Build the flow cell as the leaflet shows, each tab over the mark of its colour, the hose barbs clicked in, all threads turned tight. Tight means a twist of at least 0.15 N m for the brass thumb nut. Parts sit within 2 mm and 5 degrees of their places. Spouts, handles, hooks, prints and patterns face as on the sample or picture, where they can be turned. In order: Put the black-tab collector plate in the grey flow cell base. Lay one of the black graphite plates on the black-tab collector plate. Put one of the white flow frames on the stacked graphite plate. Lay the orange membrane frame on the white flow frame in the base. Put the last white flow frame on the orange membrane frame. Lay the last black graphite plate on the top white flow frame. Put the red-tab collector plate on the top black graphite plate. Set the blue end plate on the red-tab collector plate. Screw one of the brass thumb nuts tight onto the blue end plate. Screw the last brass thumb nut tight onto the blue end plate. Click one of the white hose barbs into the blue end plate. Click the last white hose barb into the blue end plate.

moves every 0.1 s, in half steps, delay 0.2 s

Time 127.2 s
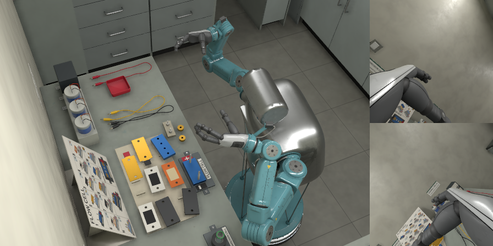C555 R514825572473495404404506527096t515488623i521606624m504606625e546898625 L529794457435486575572520566096t515512623i521394624m504394625e571857386

hold
R500498500 L500498500
R502492499e504492501 L502492501e495496506
R502484501e507486502 L502486501e492492509
R502478501e509480502 L504478501e495488510
R502474499e511476503 L502472499e498482509
R502466499e513468502 L502466501e501476510
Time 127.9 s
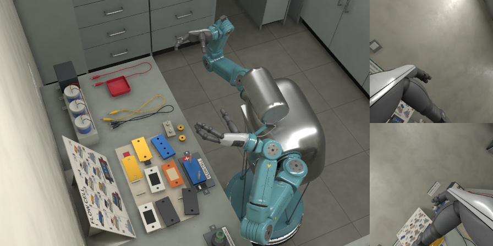C555 R514823572473495404404506527096t515488623i521606624m504606625e548895626 L529792457435486575572520566096t515512623i521394624m504394625e570855388

R502460501e515462502 L502460501e503472511
R502454501501500502500e515456502 L502454499501500502500e505468511
R500450500e514450506 L500448500e504464513
R500446500e516446510 L500446500e502458514
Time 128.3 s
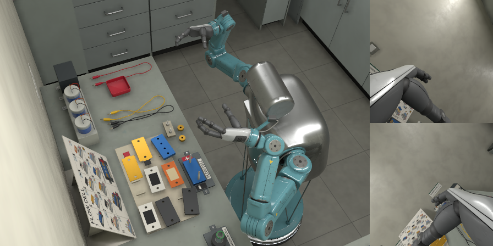C555 R515815572473495404404506527096t515488623i521606624m504606625e551887626 L530783457435486575572520566096t515512623i521394624m504394625e571849390

R500448500e515448508 L500450500e504460513
R500454500e514454504 L502452499e505462511
R500456500e511458503 L500456500e507464510
R500458500e511458501 L498458501e507464510
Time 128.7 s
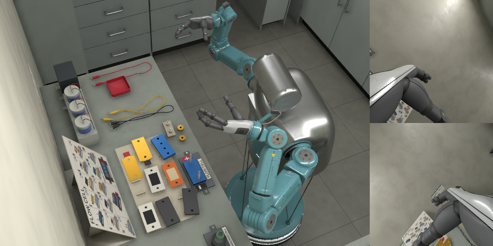C555 R515804572473495404404505527096t515488623i521606624m504606625e554875628 L530772457436485575572521566096t515512623i521394624m504394625e572841393

R501458502e511458501 L498458501e507466508
R500460500e511460501 L500460500e507466508
R500458500e511458503 L500460500e507466508
R500458500e511458501 L500460500e507466508
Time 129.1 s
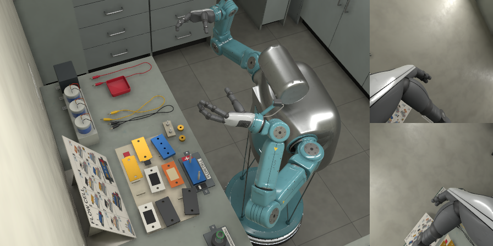C555 R515794572473495404404505527096t515488623i521606624m504606625e556866628 L530762457436485575572521566096t515512623i521394624m504394625e573833395

R500456500e511456501 L500456500e507464508
R500454500e511454501 L500454500e507460508
R498454501e511452503 L500452500e507458508
R498456501e509456502 L499456498e507462508
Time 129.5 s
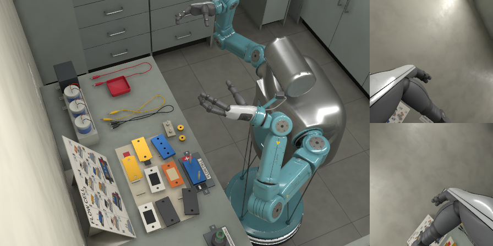C555 R515786572473495404404505527096t515488623i521606624m504606625e558857629 L530754457436485575572521566096t515512623i521394624m504394625e575825397

R500456500e509454502 L498456499e505462509
R499458498e509456502 L498458501e505462509
R500456500e509454503 L500456500e505460509
R500456500e507456502 L500458500e505462509
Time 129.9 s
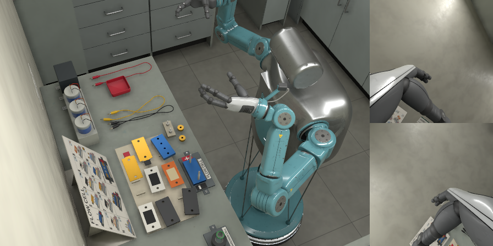C555 R515776572473495404404505527096t515488623i521606624m504606625e560847629 L530744457436485575572521566096t515512623i521394624m504394625e576817398

R500458500e506458500 L500458500e504462507
R500460500e506460500 L499460498e504464507
R498462501e506460500 L499462498e502464508
R498462501e507460502 L498462501e502466508
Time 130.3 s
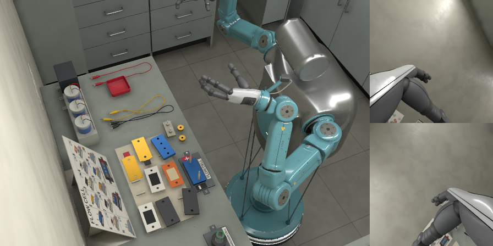C555 R515767572473495404404505527096t515488623i521606624m504606625e562838630 L530735457436485575572521566096t515512623i521394624m504394625e577810400

R498462501e507460502 L498462501e502464508
R500462500e506460500 L500462500e502464508
R500460500e504458501 L500460500e502464508
R499460498e504460501 L500462500e500464508
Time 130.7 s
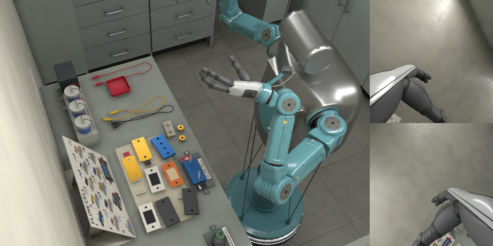C555 R514759572473496404404505527096t515488623i521606624m504606625e563829630 L530727457435485575572521566096t515512623i521394624m504394625e577802401

R499460498e504458501 L498462499499500498500e500464508
R500460500499500498500e504458501 L498460499e500462508
R500460500e504458501 L500460500e502462508
R500460500e504458501 L500458500e500464508
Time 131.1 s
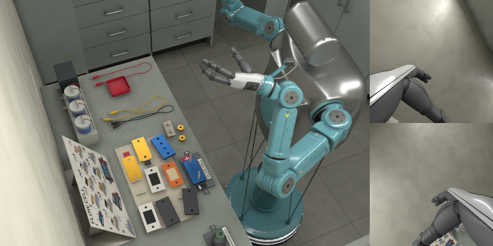C555 R514749572473495404404505527096t515488623i521606624m504606625e564820630 L529718457435486575572520566096t515512623i521394624m504394625e578795403

R498460501e504458501 L500458500e500462508
R498460501e504460501 L498460501e500464508
R498458501e504456501 L498458501e498462509
R500456500e504456501 L499458498e497462509
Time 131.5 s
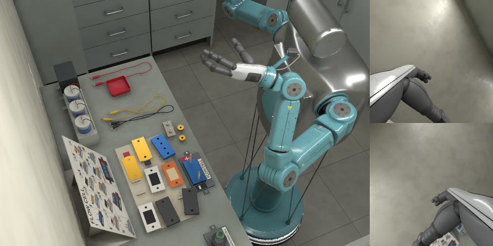C555 R514742572473496404404506527096t515488623i521606624m504606625e565811630 L529710457436486575572520566096t515512623i521394624m504394625e578787405

R500458500e504456501 L499458498e497464509
R500462500e504462499 L498462501e497466509
R498468501e503468497 L498468501e498472509
R498474499e503474495 L500476500e498478509
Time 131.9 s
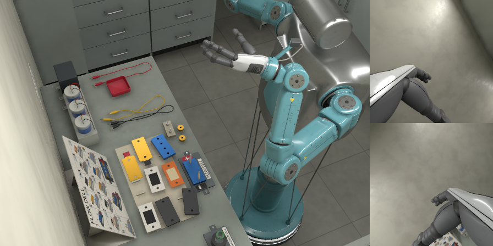C555 R514732572473495404404506527096t515488623i521606624m504606625e566802630 L529700457435486575572520566096t515512623i521394624m504394625e577779407

R499482498e501482498 L500482500e497486509
R500488500e502488499 L500488500e492492509
Le494498508
hold
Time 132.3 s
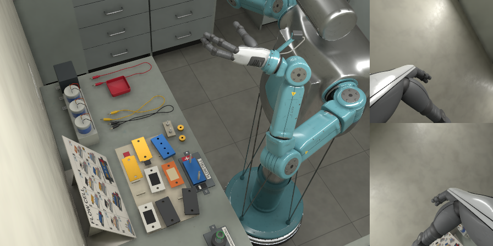C555 R514728571473496404404506527096t515488623i521606624m504606625e566798630 L529697457435486575572520566096t515512623i521394624m504394625e576776409

hold
hold
L500498500
hold
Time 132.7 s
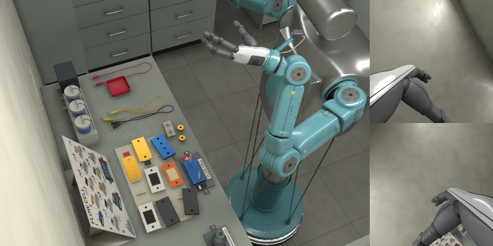C555 R514728572473495404404506527096t515488623i521606624m504606625e566798630 L529696457435486575572520566096t515512623i521394624m504394625e576776409

B505506504
B513516512
B522527520
B529536527
B534542531
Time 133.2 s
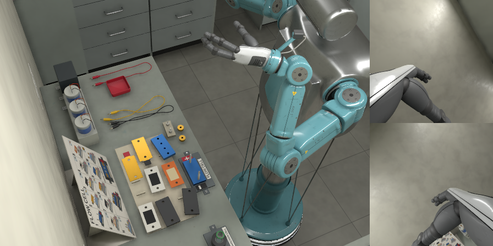C555 R511728566475495403403506525096t515488623i521606624m504606625e559798621 L529696451434486574571521568096t515512623i521394624m504394625e576776400

B536546534
B537546535
B535544533
B531539529
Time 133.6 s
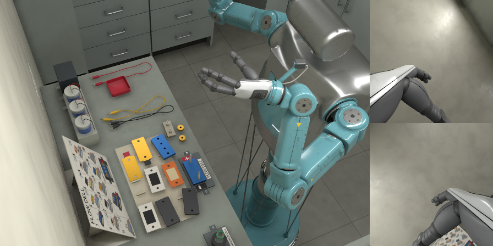C555 R497728530485495401401506515096t515488623i521606624m504606625e539798590 L526696418427486567564520574096t515512623i521394624m504394625e579776373

B524531523
B517521516
B508510507
hold
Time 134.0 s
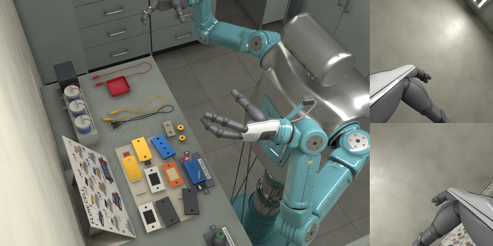C555 R488728499493496400400506507096t515488623i521606624m504606625e527798567 L526697390422486561558520579096t515512623i521394624m504394625e582776353

hold
R501500504
hold
hold
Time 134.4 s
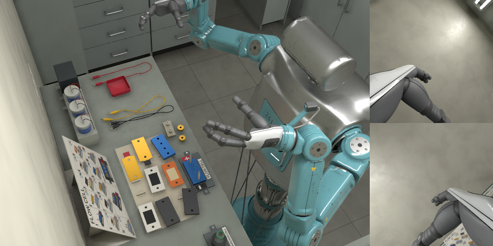C555 R488728499493495400400506506096t515488623i521606624m504606625e527798566 L527696390421486560557520579096t515512623i521394624m504394625e582776352

hold
hold
hold
hold
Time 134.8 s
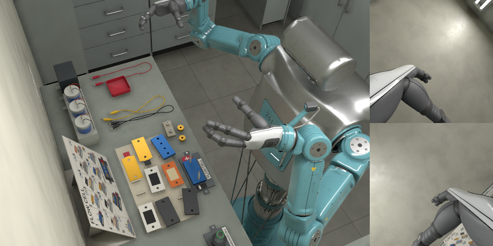C555 R488728498493496400400506506096t515488623i521606624m504606625e527798566 L526696389421486560557520580096t515512623i521394624m504394625e582776352

hold
R498502499
R489514497504502501500
R471544488515504502500
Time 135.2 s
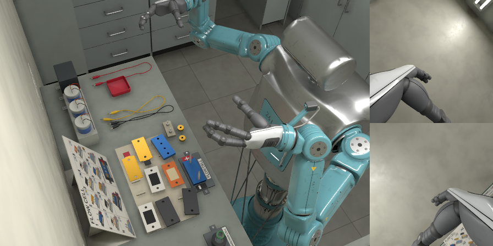C555 R488728498493496400400506506096t515488623i521606624m504606625e527798566 L526696389421486560557520580096t515512623i521394624m504394625e582776352

R446584474528506502500e507530488
R430628462540506502500e511546480
R426672455554504505500e518556476
R434714453566500505500e530564476
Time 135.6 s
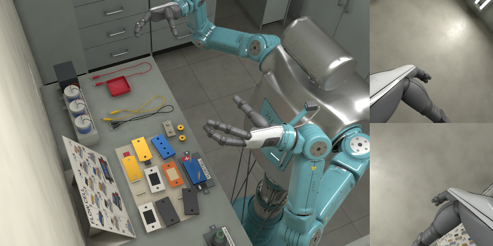C555 R480741494490510401401503510096t515488623i521606624m504606625e528804564 L527696389421486560557520580096t515512623i521394624m504394625e582776352

R455744453575494507500e541568475
R485762457579484507500e551570476
R518764461581474507500e558568476
R548750471579466506500e562560477
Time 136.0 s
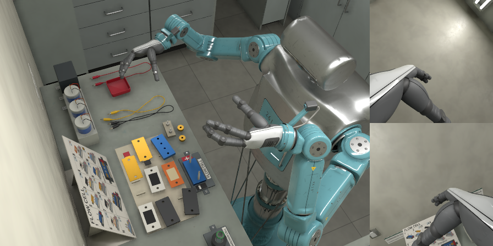C555 R468789485491555417400494507096t515488623i521606624m504606625e537818558 L526696389421486560557520580096t515512623i521394624m504394625e582776352

R567722480572462503500e563550479
R576684488559462503500e557540483
R571640493547466503500e548530488
R555594496534474500500e535520492
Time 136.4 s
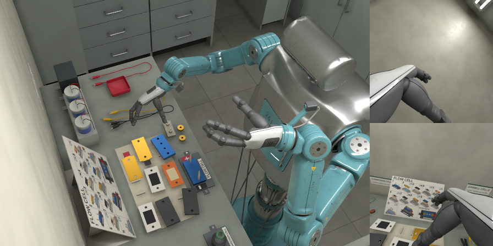C555 R479841481505590457403495478096t515488623i521606624m504606625e550830554 L526696389421486560557520580096t515512623i521394624m504394625e582776352

R533550498519484501500e519510494
R513518500
hold
hold
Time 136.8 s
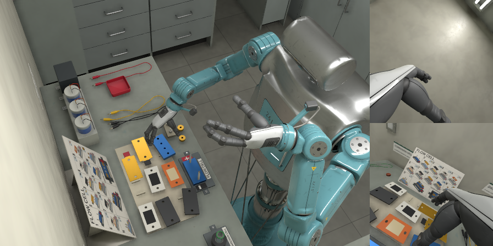C555 R489859481509597477407500462096t515488623i521606624m504606625e555832553 L526696389421486560557520580096t515512623i521394624m504394625e582776352

hold
R498500499
R490510503502500499500t500506501i500494501m500494500
R481524508505500503500t500511501i500489501m500488500
R465546515510500505500t500511501i500488501m500488500
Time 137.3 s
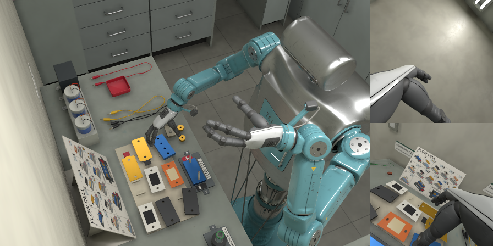C555 R489859481509597477407500462096t515488623i521605624m504606625e555832552 L527696389421486560557520580096t515512623i521394624m504394625e582776352

R449564519514500506500t500512500i500488500m500488500
R439578525517500507500t500511500i500489500m500488500
R435582528517500509500t500511501i500494501m500497500
R437580527517500509500t500502500i500499500m500499500
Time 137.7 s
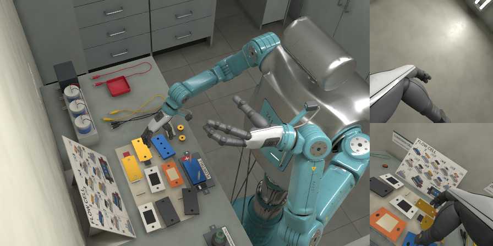C555 R478872486505599487408500462070t515504624i521588626m504590625e552833550 L527696389421486560557520580096t515512623i521394624m504394625e582776352

R442572524517500507500t500502500i500499500m500499500
R457554517512500507500t501516498i500489499m500492499
R472534511507500504500t500500499i500500499m500498500
R487516506t500506500i500496500m500497500
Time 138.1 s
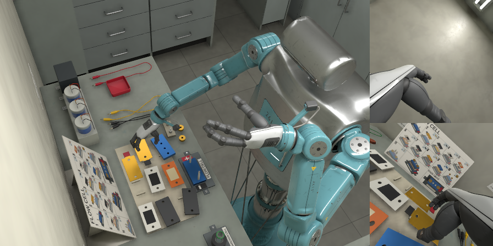C555 R467886491501600497408500462063t515509625i521586626m504587625e547833544 L526696389421486560557520580096t515512623i521394624m504394625e582776352

Rt499492500i500505500m500501500
R500500500i500502500
hold
hold
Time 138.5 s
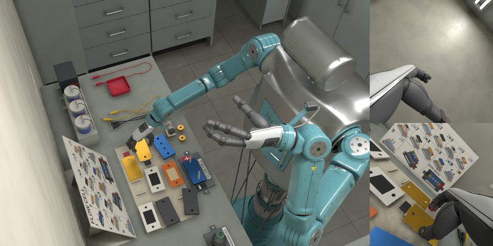C555 R465889492500600500408500462058t515511624i521584625m504584625e546833543 L527696389421486560557520580096t515512623i521394624m504394625e582776352

hold
R500514500
R500526500501500502500
R499528498
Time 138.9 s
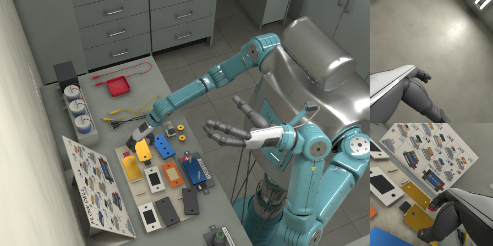C555 R465890492500600500408500462060t515509624i521584625m504584625e546833543 L527696389421486560557520580096t515512623i521394624m504394625e582776352

R499524498
R500520500
R500518500
R500514500
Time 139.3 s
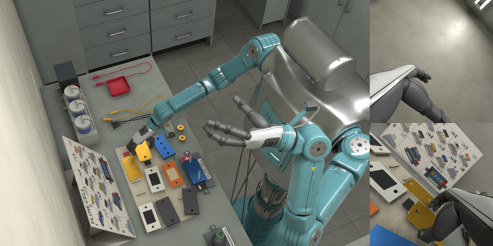C555 R465896492499600500408499462060t515509624i521584625m504584625e546834541 L526696389421486560557520580096t515512623i521394624m504394625e582776352

R500510500
R500506500
hold
hold
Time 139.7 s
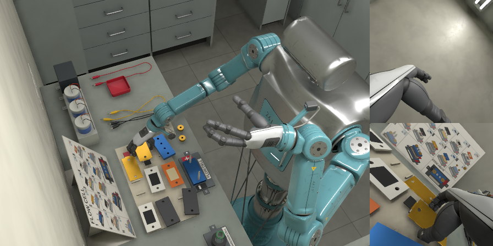C555 R465898491498600500408498462060t515509624i521584625m504584625e546835541 L527696389421486560557520580096t515512623i521394624m504394625e582776352

Rt500504500i500497500m500497500
Rt500506500i500495500m500495500
Rt500506500i500495500
Rt500500501i500499500m500500501
Rt500504500i500499500m500499500
Rt501509500i500496500m500498500
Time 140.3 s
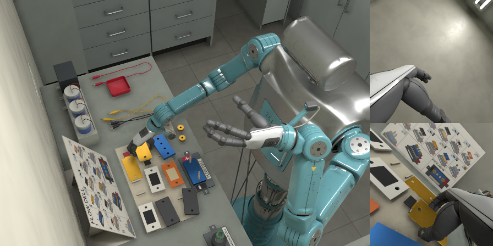C555 R464898491499600500408499462056t515511624i521582625m504582625e546835540 L527696389421486560557520580096t515512623i521394624m504394625e582776352

Rt501510499i500495500
Rm500497499
Ri500494499
R500500500m500496499
R500496500i500494500
R500488500
R498480501
R500476500
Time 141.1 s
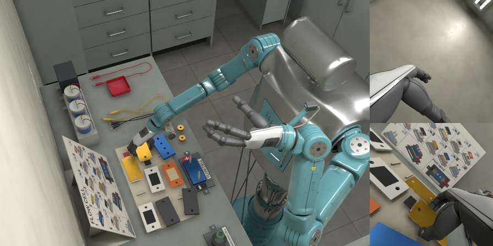C555 R465896491499600500408499462054t515513624i521581626m504581625e546835541 L526696389421486560557520580096t515512623i521394624m504394625e582776352

R500476500
R500484500
hold
hold
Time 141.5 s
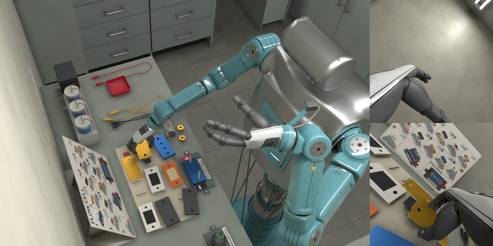C555 R465893492499600500408499462054t515513624i521581626m504581625e546834542 L526696389421486560557520580096t515512623i521394624m504394625e582776352

hold
R509492495
R520484490
R539472482498500501500
R555460473
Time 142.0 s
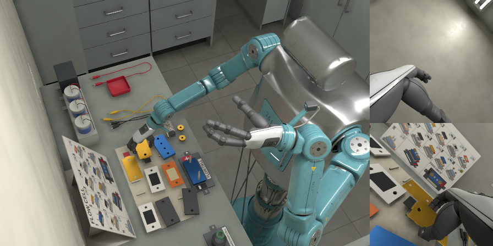C555 R467891491499600500408499462054t515513624i521581626m504581625e548834543 L526696389421486560557520580096t515512623i521394624m504394625e582776352

R567450467
R575444465499500498500
R580448461498500499500
R585458458
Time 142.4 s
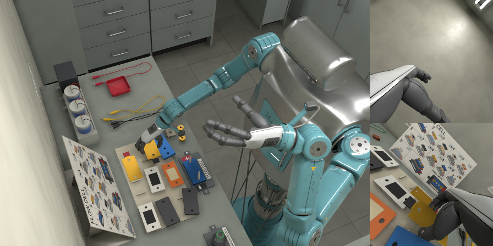C555 R478883485498600499408498462054t515513624i521581626m504581625e555836545 L526696389421486560557520580096t515512623i521394624m504394625e582776352

R589470457498500499500
R591480456
R593494455
R591504456499498498500
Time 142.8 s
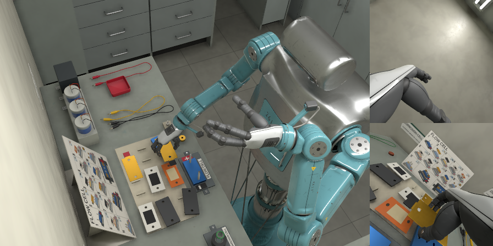C555 R499874475499600497408498462054t515513624i521581626m504581625e565839543 L526696389421486560557520580096t515512623i521394624m504394625e582776352

R584514460498498499500
R571520466
R551518474
R533514484499500498500
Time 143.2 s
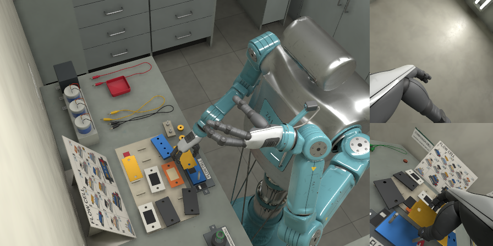C555 R515876467499600496408498461054t515513624i521581626m504581625e578842539 L526696389421486560557520580096t515512623i521394624m504394625e582776352

R517508493
hold
hold
hold
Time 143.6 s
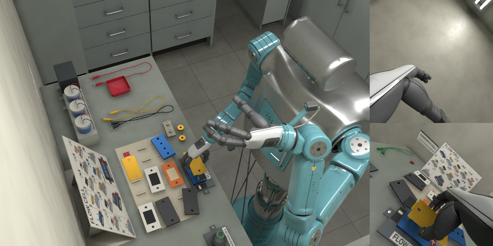C555 R521879464500600496408498461054t515513624i521581626m504581625e581842538 L526696389421486560557520580096t515512623i521394624m504394625e582776352

hold
R500502500
R500506500501500502500
R500508500
R499506498
R499504498
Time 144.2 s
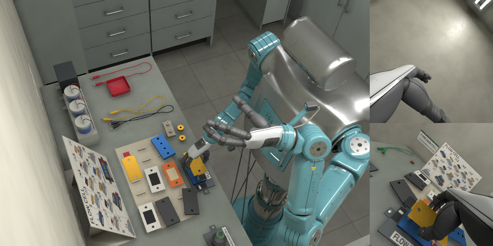C555 R521879464499600496408498461054t515513624i521581626m504581625e581842538 L526696389421486560557520580096t515512623i521394624m504394625e582776352

R499502498
R502502499
hold
R503500503
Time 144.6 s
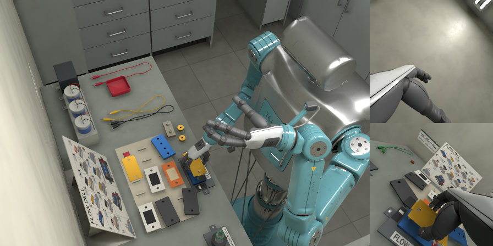C555 R521880464499600496408498461054t515513624i521581626m504581625e581842538 L526696389421486560557520580096t515512623i521394624m504394625e582776352

R501500504
R497500503
R496502499
hold
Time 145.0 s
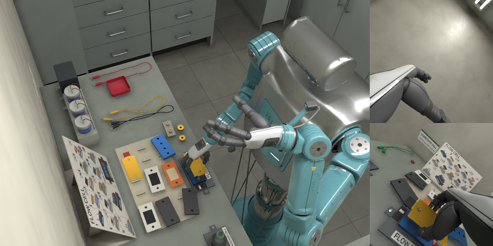C555 R521880464499600496408498461054t515513624i521581626m504581625e581842538 L526696389421486560557520580096t515512623i521394624m504394625e582776352

R501500496
R501500498
hold
R501502502
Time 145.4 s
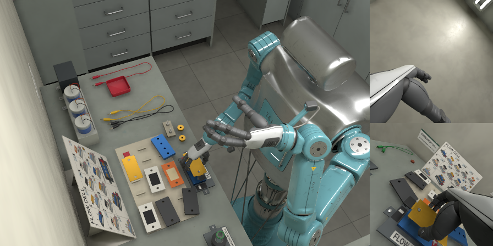C555 R521881464499600496408498461054t515512624i521581626m504581625e581842538 L526696389421486560557520580096t515512623i521394624m504394625e582776352

hold
hold
R500498500
hold
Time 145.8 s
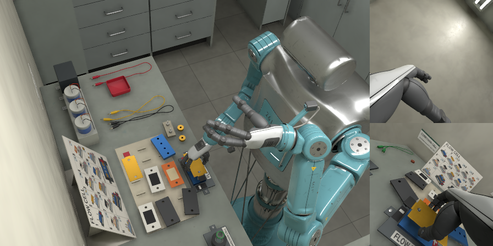C555 R521881464499600496408498461054t515512624i521581626m504581625e581842538 L526696389421486560557520580096t515512623i521394624m504394625e582776352

hold
R500506500t500511499i499493499
R500512500t500516498i499490499m500495500
R500516500t500517498
R500514500i500489499m500494500
R499508498t501517498
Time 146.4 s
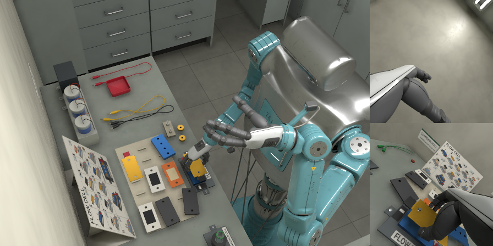C555 R521883464499600496408498461053t514513624i521580625m504581625e582842538 L526696389421486560557520580096t515512623i521394624m504394625e582776352

R499504498
R502502499
hold
R502502501
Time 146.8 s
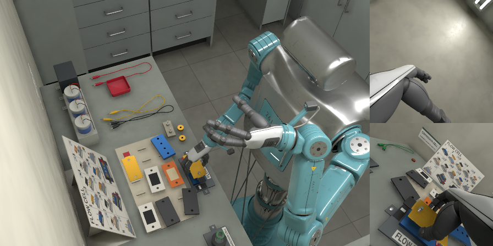C555 R521884464499600496408498461053t514513624i521580626m504581626e582842538 L527696389421486560557520580096t515512623i521394624m504394625e582776352

R501500504
R499500502
R496500499
hold
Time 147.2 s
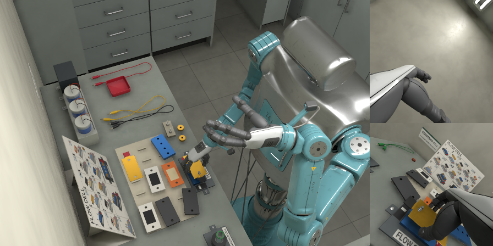C555 R521885464499600496408498461053t514513624i521580626m504581626e582842538 L526696389421486560557520580096t515512623i521394624m504394625e582776352

R499502498
hold
R502504499
R502514499
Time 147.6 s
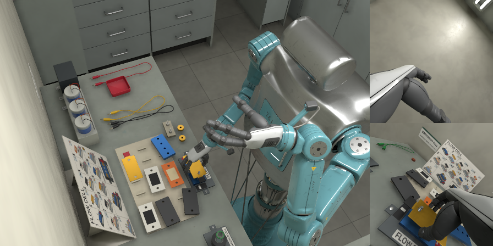C555 R520885464499600496408498461053t514513624i521580626m504581626e582842538 L527696389421486560557520580096t515512623i521394624m504394625e582776352

R500526500
R500536500e497498503
R500540500
R500534500
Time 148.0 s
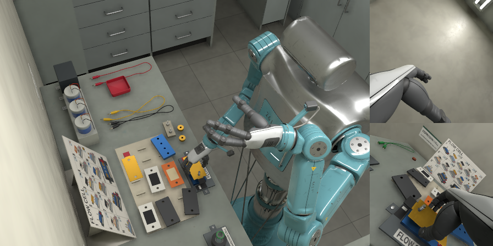C555 R521890464499600496408498461053t514513624i521580626m504581626e582842538 L526696389421486560557520580096t515512623i521394624m504394625e582776352

R500526500t501513499i499492499m500496499
Rt500504500i500497500m500499500
Rt500499500i500501500m500501500
Rt500499500i500502500m500502500
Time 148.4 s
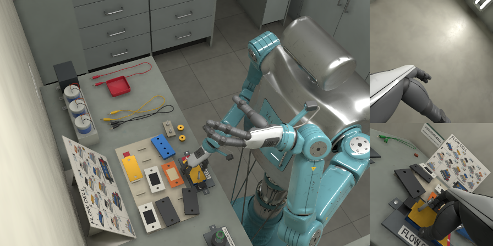C555 R521895464499600496408498461053t514512624i521580625m504581626e582842538 L526696389421486560557520580096t515512623i521394624m504394625e582776352

Rt500498500i500502500m500502500
Rt500498500i500502500m500503500
Rt500496500i500504500m500504500
Rt500497500
Rt500499500i500502500
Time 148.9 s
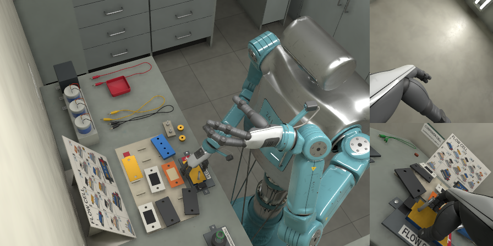C555 R521895464499600496408498461059t514509624i521583626m504584626e582842538 L527696389421486560557520580096t515512623i521394624m504394625e582776352

Rt501500500
hold
Rm500499500
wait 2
R499488498t500503500i500499500m500499499
R498470494500502500500t500508500i500496500m500497499
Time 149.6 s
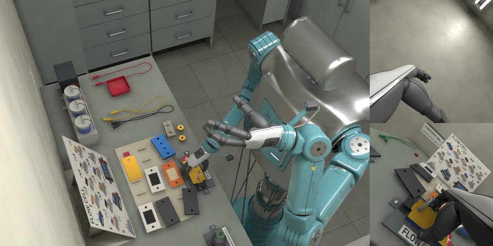C555 R521895464499600496408498461063t515508624i521586626m504586626e582842538 L526696389421486560557520580096t515512623i521394624m504394625e582776352

R496444480499506502500t500503500i500499500m500499500
R496426466499510504500t500499500e488510468
R495416449497514505500m500501500e461512460
R493424435497518505500e439510449
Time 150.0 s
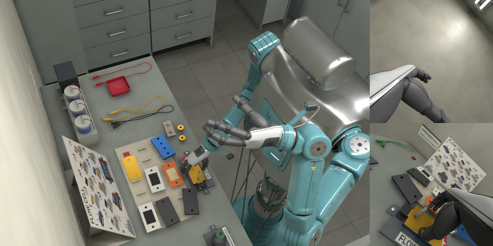C555 R520885460497600496406496465057t515512624i521584626m504584625e582843534 L527696389421486560557520580096t515512623i521394624m504394625e582776352

R491468421498522507500e432508435
R489520414498522509500e436504427
R490554417498520507500e455500428
R490562432498518507500e484498432
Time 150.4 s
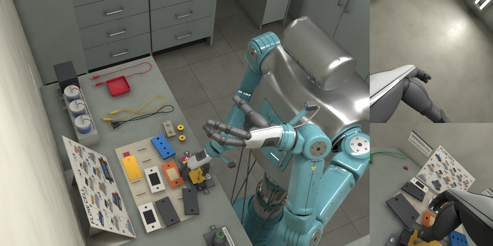C555 R518878444492600495403491479060t515509624i521584626m504585625e569845521 L526696389421486560557520580096t515512623i521394624m504394625e582776352

R494550454499512504500e501498448
R498532471499508502500e502498466
R500514485
hold
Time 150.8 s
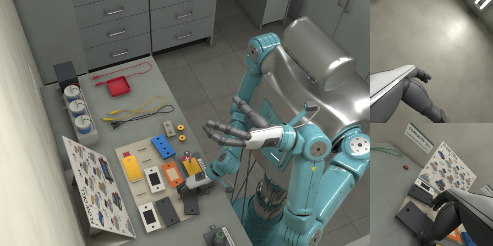C555 R516888434488599495401487490060t515509624i521584626m504585625e566844510 L527696389421486560557520580096t515512623i521394624m504394625e582776352

hold
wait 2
R498514501
R496526499
R496530499
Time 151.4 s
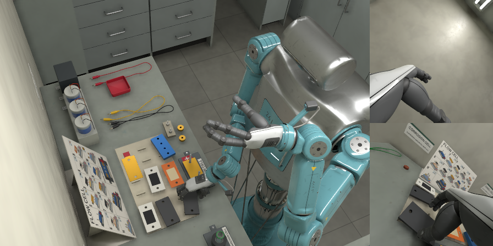C555 R516889433487599495401487490060t515509624i521584626m504585625e566844509 L527696389421486560557520580096t515512623i521394624m504394625e582776352

R496528499
R498526499
R498520499
R499512498
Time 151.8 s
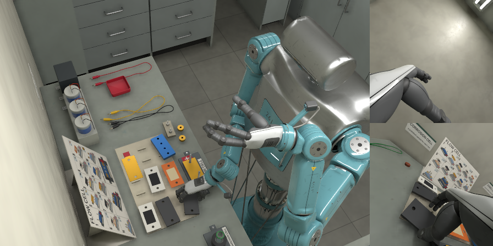C555 R515895433487599495401487490060t515509624i521584626m504585625e566844508 L526696389421486560557520580096t515512623i521394624m504394625e582776352

hold
hold
Rt500503500i500498500m500497500
Rt500505500i500496500m500495500
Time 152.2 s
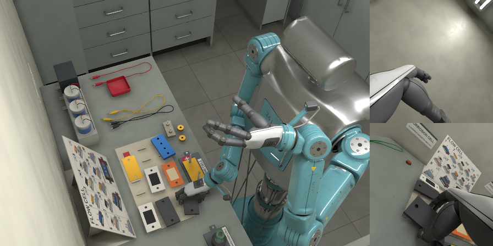C555 R515897433487599495401487490060t515509624i521584626m504585625e566844508 L526696389421486560557520580096t515512623i521394624m504394625e582776352

Rt500505500i500496500
Rt500499500i500495500m500499500
Rt500502500i500499500
Rt500507500i500497500m500498500
Rt501513499i500496499m500497499
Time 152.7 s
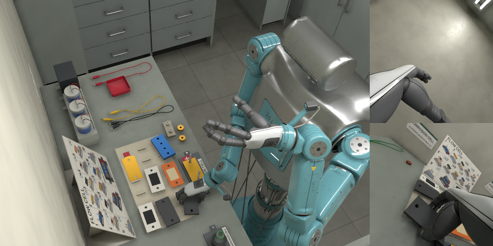C555 R515897433488599495401487490055t515511625i521581626m504581625e566844508 L526696389421486560557520580096t515512623i521394624m504394625e582776352

Ri500495499
Ri500493499m500495499
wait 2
R500496500
R500492500
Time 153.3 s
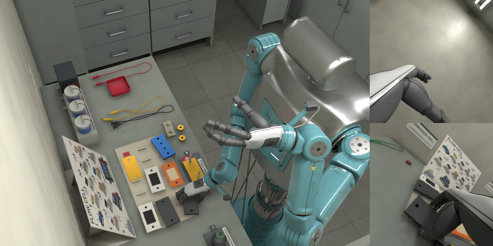C555 R515897433488599495401487490053t515513624i521581625m504581625e566844508 L526696389421486560557520580096t515512623i521394624m504394625e582776352

R500488500
R500482500
R500478500
R500478500
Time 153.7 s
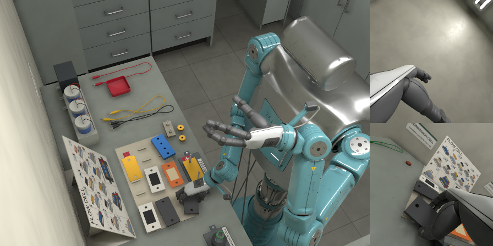C555 R515895433487599495401487490053t515513624i521581625m504581625e566844508 L526696389421486560557520580096t515512623i521394624m504394625e582776352

R500486500
hold
hold
R499488504500498500500
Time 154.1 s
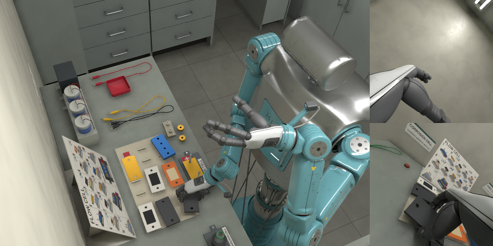C555 R515892433488599495401487490053t515513624i521581625m504581625e567844508 L526696389421486560557520580096t515512623i521394624m504394625e582776352

R500472508502496499500
R500450515501494498500
R501432525501492498500e482500530
R506428546503486495500e460496556
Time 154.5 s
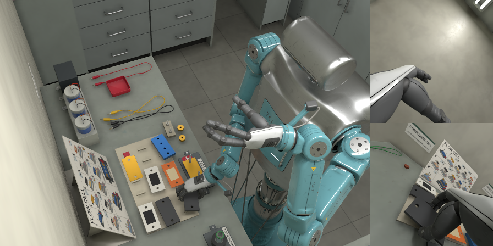C555 R515886434488599495402488487053t515513624i521581625m504581625e566844511 L526696389421486560557520580096t515512623i521394624m504394625e582776352

R508438569506482492500e469494576
R510466589506478492500e488490593
R512494597506476492500e497484609
R512512595507478494500e495476608
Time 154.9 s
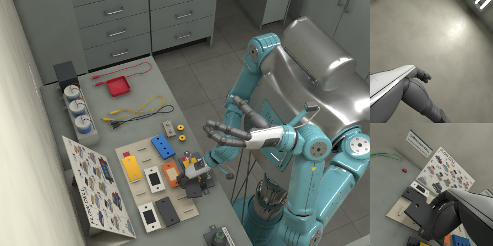C555 R517874445493600496403492477053t515513624i521581625m504581625e561843526 L526696389421486560557520580096t515512623i521394624m504394625e582776352

R508518581507482494500
R505518559505488494500
R505514536503492497500
R503508516
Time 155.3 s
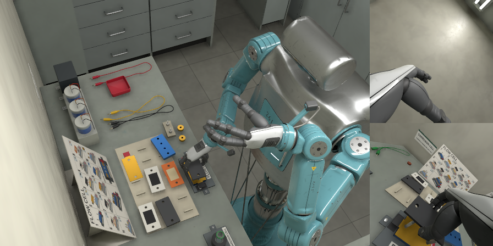C555 R519877464497600500407497463053t515513624i521581625m504581625e560838545 L526696389421486560557520580096t515512623i521394624m504394625e582776352

hold
hold
hold
hold
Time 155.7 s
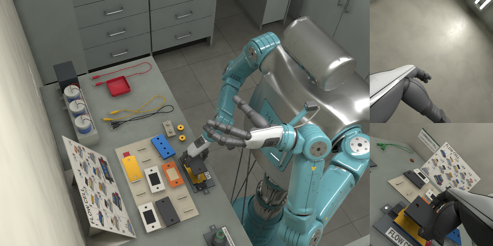C555 R520878467498600500408499460053t515513624i521581625m504581625e561837548 L526696389421486560557520580096t515512623i521394624m504394625e582776352

R500502500
R500506500t499511499
R500508500
R500506500
R499504498
hold
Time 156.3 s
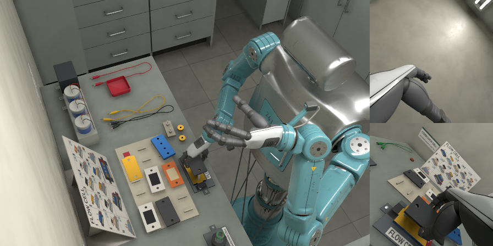C555 R519879467498600501408499460053t515513624i521581625m504581625e561837548 L526696389421486560557520580096t515512623i521394624m504394625e582776352

hold
R502500501
R501502504
hold
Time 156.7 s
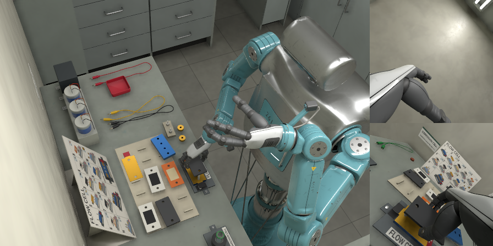C555 R520880467498600501408499460053t514513624i521581625m504581625e561837548 L526696389421486560557520580096t515512623i521394624m504394625e582776352

R497500503
R496500499
R498502499
R499502498
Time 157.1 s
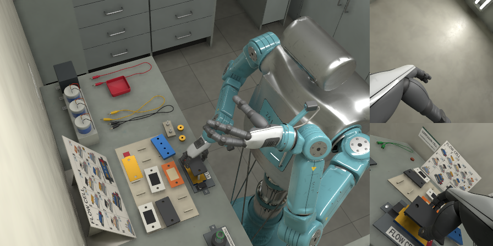C555 R519880467498600501408499460053t515513624i521581625m504581625e561837548 L527696389421486560557520580096t515512623i521394624m504394625e582776352

hold
R500502500t501511499
hold
hold
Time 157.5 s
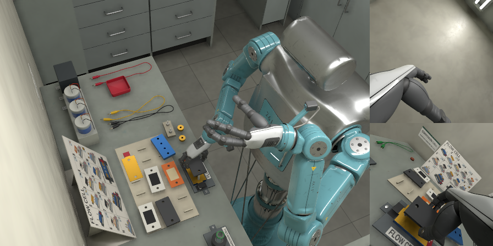C555 R519880467498600501408499460053t515513624i521581625m504581625e561837548 L526696389421486560557520580096t515512623i521394624m504394625e582776352

hold
R500506500498498501500t501515498i499491499m501494499
R500512500498500499500t501517498i499490499
R500516500498500499500
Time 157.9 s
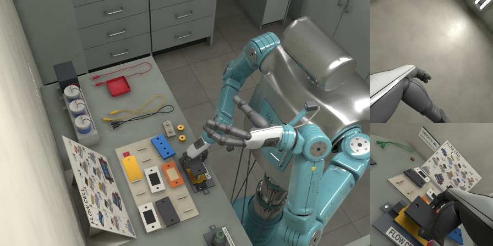C555 R519881467498600500408498460053t515513624i521581625m504581625e561837548 L527696389421486560557520580096t515512623i521394624m504394625e582776352

R500514500498500499500
R500510500
R499504498
R501502498
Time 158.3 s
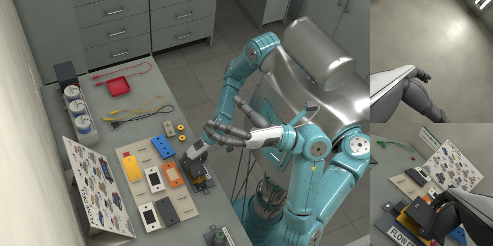C555 R519884467499600499408499460053t515513624i521580625m505581625e562836549 L526696389421486560557520580096t515512623i521394624m504394625e582776352

R502500499
R502502501
R499502504
R497502503
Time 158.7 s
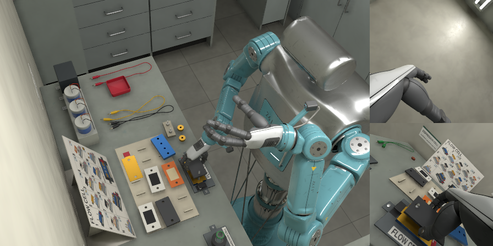C555 R520884467499600498408498460053t515513624i520580625m505581625e562837548 L526696389421486560557520580096t515512623i521394624m504394625e582776352

hold
R497500497
R499502496
hold
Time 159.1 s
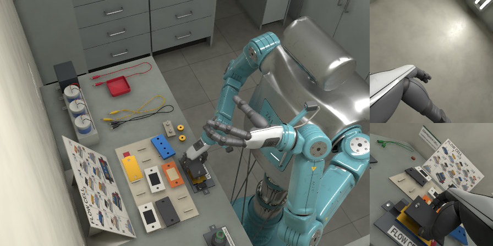C555 R519884467499600499408499460053t515513624i520580625m505581625e562836549 L527696389421486560557520580096t515512623i521394624m504394625e582776352

R500504500
R500514500
R500526500
R500536500
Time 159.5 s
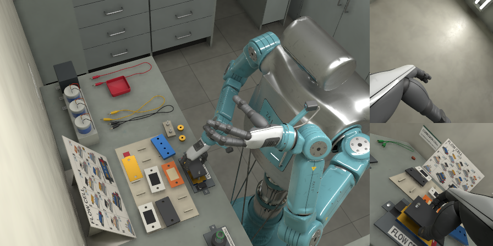C555 R519886467499600499408499460053t515513625i520580625m505581625e562837548 L527696389421486560557520580096t515512623i521394624m504394625e582776352

R500540500
R500532500
R500522500t501513499i500493500m500496500
R500512500t500504500i500498500m500499500
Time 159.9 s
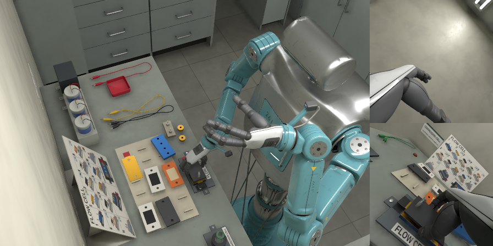C555 R519893467499600499408499460053t515513625i520580625m505581625e564837547 L526696389421486560557520580096t515512623i521394624m504394625e582776352

Rt500499500i500501500m500501500
Rt500499500i500501500m500501500
Rt500498500i500502500m500502500
Rt500498500i500502500m500502500
Rt500496500i500503500m500504500
Rm500502500
Rt500498500i500502500
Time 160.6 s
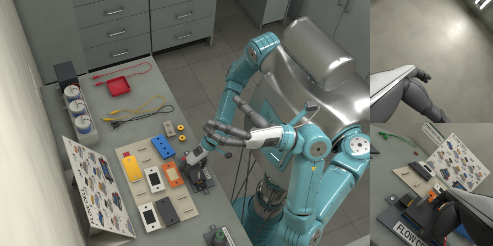C555 R519895467499600499408499460059t515510625i521583625m505583625e564838547 L526696389421486560557520580096t515512623i521394624m504394625e582776352

hold
Rt500501500
Rm500501500
hold
R500498500
R498488501e493496504
R493476498t500501500i500499500m500499500e487494504
R470466492500502500500t500504500i500497500e473496493
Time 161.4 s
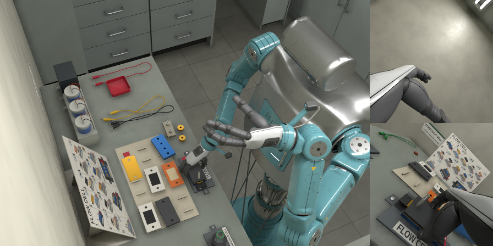C555 R519894467499600499408499460063t515508625i521585625m505586625e564837548 L526696389421486560557520580096t515512623i521394624m504394625e582776352

R443462486500504500500t500501500i500499500
R416474479500504500500
R403490475502504499500
R398500474502504499500
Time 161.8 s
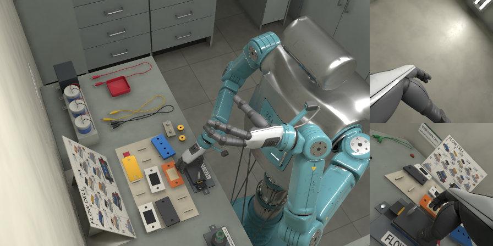C555 R511887465499600498408498462060t515510625i521584625m505585625e556837544 L527696389421486560557520580096t515512623i521394624m504394625e582776352

R398504474500504500500
R405508476500504500500
R417508481500504500500
R440506487501504502500
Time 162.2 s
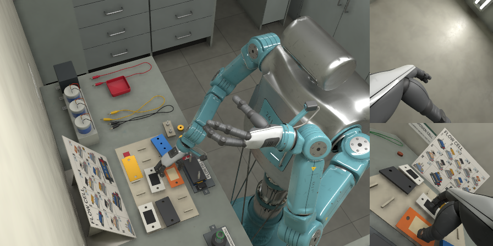C555 R487888459500600499406500465060t515509625i521584625m505585625e545836533 L526696389421486560557520580096t515512623i521394624m504394625e582776352

R464504490
R484502496
R496500499
hold
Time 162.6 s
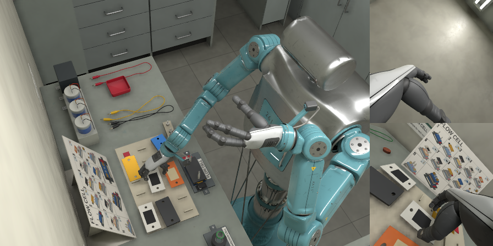C555 R478889457499600500406499466060t515509625i521584625m505585625e540835527 L526696389421486560557520580096t515512623i521394624m504394625e582776352

hold
R500500500
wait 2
R500514500
R500526500
R502532499e499500496
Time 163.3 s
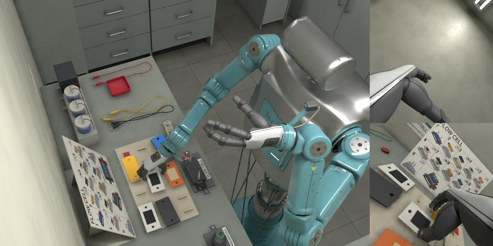C555 R478889457499600500406499466060t515509625i521584625m505585625e541835527 L526696389421486560557520580096t515512623i521394624m504394625e582776352

R500530500e499500496
R498524501
R500520500
R500512500
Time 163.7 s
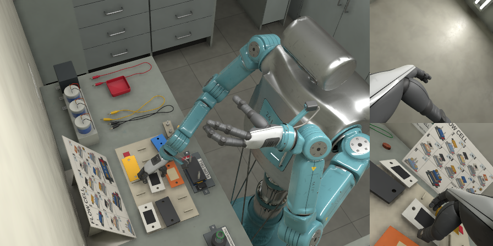C555 R478895457499600500406499466060t515509625i521584625m505585625e541835526 L526696389421486560557520580096t515512623i521394624m504394625e582776352

hold
R500500500
Rt500502500i500497500m500497500
Rt500504500i500495500m500495500
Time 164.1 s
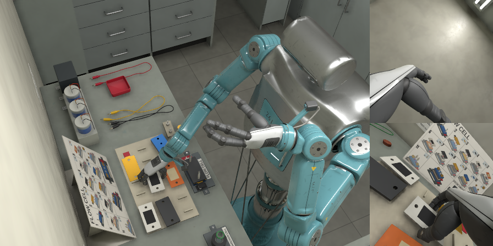C555 R478897457499600500406499466060t515509625i521584625m505585625e541836526 L526696389421486560557520580096t515512623i521394624m504394625e582776352

hold
Rt500504500i500495500m500495500
Rt500501500i500499500m499500500
Rt500505500i500497500m500499500
Rt500510499i500495499m500498499
hold
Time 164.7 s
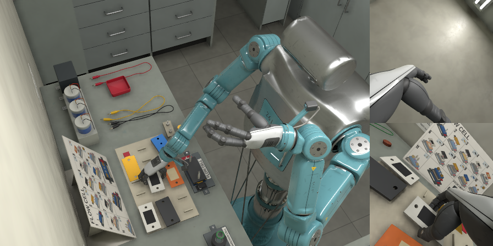C555 R478897457499600500406499466054t515511625i521580625m504581625e541836526 L526696389421486560557520580096t515512623i521394624m504394625e582776352

Rt501510499i500494499m500496499
Ri500493500
hold
R500496500
R500492500
R500486500
R500482500
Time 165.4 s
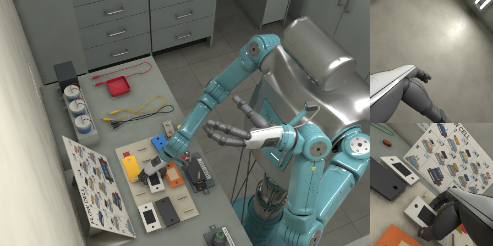C555 R478897457499600500406499466054t515512624i521580626m504580625e541836526 L526696389421486560557520580096t515512623i521394624m504394625e582776352

R500478500
R500478500
R500484500
hold
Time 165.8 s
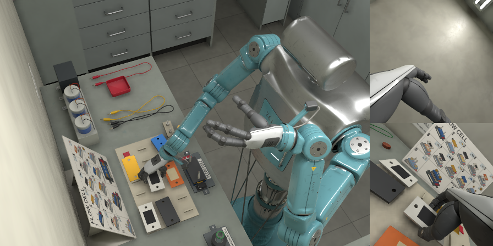C555 R478893457499600500406499466054t515512624i521580626m504580625e541835527 L526696389421486560557520580096t515512623i521394624m504394625e582776352

hold
hold
R509492502
R522482504
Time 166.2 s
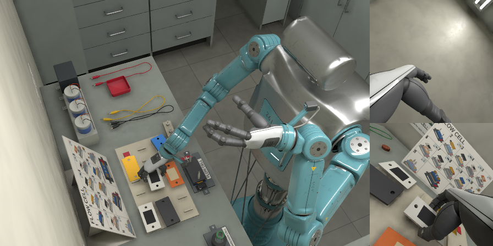C555 R478892457499600500406499466054t515512624i521580626m504580625e540835527 L526696389421486560557520580096t515512623i521394624m504394625e582776352

R541466511499498498500
R557452516
R573444520500496500500
R584444521498496501500
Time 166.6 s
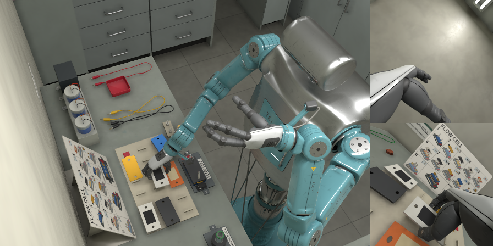C555 R486885459500600499406499466054t515512624i521580626m504580625e544836533 L526696389421486560557520580096t515512623i521394624m504394625e582776352

R592458522498496499500e534500550
R597478523499496498500e540498549
R595496524499496498500e546500543
R585506520e547500538
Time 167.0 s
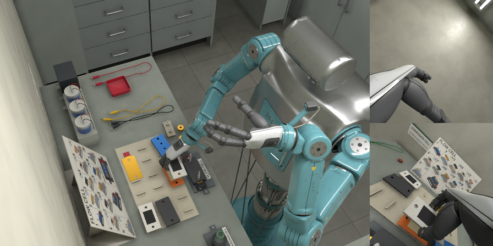C555 R507876464499600498407499462054t515512624i521580626m504580625e551836543 L526696389421486560557520580096t515512623i521394624m504394625e582776352

R563510515500498500500e535500527
R538510509500498500500
R518506503499498498500
R504502501
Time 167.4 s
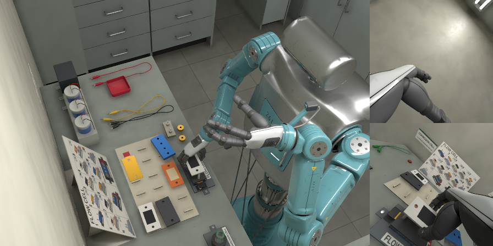C555 R519878467499600497408498461054t515512624i521580626m504580625e559835549 L527696389421486560557520580096t515512623i521394624m504394625e582776352

hold
hold
R500500500
hold
hold
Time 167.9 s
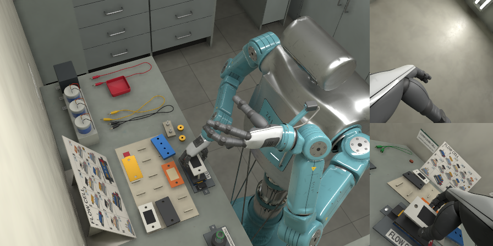C555 R519878467500600497408499461054t515512624i521580626m504580625e559835549 L526696389421486560557520580096t515512623i521394624m504394625e582776352

R500504500
R500506500
R500508500
R500506500t499510499m500497500
R499504498
hold
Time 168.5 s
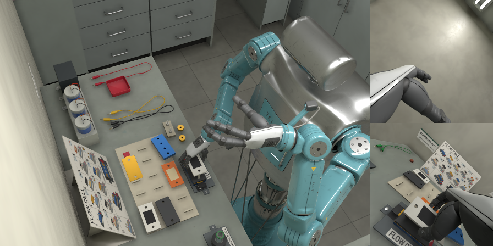C555 R519880467500600497408499461054t515512624i521580626m504580625e560835549 L526696389421486560557520580096t515512623i521394624m504394625e582776352

R502500499
hold
R503502503
R499502504
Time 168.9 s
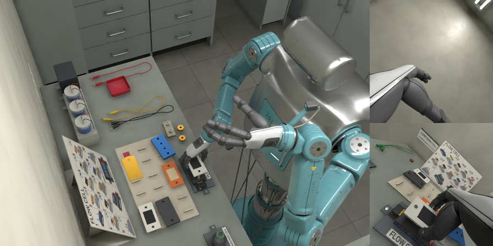C555 R519880467500600497408499461054t514512624i521580626m504581625e560836549 L526696389421486560557520580096t515512623i521394624m504394625e582776352

R497500503t502510499
R496500499
R497500497
R501502496
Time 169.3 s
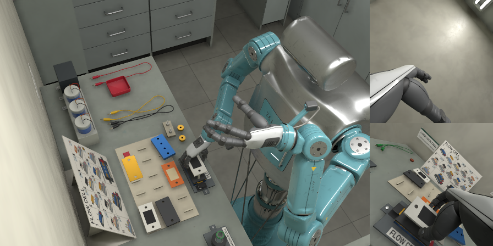C555 R519880467500600497408499461054t515512624i521580626m504581625e560835550 L526696389421486560557520580096t515512623i521394624m504394625e582776352

R501502498
R500502500
hold
hold
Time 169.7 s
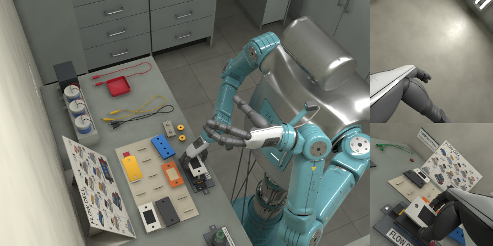C555 R519881467500600497408499461054t515512624i521580626m504580625e560836549 L527696389421486560557520580096t515512623i521394624m504394625e582776352

hold
R500496500
R500492500
R500488500
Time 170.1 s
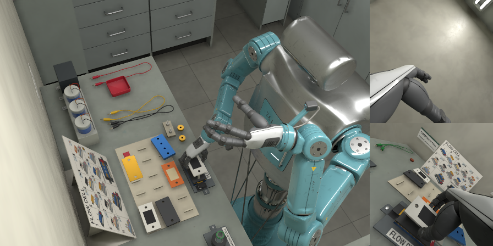C555 R519880467500600497408499461054t515512624i521580626m504580625e560835549 L527696389421486560557520580096t515512623i521394624m504394625e582776352

R500488500
hold
hold
hold
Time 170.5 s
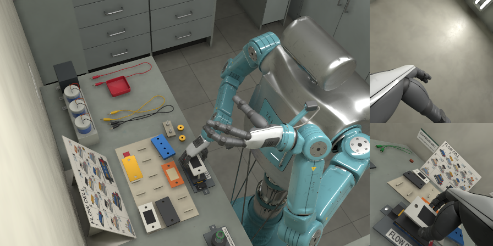C555 R519878467500600497408499461053t515512624i521580626m504580625e560835549 L526696389421486560557520580096t515512623i521394624m504394625e582776352

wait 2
R500502500501498502500
R502504499503498503500
R502506501503500503500
R500506500
R499504498501500502500
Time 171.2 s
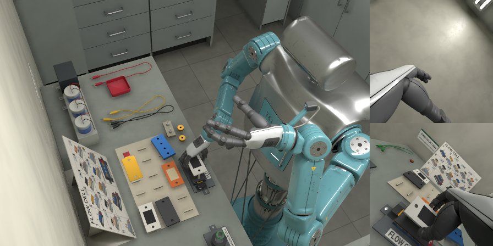C555 R519879467499600498408498460053t515512624i521580626m504580625e560836549 L526696389421486560557520580096t515512623i521394624m504394625e582776352

hold
hold
R502502501
hold
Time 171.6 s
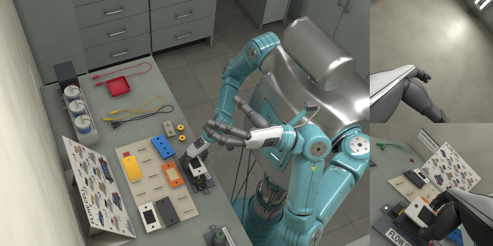C555 R519880467497600499408497460053t515512624i521580626m504580625e560836549 L526696389421486560557520580096t515512623i521394624m504394625e582776352

R499502504
R497500503t500510499
R496500499
R497500497
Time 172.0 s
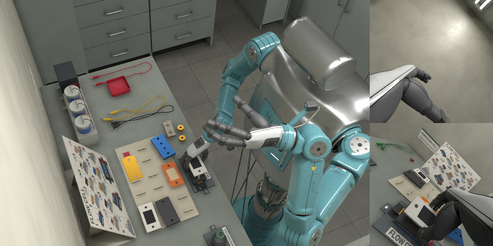C555 R519880467497600499408497460053t515512624i521580626m504580625e560836549 L526696389421486560557520580096t515512623i521394624m504394625e582776352

R501500496
R501502498
R500502500
hold
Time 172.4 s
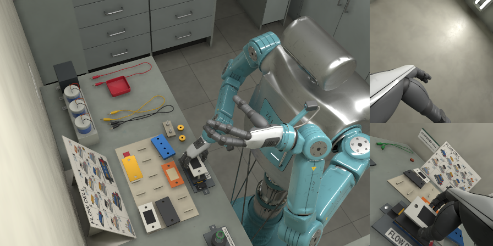C555 R519881467498600499408497460054t515511624i521580626m504580625e560836549 L526696389421486560557520580096t515512623i521394624m504394625e582776352

R501500502
hold
hold
hold
R500506500t500514499i499491499m501495499
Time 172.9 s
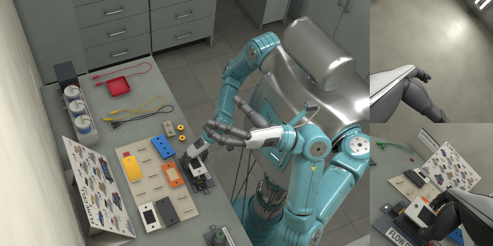C555 R519881467497600499408497460054t515511624i521580626m504580625e560836549 L526696389421486560557520580096t515512623i521394624m504394625e582776352

R500512500t500516499
R500514500t500517499i499489499m500494499
R500514500i500489498m500494499
R499510498
hold
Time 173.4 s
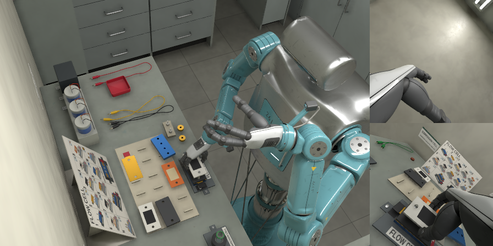C555 R519883467497600499408497460053t515512625i520579626m505580625e561836549 L526696389421486560557520580096t515512623i521394624m504394625e582776352

R501500498
R502500501
hold
R499502504
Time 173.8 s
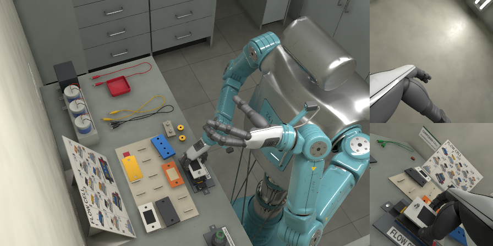C555 R519884467497600499408497460053t514511625i521579625m505579625e561836549 L526696389421486560557520580096t515512623i521394624m504394625e582776352

R497502503
hold
R498500499
R499500496
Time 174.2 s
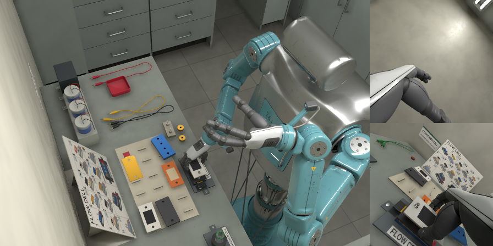C555 R519884467498600499408497460053t515511625i521579625m505579625e561836549 L527696389421486560557520580096t515512623i521394624m504394625e582776352

R499502498
R500504500
R500510500
R500520500t502517498i500491499
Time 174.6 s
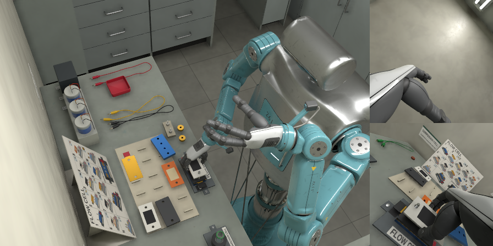C555 R519885467497600499408497460053t515511625i521579625m505579625e561836549 L526696389421486560557520580096t515512623i521394624m504394625e582776352

R500528500
R500532500
R500526500
R500518500t500513498i500493499m500496499
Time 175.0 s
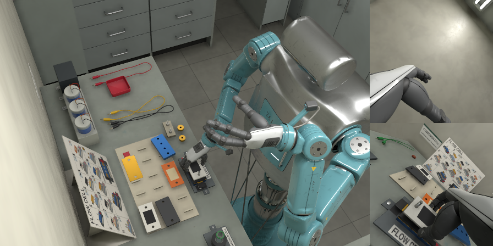C555 R519889467498600499408497460053t516511625i521579625m505579625e563837548 L526696389421486560557520580096t515512623i521394624m504394625e582776352

R500510500t500504500i500498500m500499500
Rt500499500i500501500m500501500
Rt500499500i500501500m500501500
Rt500498500i500502500m500502500
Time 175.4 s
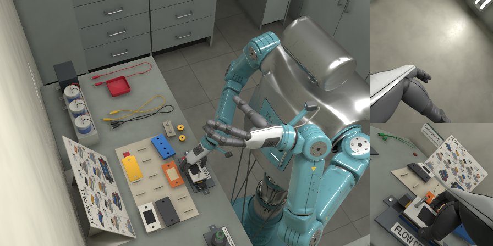C555 R519893467497600499408497460054t515511625i521579625m505580625e563837548 L527696389421486560557520580096t515512623i521394624m504394625e582776352

Rt500498500i500502500m500503500
Rt500496500i500504500m500504500
Rt500497500i500504500m500504500
Rt500499500
Rt500501500
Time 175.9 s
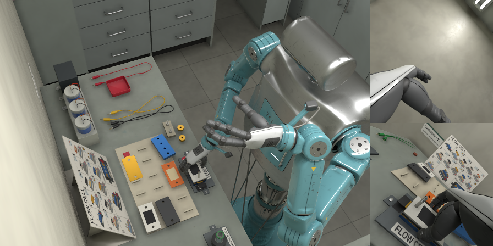C555 R519893467497600499408497460062t515507625i521583625m505584625e563837548 L526696389421486560557520580096t515512623i521394624m504394625e582776352

hold
Rm499500500
Rt500501500
R500498500
R500490500
R496480499t500502500i500499500m500499500
R480470496499500498500t500504500i500497500m500498500
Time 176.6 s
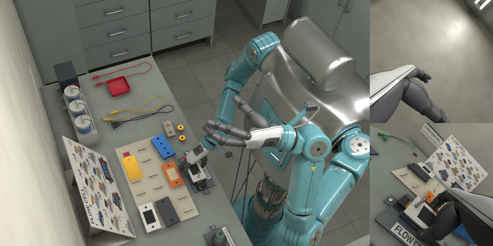C555 R519892467497600499408497460063t515507625i521585625m504585625e563837548 L526696389421486560557520580096t515512623i521394624m504394625e582776352

R458466494t500501500i500499500m500499500e460494493
R434472490e447492484
R419486489502500499500i500501500
R423504488
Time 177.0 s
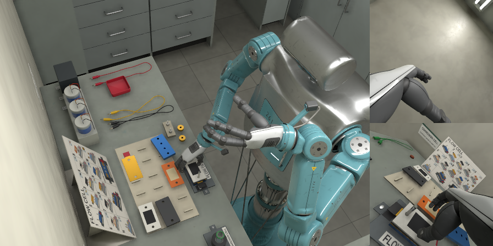C555 R511886466498600499408498460060t515509625i521584625m504584625e556836547 L527696389421486560557520580096t515512623i521394624m504394625e582776352

R440518489
R460522493
R479518498500500500500
R491510498
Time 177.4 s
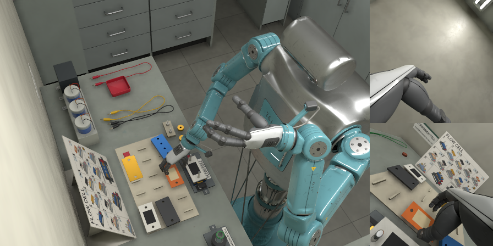C555 R498888463499600499408499460060t515509625i521584625m504584625e549835542 L526696389421486560557520580096t515512623i521394624m504394625e582776352

R498504499
hold
hold
hold
R501514502
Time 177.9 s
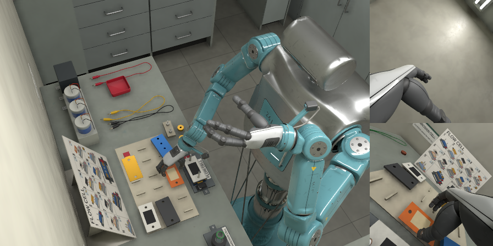C555 R497890463499600500408499460060t515509625i521584625m504584625e549836541 L526696389421486560557520580096t515512623i521394624m504394625e582776352

R500526500
R502532499
R500530500
R500526500
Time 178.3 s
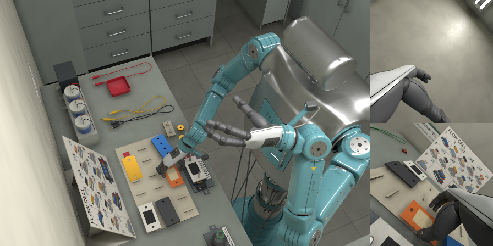C555 R497894463499600500408499460060t515509625i521584625m504584625e550836540 L526696389421486560557520580096t515512623i521394624m504394625e582776352

R500520500
hold
R500504500
Rt500502500i500497500m500497500
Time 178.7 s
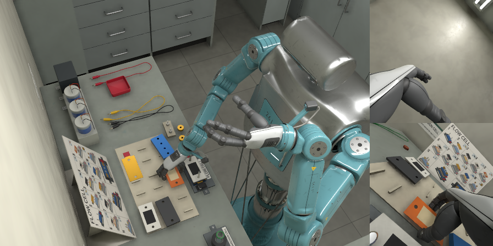C555 R497898463499600500408499460060t515509625i521584625m504584625e551837539 L527696389421486560557520580096t515512623i521394624m504394625e582776352

Rt500504500i500495500m500495500
Ri500495500
Rt500504500i500495500m500495500
Rt499500500i500499500m501500500
Rt500504500i500498500m500499500
Rt500508500i500496500m500499500
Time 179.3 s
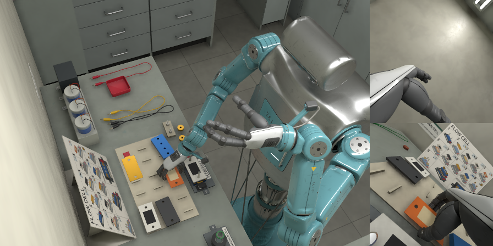C555 R497898463498600499408498460055t515510625i521580625m504581625e551837539 L527696389421486560557520580096t515512623i521394624m504394625e582776352

hold
Ri500495500m500497500
hold
hold
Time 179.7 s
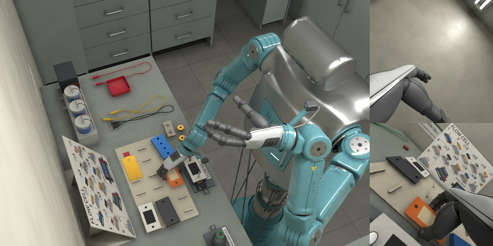C555 R497898463498600499408498460054t515512625i521581625m504581625e551837539 L527696389421486560557520580096t515512623i521394624m504394625e582776352

R500500500
R500496500
R500488500
R500480500
R500476500
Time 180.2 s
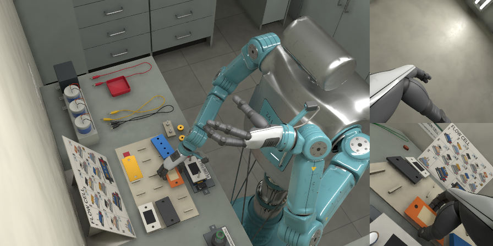C555 R497898463499600500408499460054t515512625i521580626m504581625e551837539 L526696389421486560557520580096t515512623i521394624m504394625e582776352

R500478500
R498486501
hold
hold
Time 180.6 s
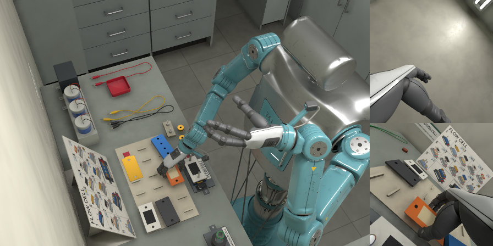C555 R497893463499600499408499460054t515512625i521580626m504581625e550836540 L527696389421486560557520580096t515512623i521394624m504394625e582776352

hold
R506490500
R511476501
R518456503e498494513
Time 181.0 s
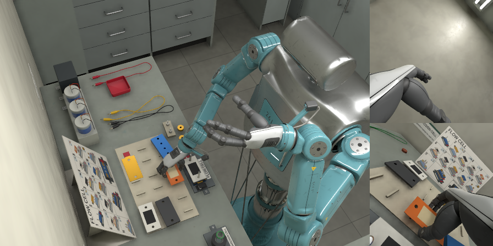C555 R497892463499600500408499460054t515512625i521580626m504581625e550836540 L526696389421486560557520580096t515512623i521394624m504394625e582776352

R528440504501502502500t501507499e499492517
R548438507
R566446510501502502500
R572472512499500502500
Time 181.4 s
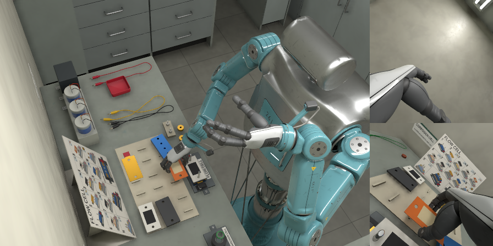C555 R503881464498600500408498461054t516512625i521580626m504581625e551835544 L526696389421486560557520580096t515512623i521394624m504394625e582776352

R572498510499500502500
R554510507
R535510504
R515506502
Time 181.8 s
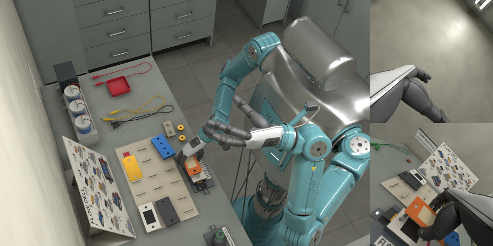C555 R517878466496600499408496461054t516512624i521580626m504581625e559836548 L527696389421486560557520580096t515512623i521394624m504394625e582776352

hold
hold
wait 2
R500504500501500502500
R501508502499500502500
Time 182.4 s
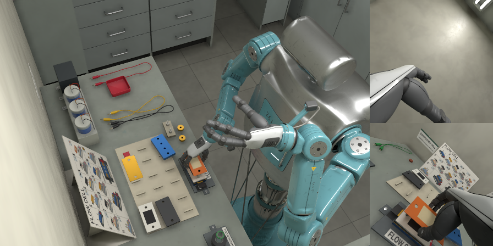C555 R519879466496600499408496461054t516512624i521580626m504581625e560836548 L526696389421486560557520580096t515512623i521394624m504394625e582776352

R502510501
R501508502
R499506498
hold
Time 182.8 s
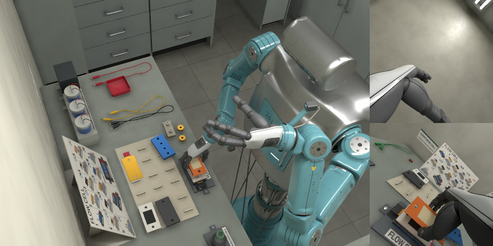C555 R519880467495600498408495461054t516512624i521580626m504581625e561836549 L527696389421486560557520580096t515512623i521394624m504394625e582776352

R501500498501498502500
R502500501
R503500503500500500500
R499500504
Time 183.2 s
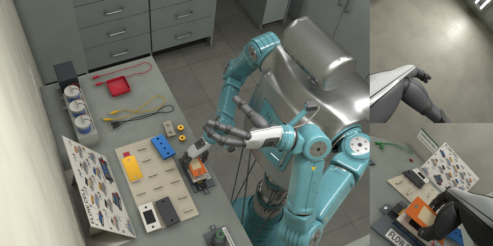C555 R519881466494600499408494460054t516512624i521580626m504581625e561836549 L526696389421486560557520580096t515512623i521394624m504394625e582776352

R496502501
R496502499
R499500496
R501500496
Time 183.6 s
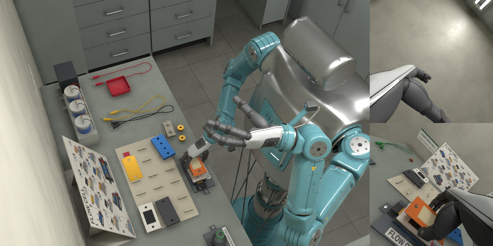C555 R519881467494600499408494461054t516512624i521580626m504580625e561836549 L526696389421486560557520580096t515512623i521394624m504394625e582776352

R501502498
R501502502
R501502502
hold
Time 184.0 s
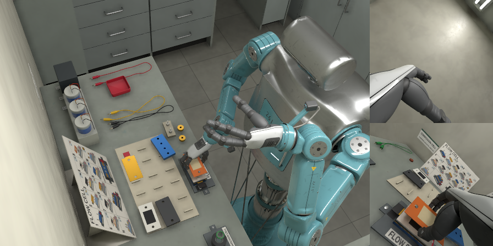C555 R519881466494600499408494461054t516512624i521580626m504580625e562836549 L527696389421486560557520580096t515512623i521394624m504394625e582776352

hold
R500506500
R500514500
R500516500
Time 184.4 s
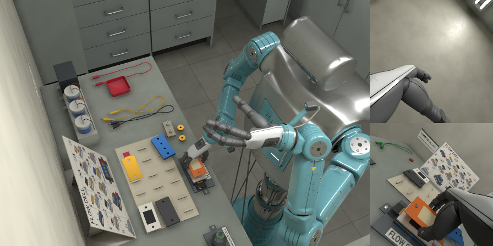C555 R519882467494600499408494461054t516512624i521580626m504580625e562836549 L526696389421486560557520580096t515512623i521394624m504394625e582776352

R500514500499500502500
R499510498
hold
R499502498
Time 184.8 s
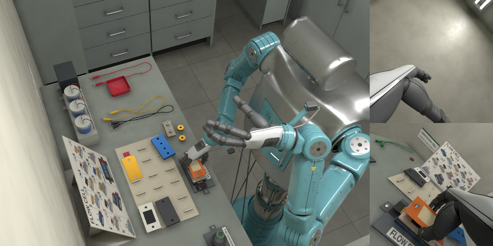C555 R519885467493600498408493461053t516512624i521580626m504580625e563836549 L526696389421486560557520580096t515512623i521394624m504394625e582776352

R502502499
R502502501
R501502504e493498504
R497502503
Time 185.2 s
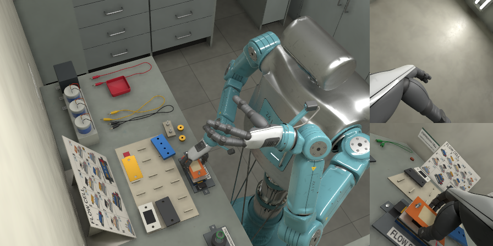C555 R519885467493600498408493461053t516513624i521580626m504580625e563836549 L526696389421486560557520580096t515512623i521394624m504394625e582776352

R496502499
hold
R501500496
hold
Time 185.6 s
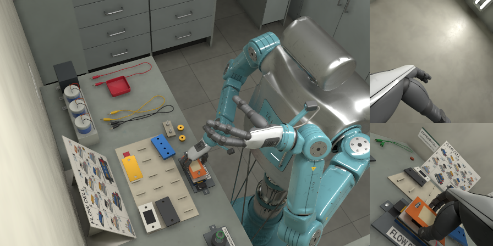C555 R519886467493600498408493461052t516513624i521579626m504580625e562836549 L526696389421486560557520580096t515512623i521394624m504394625e582776352

R500504500
R501510502
R500516500
R500522500
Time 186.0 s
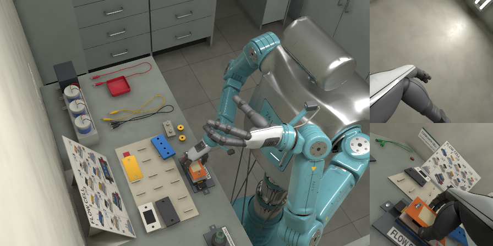C555 R519887467493600498408493461052t516513624i521580626m504580625e562836549 L526696389421486560557520580096t515512623i521394624m504394625e582776352

R500526500
R500522500
R500516500t500504500
Rt500502500i500499500m500499500
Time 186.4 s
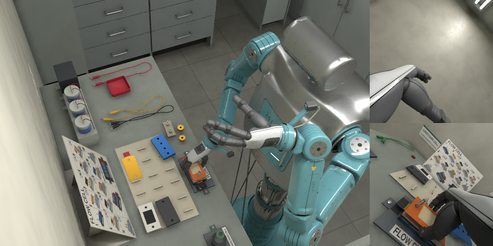C555 R519891467493600498408493461052t515512624i521579626m504580625e563837548 L527696389421486560557520580096t515512623i521394624m504394625e582776352

Rt501500500i500501500m500501500
Rt501500500i500502500m500502500
Rt500499500i500503500m500503500
Rt500499500i500503500m500503500
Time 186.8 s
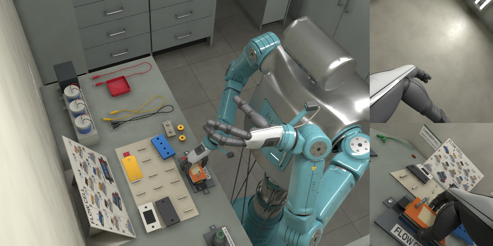C555 R519892467493600498408493461056t516510624i521580626m504581625e563837548 L526696389421486560557520580096t515512623i521394624m504394625e582776352

Rt500497500i500504500m500504500
Rt500497500
Rt500498500i500503500
R500500500t499500500i500501500m500501500
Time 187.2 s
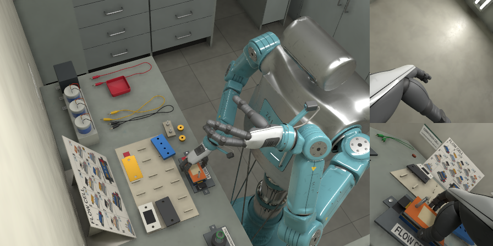C555 R519892467493600498408493461063t516507624i521585626m504585625e563837548 L526696389421486560557520580096t515512623i521394624m504394625e582776352

Rt500501500
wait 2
R499488498t500503500m500499500
R496472495t500507500i500497500m500498500
R485452484t500502500i500500499m500499500
R474438470501502498500t500506500i500498500m500499500
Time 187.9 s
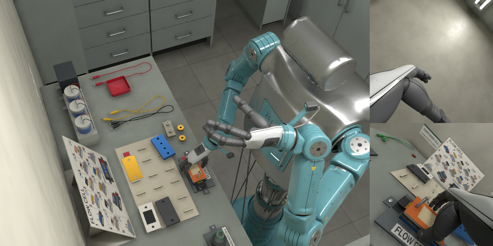C555 R519891466493600498408493461062t516509624i521586626m504585625e563837548 L526696389421486560557520580096t515512623i521394624m504394625e582776352

R458432452t500501500e455508447
R449438440i500499500
R441458428
R437482421501502498500
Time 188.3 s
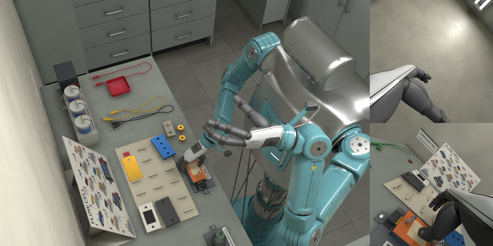C555 R511876457494600499408494461057t515511624i521583625m504584625e555838538 L526696389421486560557520580096t515512623i521394624m504394625e582776352

R434500418
R432508418499502498500
R433520422499502498500
R435530423499500498500
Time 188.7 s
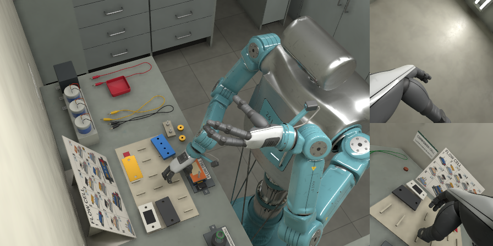C555 R497875440496600500407497463058t515510624i521583625m504584625e546838519 L526696389421486560557520580096t515512623i521394624m504394625e582776352

R435538423499500498500e465472417
R438544427e468466414
R442544432500502500500e474460414
R451540440e479456416
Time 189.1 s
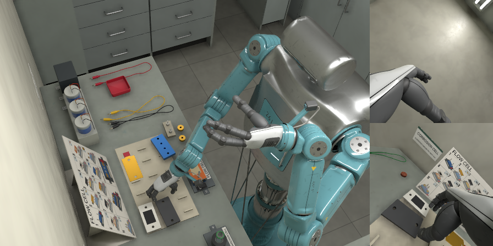C555 R485881426498600500407499463058t515510624i521583625m504584625e538833500 L527696389421486560557520580096t515512623i521394624m504394625e582776352

R464528457498500501500e479458437
R478518475e482468461
R489510491e487484485
Re496496495
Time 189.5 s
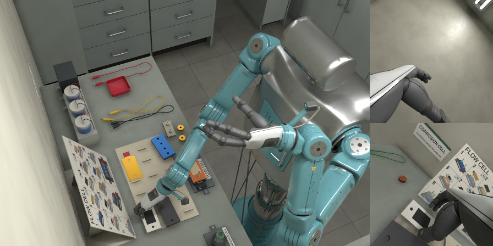C555 R476888415499600500407499464058t515510624i521583625m504584625e534824486 L526696389421486560557520580096t515512623i521394624m504394625e582776352

R498502501
hold
hold
hold
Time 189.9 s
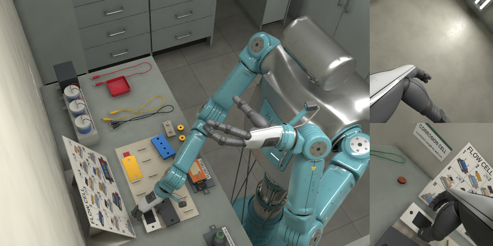C555 R475889414499600500407499463058t515510624i521583625m504584625e533823485 L526696389421486560557520580096t515512623i521394624m504394625e582776352

R500510500
R501520502
R502522499e496494493
R500520500e491492492
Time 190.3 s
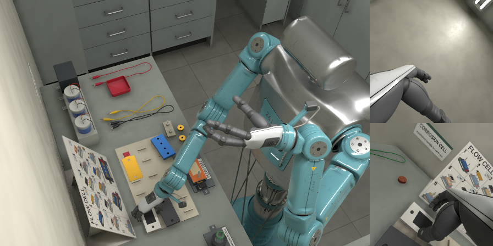C555 R475891414499600500407499463058t515510624i521583625m504584625e534823485 L526696389421486560557520580096t515512623i521394624m504394625e582776352

R498518501e493492492
R500516500e497492490
R500514500e499492490
R500512500e499492490
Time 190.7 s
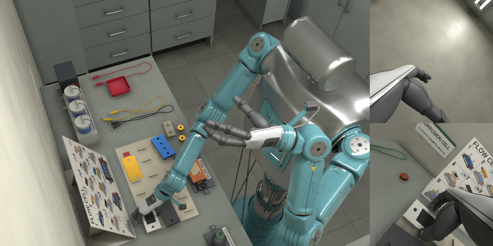C555 R475895414499600500407499464058t515510624i521583625m504584625e533821483 L526696389421486560557520580096t515512623i521394624m504394625e582776352

R500510500e498494492
R500508500e498496492
Re499498496
hold
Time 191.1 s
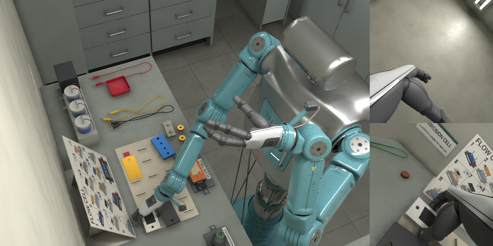C555 R475897414499600500407499464058t515510624i521583625m504584625e532820481 L526696389421486560557520580096t515512623i521394624m504394625e582776352

R500500500
Rt500503500i500497500m500497500
Rt500505500i500495500m500495500
Rt500505500i500495500m500495500
Rt500501500i500499500m500499500
Rt500505500i500498500
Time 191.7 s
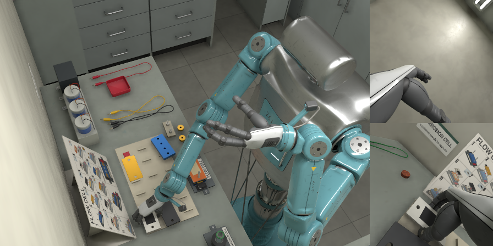C555 R475898414499600500407499463055t515511624i521581625m504581625e532820481 L526696389421486560557520580096t515512623i521394624m504394625e582776352

Rt500510500i500495500m500498500
Rt500511499m500497499
Ri500494499m500496499
Rt501510499i500493499
R500498500
R500492500
R500486500e487498512
R500480500e484498515
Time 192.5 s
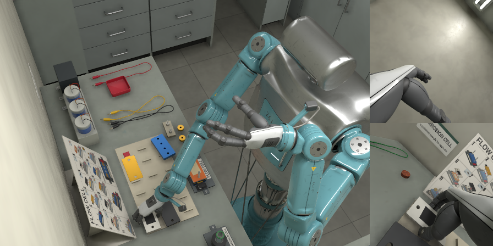C555 R475897414499600500407499464053t515513624i521581625m504581625e532820482 L526696389421486560557520580096t515512623i521394624m504394625e582776352

R500478500e486500517
R500478500
R500486500
R500494500
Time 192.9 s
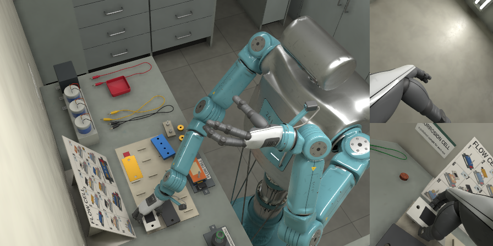C555 R475893414499600500407499464053t515513624i521581625m504581625e529820485 L526696389421486560557520580096t515512623i521394624m504394625e582776352

hold
hold
R507494508
R516486520
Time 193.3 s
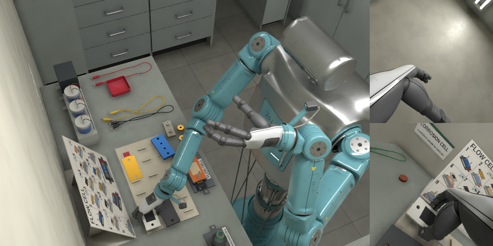C555 R475892414499600500407499464053t515513624i521581625m504581625e529820486 L526696389421486560557520580096t515512623i521394624m504394625e582776352

R532474538
R545464553
R556456567
R562454573501498498500
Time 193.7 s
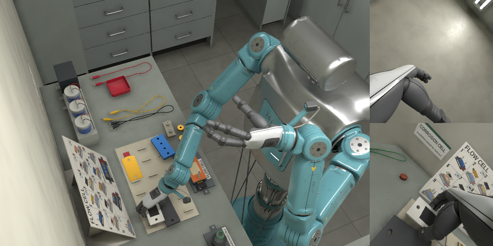C555 R483886423498600499407498464053t515513624i521581625m504581625e528825499 L526696389421486560557520580096t515512623i521394624m504394625e582776352

R567458576e501512594
R567464578e504506589
R570476579502500499500e513506586
R570486581502498499500e519504584
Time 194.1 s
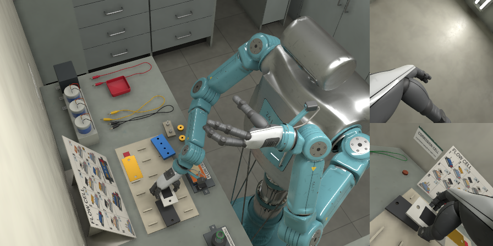C555 R495878437499600500407499463053t515513624i521581625m504581625e529828520 L526696389421486560557520580096t515512623i521394624m504394625e582776352

R573494583e523500583
R571500583
R567504578502500499500
R558506568502498499500
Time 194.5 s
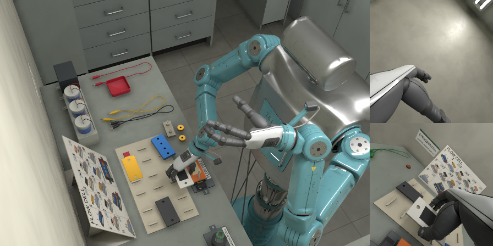C555 R512876456498600500408499462053t515513624i521581625m504581625e534828538 L526696389421486560557520580096t515512623i521394624m504394625e582776352

R542510548
R526512530
R512510513
hold
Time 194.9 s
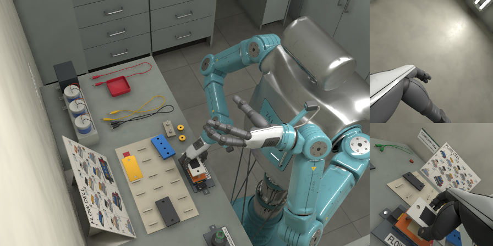C555 R520878466499600501408499461053t515513624i521581625m504581625e539827548 L526696389421486560557520580096t515512623i521394624m504394625e582776352

hold
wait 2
R500502500
R500506500
R500508500
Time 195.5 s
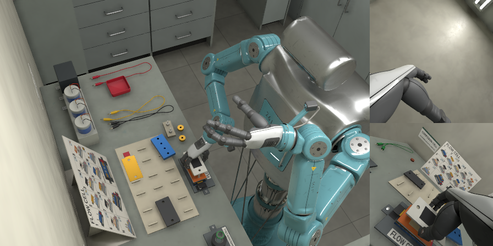C555 R520879466499600501408499461053t515513624i521581625m504581625e539827549 L526696389421486560557520580096t515512623i521394624m504394625e582776352

R500506500
R499504498
hold
hold
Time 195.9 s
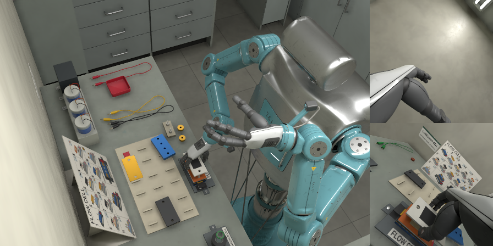C555 R520880466499600501408499461053t515513624i521581625m504581625e540827549 L526696389421486560557520580096t515512623i521394624m504394625e582776352

R502500499
R502500501
R501502504
R497502503
hold
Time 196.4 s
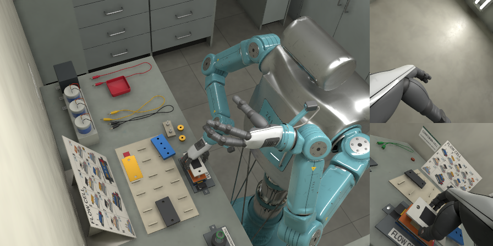C555 R520880466499600501408499461053t515513624i521581625m504581625e540827549 L526696389421486560557520580096t515512623i521394624m504394625e582776352

R497500497
R501500496
R501500498
R501502502
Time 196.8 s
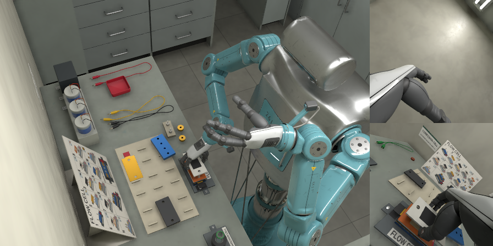C555 R520880465499600501408499461053t515512624i521581625m504581625e540827548 L526696389421486560557520580096t515512623i521394624m504394625e582776352

hold
hold
hold
R500506500t501514498i499491499m500495499
R500512500t501515498
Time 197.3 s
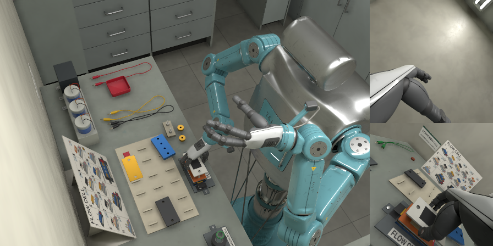C555 R520881466499600501408499461053t515512624i521581625m504581625e540827549 L526696389421486560557520580096t515512623i521394624m504394625e582776352

R502514499t501516498i499490499m501494499e497500497
R500514500
R499510498
R499504496
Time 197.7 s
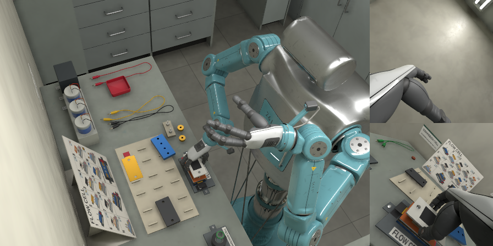C555 R520884466499600501408499461053t515513624i521581625m504581625e540827548 L526696389421486560557520580096t515512623i521394624m504394625e582776352

R501500498
R502500499
R502500501
R501500504
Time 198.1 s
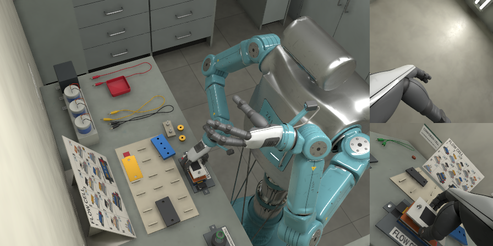C555 R520884465499600501408499461053t515513624i521580625m505581625e540828548 L526696389421486560557520580096t515512623i521394624m504394625e582776352

R499500502
R496500499
R497502497
hold
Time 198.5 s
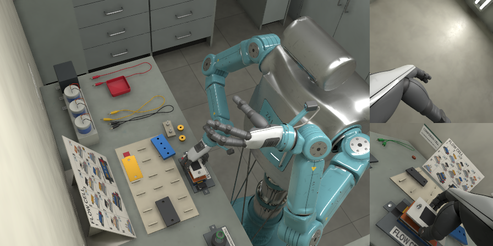C555 R520884466499600501408499461053t515513624i521580625m505581625e540828548 L527696389421486560557520580096t515512623i521394624m504394625e582776352

hold
R500502500
R500508500
R500516500
R500522500
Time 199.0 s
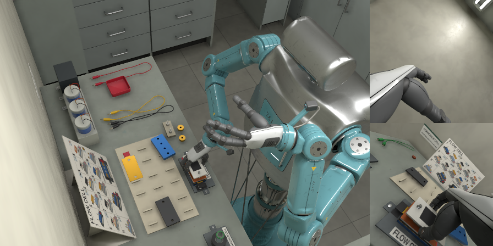C555 R520885466499600501408499461053t515513624i521580625m505581625e540828548 L527696389421486560557520580096t515512623i521394624m504394625e582776352

R500524500
R500520500
R500514500t501512499i500493500m499496500
Rt500504500i500497500m500499500
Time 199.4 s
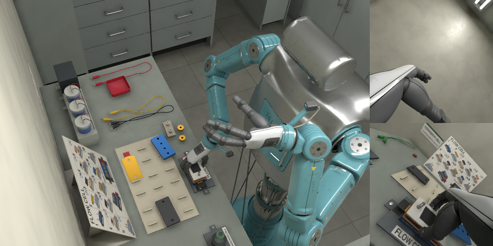C555 R520889466499600501408499461053t515513624i521580625m505581625e541829548 L526696389421486560557520580096t515512623i521394624m504394625e582776352

Rt500499500i500501500m500501500
Rt500499500i500501500
Rt500498500i500502500m500502500
Rt500498500i500502500m500503500
Rt500497500i500504500m500504500
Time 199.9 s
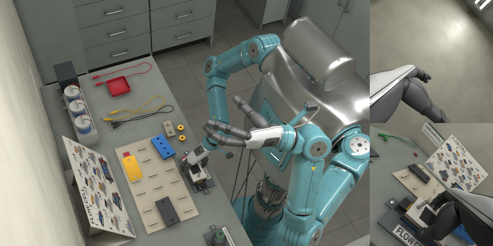C555 R520891466499600501408499461057t515510624i521583625m504583625e542829548 L526696389421486560557520580096t515512623i521394624m504394625e582776352

Rt500497500i500503500m500502500
Rt500498500
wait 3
R500488500
R499474498t500501500i500499500
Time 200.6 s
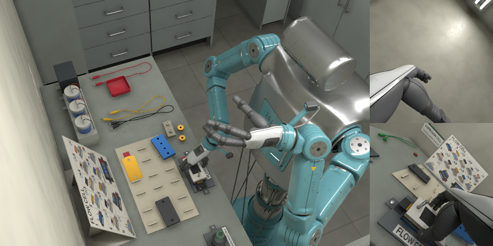C555 R520891466499600501408499461063t515508624i521586625m504585625e542829548 L526696389421486560557520580096t515512623i521394624m504394625e582776352

R492452488m500499500
R484436474
R474432456t500501500e465496458
R463438440500498500500
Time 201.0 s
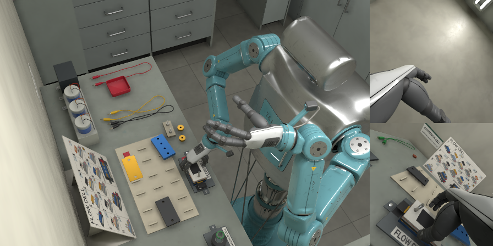C555 R519883464499600501408499461062t515508624i521585625m504585625e539828546 L527696389421486560557520580096t515512623i521394624m504394625e582776352

R455460426
R448486416500496500500
R447508414
R448524416
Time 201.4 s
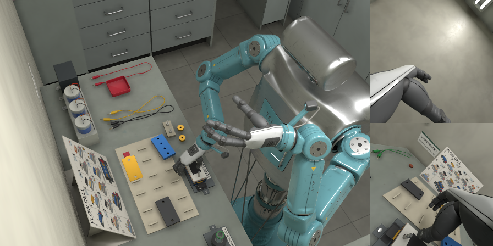C555 R509873448499600501409499459061t515509624i521585625m504585625e532829532 L526696389421486560557520580096t515512623i521394624m504394625e582776352

R451542421498498501500
R455552426e495498426
R460554435498498501500
R464548442498498501500
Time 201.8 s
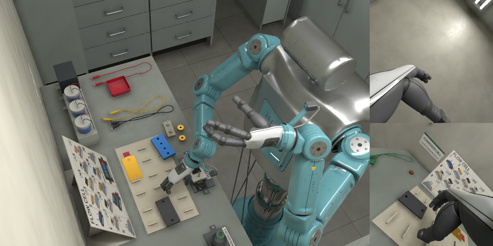C555 R500879433499600501409500458061t515509624i521585625m504585625e530829514 L526696389421486560557520580096t515512623i521394624m504394625e582776352

R475536457
R484524475
R493514490
hold
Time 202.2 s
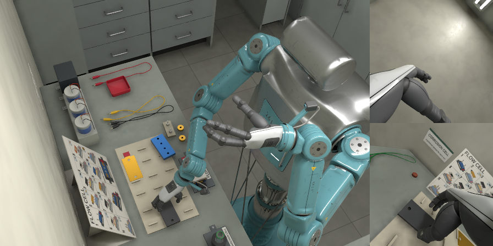C555 R493888422499600501409500457061t515509624i521585625m504585625e530828503 L526696389421486560557520580096t515512623i521394624m504394625e582776352

R500500500
hold
hold
R501514502
R501526502
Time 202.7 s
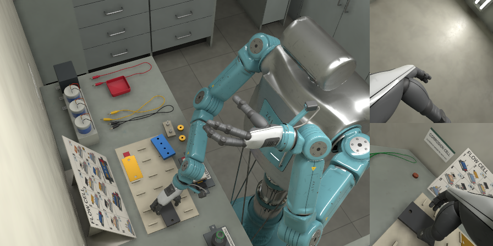C555 R492889421499600500410499457061t515509624i521585625m504585625e531828503 L526696389421486560557520580096t515512623i521394624m504394625e582776352

R500530500498498501500
R500528500
R502526499
R502522499
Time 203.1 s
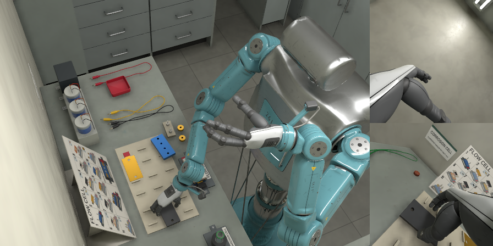C555 R492893421499600499410499457061t515509624i521585625m504585625e532829502 L526696389421486560557520580096t515512623i521394624m504394625e582776352

R500512500
hold
hold
Rt500503500i500497500m500497500
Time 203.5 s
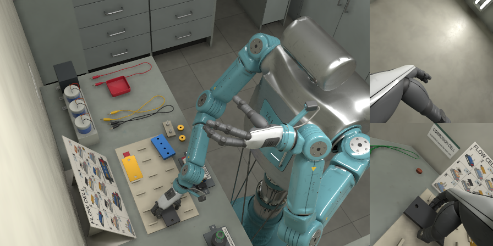C555 R493897421499600499410499457061t515509624i521585625m504585625e533830501 L526696389421486560557520580096t515512623i521394624m504394625e582776352

Rt500505500i500495500m500495500
Rt500505500i500495500m500495500
Rt501500500i500495500m500495500
Rt500503500i500499500m500499500
Rt500507500i500497500
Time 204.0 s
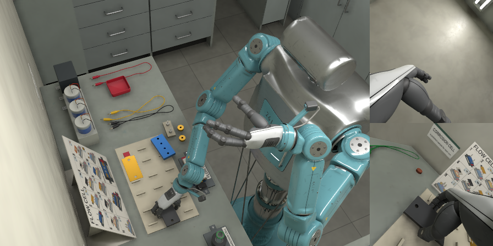C555 R493897421499600499410499457055t515510624i521580625m504580626e533830501 L526696389421486560557520580096t515512623i521394624m504394625e582776352

Rt500513499i500495500m500499499
Rm500497499
Ri500493499m500495499
Ri500492499
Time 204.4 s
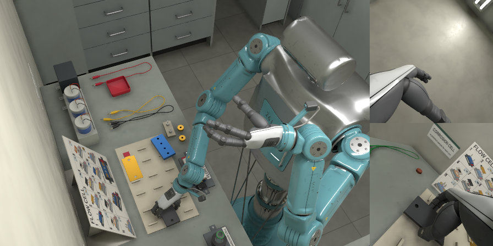C555 R493897421499600499410499457053t515513624i521581625m504581625e533830501 L526696389421486560557520580096t515512623i521394624m504394625e582776352

hold
R500498500
R500494500
R500486500
R500480500
R500478500
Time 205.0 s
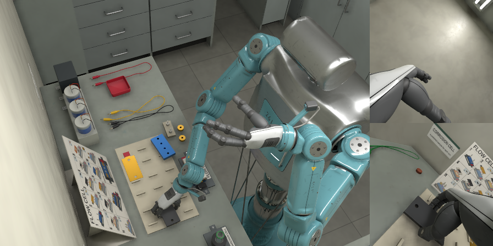C555 R493896421499600499410499457053t515512624i521580625m504581625e533830502 L526696389421486560557520580096t515512623i521394624m504394625e582776352

R500478500
R499486498
hold
R500500500
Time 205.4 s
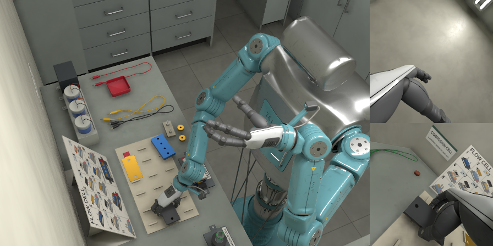C555 R492892421499600499410498457053t515512624i521580625m504581625e532829503 L526696389421486560557520580096t515512623i521394624m504394625e582776352

hold
hold
R505494509
R512484519e493498525
R522470537500502500500
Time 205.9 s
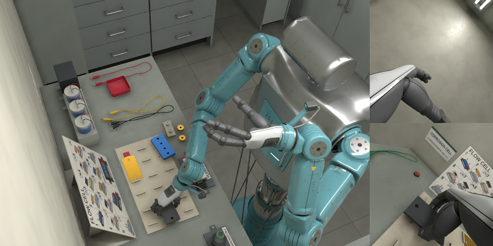C555 R493891422499600499410499457053t515512624i521580625m504581625e532829504 L526696389421486560557520580096t515512623i521394624m504394625e582776352

R531458553
R539452568
R544450577502502499500
R549458581502504499500
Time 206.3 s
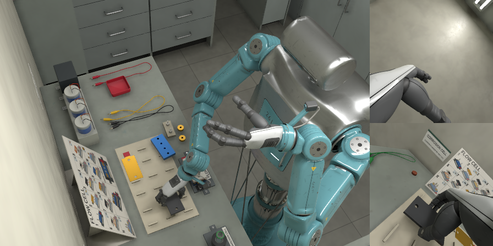C555 R499883432498600499410498457053t515512624i521580625m504581625e531830516 L526696389421486560557520580096t515512623i521394624m504394625e582776352

R551468585e509494585
R552480589499502498500e512490588
R552492591499502498500e518486589
R550500583
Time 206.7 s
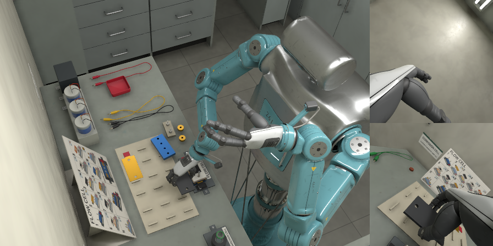C555 R511876452499600499409498459053t515512624i521580625m504581625e533829534 L526696389421486560557520580096t515512623i521394624m504394625e582776352

R543506573502502499500
R530510552
R518512532500502500500
R508510514
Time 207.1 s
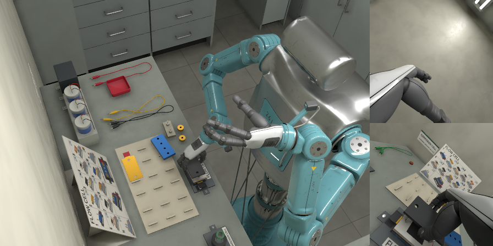C555 R518877465499600499408498460053t515512624i521580625m504581625e538826549 L527696389421486560557520580096t515512623i521394624m504394625e582776352

hold
R500500500502500499500
hold
hold
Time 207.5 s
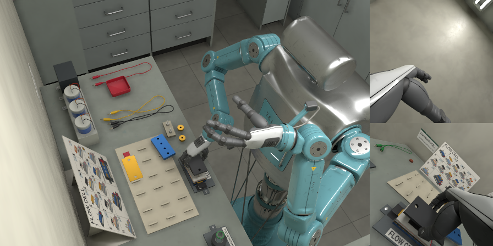C555 R519878467499600499408498461053t515512624i521580625m504581625e539826551 L526696389421486560557520580096t515512623i521394624m504394625e582776352

hold
R500504500
R500508500
R500508500
R500506500
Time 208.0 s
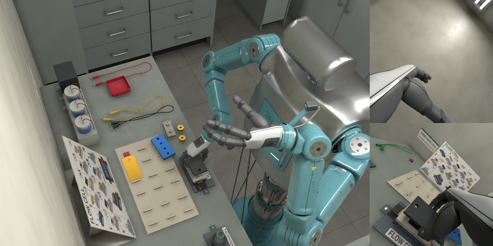C555 R519879467499600499408499461053t515512624i521580625m504581625e539826551 L526696389421486560557520580096t515512623i521394624m504394625e582776352

R500504500
R499502498
R501502498
R504502501
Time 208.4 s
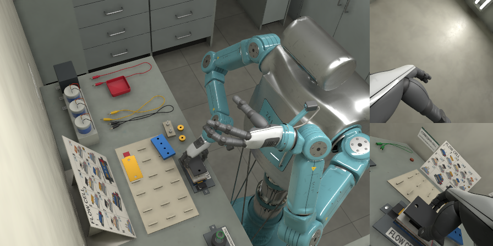C555 R519880467499600499408499461053t515512624i521580625m504581625e539826550 L526696389421486560557520580096t515512623i521394624m504394625e582776352

R503502503
R499500504
R497500503
R496500499
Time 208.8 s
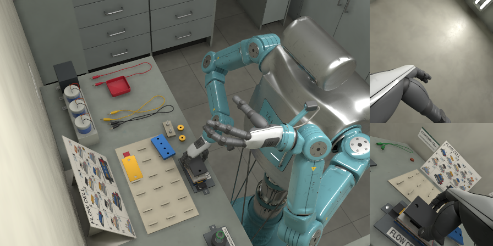C555 R520880467499600499408499461053t515512624i521580625m504581625e540826551 L526696389421486560557520580096t515512623i521394624m504394625e582776352

R497502497
hold
R502502499
hold
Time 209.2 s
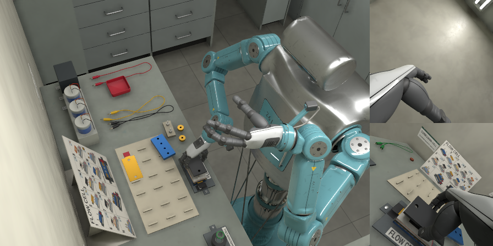C555 R519880467499600499408499461053t515512624i521580625m504581625e540826551 L526696389421486560557520580096t515512623i521394624m504394625e582776352

hold
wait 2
R500506500t502516498i499491499m500494499
R500512500t502517498i499490499
R500516500i499489499
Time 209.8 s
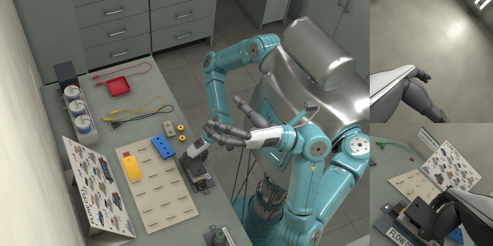C555 R519881467499600499408499461053t515512624i521580625m504581625e540826551 L526696389421486560557520580096t515512623i521394624m504394625e582776352

R500514500t501517498
R500510500
R499504498
R501500498
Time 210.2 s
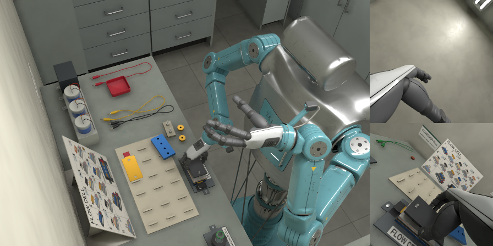C555 R519884467499600499408499461053t516513624i520580625m504580625e541827550 L526696389421486560557520580096t515512623i521394624m504394625e582776352

R502500501
hold
R499502504
R499502502
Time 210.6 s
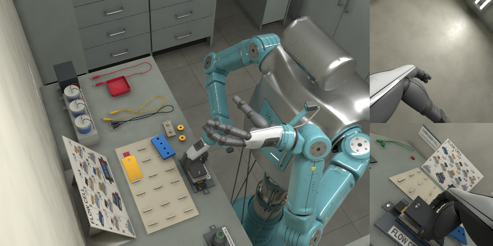C555 R520884467499600499408499461053t515513624i520580625m504580625e541827550 L526696389421486560557520580096t515512623i521394624m504394625e582776352

R496502501
R498500499
R499500496
R501502498
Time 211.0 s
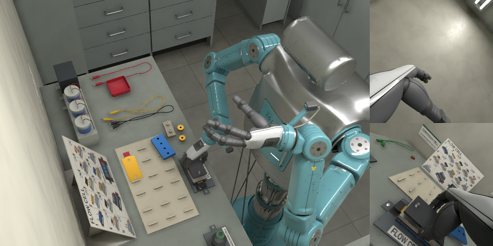C555 R519884467499600499408499461053t515512624i520580625m504580625e541827550 L527696389421486560557520580096t515512623i521394624m504394625e582776352

R502504499
R501510502e498498499
R501518502e499500498
R498520501e501502498
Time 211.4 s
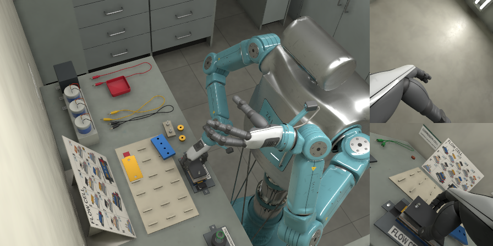C555 R520885467499600499408499461053t515513624i520580625m504580625e541827550 L526696389421486560557520580096t515512623i521394624m504394625e582776352

R502518499t500513499i500492499m500495499
R500510500t500504500i500497500m500498500
Rt500499500i500501500m500501500
Rt500499500i500502500m500502500
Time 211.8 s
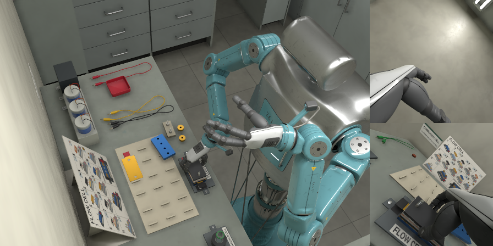C555 R519889467499600499408499461053t515512624i520580625m504580625e541828550 L526696389421486560557520580096t515512623i521394624m504394625e582776352

Rt500499500i500502500m500502500
Rt500498500i500502500m500503500
Rt500496500i500503500m500504500
Rt500497500m500503500
Ri500502500
Rt500501500
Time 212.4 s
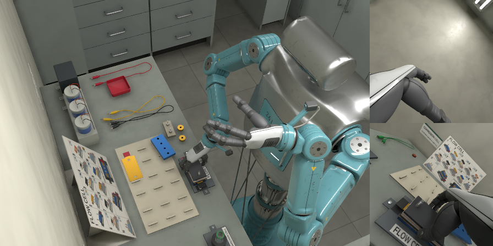C555 R519889467499600499408499461062t515508624i521585625m504586625e541828550 L526696389421486560557520580096t515512623i521394624m504394625e582776352

Rt500501500
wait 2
R500490500
R500478500
R500470500
R501472502
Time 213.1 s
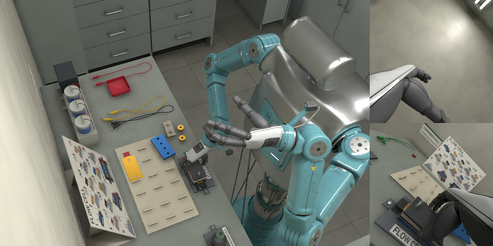C555 R520887467499600499408499461062t515508624i521585625m504586625e541827550 L526696389421486560557520580096t515512623i521394624m504394625e582776352

R500482500
hold
hold
hold
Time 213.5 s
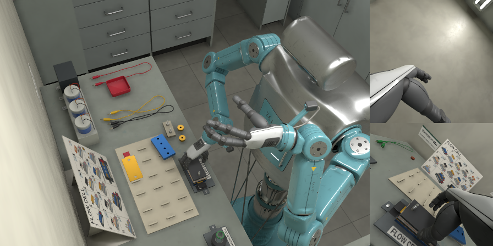C555 R520883467499600499408499461062t515508624i521585625m504586625e540826550 L526696389421486560557520580096t515512623i521394624m504394625e582776352

hold
Rt500498500i500504500m500495498
Rt500492501i498510501m500481490
Rt500485500i496516500m501462470
Rt500483498i495515498m502465456
Rt500487498i496510498m502479461
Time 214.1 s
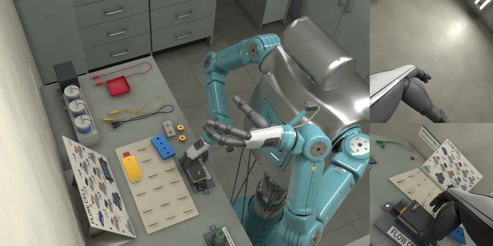C555 R520883467499600499408499461065t515500625i519596626m504565614e540827550 L526696389421486560557520580096t515512623i521394624m504394625e582776352

hold
Rm500499492
hold
hold
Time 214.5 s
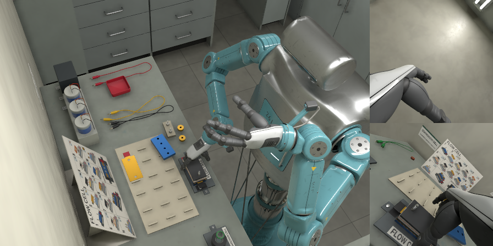C555 R520883467499600499408499461072t515488623i515605624m506544576e540827550 L526696389421486560557520580096t515512623i521394624m504394625e582776352

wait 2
R488492502t500509502i500490502
R474484504t500515502i500484501
R451472504t500515500i500483496
R429468507t500512495i500487490
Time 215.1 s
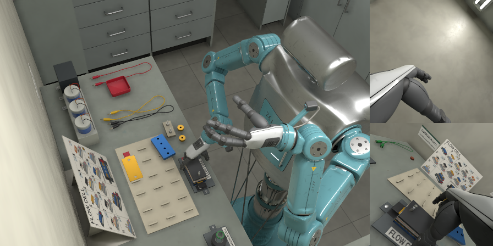C555 R517881467499600499408499461061t515495624i515596625m506544575e539825551 L527696389421486560557520580096t515512623i521394624m504394625e582776352

R407472509t500509490i500495493e457464504
R397484510t500504493i500498495
R393496511t500502495
R393506511t503500499
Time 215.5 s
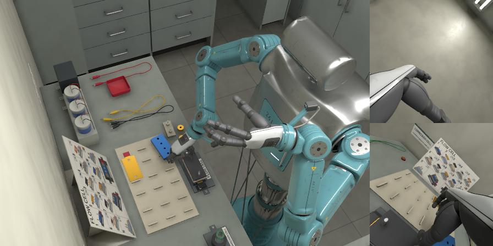C555 R499876469499600499408499461040t515509617i515584617m506544575e531819552 L526696389421486560557520580096t515512623i521394624m504394625e582776352

R395522511500500500500t500501498
R397534510
R401546511500500500500
R407552509
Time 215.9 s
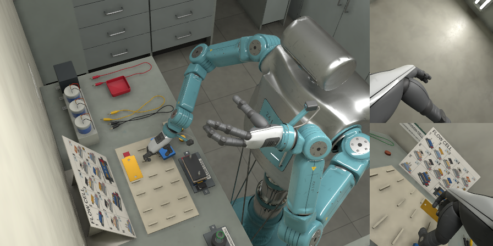C555 R477880471500600500408499461039t516510615i515583615m506544575e526816548 L527696389421486560557520580096t515512623i521394624m504394625e582776352

R415552509500500500500
R425548508
R445536504
R465522502
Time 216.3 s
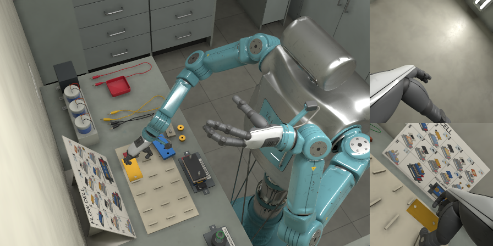C555 R458890473500600500408500461039t515510614i515583615m506544575e522818538 L526696389421486560557520580096t515512623i521394624m504394625e582776352

R484512501
hold
hold
hold
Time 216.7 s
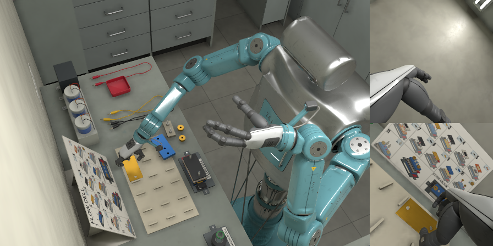C555 R453893474500600500408500461039t515510614i515583615m506544575e521818534 L527696389421486560557520580096t515512623i521394624m504394625e582776352

hold
R502512501502502499500
R502524501
R502528499
R500526500
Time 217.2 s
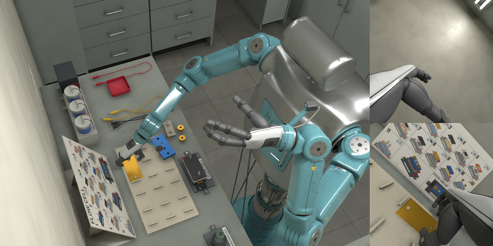C555 R454895474500600500408500462039t515510614i515583615m506544575e521819533 L526696389421486560557520580096t515512623i521394624m504394625e582776352

R500524500
R500520500
R500516500
R500514500
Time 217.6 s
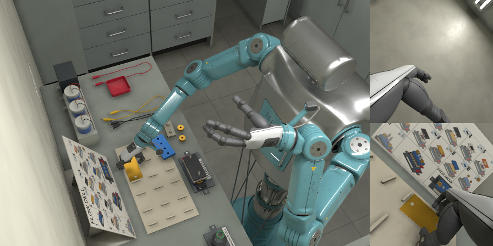C555 R454900474500600500408500462039t515510614i515583615m506544575e522820530 L526696389421486560557520580096t515512623i521394624m504394625e582776352

R501516502
Rt500503497i500498496
Rt501506493i501495493
Ri501495493
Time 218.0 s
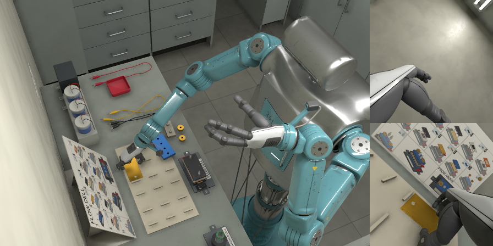C555 R453900474500600500408500462039t515509614i515583615m506544575e522820529 L527696389421486560557520580096t515512623i521394624m504394625e582776352

R500508500t501505496i501495496
Rt500501501i500498500
Rt500504501i501494499m500500498
Ri501493499m500500497
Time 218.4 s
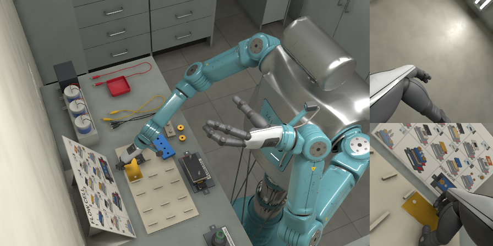C555 R453902474500600501408501462032t516515608i516580608m506544575e522821528 L526696389421486560557520580096t515512623i521394624m504394625e582776352

Rt500505499i501493498
Rm501500497
hold
Rt500507499i501492498m500500497
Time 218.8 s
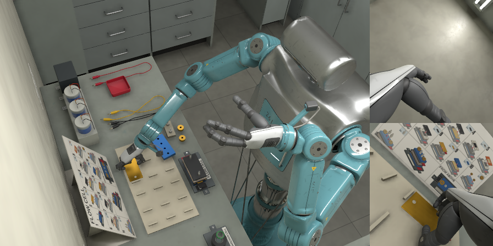C555 R453902474500600501408500462033t515514609i516580609m506544571e522821528 L527696389421486560557520580096t515512623i521394624m504394625e582776352

R500498500e495494504
R500494500t500508499i501491498m500500497
R500488500
R501482502t500510498i501490497m500500497
R501478502
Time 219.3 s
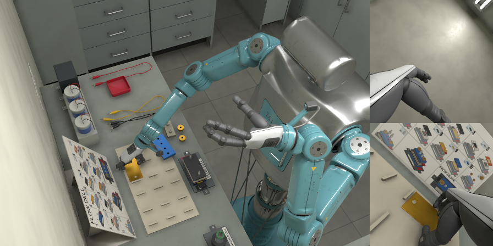C555 R453901474500600501408500462033t515514609i516579609m506544568e521820530 L526696389421486560557520580096t515512623i521394624m504394625e582776352

R500476500m500500497
R500478500
R500480500
R499488498m500501498
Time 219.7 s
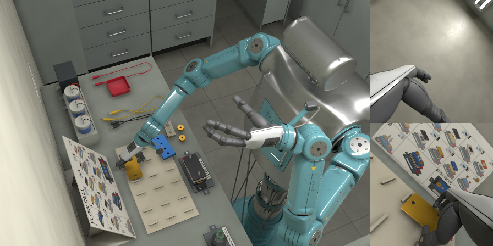C555 R454896474500600500408500462033t515514609i516579609m506544565e521818533 L526696389421486560557520580096t515512623i521394624m504394625e582776352

hold
R500498500
hold
hold
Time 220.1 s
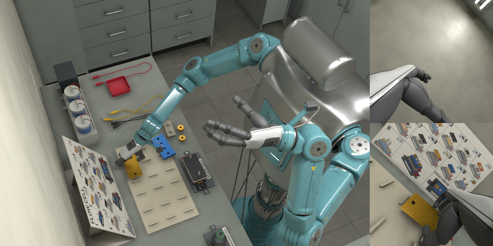C555 R454895474500600500408500462033t515514609i516579609m506545563e521818533 L526696389421486560557520580096t515512623i521394624m504394625e582776352

hold
R507500508
R516502518
R531502534
R543502546
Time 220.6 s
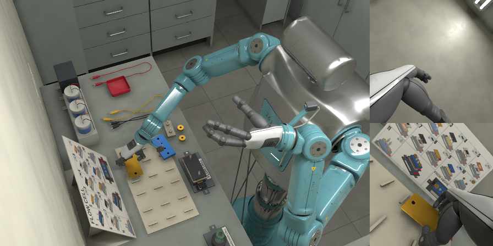C555 R455895476500600501408500462033t515514609i516579609m506545563e522818536 L526696389421486560557520580096t515512623i521394624m504394625e582776352

R549504552
R546506549
R534508536
R521512521
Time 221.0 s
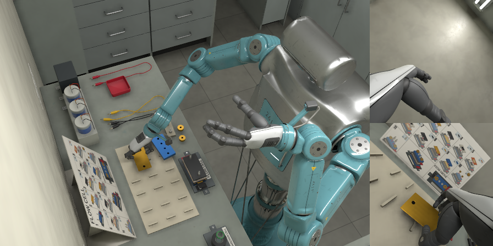C555 R465896486500600500408500462033t515514609i516579609m506545563e527817548 L527696389421486560557520580096t515512623i521394624m504394625e582776352

R509514510
R502514501t500507498i501493498
R500510500t500503500i500498500
Rt500499501i500500501
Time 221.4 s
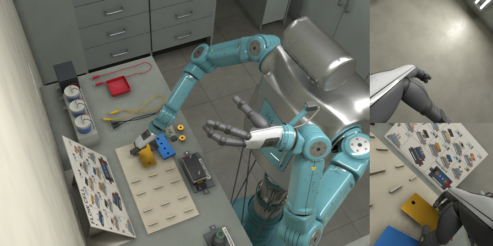C555 R467899488500600500408500462033t515514609i516579609m506545563e529818550 L526696389421486560557520580096t515512623i521394624m504394625e582776352

Rt500498502i500502502
Rt499497504i499503504
Ri500504505
Rt498494508i500506509m500500502
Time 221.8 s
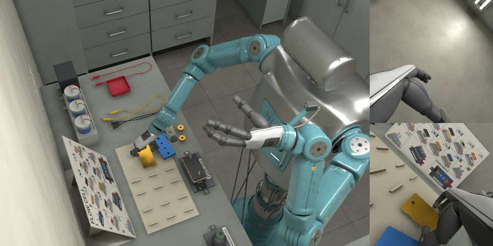C555 R467899488500600500408500462036t515512611i515581611m506545563e529818550 L527696389421486560557520580096t515512623i521394624m504394625e582776352

Rt498493509i500504508m500499506
Rt498495507i500503505m500498507
Rt500500503m500499507
Rt500503500m500500506
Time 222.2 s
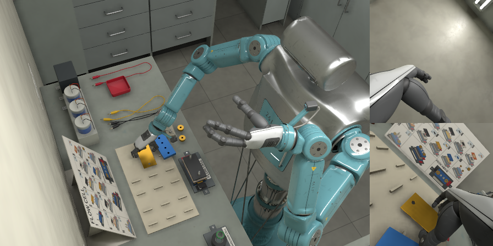C555 R467899489500600501408500462045t513505620i515587620m506544568e529818550 L527696389421486560557520580096t515512623i521394624m504394625e582776352

Rt500504498
Rt500503498
Rt501500498m500500501
Rt502498500
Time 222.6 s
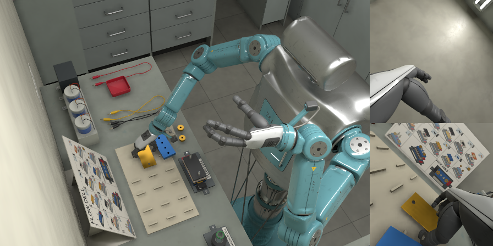C555 R467899489500600501408500462041t513509619i515587620m506544573e529818550 L526696389421486560557520580096t515512623i521394624m504394625e582776352

R500492500t501497501
R502482499t501497501
R500470500t500499500
R499464498
R498468499e491480511
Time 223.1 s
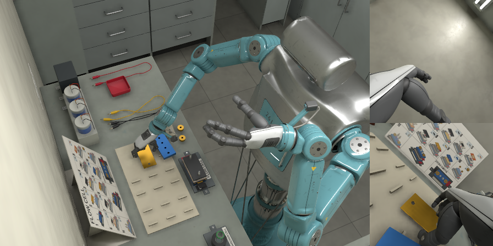C555 R467897489500600500408500462044t515506620i515587620m506543574e529817552 L526696389421486560557520580096t515512623i521394624m504394625e582776352

R500478500
R500488500
hold
hold
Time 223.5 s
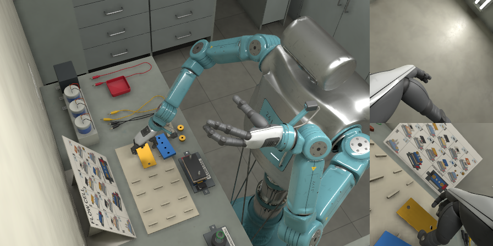C555 R467891488500600500408500462044t515507619i515587620m506543574e528814554 L526696389421486560557520580096t515512623i521394624m504394625e582776352

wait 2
Rt500499501i500501501m500500501
Rt501495503i501505503m499501512
Rt503490504i503511505m498509532
Rt501486503i505514503m498537547
Rt500488501i505512500m498560538
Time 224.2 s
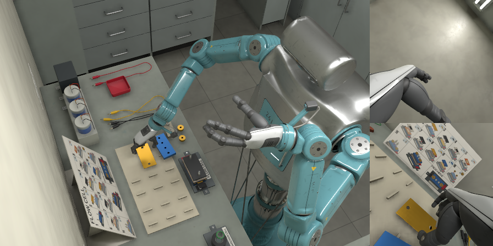C555 R467890488500600500408500462052t516502622i516593624m506544587e527814554 L526696389421486560557520580096t515512623i521394624m504394625e582776352

Rt499491499m500554519
Rm501528503
Rm500511499
Rt499499500m500504500
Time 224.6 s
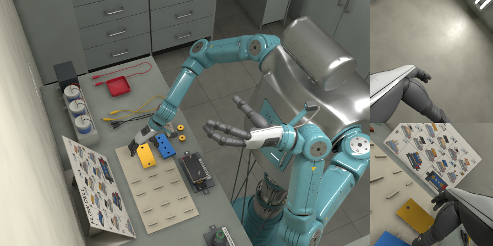C555 R467890488500600500408500462096t516489623i521605624m504603625e528814554 L526696389421486560557520580096t515512623i521394624m504394625e582776352

hold
hold
R498498501t500504501i500497501m500499500
R498496499499500502500t500513502i500488502m500493500
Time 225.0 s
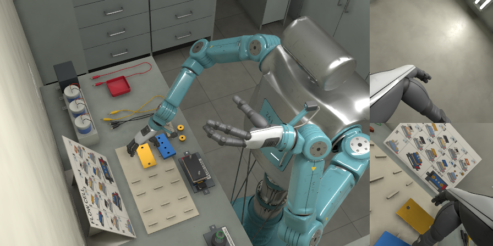C555 R467890488500600500408500462096t515488623i521605624m504607625e528814554 L526696389421486560557520580096t515512623i521394624m504394625e582776352

R498496499t500517502i500483502m500488500
Rt500515501i500486501m500488500
Rt500511500i500490500m500488500
Rt500503500i500497500m500489500
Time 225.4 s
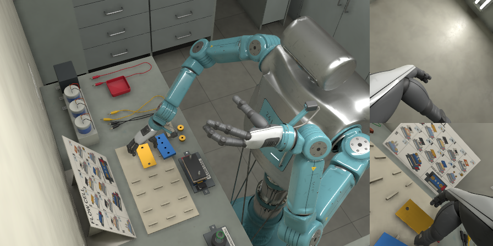C555 R467890488499600500408499462075t515503625i521590626m504596625e528814554 L527696389421486560557520580096t515512623i521394624m504394625e582776352

Rt500503500i500497500m500495500
Rt500500499i500501500m500499500
Rt500505500i500498500
Rt500501500i500499500m500498500
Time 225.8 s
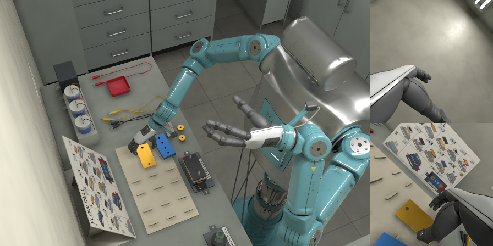C555 R467890488499600500408499462062t515509624i521586626m504588625e528814554 L526696389421486560557520580096t515512623i521394624m504394625e582776352

Rt500504500i500498500
Rt501508500i500494500m500495500
Rt500499500i501500500m500498500
Ri500501500
R500502500m500501500
R501512502
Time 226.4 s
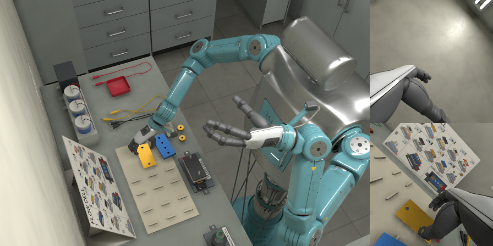C555 R467890488499600500408499462055t515513625i521583626m504584625e528814554 L526696389421486560557520580096t515512623i521394624m504394625e582776352

R501524502
R501530502
R501528502
R500526500
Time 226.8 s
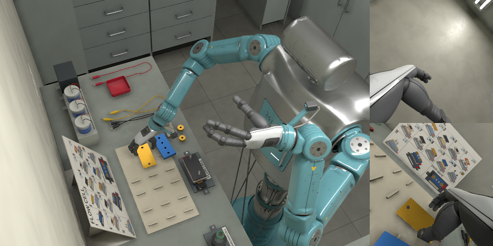C555 R467894489499600500408499462060t515509624i521584626m504585625e528815552 L526696389421486560557520580096t515512623i521394624m504394625e582776352

R500520500
R502512499
hold
hold
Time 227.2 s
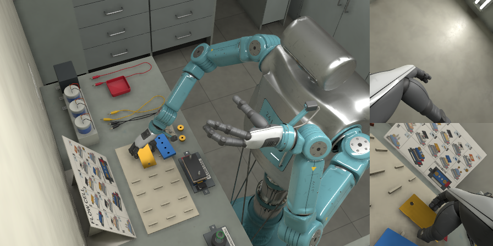C555 R467898489499600500408499462060t515509624i521584626m504585625e529817551 L526696389421486560557520580096t515512623i521394624m504394625e582776352

Rt500505500i500496500m500495500
hold
Rm500495500
Rt501500500i500496500m499500500
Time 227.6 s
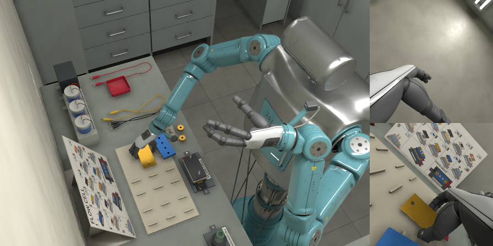C555 R467898488499600500408499462056t515511624i521582626m504582625e529817551 L527696389421486560557520580096t515512623i521394624m504394625e582776352

Rt501503500i500498500m500499500
Rt501507499i500496499m500498499
Rt501510499i500496499m500497499
Ri500495499m500497499
Rt500510500m500496500
Ri500494500
R498500501
R498498501
R498492501
R500484500
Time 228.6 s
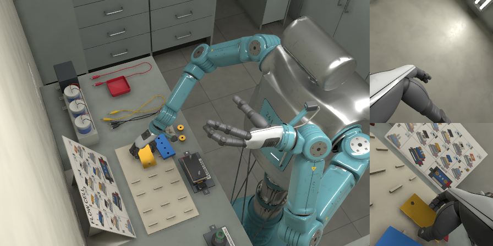C555 R467898488499600500408499462054t515512625i521580625m504580625e529817551 L527696389421486560557520580096t515512623i521394624m504394625e582776352

R500478500
R500476500
R500478500
hold
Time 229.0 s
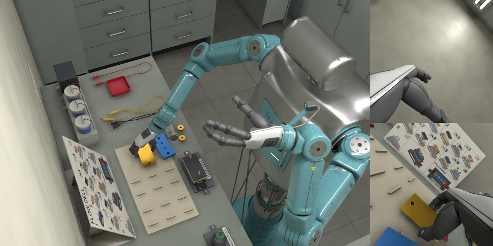C555 R467894489499600500408499462054t515512625i521580626m504580626e529816552 L527696389421486560557520580096t515512623i521394624m504394625e582776352

hold
hold
R509492495
R522480491
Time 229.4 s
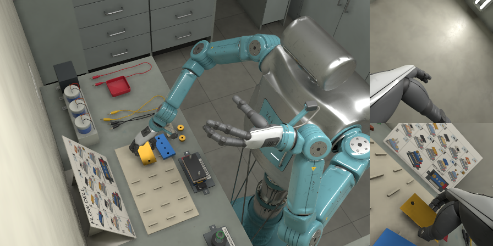C555 R467893489499600500408499462054t515512625i521580626m504580626e528815553 L526696389421486560557520580096t515512623i521394624m504394625e582776352

R542464485
R560452478502500499500
R573442472
R581440470e505488517
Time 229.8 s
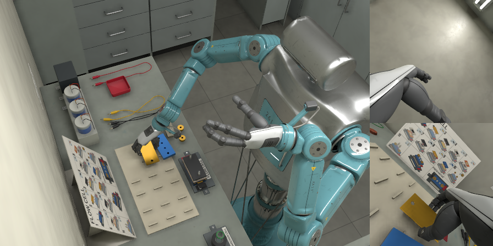C555 R473887486499600500408499462054t515512625i521580626m504580626e530814557 L526696389421486560557520580096t515512623i521394624m504394625e582776352

R588448467502498499500e505496509
R596462465e510512499
R602480463e515528487
R600494464502500499500
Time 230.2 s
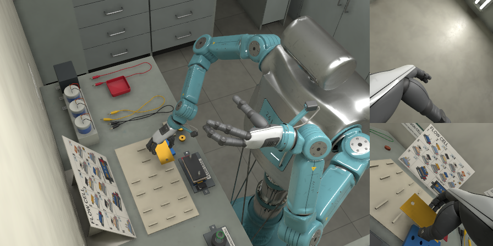C555 R491876480499600501408499461054t515512625i521580626m504580626e532814559 L526696389421486560557520580096t515512623i521394624m504394625e582776352

R594510466
R583518469
R560520476
R535516485502498499500
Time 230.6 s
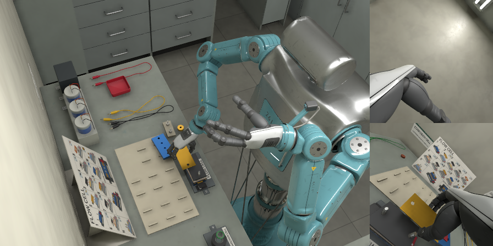C555 R511876472499600502408500461054t515512625i521580626m504580626e537822554 L526696389421486560557520580096t515512623i521394624m504394625e582776352

R515510495
R506504498
hold
hold
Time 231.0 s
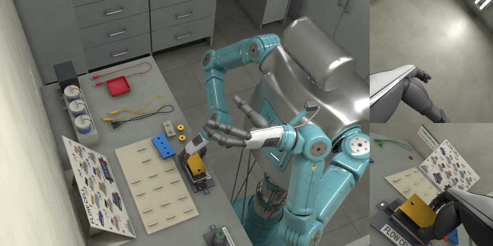C555 R518878470499600503408500460054t515512625i521580626m504580626e539825552 L526696389421486560557520580096t515512623i521394624m504394625e582776352

hold
R500502500
R500506500
R502508499498500501500
R500508500t499509499m501496499
R500504500
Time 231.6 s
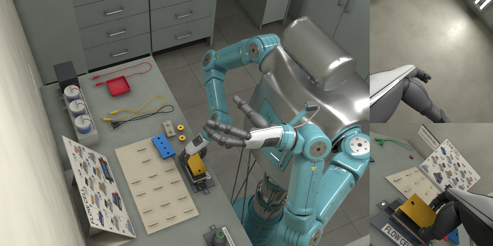C555 R518879469499600503408500460054t515512625i521580626m504580626e540825552 L526696389421486560557520580096t515512623i521394624m504394625e582776352

R499502498
R501500498
R502500499
R501500504
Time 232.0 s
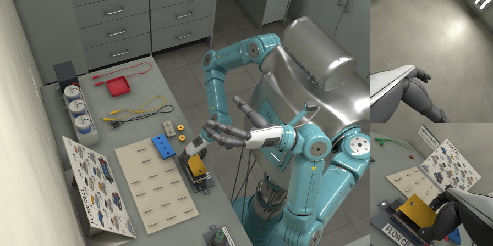C555 R518880469499600502408500460054t514512624i521580626m505580625e540826552 L526696389421486560557520580096t515512623i521394624m504394625e582776352

hold
R497500503
R496500499
R497500497t501510499
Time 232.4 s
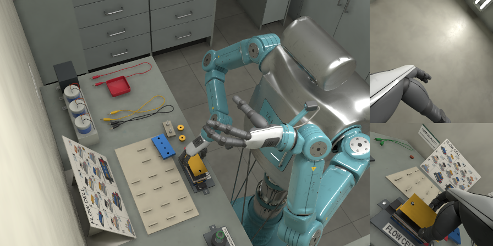C555 R518880470499600502408499460054t514512624i521580626m505580625e540825552 L526696389421486560557520580096t515512623i521394624m504394625e582776352

R501502496
hold
R502502501
hold
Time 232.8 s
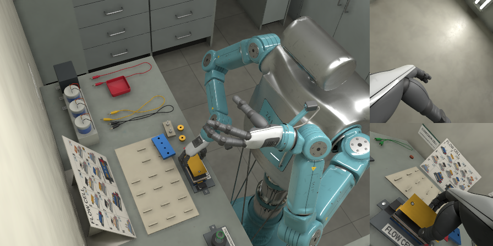C555 R518881469499600502408499460054t514512624i521580626m505580625e540826552 L526696389421486560557520580096t515512623i521394624m504394625e582776352

hold
hold
R500506500500502500500t502514499i500492499m500495499
R500512500498502501500t502517498i500490499m500494499
R500514500496502501500t502518498m500493499
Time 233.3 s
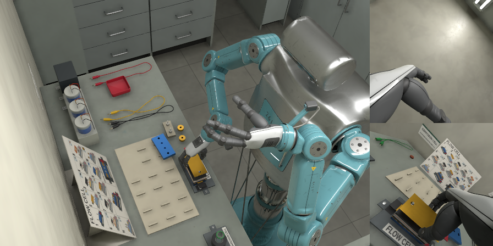C555 R518881469499600502408499461053t514512624i521580626m505580625e540826552 L526696389421486560557520580096t515512623i521394624m504394625e582776352

R500514500i499490499
R499510498
hold
R501500498
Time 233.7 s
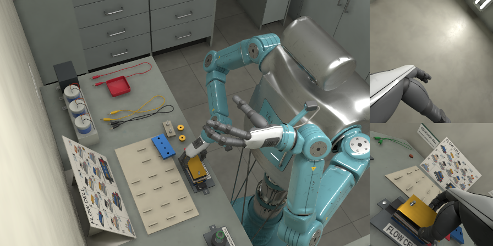C555 R518884469498600500408498462053t515512624i521580626m505580625e542827552 L526696389421486560557520580096t515512623i521394624m504394625e582776352

R502500499
R502500501
R501500504
R499500502
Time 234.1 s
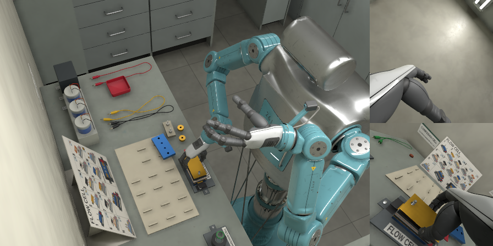C555 R518885469498600500408498462053t515512624i520580626m505580625e542827552 L526696389421486560557520580096t515512623i521394624m504394625e582776352

R496500501
R498500499500502500500
R499500496
R501502498
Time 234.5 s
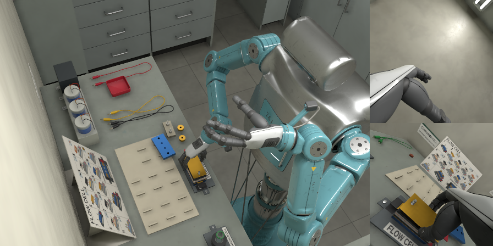C555 R518885470498600500408498462053t515512624i520580626m505580626e542827552 L526696389421486560557520580096t515512623i521394624m504394625e582776352

R500502500
R500506500
R500510500
R500510500
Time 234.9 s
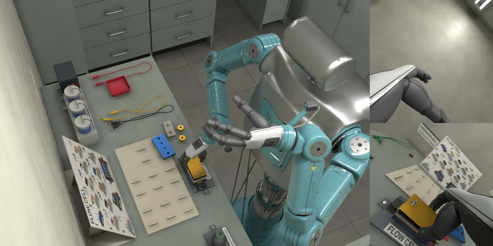C555 R518886469498600500407498462053t515512624i520580626m505580626e542827552 L526696389421486560557520580096t515512623i521394624m504394625e582776352

R500510500t501513499i500492499m500495499
Rt500504500i500497500m500498500e496496499
Rt500499500i500501500m500501500
Rt500499500i500502500m500502500
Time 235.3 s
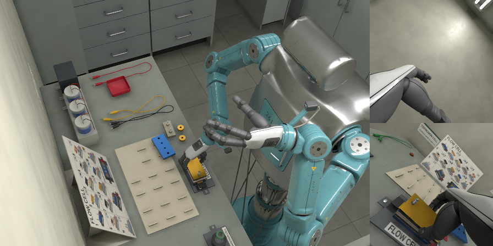C555 R518887469498600500407498462053t515512624i521580626m505580626e542827552 L527696389421486560557520580096t515512623i521394624m504394625e582776352

Rt500499500i500502500m500502500
Rt500498500i500503500m500503500
Rt500496500i500504500m500504500
hold
Rt500499500
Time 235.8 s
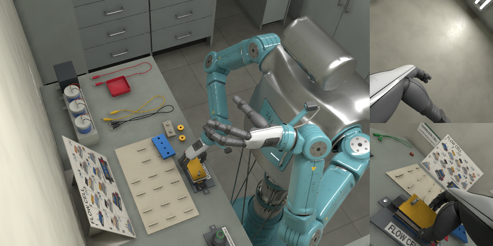C555 R518887469498600500407498462062t514508624i521584626m505585626e542827551 L526696389421486560557520580096t515512623i521394624m504394625e582776352

hold
hold
Rt501501500m499500500
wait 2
R499488502t500502500i500499500m500499500
R495472506500498500500t500508500i500496500m500497500
R477456520t500503500i500499500m500499500
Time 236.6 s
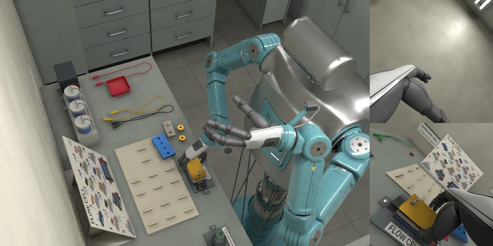C555 R518886470498600500407498462062t515508624i521585626m504585626e542827552 L526696389421486560557520580096t515512623i521394624m504394625e582776352

R457448538500496500500t500499500
R437464554499492498500
R424488567499492498500
R419512570500492500500
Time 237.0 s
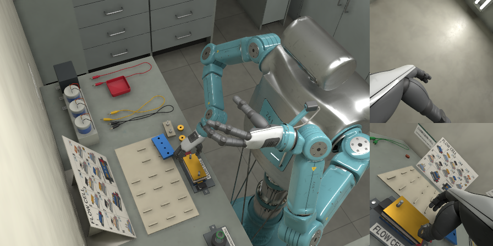C555 R510878477499600500409499459059t515510624i521584626m504584626e537817560 L527696389421486560557520580096t515512623i521394624m504394625e582776352

R421528570500492500500
R429540563500492500500
R439542554500494500500e491476513
R456534540
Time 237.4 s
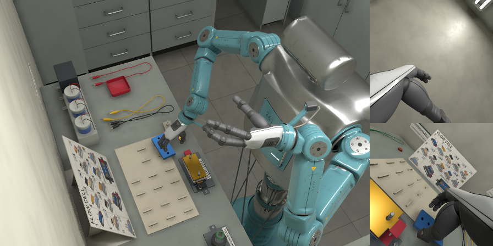C555 R492884492499600500412499453060t515509624i521584626m504584626e535806568 L527696389421486560557520580096t515512623i521394624m504394625e582776352

R472522525500498500500
R489510512
hold
R500500500
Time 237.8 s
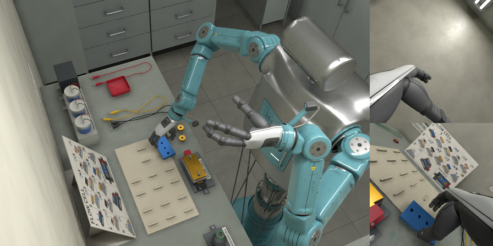C555 R487888497499600500412499452060t515509624i521584626m504584626e534805568 L526696389421486560557520580096t515512623i521394624m504394625e582776352

hold
hold
R500508500
R499518498
R498524499
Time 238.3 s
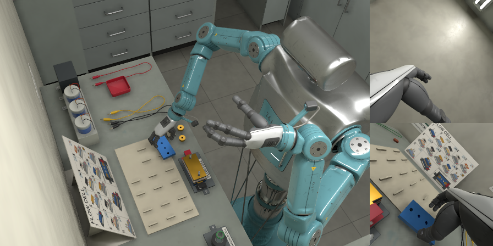C555 R487889497499600500412499452060t515509624i521584626m504584626e534805568 L526696389421486560557520580096t515512623i521394624m504394625e582776352

R498524499498498501500
R500522500
R500520500500500500500
R500518500
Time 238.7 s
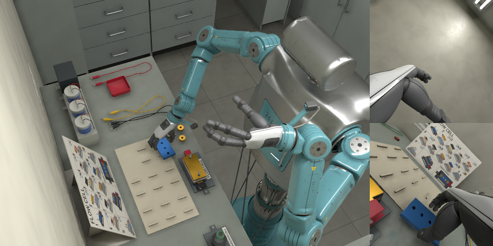C555 R487893497499600499413499451060t515509624i521584626m504584626e535808567 L526696389421486560557520580096t515512623i521394624m504394625e582776352

R500516500
R500510500
hold
R500500500
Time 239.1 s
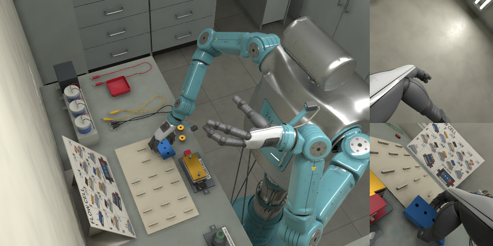C555 R487896497499600499413499451060t515509624i521584626m504584626e535810565 L526696389421486560557520580096t515512623i521394624m504394625e582776352

Rt500503500i500498500m500497500
Rt500505500i500496500m500495500
Rm500495500
Rt500499500i500495500m500499500
Rt500503500i500499500m500499500
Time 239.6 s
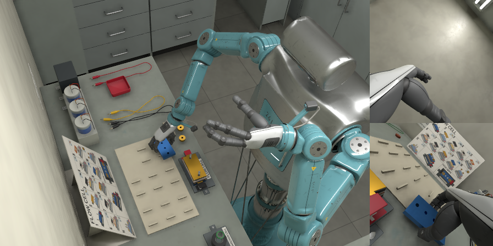C555 R487896497499600499413499451056t515510625i521581626m504581626e535810565 L526696389421486560557520580096t515512623i521394624m504394625e582776352

Rt500509499i500496499m500497499
Rt501515499i500494499m500496499
Rm500495499
Rt501515499i500491500m500494499
hold
Rt500514498i500491499
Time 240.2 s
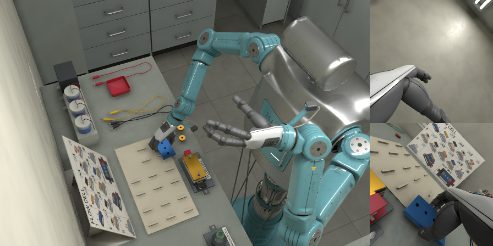C555 R487896497499600499413499452053t516513625i521581625m504581625e535810565 L526696389421486560557520580096t515512623i521394624m504394625e582776352

R500496500
R500492500
R500486500
R500480500
R499476498
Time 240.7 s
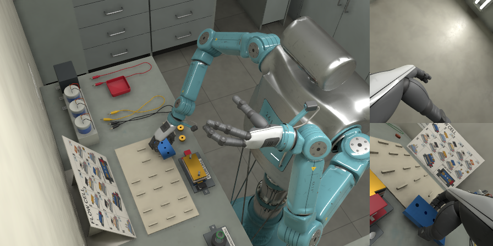C555 R487896497499600499413499452053t515513624i521580625m504581625e535809566 L526696389421486560557520580096t515512623i521394624m504394625e582776352

R499476498
R500484500
hold
hold
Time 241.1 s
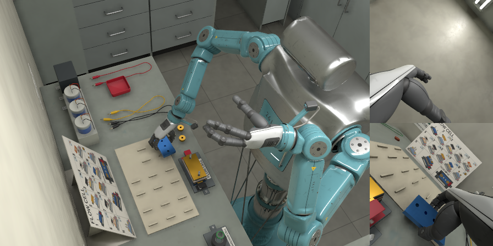C555 R487891497499600499413499451053t515513624i521580625m504581625e534807567 L526696389421486560557520580096t515512623i521394624m504394625e582776352

hold
R506490492
R516480483500502500500
R533464469500504500500
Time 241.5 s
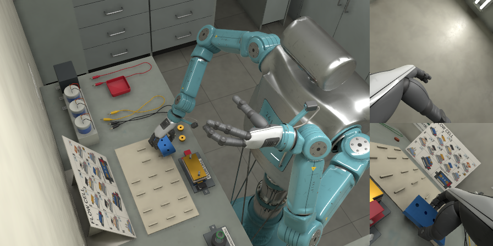C555 R487890496499600499413499451053t515513624i521580625m504581625e534807567 L526696389421486560557520580096t515512623i521394624m504394625e582776352

R548450458500504500500
R559442447500504500500
R568444440499506498500e496520480
R574460434499506498500e500538466
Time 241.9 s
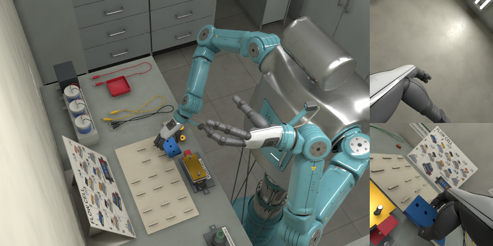C555 R498879486499600499411499455053t515513624i521580625m504581625e535808567 L526696389421486560557520580096t515512623i521394624m504394625e582776352

R577478431500506500500e507556452
R576494433500506500500
R568504440500506500500
R549510456
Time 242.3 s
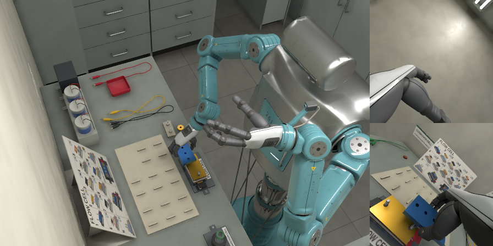C555 R514875472499600499409499459053t515513624i521580625m504581625e536818558 L526696389421486560557520580096t515512623i521394624m504394625e582776352

R529510472502502499500
R515506487
R505502494499500498500
R500500500
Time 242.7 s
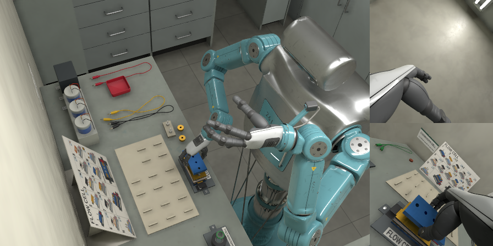C555 R519877467499600500408499461053t515513624i521580625m504581625e539826551 L526696389421486560557520580096t515512623i521394624m504394625e582776352

hold
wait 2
R500502500
R500506500
R500508500
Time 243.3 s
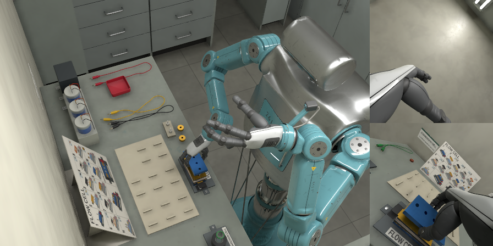C555 R519877467500600499408500460053t515513624i521580625m504581625e539826551 L526696389421486560557520580096t515512623i521394624m504394625e582776352

R500506500
R499502498
hold
R499500498
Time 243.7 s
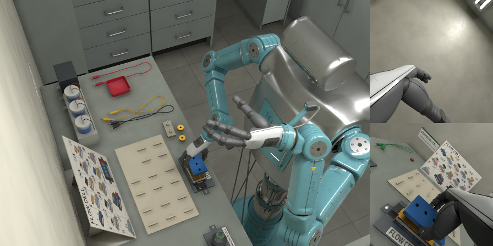C555 R519879467500600499408500460053t515513624i521580625m504581625e540826551 L526696389421486560557520580096t515512623i521394624m504394625e582776352

R502500501
hold
R499500504
R497500503
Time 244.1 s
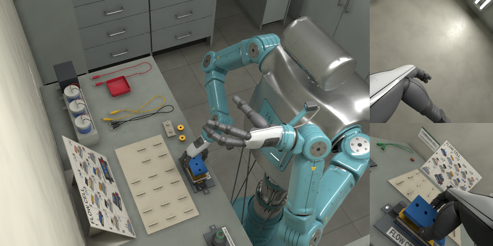C555 R520879467500600499408500460053t515513624i521580625m504581625e540826551 L526696389421486560557520580096t515512623i521394624m504394625e582776352

R496500499
R497500497501500502500
R501500496
R502500499
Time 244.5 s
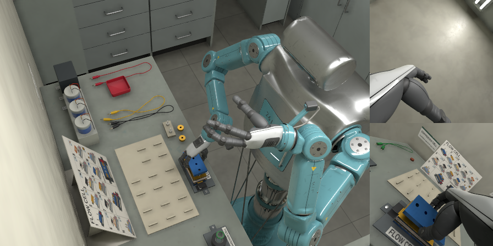C555 R519879467500600500408499460053t515512624i521580625m504581625e540826551 L526696389421486560557520580096t515512623i521394624m504394625e582776352

hold
R501500502
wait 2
R500506500t501516498m501494499
R500512500t501517498i500490499
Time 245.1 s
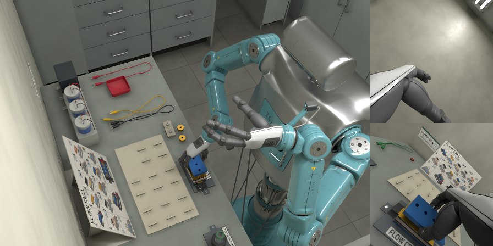C555 R519880467499600500408499460053t515512624i521580625m504581625e540826551 L526696389421486560557520580096t515512623i521394624m504394625e582776352

R502514499
R500514500
R499508498
hold
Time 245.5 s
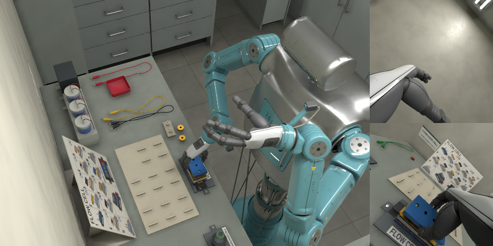C555 R519883467499600500408499460053t515513624i521580625m505581625e541827551 L526696389421486560557520580096t515512623i521394624m504394625e582776352

R501500498
R502500499
R502500501
R501500504
R499500502
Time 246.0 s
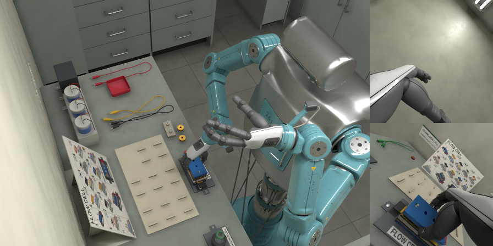C555 R519883467499600500408499460053t515513624i521580625m505581625e541827550 L526696389421486560557520580096t515512623i521394624m504394625e582776352

R496500501
R498500499
R499500496
R501500498
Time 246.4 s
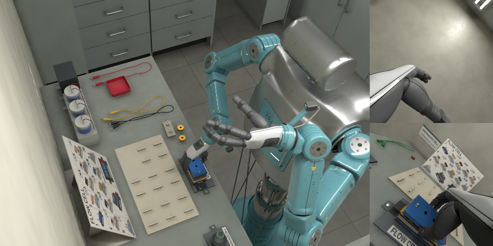C555 R519883467499600500408499460053t515513624i521580625m505581625e541827551 L526696389421486560557520580096t515512623i521394624m504394625e582776352

R502502499
R501504502
R501506502
R500508500
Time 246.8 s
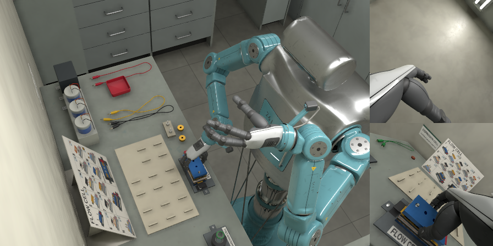C555 R519884467499600500408499460053t515513624i521580625m505581625e541827550 L526696389421486560557520580096t515512623i521394624m504394625e582776352

R500508500t501513498i499493499m500495499
Rt500504500i500498500m500498500
Rt500499500i500501500m500501500
R500500500t500499500i500501500m500502500
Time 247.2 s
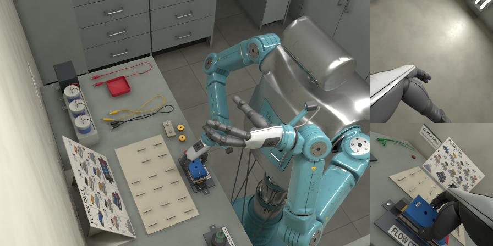C555 R519885467499600500408499460055t515511624i521581625m505581626e542828550 L526696389421486560557520580096t515512623i521394624m504394625e582776352

Rt500499500i500502500m500502500
Rt500498500i500502500m500503500
Rt500496500i500504500m500504500
Ri500503500m500503500
Rt500498500
hold
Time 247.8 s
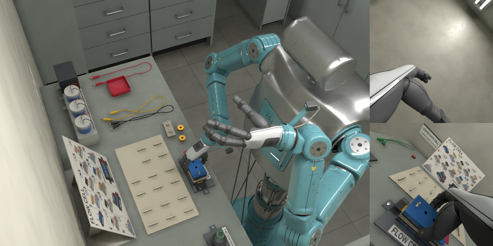C555 R519886467499600500408499460062t515508624i521584625m505585626e542828550 L526696389421486560557520580096t515512623i521394624m504394625e582776352

Rt500501500
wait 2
R500488500e490494501
R501476502500496500500t500503500i500497500m500497500
R497472511502482499500t500508500i500491500m500491500
R493476519500466500500t500512500i500488500m500488500
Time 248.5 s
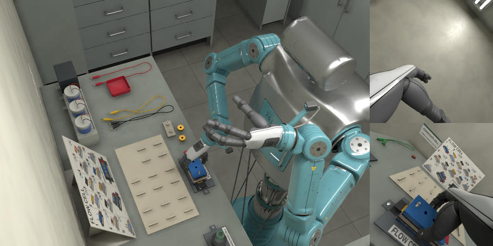C555 R519884467499600499408499460063t515508624i521585625m504586626e540826551 L527696389421486560557520580096t515512623i521394624m504394625e582776352

R492482528500452500500t500511500i500488500m500488500
R491486532500442500500t500509500i500495500m500494500
R489486534500436500500t500503500i500496500m500496500
R490488536499434498500t500503500
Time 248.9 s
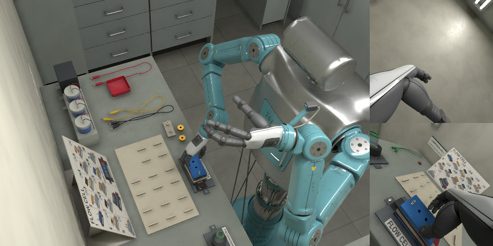C555 R518879472499600500423499437039t515519624i521573625m505573626e535815561 L526696389421486560557520580096t515512623i521394624m504394625e582776352

R490488536501434498500t500501500i500497500m500498500
R488486537501434498500t500507499i500494499m500497499
R489486533500438500500t500501500i501500500m499500500
R490488530498444501500i500502500e474440504
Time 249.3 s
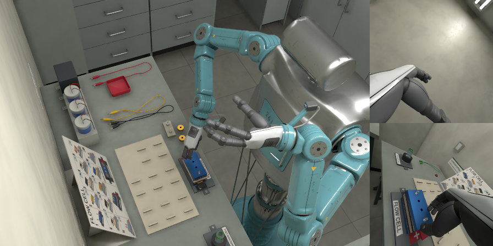C555 R516877479500600501461500408033t516523624i521570625m505570626e529798569 L527696389421486560557520580096t515512623i521394624m504394625e582776352

R490490528500448500500m500501500e477452499
R488492529502448499500
R492496530501446498500
R492502530499442498500
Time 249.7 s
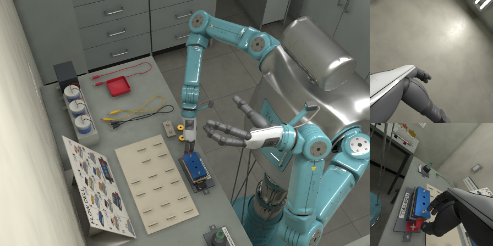C555 R514874486499600500500500400032t515524624i521570625m504570625e525788569 L527696389421486560557520580096t515512623i521394624m504394625e582776352

R493510531499436498500
R493518531500432500500
R491526532500432500500
R489530534500434500500
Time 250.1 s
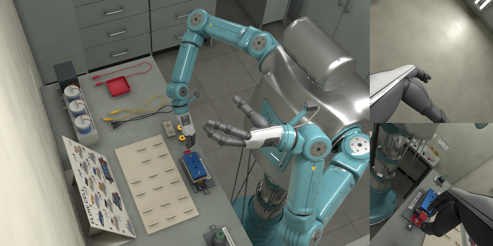C555 R512875493500600500542500409032t515524624i521571625m504570625e523789567 L527696389421486560557520580096t515512623i521394624m504394625e582776352

R489530534500434500500
R489530534500432500500
R489530534500432500500e477518457
R489530533501434502500
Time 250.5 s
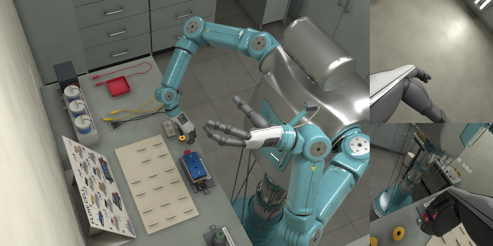C555 R510881500500600499580500440032t515524624i521571625m504570625e519795559 L526696389421486560557520580096t515512623i521394624m504394625e582776352

R489530533502436501500
R492526530502444501500
R492520523500454500500
R494514516500468500500
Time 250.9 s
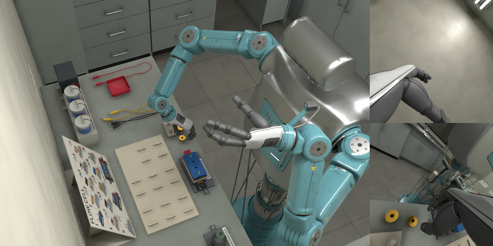C555 R508888507500600500599500483032t515524624i521571625m504570625e516798552 L526696389421486560557520580096t515512623i521394624m504394625e582776352

R497510509501480502500
R499506504501490502500
R501502502
hold
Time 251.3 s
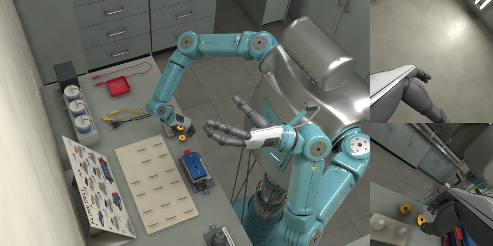C555 R507890510500600499600500505032t515524624i521571625m504570625e515799549 L526696389421486560557520580096t515512623i521394624m504394625e582776352

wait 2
R500500500500494500500
R500502500500486500500
R500506500502476499500
R500508500502468499500
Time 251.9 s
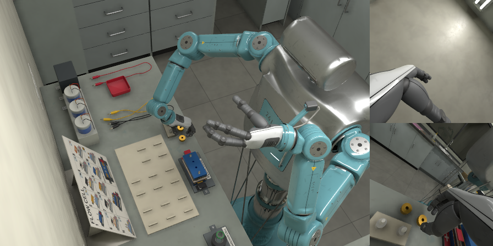C555 R507891510500600499600500510032t515524624i521571625m504570625e515799548 L526696389421486560557520580096t515512623i521394624m504394625e582776352

R499508498500462500500
R499510498500460500500
R500510500500462500500e491500476
R499510498500464500500
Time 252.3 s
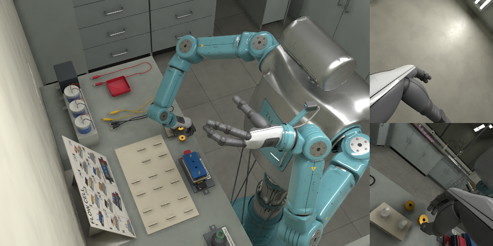C555 R507892510500600500595500532032t515524624i521571625m504570625e513801544 L526696389421486560557520580096t515512623i521394624m504394625e582776352

R499514498500474500500
R502520499500484500500
R501524502
R500524500500498500500
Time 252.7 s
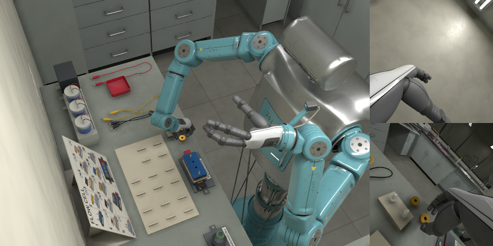C555 R507896510500600500585500553032t515524624i521571625m504570625e512802540 L526696389421486560557520580096t515512623i521394624m504394625e582776352

R500516500
hold
hold
Rt500503500i500498500m500497500
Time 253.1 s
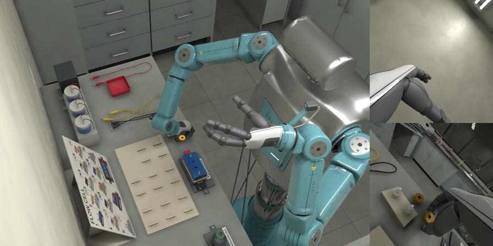C555 R507899510500600500584500554032t515524624i521571625m504570625e513804538 L526696389421486560557520580096t515512623i521394624m504394625e582776352

Rt500509500i500492500m500492500
Rt500511500i500489500m500489500
Rt500502500i500499500m499500500
Rt500505498i500499499m500501499
Rt501511496i500497498m500500498
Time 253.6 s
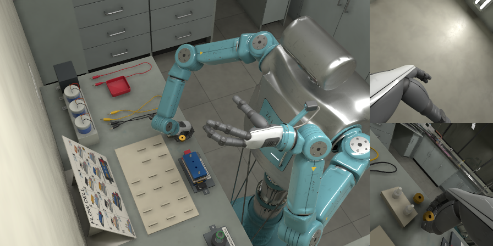C555 R507899510500600500584500554022t515528625i521565626m504564626e513804538 L527696389421486560557520580096t515512623i521394624m504394625e582776352

R500500500t501512496i500494498m500497498
R500494500i499493498
R500488500t500510497i499491497m500494498
R500482500i499491498
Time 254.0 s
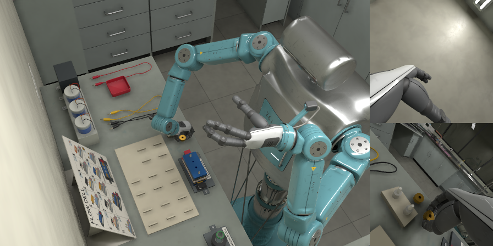C555 R507899510500600500584500554022t516530624i522567625m504567625e513804538 L526696389421486560557520580096t515512623i521394624m504394625e582776352

R500478500m501495499
R500476500
R500478500
R500486500
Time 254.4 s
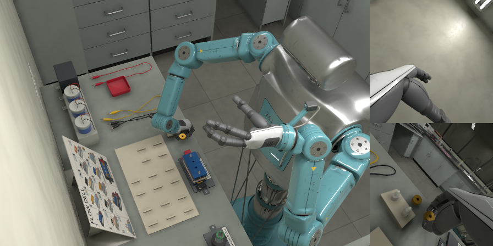C555 R507895510500600500584500554021t515530624i521566625m504565625e512802541 L526696389421486560557520580096t515512623i521394624m504394625e582776352

hold
hold
hold
R503492491500496500500
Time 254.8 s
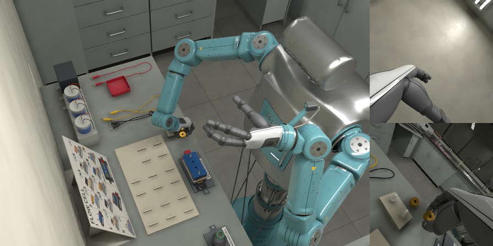C555 R507893510500600500584500554021t515529624i521566625m504566625e512801541 L526696389421486560557520580096t515512623i521394624m504394625e582776352

R508482477500492500500
R514466456502488499500
R519454438502484499500
R523444424502478499500
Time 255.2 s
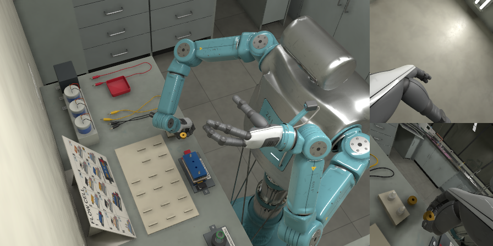C555 R508889505500600500581500558021t515529624i521566625m504566625e511800539 L526696389421486560557520580096t515512623i521394624m504394625e582776352

R527442417501474498500e479486444
R529450408499474498500e480490427
R529462403500472500500
R532476398502472499500
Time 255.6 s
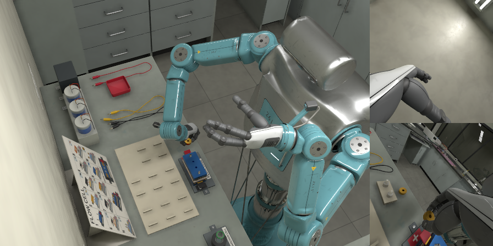C555 R513877488501600501570499571021t515529624i521566625m504566625e507798528 L526696389421486560557520580096t515512623i521394624m504394625e582776352

R532490397501472498500
R531500403501474498500
R529506414500476500500
R520510440500482500500
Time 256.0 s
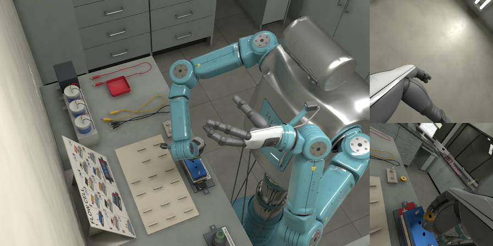C555 R520874466501600502554497584021t515529624i521566625m504566625e508800506 L526696389421486560557520580096t515512623i521394624m504394625e582776352

R512512463500488500500
R506508484
hold
R498500501
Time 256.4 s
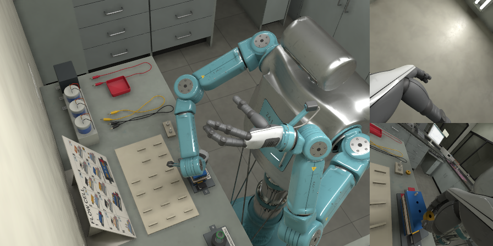C555 R523877457501600503545497589021t515529624i521566625m504566625e511802495 L526696389421486560557520580096t515512623i521394624m504394625e582776352

hold
hold
R500504500498500501500
R500510500
R501508502498500501500
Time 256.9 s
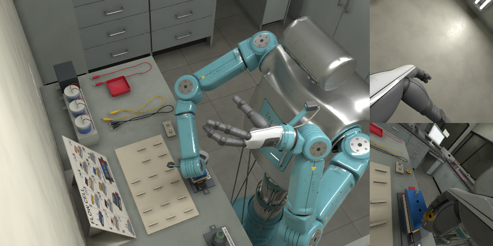C555 R523877457501600502546498589021t515529624i521566625m504566625e511802496 L526696389421486560557520580096t515512623i521394624m504394625e582776352

R500504500
hold
hold
R501502502
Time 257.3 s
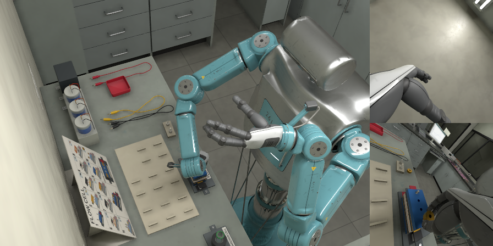C555 R523878457501600501546499589021t515529624i521566625m504566625e512803496 L526696389421486560557520580096t515512623i521394624m504394625e582776352

hold
hold
R500500500
R499502498
hold
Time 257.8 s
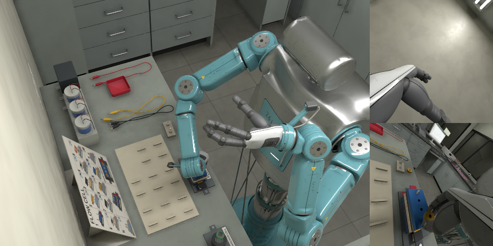C555 R523878457501600501546499589021t515529624i521566625m504566625e512803496 L526696389421486560557520580096t515512623i521394624m504394625e582776352

R500502500
R500504500
R500506500
R500506500
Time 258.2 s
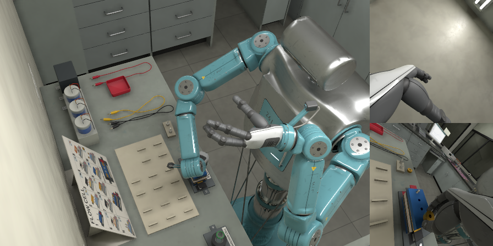C555 R523879457501600501546499589021t515529624i521566625m504566625e512803496 L527696389421486560557520580096t515512623i521394624m504394625e582776352

hold
hold
hold
R498500501501546502500e495500518
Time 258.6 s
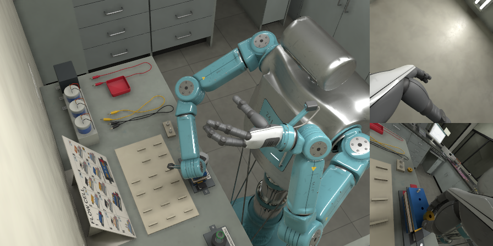C555 R523880457501600501546499589021t515529624i521566625m504566625e512804496 L527696389421486560557520580096t515512623i521394624m504394625e582776352

R499500502501592502500
R499500502501610502500
R501500502501612502500
R501500502499614502500e494508592
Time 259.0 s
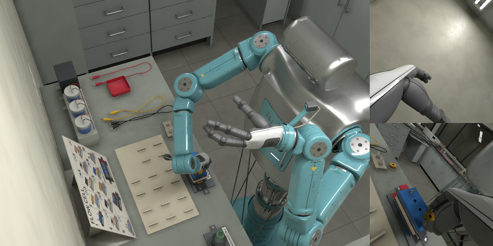C555 R523880458500600502584499555021t515529624i521566625m504566625e511805504 L527696389421486560557520580096t515512623i521394624m504394625e582776352

R501500504498614501500
R501500502498614501500
R501500502501614502500e513500605
R501500502501614502500
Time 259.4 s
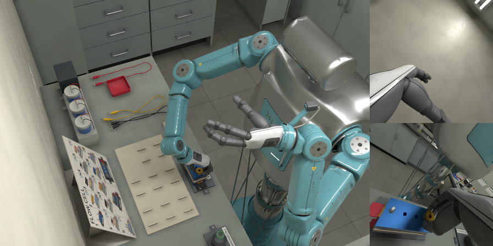C555 R523880458500600501597500476021t515529624i521566625m504566625e511807524 L527696389421486560557520580096t515512623i521394624m504394625e582776352

R501502502501612502500
R502502501499606502500t502511498m500495498
R502500501498602501500e547524572
R504500501498598501500e573556562
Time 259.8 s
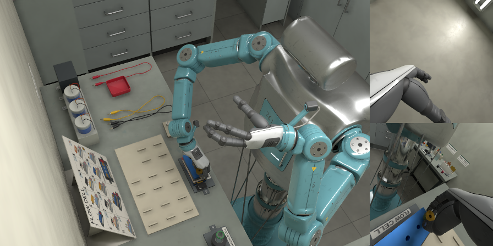C555 R524880458500600502550502414021t515529624i521566625m504566625e516806542 L527696389421486560557520580096t515512623i521394624m504394625e582776352

R502500501501598502500
R502502499501602502500e583568525
R501502498499608502500
R501500498499612504500
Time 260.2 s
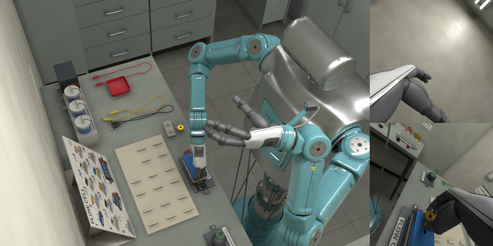C555 R524880458501600502481502402021t515529624i521566625m504566625e531818552 L526696389421486560557520580096t515512623i521394624m504394625e582776352

R501500498501614504500
R499500498501616504500
R499500498501616502500e592568410
R500498500501594502500t501506498i500496498m500497499
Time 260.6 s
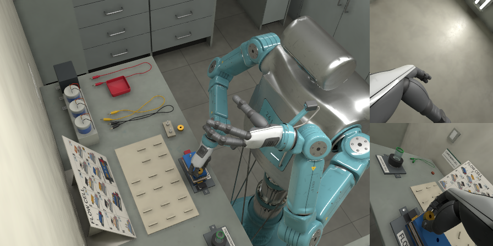C555 R524880457501600501416501446021t515529625i521566625m504565625e551836543 L526696389421486560557520580096t515512623i521394624m504394625e582776352

R500498500501550502500t500501500i500499500m500499500
R500498500501516502500t500499500i500501500m500501500
Rt500499500i500502500m500502500
Rt500498500i500502500m500503500
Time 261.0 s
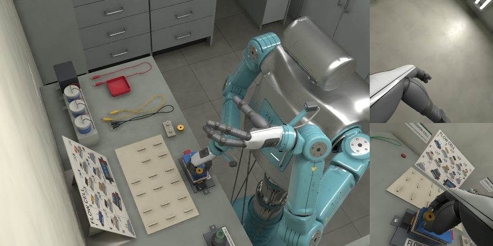C555 R524880457501600501401501486024t515528625i521567625m504566625e560841532 L526696389421486560557520580096t515512623i521394624m504394625e582776352

Rt500498500i500503500m500503500
Rt500497500i500504500m500503500
Rt500496500i500502500m500501500
Rm500501500
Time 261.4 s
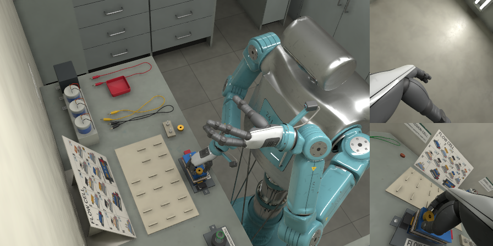C555 R524880457500600501401501486029t515526625i521570625m504569625e560842532 L526696389421486560557520580096t515512623i521394624m504394625e582776352

hold
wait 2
R492502500
R483502499
R482502489
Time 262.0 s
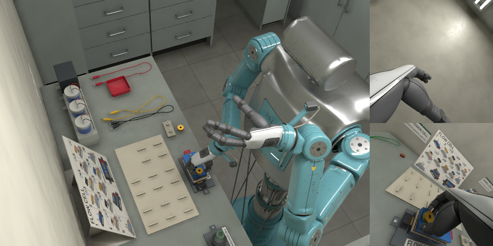C555 R524880457500600501401501486033t515523625i521571625m504570625e560841532 L527696389421486560557520580096t515512623i521394624m504394625e582776352

R487502479
R484502475t501504499
R475500478t501506499
R468500491t500507499
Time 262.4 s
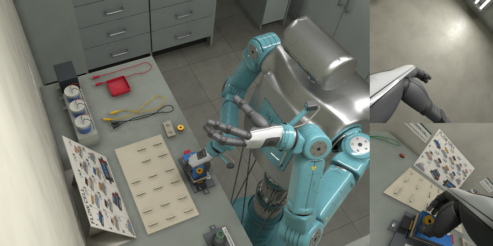C555 R521880454501600501401501486038t515518625i521571625m504570625e558842528 L527696389421486560557520580096t515512623i521394624m504394625e582776352

R465500502t499508499
R470502517t498507499
R478502530t496505499
R494502535
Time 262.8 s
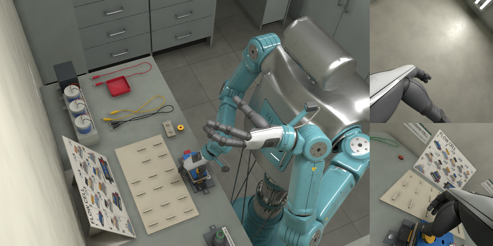C555 R514880453500600501401501486030t518525624i521571625m504570625e555841527 L526696389421486560557520580096t515512623i521394624m504394625e582776352

R508502533t495499500
R521502527t496496500e507496529
R528502517t497494501e508498520
R533502505t499492501
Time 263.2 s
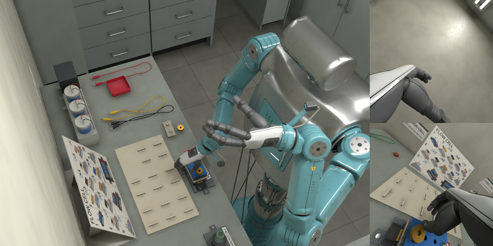C555 R514880460500600501401500486026t513530623i521571625m504570625e556840534 L526696389421486560557520580096t515512623i521394624m504394625e582776352

R531500493t501492502
R526500482t502493501
R517500474t504495501
R506500471t505498501
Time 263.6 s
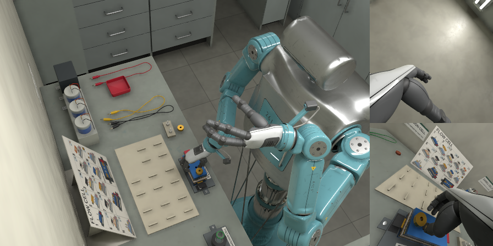C555 R520880460500600501401501486033t511523624i521571625m504570625e559841534 L526696389421486560557520580096t515512623i521394624m504394625e582776352

R495500470t505500500
R484500475t505502500
R475500480t504504500
R468500491t502506500
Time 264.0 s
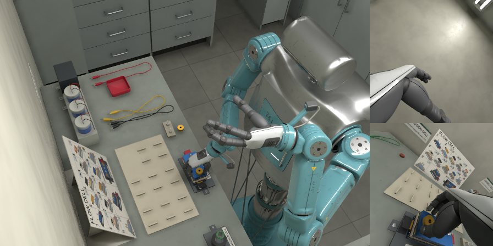C555 R521881454501600501401501486038t515517625i521571625m504570625e559842528 L527696389421486560557520580096t515512623i521394624m504394625e582776352

R467500502t500507499
R472500517t498507499
R479502527t497505499
R492502536t495502500
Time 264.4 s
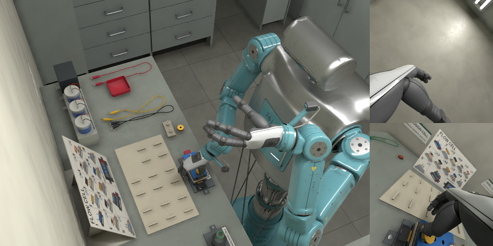C555 R515881453500600501401501486034t520522625i521571625m504570625e556841527 L527696389421486560557520580096t515512623i521394624m504394625e582776352

R507502538t495499500
R521502529t495497500e507494531
R532502517t496495500e511498522
R535502504t498493501
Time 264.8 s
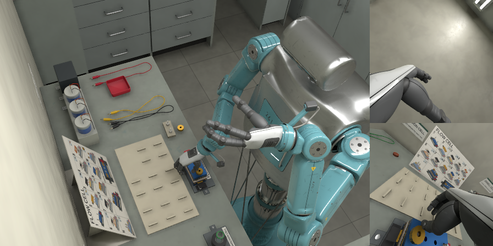C555 R513880459500600501401500486027t516529624i521571625m504570625e556840534 L526696389421486560557520580096t515512623i521394624m504394625e582776352

R534502494t500492501
R528502483t502493501
R524502476t504494501
R520500482t506497501
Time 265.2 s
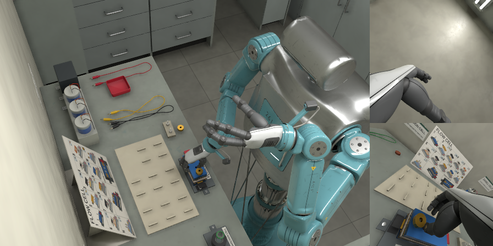C555 R520881460500600501401500486032t510524624i521571625m504570625e559841534 L526696389421486560557520580096t515512623i521394624m504394625e582776352

R517500493t506500501
Rt503502500
R505500503t500503500
hold
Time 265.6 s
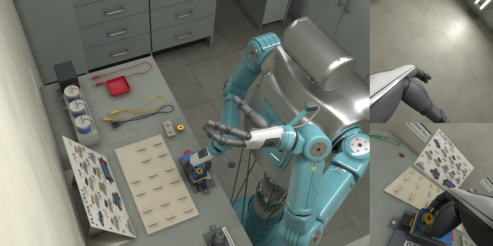C555 R523881457500600501401501486036t516519625i521571625m504570625e561842532 L526696389421486560557520580096t515512623i521394624m504394625e582776352

Rt499502500
hold
R493500498
R486500496
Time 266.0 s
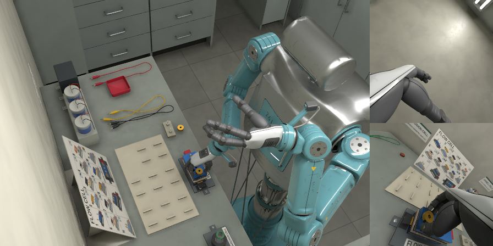C555 R524881457500600501401501486033t515522625i521571625m504570625e561842532 L526696389421486560557520580096t515512623i521394624m504394625e582776352

R486502488
R487502479
R482500476t501504499
R475500480t501506499
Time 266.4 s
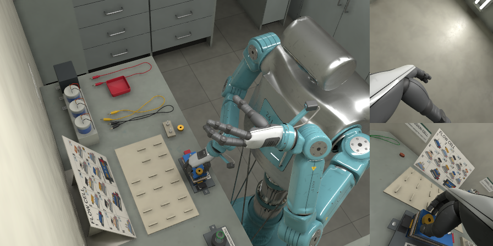C555 R521881454501600501401501486038t514518625i521571625m504570625e559842530 L527696389421486560557520580096t515512623i521394624m504394625e582776352

R468500491t501507499
R465502502t499508499
R470502517t497507499
R477500528t496505499e485490525
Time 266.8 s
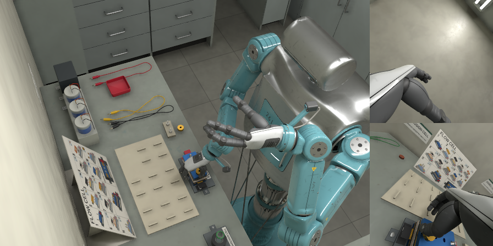C555 R515881452501600501401501486032t519524624i521571625m504570625e557842527 L526696389421486560557520580096t515512623i521394624m504394625e582776352

R492502536t495502499
R507502536t495498500
R519502530t496496500
R529502519t497494501
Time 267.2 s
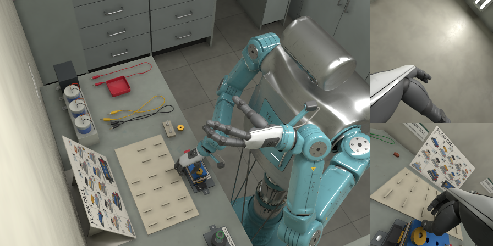C555 R514881459500600501401501486026t514530623i521571625m504570625e555840533 L526696389421486560557520580096t515512623i521394624m504394625e582776352

R533502505t499493501
R531502493t500493502
R524500482t502493501
R518500476t504495501
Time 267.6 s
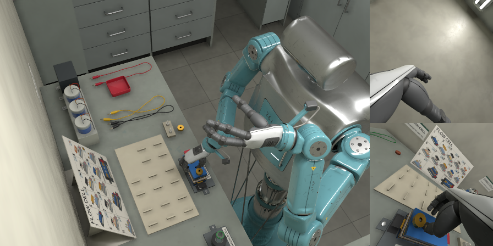C555 R519881460500600501401501486031t511525623i521571625m504570625e559841535 L526696389421486560557520580096t515512623i521394624m504394625e582776352

R516500483t505497501
R515500493t505500501
R511500501t503502500
Rt500503499
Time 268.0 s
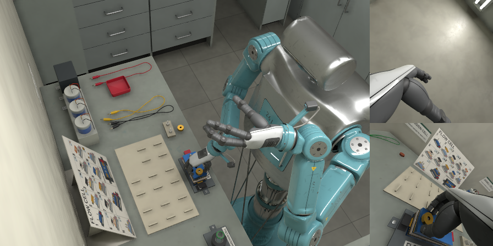C555 R523881457500600501401501486036t515520625i521571625m504570625e561842532 L526696389421486560557520580096t515512623i521394624m504394625e582776352

hold
Rt499502500
R498500501
R494500500
R489500497
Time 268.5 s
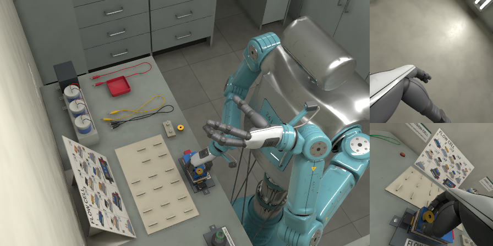C555 R524881457500600501401501486033t515523624i521571625m504570625e561842532 L526696389421486560557520580096t515512623i521394624m504394625e582776352

R490500486
R488500474
R481502472
R473502479
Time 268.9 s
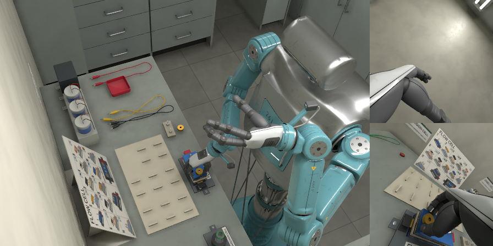C555 R522881455501600501401501486036t514520625i521571625m504570625e560842530 L527696389421486560557520580096t515512623i521394624m504394625e582776352

R466500489t501506499e476496489
R463500503
R466500519t499507498
R474500531t498507498
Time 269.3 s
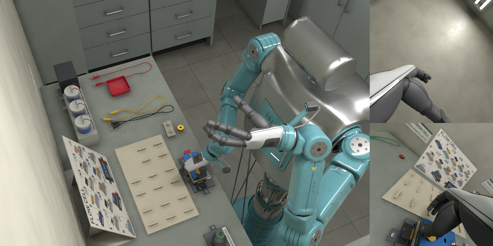C555 R515881452501600501401501486035t519521625i521571625m504570625e556842527 L527696389421486560557520580096t515512623i521394624m504394625e582776352

R489502539t494505499
R506504540t494500500
R522502531t495497501
R531500520t497495501
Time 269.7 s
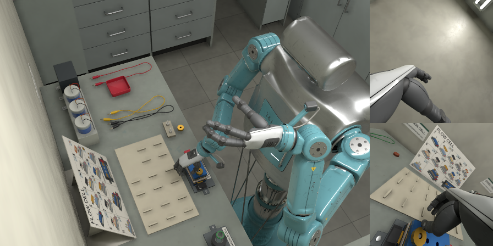C555 R513881459500600501401501486026t516530623i521571625m504570625e556840533 L526696389421486560557520580096t515512623i521394624m504394625e582776352

R533500505t499494501
R531502493t500494501
R528502481t501495501
R522502477t503496501
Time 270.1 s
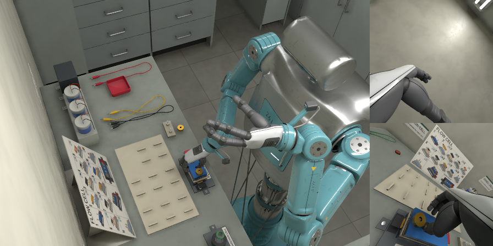C555 R519882461500600501401500486031t511525624i521571625m504572625e559841535 L526696389421486560557520580096t515512623i521394624m504394625e582776352

R521502481t505496501
R519500488t508496501m501495499
R513502496t508499501m501492498
Rt503506500i500497500m501494498
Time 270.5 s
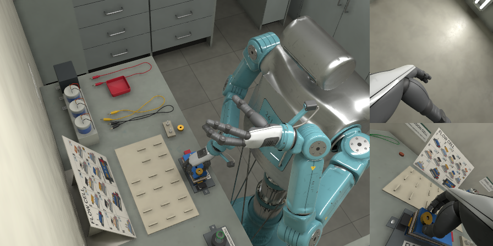C555 R523881457500600501401500486039t513521624i521571625m504578627e561842532 L526696389421486560557520580096t515512623i521394624m504394625e582776352

Rt501515497i500493498m500491497
Rt501523494i499488497m500488496
R504502501502494499500t501518495
R502502501502456499500t500514496i500495499m500487497e463480543
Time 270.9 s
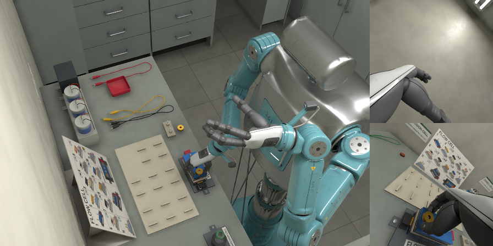C555 R523881457500600501401500486031t516526624i521565624m504580627e562842532 L526696389421486560557520580096t515512623i521394624m504394625e582776352

R501502502499416498500t500508498i500499500m500489497
R499502504499394496500m500491498
R499502502499390496500t498505499i500499500m500495499
R499502502501388496500t497503499i500499500
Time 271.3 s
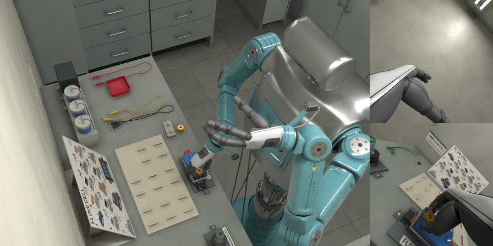C555 R524882457500600501420501440028t518528623i521566624m504576626e550834545 L527696389421486560557520580096t515512623i521394624m504394625e582776352

R499502502501390498500t497502499i500501500m501496499
R499502502499394496500t497501500
R499502504499400496500t498500500i500502501
R493502504499404498500t499504499i500499500m500495499e423438465
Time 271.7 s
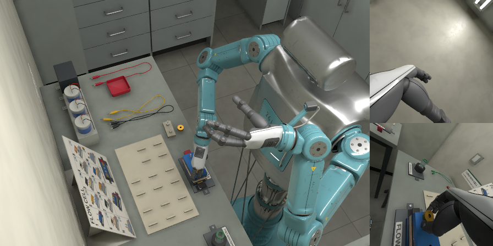C555 R524882457500600502487502401029t517528623i521567624m504576625e531819551 L526696389421486560557520580096t515512623i521394624m504394625e582776352

R490502501499406498500i500497500
R489500499499406498500t498501500i500497499m500498500
R493500496499398498500t498498501i500498500
R495498497498408499500t498505499i500492498m500497499
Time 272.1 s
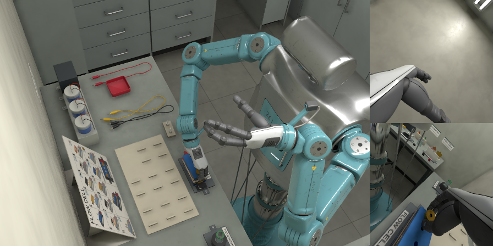C555 R523882458500600502560502420025t517530623i521569625m504571625e518810542 L527696389421486560557520580096t515512623i521394624m504394625e582776352

R499498498498446499500t500520494i499482495m500493498
R502500501498482499500t503535484i499474490m500488496
hold
R502500501500512500500t503535484i500471490m501492498
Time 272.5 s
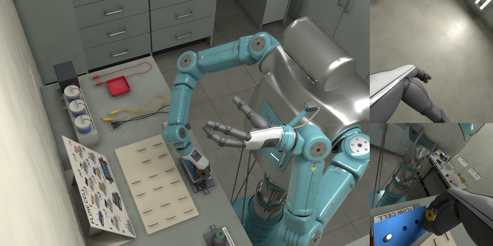C555 R523882457500600500583500444021t517531623i520570625m504565623e515810533 L526696389421486560557520580096t515512623i521394624m504394625e582776352

R502500501501546502500t503534484i500471489
R503500503501576502500
R503500503500590500500m500492497
R502500501499588498500
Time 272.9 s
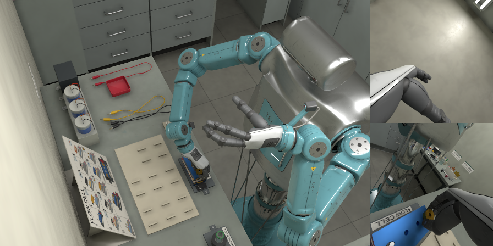C555 R523882458499600500563500422020t516532623i520568625m504565624e517810541 L526696389421486560557520580096t515512623i521394624m504394625e582776352

R502500499499580498500
R502500499500572500500
R502500499500570500500t504533484i501474490
R502500499500570500500
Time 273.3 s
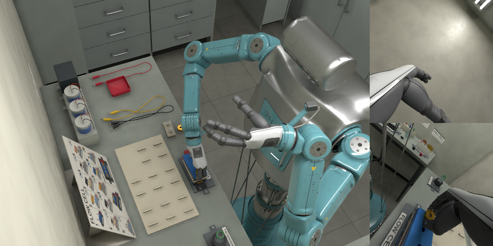C555 R524882458500600500509500400019t516532623i519568625m504565624e524812550 L526696389421486560557520580096t515512623i521394624m504394625e582776352

R501500498498570501500
R501500498498570501500t506532485i497477491
R501498498501570502500t507531486i496478492
R499498498501570502500t508530487i496479492
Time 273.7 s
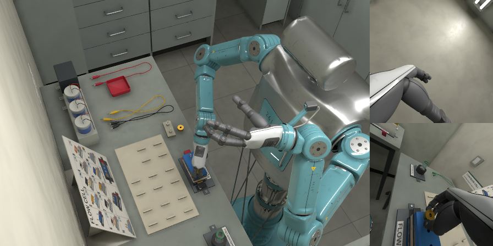C555 R524882458500600500460500408019t512532623i524566625m504566624e535822552 L526696389421486560557520580096t515512623i521394624m504394625e582776352

R499500498500568500500t508528488i497479493m500492497
R496500499500568500500t510527489i497481493e553548461
R494500502501570502500i496481493
R492500502502572501500t513526489i495482493m501490496
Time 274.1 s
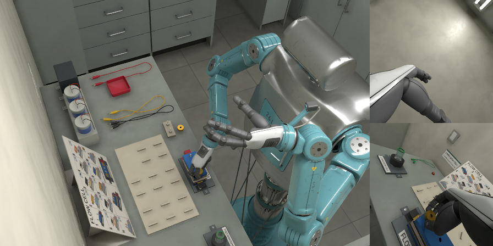C555 R525882457501600499418500443018t510533623i525564625m503568624e548832547 L527696389421486560557520580096t515512623i521394624m504394625e582776352

R491498505502572501500t513525490i495484494m502488496
R490498507503562503500t514524490e538528445
R494500508504536501500t507529487i497481492m502485495
hold
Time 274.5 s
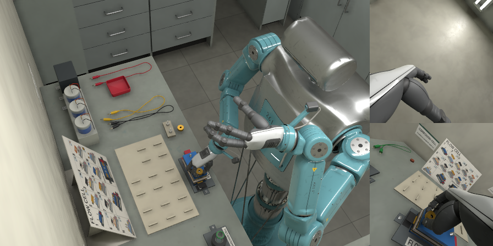C555 R525881456500600498402500481017t519534623i523563625m503568624e558841535 L527696388421486560557520580096t515512623i521394624m504394625e582776352

Rt502528488
hold
Rt501517494i498488496m501491497
Rt500503499i499498499m500498499
Rt500499500i500501500m500501500
Rt500499500i500502500m500502500
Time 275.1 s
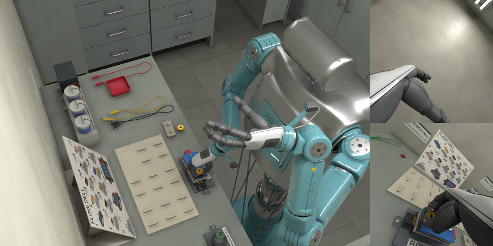C555 R524881457500600499401500486018t521533623i524564625m504568625e559841533 L527696389421486560557520580096t515512623i521394624m504394625e582776352

Rt500499500i500501500m500502500
Rt500499500i499501500m500503500
Rt499498499i499502500
Rm500500499
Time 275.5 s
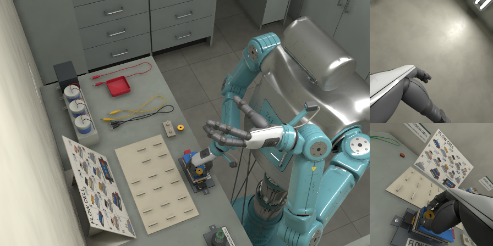C555 R524881457500600500401500487023t522530624i524567625m504570625e559841533 L527696389421486560557520580096t515512623i521394624m504394625e582776352

R501502502500498500500t498498499m500498500
Ri500501499
Ri500500499
Rt500501500
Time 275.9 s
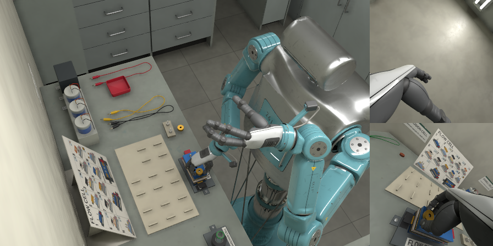C555 R524882458500600500401500487026t520528623i524569625m504569625e559841534 L526696389421486560557520580096t515512623i521394624m504394625e582776352

hold
Ri500499500
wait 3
R498500501500486500500
R498500501500450500500
R498500501500418500500
R499500502500406500500
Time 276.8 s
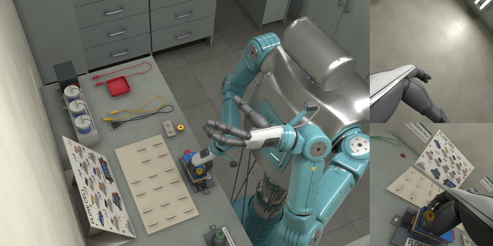C555 R524882457500600500402500478025t521528623i524569624m504569625e556839538 L527696389421486560557520580096t515512623i521394624m504394625e582776352

R499500502500404500500e416430563
R500500500499404498500
R498500501499418498500
R499500502499454498500
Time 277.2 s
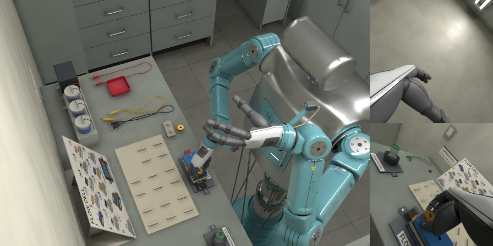C555 R524882458499600501437500422025t521528623i524568624m504569625e540826551 L526696389421486560557520580096t515512623i521394624m504394625e582776352

hold
R500500500
Rt494499502i498503501m500497501
Rt494500502m500496501
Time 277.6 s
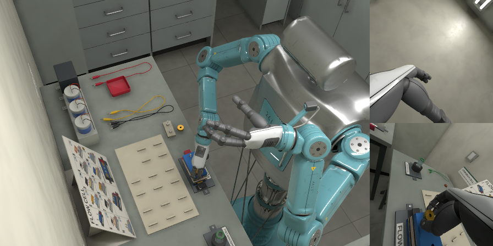C555 R524882458500600500462500407025t521529623i524569624m504569625e535821552 L527696389421486560557520580096t515512623i521394624m504394625e582776352

Rm500496500
Ri499500500m500498500
Rt500512496i499492498m501496498
Rt502526490i499482495m501491496
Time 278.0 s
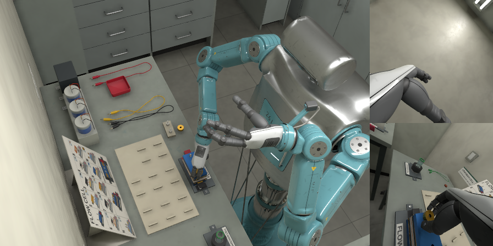C555 R524881458500600500462500407026t516528625i521571625m504566626e535821552 L527696389421486560557520580096t515512623i521394624m504394625e582776352

Rt504538482i499475491m501486494
hold
R501500498498508501500i499476491m501486494
R501500498498530501500
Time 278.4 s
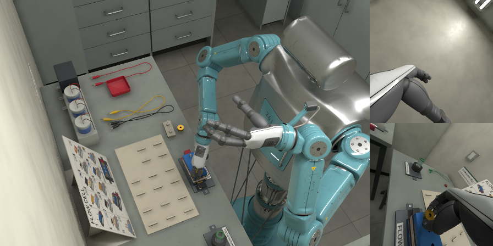C555 R524882458500600500462500407020t516532624i522567624m504565625e535821552 L526696389421486560557520580096t515512623i521394624m504394625e582776352

R501500498500548500500
R501500498500556500500t506534484i498478492m500487495
R499500498500558500500t508532485i497481493m500488495
R500500500500560500500t510530487i497483494e547540467
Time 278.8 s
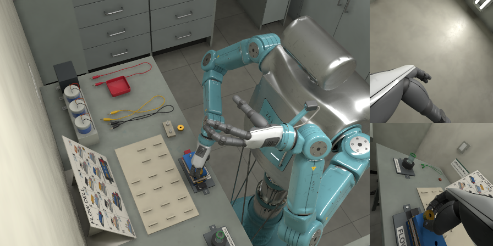C555 R524882458500600500437500422019t512531624i523566624m505565625e542828550 L527696389421486560557520580096t515512623i521394624m504394625e582776352

R500500500501560502500t510525490i498486495m500490496
R500500500501558502500t509524491i499487496m500491497
R500500500500558500500t508525490i499486496
R498500501500558500500t507526489i498485495m501490496
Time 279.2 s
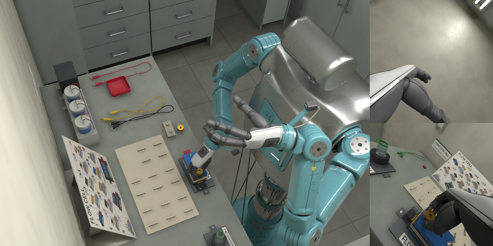C555 R524882458500600500411500455020t514531624i522566624m504565625e552836543 L527696389421486560557520580096t515512623i521394624m504394625e582776352

R498500501500548500500
R498500501501528502500t508528489i498484495m500489496
Rt508530487i498482494
Rm500488496
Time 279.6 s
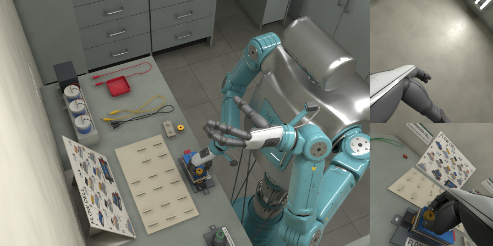C555 R524882457500600499401500486020t515531624i522566625m504565625e560841534 L527696389421486560557520580096t515512623i521394624m504394625e582776352

Rt508529488m501489496
hold
Rt507528488i499484494m501491496
Rt505520493i499488497m501493498
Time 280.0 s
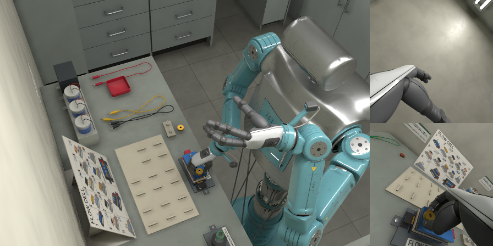C555 R524882457499600500401499487020t516531624i521567625m503564625e560841534 L527696389421486560557520580096t515512623i521394624m504394625e582776352

Rt501506498i500497499m500498499
Rt499500500i500501500m500501500
Rt499499500i500501500m500501500
R500500500t500499500i500502500m500502500
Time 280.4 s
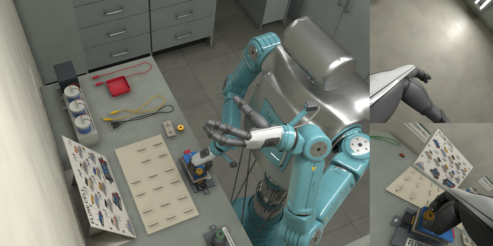C555 R524882458499600500401499487024t516528624i521568625m503566625e560841534 L527696389421486560557520580096t515512623i521394624m504394625e582776352

Rt500499500i500502500m500503500
Rt500497500i500504500m500504500
Ri500503500
Rt501497500i499500500
Ri500497500
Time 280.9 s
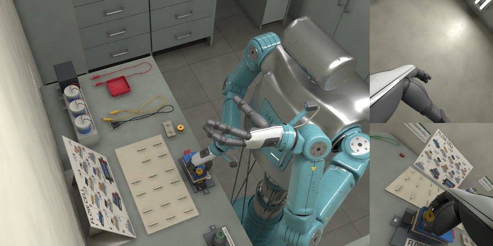C555 R524882458499600500401499487028t515527624i521571625m503569625e560841534 L526696389421486560557520580096t515512623i521394624m504394625e582776352

R500500500499492498500i500496500
R500500500500460500500t500499499e463480538
R498500501500428500500
R499500502500412500500t500501500
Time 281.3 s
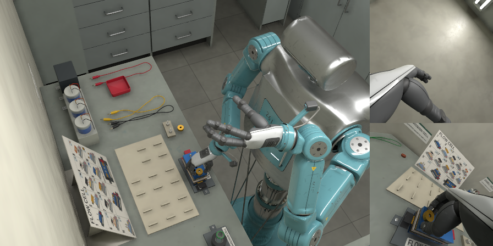C555 R524881457500600500403499475030t516524624i521569625m503570625e557839537 L527696389421486560557520580096t515512623i521394624m504394625e582776352

R501500502499410498500
R501500502500410500500
R500500500500410500500
R501500502499408498500
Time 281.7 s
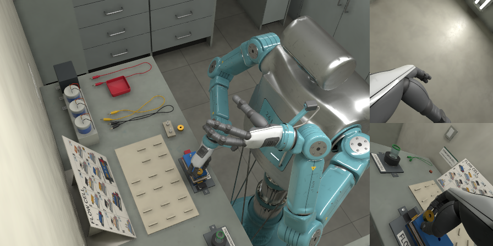C555 R524882458499600500437500422029t516525624i521569625m504570625e542828550 L526696389421486560557520580096t515512623i521394624m504394625e582776352

R497500503499418498500
R494500502499450498500
hold
hold
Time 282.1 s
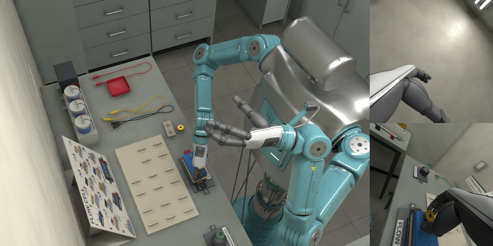C555 R523882458500600500488500401029t516525624i521569625m504570625e529816552 L526696389421486560557520580096t515512623i521394624m504394625e582776352

Rt499501500i500501500m501497500
Rt499503500m501495500
hold
Rt499503500i500501500m500495500
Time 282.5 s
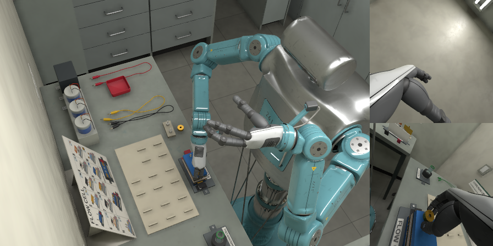C555 R524882458500600500488500401027t516526624i521570625m504567625e529816552 L527696389421486560557520580096t515512623i521394624m504394625e582776352

Rt499503501m499500500
hold
Rt501507498i500495499m500496498
Rt503522492i499485496m501490496
Rt504534484i499476492m501485494
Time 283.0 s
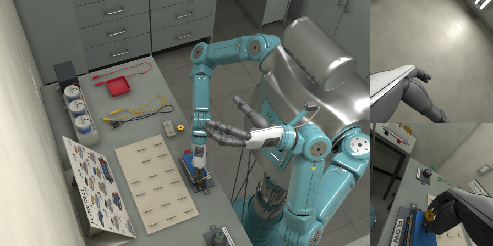C555 R524881458500600500488500401025t515529625i521571625m504566626e529816552 L527696389421486560557520580096t515512623i521394624m504394625e582776352

Rt503526489i499482495m501488496
R502500499500506500500t503525490
R502500499500526500500t503529488i499481494m501487495
R502500499500548500500t504532486i499479493m500486495
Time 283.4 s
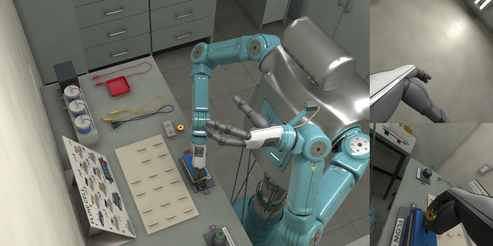C555 R524882458500600500484500401020t515531624i521567625m504564625e529816552 L526696389421486560557520580096t515512623i521394624m504394625e582776352

R502500499500558500500t504528488i499483494m500488495e546540499
R502500499500560500500t506524491i499486496m500489496
R500500500500562500500t509526489i499485495m501488495
R498500501500562500500t510526490
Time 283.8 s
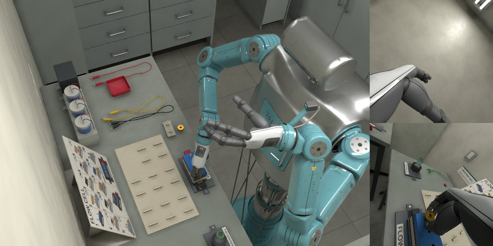C555 R524882458500600500446500416019t509531623i521566624m504565625e538824552 L527696389421486560557520580096t515512623i521394624m504394625e582776352

R500500500501560502500t511525491i499486496
R500500500501560502500e547542463
R500500500500562500500t512524491i498487496m500489496
R500500500500562500500
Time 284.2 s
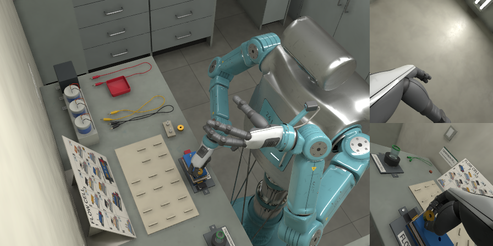C555 R524882458500600500419500442019t510531623i522566625m504564625e549833546 L527696389421486560557520580096t515512623i521394624m504394625e582776352

R500500500502560499500t513523491i498488496
R500500500502554499500m501490496
R500500500500534500500t513522492m501491497
Rt514522492i498488496
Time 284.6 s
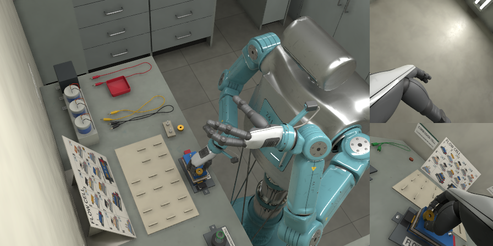C555 R524882457500600500402500481019t509531623i522566625m503564625e558840535 L527696389421486560557520580096t515512623i521394624m504394625e582776352

Rt515523491
hold
Rt509517495i498492498m500493498
Rt500505499i499498499m500498499
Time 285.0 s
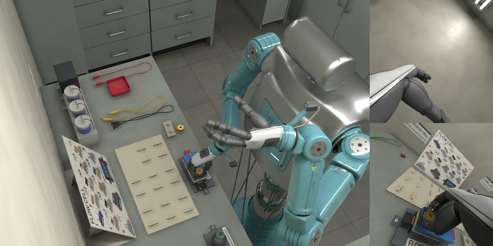C555 R524881457500600499401500486020t514530624i522566625m504565626e559841534 L527696389421486560557520580096t515512623i521394624m504394625e582776352

Rt497500500i500501500m500501500
Rt497499500i500501500m500501500
Rt499498500i500502500m500502500
Ri500502500m500502500
Rt499496499i500504500m500504500
Ri500504500m500504500
Rt500498500i500502500m500504500
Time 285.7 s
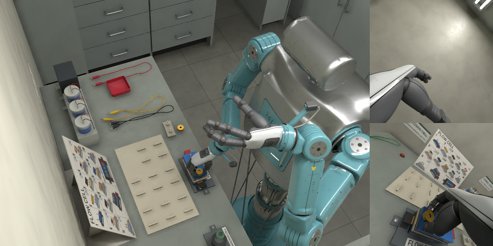C555 R524882458500600500401500486028t511526623i523570625m504568625e560841534 L526696389421486560557520580096t515512623i521394624m504394625e582776352

Ri500499500m500504500
Ri500496500
hold
hold
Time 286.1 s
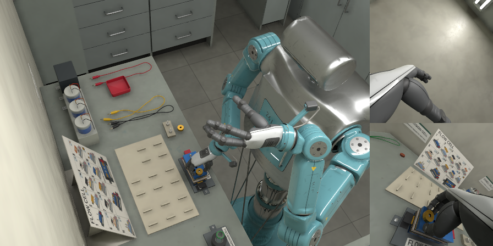C555 R524882458500600500401500486031t510525624i523569625m504572625e560841534 L526696389421486560557520580096t515512623i521394624m504394625e582776352

R500498500m500500501
R500488500i500499500
R499476504500496500500m500498500
R496470516500482500500i500498500e474484531
R490474530500466500500
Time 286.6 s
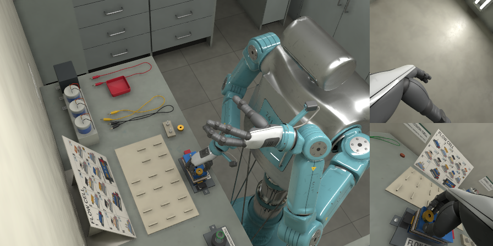C555 R524879458500600500401500485031t510525624i523569625m504572626e559841534 L526696389421486560557520580096t515512623i521394624m504394625e582776352

R487484546500450500500t501499500i499500500
R485494555500440500500t503498500i499502500
R482498560500436500500t504499501
R482500560500436500500i499502501
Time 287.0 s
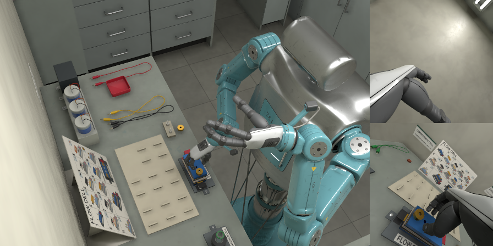C555 R522875465500600500409500459030t511524624i522567625m504571626e550831552 L526696389421486560557520580096t515512623i521394624m504394625e582776352

R483502561500434500500
R481502562499434498500t501500500i499501500
R481502562499434498500
R482502560499436498500
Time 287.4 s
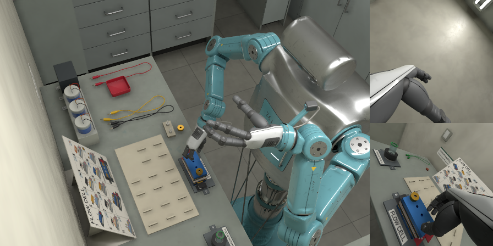C555 R518876479500600500443500418032t515524625i521570626m504571626e540809570 L527696389421486560557520580096t515512623i521394624m504394625e582776352

R484504553500442500500
R485506546500450500500
R485508542500454500500
R487510541500456500500
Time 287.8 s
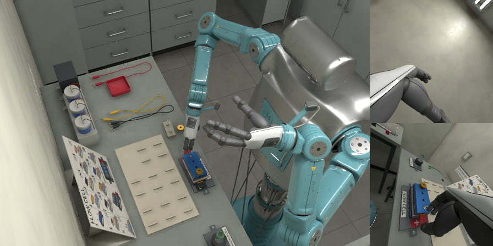C555 R515876491500600500482500402032t515523624i521570625m504571626e534792575 L526696389421486560557520580096t515512623i521394624m504394625e582776352

R489512541500454500500
R488514543501450498500
R485520548499442498500
R485526555499436498500
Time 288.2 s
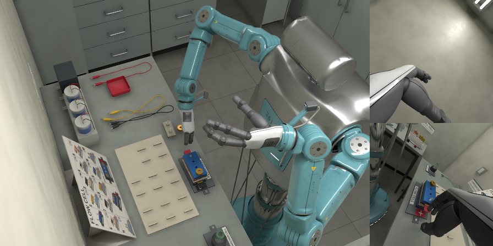C555 R512879500500600501516501401032t515523624i521570625m504571626e532789575 L527696389421486560557520580096t515512623i521394624m504394625e582776352

R486528557500434500500e485522479
R484530557500434500500e482524474
R482530558500434500500
R485528555500438500500
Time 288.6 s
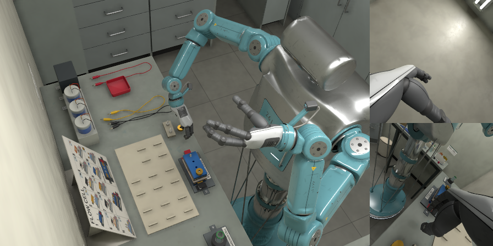C555 R508885512500600500559500419032t515523624i521570625m504571626e529794571 L526696389421486560557520580096t515512623i521394624m504394625e582776352

R487524548501446502500
R488520537501458502500
R493514525502472501500
R496508516502482499500
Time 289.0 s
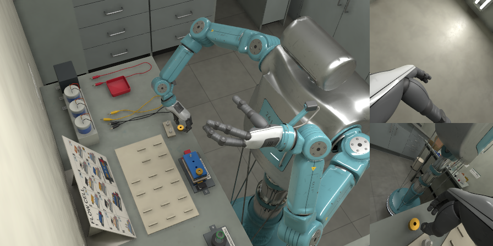C555 R506889521500600499583500445032t515523624i521570625m504571626e527799565 L526696389421486560557520580096t515512623i521394624m504394625e582776352

R498504507
hold
hold
hold
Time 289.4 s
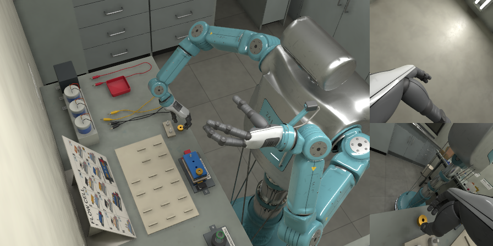C555 R505891524500600500589500454032t515523624i521570625m504571626e526800564 L526696389421486560557520580096t515512623i521394624m504394625e582776352

hold
R500510500
R500522500
R500528500
R500528500
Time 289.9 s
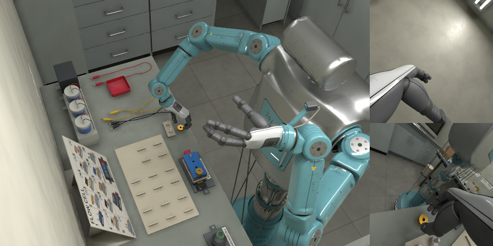C555 R505894524500600500589500454032t515523624i521570625m504571626e526801563 L526696389421486560557520580096t515512623i521394624m504394625e582776352

R500526500
R500522500501500502500
R500514500
hold
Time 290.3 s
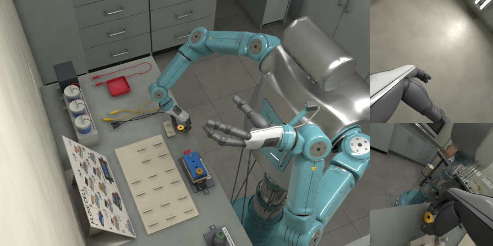C555 R505899524500600500589500454032t515523624i521570625m504571626e526805560 L526696389421486560557520580096t515512623i521394624m504394625e582776352

R500500500
Rt500503500i500498500m500497500
Rt500509500i500492500m500491500
Rt500511500i500489500m500488500
Rt500504499i500498499m500499499
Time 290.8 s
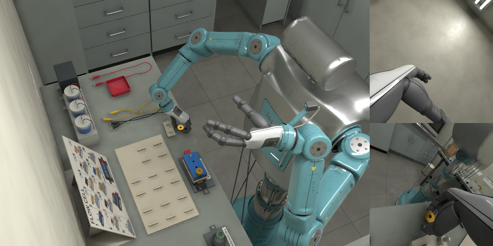C555 R505899524500600500589501454027t515526624i521568625m504567626e526805560 L526696389421486560557520580096t515512623i521394624m504394625e582776352

Rt501508497i500498498m501500498
Rt502514495i500496497m501499497
Rt501512496i500494498
R500494500t501509498m500496499
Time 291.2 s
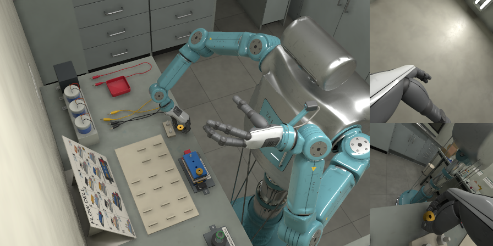C555 R505899524499600500589501454022t515529624i521567625m504567625e526805560 L526696389421486560557520580096t515512623i521394624m504394625e582776352

R500488500t500506499i499494499
R500482500
R500478500
R499476498t501508498i500496499m500497499
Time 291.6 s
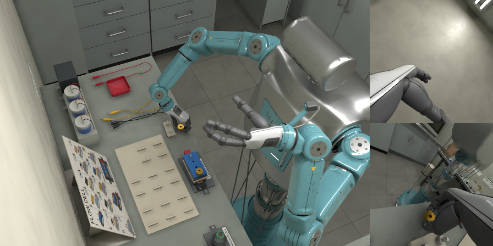C555 R505897524499600500589501454022t515528624i521566625m504566625e526804561 L526696389421486560557520580096t515512623i521394624m504394625e582776352

R500478500t501510497i500495499
R500488500t501511497i500494499
R500496500t501512497i500493498m500496499
hold
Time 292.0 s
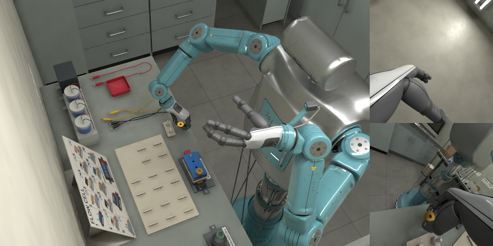C555 R505893524499600500589501454022t515529624i521566625m504566625e526801563 L527696389421486560557520580096t515512623i521394624m504394625e582776352

Ri500492498
hold
hold
R502494493500494500500
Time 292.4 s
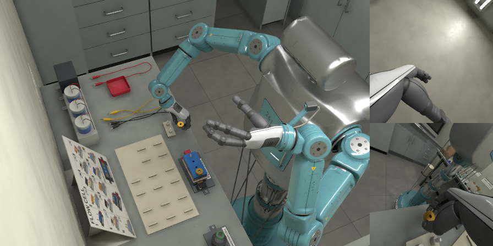C555 R505893524499600500589501454022t515529624i522566625m504566625e526801563 L526696389421486560557520580096t515512623i521394624m504394625e582776352

R502488487500486500500
R505478475500476500500
R507468462500464500500
R510456451500452500500e474494475
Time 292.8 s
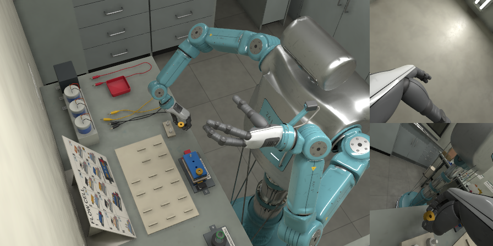C555 R506891521499600500593501463022t515529624i522566625m504566625e525801562 L526696389421486560557520580096t515512623i521394624m504394625e582776352

R512448442500442500500e468494464
R512448436502438499500
R513454433502436499500
R515466433502436499500
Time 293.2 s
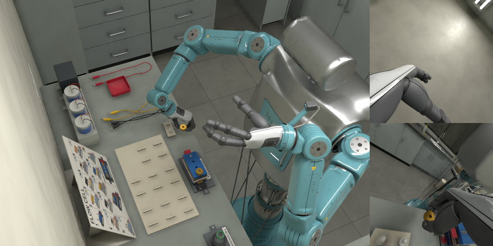C555 R508880510499600500600501502022t515529624i522566625m504566625e519800556 L526696389421486560557520580096t515512623i521394624m504394625e582776352

R513474431500436500500
R513484431500434500500
R515492431500436500500
R517496430502436499500e472496412
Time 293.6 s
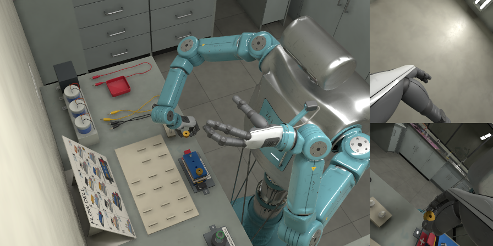C555 R511875495499600500588501548022t515529624i522566625m504566625e514804541 L526696389421486560557520580096t515512623i521394624m504394625e582776352

R516500435502440499500e469478409
R511504445501448502500e476478421
R508508456500458500500e487484435
R506510471500472500500e493492454
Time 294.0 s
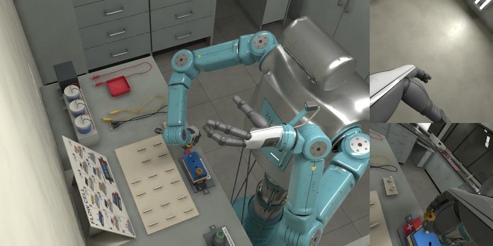C555 R514875482498600501559500581022t515529624i522566625m504566625e508801523 L526696389421486560557520580096t515512623i521394624m504394625e582776352

R505508482500482500500t502508498i499495499m501497499
R503506491
hold
hold
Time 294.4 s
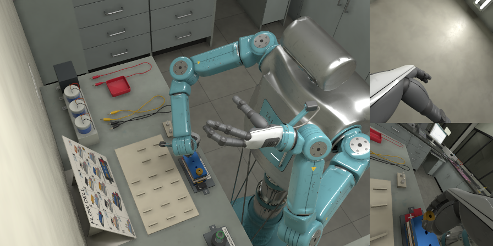C555 R515876477498600501546500589022t516529624i521566625m504566625e507801516 L526696389421486560557520580096t515512623i521394624m504394625e582776352

hold
hold
R500504500
R500510500
R500508500502498501500
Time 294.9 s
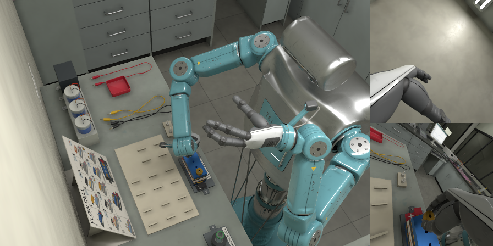C555 R515877477498600501546500589022t516529624i521566625m504566625e507801516 L526696389421486560557520580096t515512623i521394624m504394625e582776352

R500504500
R500500500500500500500
R502500499
R500502500
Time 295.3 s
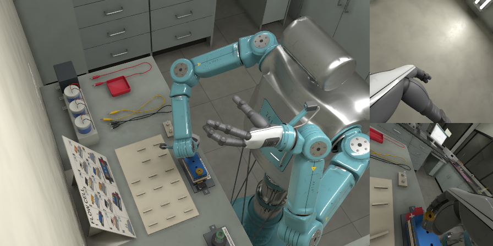C555 R515878477498600502545499589022t516529624i521566625m504566625e508802515 L526696389421486560557520580096t515512623i521394624m504394625e582776352

R500502500
hold
R500500500
R500502500
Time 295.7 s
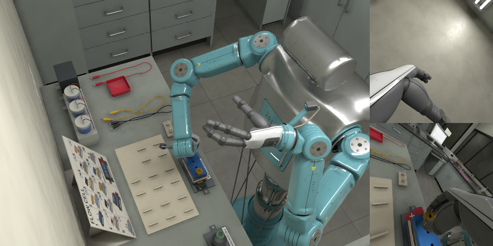C555 R515878477498600501546500589022t516529624i521566625m504566625e508802515 L526696389421486560557520580096t515512623i521394624m504394625e582776352

Rt500508498
R500502500
R500504500
R500506500
R500506500
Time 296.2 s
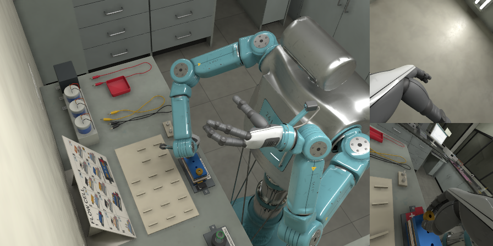C555 R515879477498600501546500589022t516529624i521566625m504566625e508802515 L526696389421486560557520580096t515512623i521394624m504394625e582776352

R500504500
hold
hold
hold
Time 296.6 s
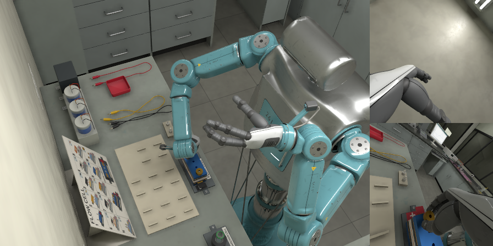C555 R515880477498600501546500589022t515529624i521566625m504566625e508803515 L527696389421486560557520580096t515512623i521394624m504394625e582776352

R498500501498546501500
R499500502499590502500
R499500502499610502500t501509498i499492498m500496499
R501500502498612501500t501511497m500495498e508502569
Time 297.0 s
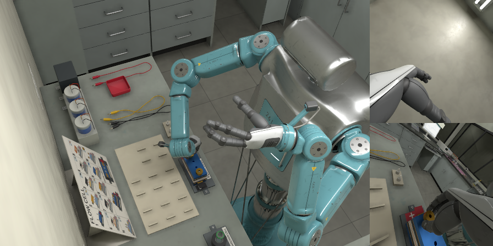C555 R515880477498600501571500570022t515529624i521566625m504566625e509804519 L527696389421486560557520580096t515512623i521394624m504394625e582776352

R501498502496614501500i499491497
R501498502497612503500
R501500502497612503500t502512497
R501500502496612501500i500492498e530486593
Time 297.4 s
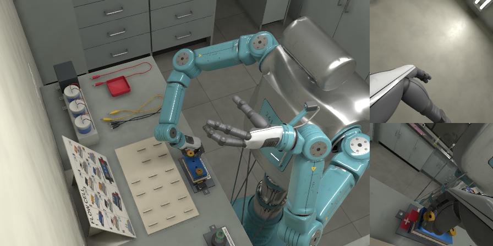C555 R515880478498600502600502496022t515529624i521565625m504566625e512804535 L526696389421486560557520580096t515512623i521394624m504394625e582776352

R501498502496612501500
R501498502497612503500
R501500502497604503500
R501500502497596503500
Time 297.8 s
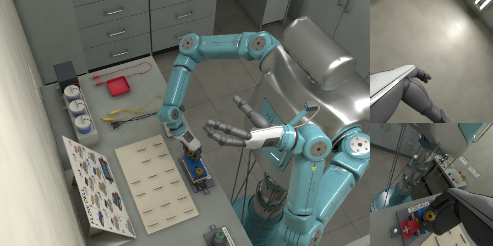C555 R515880478498600502566503425022t515530624i521566625m504566625e519801553 L527696389421486560557520580096t515512623i521394624m504394625e582776352

R502500501498588501500e536496550
R504500501498584501500e551520543
R504500501496584501500e563540535
R504500499497586503500
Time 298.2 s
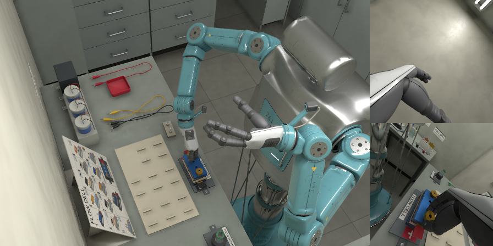C555 R516880478499600502506502400021t515530624i521566625m504566625e527801564 L526696389421486560557520580096t515512623i521394624m504394625e582776352

R504500499499588502500
R503498497499592502500
R501498498499602504500
R501498498497610505500
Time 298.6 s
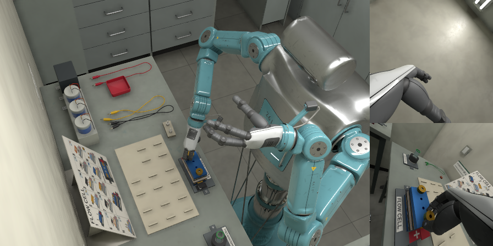C555 R516880477499600502445501417021t515530624i521566625m504566625e540813567 L526696389421486560557520580096t515512623i521394624m504394625e582776352

R499498498497614505500
R499498498499598502500t501506498i499495498m500497499
R502496499501556502500t500501500i500499500m500499500
R502496499t500499500i500501500m500501500
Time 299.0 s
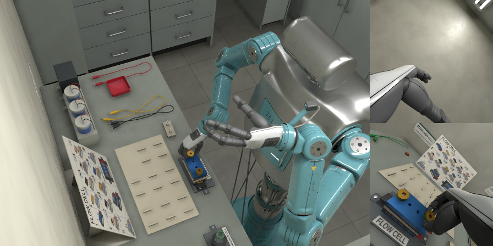C555 R516880477499600501401499483022t515529624i521566625m504566625e558832554 L527696389421486560557520580096t515512623i521394624m504394625e582776352

Rt500499500i500501500m500502500
Rt500498500i500502500m500502500
R500498500500500500500t500498500i500502500m500503500
Rt500497500i500503500
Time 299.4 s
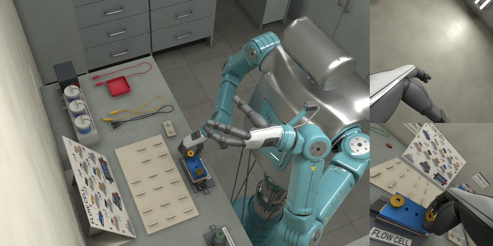C555 R516880477498600501401498486026t515528624i521568625m504568625e559834552 L526696389421486560557520580096t515512623i521394624m504394625e582776352

R500500500t500497500i500502500
Rt500497500i500501500
hold
hold
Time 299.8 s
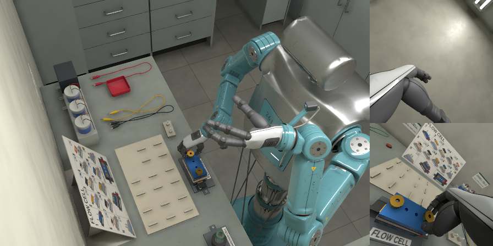C555 R516880477498600501401498486031t515524624i521571625m504571625e559834552 L526696389421486560557520580096t515512623i521394624m504394625e582776352

hold
R490502501
R481502499
R482500489
R487500479
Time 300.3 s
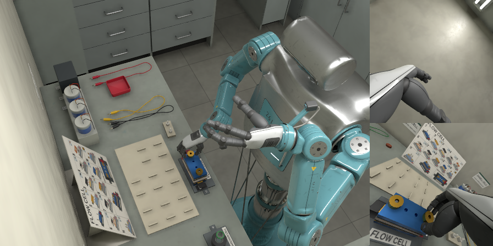C555 R514880477498600501401498486035t515521624i521571625m504571625e559834551 L527696389421486560557520580096t515512623i521394624m504394625e582776352

R484500475
R475500480t501506500
R468502491
R465500502t499507499
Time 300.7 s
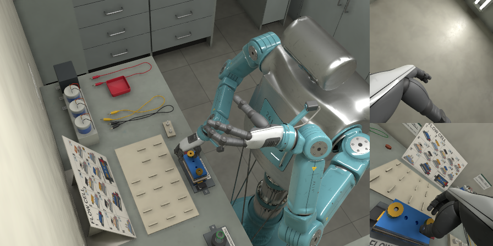C555 R510880472498600501401499486036t517519625i521571625m504571625e557836547 L527696389421486560557520580096t515512623i521394624m504394625e582776352

R468500518t498506499e481488512
R476500530t496504499e485484525
R490500536e495482533
R508502535t495498500
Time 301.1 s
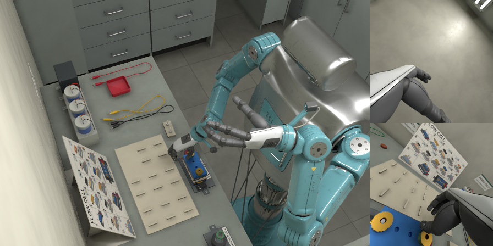C555 R505880475498600501401498486028t518527624i521571625m504571625e553834548 L526696389421486560557520580096t515512623i521394624m504394625e582776352

R521502527t496496501
R528502517t497494501
R533502505t499493501
R532502495t501493501
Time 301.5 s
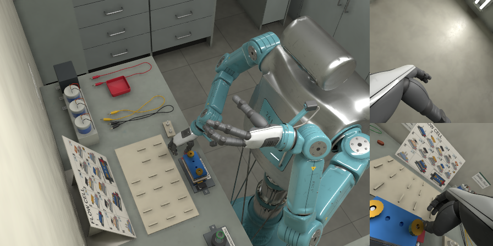C555 R508880481498600501401498486028t512528624i521571625m504571625e555832554 L526696389421486560557520580096t515512623i521394624m504394625e582776352

R526502482t502494501
R517502474t504496501
R506500471t505498500
R494500473t505501500
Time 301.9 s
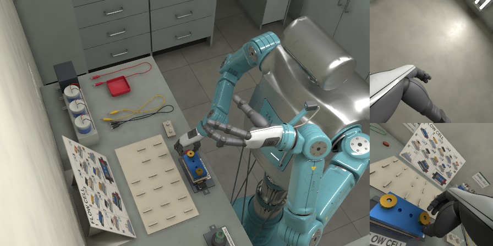C555 R513880478498600501401498486036t512520625i521571625m504571625e558834552 L527696389421486560557520580096t515512623i521394624m504394625e582776352

R484500475
R476500482t503504500
R470500492t501506499
R468500503t500507499
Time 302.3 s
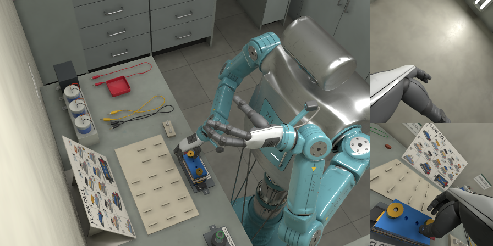C555 R510880472498600501401498486038t518518625i521571625m504571625e557836546 L527696389421486560557520580096t515512623i521394624m504394625e582776352

R470500517t498507499
R477500528t496505499
R492500536t494502500e493482533
R507502538t494499500
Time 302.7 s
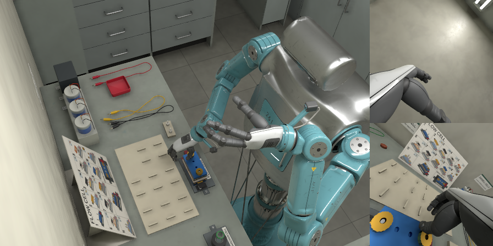C555 R505880474498600501401498486030t520526624i521571625m504571625e554835547 L526696389421486560557520580096t515512623i521394624m504394625e582776352

R521504529t494496501
R530504518t496494501
R533502505t498493501
R532502495t500493501
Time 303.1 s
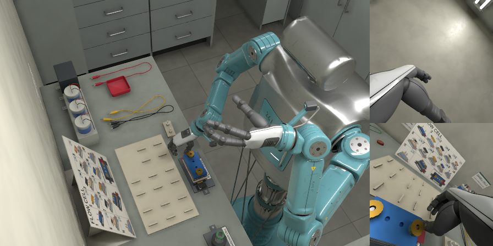C555 R508880480498600501401498486028t512528624i521571625m504571625e556832554 L526696389421486560557520580096t515512623i521394624m504394625e582776352

R526502484t502495501
R520502477t504496501
R516500485t505498500
R515500495t505500500
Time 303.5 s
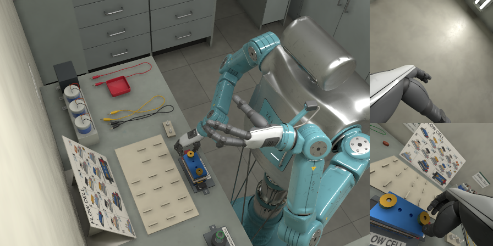C555 R513881478498600501401498486035t511521625i521571625m504571625e559834552 L527696389421486560557520580096t515512623i521394624m504394625e582776352

Rt503502500
Rt501502500
Rt499502500
hold
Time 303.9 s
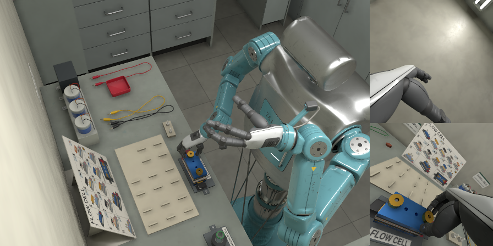C555 R515881477498600501401498486034t515522625i521571625m504571625e560834552 L526696389421486560557520580096t515512623i521394624m504394625e582776352

hold
R494500500
R486500496
R485500486
R489500476
R484500475t502504499
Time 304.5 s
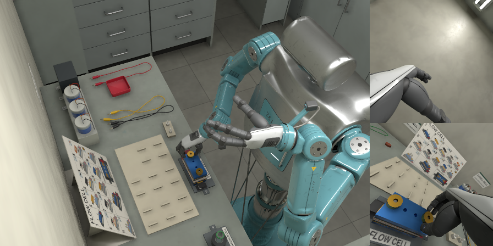C555 R514881477498600501401498486035t514521625i521571625m504571625e559835550 L527696389421486560557520580096t515512623i521394624m504394625e582776352

R475500480t502506499
R468500491t501507499
R466500504t499507499
R468500518t498506499e481488512
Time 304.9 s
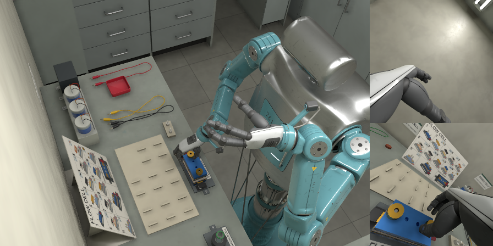C555 R510881472498600501401499486036t517520625i521571625m504571625e556836546 L527696389421486560557520580096t515512623i521394624m504394625e582776352

R477500528t496504499e484482524
R492500536t495501500
R507502536t495498500
R521502529t496495501
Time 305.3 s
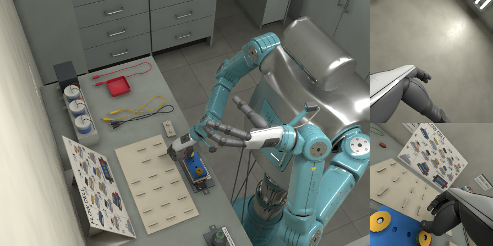C555 R505881475498600501401498486027t518529623i521571625m504571625e554833549 L526696389421486560557520580096t515512623i521394624m504394625e582776352

R529502519t497493501
R533502505t499492502
R532502495t500493501
R526502484t502494501
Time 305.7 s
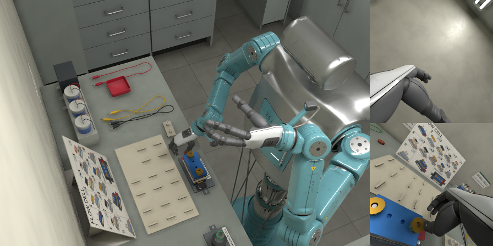C555 R508881481498600501401498486029t512527624i521571625m504571625e557832554 L526696389421486560557520580096t515512623i521394624m504394625e582776352

R518502478t504496501
R516500483
R515500495t504500500
R511500501t503502500
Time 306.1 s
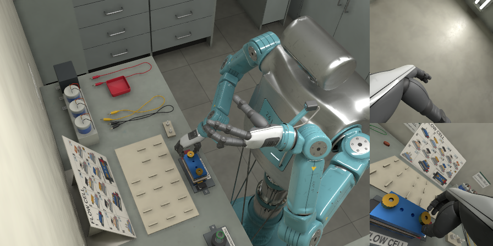C555 R514881477498600501401498486036t513520625i521571625m504571625e559834551 L527696389421486560557520580096t515512623i521394624m504394625e582776352

Rt501503500
Rt500502500
hold
hold
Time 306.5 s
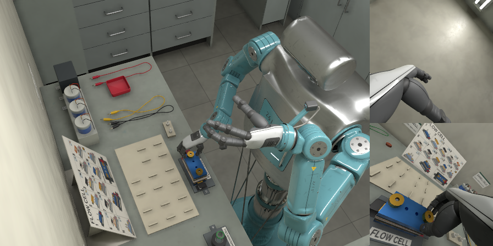C555 R515881477498600501401498486034t516522625i521571625m504571625e560834552 L526696389421486560557520580096t515512623i521394624m504394625e582776352

R494500500
R489500497
R487502485
R488502474
R484500474t501503499
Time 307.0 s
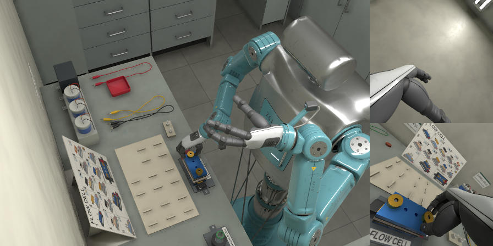C555 R514881476498600501401498486035t514520625i521571625m504571625e559835550 L527696389421486560557520580096t515512623i521394624m504394625e582776352

R475502478t502505499
R466500489t502506499
R463500503t501507499
R464500519t499508499
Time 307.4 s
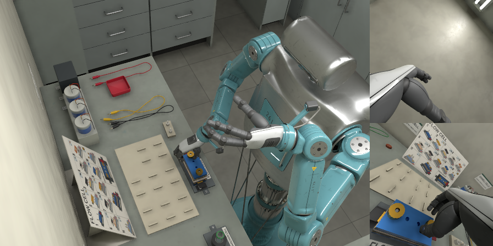C555 R510881472499600501401499486038t516518625i521571625m504571625e557836545 L527696389421486560557520580096t515512623i521394624m504394625e582776352

R472500531t497507499e485484525
R487500539t494506499e492480536
R506502540t493501500
R522502533t495498500
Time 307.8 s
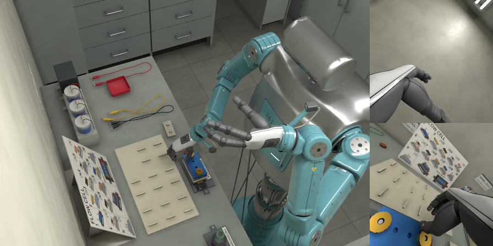C555 R504881475498600501401498486028t519528624i521571625m504571625e554834549 L526696389421486560557520580096t515512623i521394624m504394625e582776352

R531502520t497495501
R533502505t499494501
R531502493t501495501
R526502482t502496501
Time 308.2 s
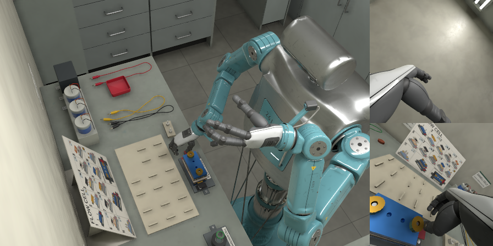C555 R509881481498600501401498486029t513527624i521571625m504571625e558832554 L527696389421486560557520580096t515512623i521394624m504394625e582776352

R522502477t504496501
R519502480t506495501
R516502489t507496501
Rt506498500
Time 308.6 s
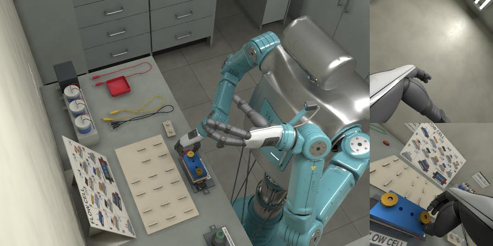C555 R514881478498600501401498486033t510523624i521571625m504571625e560834552 L527696389421486560557520580096t515512623i521394624m504394625e582776352

hold
hold
hold
R500502500500494500500
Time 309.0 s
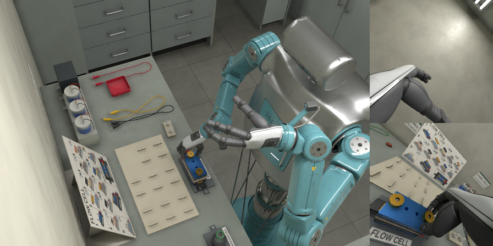C555 R515881477498600501401498486034t517522624i521571625m504571625e560834551 L526696389421486560557520580096t515512623i521394624m504394625e582776352

R500502500502456499500
R499502502502416499500t500500501e432430573
R497502505502396499500t498500500
R499504504501392498500
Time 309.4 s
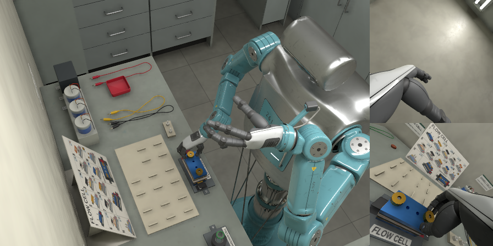C555 R515881477498600502406499466034t518522624i521571625m504571625e554828559 L527696389421486560557520580096t515512623i521394624m504394625e582776352

R499504502501394498500t496500500
R499504504501400498500
R497504505501410498500
R495504506503418497500
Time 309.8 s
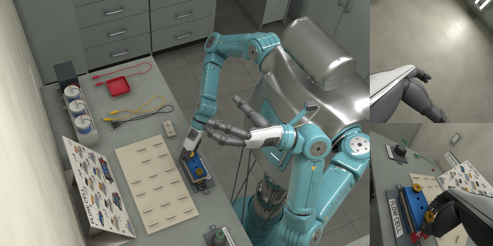C555 R515881477498600502456500410034t516522624i521571625m504571625e536809567 L526696389421486560557520580096t515512623i521394624m504394625e582776352

R495504504504420499500
R497504503504420499500i500499500
R499504502503416497500
R501504502503410497500
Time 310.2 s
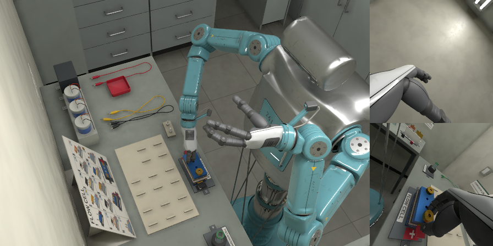C555 R514881478497600502521502402034t515522625i521572626m504571625e525802562 L526696389421486560557520580096t515512623i521394624m504394625e582776352

R501504502503400497500
R505502503503392497500i501496500e462516422
R511504507505388496500
R504502505501406498500t500505500i502500500m500495500
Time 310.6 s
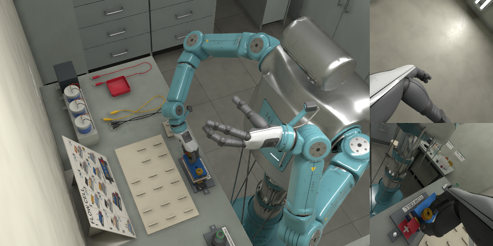C555 R513881477497600501572502431034t515522625i519572625m504571625e518805549 L526696388421486560557520580096t515512623i521394624m504394625e582776352

R501502502501446498500t500506500i501501500
R500500500499480498500m500495500
R501500502499496498500t500505500m500495500
R501500502499514498500t501506498i500495499m500498499
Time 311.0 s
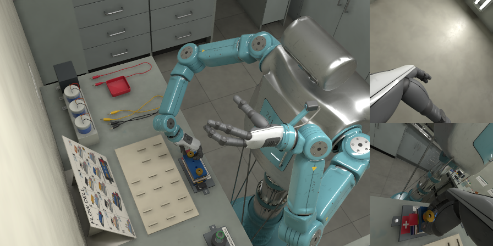C555 R515881477500600500598500478026t515527625i521570625m504566626e515807539 L526696389421486560557520580096t515512623i521394624m504394625e582776352

R501500502500550500500t502518494i500487497m501494497
R501502502500580500500t503527489i499481494m501491495e522488566
R501500502500592500500t505531487i499481494m501489495
R502500501500596500500t507533485i499480493m500488495
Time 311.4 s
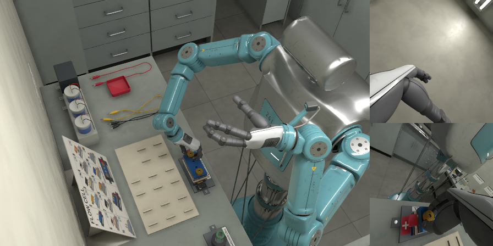C555 R515882478500600500590500456021t514530624i521567625m504566625e517806546 L526696389421486560557520580096t515512623i521394624m504394625e582776352

R501500502500596500500t509535484i499478492m500486495
R501500502498592501500
R501500502498582501500t511534484
R502500501500574500500t511532485i497480492m501488495
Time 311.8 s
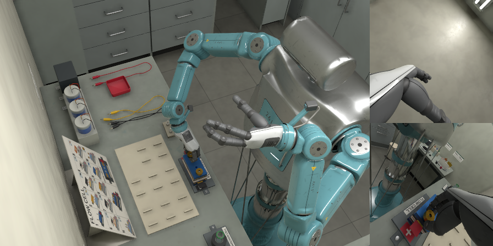C555 R515882478500600501543501410019t511532623i523566625m504565625e524802560 L527696389421486560557520580096t515512623i521394624m504394625e582776352

R502500501500570500500t511530487i497481493m501489495
R502500499500570500500t511528488i497482494m500489496
R500500500500570500500t510527489i498483495
R500500500500570500500m500489496
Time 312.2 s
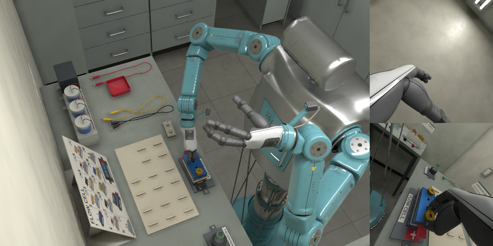C555 R516882478500600500491500400019t512532623i522566624m504566625e530803566 L526696389421486560557520580096t515512623i521394624m504394625e582776352

R500500500501570502500t510526489i499484494
R498500501501570502500t510525490
R498500501498572501500t510524491i498485495m501489496
R498498501500572500500t511525490
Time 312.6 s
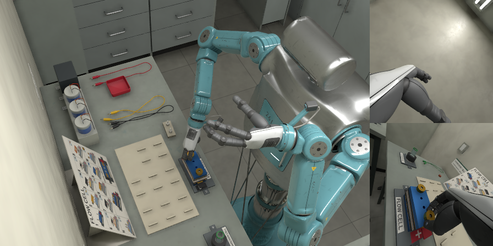C555 R516882478500600500445500417019t512532623i522566625m503566625e540813567 L526696389421486560557520580096t515512623i521394624m504394625e582776352

R498498501501570502500i498485495
R498500501501570502500
R499500502500570500500
R497500503502560499500e533546450
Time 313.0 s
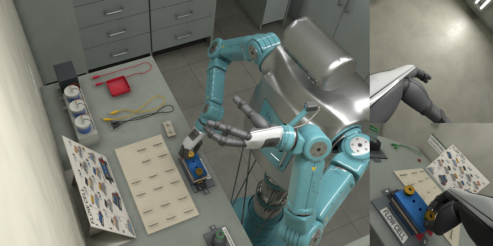C555 R516882477500600499411500454020t512531623i522566625m504567625e550825560 L527696389421486560557520580096t515512623i521394624m504394625e582776352

R497500505502536499500t515526490m500486495
Rt510526489i497486495m500484494
hold
Rt503522491m501483493
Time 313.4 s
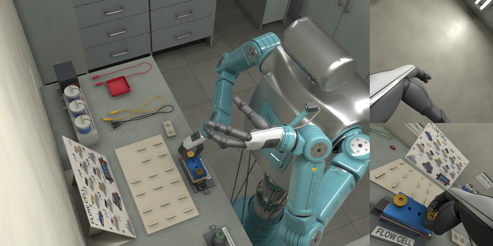C555 R516881476500600498401500485015t520535623i522562624m504568626e555832553 L526696388421486560557520580096t515512623i521394624m504394625e582776352

Rt500513495i499493497m501490496
Rt500502500i500499500m500498500
Rt500499500i500501500m499501500
Rt500499500i500501500m499501500
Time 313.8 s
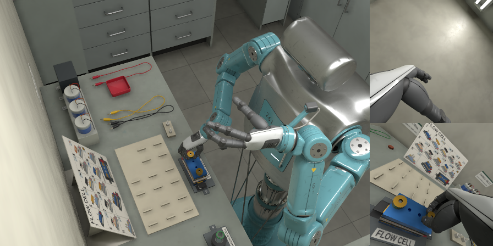C555 R516881476500600498401500486016t522535623i522563624m505569626e555832553 L526696388421486560557520580096t515512623i521394624m504394625e582776352

Rt499499500i499501500m500502500
Rt498498500i499500500m500503500
Rt497497500i499501499m500503500
Rt497497499m500501500
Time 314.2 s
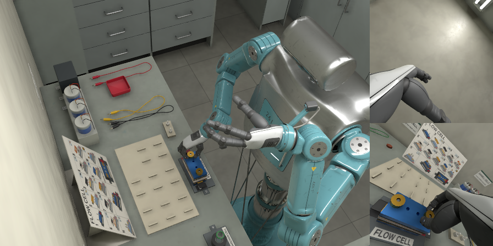C555 R516881477500600499401500487022t524532623i523567625m504571626e555832554 L526696389421486560557520580096t515512623i521394624m504394625e582776352

hold
Rt498499499i500500499
R500500500502482499500t498500500
R498500501502444499500i500499500
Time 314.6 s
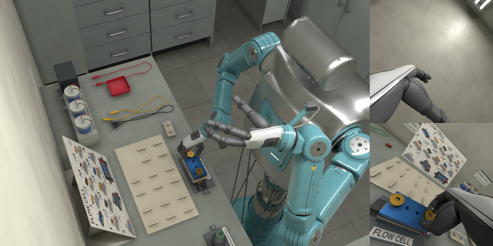C555 R516881478500600499401500487027t521529622i522569624m504572626e555832554 L526696389421486560557520580096t515512623i521394624m504394625e582776352

R498502501500412500500t500501500
R501502502498400501500
R501500502499398498500t501502500i500499500
R500500500499398498500
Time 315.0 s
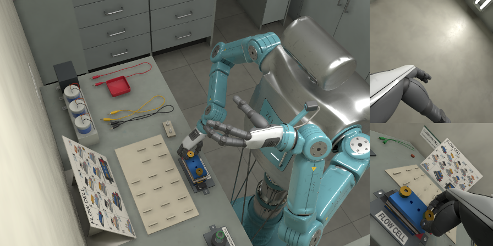C555 R516882478499600500427500432026t521529623i523569624m504571626e546819564 L527696389421486560557520580096t515512623i521394624m504394625e582776352

R500500500499404498500i500498500
R501500502498414499500
R499500502498422499500i500498500
R496500501498440499500e451462477
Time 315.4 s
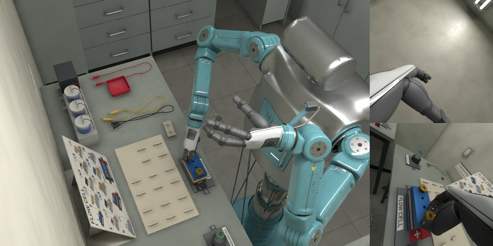C555 R516882478500600501478500402025t522530623i523568624m504571626e532804566 L527696389421486560557520580096t515512623i521394624m504394625e582776352

R496500499499468498500m500501500
hold
hold
Rt493494502i498502501m500495500
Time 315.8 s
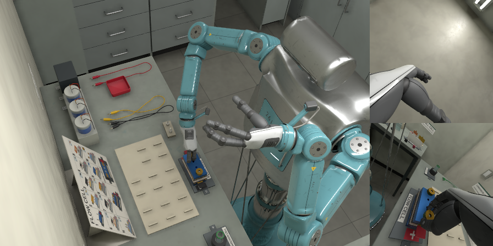C555 R515882478500600500506500400025t522530623i523568625m504572626e525799563 L526696389421486560557520580096t515512623i521394624m504394625e582776352

hold
Rm500494499
Rm500494500
Rt500507498i500495499m500498499
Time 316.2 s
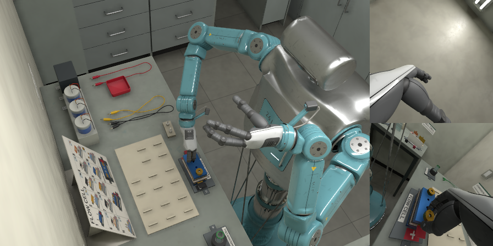C555 R515881478500600500505500400029t516525625i521570626m504567625e525799563 L526696389421486560557520580096t515512623i521394624m504394625e582776352

Rt502523493i500485496m500493497
Rt504536486i499477492m501489495
Rt504534485i499476491m501488495
R500500500500512500500t503530487i499478492
R502500499500538500500t504533485i499475491m500487495
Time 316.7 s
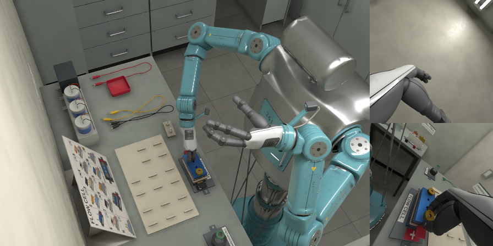C555 R515882478500600500506500400020t515531623i521567625m504565625e525800563 L526696389421486560557520580096t515512623i521394624m504394625e582776352

R502500499500560500500t505534483i499475490
R502500499500568500500
R500500500500570500500t510533485i498477491m501487495
R500500500501570502500t512530487i496479492
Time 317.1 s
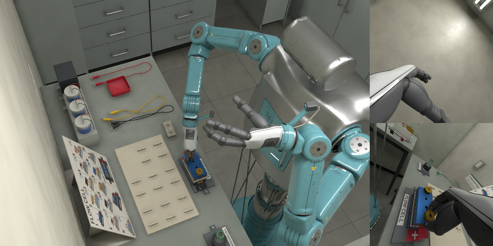C555 R516882478501600500476500403019t510532623i523566625m503565625e531804566 L527696389421486560557520580096t515512623i521394624m504394625e582776352

R498498501501570502500t515528488i496482493m501488495
R496498501501570502500t516526489i497484494
R493500504501570502500t517524491i498487495m501487495
R491500505501570502500t519523492i498488496
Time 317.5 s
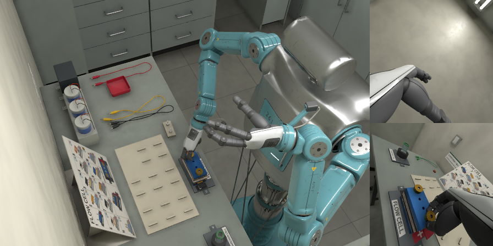C555 R517882477501600499433500426018t506532622i522563624m504568625e541815565 L527696389421486560557520580096t515512623i521394624m504394625e583776352

R490500509502572501500i498491497e536558460
R489500512504572501500t508524491i498489497m500481494e534556452
R492500515504560501500t496517493i499490497m500485496e529542458
R496500520504534501500t494509497e516520478
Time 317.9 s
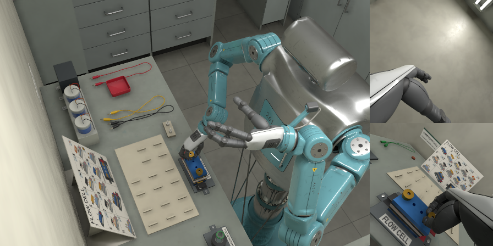C555 R517881475500600498406500466004t524544619i521557623m505568626e549828557 L527696388421486560557520580096t515512623i521394624m504394625e582776352

Rt493504499i499494498m500489497
Rt493497502i499498499m500491497
Rt492492503i499501500m500492497
Rt492491503i500502500m499493497
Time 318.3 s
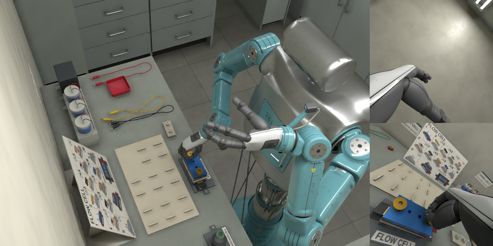C555 R516881475500600498401499486000t524550618i521556623m505566627e551831553 L526696388421486560557520580096t515512623i521394624m504394625e582776352

Rt492485505i500506501m499497498
Rt491477506i500511502m499503499
Rt490475506i500512502m500505499
Rt488472506i500509501m500506500
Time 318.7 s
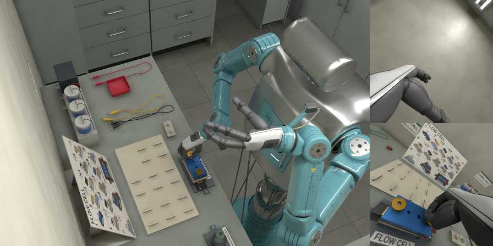C555 R515881476499600498401499487002t528547619i521562624m504566625e551831553 L526696388421486560557520580096t515512623i521394624m504394625e582776352

Rt483469505m500503500
Rt480466505
Rt478463504
Rt477466502
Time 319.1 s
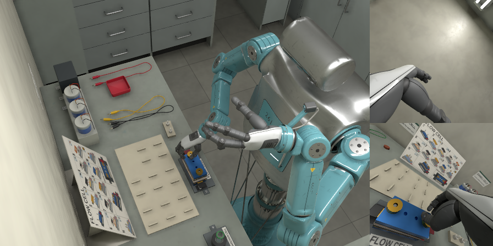C555 R514880476499600498401499488020t527536621i521571625m504571625e551831553 L526696388421486560557520580096t515512623i521394624m504394625e582776352

Rt496498500
R499502496500478500500t505512500i500499500
R499500496500440500500t508516501
R500500500500412500500t506511500
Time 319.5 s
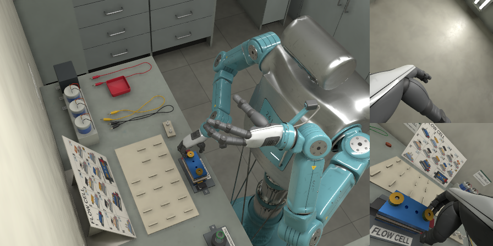C555 R516882478500600500402500482044t509512624i521571625m504571625e551829556 L526696389421486560557520580096t515512623i521394624m504394625e582776352

R499500504499400498500
R499500502499398498500
R500500500499400498500
R500500500499406498500
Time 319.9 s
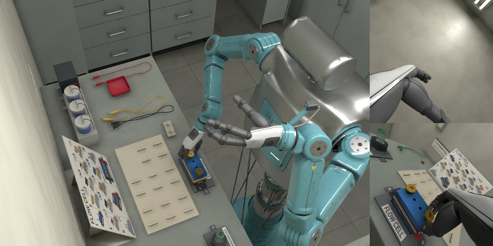C555 R516882478500600500435500424033t515523624i521571625m504571625e539813566 L526696389421486560557520580096t515512623i521394624m504394625e582776352

R498500501499416498500
R496500501500426500500
R496500501498442501500e453462476
R498500499498470499500
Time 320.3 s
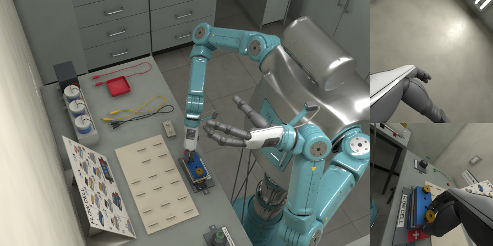C555 R516881478500600501492500400033t515523624i521571625m504571625e527801565 L526696389421486560557520580096t515512623i521394624m504394625e582776352

hold
hold
Rt500504500i500495500m500495500
hold
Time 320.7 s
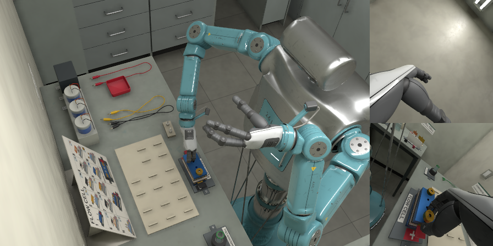C555 R515881478500600499505499400033t515523624i521570625m504571625e524798563 L527696389421486560557520580096t515512623i521394624m504394625e582776352

R500500500t500504500i500495500m500495500
Rt500505500i500501500m500495500
hold
Rt500505499i500494499m500498499
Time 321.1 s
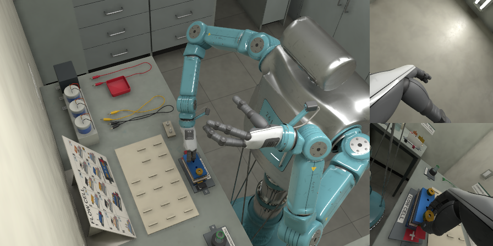C555 R515881478500600499505499400024t515528625i521568626m504565626e524798563 L527696389421486560557520580096t515512623i521394624m504394625e582776352

Rt502518494i499484496m501493497
Rt502523491i499481494m501491496
R501502502502510501500t502522492
R502500501502536499500t502522492
R502500501500556500500t504527490i499480493m500490496
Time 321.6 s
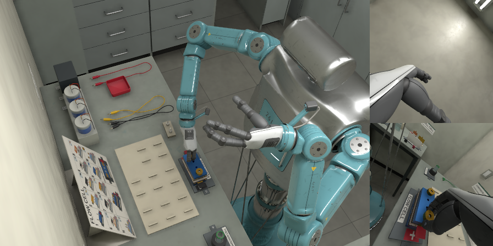C555 R515882478500600500502500400021t515530624i522566625m504565625e524798563 L526696389421486560557520580096t515512623i521394624m504394625e582776352

R502500501500566500500t506530487i499479492m500488495
R501500502500568500500
R501500502500570500500t510528488i497481493
R498500501501572502500t511527490i497482494
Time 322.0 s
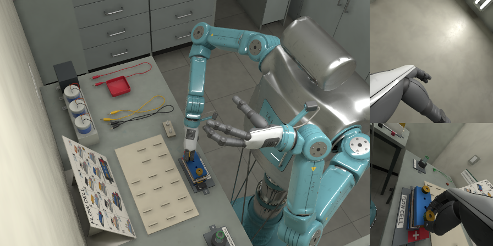C555 R516882478500600500466500406019t510531623i523565625m504566625e532805567 L526696389421486560557520580096t515512623i521394624m504394625e582776352

R496500501501572502500t513525490i497484494
R493500504501570502500t516524491i498486495
R493500506501570502500t518521492i497489496m500490496
R494500508502572501500t521520493i497492497
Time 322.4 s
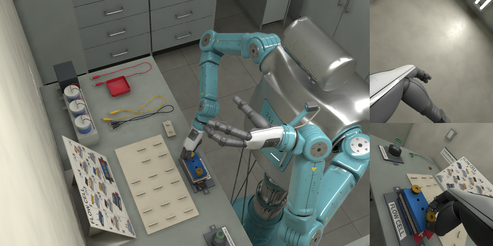C555 R517882477500600499426500433018t505532622i523561624m504568626e540816564 L527696389421486560557520580096t515512623i521394624m504394625e582776352

R491500511502574499500t514519494m500485495
R490500516504564499500t499519493i499488496e527544458
R493500519504538501500t495513495i499488495
Rt494510496i499490496m500486496
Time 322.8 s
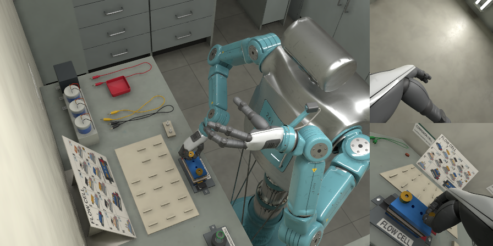C555 R516881475501600498403500475002t524545619i521556623m504568626e548828555 L527696388421486560557520580096t515512623i521394624m504394625e582776352

Rt495507497i499492497
Rt494504499i499495498m500488497
Rt494502500i499496499m500489497
Rt493495502i499502500m500494498
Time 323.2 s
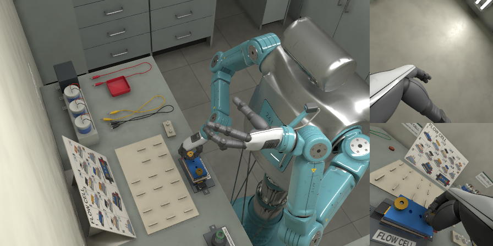C555 R516881475500600498401499485003t523543621i521555624m505567627e548829553 L526696388421486560557520580096t515512623i521394624m504394625e582776352

Rt492485503i500511501m499501498
Rt492480504i500515502m499504499
R500504521t491480503i500514502m499504499
Rt489483502i500510501
Rt495493500i500506500
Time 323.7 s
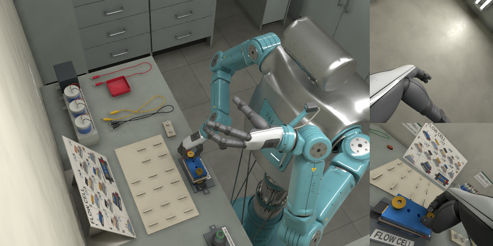C555 R516881477500600500401500486028t518526624i521569626m504570626e549829554 L526696389421486560557520580096t515512623i521394624m504394625e582776352

Rt500499500i500501500
R499500498500484500500t502503500i500498500m500499500
R500500500500446500500i500497500
R499500502500414500500
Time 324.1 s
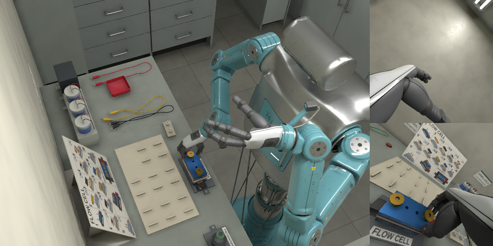C555 R516881477500600500402500482037t514521625i521573626m504571625e548828556 L527696389421486560557520580096t515512623i521394624m504394625e582776352

R499500502500400500500i500499500
R500500500499398498500i500499500
R502502499499400498500
R501502502499404498500
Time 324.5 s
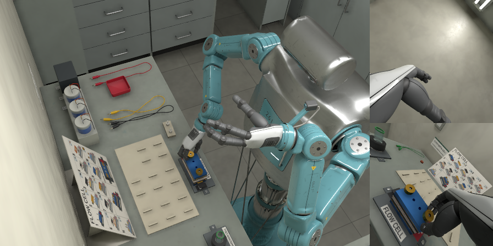C555 R516881478500600500434500425033t515523625i521571626m504570625e538812566 L526696389421486560557520580096t515512623i521394624m504394625e582776352

R499500502499416498500i500499500
R497500503500428500500
R496500499500440500500e450460473
R498500499500466500500
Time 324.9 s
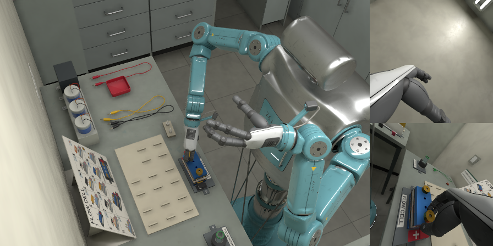C555 R516881478500600500490500401033t515523625i521570626m504570625e527800565 L526696389421486560557520580096t515512623i521394624m504394625e582776352

R500500500499488498500
R502500501499498498500
R500500500t500505500i500496500m500496500
Rt500506500i500494500m500495500
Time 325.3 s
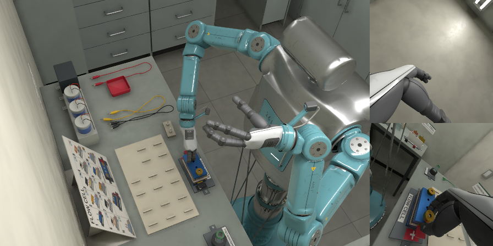C555 R515881478500600500505500400033t515523625i521570626m504570625e523797563 L526696389421486560557520580096t515512623i521394624m504394625e582776352

Ri500499500m500495500
Rt500505500m500495500
Rt500507498i500494498m500498499
Rt502521493i499483495m501494497
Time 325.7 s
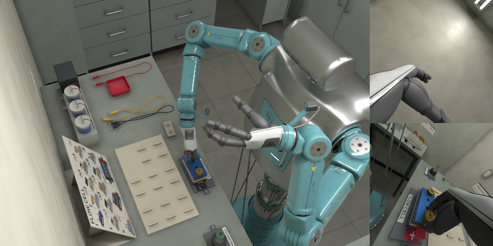C555 R515881478500600500505500400023t515529625i521568626m504566626e523797562 L527696389421486560557520580096t515512623i521394624m504394625e582776352

Rt502526490i499479494m501492496
Rt503524491m501491496
R500500500500508500500t503525490i499480493m500490496
R501500502500532500500e525520515
R501500502500556500500t504527489i499479492
R501500502500566500500t506529488i498479492m501489496
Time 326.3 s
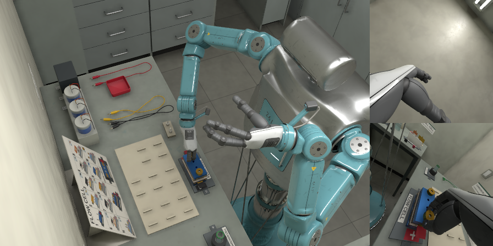C555 R516882478500600500496500400020t513530624i522566625m504565625e525798564 L526696389421486560557520580096t515512623i521394624m504394625e582776352

R501500502500568500500t508530488i498478492
R500500500501570502500t510528489i497480493
R496500501501572502500t511526490i498482494
R495500504501572502500t513524491i498485495m500489496
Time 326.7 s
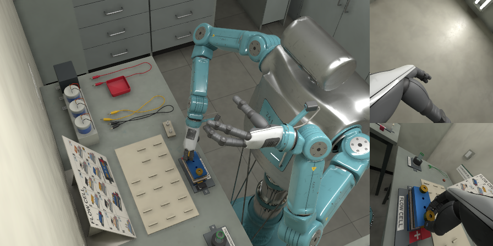C555 R516882477501600499456500410019t509531623i523564625m504566625e534807567 L527696389421486560557520580096t515512623i521394624m504394625e582776352

R493500506502570501500t515522493i498488496
R493500506502570501500t517520494i497490497m500490497
R492500509502572501500t516518494i497493497m500490496e533556463
R491500511502572501500t509515495i498495498
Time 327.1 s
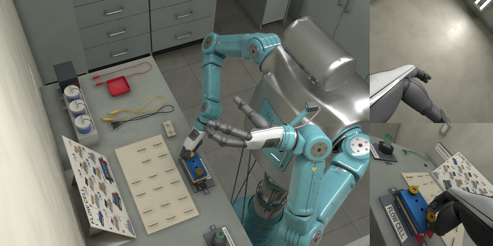C555 R517881476501600499419500441018t511531623i523560624m504569626e543819563 L527696388421486560557520580096t515512623i521394624m504394625e582776352

R490502516504564501500t497510497i499493498m500488497
R493500519504540501500t494507498i499494498m500488497
Ri499494498
R496502522t495506498i499496498
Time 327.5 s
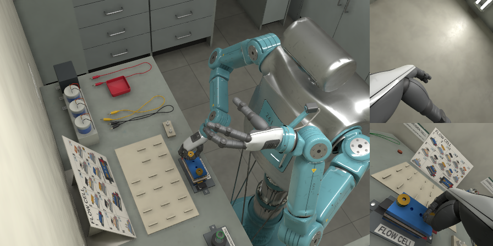C555 R516881475500600498402500483004t522543621i521555623m505568626e548829554 L526696388421486560557520580096t515512623i521394624m504394625e582776352

Rt495502500i499499500m499489497
Rt495500500i499500500m499490497
Rt494495501i500505501m499494498
Rt494486502i500511501m500499498
Rt493483502i500514501m500503498
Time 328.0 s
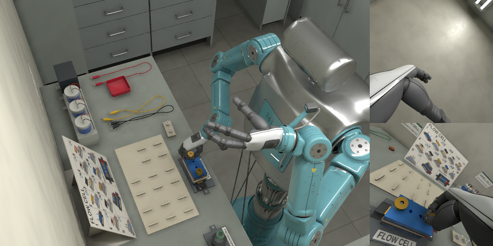C555 R516881475500600498401499485006t522541622i521556624m504568627e549829554 L526696388421486560557520580096t515512623i521394624m504394625e582776352

Rt491483502i499512501
Rt490486502i499509501m500503500
Rt496494500
Rt500499500i501500500
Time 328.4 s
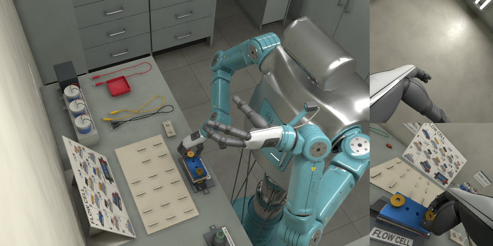C555 R516881478499600499401499487031t516524624i521570625m504570625e549829555 L526696389421486560557520580096t515512623i521394624m504394625e582776352

R499500498500488500500t501502500i501498500
R500500500500450500500i500497500
R501500502500416500500t501502500
R501500502499400498500
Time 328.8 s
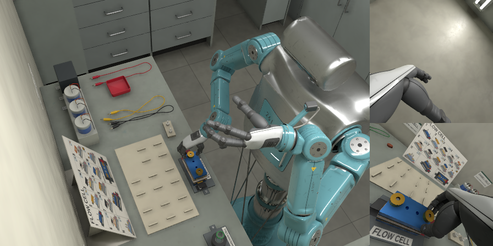C555 R516881477499600500402499479035t514521624i521572626m504571625e546825558 L527696389421486560557520580096t515512623i521394624m504394625e582776352

R501500502499398498500
R501502502499400498500
R498502501499404498500
R498502501500416500500i501500499
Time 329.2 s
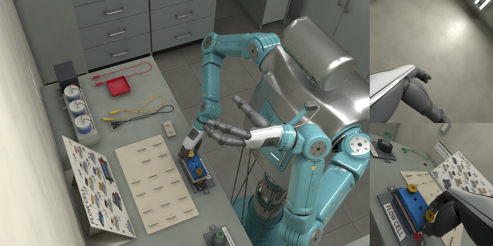C555 R516881478500600500439500420033t515523624i521571626m504571625e535808567 L526696389421486560557520580096t515512623i521394624m504394625e582776352

R499502502500426500500
R498500501499438498500e448456474
R496498501500462500500
R498498499500486500500
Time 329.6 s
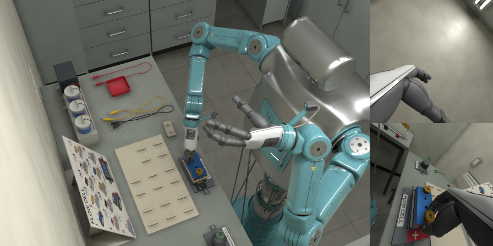C555 R516882478500600500494500400033t515523624i521570625m504571625e524798564 L526696389421486560557520580096t515512623i521394624m504394625e582776352

Ri500500501
R502500499t500503500i500499501m500497500
Rt500505500i500497500m500495500
Ri500495500
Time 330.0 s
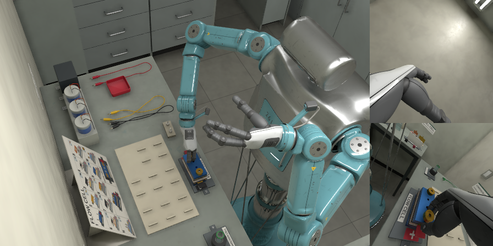C555 R515881478500600500505500400033t515523624i522571625m504571625e523797562 L527696389421486560557520580096t515512623i521394624m504394625e582776352

Rt500504500i500494500m500495500
Rt500504500i499500500m500495500
Rt501507498i499494498m500497499
Rt502522492i499485495m500493497
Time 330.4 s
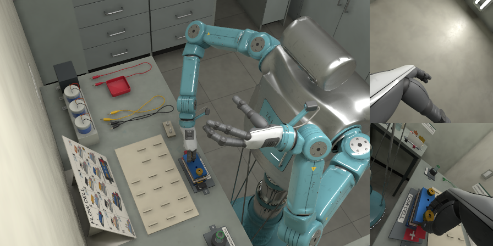C555 R515881478500600500505500400024t515528624i522568626m504566626e523797562 L527696389421486560557520580096t515512623i521394624m504394625e582776352

Rt503526490i499481494m500492496
R501500502500506500500m500491496
R501500502500530500500t503527489i499479493m501489496e524518516
R501500502500554500500t504531487i499477492m501488495
R502500501500566500500t506534485i499476491m501487495
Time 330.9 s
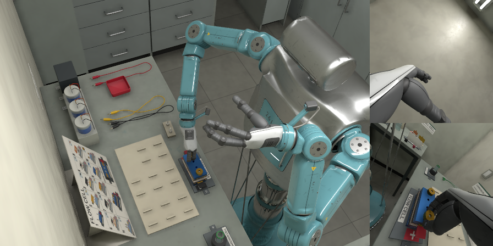C555 R515882478500600500497500400020t514531624i521566625m504565625e525798564 L526696389421486560557520580096t515512623i521394624m504394625e582776352

R501500502500568500500
R500500500500570500500t511531487i497479492
R498500501501570502500t514528489i497482493m500487495
R497500503501570502500t515525491i497486495m500489496
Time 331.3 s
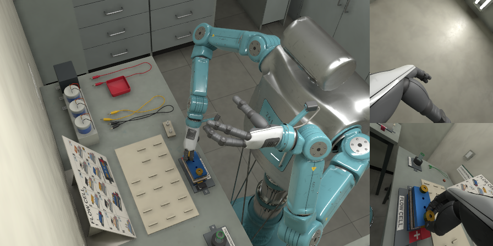C555 R516882478501600500457500410018t507532623i524564625m505566625e534807567 L527696389421486560557520580096t515512623i521394624m504394625e582776352

R495500504501570502500t516522492i498489496m499490496
R493500506502572499500t517520494i497491497
R492500507502572499500t518519494i497493497m499490496
R490500509502572501500t511518494m500485495
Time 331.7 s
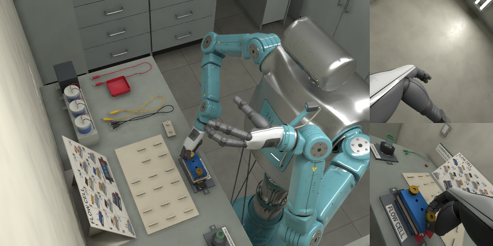C555 R517881476501600498416500446018t512532623i523561624m504569626e542819563 L527696389421486560557520580096t515512623i521394624m504394625e582776352

R492502515504566501500t498514494i499493497m500488496
R493500519504542501500t494509496i499493497
hold
Ri499494498
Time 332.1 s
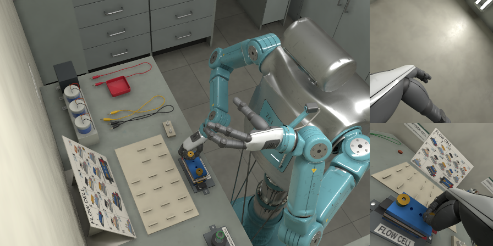C555 R516881475500600498402500483004t523543620i521557623m504568626e549829554 L526696388421486560557520580096t515512623i521394624m504394625e582776352

Ri499495498
Rt495507498i499496499
R498502521t494500500i499501500m500494498
Rt493488503i500509502m500499499e493492506
Rt492482503i500513502m500503499
Rt492481503i500513502
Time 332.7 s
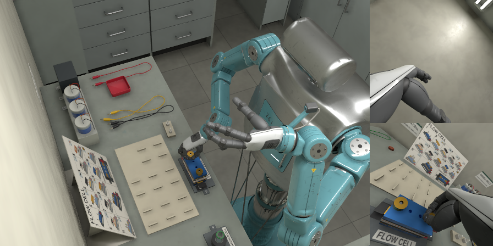C555 R516881475500600498401500485007t523541621i521558623m504568626e549829554 L526696388421486560557520580096t515512623i521394624m504394625e582776352

Rt489482502i499510501m500503500
Rm500501500
Rt499499500i500501500
R501500496500490500500t501503500i500498500
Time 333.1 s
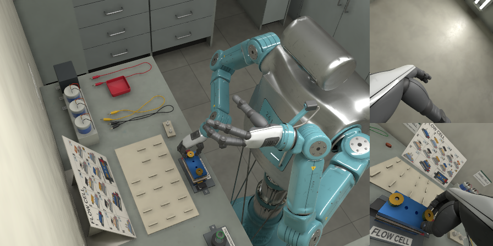C555 R516881478500600499401500487036t514521624i521572626m504571625e548828555 L526696390421486560557520580096t515512623i521394624m504394625e582776352

R499500498500454500500
R499500502500418500500i500498500
R499500502500402500500
R501500502500398500500
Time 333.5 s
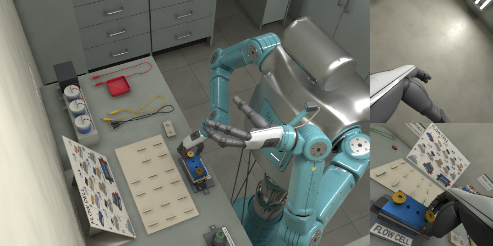C555 R516882477500600500406500465034t515522624i521571626m504571625e544821561 L527696389421486560557520580096t515512623i521394624m504394625e582776352

R501500502499398498500
R501502502499402498500
R498500501499414498500
R496500501500426500500
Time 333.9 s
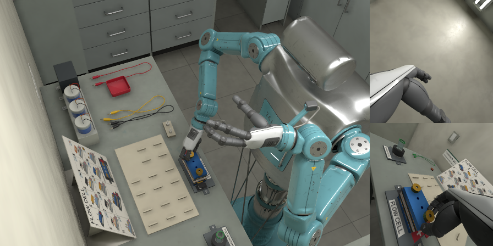C555 R516882478500600500453500412033t515523624i521571625m504571625e532805567 L527696389421486560557520580096t515512623i521394624m504394625e582776352

R496500501500436500500e448456474
R498500501500460500500
hold
R502500499499498498500
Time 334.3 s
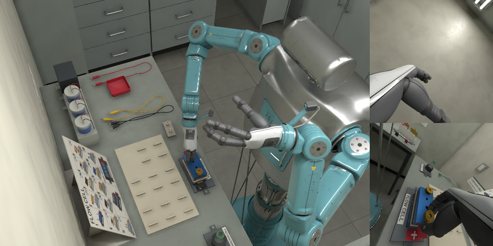C555 R515881478499600500502500400033t515523624i521571625m504571625e523797563 L526696389421486560557520580096t515512623i521394624m504394625e582776352

R500500500t500502500i500497500m500498500
Rt500504500i500495500m500496500
Rt500504500i500494500m500496500
Rt500504500i500500499m500496500
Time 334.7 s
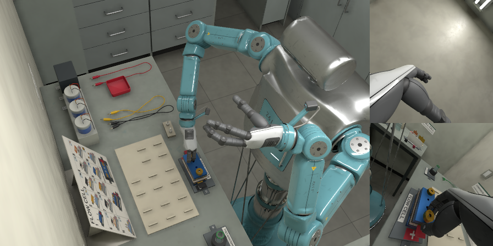C555 R515881478500600500505500400031t515524624i521570626m504570625e523797563 L527696389421486560557520580096t515512623i521394624m504394625e582776352

Rt500504500i500501499m500496500
Rt500504500m500496500
Rt501505499i500496500m500498500
Rt502517494i499487497m500494497
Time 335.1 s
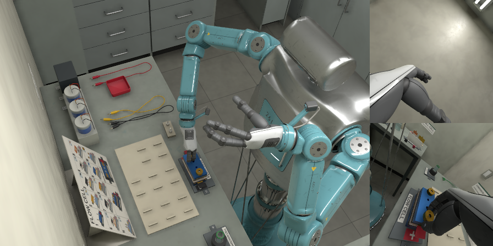C555 R515881478500600500505500400024t515528624i521570625m504566625e523797563 L526696389421486560557520580096t515512623i521394624m504394625e582776352

Rt503529488i499479493m501490495
Rt503529488i499480493m501489495
R500500500500504500500t503524491i500482495m501491497
R502500501500526500500m500491497e520516513
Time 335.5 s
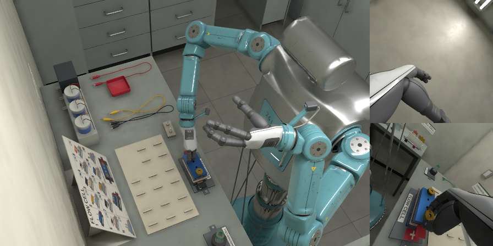C555 R515882478500600500505500400020t515531624i521567625m504565625e523797563 L526696389421486560557520580096t515512623i521394624m504394625e582776352

R504500501502552499500
R504500501502566499500t504526490i498483494
R502500499500568500500t507527489i498482494m501490496
R500500500498570501500t510529488i498481493m501489495
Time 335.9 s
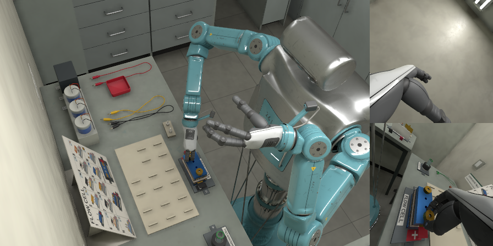C555 R516882478500600501475501403020t510531623i522566625m504566625e529802566 L526696389421486560557520580096t515512623i521394624m504394625e582776352

R498500501499570502500t513528488i498482493m500488495
R496500501501570502500t514527489i498484494
R495500504502570501500t515526490i497486495
R493500504502572501500
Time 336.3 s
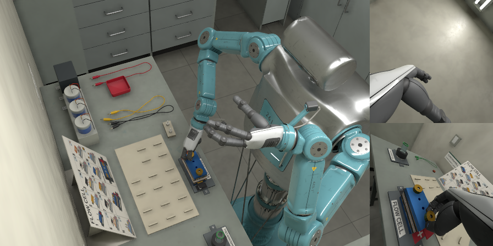C555 R517882477500600499432500426018t506532623i523563624m504567625e538812566 L527696389421486560557520580096t515512623i521394624m504394625e582776352

R493500506502572501500t519525491i497489496
R492500509502572501500t518524491i497491497
R491500511502568501500t512524491i498490497m501481494
R491500517502546501500t498517493i499491497m501485496
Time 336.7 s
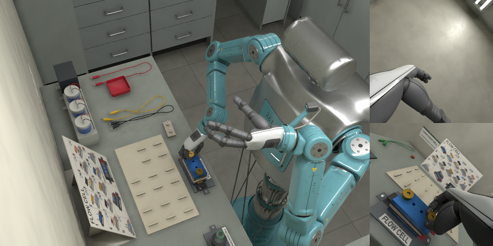C555 R517881475500600498404500472005t523543620i521557623m503569626e546825558 L527696388421486560557520580096t515512623i521394624m504394625e582776352

R496500520t494508497
Rt493503499i499495498m501490497
Rt492495502i499499499m500492497
Rt492493503i499501500m500493497
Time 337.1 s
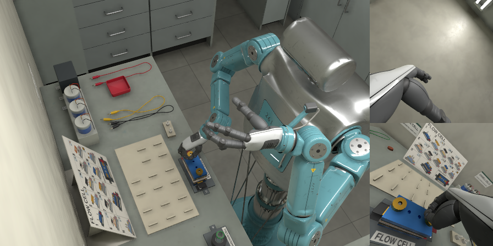C555 R515881475499600498401499486000t525550618i521556623m505565626e549829554 L526696388421486560557520580096t515512623i521394624m504394625e582776352

Rt492489504i500504501m500496498
Rt491480506i500510502m500501499
Rt490475506i500513502m500505499
Rt489473506i500512502m500506500
Rt487469506i500506501
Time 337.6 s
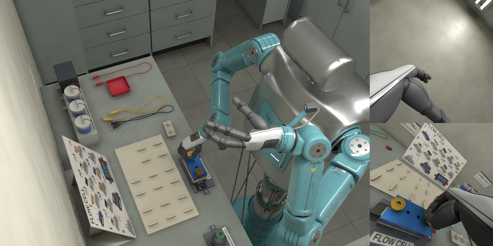C555 R514881476498600498401498487007t528545619i521567625m504568625e549829554 L526696388421486560557520580096t515512623i521394624m504394625e582776352

Rt482467505
Rt479464505
Rt477462504
Rt484481500
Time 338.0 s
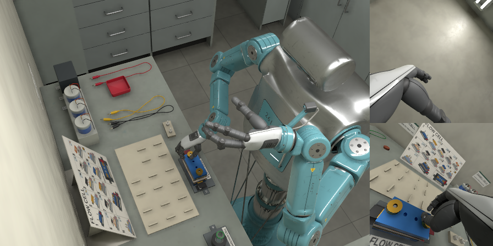C555 R515881476499600499401499488031t521525624i521571626m504571625e549829554 L526696388421486560557520580096t515512623i521394624m504394625e582776352

R500502500502490499500t502506500
R499500496502458499500t507515501e470462532
R499500498500420500500t508515501
R499500502499402498500
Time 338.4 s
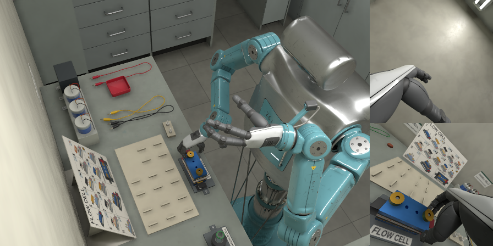C555 R516881477499600500403499475042t511514625i521571626m504571625e547826557 L526696389421486560557520580096t515512623i521394624m504394625e582776352

R501500504499398498500
R501502502499398498500
R500502500499402498500t500501499
R496502501499414498500
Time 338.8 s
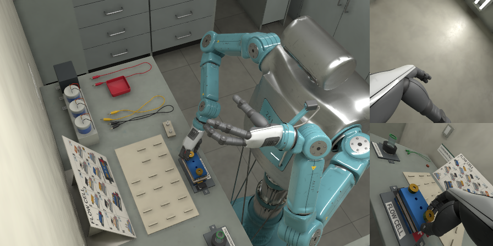C555 R516881478500600500444500417033t516523625i521571626m504571625e535809567 L527696389421486560557520580096t515512623i521394624m504394625e582776352

R497502503499424498500
R498500501500434500500e449456476
R498500501498458501500i500500499
hold
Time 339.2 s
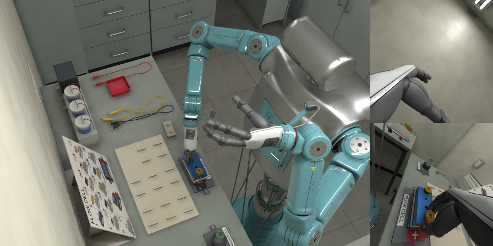C555 R515881478500600500501500400032t515523624i521571626m504571625e524798564 L526696389421486560557520580096t515512623i521394624m504394625e582776352

R500500500500496500500
Rt500501500i500499500m500498500
Rt500504500i500493501m500495500
Ri500492501
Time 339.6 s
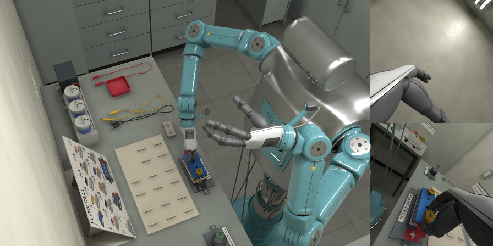C555 R515881478499600500505500400032t515524624i521571625m504571625e523797563 L527696389421486560557520580096t515512623i521394624m504394625e582776352

Rt500504500i500502500m500495500
Rt500503500m500495500
Rt500503500
Rt500503500m500500499
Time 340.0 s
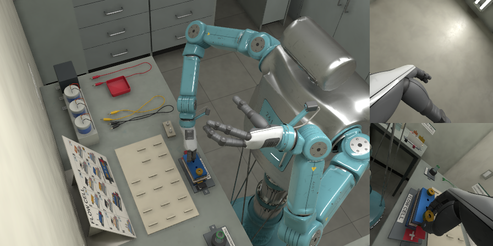C555 R515881478499600499505500400025t515528624i521570625m504566626e523797563 L527696389421486560557520580096t515512623i521394624m504394625e582776352

Rt501511497i500491498m500495497
Rt502525491i499481495m500489495
Rt504537483i499474491m500484494
R502500499500504500500t504530487i499480494m500486495
R502500499502524499500t503524490i499484495m501489496e518514511
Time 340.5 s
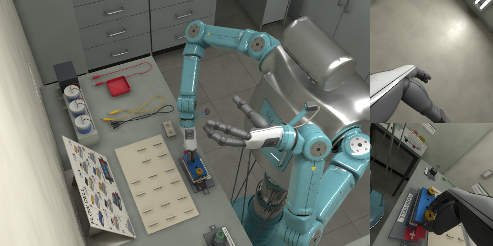C555 R515881478500600500505500400021t515531624i521568625m504565625e523797563 L526696389421486560557520580096t515512623i521394624m504394625e582776352

R502500501501550498500t504528488i499483494m501488495
R502502501499564498500t505531486i499481493m501487495
R502500501500568500500t508533485i498479493m501485494
R502500499501570502500i498480493
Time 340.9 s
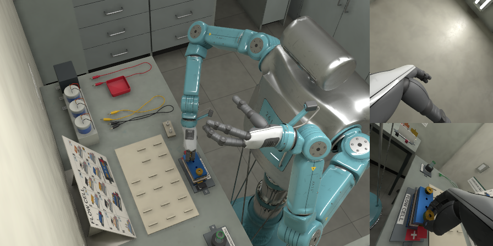C555 R516882478501600500482500402019t511531623i522566624m504565625e528801566 L526696389421486560557520580096t515512623i521394624m504394625e582776352

R500500500501572502500t513530487i497482494m501485494
R499500502501572502500t516529488i498485495m500486494
R495500504500570500500t517526490i497489496m500487495
R493500506500570500500t519524491i498491497
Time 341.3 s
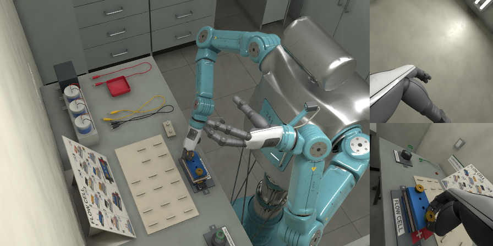C555 R516881477500600500438500422018t505532622i523563624m505567626e537811566 L527696389421486560557520580096t515512623i521394624m504394625e582776352

R493500506502572501500t521522492i498493497m500487495
R492500509502574501500t522521493i498494498m499486495
R489502512504570501500t510519493i498495498m499481493
R493502517504548501500t496515494i499492497m499485495
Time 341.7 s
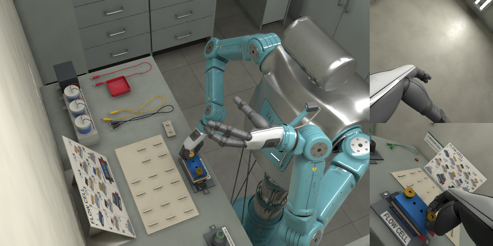C555 R517881475501600498409500460013t519537622i522560623m505570626e545824559 L527696388421486560557520580096t515512623i521394624m504394625e583776352

Rt493509496i499493497
Rt492505499i499493498m501486496
Rt493501501i499495499m501488497
R502502520t493499501i499497499
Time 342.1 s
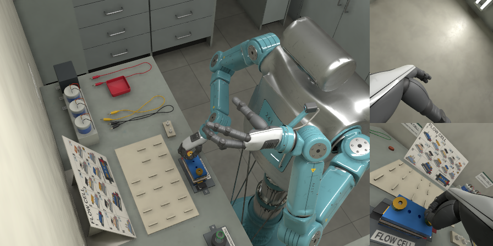C555 R516881475500600498401499485000t525550617i521557622m504565626e548829554 L526696388421486560557520580096t515512623i521394624m504394625e582776352

Rt492493503i500501500m500493497
Rt491480505i500511502m499502498
Rt490470507i500517503m499509499
R504504520504502499500t489467506i500517502m499511499
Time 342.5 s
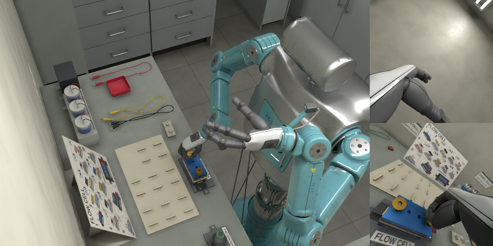C555 R515881475499600498401499486001t527548618i521562624m504566625e548829554 L526696388421486560557520580096t515512623i521394624m504394625e582776352

Rt486464506
Rt485461505i500504500m500504500
R515512514t480461503
Rt490488499
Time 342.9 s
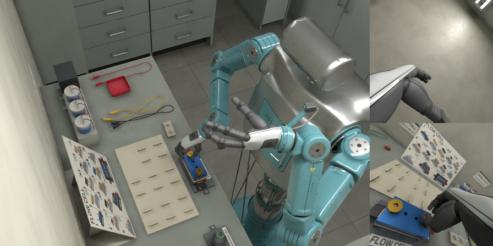C555 R515881477500600500401500487040t520520624i521575625m504576625e549829554 L526696388421486560557520580096t515512623i521394624m504394625e582776352

Rt500506500
Rt504513501
Rm500499500
Rt502506500
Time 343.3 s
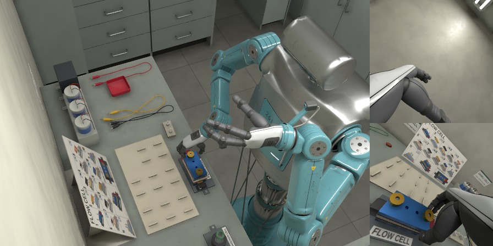C555 R516882478500600500401500487048t513512624i521575625m504576625e549829555 L526696389421486560557520580096t515512623i521394624m504394625e582776352

hold
hold
hold
hold
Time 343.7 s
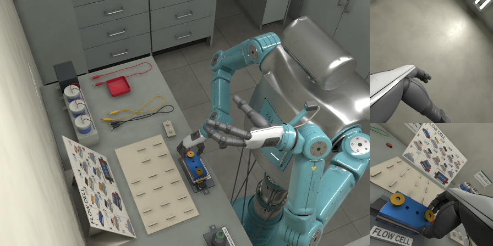C555 R516882477500600500401500486042t515518624i521575625m504575625e549829554 L526696389421486560557520580096t515512623i521394624m504394625e582776352

hold
hold
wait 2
R498500501500464500500t500503500i500496500m500496500
R498500501500428500500t501504500i500497500m500498500e456436555
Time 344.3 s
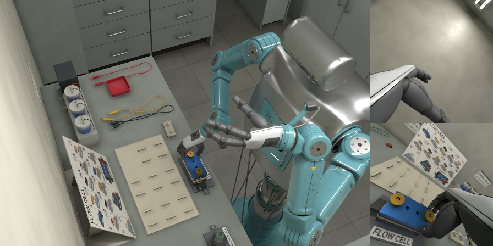C555 R516882477500600500401500486042t515518624i521575625m504575625e549829554 L526696389421486560557520580096t515512623i521394624m504394625e582776352

R499500502500412500500t502517497i500489498m500494499
R499500502500410500500t503531491i499480495m500490497
R500500500499408498500t503532488i499479493m500488496
R498498501499416498500i499481494m501491497
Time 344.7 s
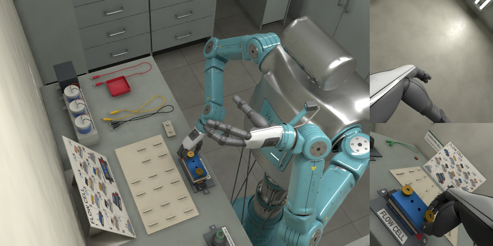C555 R516882478500600500424500435023t516530623i521568624m504569624e539815565 L526696389421486560557520580096t515512623i521394624m504394625e582776352

R496498501498446499500t501530486i500477491m501492497
R498498501t499532486i500474491m501490498
Ri500473490m500490497
R500498500500504500500
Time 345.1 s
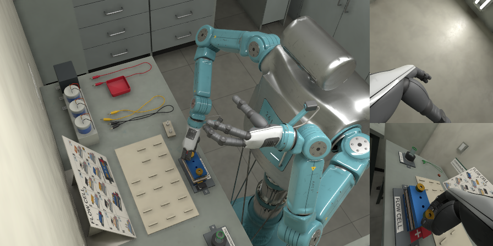C555 R515882478500600499456500410019t520532623i519567624m504564624e533806567 L526696389421486560557520580096t515512623i521394624m504394625e582776352

R500500500500526500500
R500500500500552500500t498532485
R501500502500564500500e532546488
R499500502502568501500
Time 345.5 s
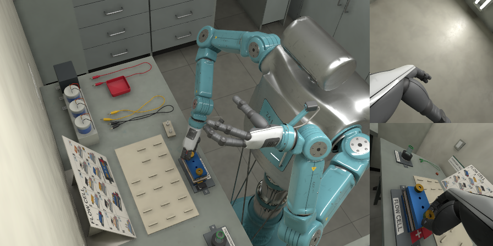C555 R516882478500600499440500420019t516531623i519567625m503564624e536810567 L527696389421486560557520580096t515512623i521394624m504394625e582776352

R497500503502568501500
R495500506501570502500i500476491
R496500507500570500500t510531486i500478491
R498500507502564499500t512530487i500479492e530550453
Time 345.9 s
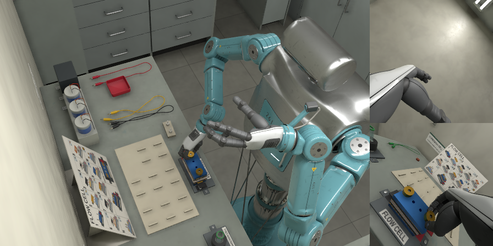C555 R516882477500600499407499463019t506532622i520565624m503566624e544821561 L526696389421486560557520580096t515512623i521394624m504394625e582776352

R500500506504542501500t514528488m501490496
Rt517527489i499481493
Rt519526490i498483494
R500500508502502499500i498484494
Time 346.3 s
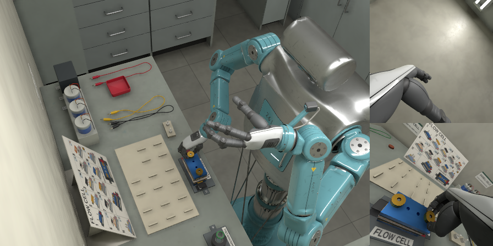C555 R516882477500600499401499485017t504533622i522564624m504566624e548828555 L526696388421486560557520580096t515512623i521394624m504394625e582776352

Rt515519494i498488496m500493497
Rt505507499i499496499m500498499
Rt499500500i499500500m500501500
Rt499499500i500501500m500501500
R500500506t500498500i500501500m500502500
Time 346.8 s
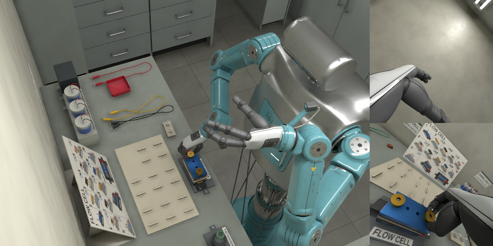C555 R516881477499600499401499485019t504531622i523565625m504567624e548828555 L526696389421486560557520580096t515512623i521394624m504394625e582776352

Rt500498500i500502500m500502500
Rt502493500i499504500m500505500
Rt506493501i499506500m500503500
Rt508494502i498506500
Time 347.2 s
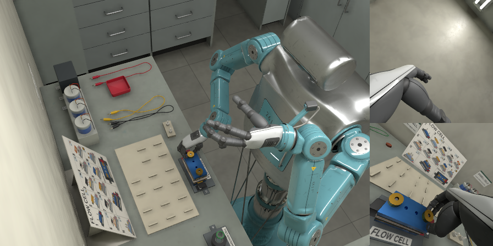C555 R516881478500600500401500486025t504529622i523569625m504569625e548828555 L526696389421486560557520580096t515512623i521394624m504394625e582776352

Rt508497502i499502501m500500501
Ri499498500
Rt504499500
Rt502500500
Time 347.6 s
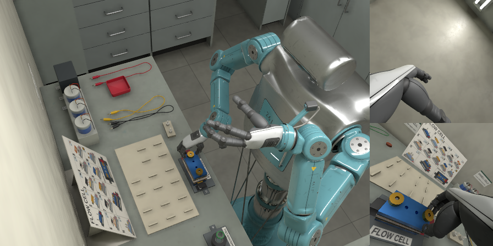C555 R516881478500600500401500486035t513523624i522573626m504571625e548828555 L526696389421486560557520580096t515512623i521394624m504394625e582776352

hold
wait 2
R500498500
R500488500
R496478507t501502500i500498500m500497499
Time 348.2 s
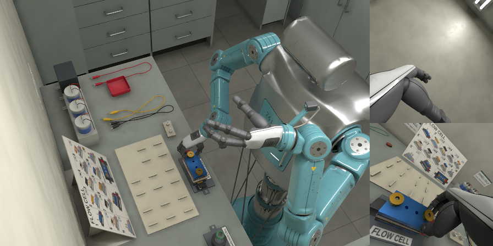C555 R516881478500600500401500486034t515523624i521571625m504571625e548828555 L526696389421486560557520580096t515512623i521394624m504394625e582776352

R483486532500502500500t501504500i500496500m500495499
R466500560500504500500m500495500
R455510580500506500500t500504500i500496500m500496500
R450514590500506500500t500503500i500496500e486430565
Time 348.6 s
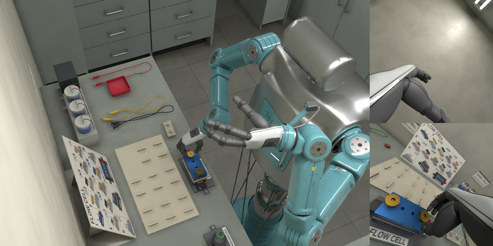C555 R512879484500600500401500488027t515525624i521568625m504567625e547824560 L527696389421486560557520580096t515512623i521394624m504394625e582776352

R448518593500506500500i500499500m500499500
R448518593500506500500t501514497i499491498m500495499
R453516587500506500500t500501500i500499500m500499500
R458512577500506500500t501512497i500492498m500496499
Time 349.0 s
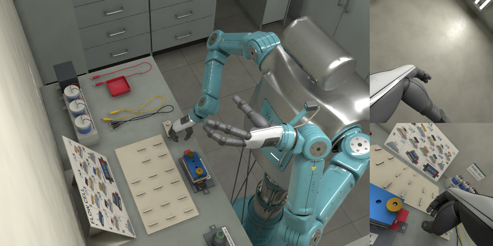C555 R503882501500600500400500491022t515528624i521565625m504565625e545809573 L526696389421486560557520580096t515512623i521394624m504394625e582776352

R469510555t499494502i500503502m500502501
R479508535500502500500t499495501i500503501
hold
R497500505
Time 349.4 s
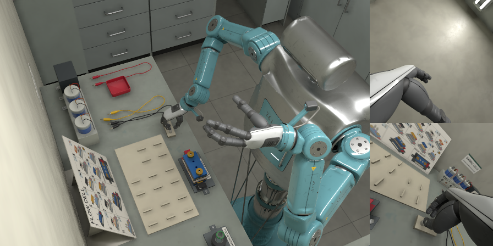C555 R495885515500600500400500495012t516534623i521561625m504563625e544801577 L526696389421486560557520580096t515512623i521394624m504394625e582776352

hold
hold
hold
R500510500
R500520500
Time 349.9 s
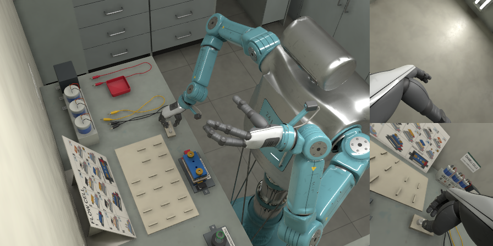C555 R494885517500600500400500495020t515529624i521564625m504564625e544800577 L526696389421486560557520580096t515512623i521394624m504394625e582776352

R500526500
R500526500
R500526500
R500526500
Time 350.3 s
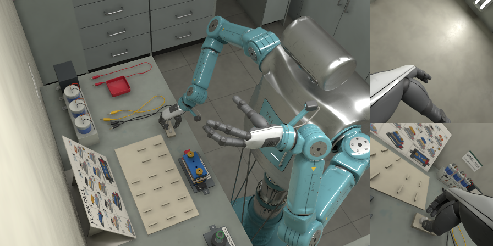C555 R494890517500600500400500495020t515529624i521564625m504564625e545804576 L526696389421486560557520580096t515512623i521394624m504394625e582776352

R500524500
R500520500
R500512500
hold
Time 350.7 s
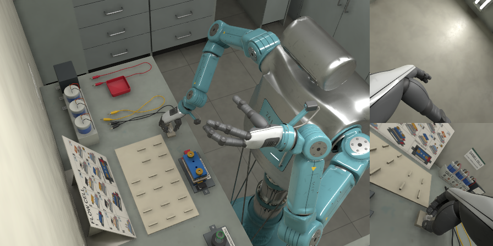C555 R494895517500600500400500495020t515529624i521564625m504564625e546808574 L526696389421486560557520580096t515512623i521394624m504394625e582776352

hold
Rt500503500i500497500m500497500
Rt500505500i500495500m500495500
Ri500495500m500495500
Rt500504500i500495500m500495500
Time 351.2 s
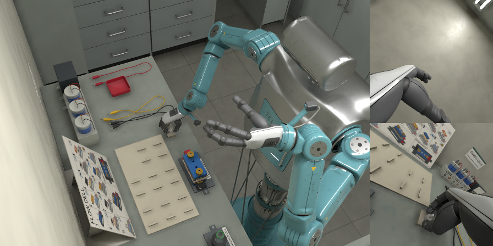C555 R494895517500600500400500495016t515531624i521562625m504562626e546808574 L526696389421486560557520580096t515512623i521394624m504394625e582776352

Rt500503500i500495500m500495500
Rt500499500i500494500m500497500
Rt500503499i500498499m500499499
Rt501509497i500496498m500498498
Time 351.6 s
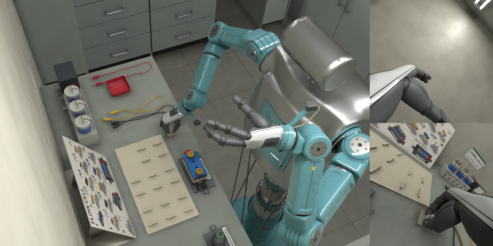C555 R494895517500600500400500495010t515532625i521557626m504557626e546808574 L526696389421486560557520580096t515512623i521394624m504394625e582776352

Rt502515496i499494497m500497498
Rt501510497i500496498m500498499
Ri499495498m500497499
R500496500t500507498i500494498
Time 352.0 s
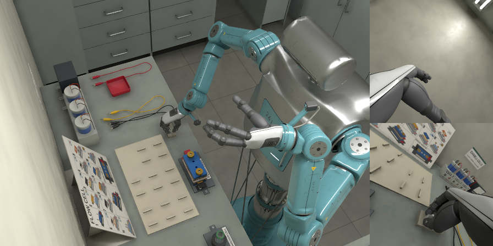C555 R494895517500600500400500495007t515535624i521557625m504558625e546808574 L526696389421486560557520580096t515512623i521394624m504394625e582776352

R500490500
R500482500
R500478500
R500478500
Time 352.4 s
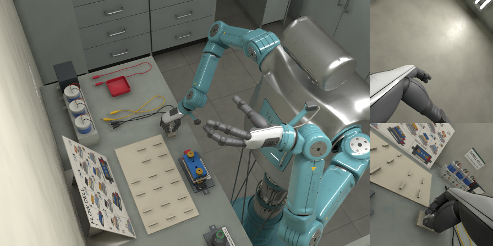C555 R494893517500600500400500495007t515535624i522557625m504558625e546807575 L526696389421486560557520580096t515512623i521394624m504394625e582776352

R500478500
hold
R500494500
hold
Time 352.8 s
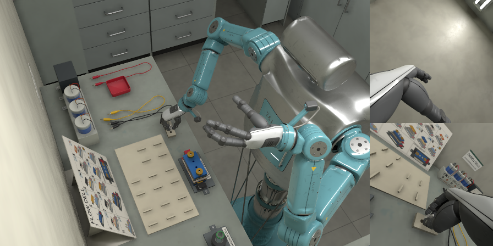C555 R494889517500600500400500495007t515535624i522557625m504558625e545804576 L526696389421486560557520580096t515512623i521394624m504394625e582776352

hold
hold
R503494491e493498498
R509484481
R518470463501500502500
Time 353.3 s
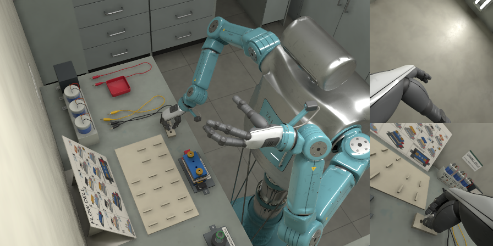C555 R495888516500600500400500495007t515535624i522557625m504558625e544803576 L527696389421486560557520580096t515512623i521394624m504394625e582776352

R526460448
R533450436
R537444428501500502500
R539446421
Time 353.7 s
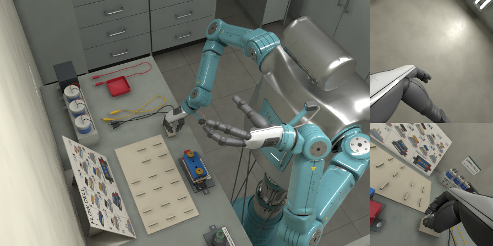C555 R500880506499600500400499495007t515535624i522557625m504558625e544807574 L527696389421486560557520580096t515512623i521394624m504394625e582776352

R542456416
R545470413501500502500e500570431
R546482411
R546496409501500502500
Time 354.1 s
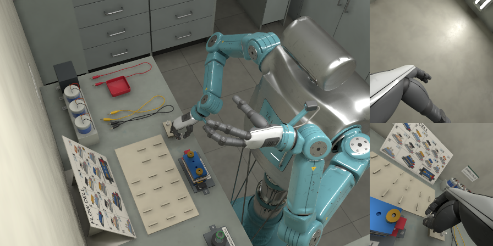C555 R508871489498600500400498495007t515535624i522557625m504558625e544820563 L526696389421486560557520580096t515512623i521394624m504394625e582776352

R544510411
R541524421501500502500
R534532433
R524530453t500510497i499493498m501496498e510522455
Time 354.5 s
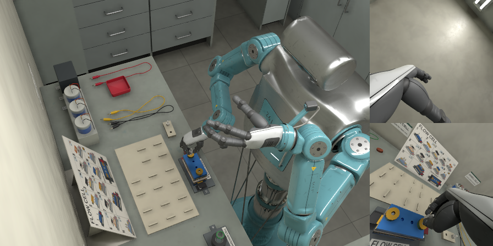C555 R518872470496600501400496495007t515535624i522557625m504558625e548834544 L526696389421486560557520580096t515512623i521394624m504394625e582776352

R513522473t500511496i499492497
R505512488t500510497i499493497
Rt500508498i499495498m500497499
hold
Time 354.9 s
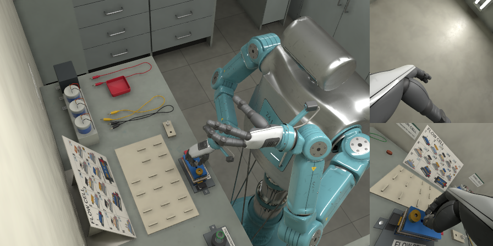C555 R521877463496600501400496495007t515535624i521557625m505557625e549837538 L526696389421486560557520580096t515512623i521394624m504394625e582776352

hold
hold
R501506502498500499500
R501510502497500497500
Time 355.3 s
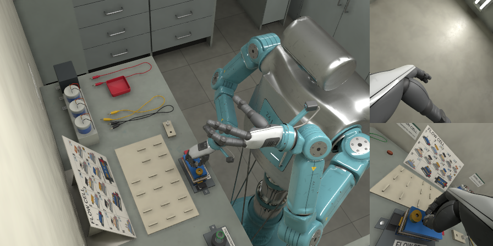C555 R521877463496600501400496495008t515535624i521557625m504558625e549837538 L526696389421486560557520580096t515512623i521394624m504394625e582776352

R501510502
R500506500
R500506500
R500506500
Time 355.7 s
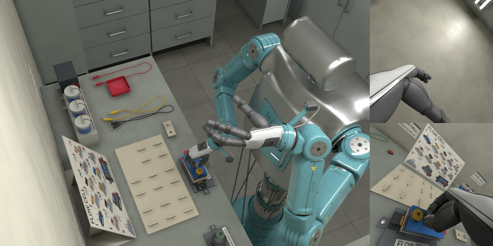C555 R521879464497600499400497495008t515535624i521557625m504558625e550837539 L526696389421486560557520580096t515512623i521394624m504394625e582776352

R500506500
R500504500
hold
hold
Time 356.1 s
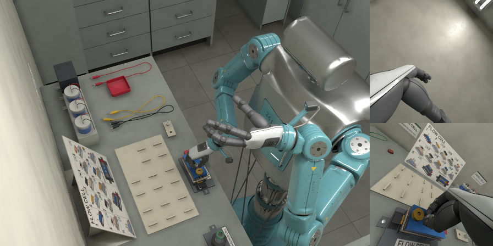C555 R521880464497600500400497495008t515535624i521557625m504558625e550837539 L526696389421486560557520580096t515512623i521394624m504394625e582776352

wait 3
R500502500t500514495i500491497m500495498
Rt502523491i499485494m500492496
R500504500t502524490m500491496
R500506500i499485493
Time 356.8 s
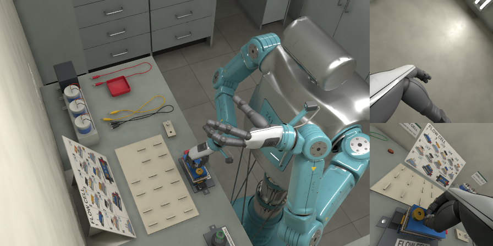C555 R521880464497600500400497495006t515536624i521556625m504557625e550837539 L526696389421486560557520580096t515512623i521394624m504394625e582776352

R500510500m501491496
R500514500t502525490i499484493m501490496
R500518500t502528488i498483493m501489495
R500522500t503531485i497482491m501488494
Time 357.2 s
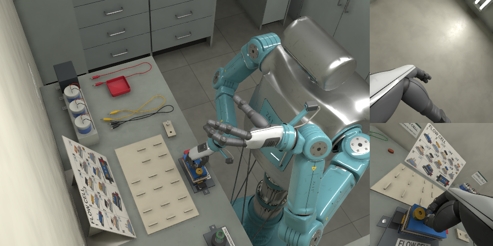C555 R521881463497600499400497495004t515536624i523554624m504557625e550837539 L527696389421486560557520580096t515512623i521394624m504394625e582776352

R498524501t505532484i496482491
R498526499i495485492
hold
hold
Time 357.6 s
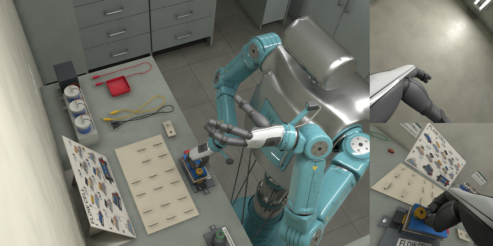C555 R521882463497600499400497495001t515538623i523550623m503557624e551837538 L527696389421486560557520580096t515512623i521394624m504394625e582776352

hold
hold
R498516501t503527488i496488494m501489496
R498508501t503524489i496490495m501490496
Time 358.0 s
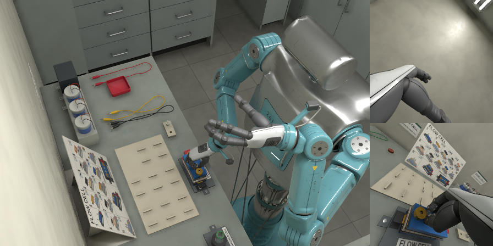C555 R521882463497600499400496496001t515538623i524550623m503557624e551837538 L527696389421486560557520580096t515512623i521394624m504394625e582776352

R496502501t503522491i497490495m501490496
R497496505t504520492i500490495m502490496
R498494507t504519493i500491496
Rt504518493i499491496
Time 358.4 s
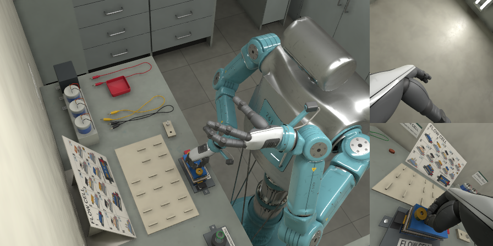C555 R522881463498600499400498495002t514538623i521552624m502559625e551837538 L527696389421486560557520580096t515512623i521394624m504394625e582776352

Rt503517493i498491496m502490496
R497496503i498491496
Rt502516494
Ri499491496m501490496
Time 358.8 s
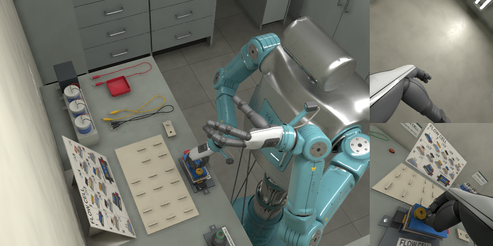C555 R522881463498600499400498495003t515538623i521553624m503559626e551837538 L526696389421486560557520580096t515512623i521394624m504394625e582776352

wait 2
R497500503t501508497i499496498m501495498
R497504503t499500500i499500500m501500500
Rt500499500i500501500m500501500
Rt500499500i500502500m500502500
Rt500498500i500503500m500503500
Rt500498500i500504500m500503500
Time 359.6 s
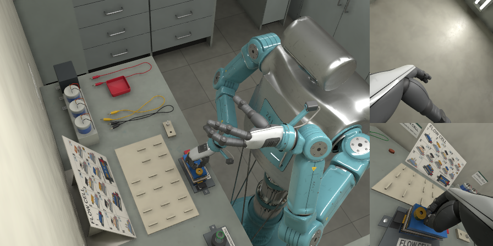C555 R522881463497600499400497495006t514536624i522553624m503561626e551837538 L527696389421486560557520580096t515512623i521394624m504394625e582776352

Rt501494500i500510501m501505500
Ri500513502
Ri500514503m501502500
Rt500498501i499506501m500499500
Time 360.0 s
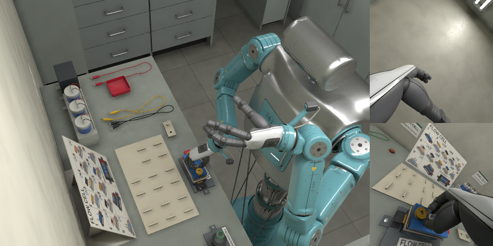C555 R521882463497600499400497495017t515531624i522561624m504565626e551837539 L527696389421486560557520580096t515512623i521394624m504394625e582776352

R500498500i499500500
R500488500i499497500
R499476502i500497500
R493464511e485492507
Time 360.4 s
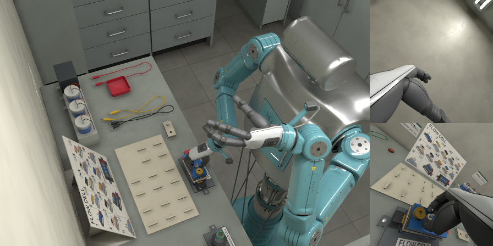C555 R521881464497600500400497495021t515529624i521566626m504564626e551837539 L527696389421486560557520580096t515512623i521394624m504394625e582776352

R487460527500504500500e481486520
R472472554500510500500
R461490579499514498500
R455500593499514498500
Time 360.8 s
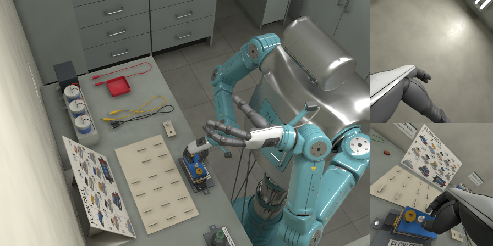C555 R518873470497600499400497499020t515529625i521564626m504564626e548834543 L526696389421486560557520580096t515512623i521394624m504394625e582776352

R453502595502514499500e493448579
R453502595502516499500e491442574
R453506595500516500500e494438571
R453516593500516500500e496438564
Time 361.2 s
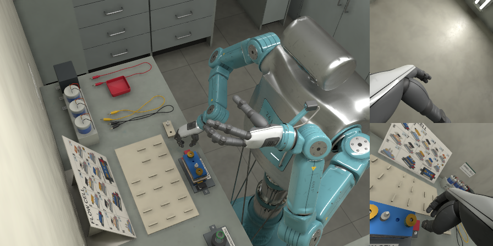C555 R509874489498600500400498509020t515529625i521564626m504564626e547824560 L527696389421486560557520580096t515512623i521394624m504394625e582776352

R455522593500514500500
R454528591499514498500
R456532589501514498500
R460532581502514499500
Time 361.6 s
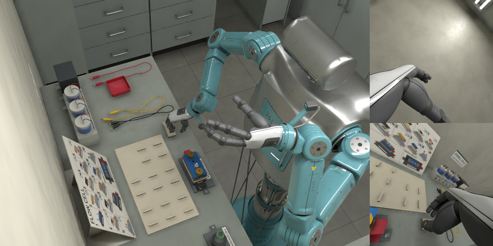C555 R499878509499600499402499520020t515529625i521564626m504564626e546811572 L527696389421486560557520580096t515512623i521394624m504394625e582776352

R466530573500512500500
R474522554500508500500
R485514534500506500500
R492506515
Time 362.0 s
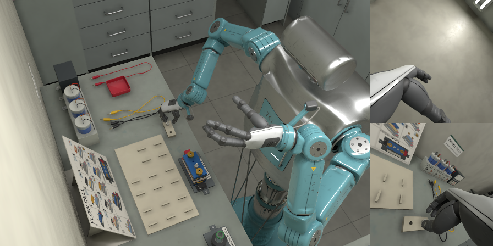C555 R492884524500600500404500528020t515529625i521564626m504564626e546804577 L526696389421486560557520580096t515512623i521394624m504394625e582776352

hold
hold
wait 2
R502510499
R502520499
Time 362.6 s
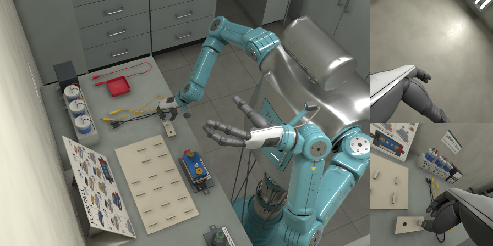C555 R491885526500600500404500529020t515529625i521564626m504564626e546804577 L526696389421486560557520580096t515512623i521394624m504394625e582776352

R501526502
R500526500
R500526500
R500526500
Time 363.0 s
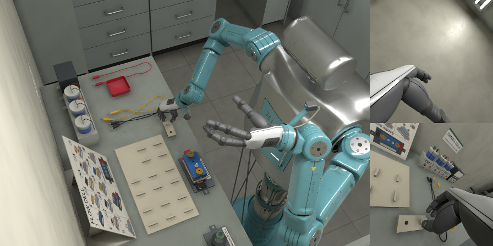C555 R491890526500600500404500529020t515529625i521564626m504564626e548807575 L526696389421486560557520580096t515512623i521394624m504394625e582776352

R500524500
R500520500
R500512500
hold
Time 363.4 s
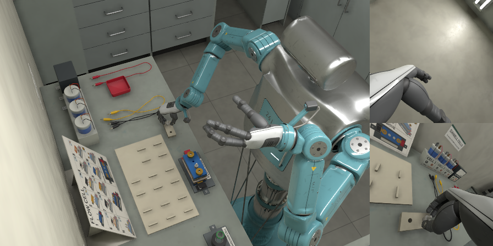C555 R491895526500600500404500529020t515529625i521564626m504564626e549811574 L526696389421486560557520580096t515512623i521394624m504394625e582776352

hold
Rt500503500i500496500m500497500
Rt500506500i500494500m500494500
Ri500494500
Rt500505500i500494500m500494500
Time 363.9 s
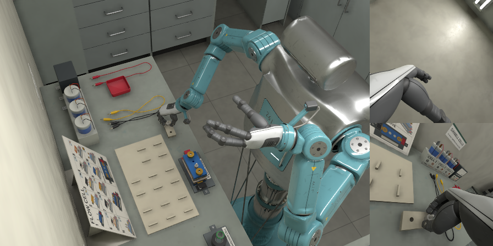C555 R491895526500600500404500529015t515531625i521561626m504562626e549811573 L526696389421486560557520580096t515512623i521394624m504394625e582776352

Rt500505500i500494500m500494500
Rt500501499i500496499m500499499
Rt500507498i499496498m501498498
Rt501512496i499494497m501497498
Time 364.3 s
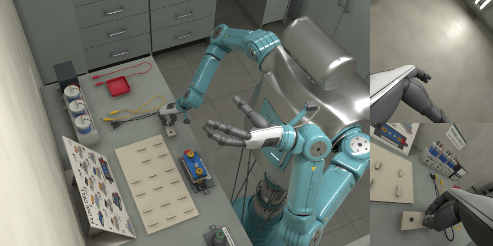C555 R491895526500600500404500529009t515533625i522556626m504557626e549811573 L527696389421486560557520580096t515512623i521394624m504394625e582776352

Rt501514495
R500496500t501510497i500495498
R500490500m500496498
R500482500i499494498e490484507
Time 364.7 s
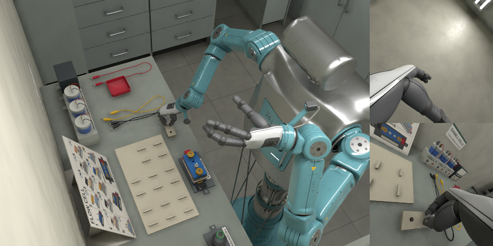C555 R491895526500600500404500529007t515536624i521557626m504558626e549811574 L526696389421486560557520580096t515512623i521394624m504394625e582776352

R500478500
R500476500
R500478500
R500486500
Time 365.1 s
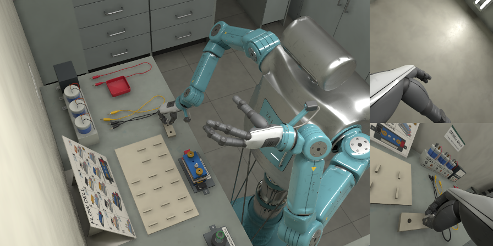C555 R491891526500600500404500529007t516535624i521557626m504558626e547807575 L526696389421486560557520580096t515512623i521394624m504394625e582776352

hold
hold
hold
R504494493500496500500
R509484483500490500500
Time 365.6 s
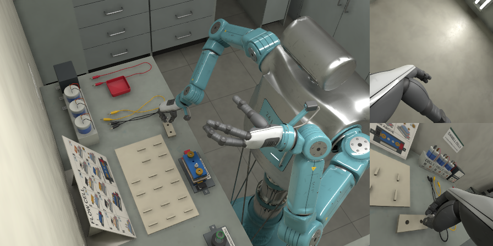C555 R491889526500600500404500529007t516535624i521557626m504558625e547806576 L526696389421486560557520580096t515512623i521394624m504394625e582776352

R517468466500482500500
R525456451501476502500
R532444438501470502500
R536440431500464500500
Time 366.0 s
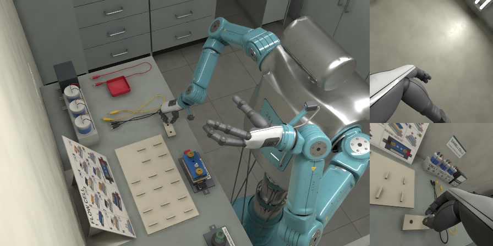C555 R495881518499600500401499515007t516535624i521557626m504558625e546804577 L526696389421486560557520580096t515512623i521394624m504394625e582776352

R536440426500462500500
R538446424501462502500t500510497i500493498
R542456418501458502500t500509497i500494498
R545470413500456500500
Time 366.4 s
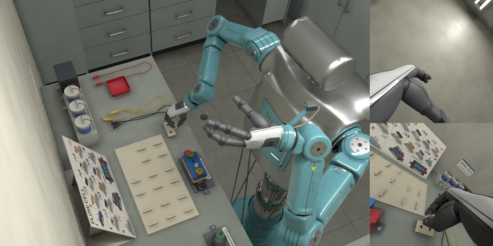C555 R502870504498600500400498491007t516535624i521556626m504558625e544803576 L526696389421486560557520580096t515512623i521394624m504394625e582776352

R546484411500456500500e490540467
R546494409498456501500
R546504409498454501500
R543514414498454501500
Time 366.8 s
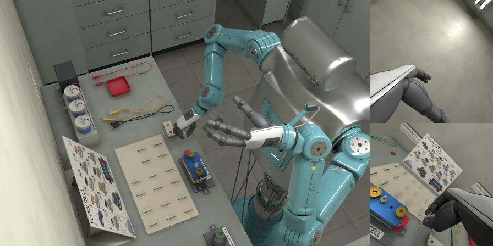C555 R511866486497600500408497460007t515535624i521556626m504558625e542811569 L526696389421486560557520580096t515512623i521394624m504394625e582776352

R534534433499460502500
R523552458498470501500t500511497i499494498m500495498
R511550480500482500500t501512496i499493497
R505536494500490500500t501513496i499492497
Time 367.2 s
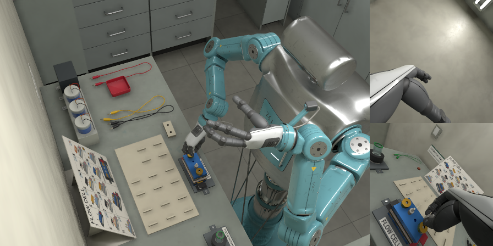C555 R519873471496600498424496436007t515535624i521556626m504558625e542820562 L526696389421486560557520580096t515512623i521394624m504394625e582776352

R502518499t500511497i499493498
Rt500509497i500495498m501496498
hold
hold
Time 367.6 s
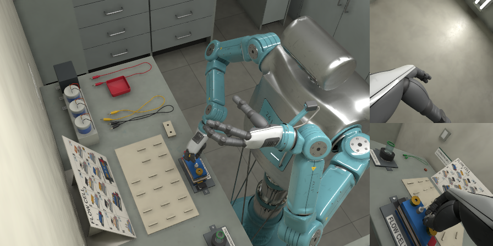C555 R519877470496600498427496432007t515535624i521556625m504558625e543821561 L527696389421486560557520580096t515512623i521394624m504394625e582776352

hold
R498504501498500499500
R498508501
R500508500498500499500
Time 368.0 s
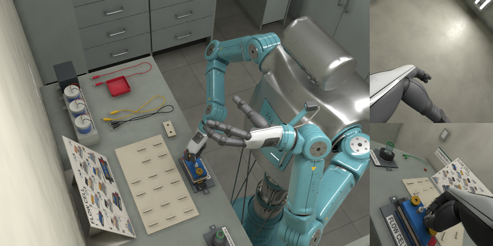C555 R519878470497600498427496432007t515535624i522556625m504558625e543821561 L526696389421486560557520580096t515512623i521394624m504394625e582776352

R500506500
R500506500
R500506500
R500506500
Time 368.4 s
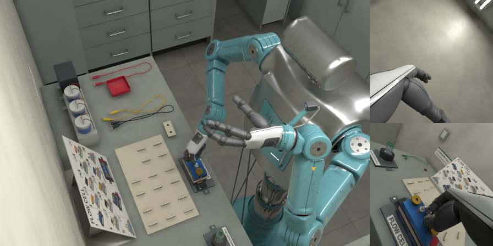C555 R519879470497600496427496432007t515535624i522556625m504558625e544821561 L526696389421486560557520580096t515512623i521394624m504394625e582776352

hold
Rt501511497i499494498
R500502500m500495498
hold
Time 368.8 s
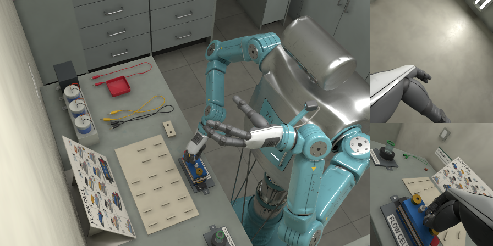C555 R519880470497600496427496432007t515535624i522556625m504558625e544821561 L526696389421486560557520580096t515512623i521394624m504394625e582776352

hold
Rt501509497i499495498m500496498
hold
hold
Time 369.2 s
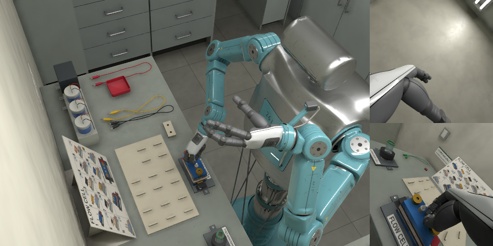C555 R519880470497600496427496432007t515536624i521556625m504558625e544821561 L526696389421486560557520580096t515512623i521394624m504394625e582776352

Rt501515495i499490497m501494498
Rt502523491i499485494m501491496
R500504500t502524490i499484493
R502506499t502524490m500490495
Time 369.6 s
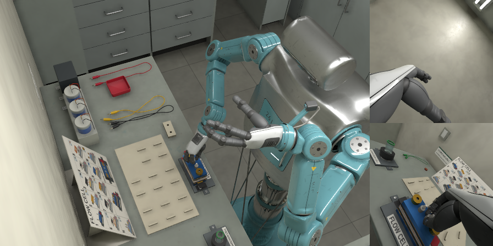C555 R519880470497600496427496432006t516536624i521556625m504558625e544821561 L526696389421486560557520580096t515512623i521394624m504394625e582776352

R502510499
R500512500
R500516500t503525489i499484493
R502520499t503529487i499482492m502490495
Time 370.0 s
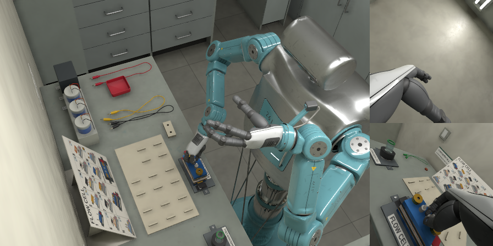C555 R519881470497600496427495432004t515537624i521555625m503557625e544821561 L527696389421486560557520580096t515512623i521394624m504394625e582776352

R502522499t504532485i498481491m502489495
R500524500t504532484i496484492
R499524496i496491495m501486494
Ri497490494
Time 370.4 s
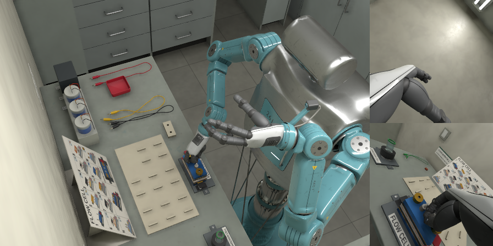C555 R519882471497600496427495432000t515539623i522545621m504559625e545822561 L527696390421486560557520580096t515512623i521394624m504394625e582776352

hold
hold
R496516499t505527487i499492496m501487495
R496508499t505524490i499494497m501488496
R496500499t504522491i499495498m501489496e490494501
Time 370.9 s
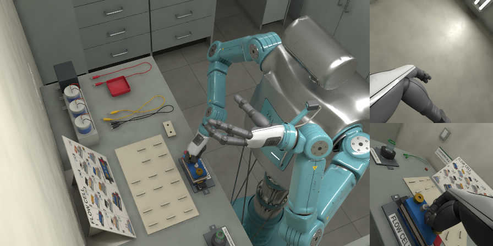C555 R520882470497600496426495432000t514539623i521545621m503560625e545822561 L527696389421486560557520580096t515512623i521394624m504394625e582776352

R494494500t504520492i499496498
R494494500t504519492i499496498m502489496
Rt504518493i500497498
Rt504517493m502489496
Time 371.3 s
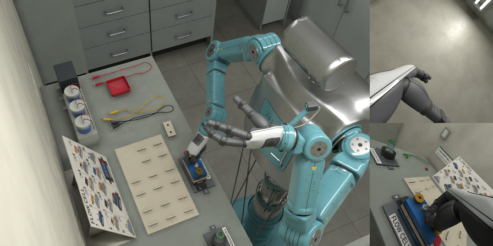C555 R520881470498600497427496432000t513539623i520546622m502561626e544821561 L527696389421486560557520580096t515512623i521394624m504394625e582776352

hold
Rt504516494
Rt503516494i499498499
hold
Rt502515494
Rt502512496m501491497
R494500500t501504499i500499500m501497499
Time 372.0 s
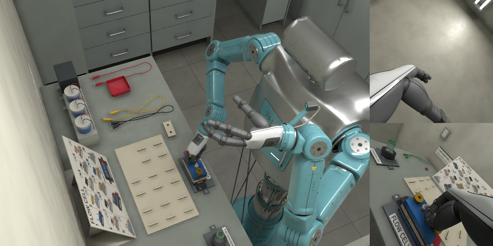C555 R520881470497600496427496432000t514538624i521545622m503561626e544821561 L527696389421486560557520580096t515512623i521394624m504394625e582776352

R494502500t500499500i500501500m500501500
Rt501499500i500502500
Rt501499499i500503500m500502500
R494502500t501498500i500504501m500503500
Rt501495500i501511502m500506500
Rt501494501i501517504m501506500
Rt502494501i501522505
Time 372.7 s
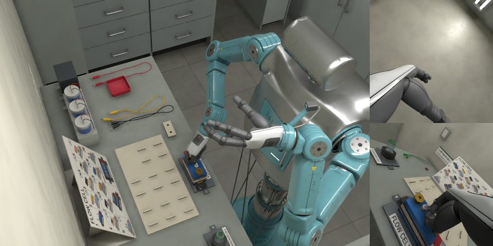C555 R520882470498600496427496432005t513535623i521546621m503564626e544821561 L527696389421486560557520580096t515512623i521394624m504394625e582776352

R492498500t502494501i500523505m501500499
R496490501t501497500i499515502m501497499
R501476502t500495500i499503500m501499499
R498462509498502499500t500492500i500502499m500506500
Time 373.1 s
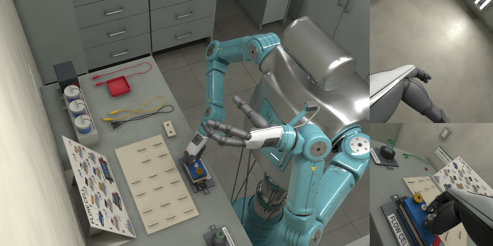C555 R519881470497600496427496432025t515529624i521571626m504567625e543821561 L526696389421486560557520580096t515512623i521394624m504394625e582776352

R494456521492506494500t500488500i500505499m500511500
R489464539486512488500i500506500
R483474555481516485500
R482480564478520484500
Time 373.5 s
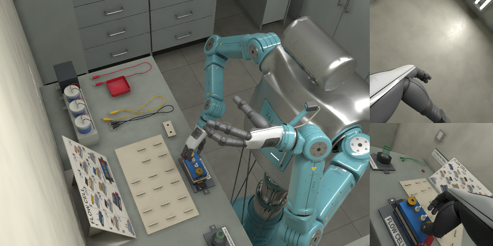C555 R518873475501600491423495436042t515519624i521575625m504575625e542814567 L526696389421486560557520580096t515512623i521394624m504394625e582776352

R482482566476520482500
R482482564476520482500
R481482562478518482500
R482484558480518483500
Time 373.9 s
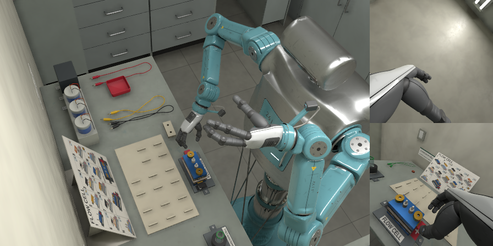C555 R514868488511596473414496448045t515517624i521577625m504577625e543795579 L527696389421486560557520580096t515512623i521394624m504394625e582776352

R484484551481516487500
R488488543484514488500
R493492531486510489500
R496494520491506492500
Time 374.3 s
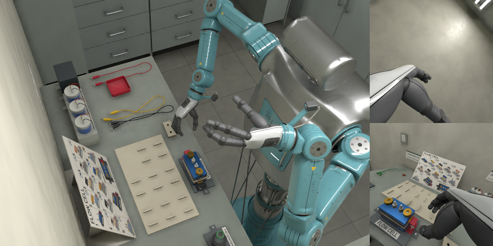C555 R511865498517590459409498459045t515517624i521577625m504577625e539776582 L527696389421486560557520580096t515512623i521394624m504394625e582776352

hold
hold
hold
hold
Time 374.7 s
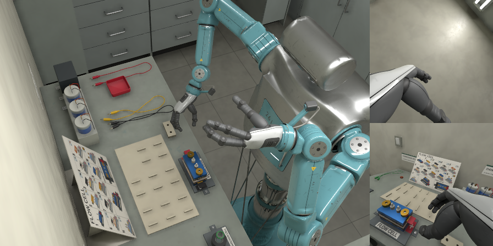C555 R511864500519588456408500461045t515517624i521577625m504577625e536771581 L526696389421486560557520580096t515512623i521394624m504394625e582776352

hold
hold
hold
hold
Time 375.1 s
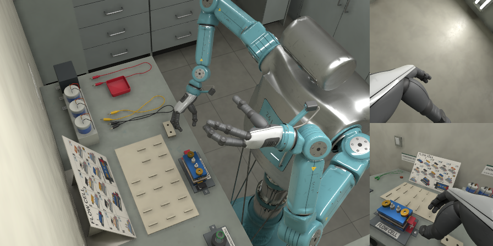C555 R511864500519588456408500461045t515517624i521577625m504577625e536771581 L526696389421486560557520580096t515512623i521394624m504394625e582776352

hold
hold
hold
hold
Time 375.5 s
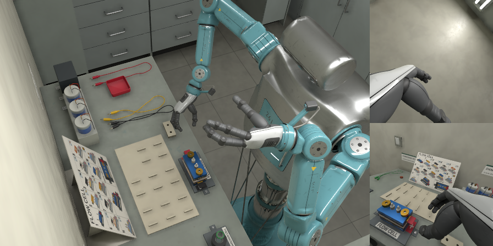C555 R511864500519588456408500461045t515517624i521577625m504577625e536771581 L527696389421486560557520580096t515512623i521394624m504394625e582776352

done
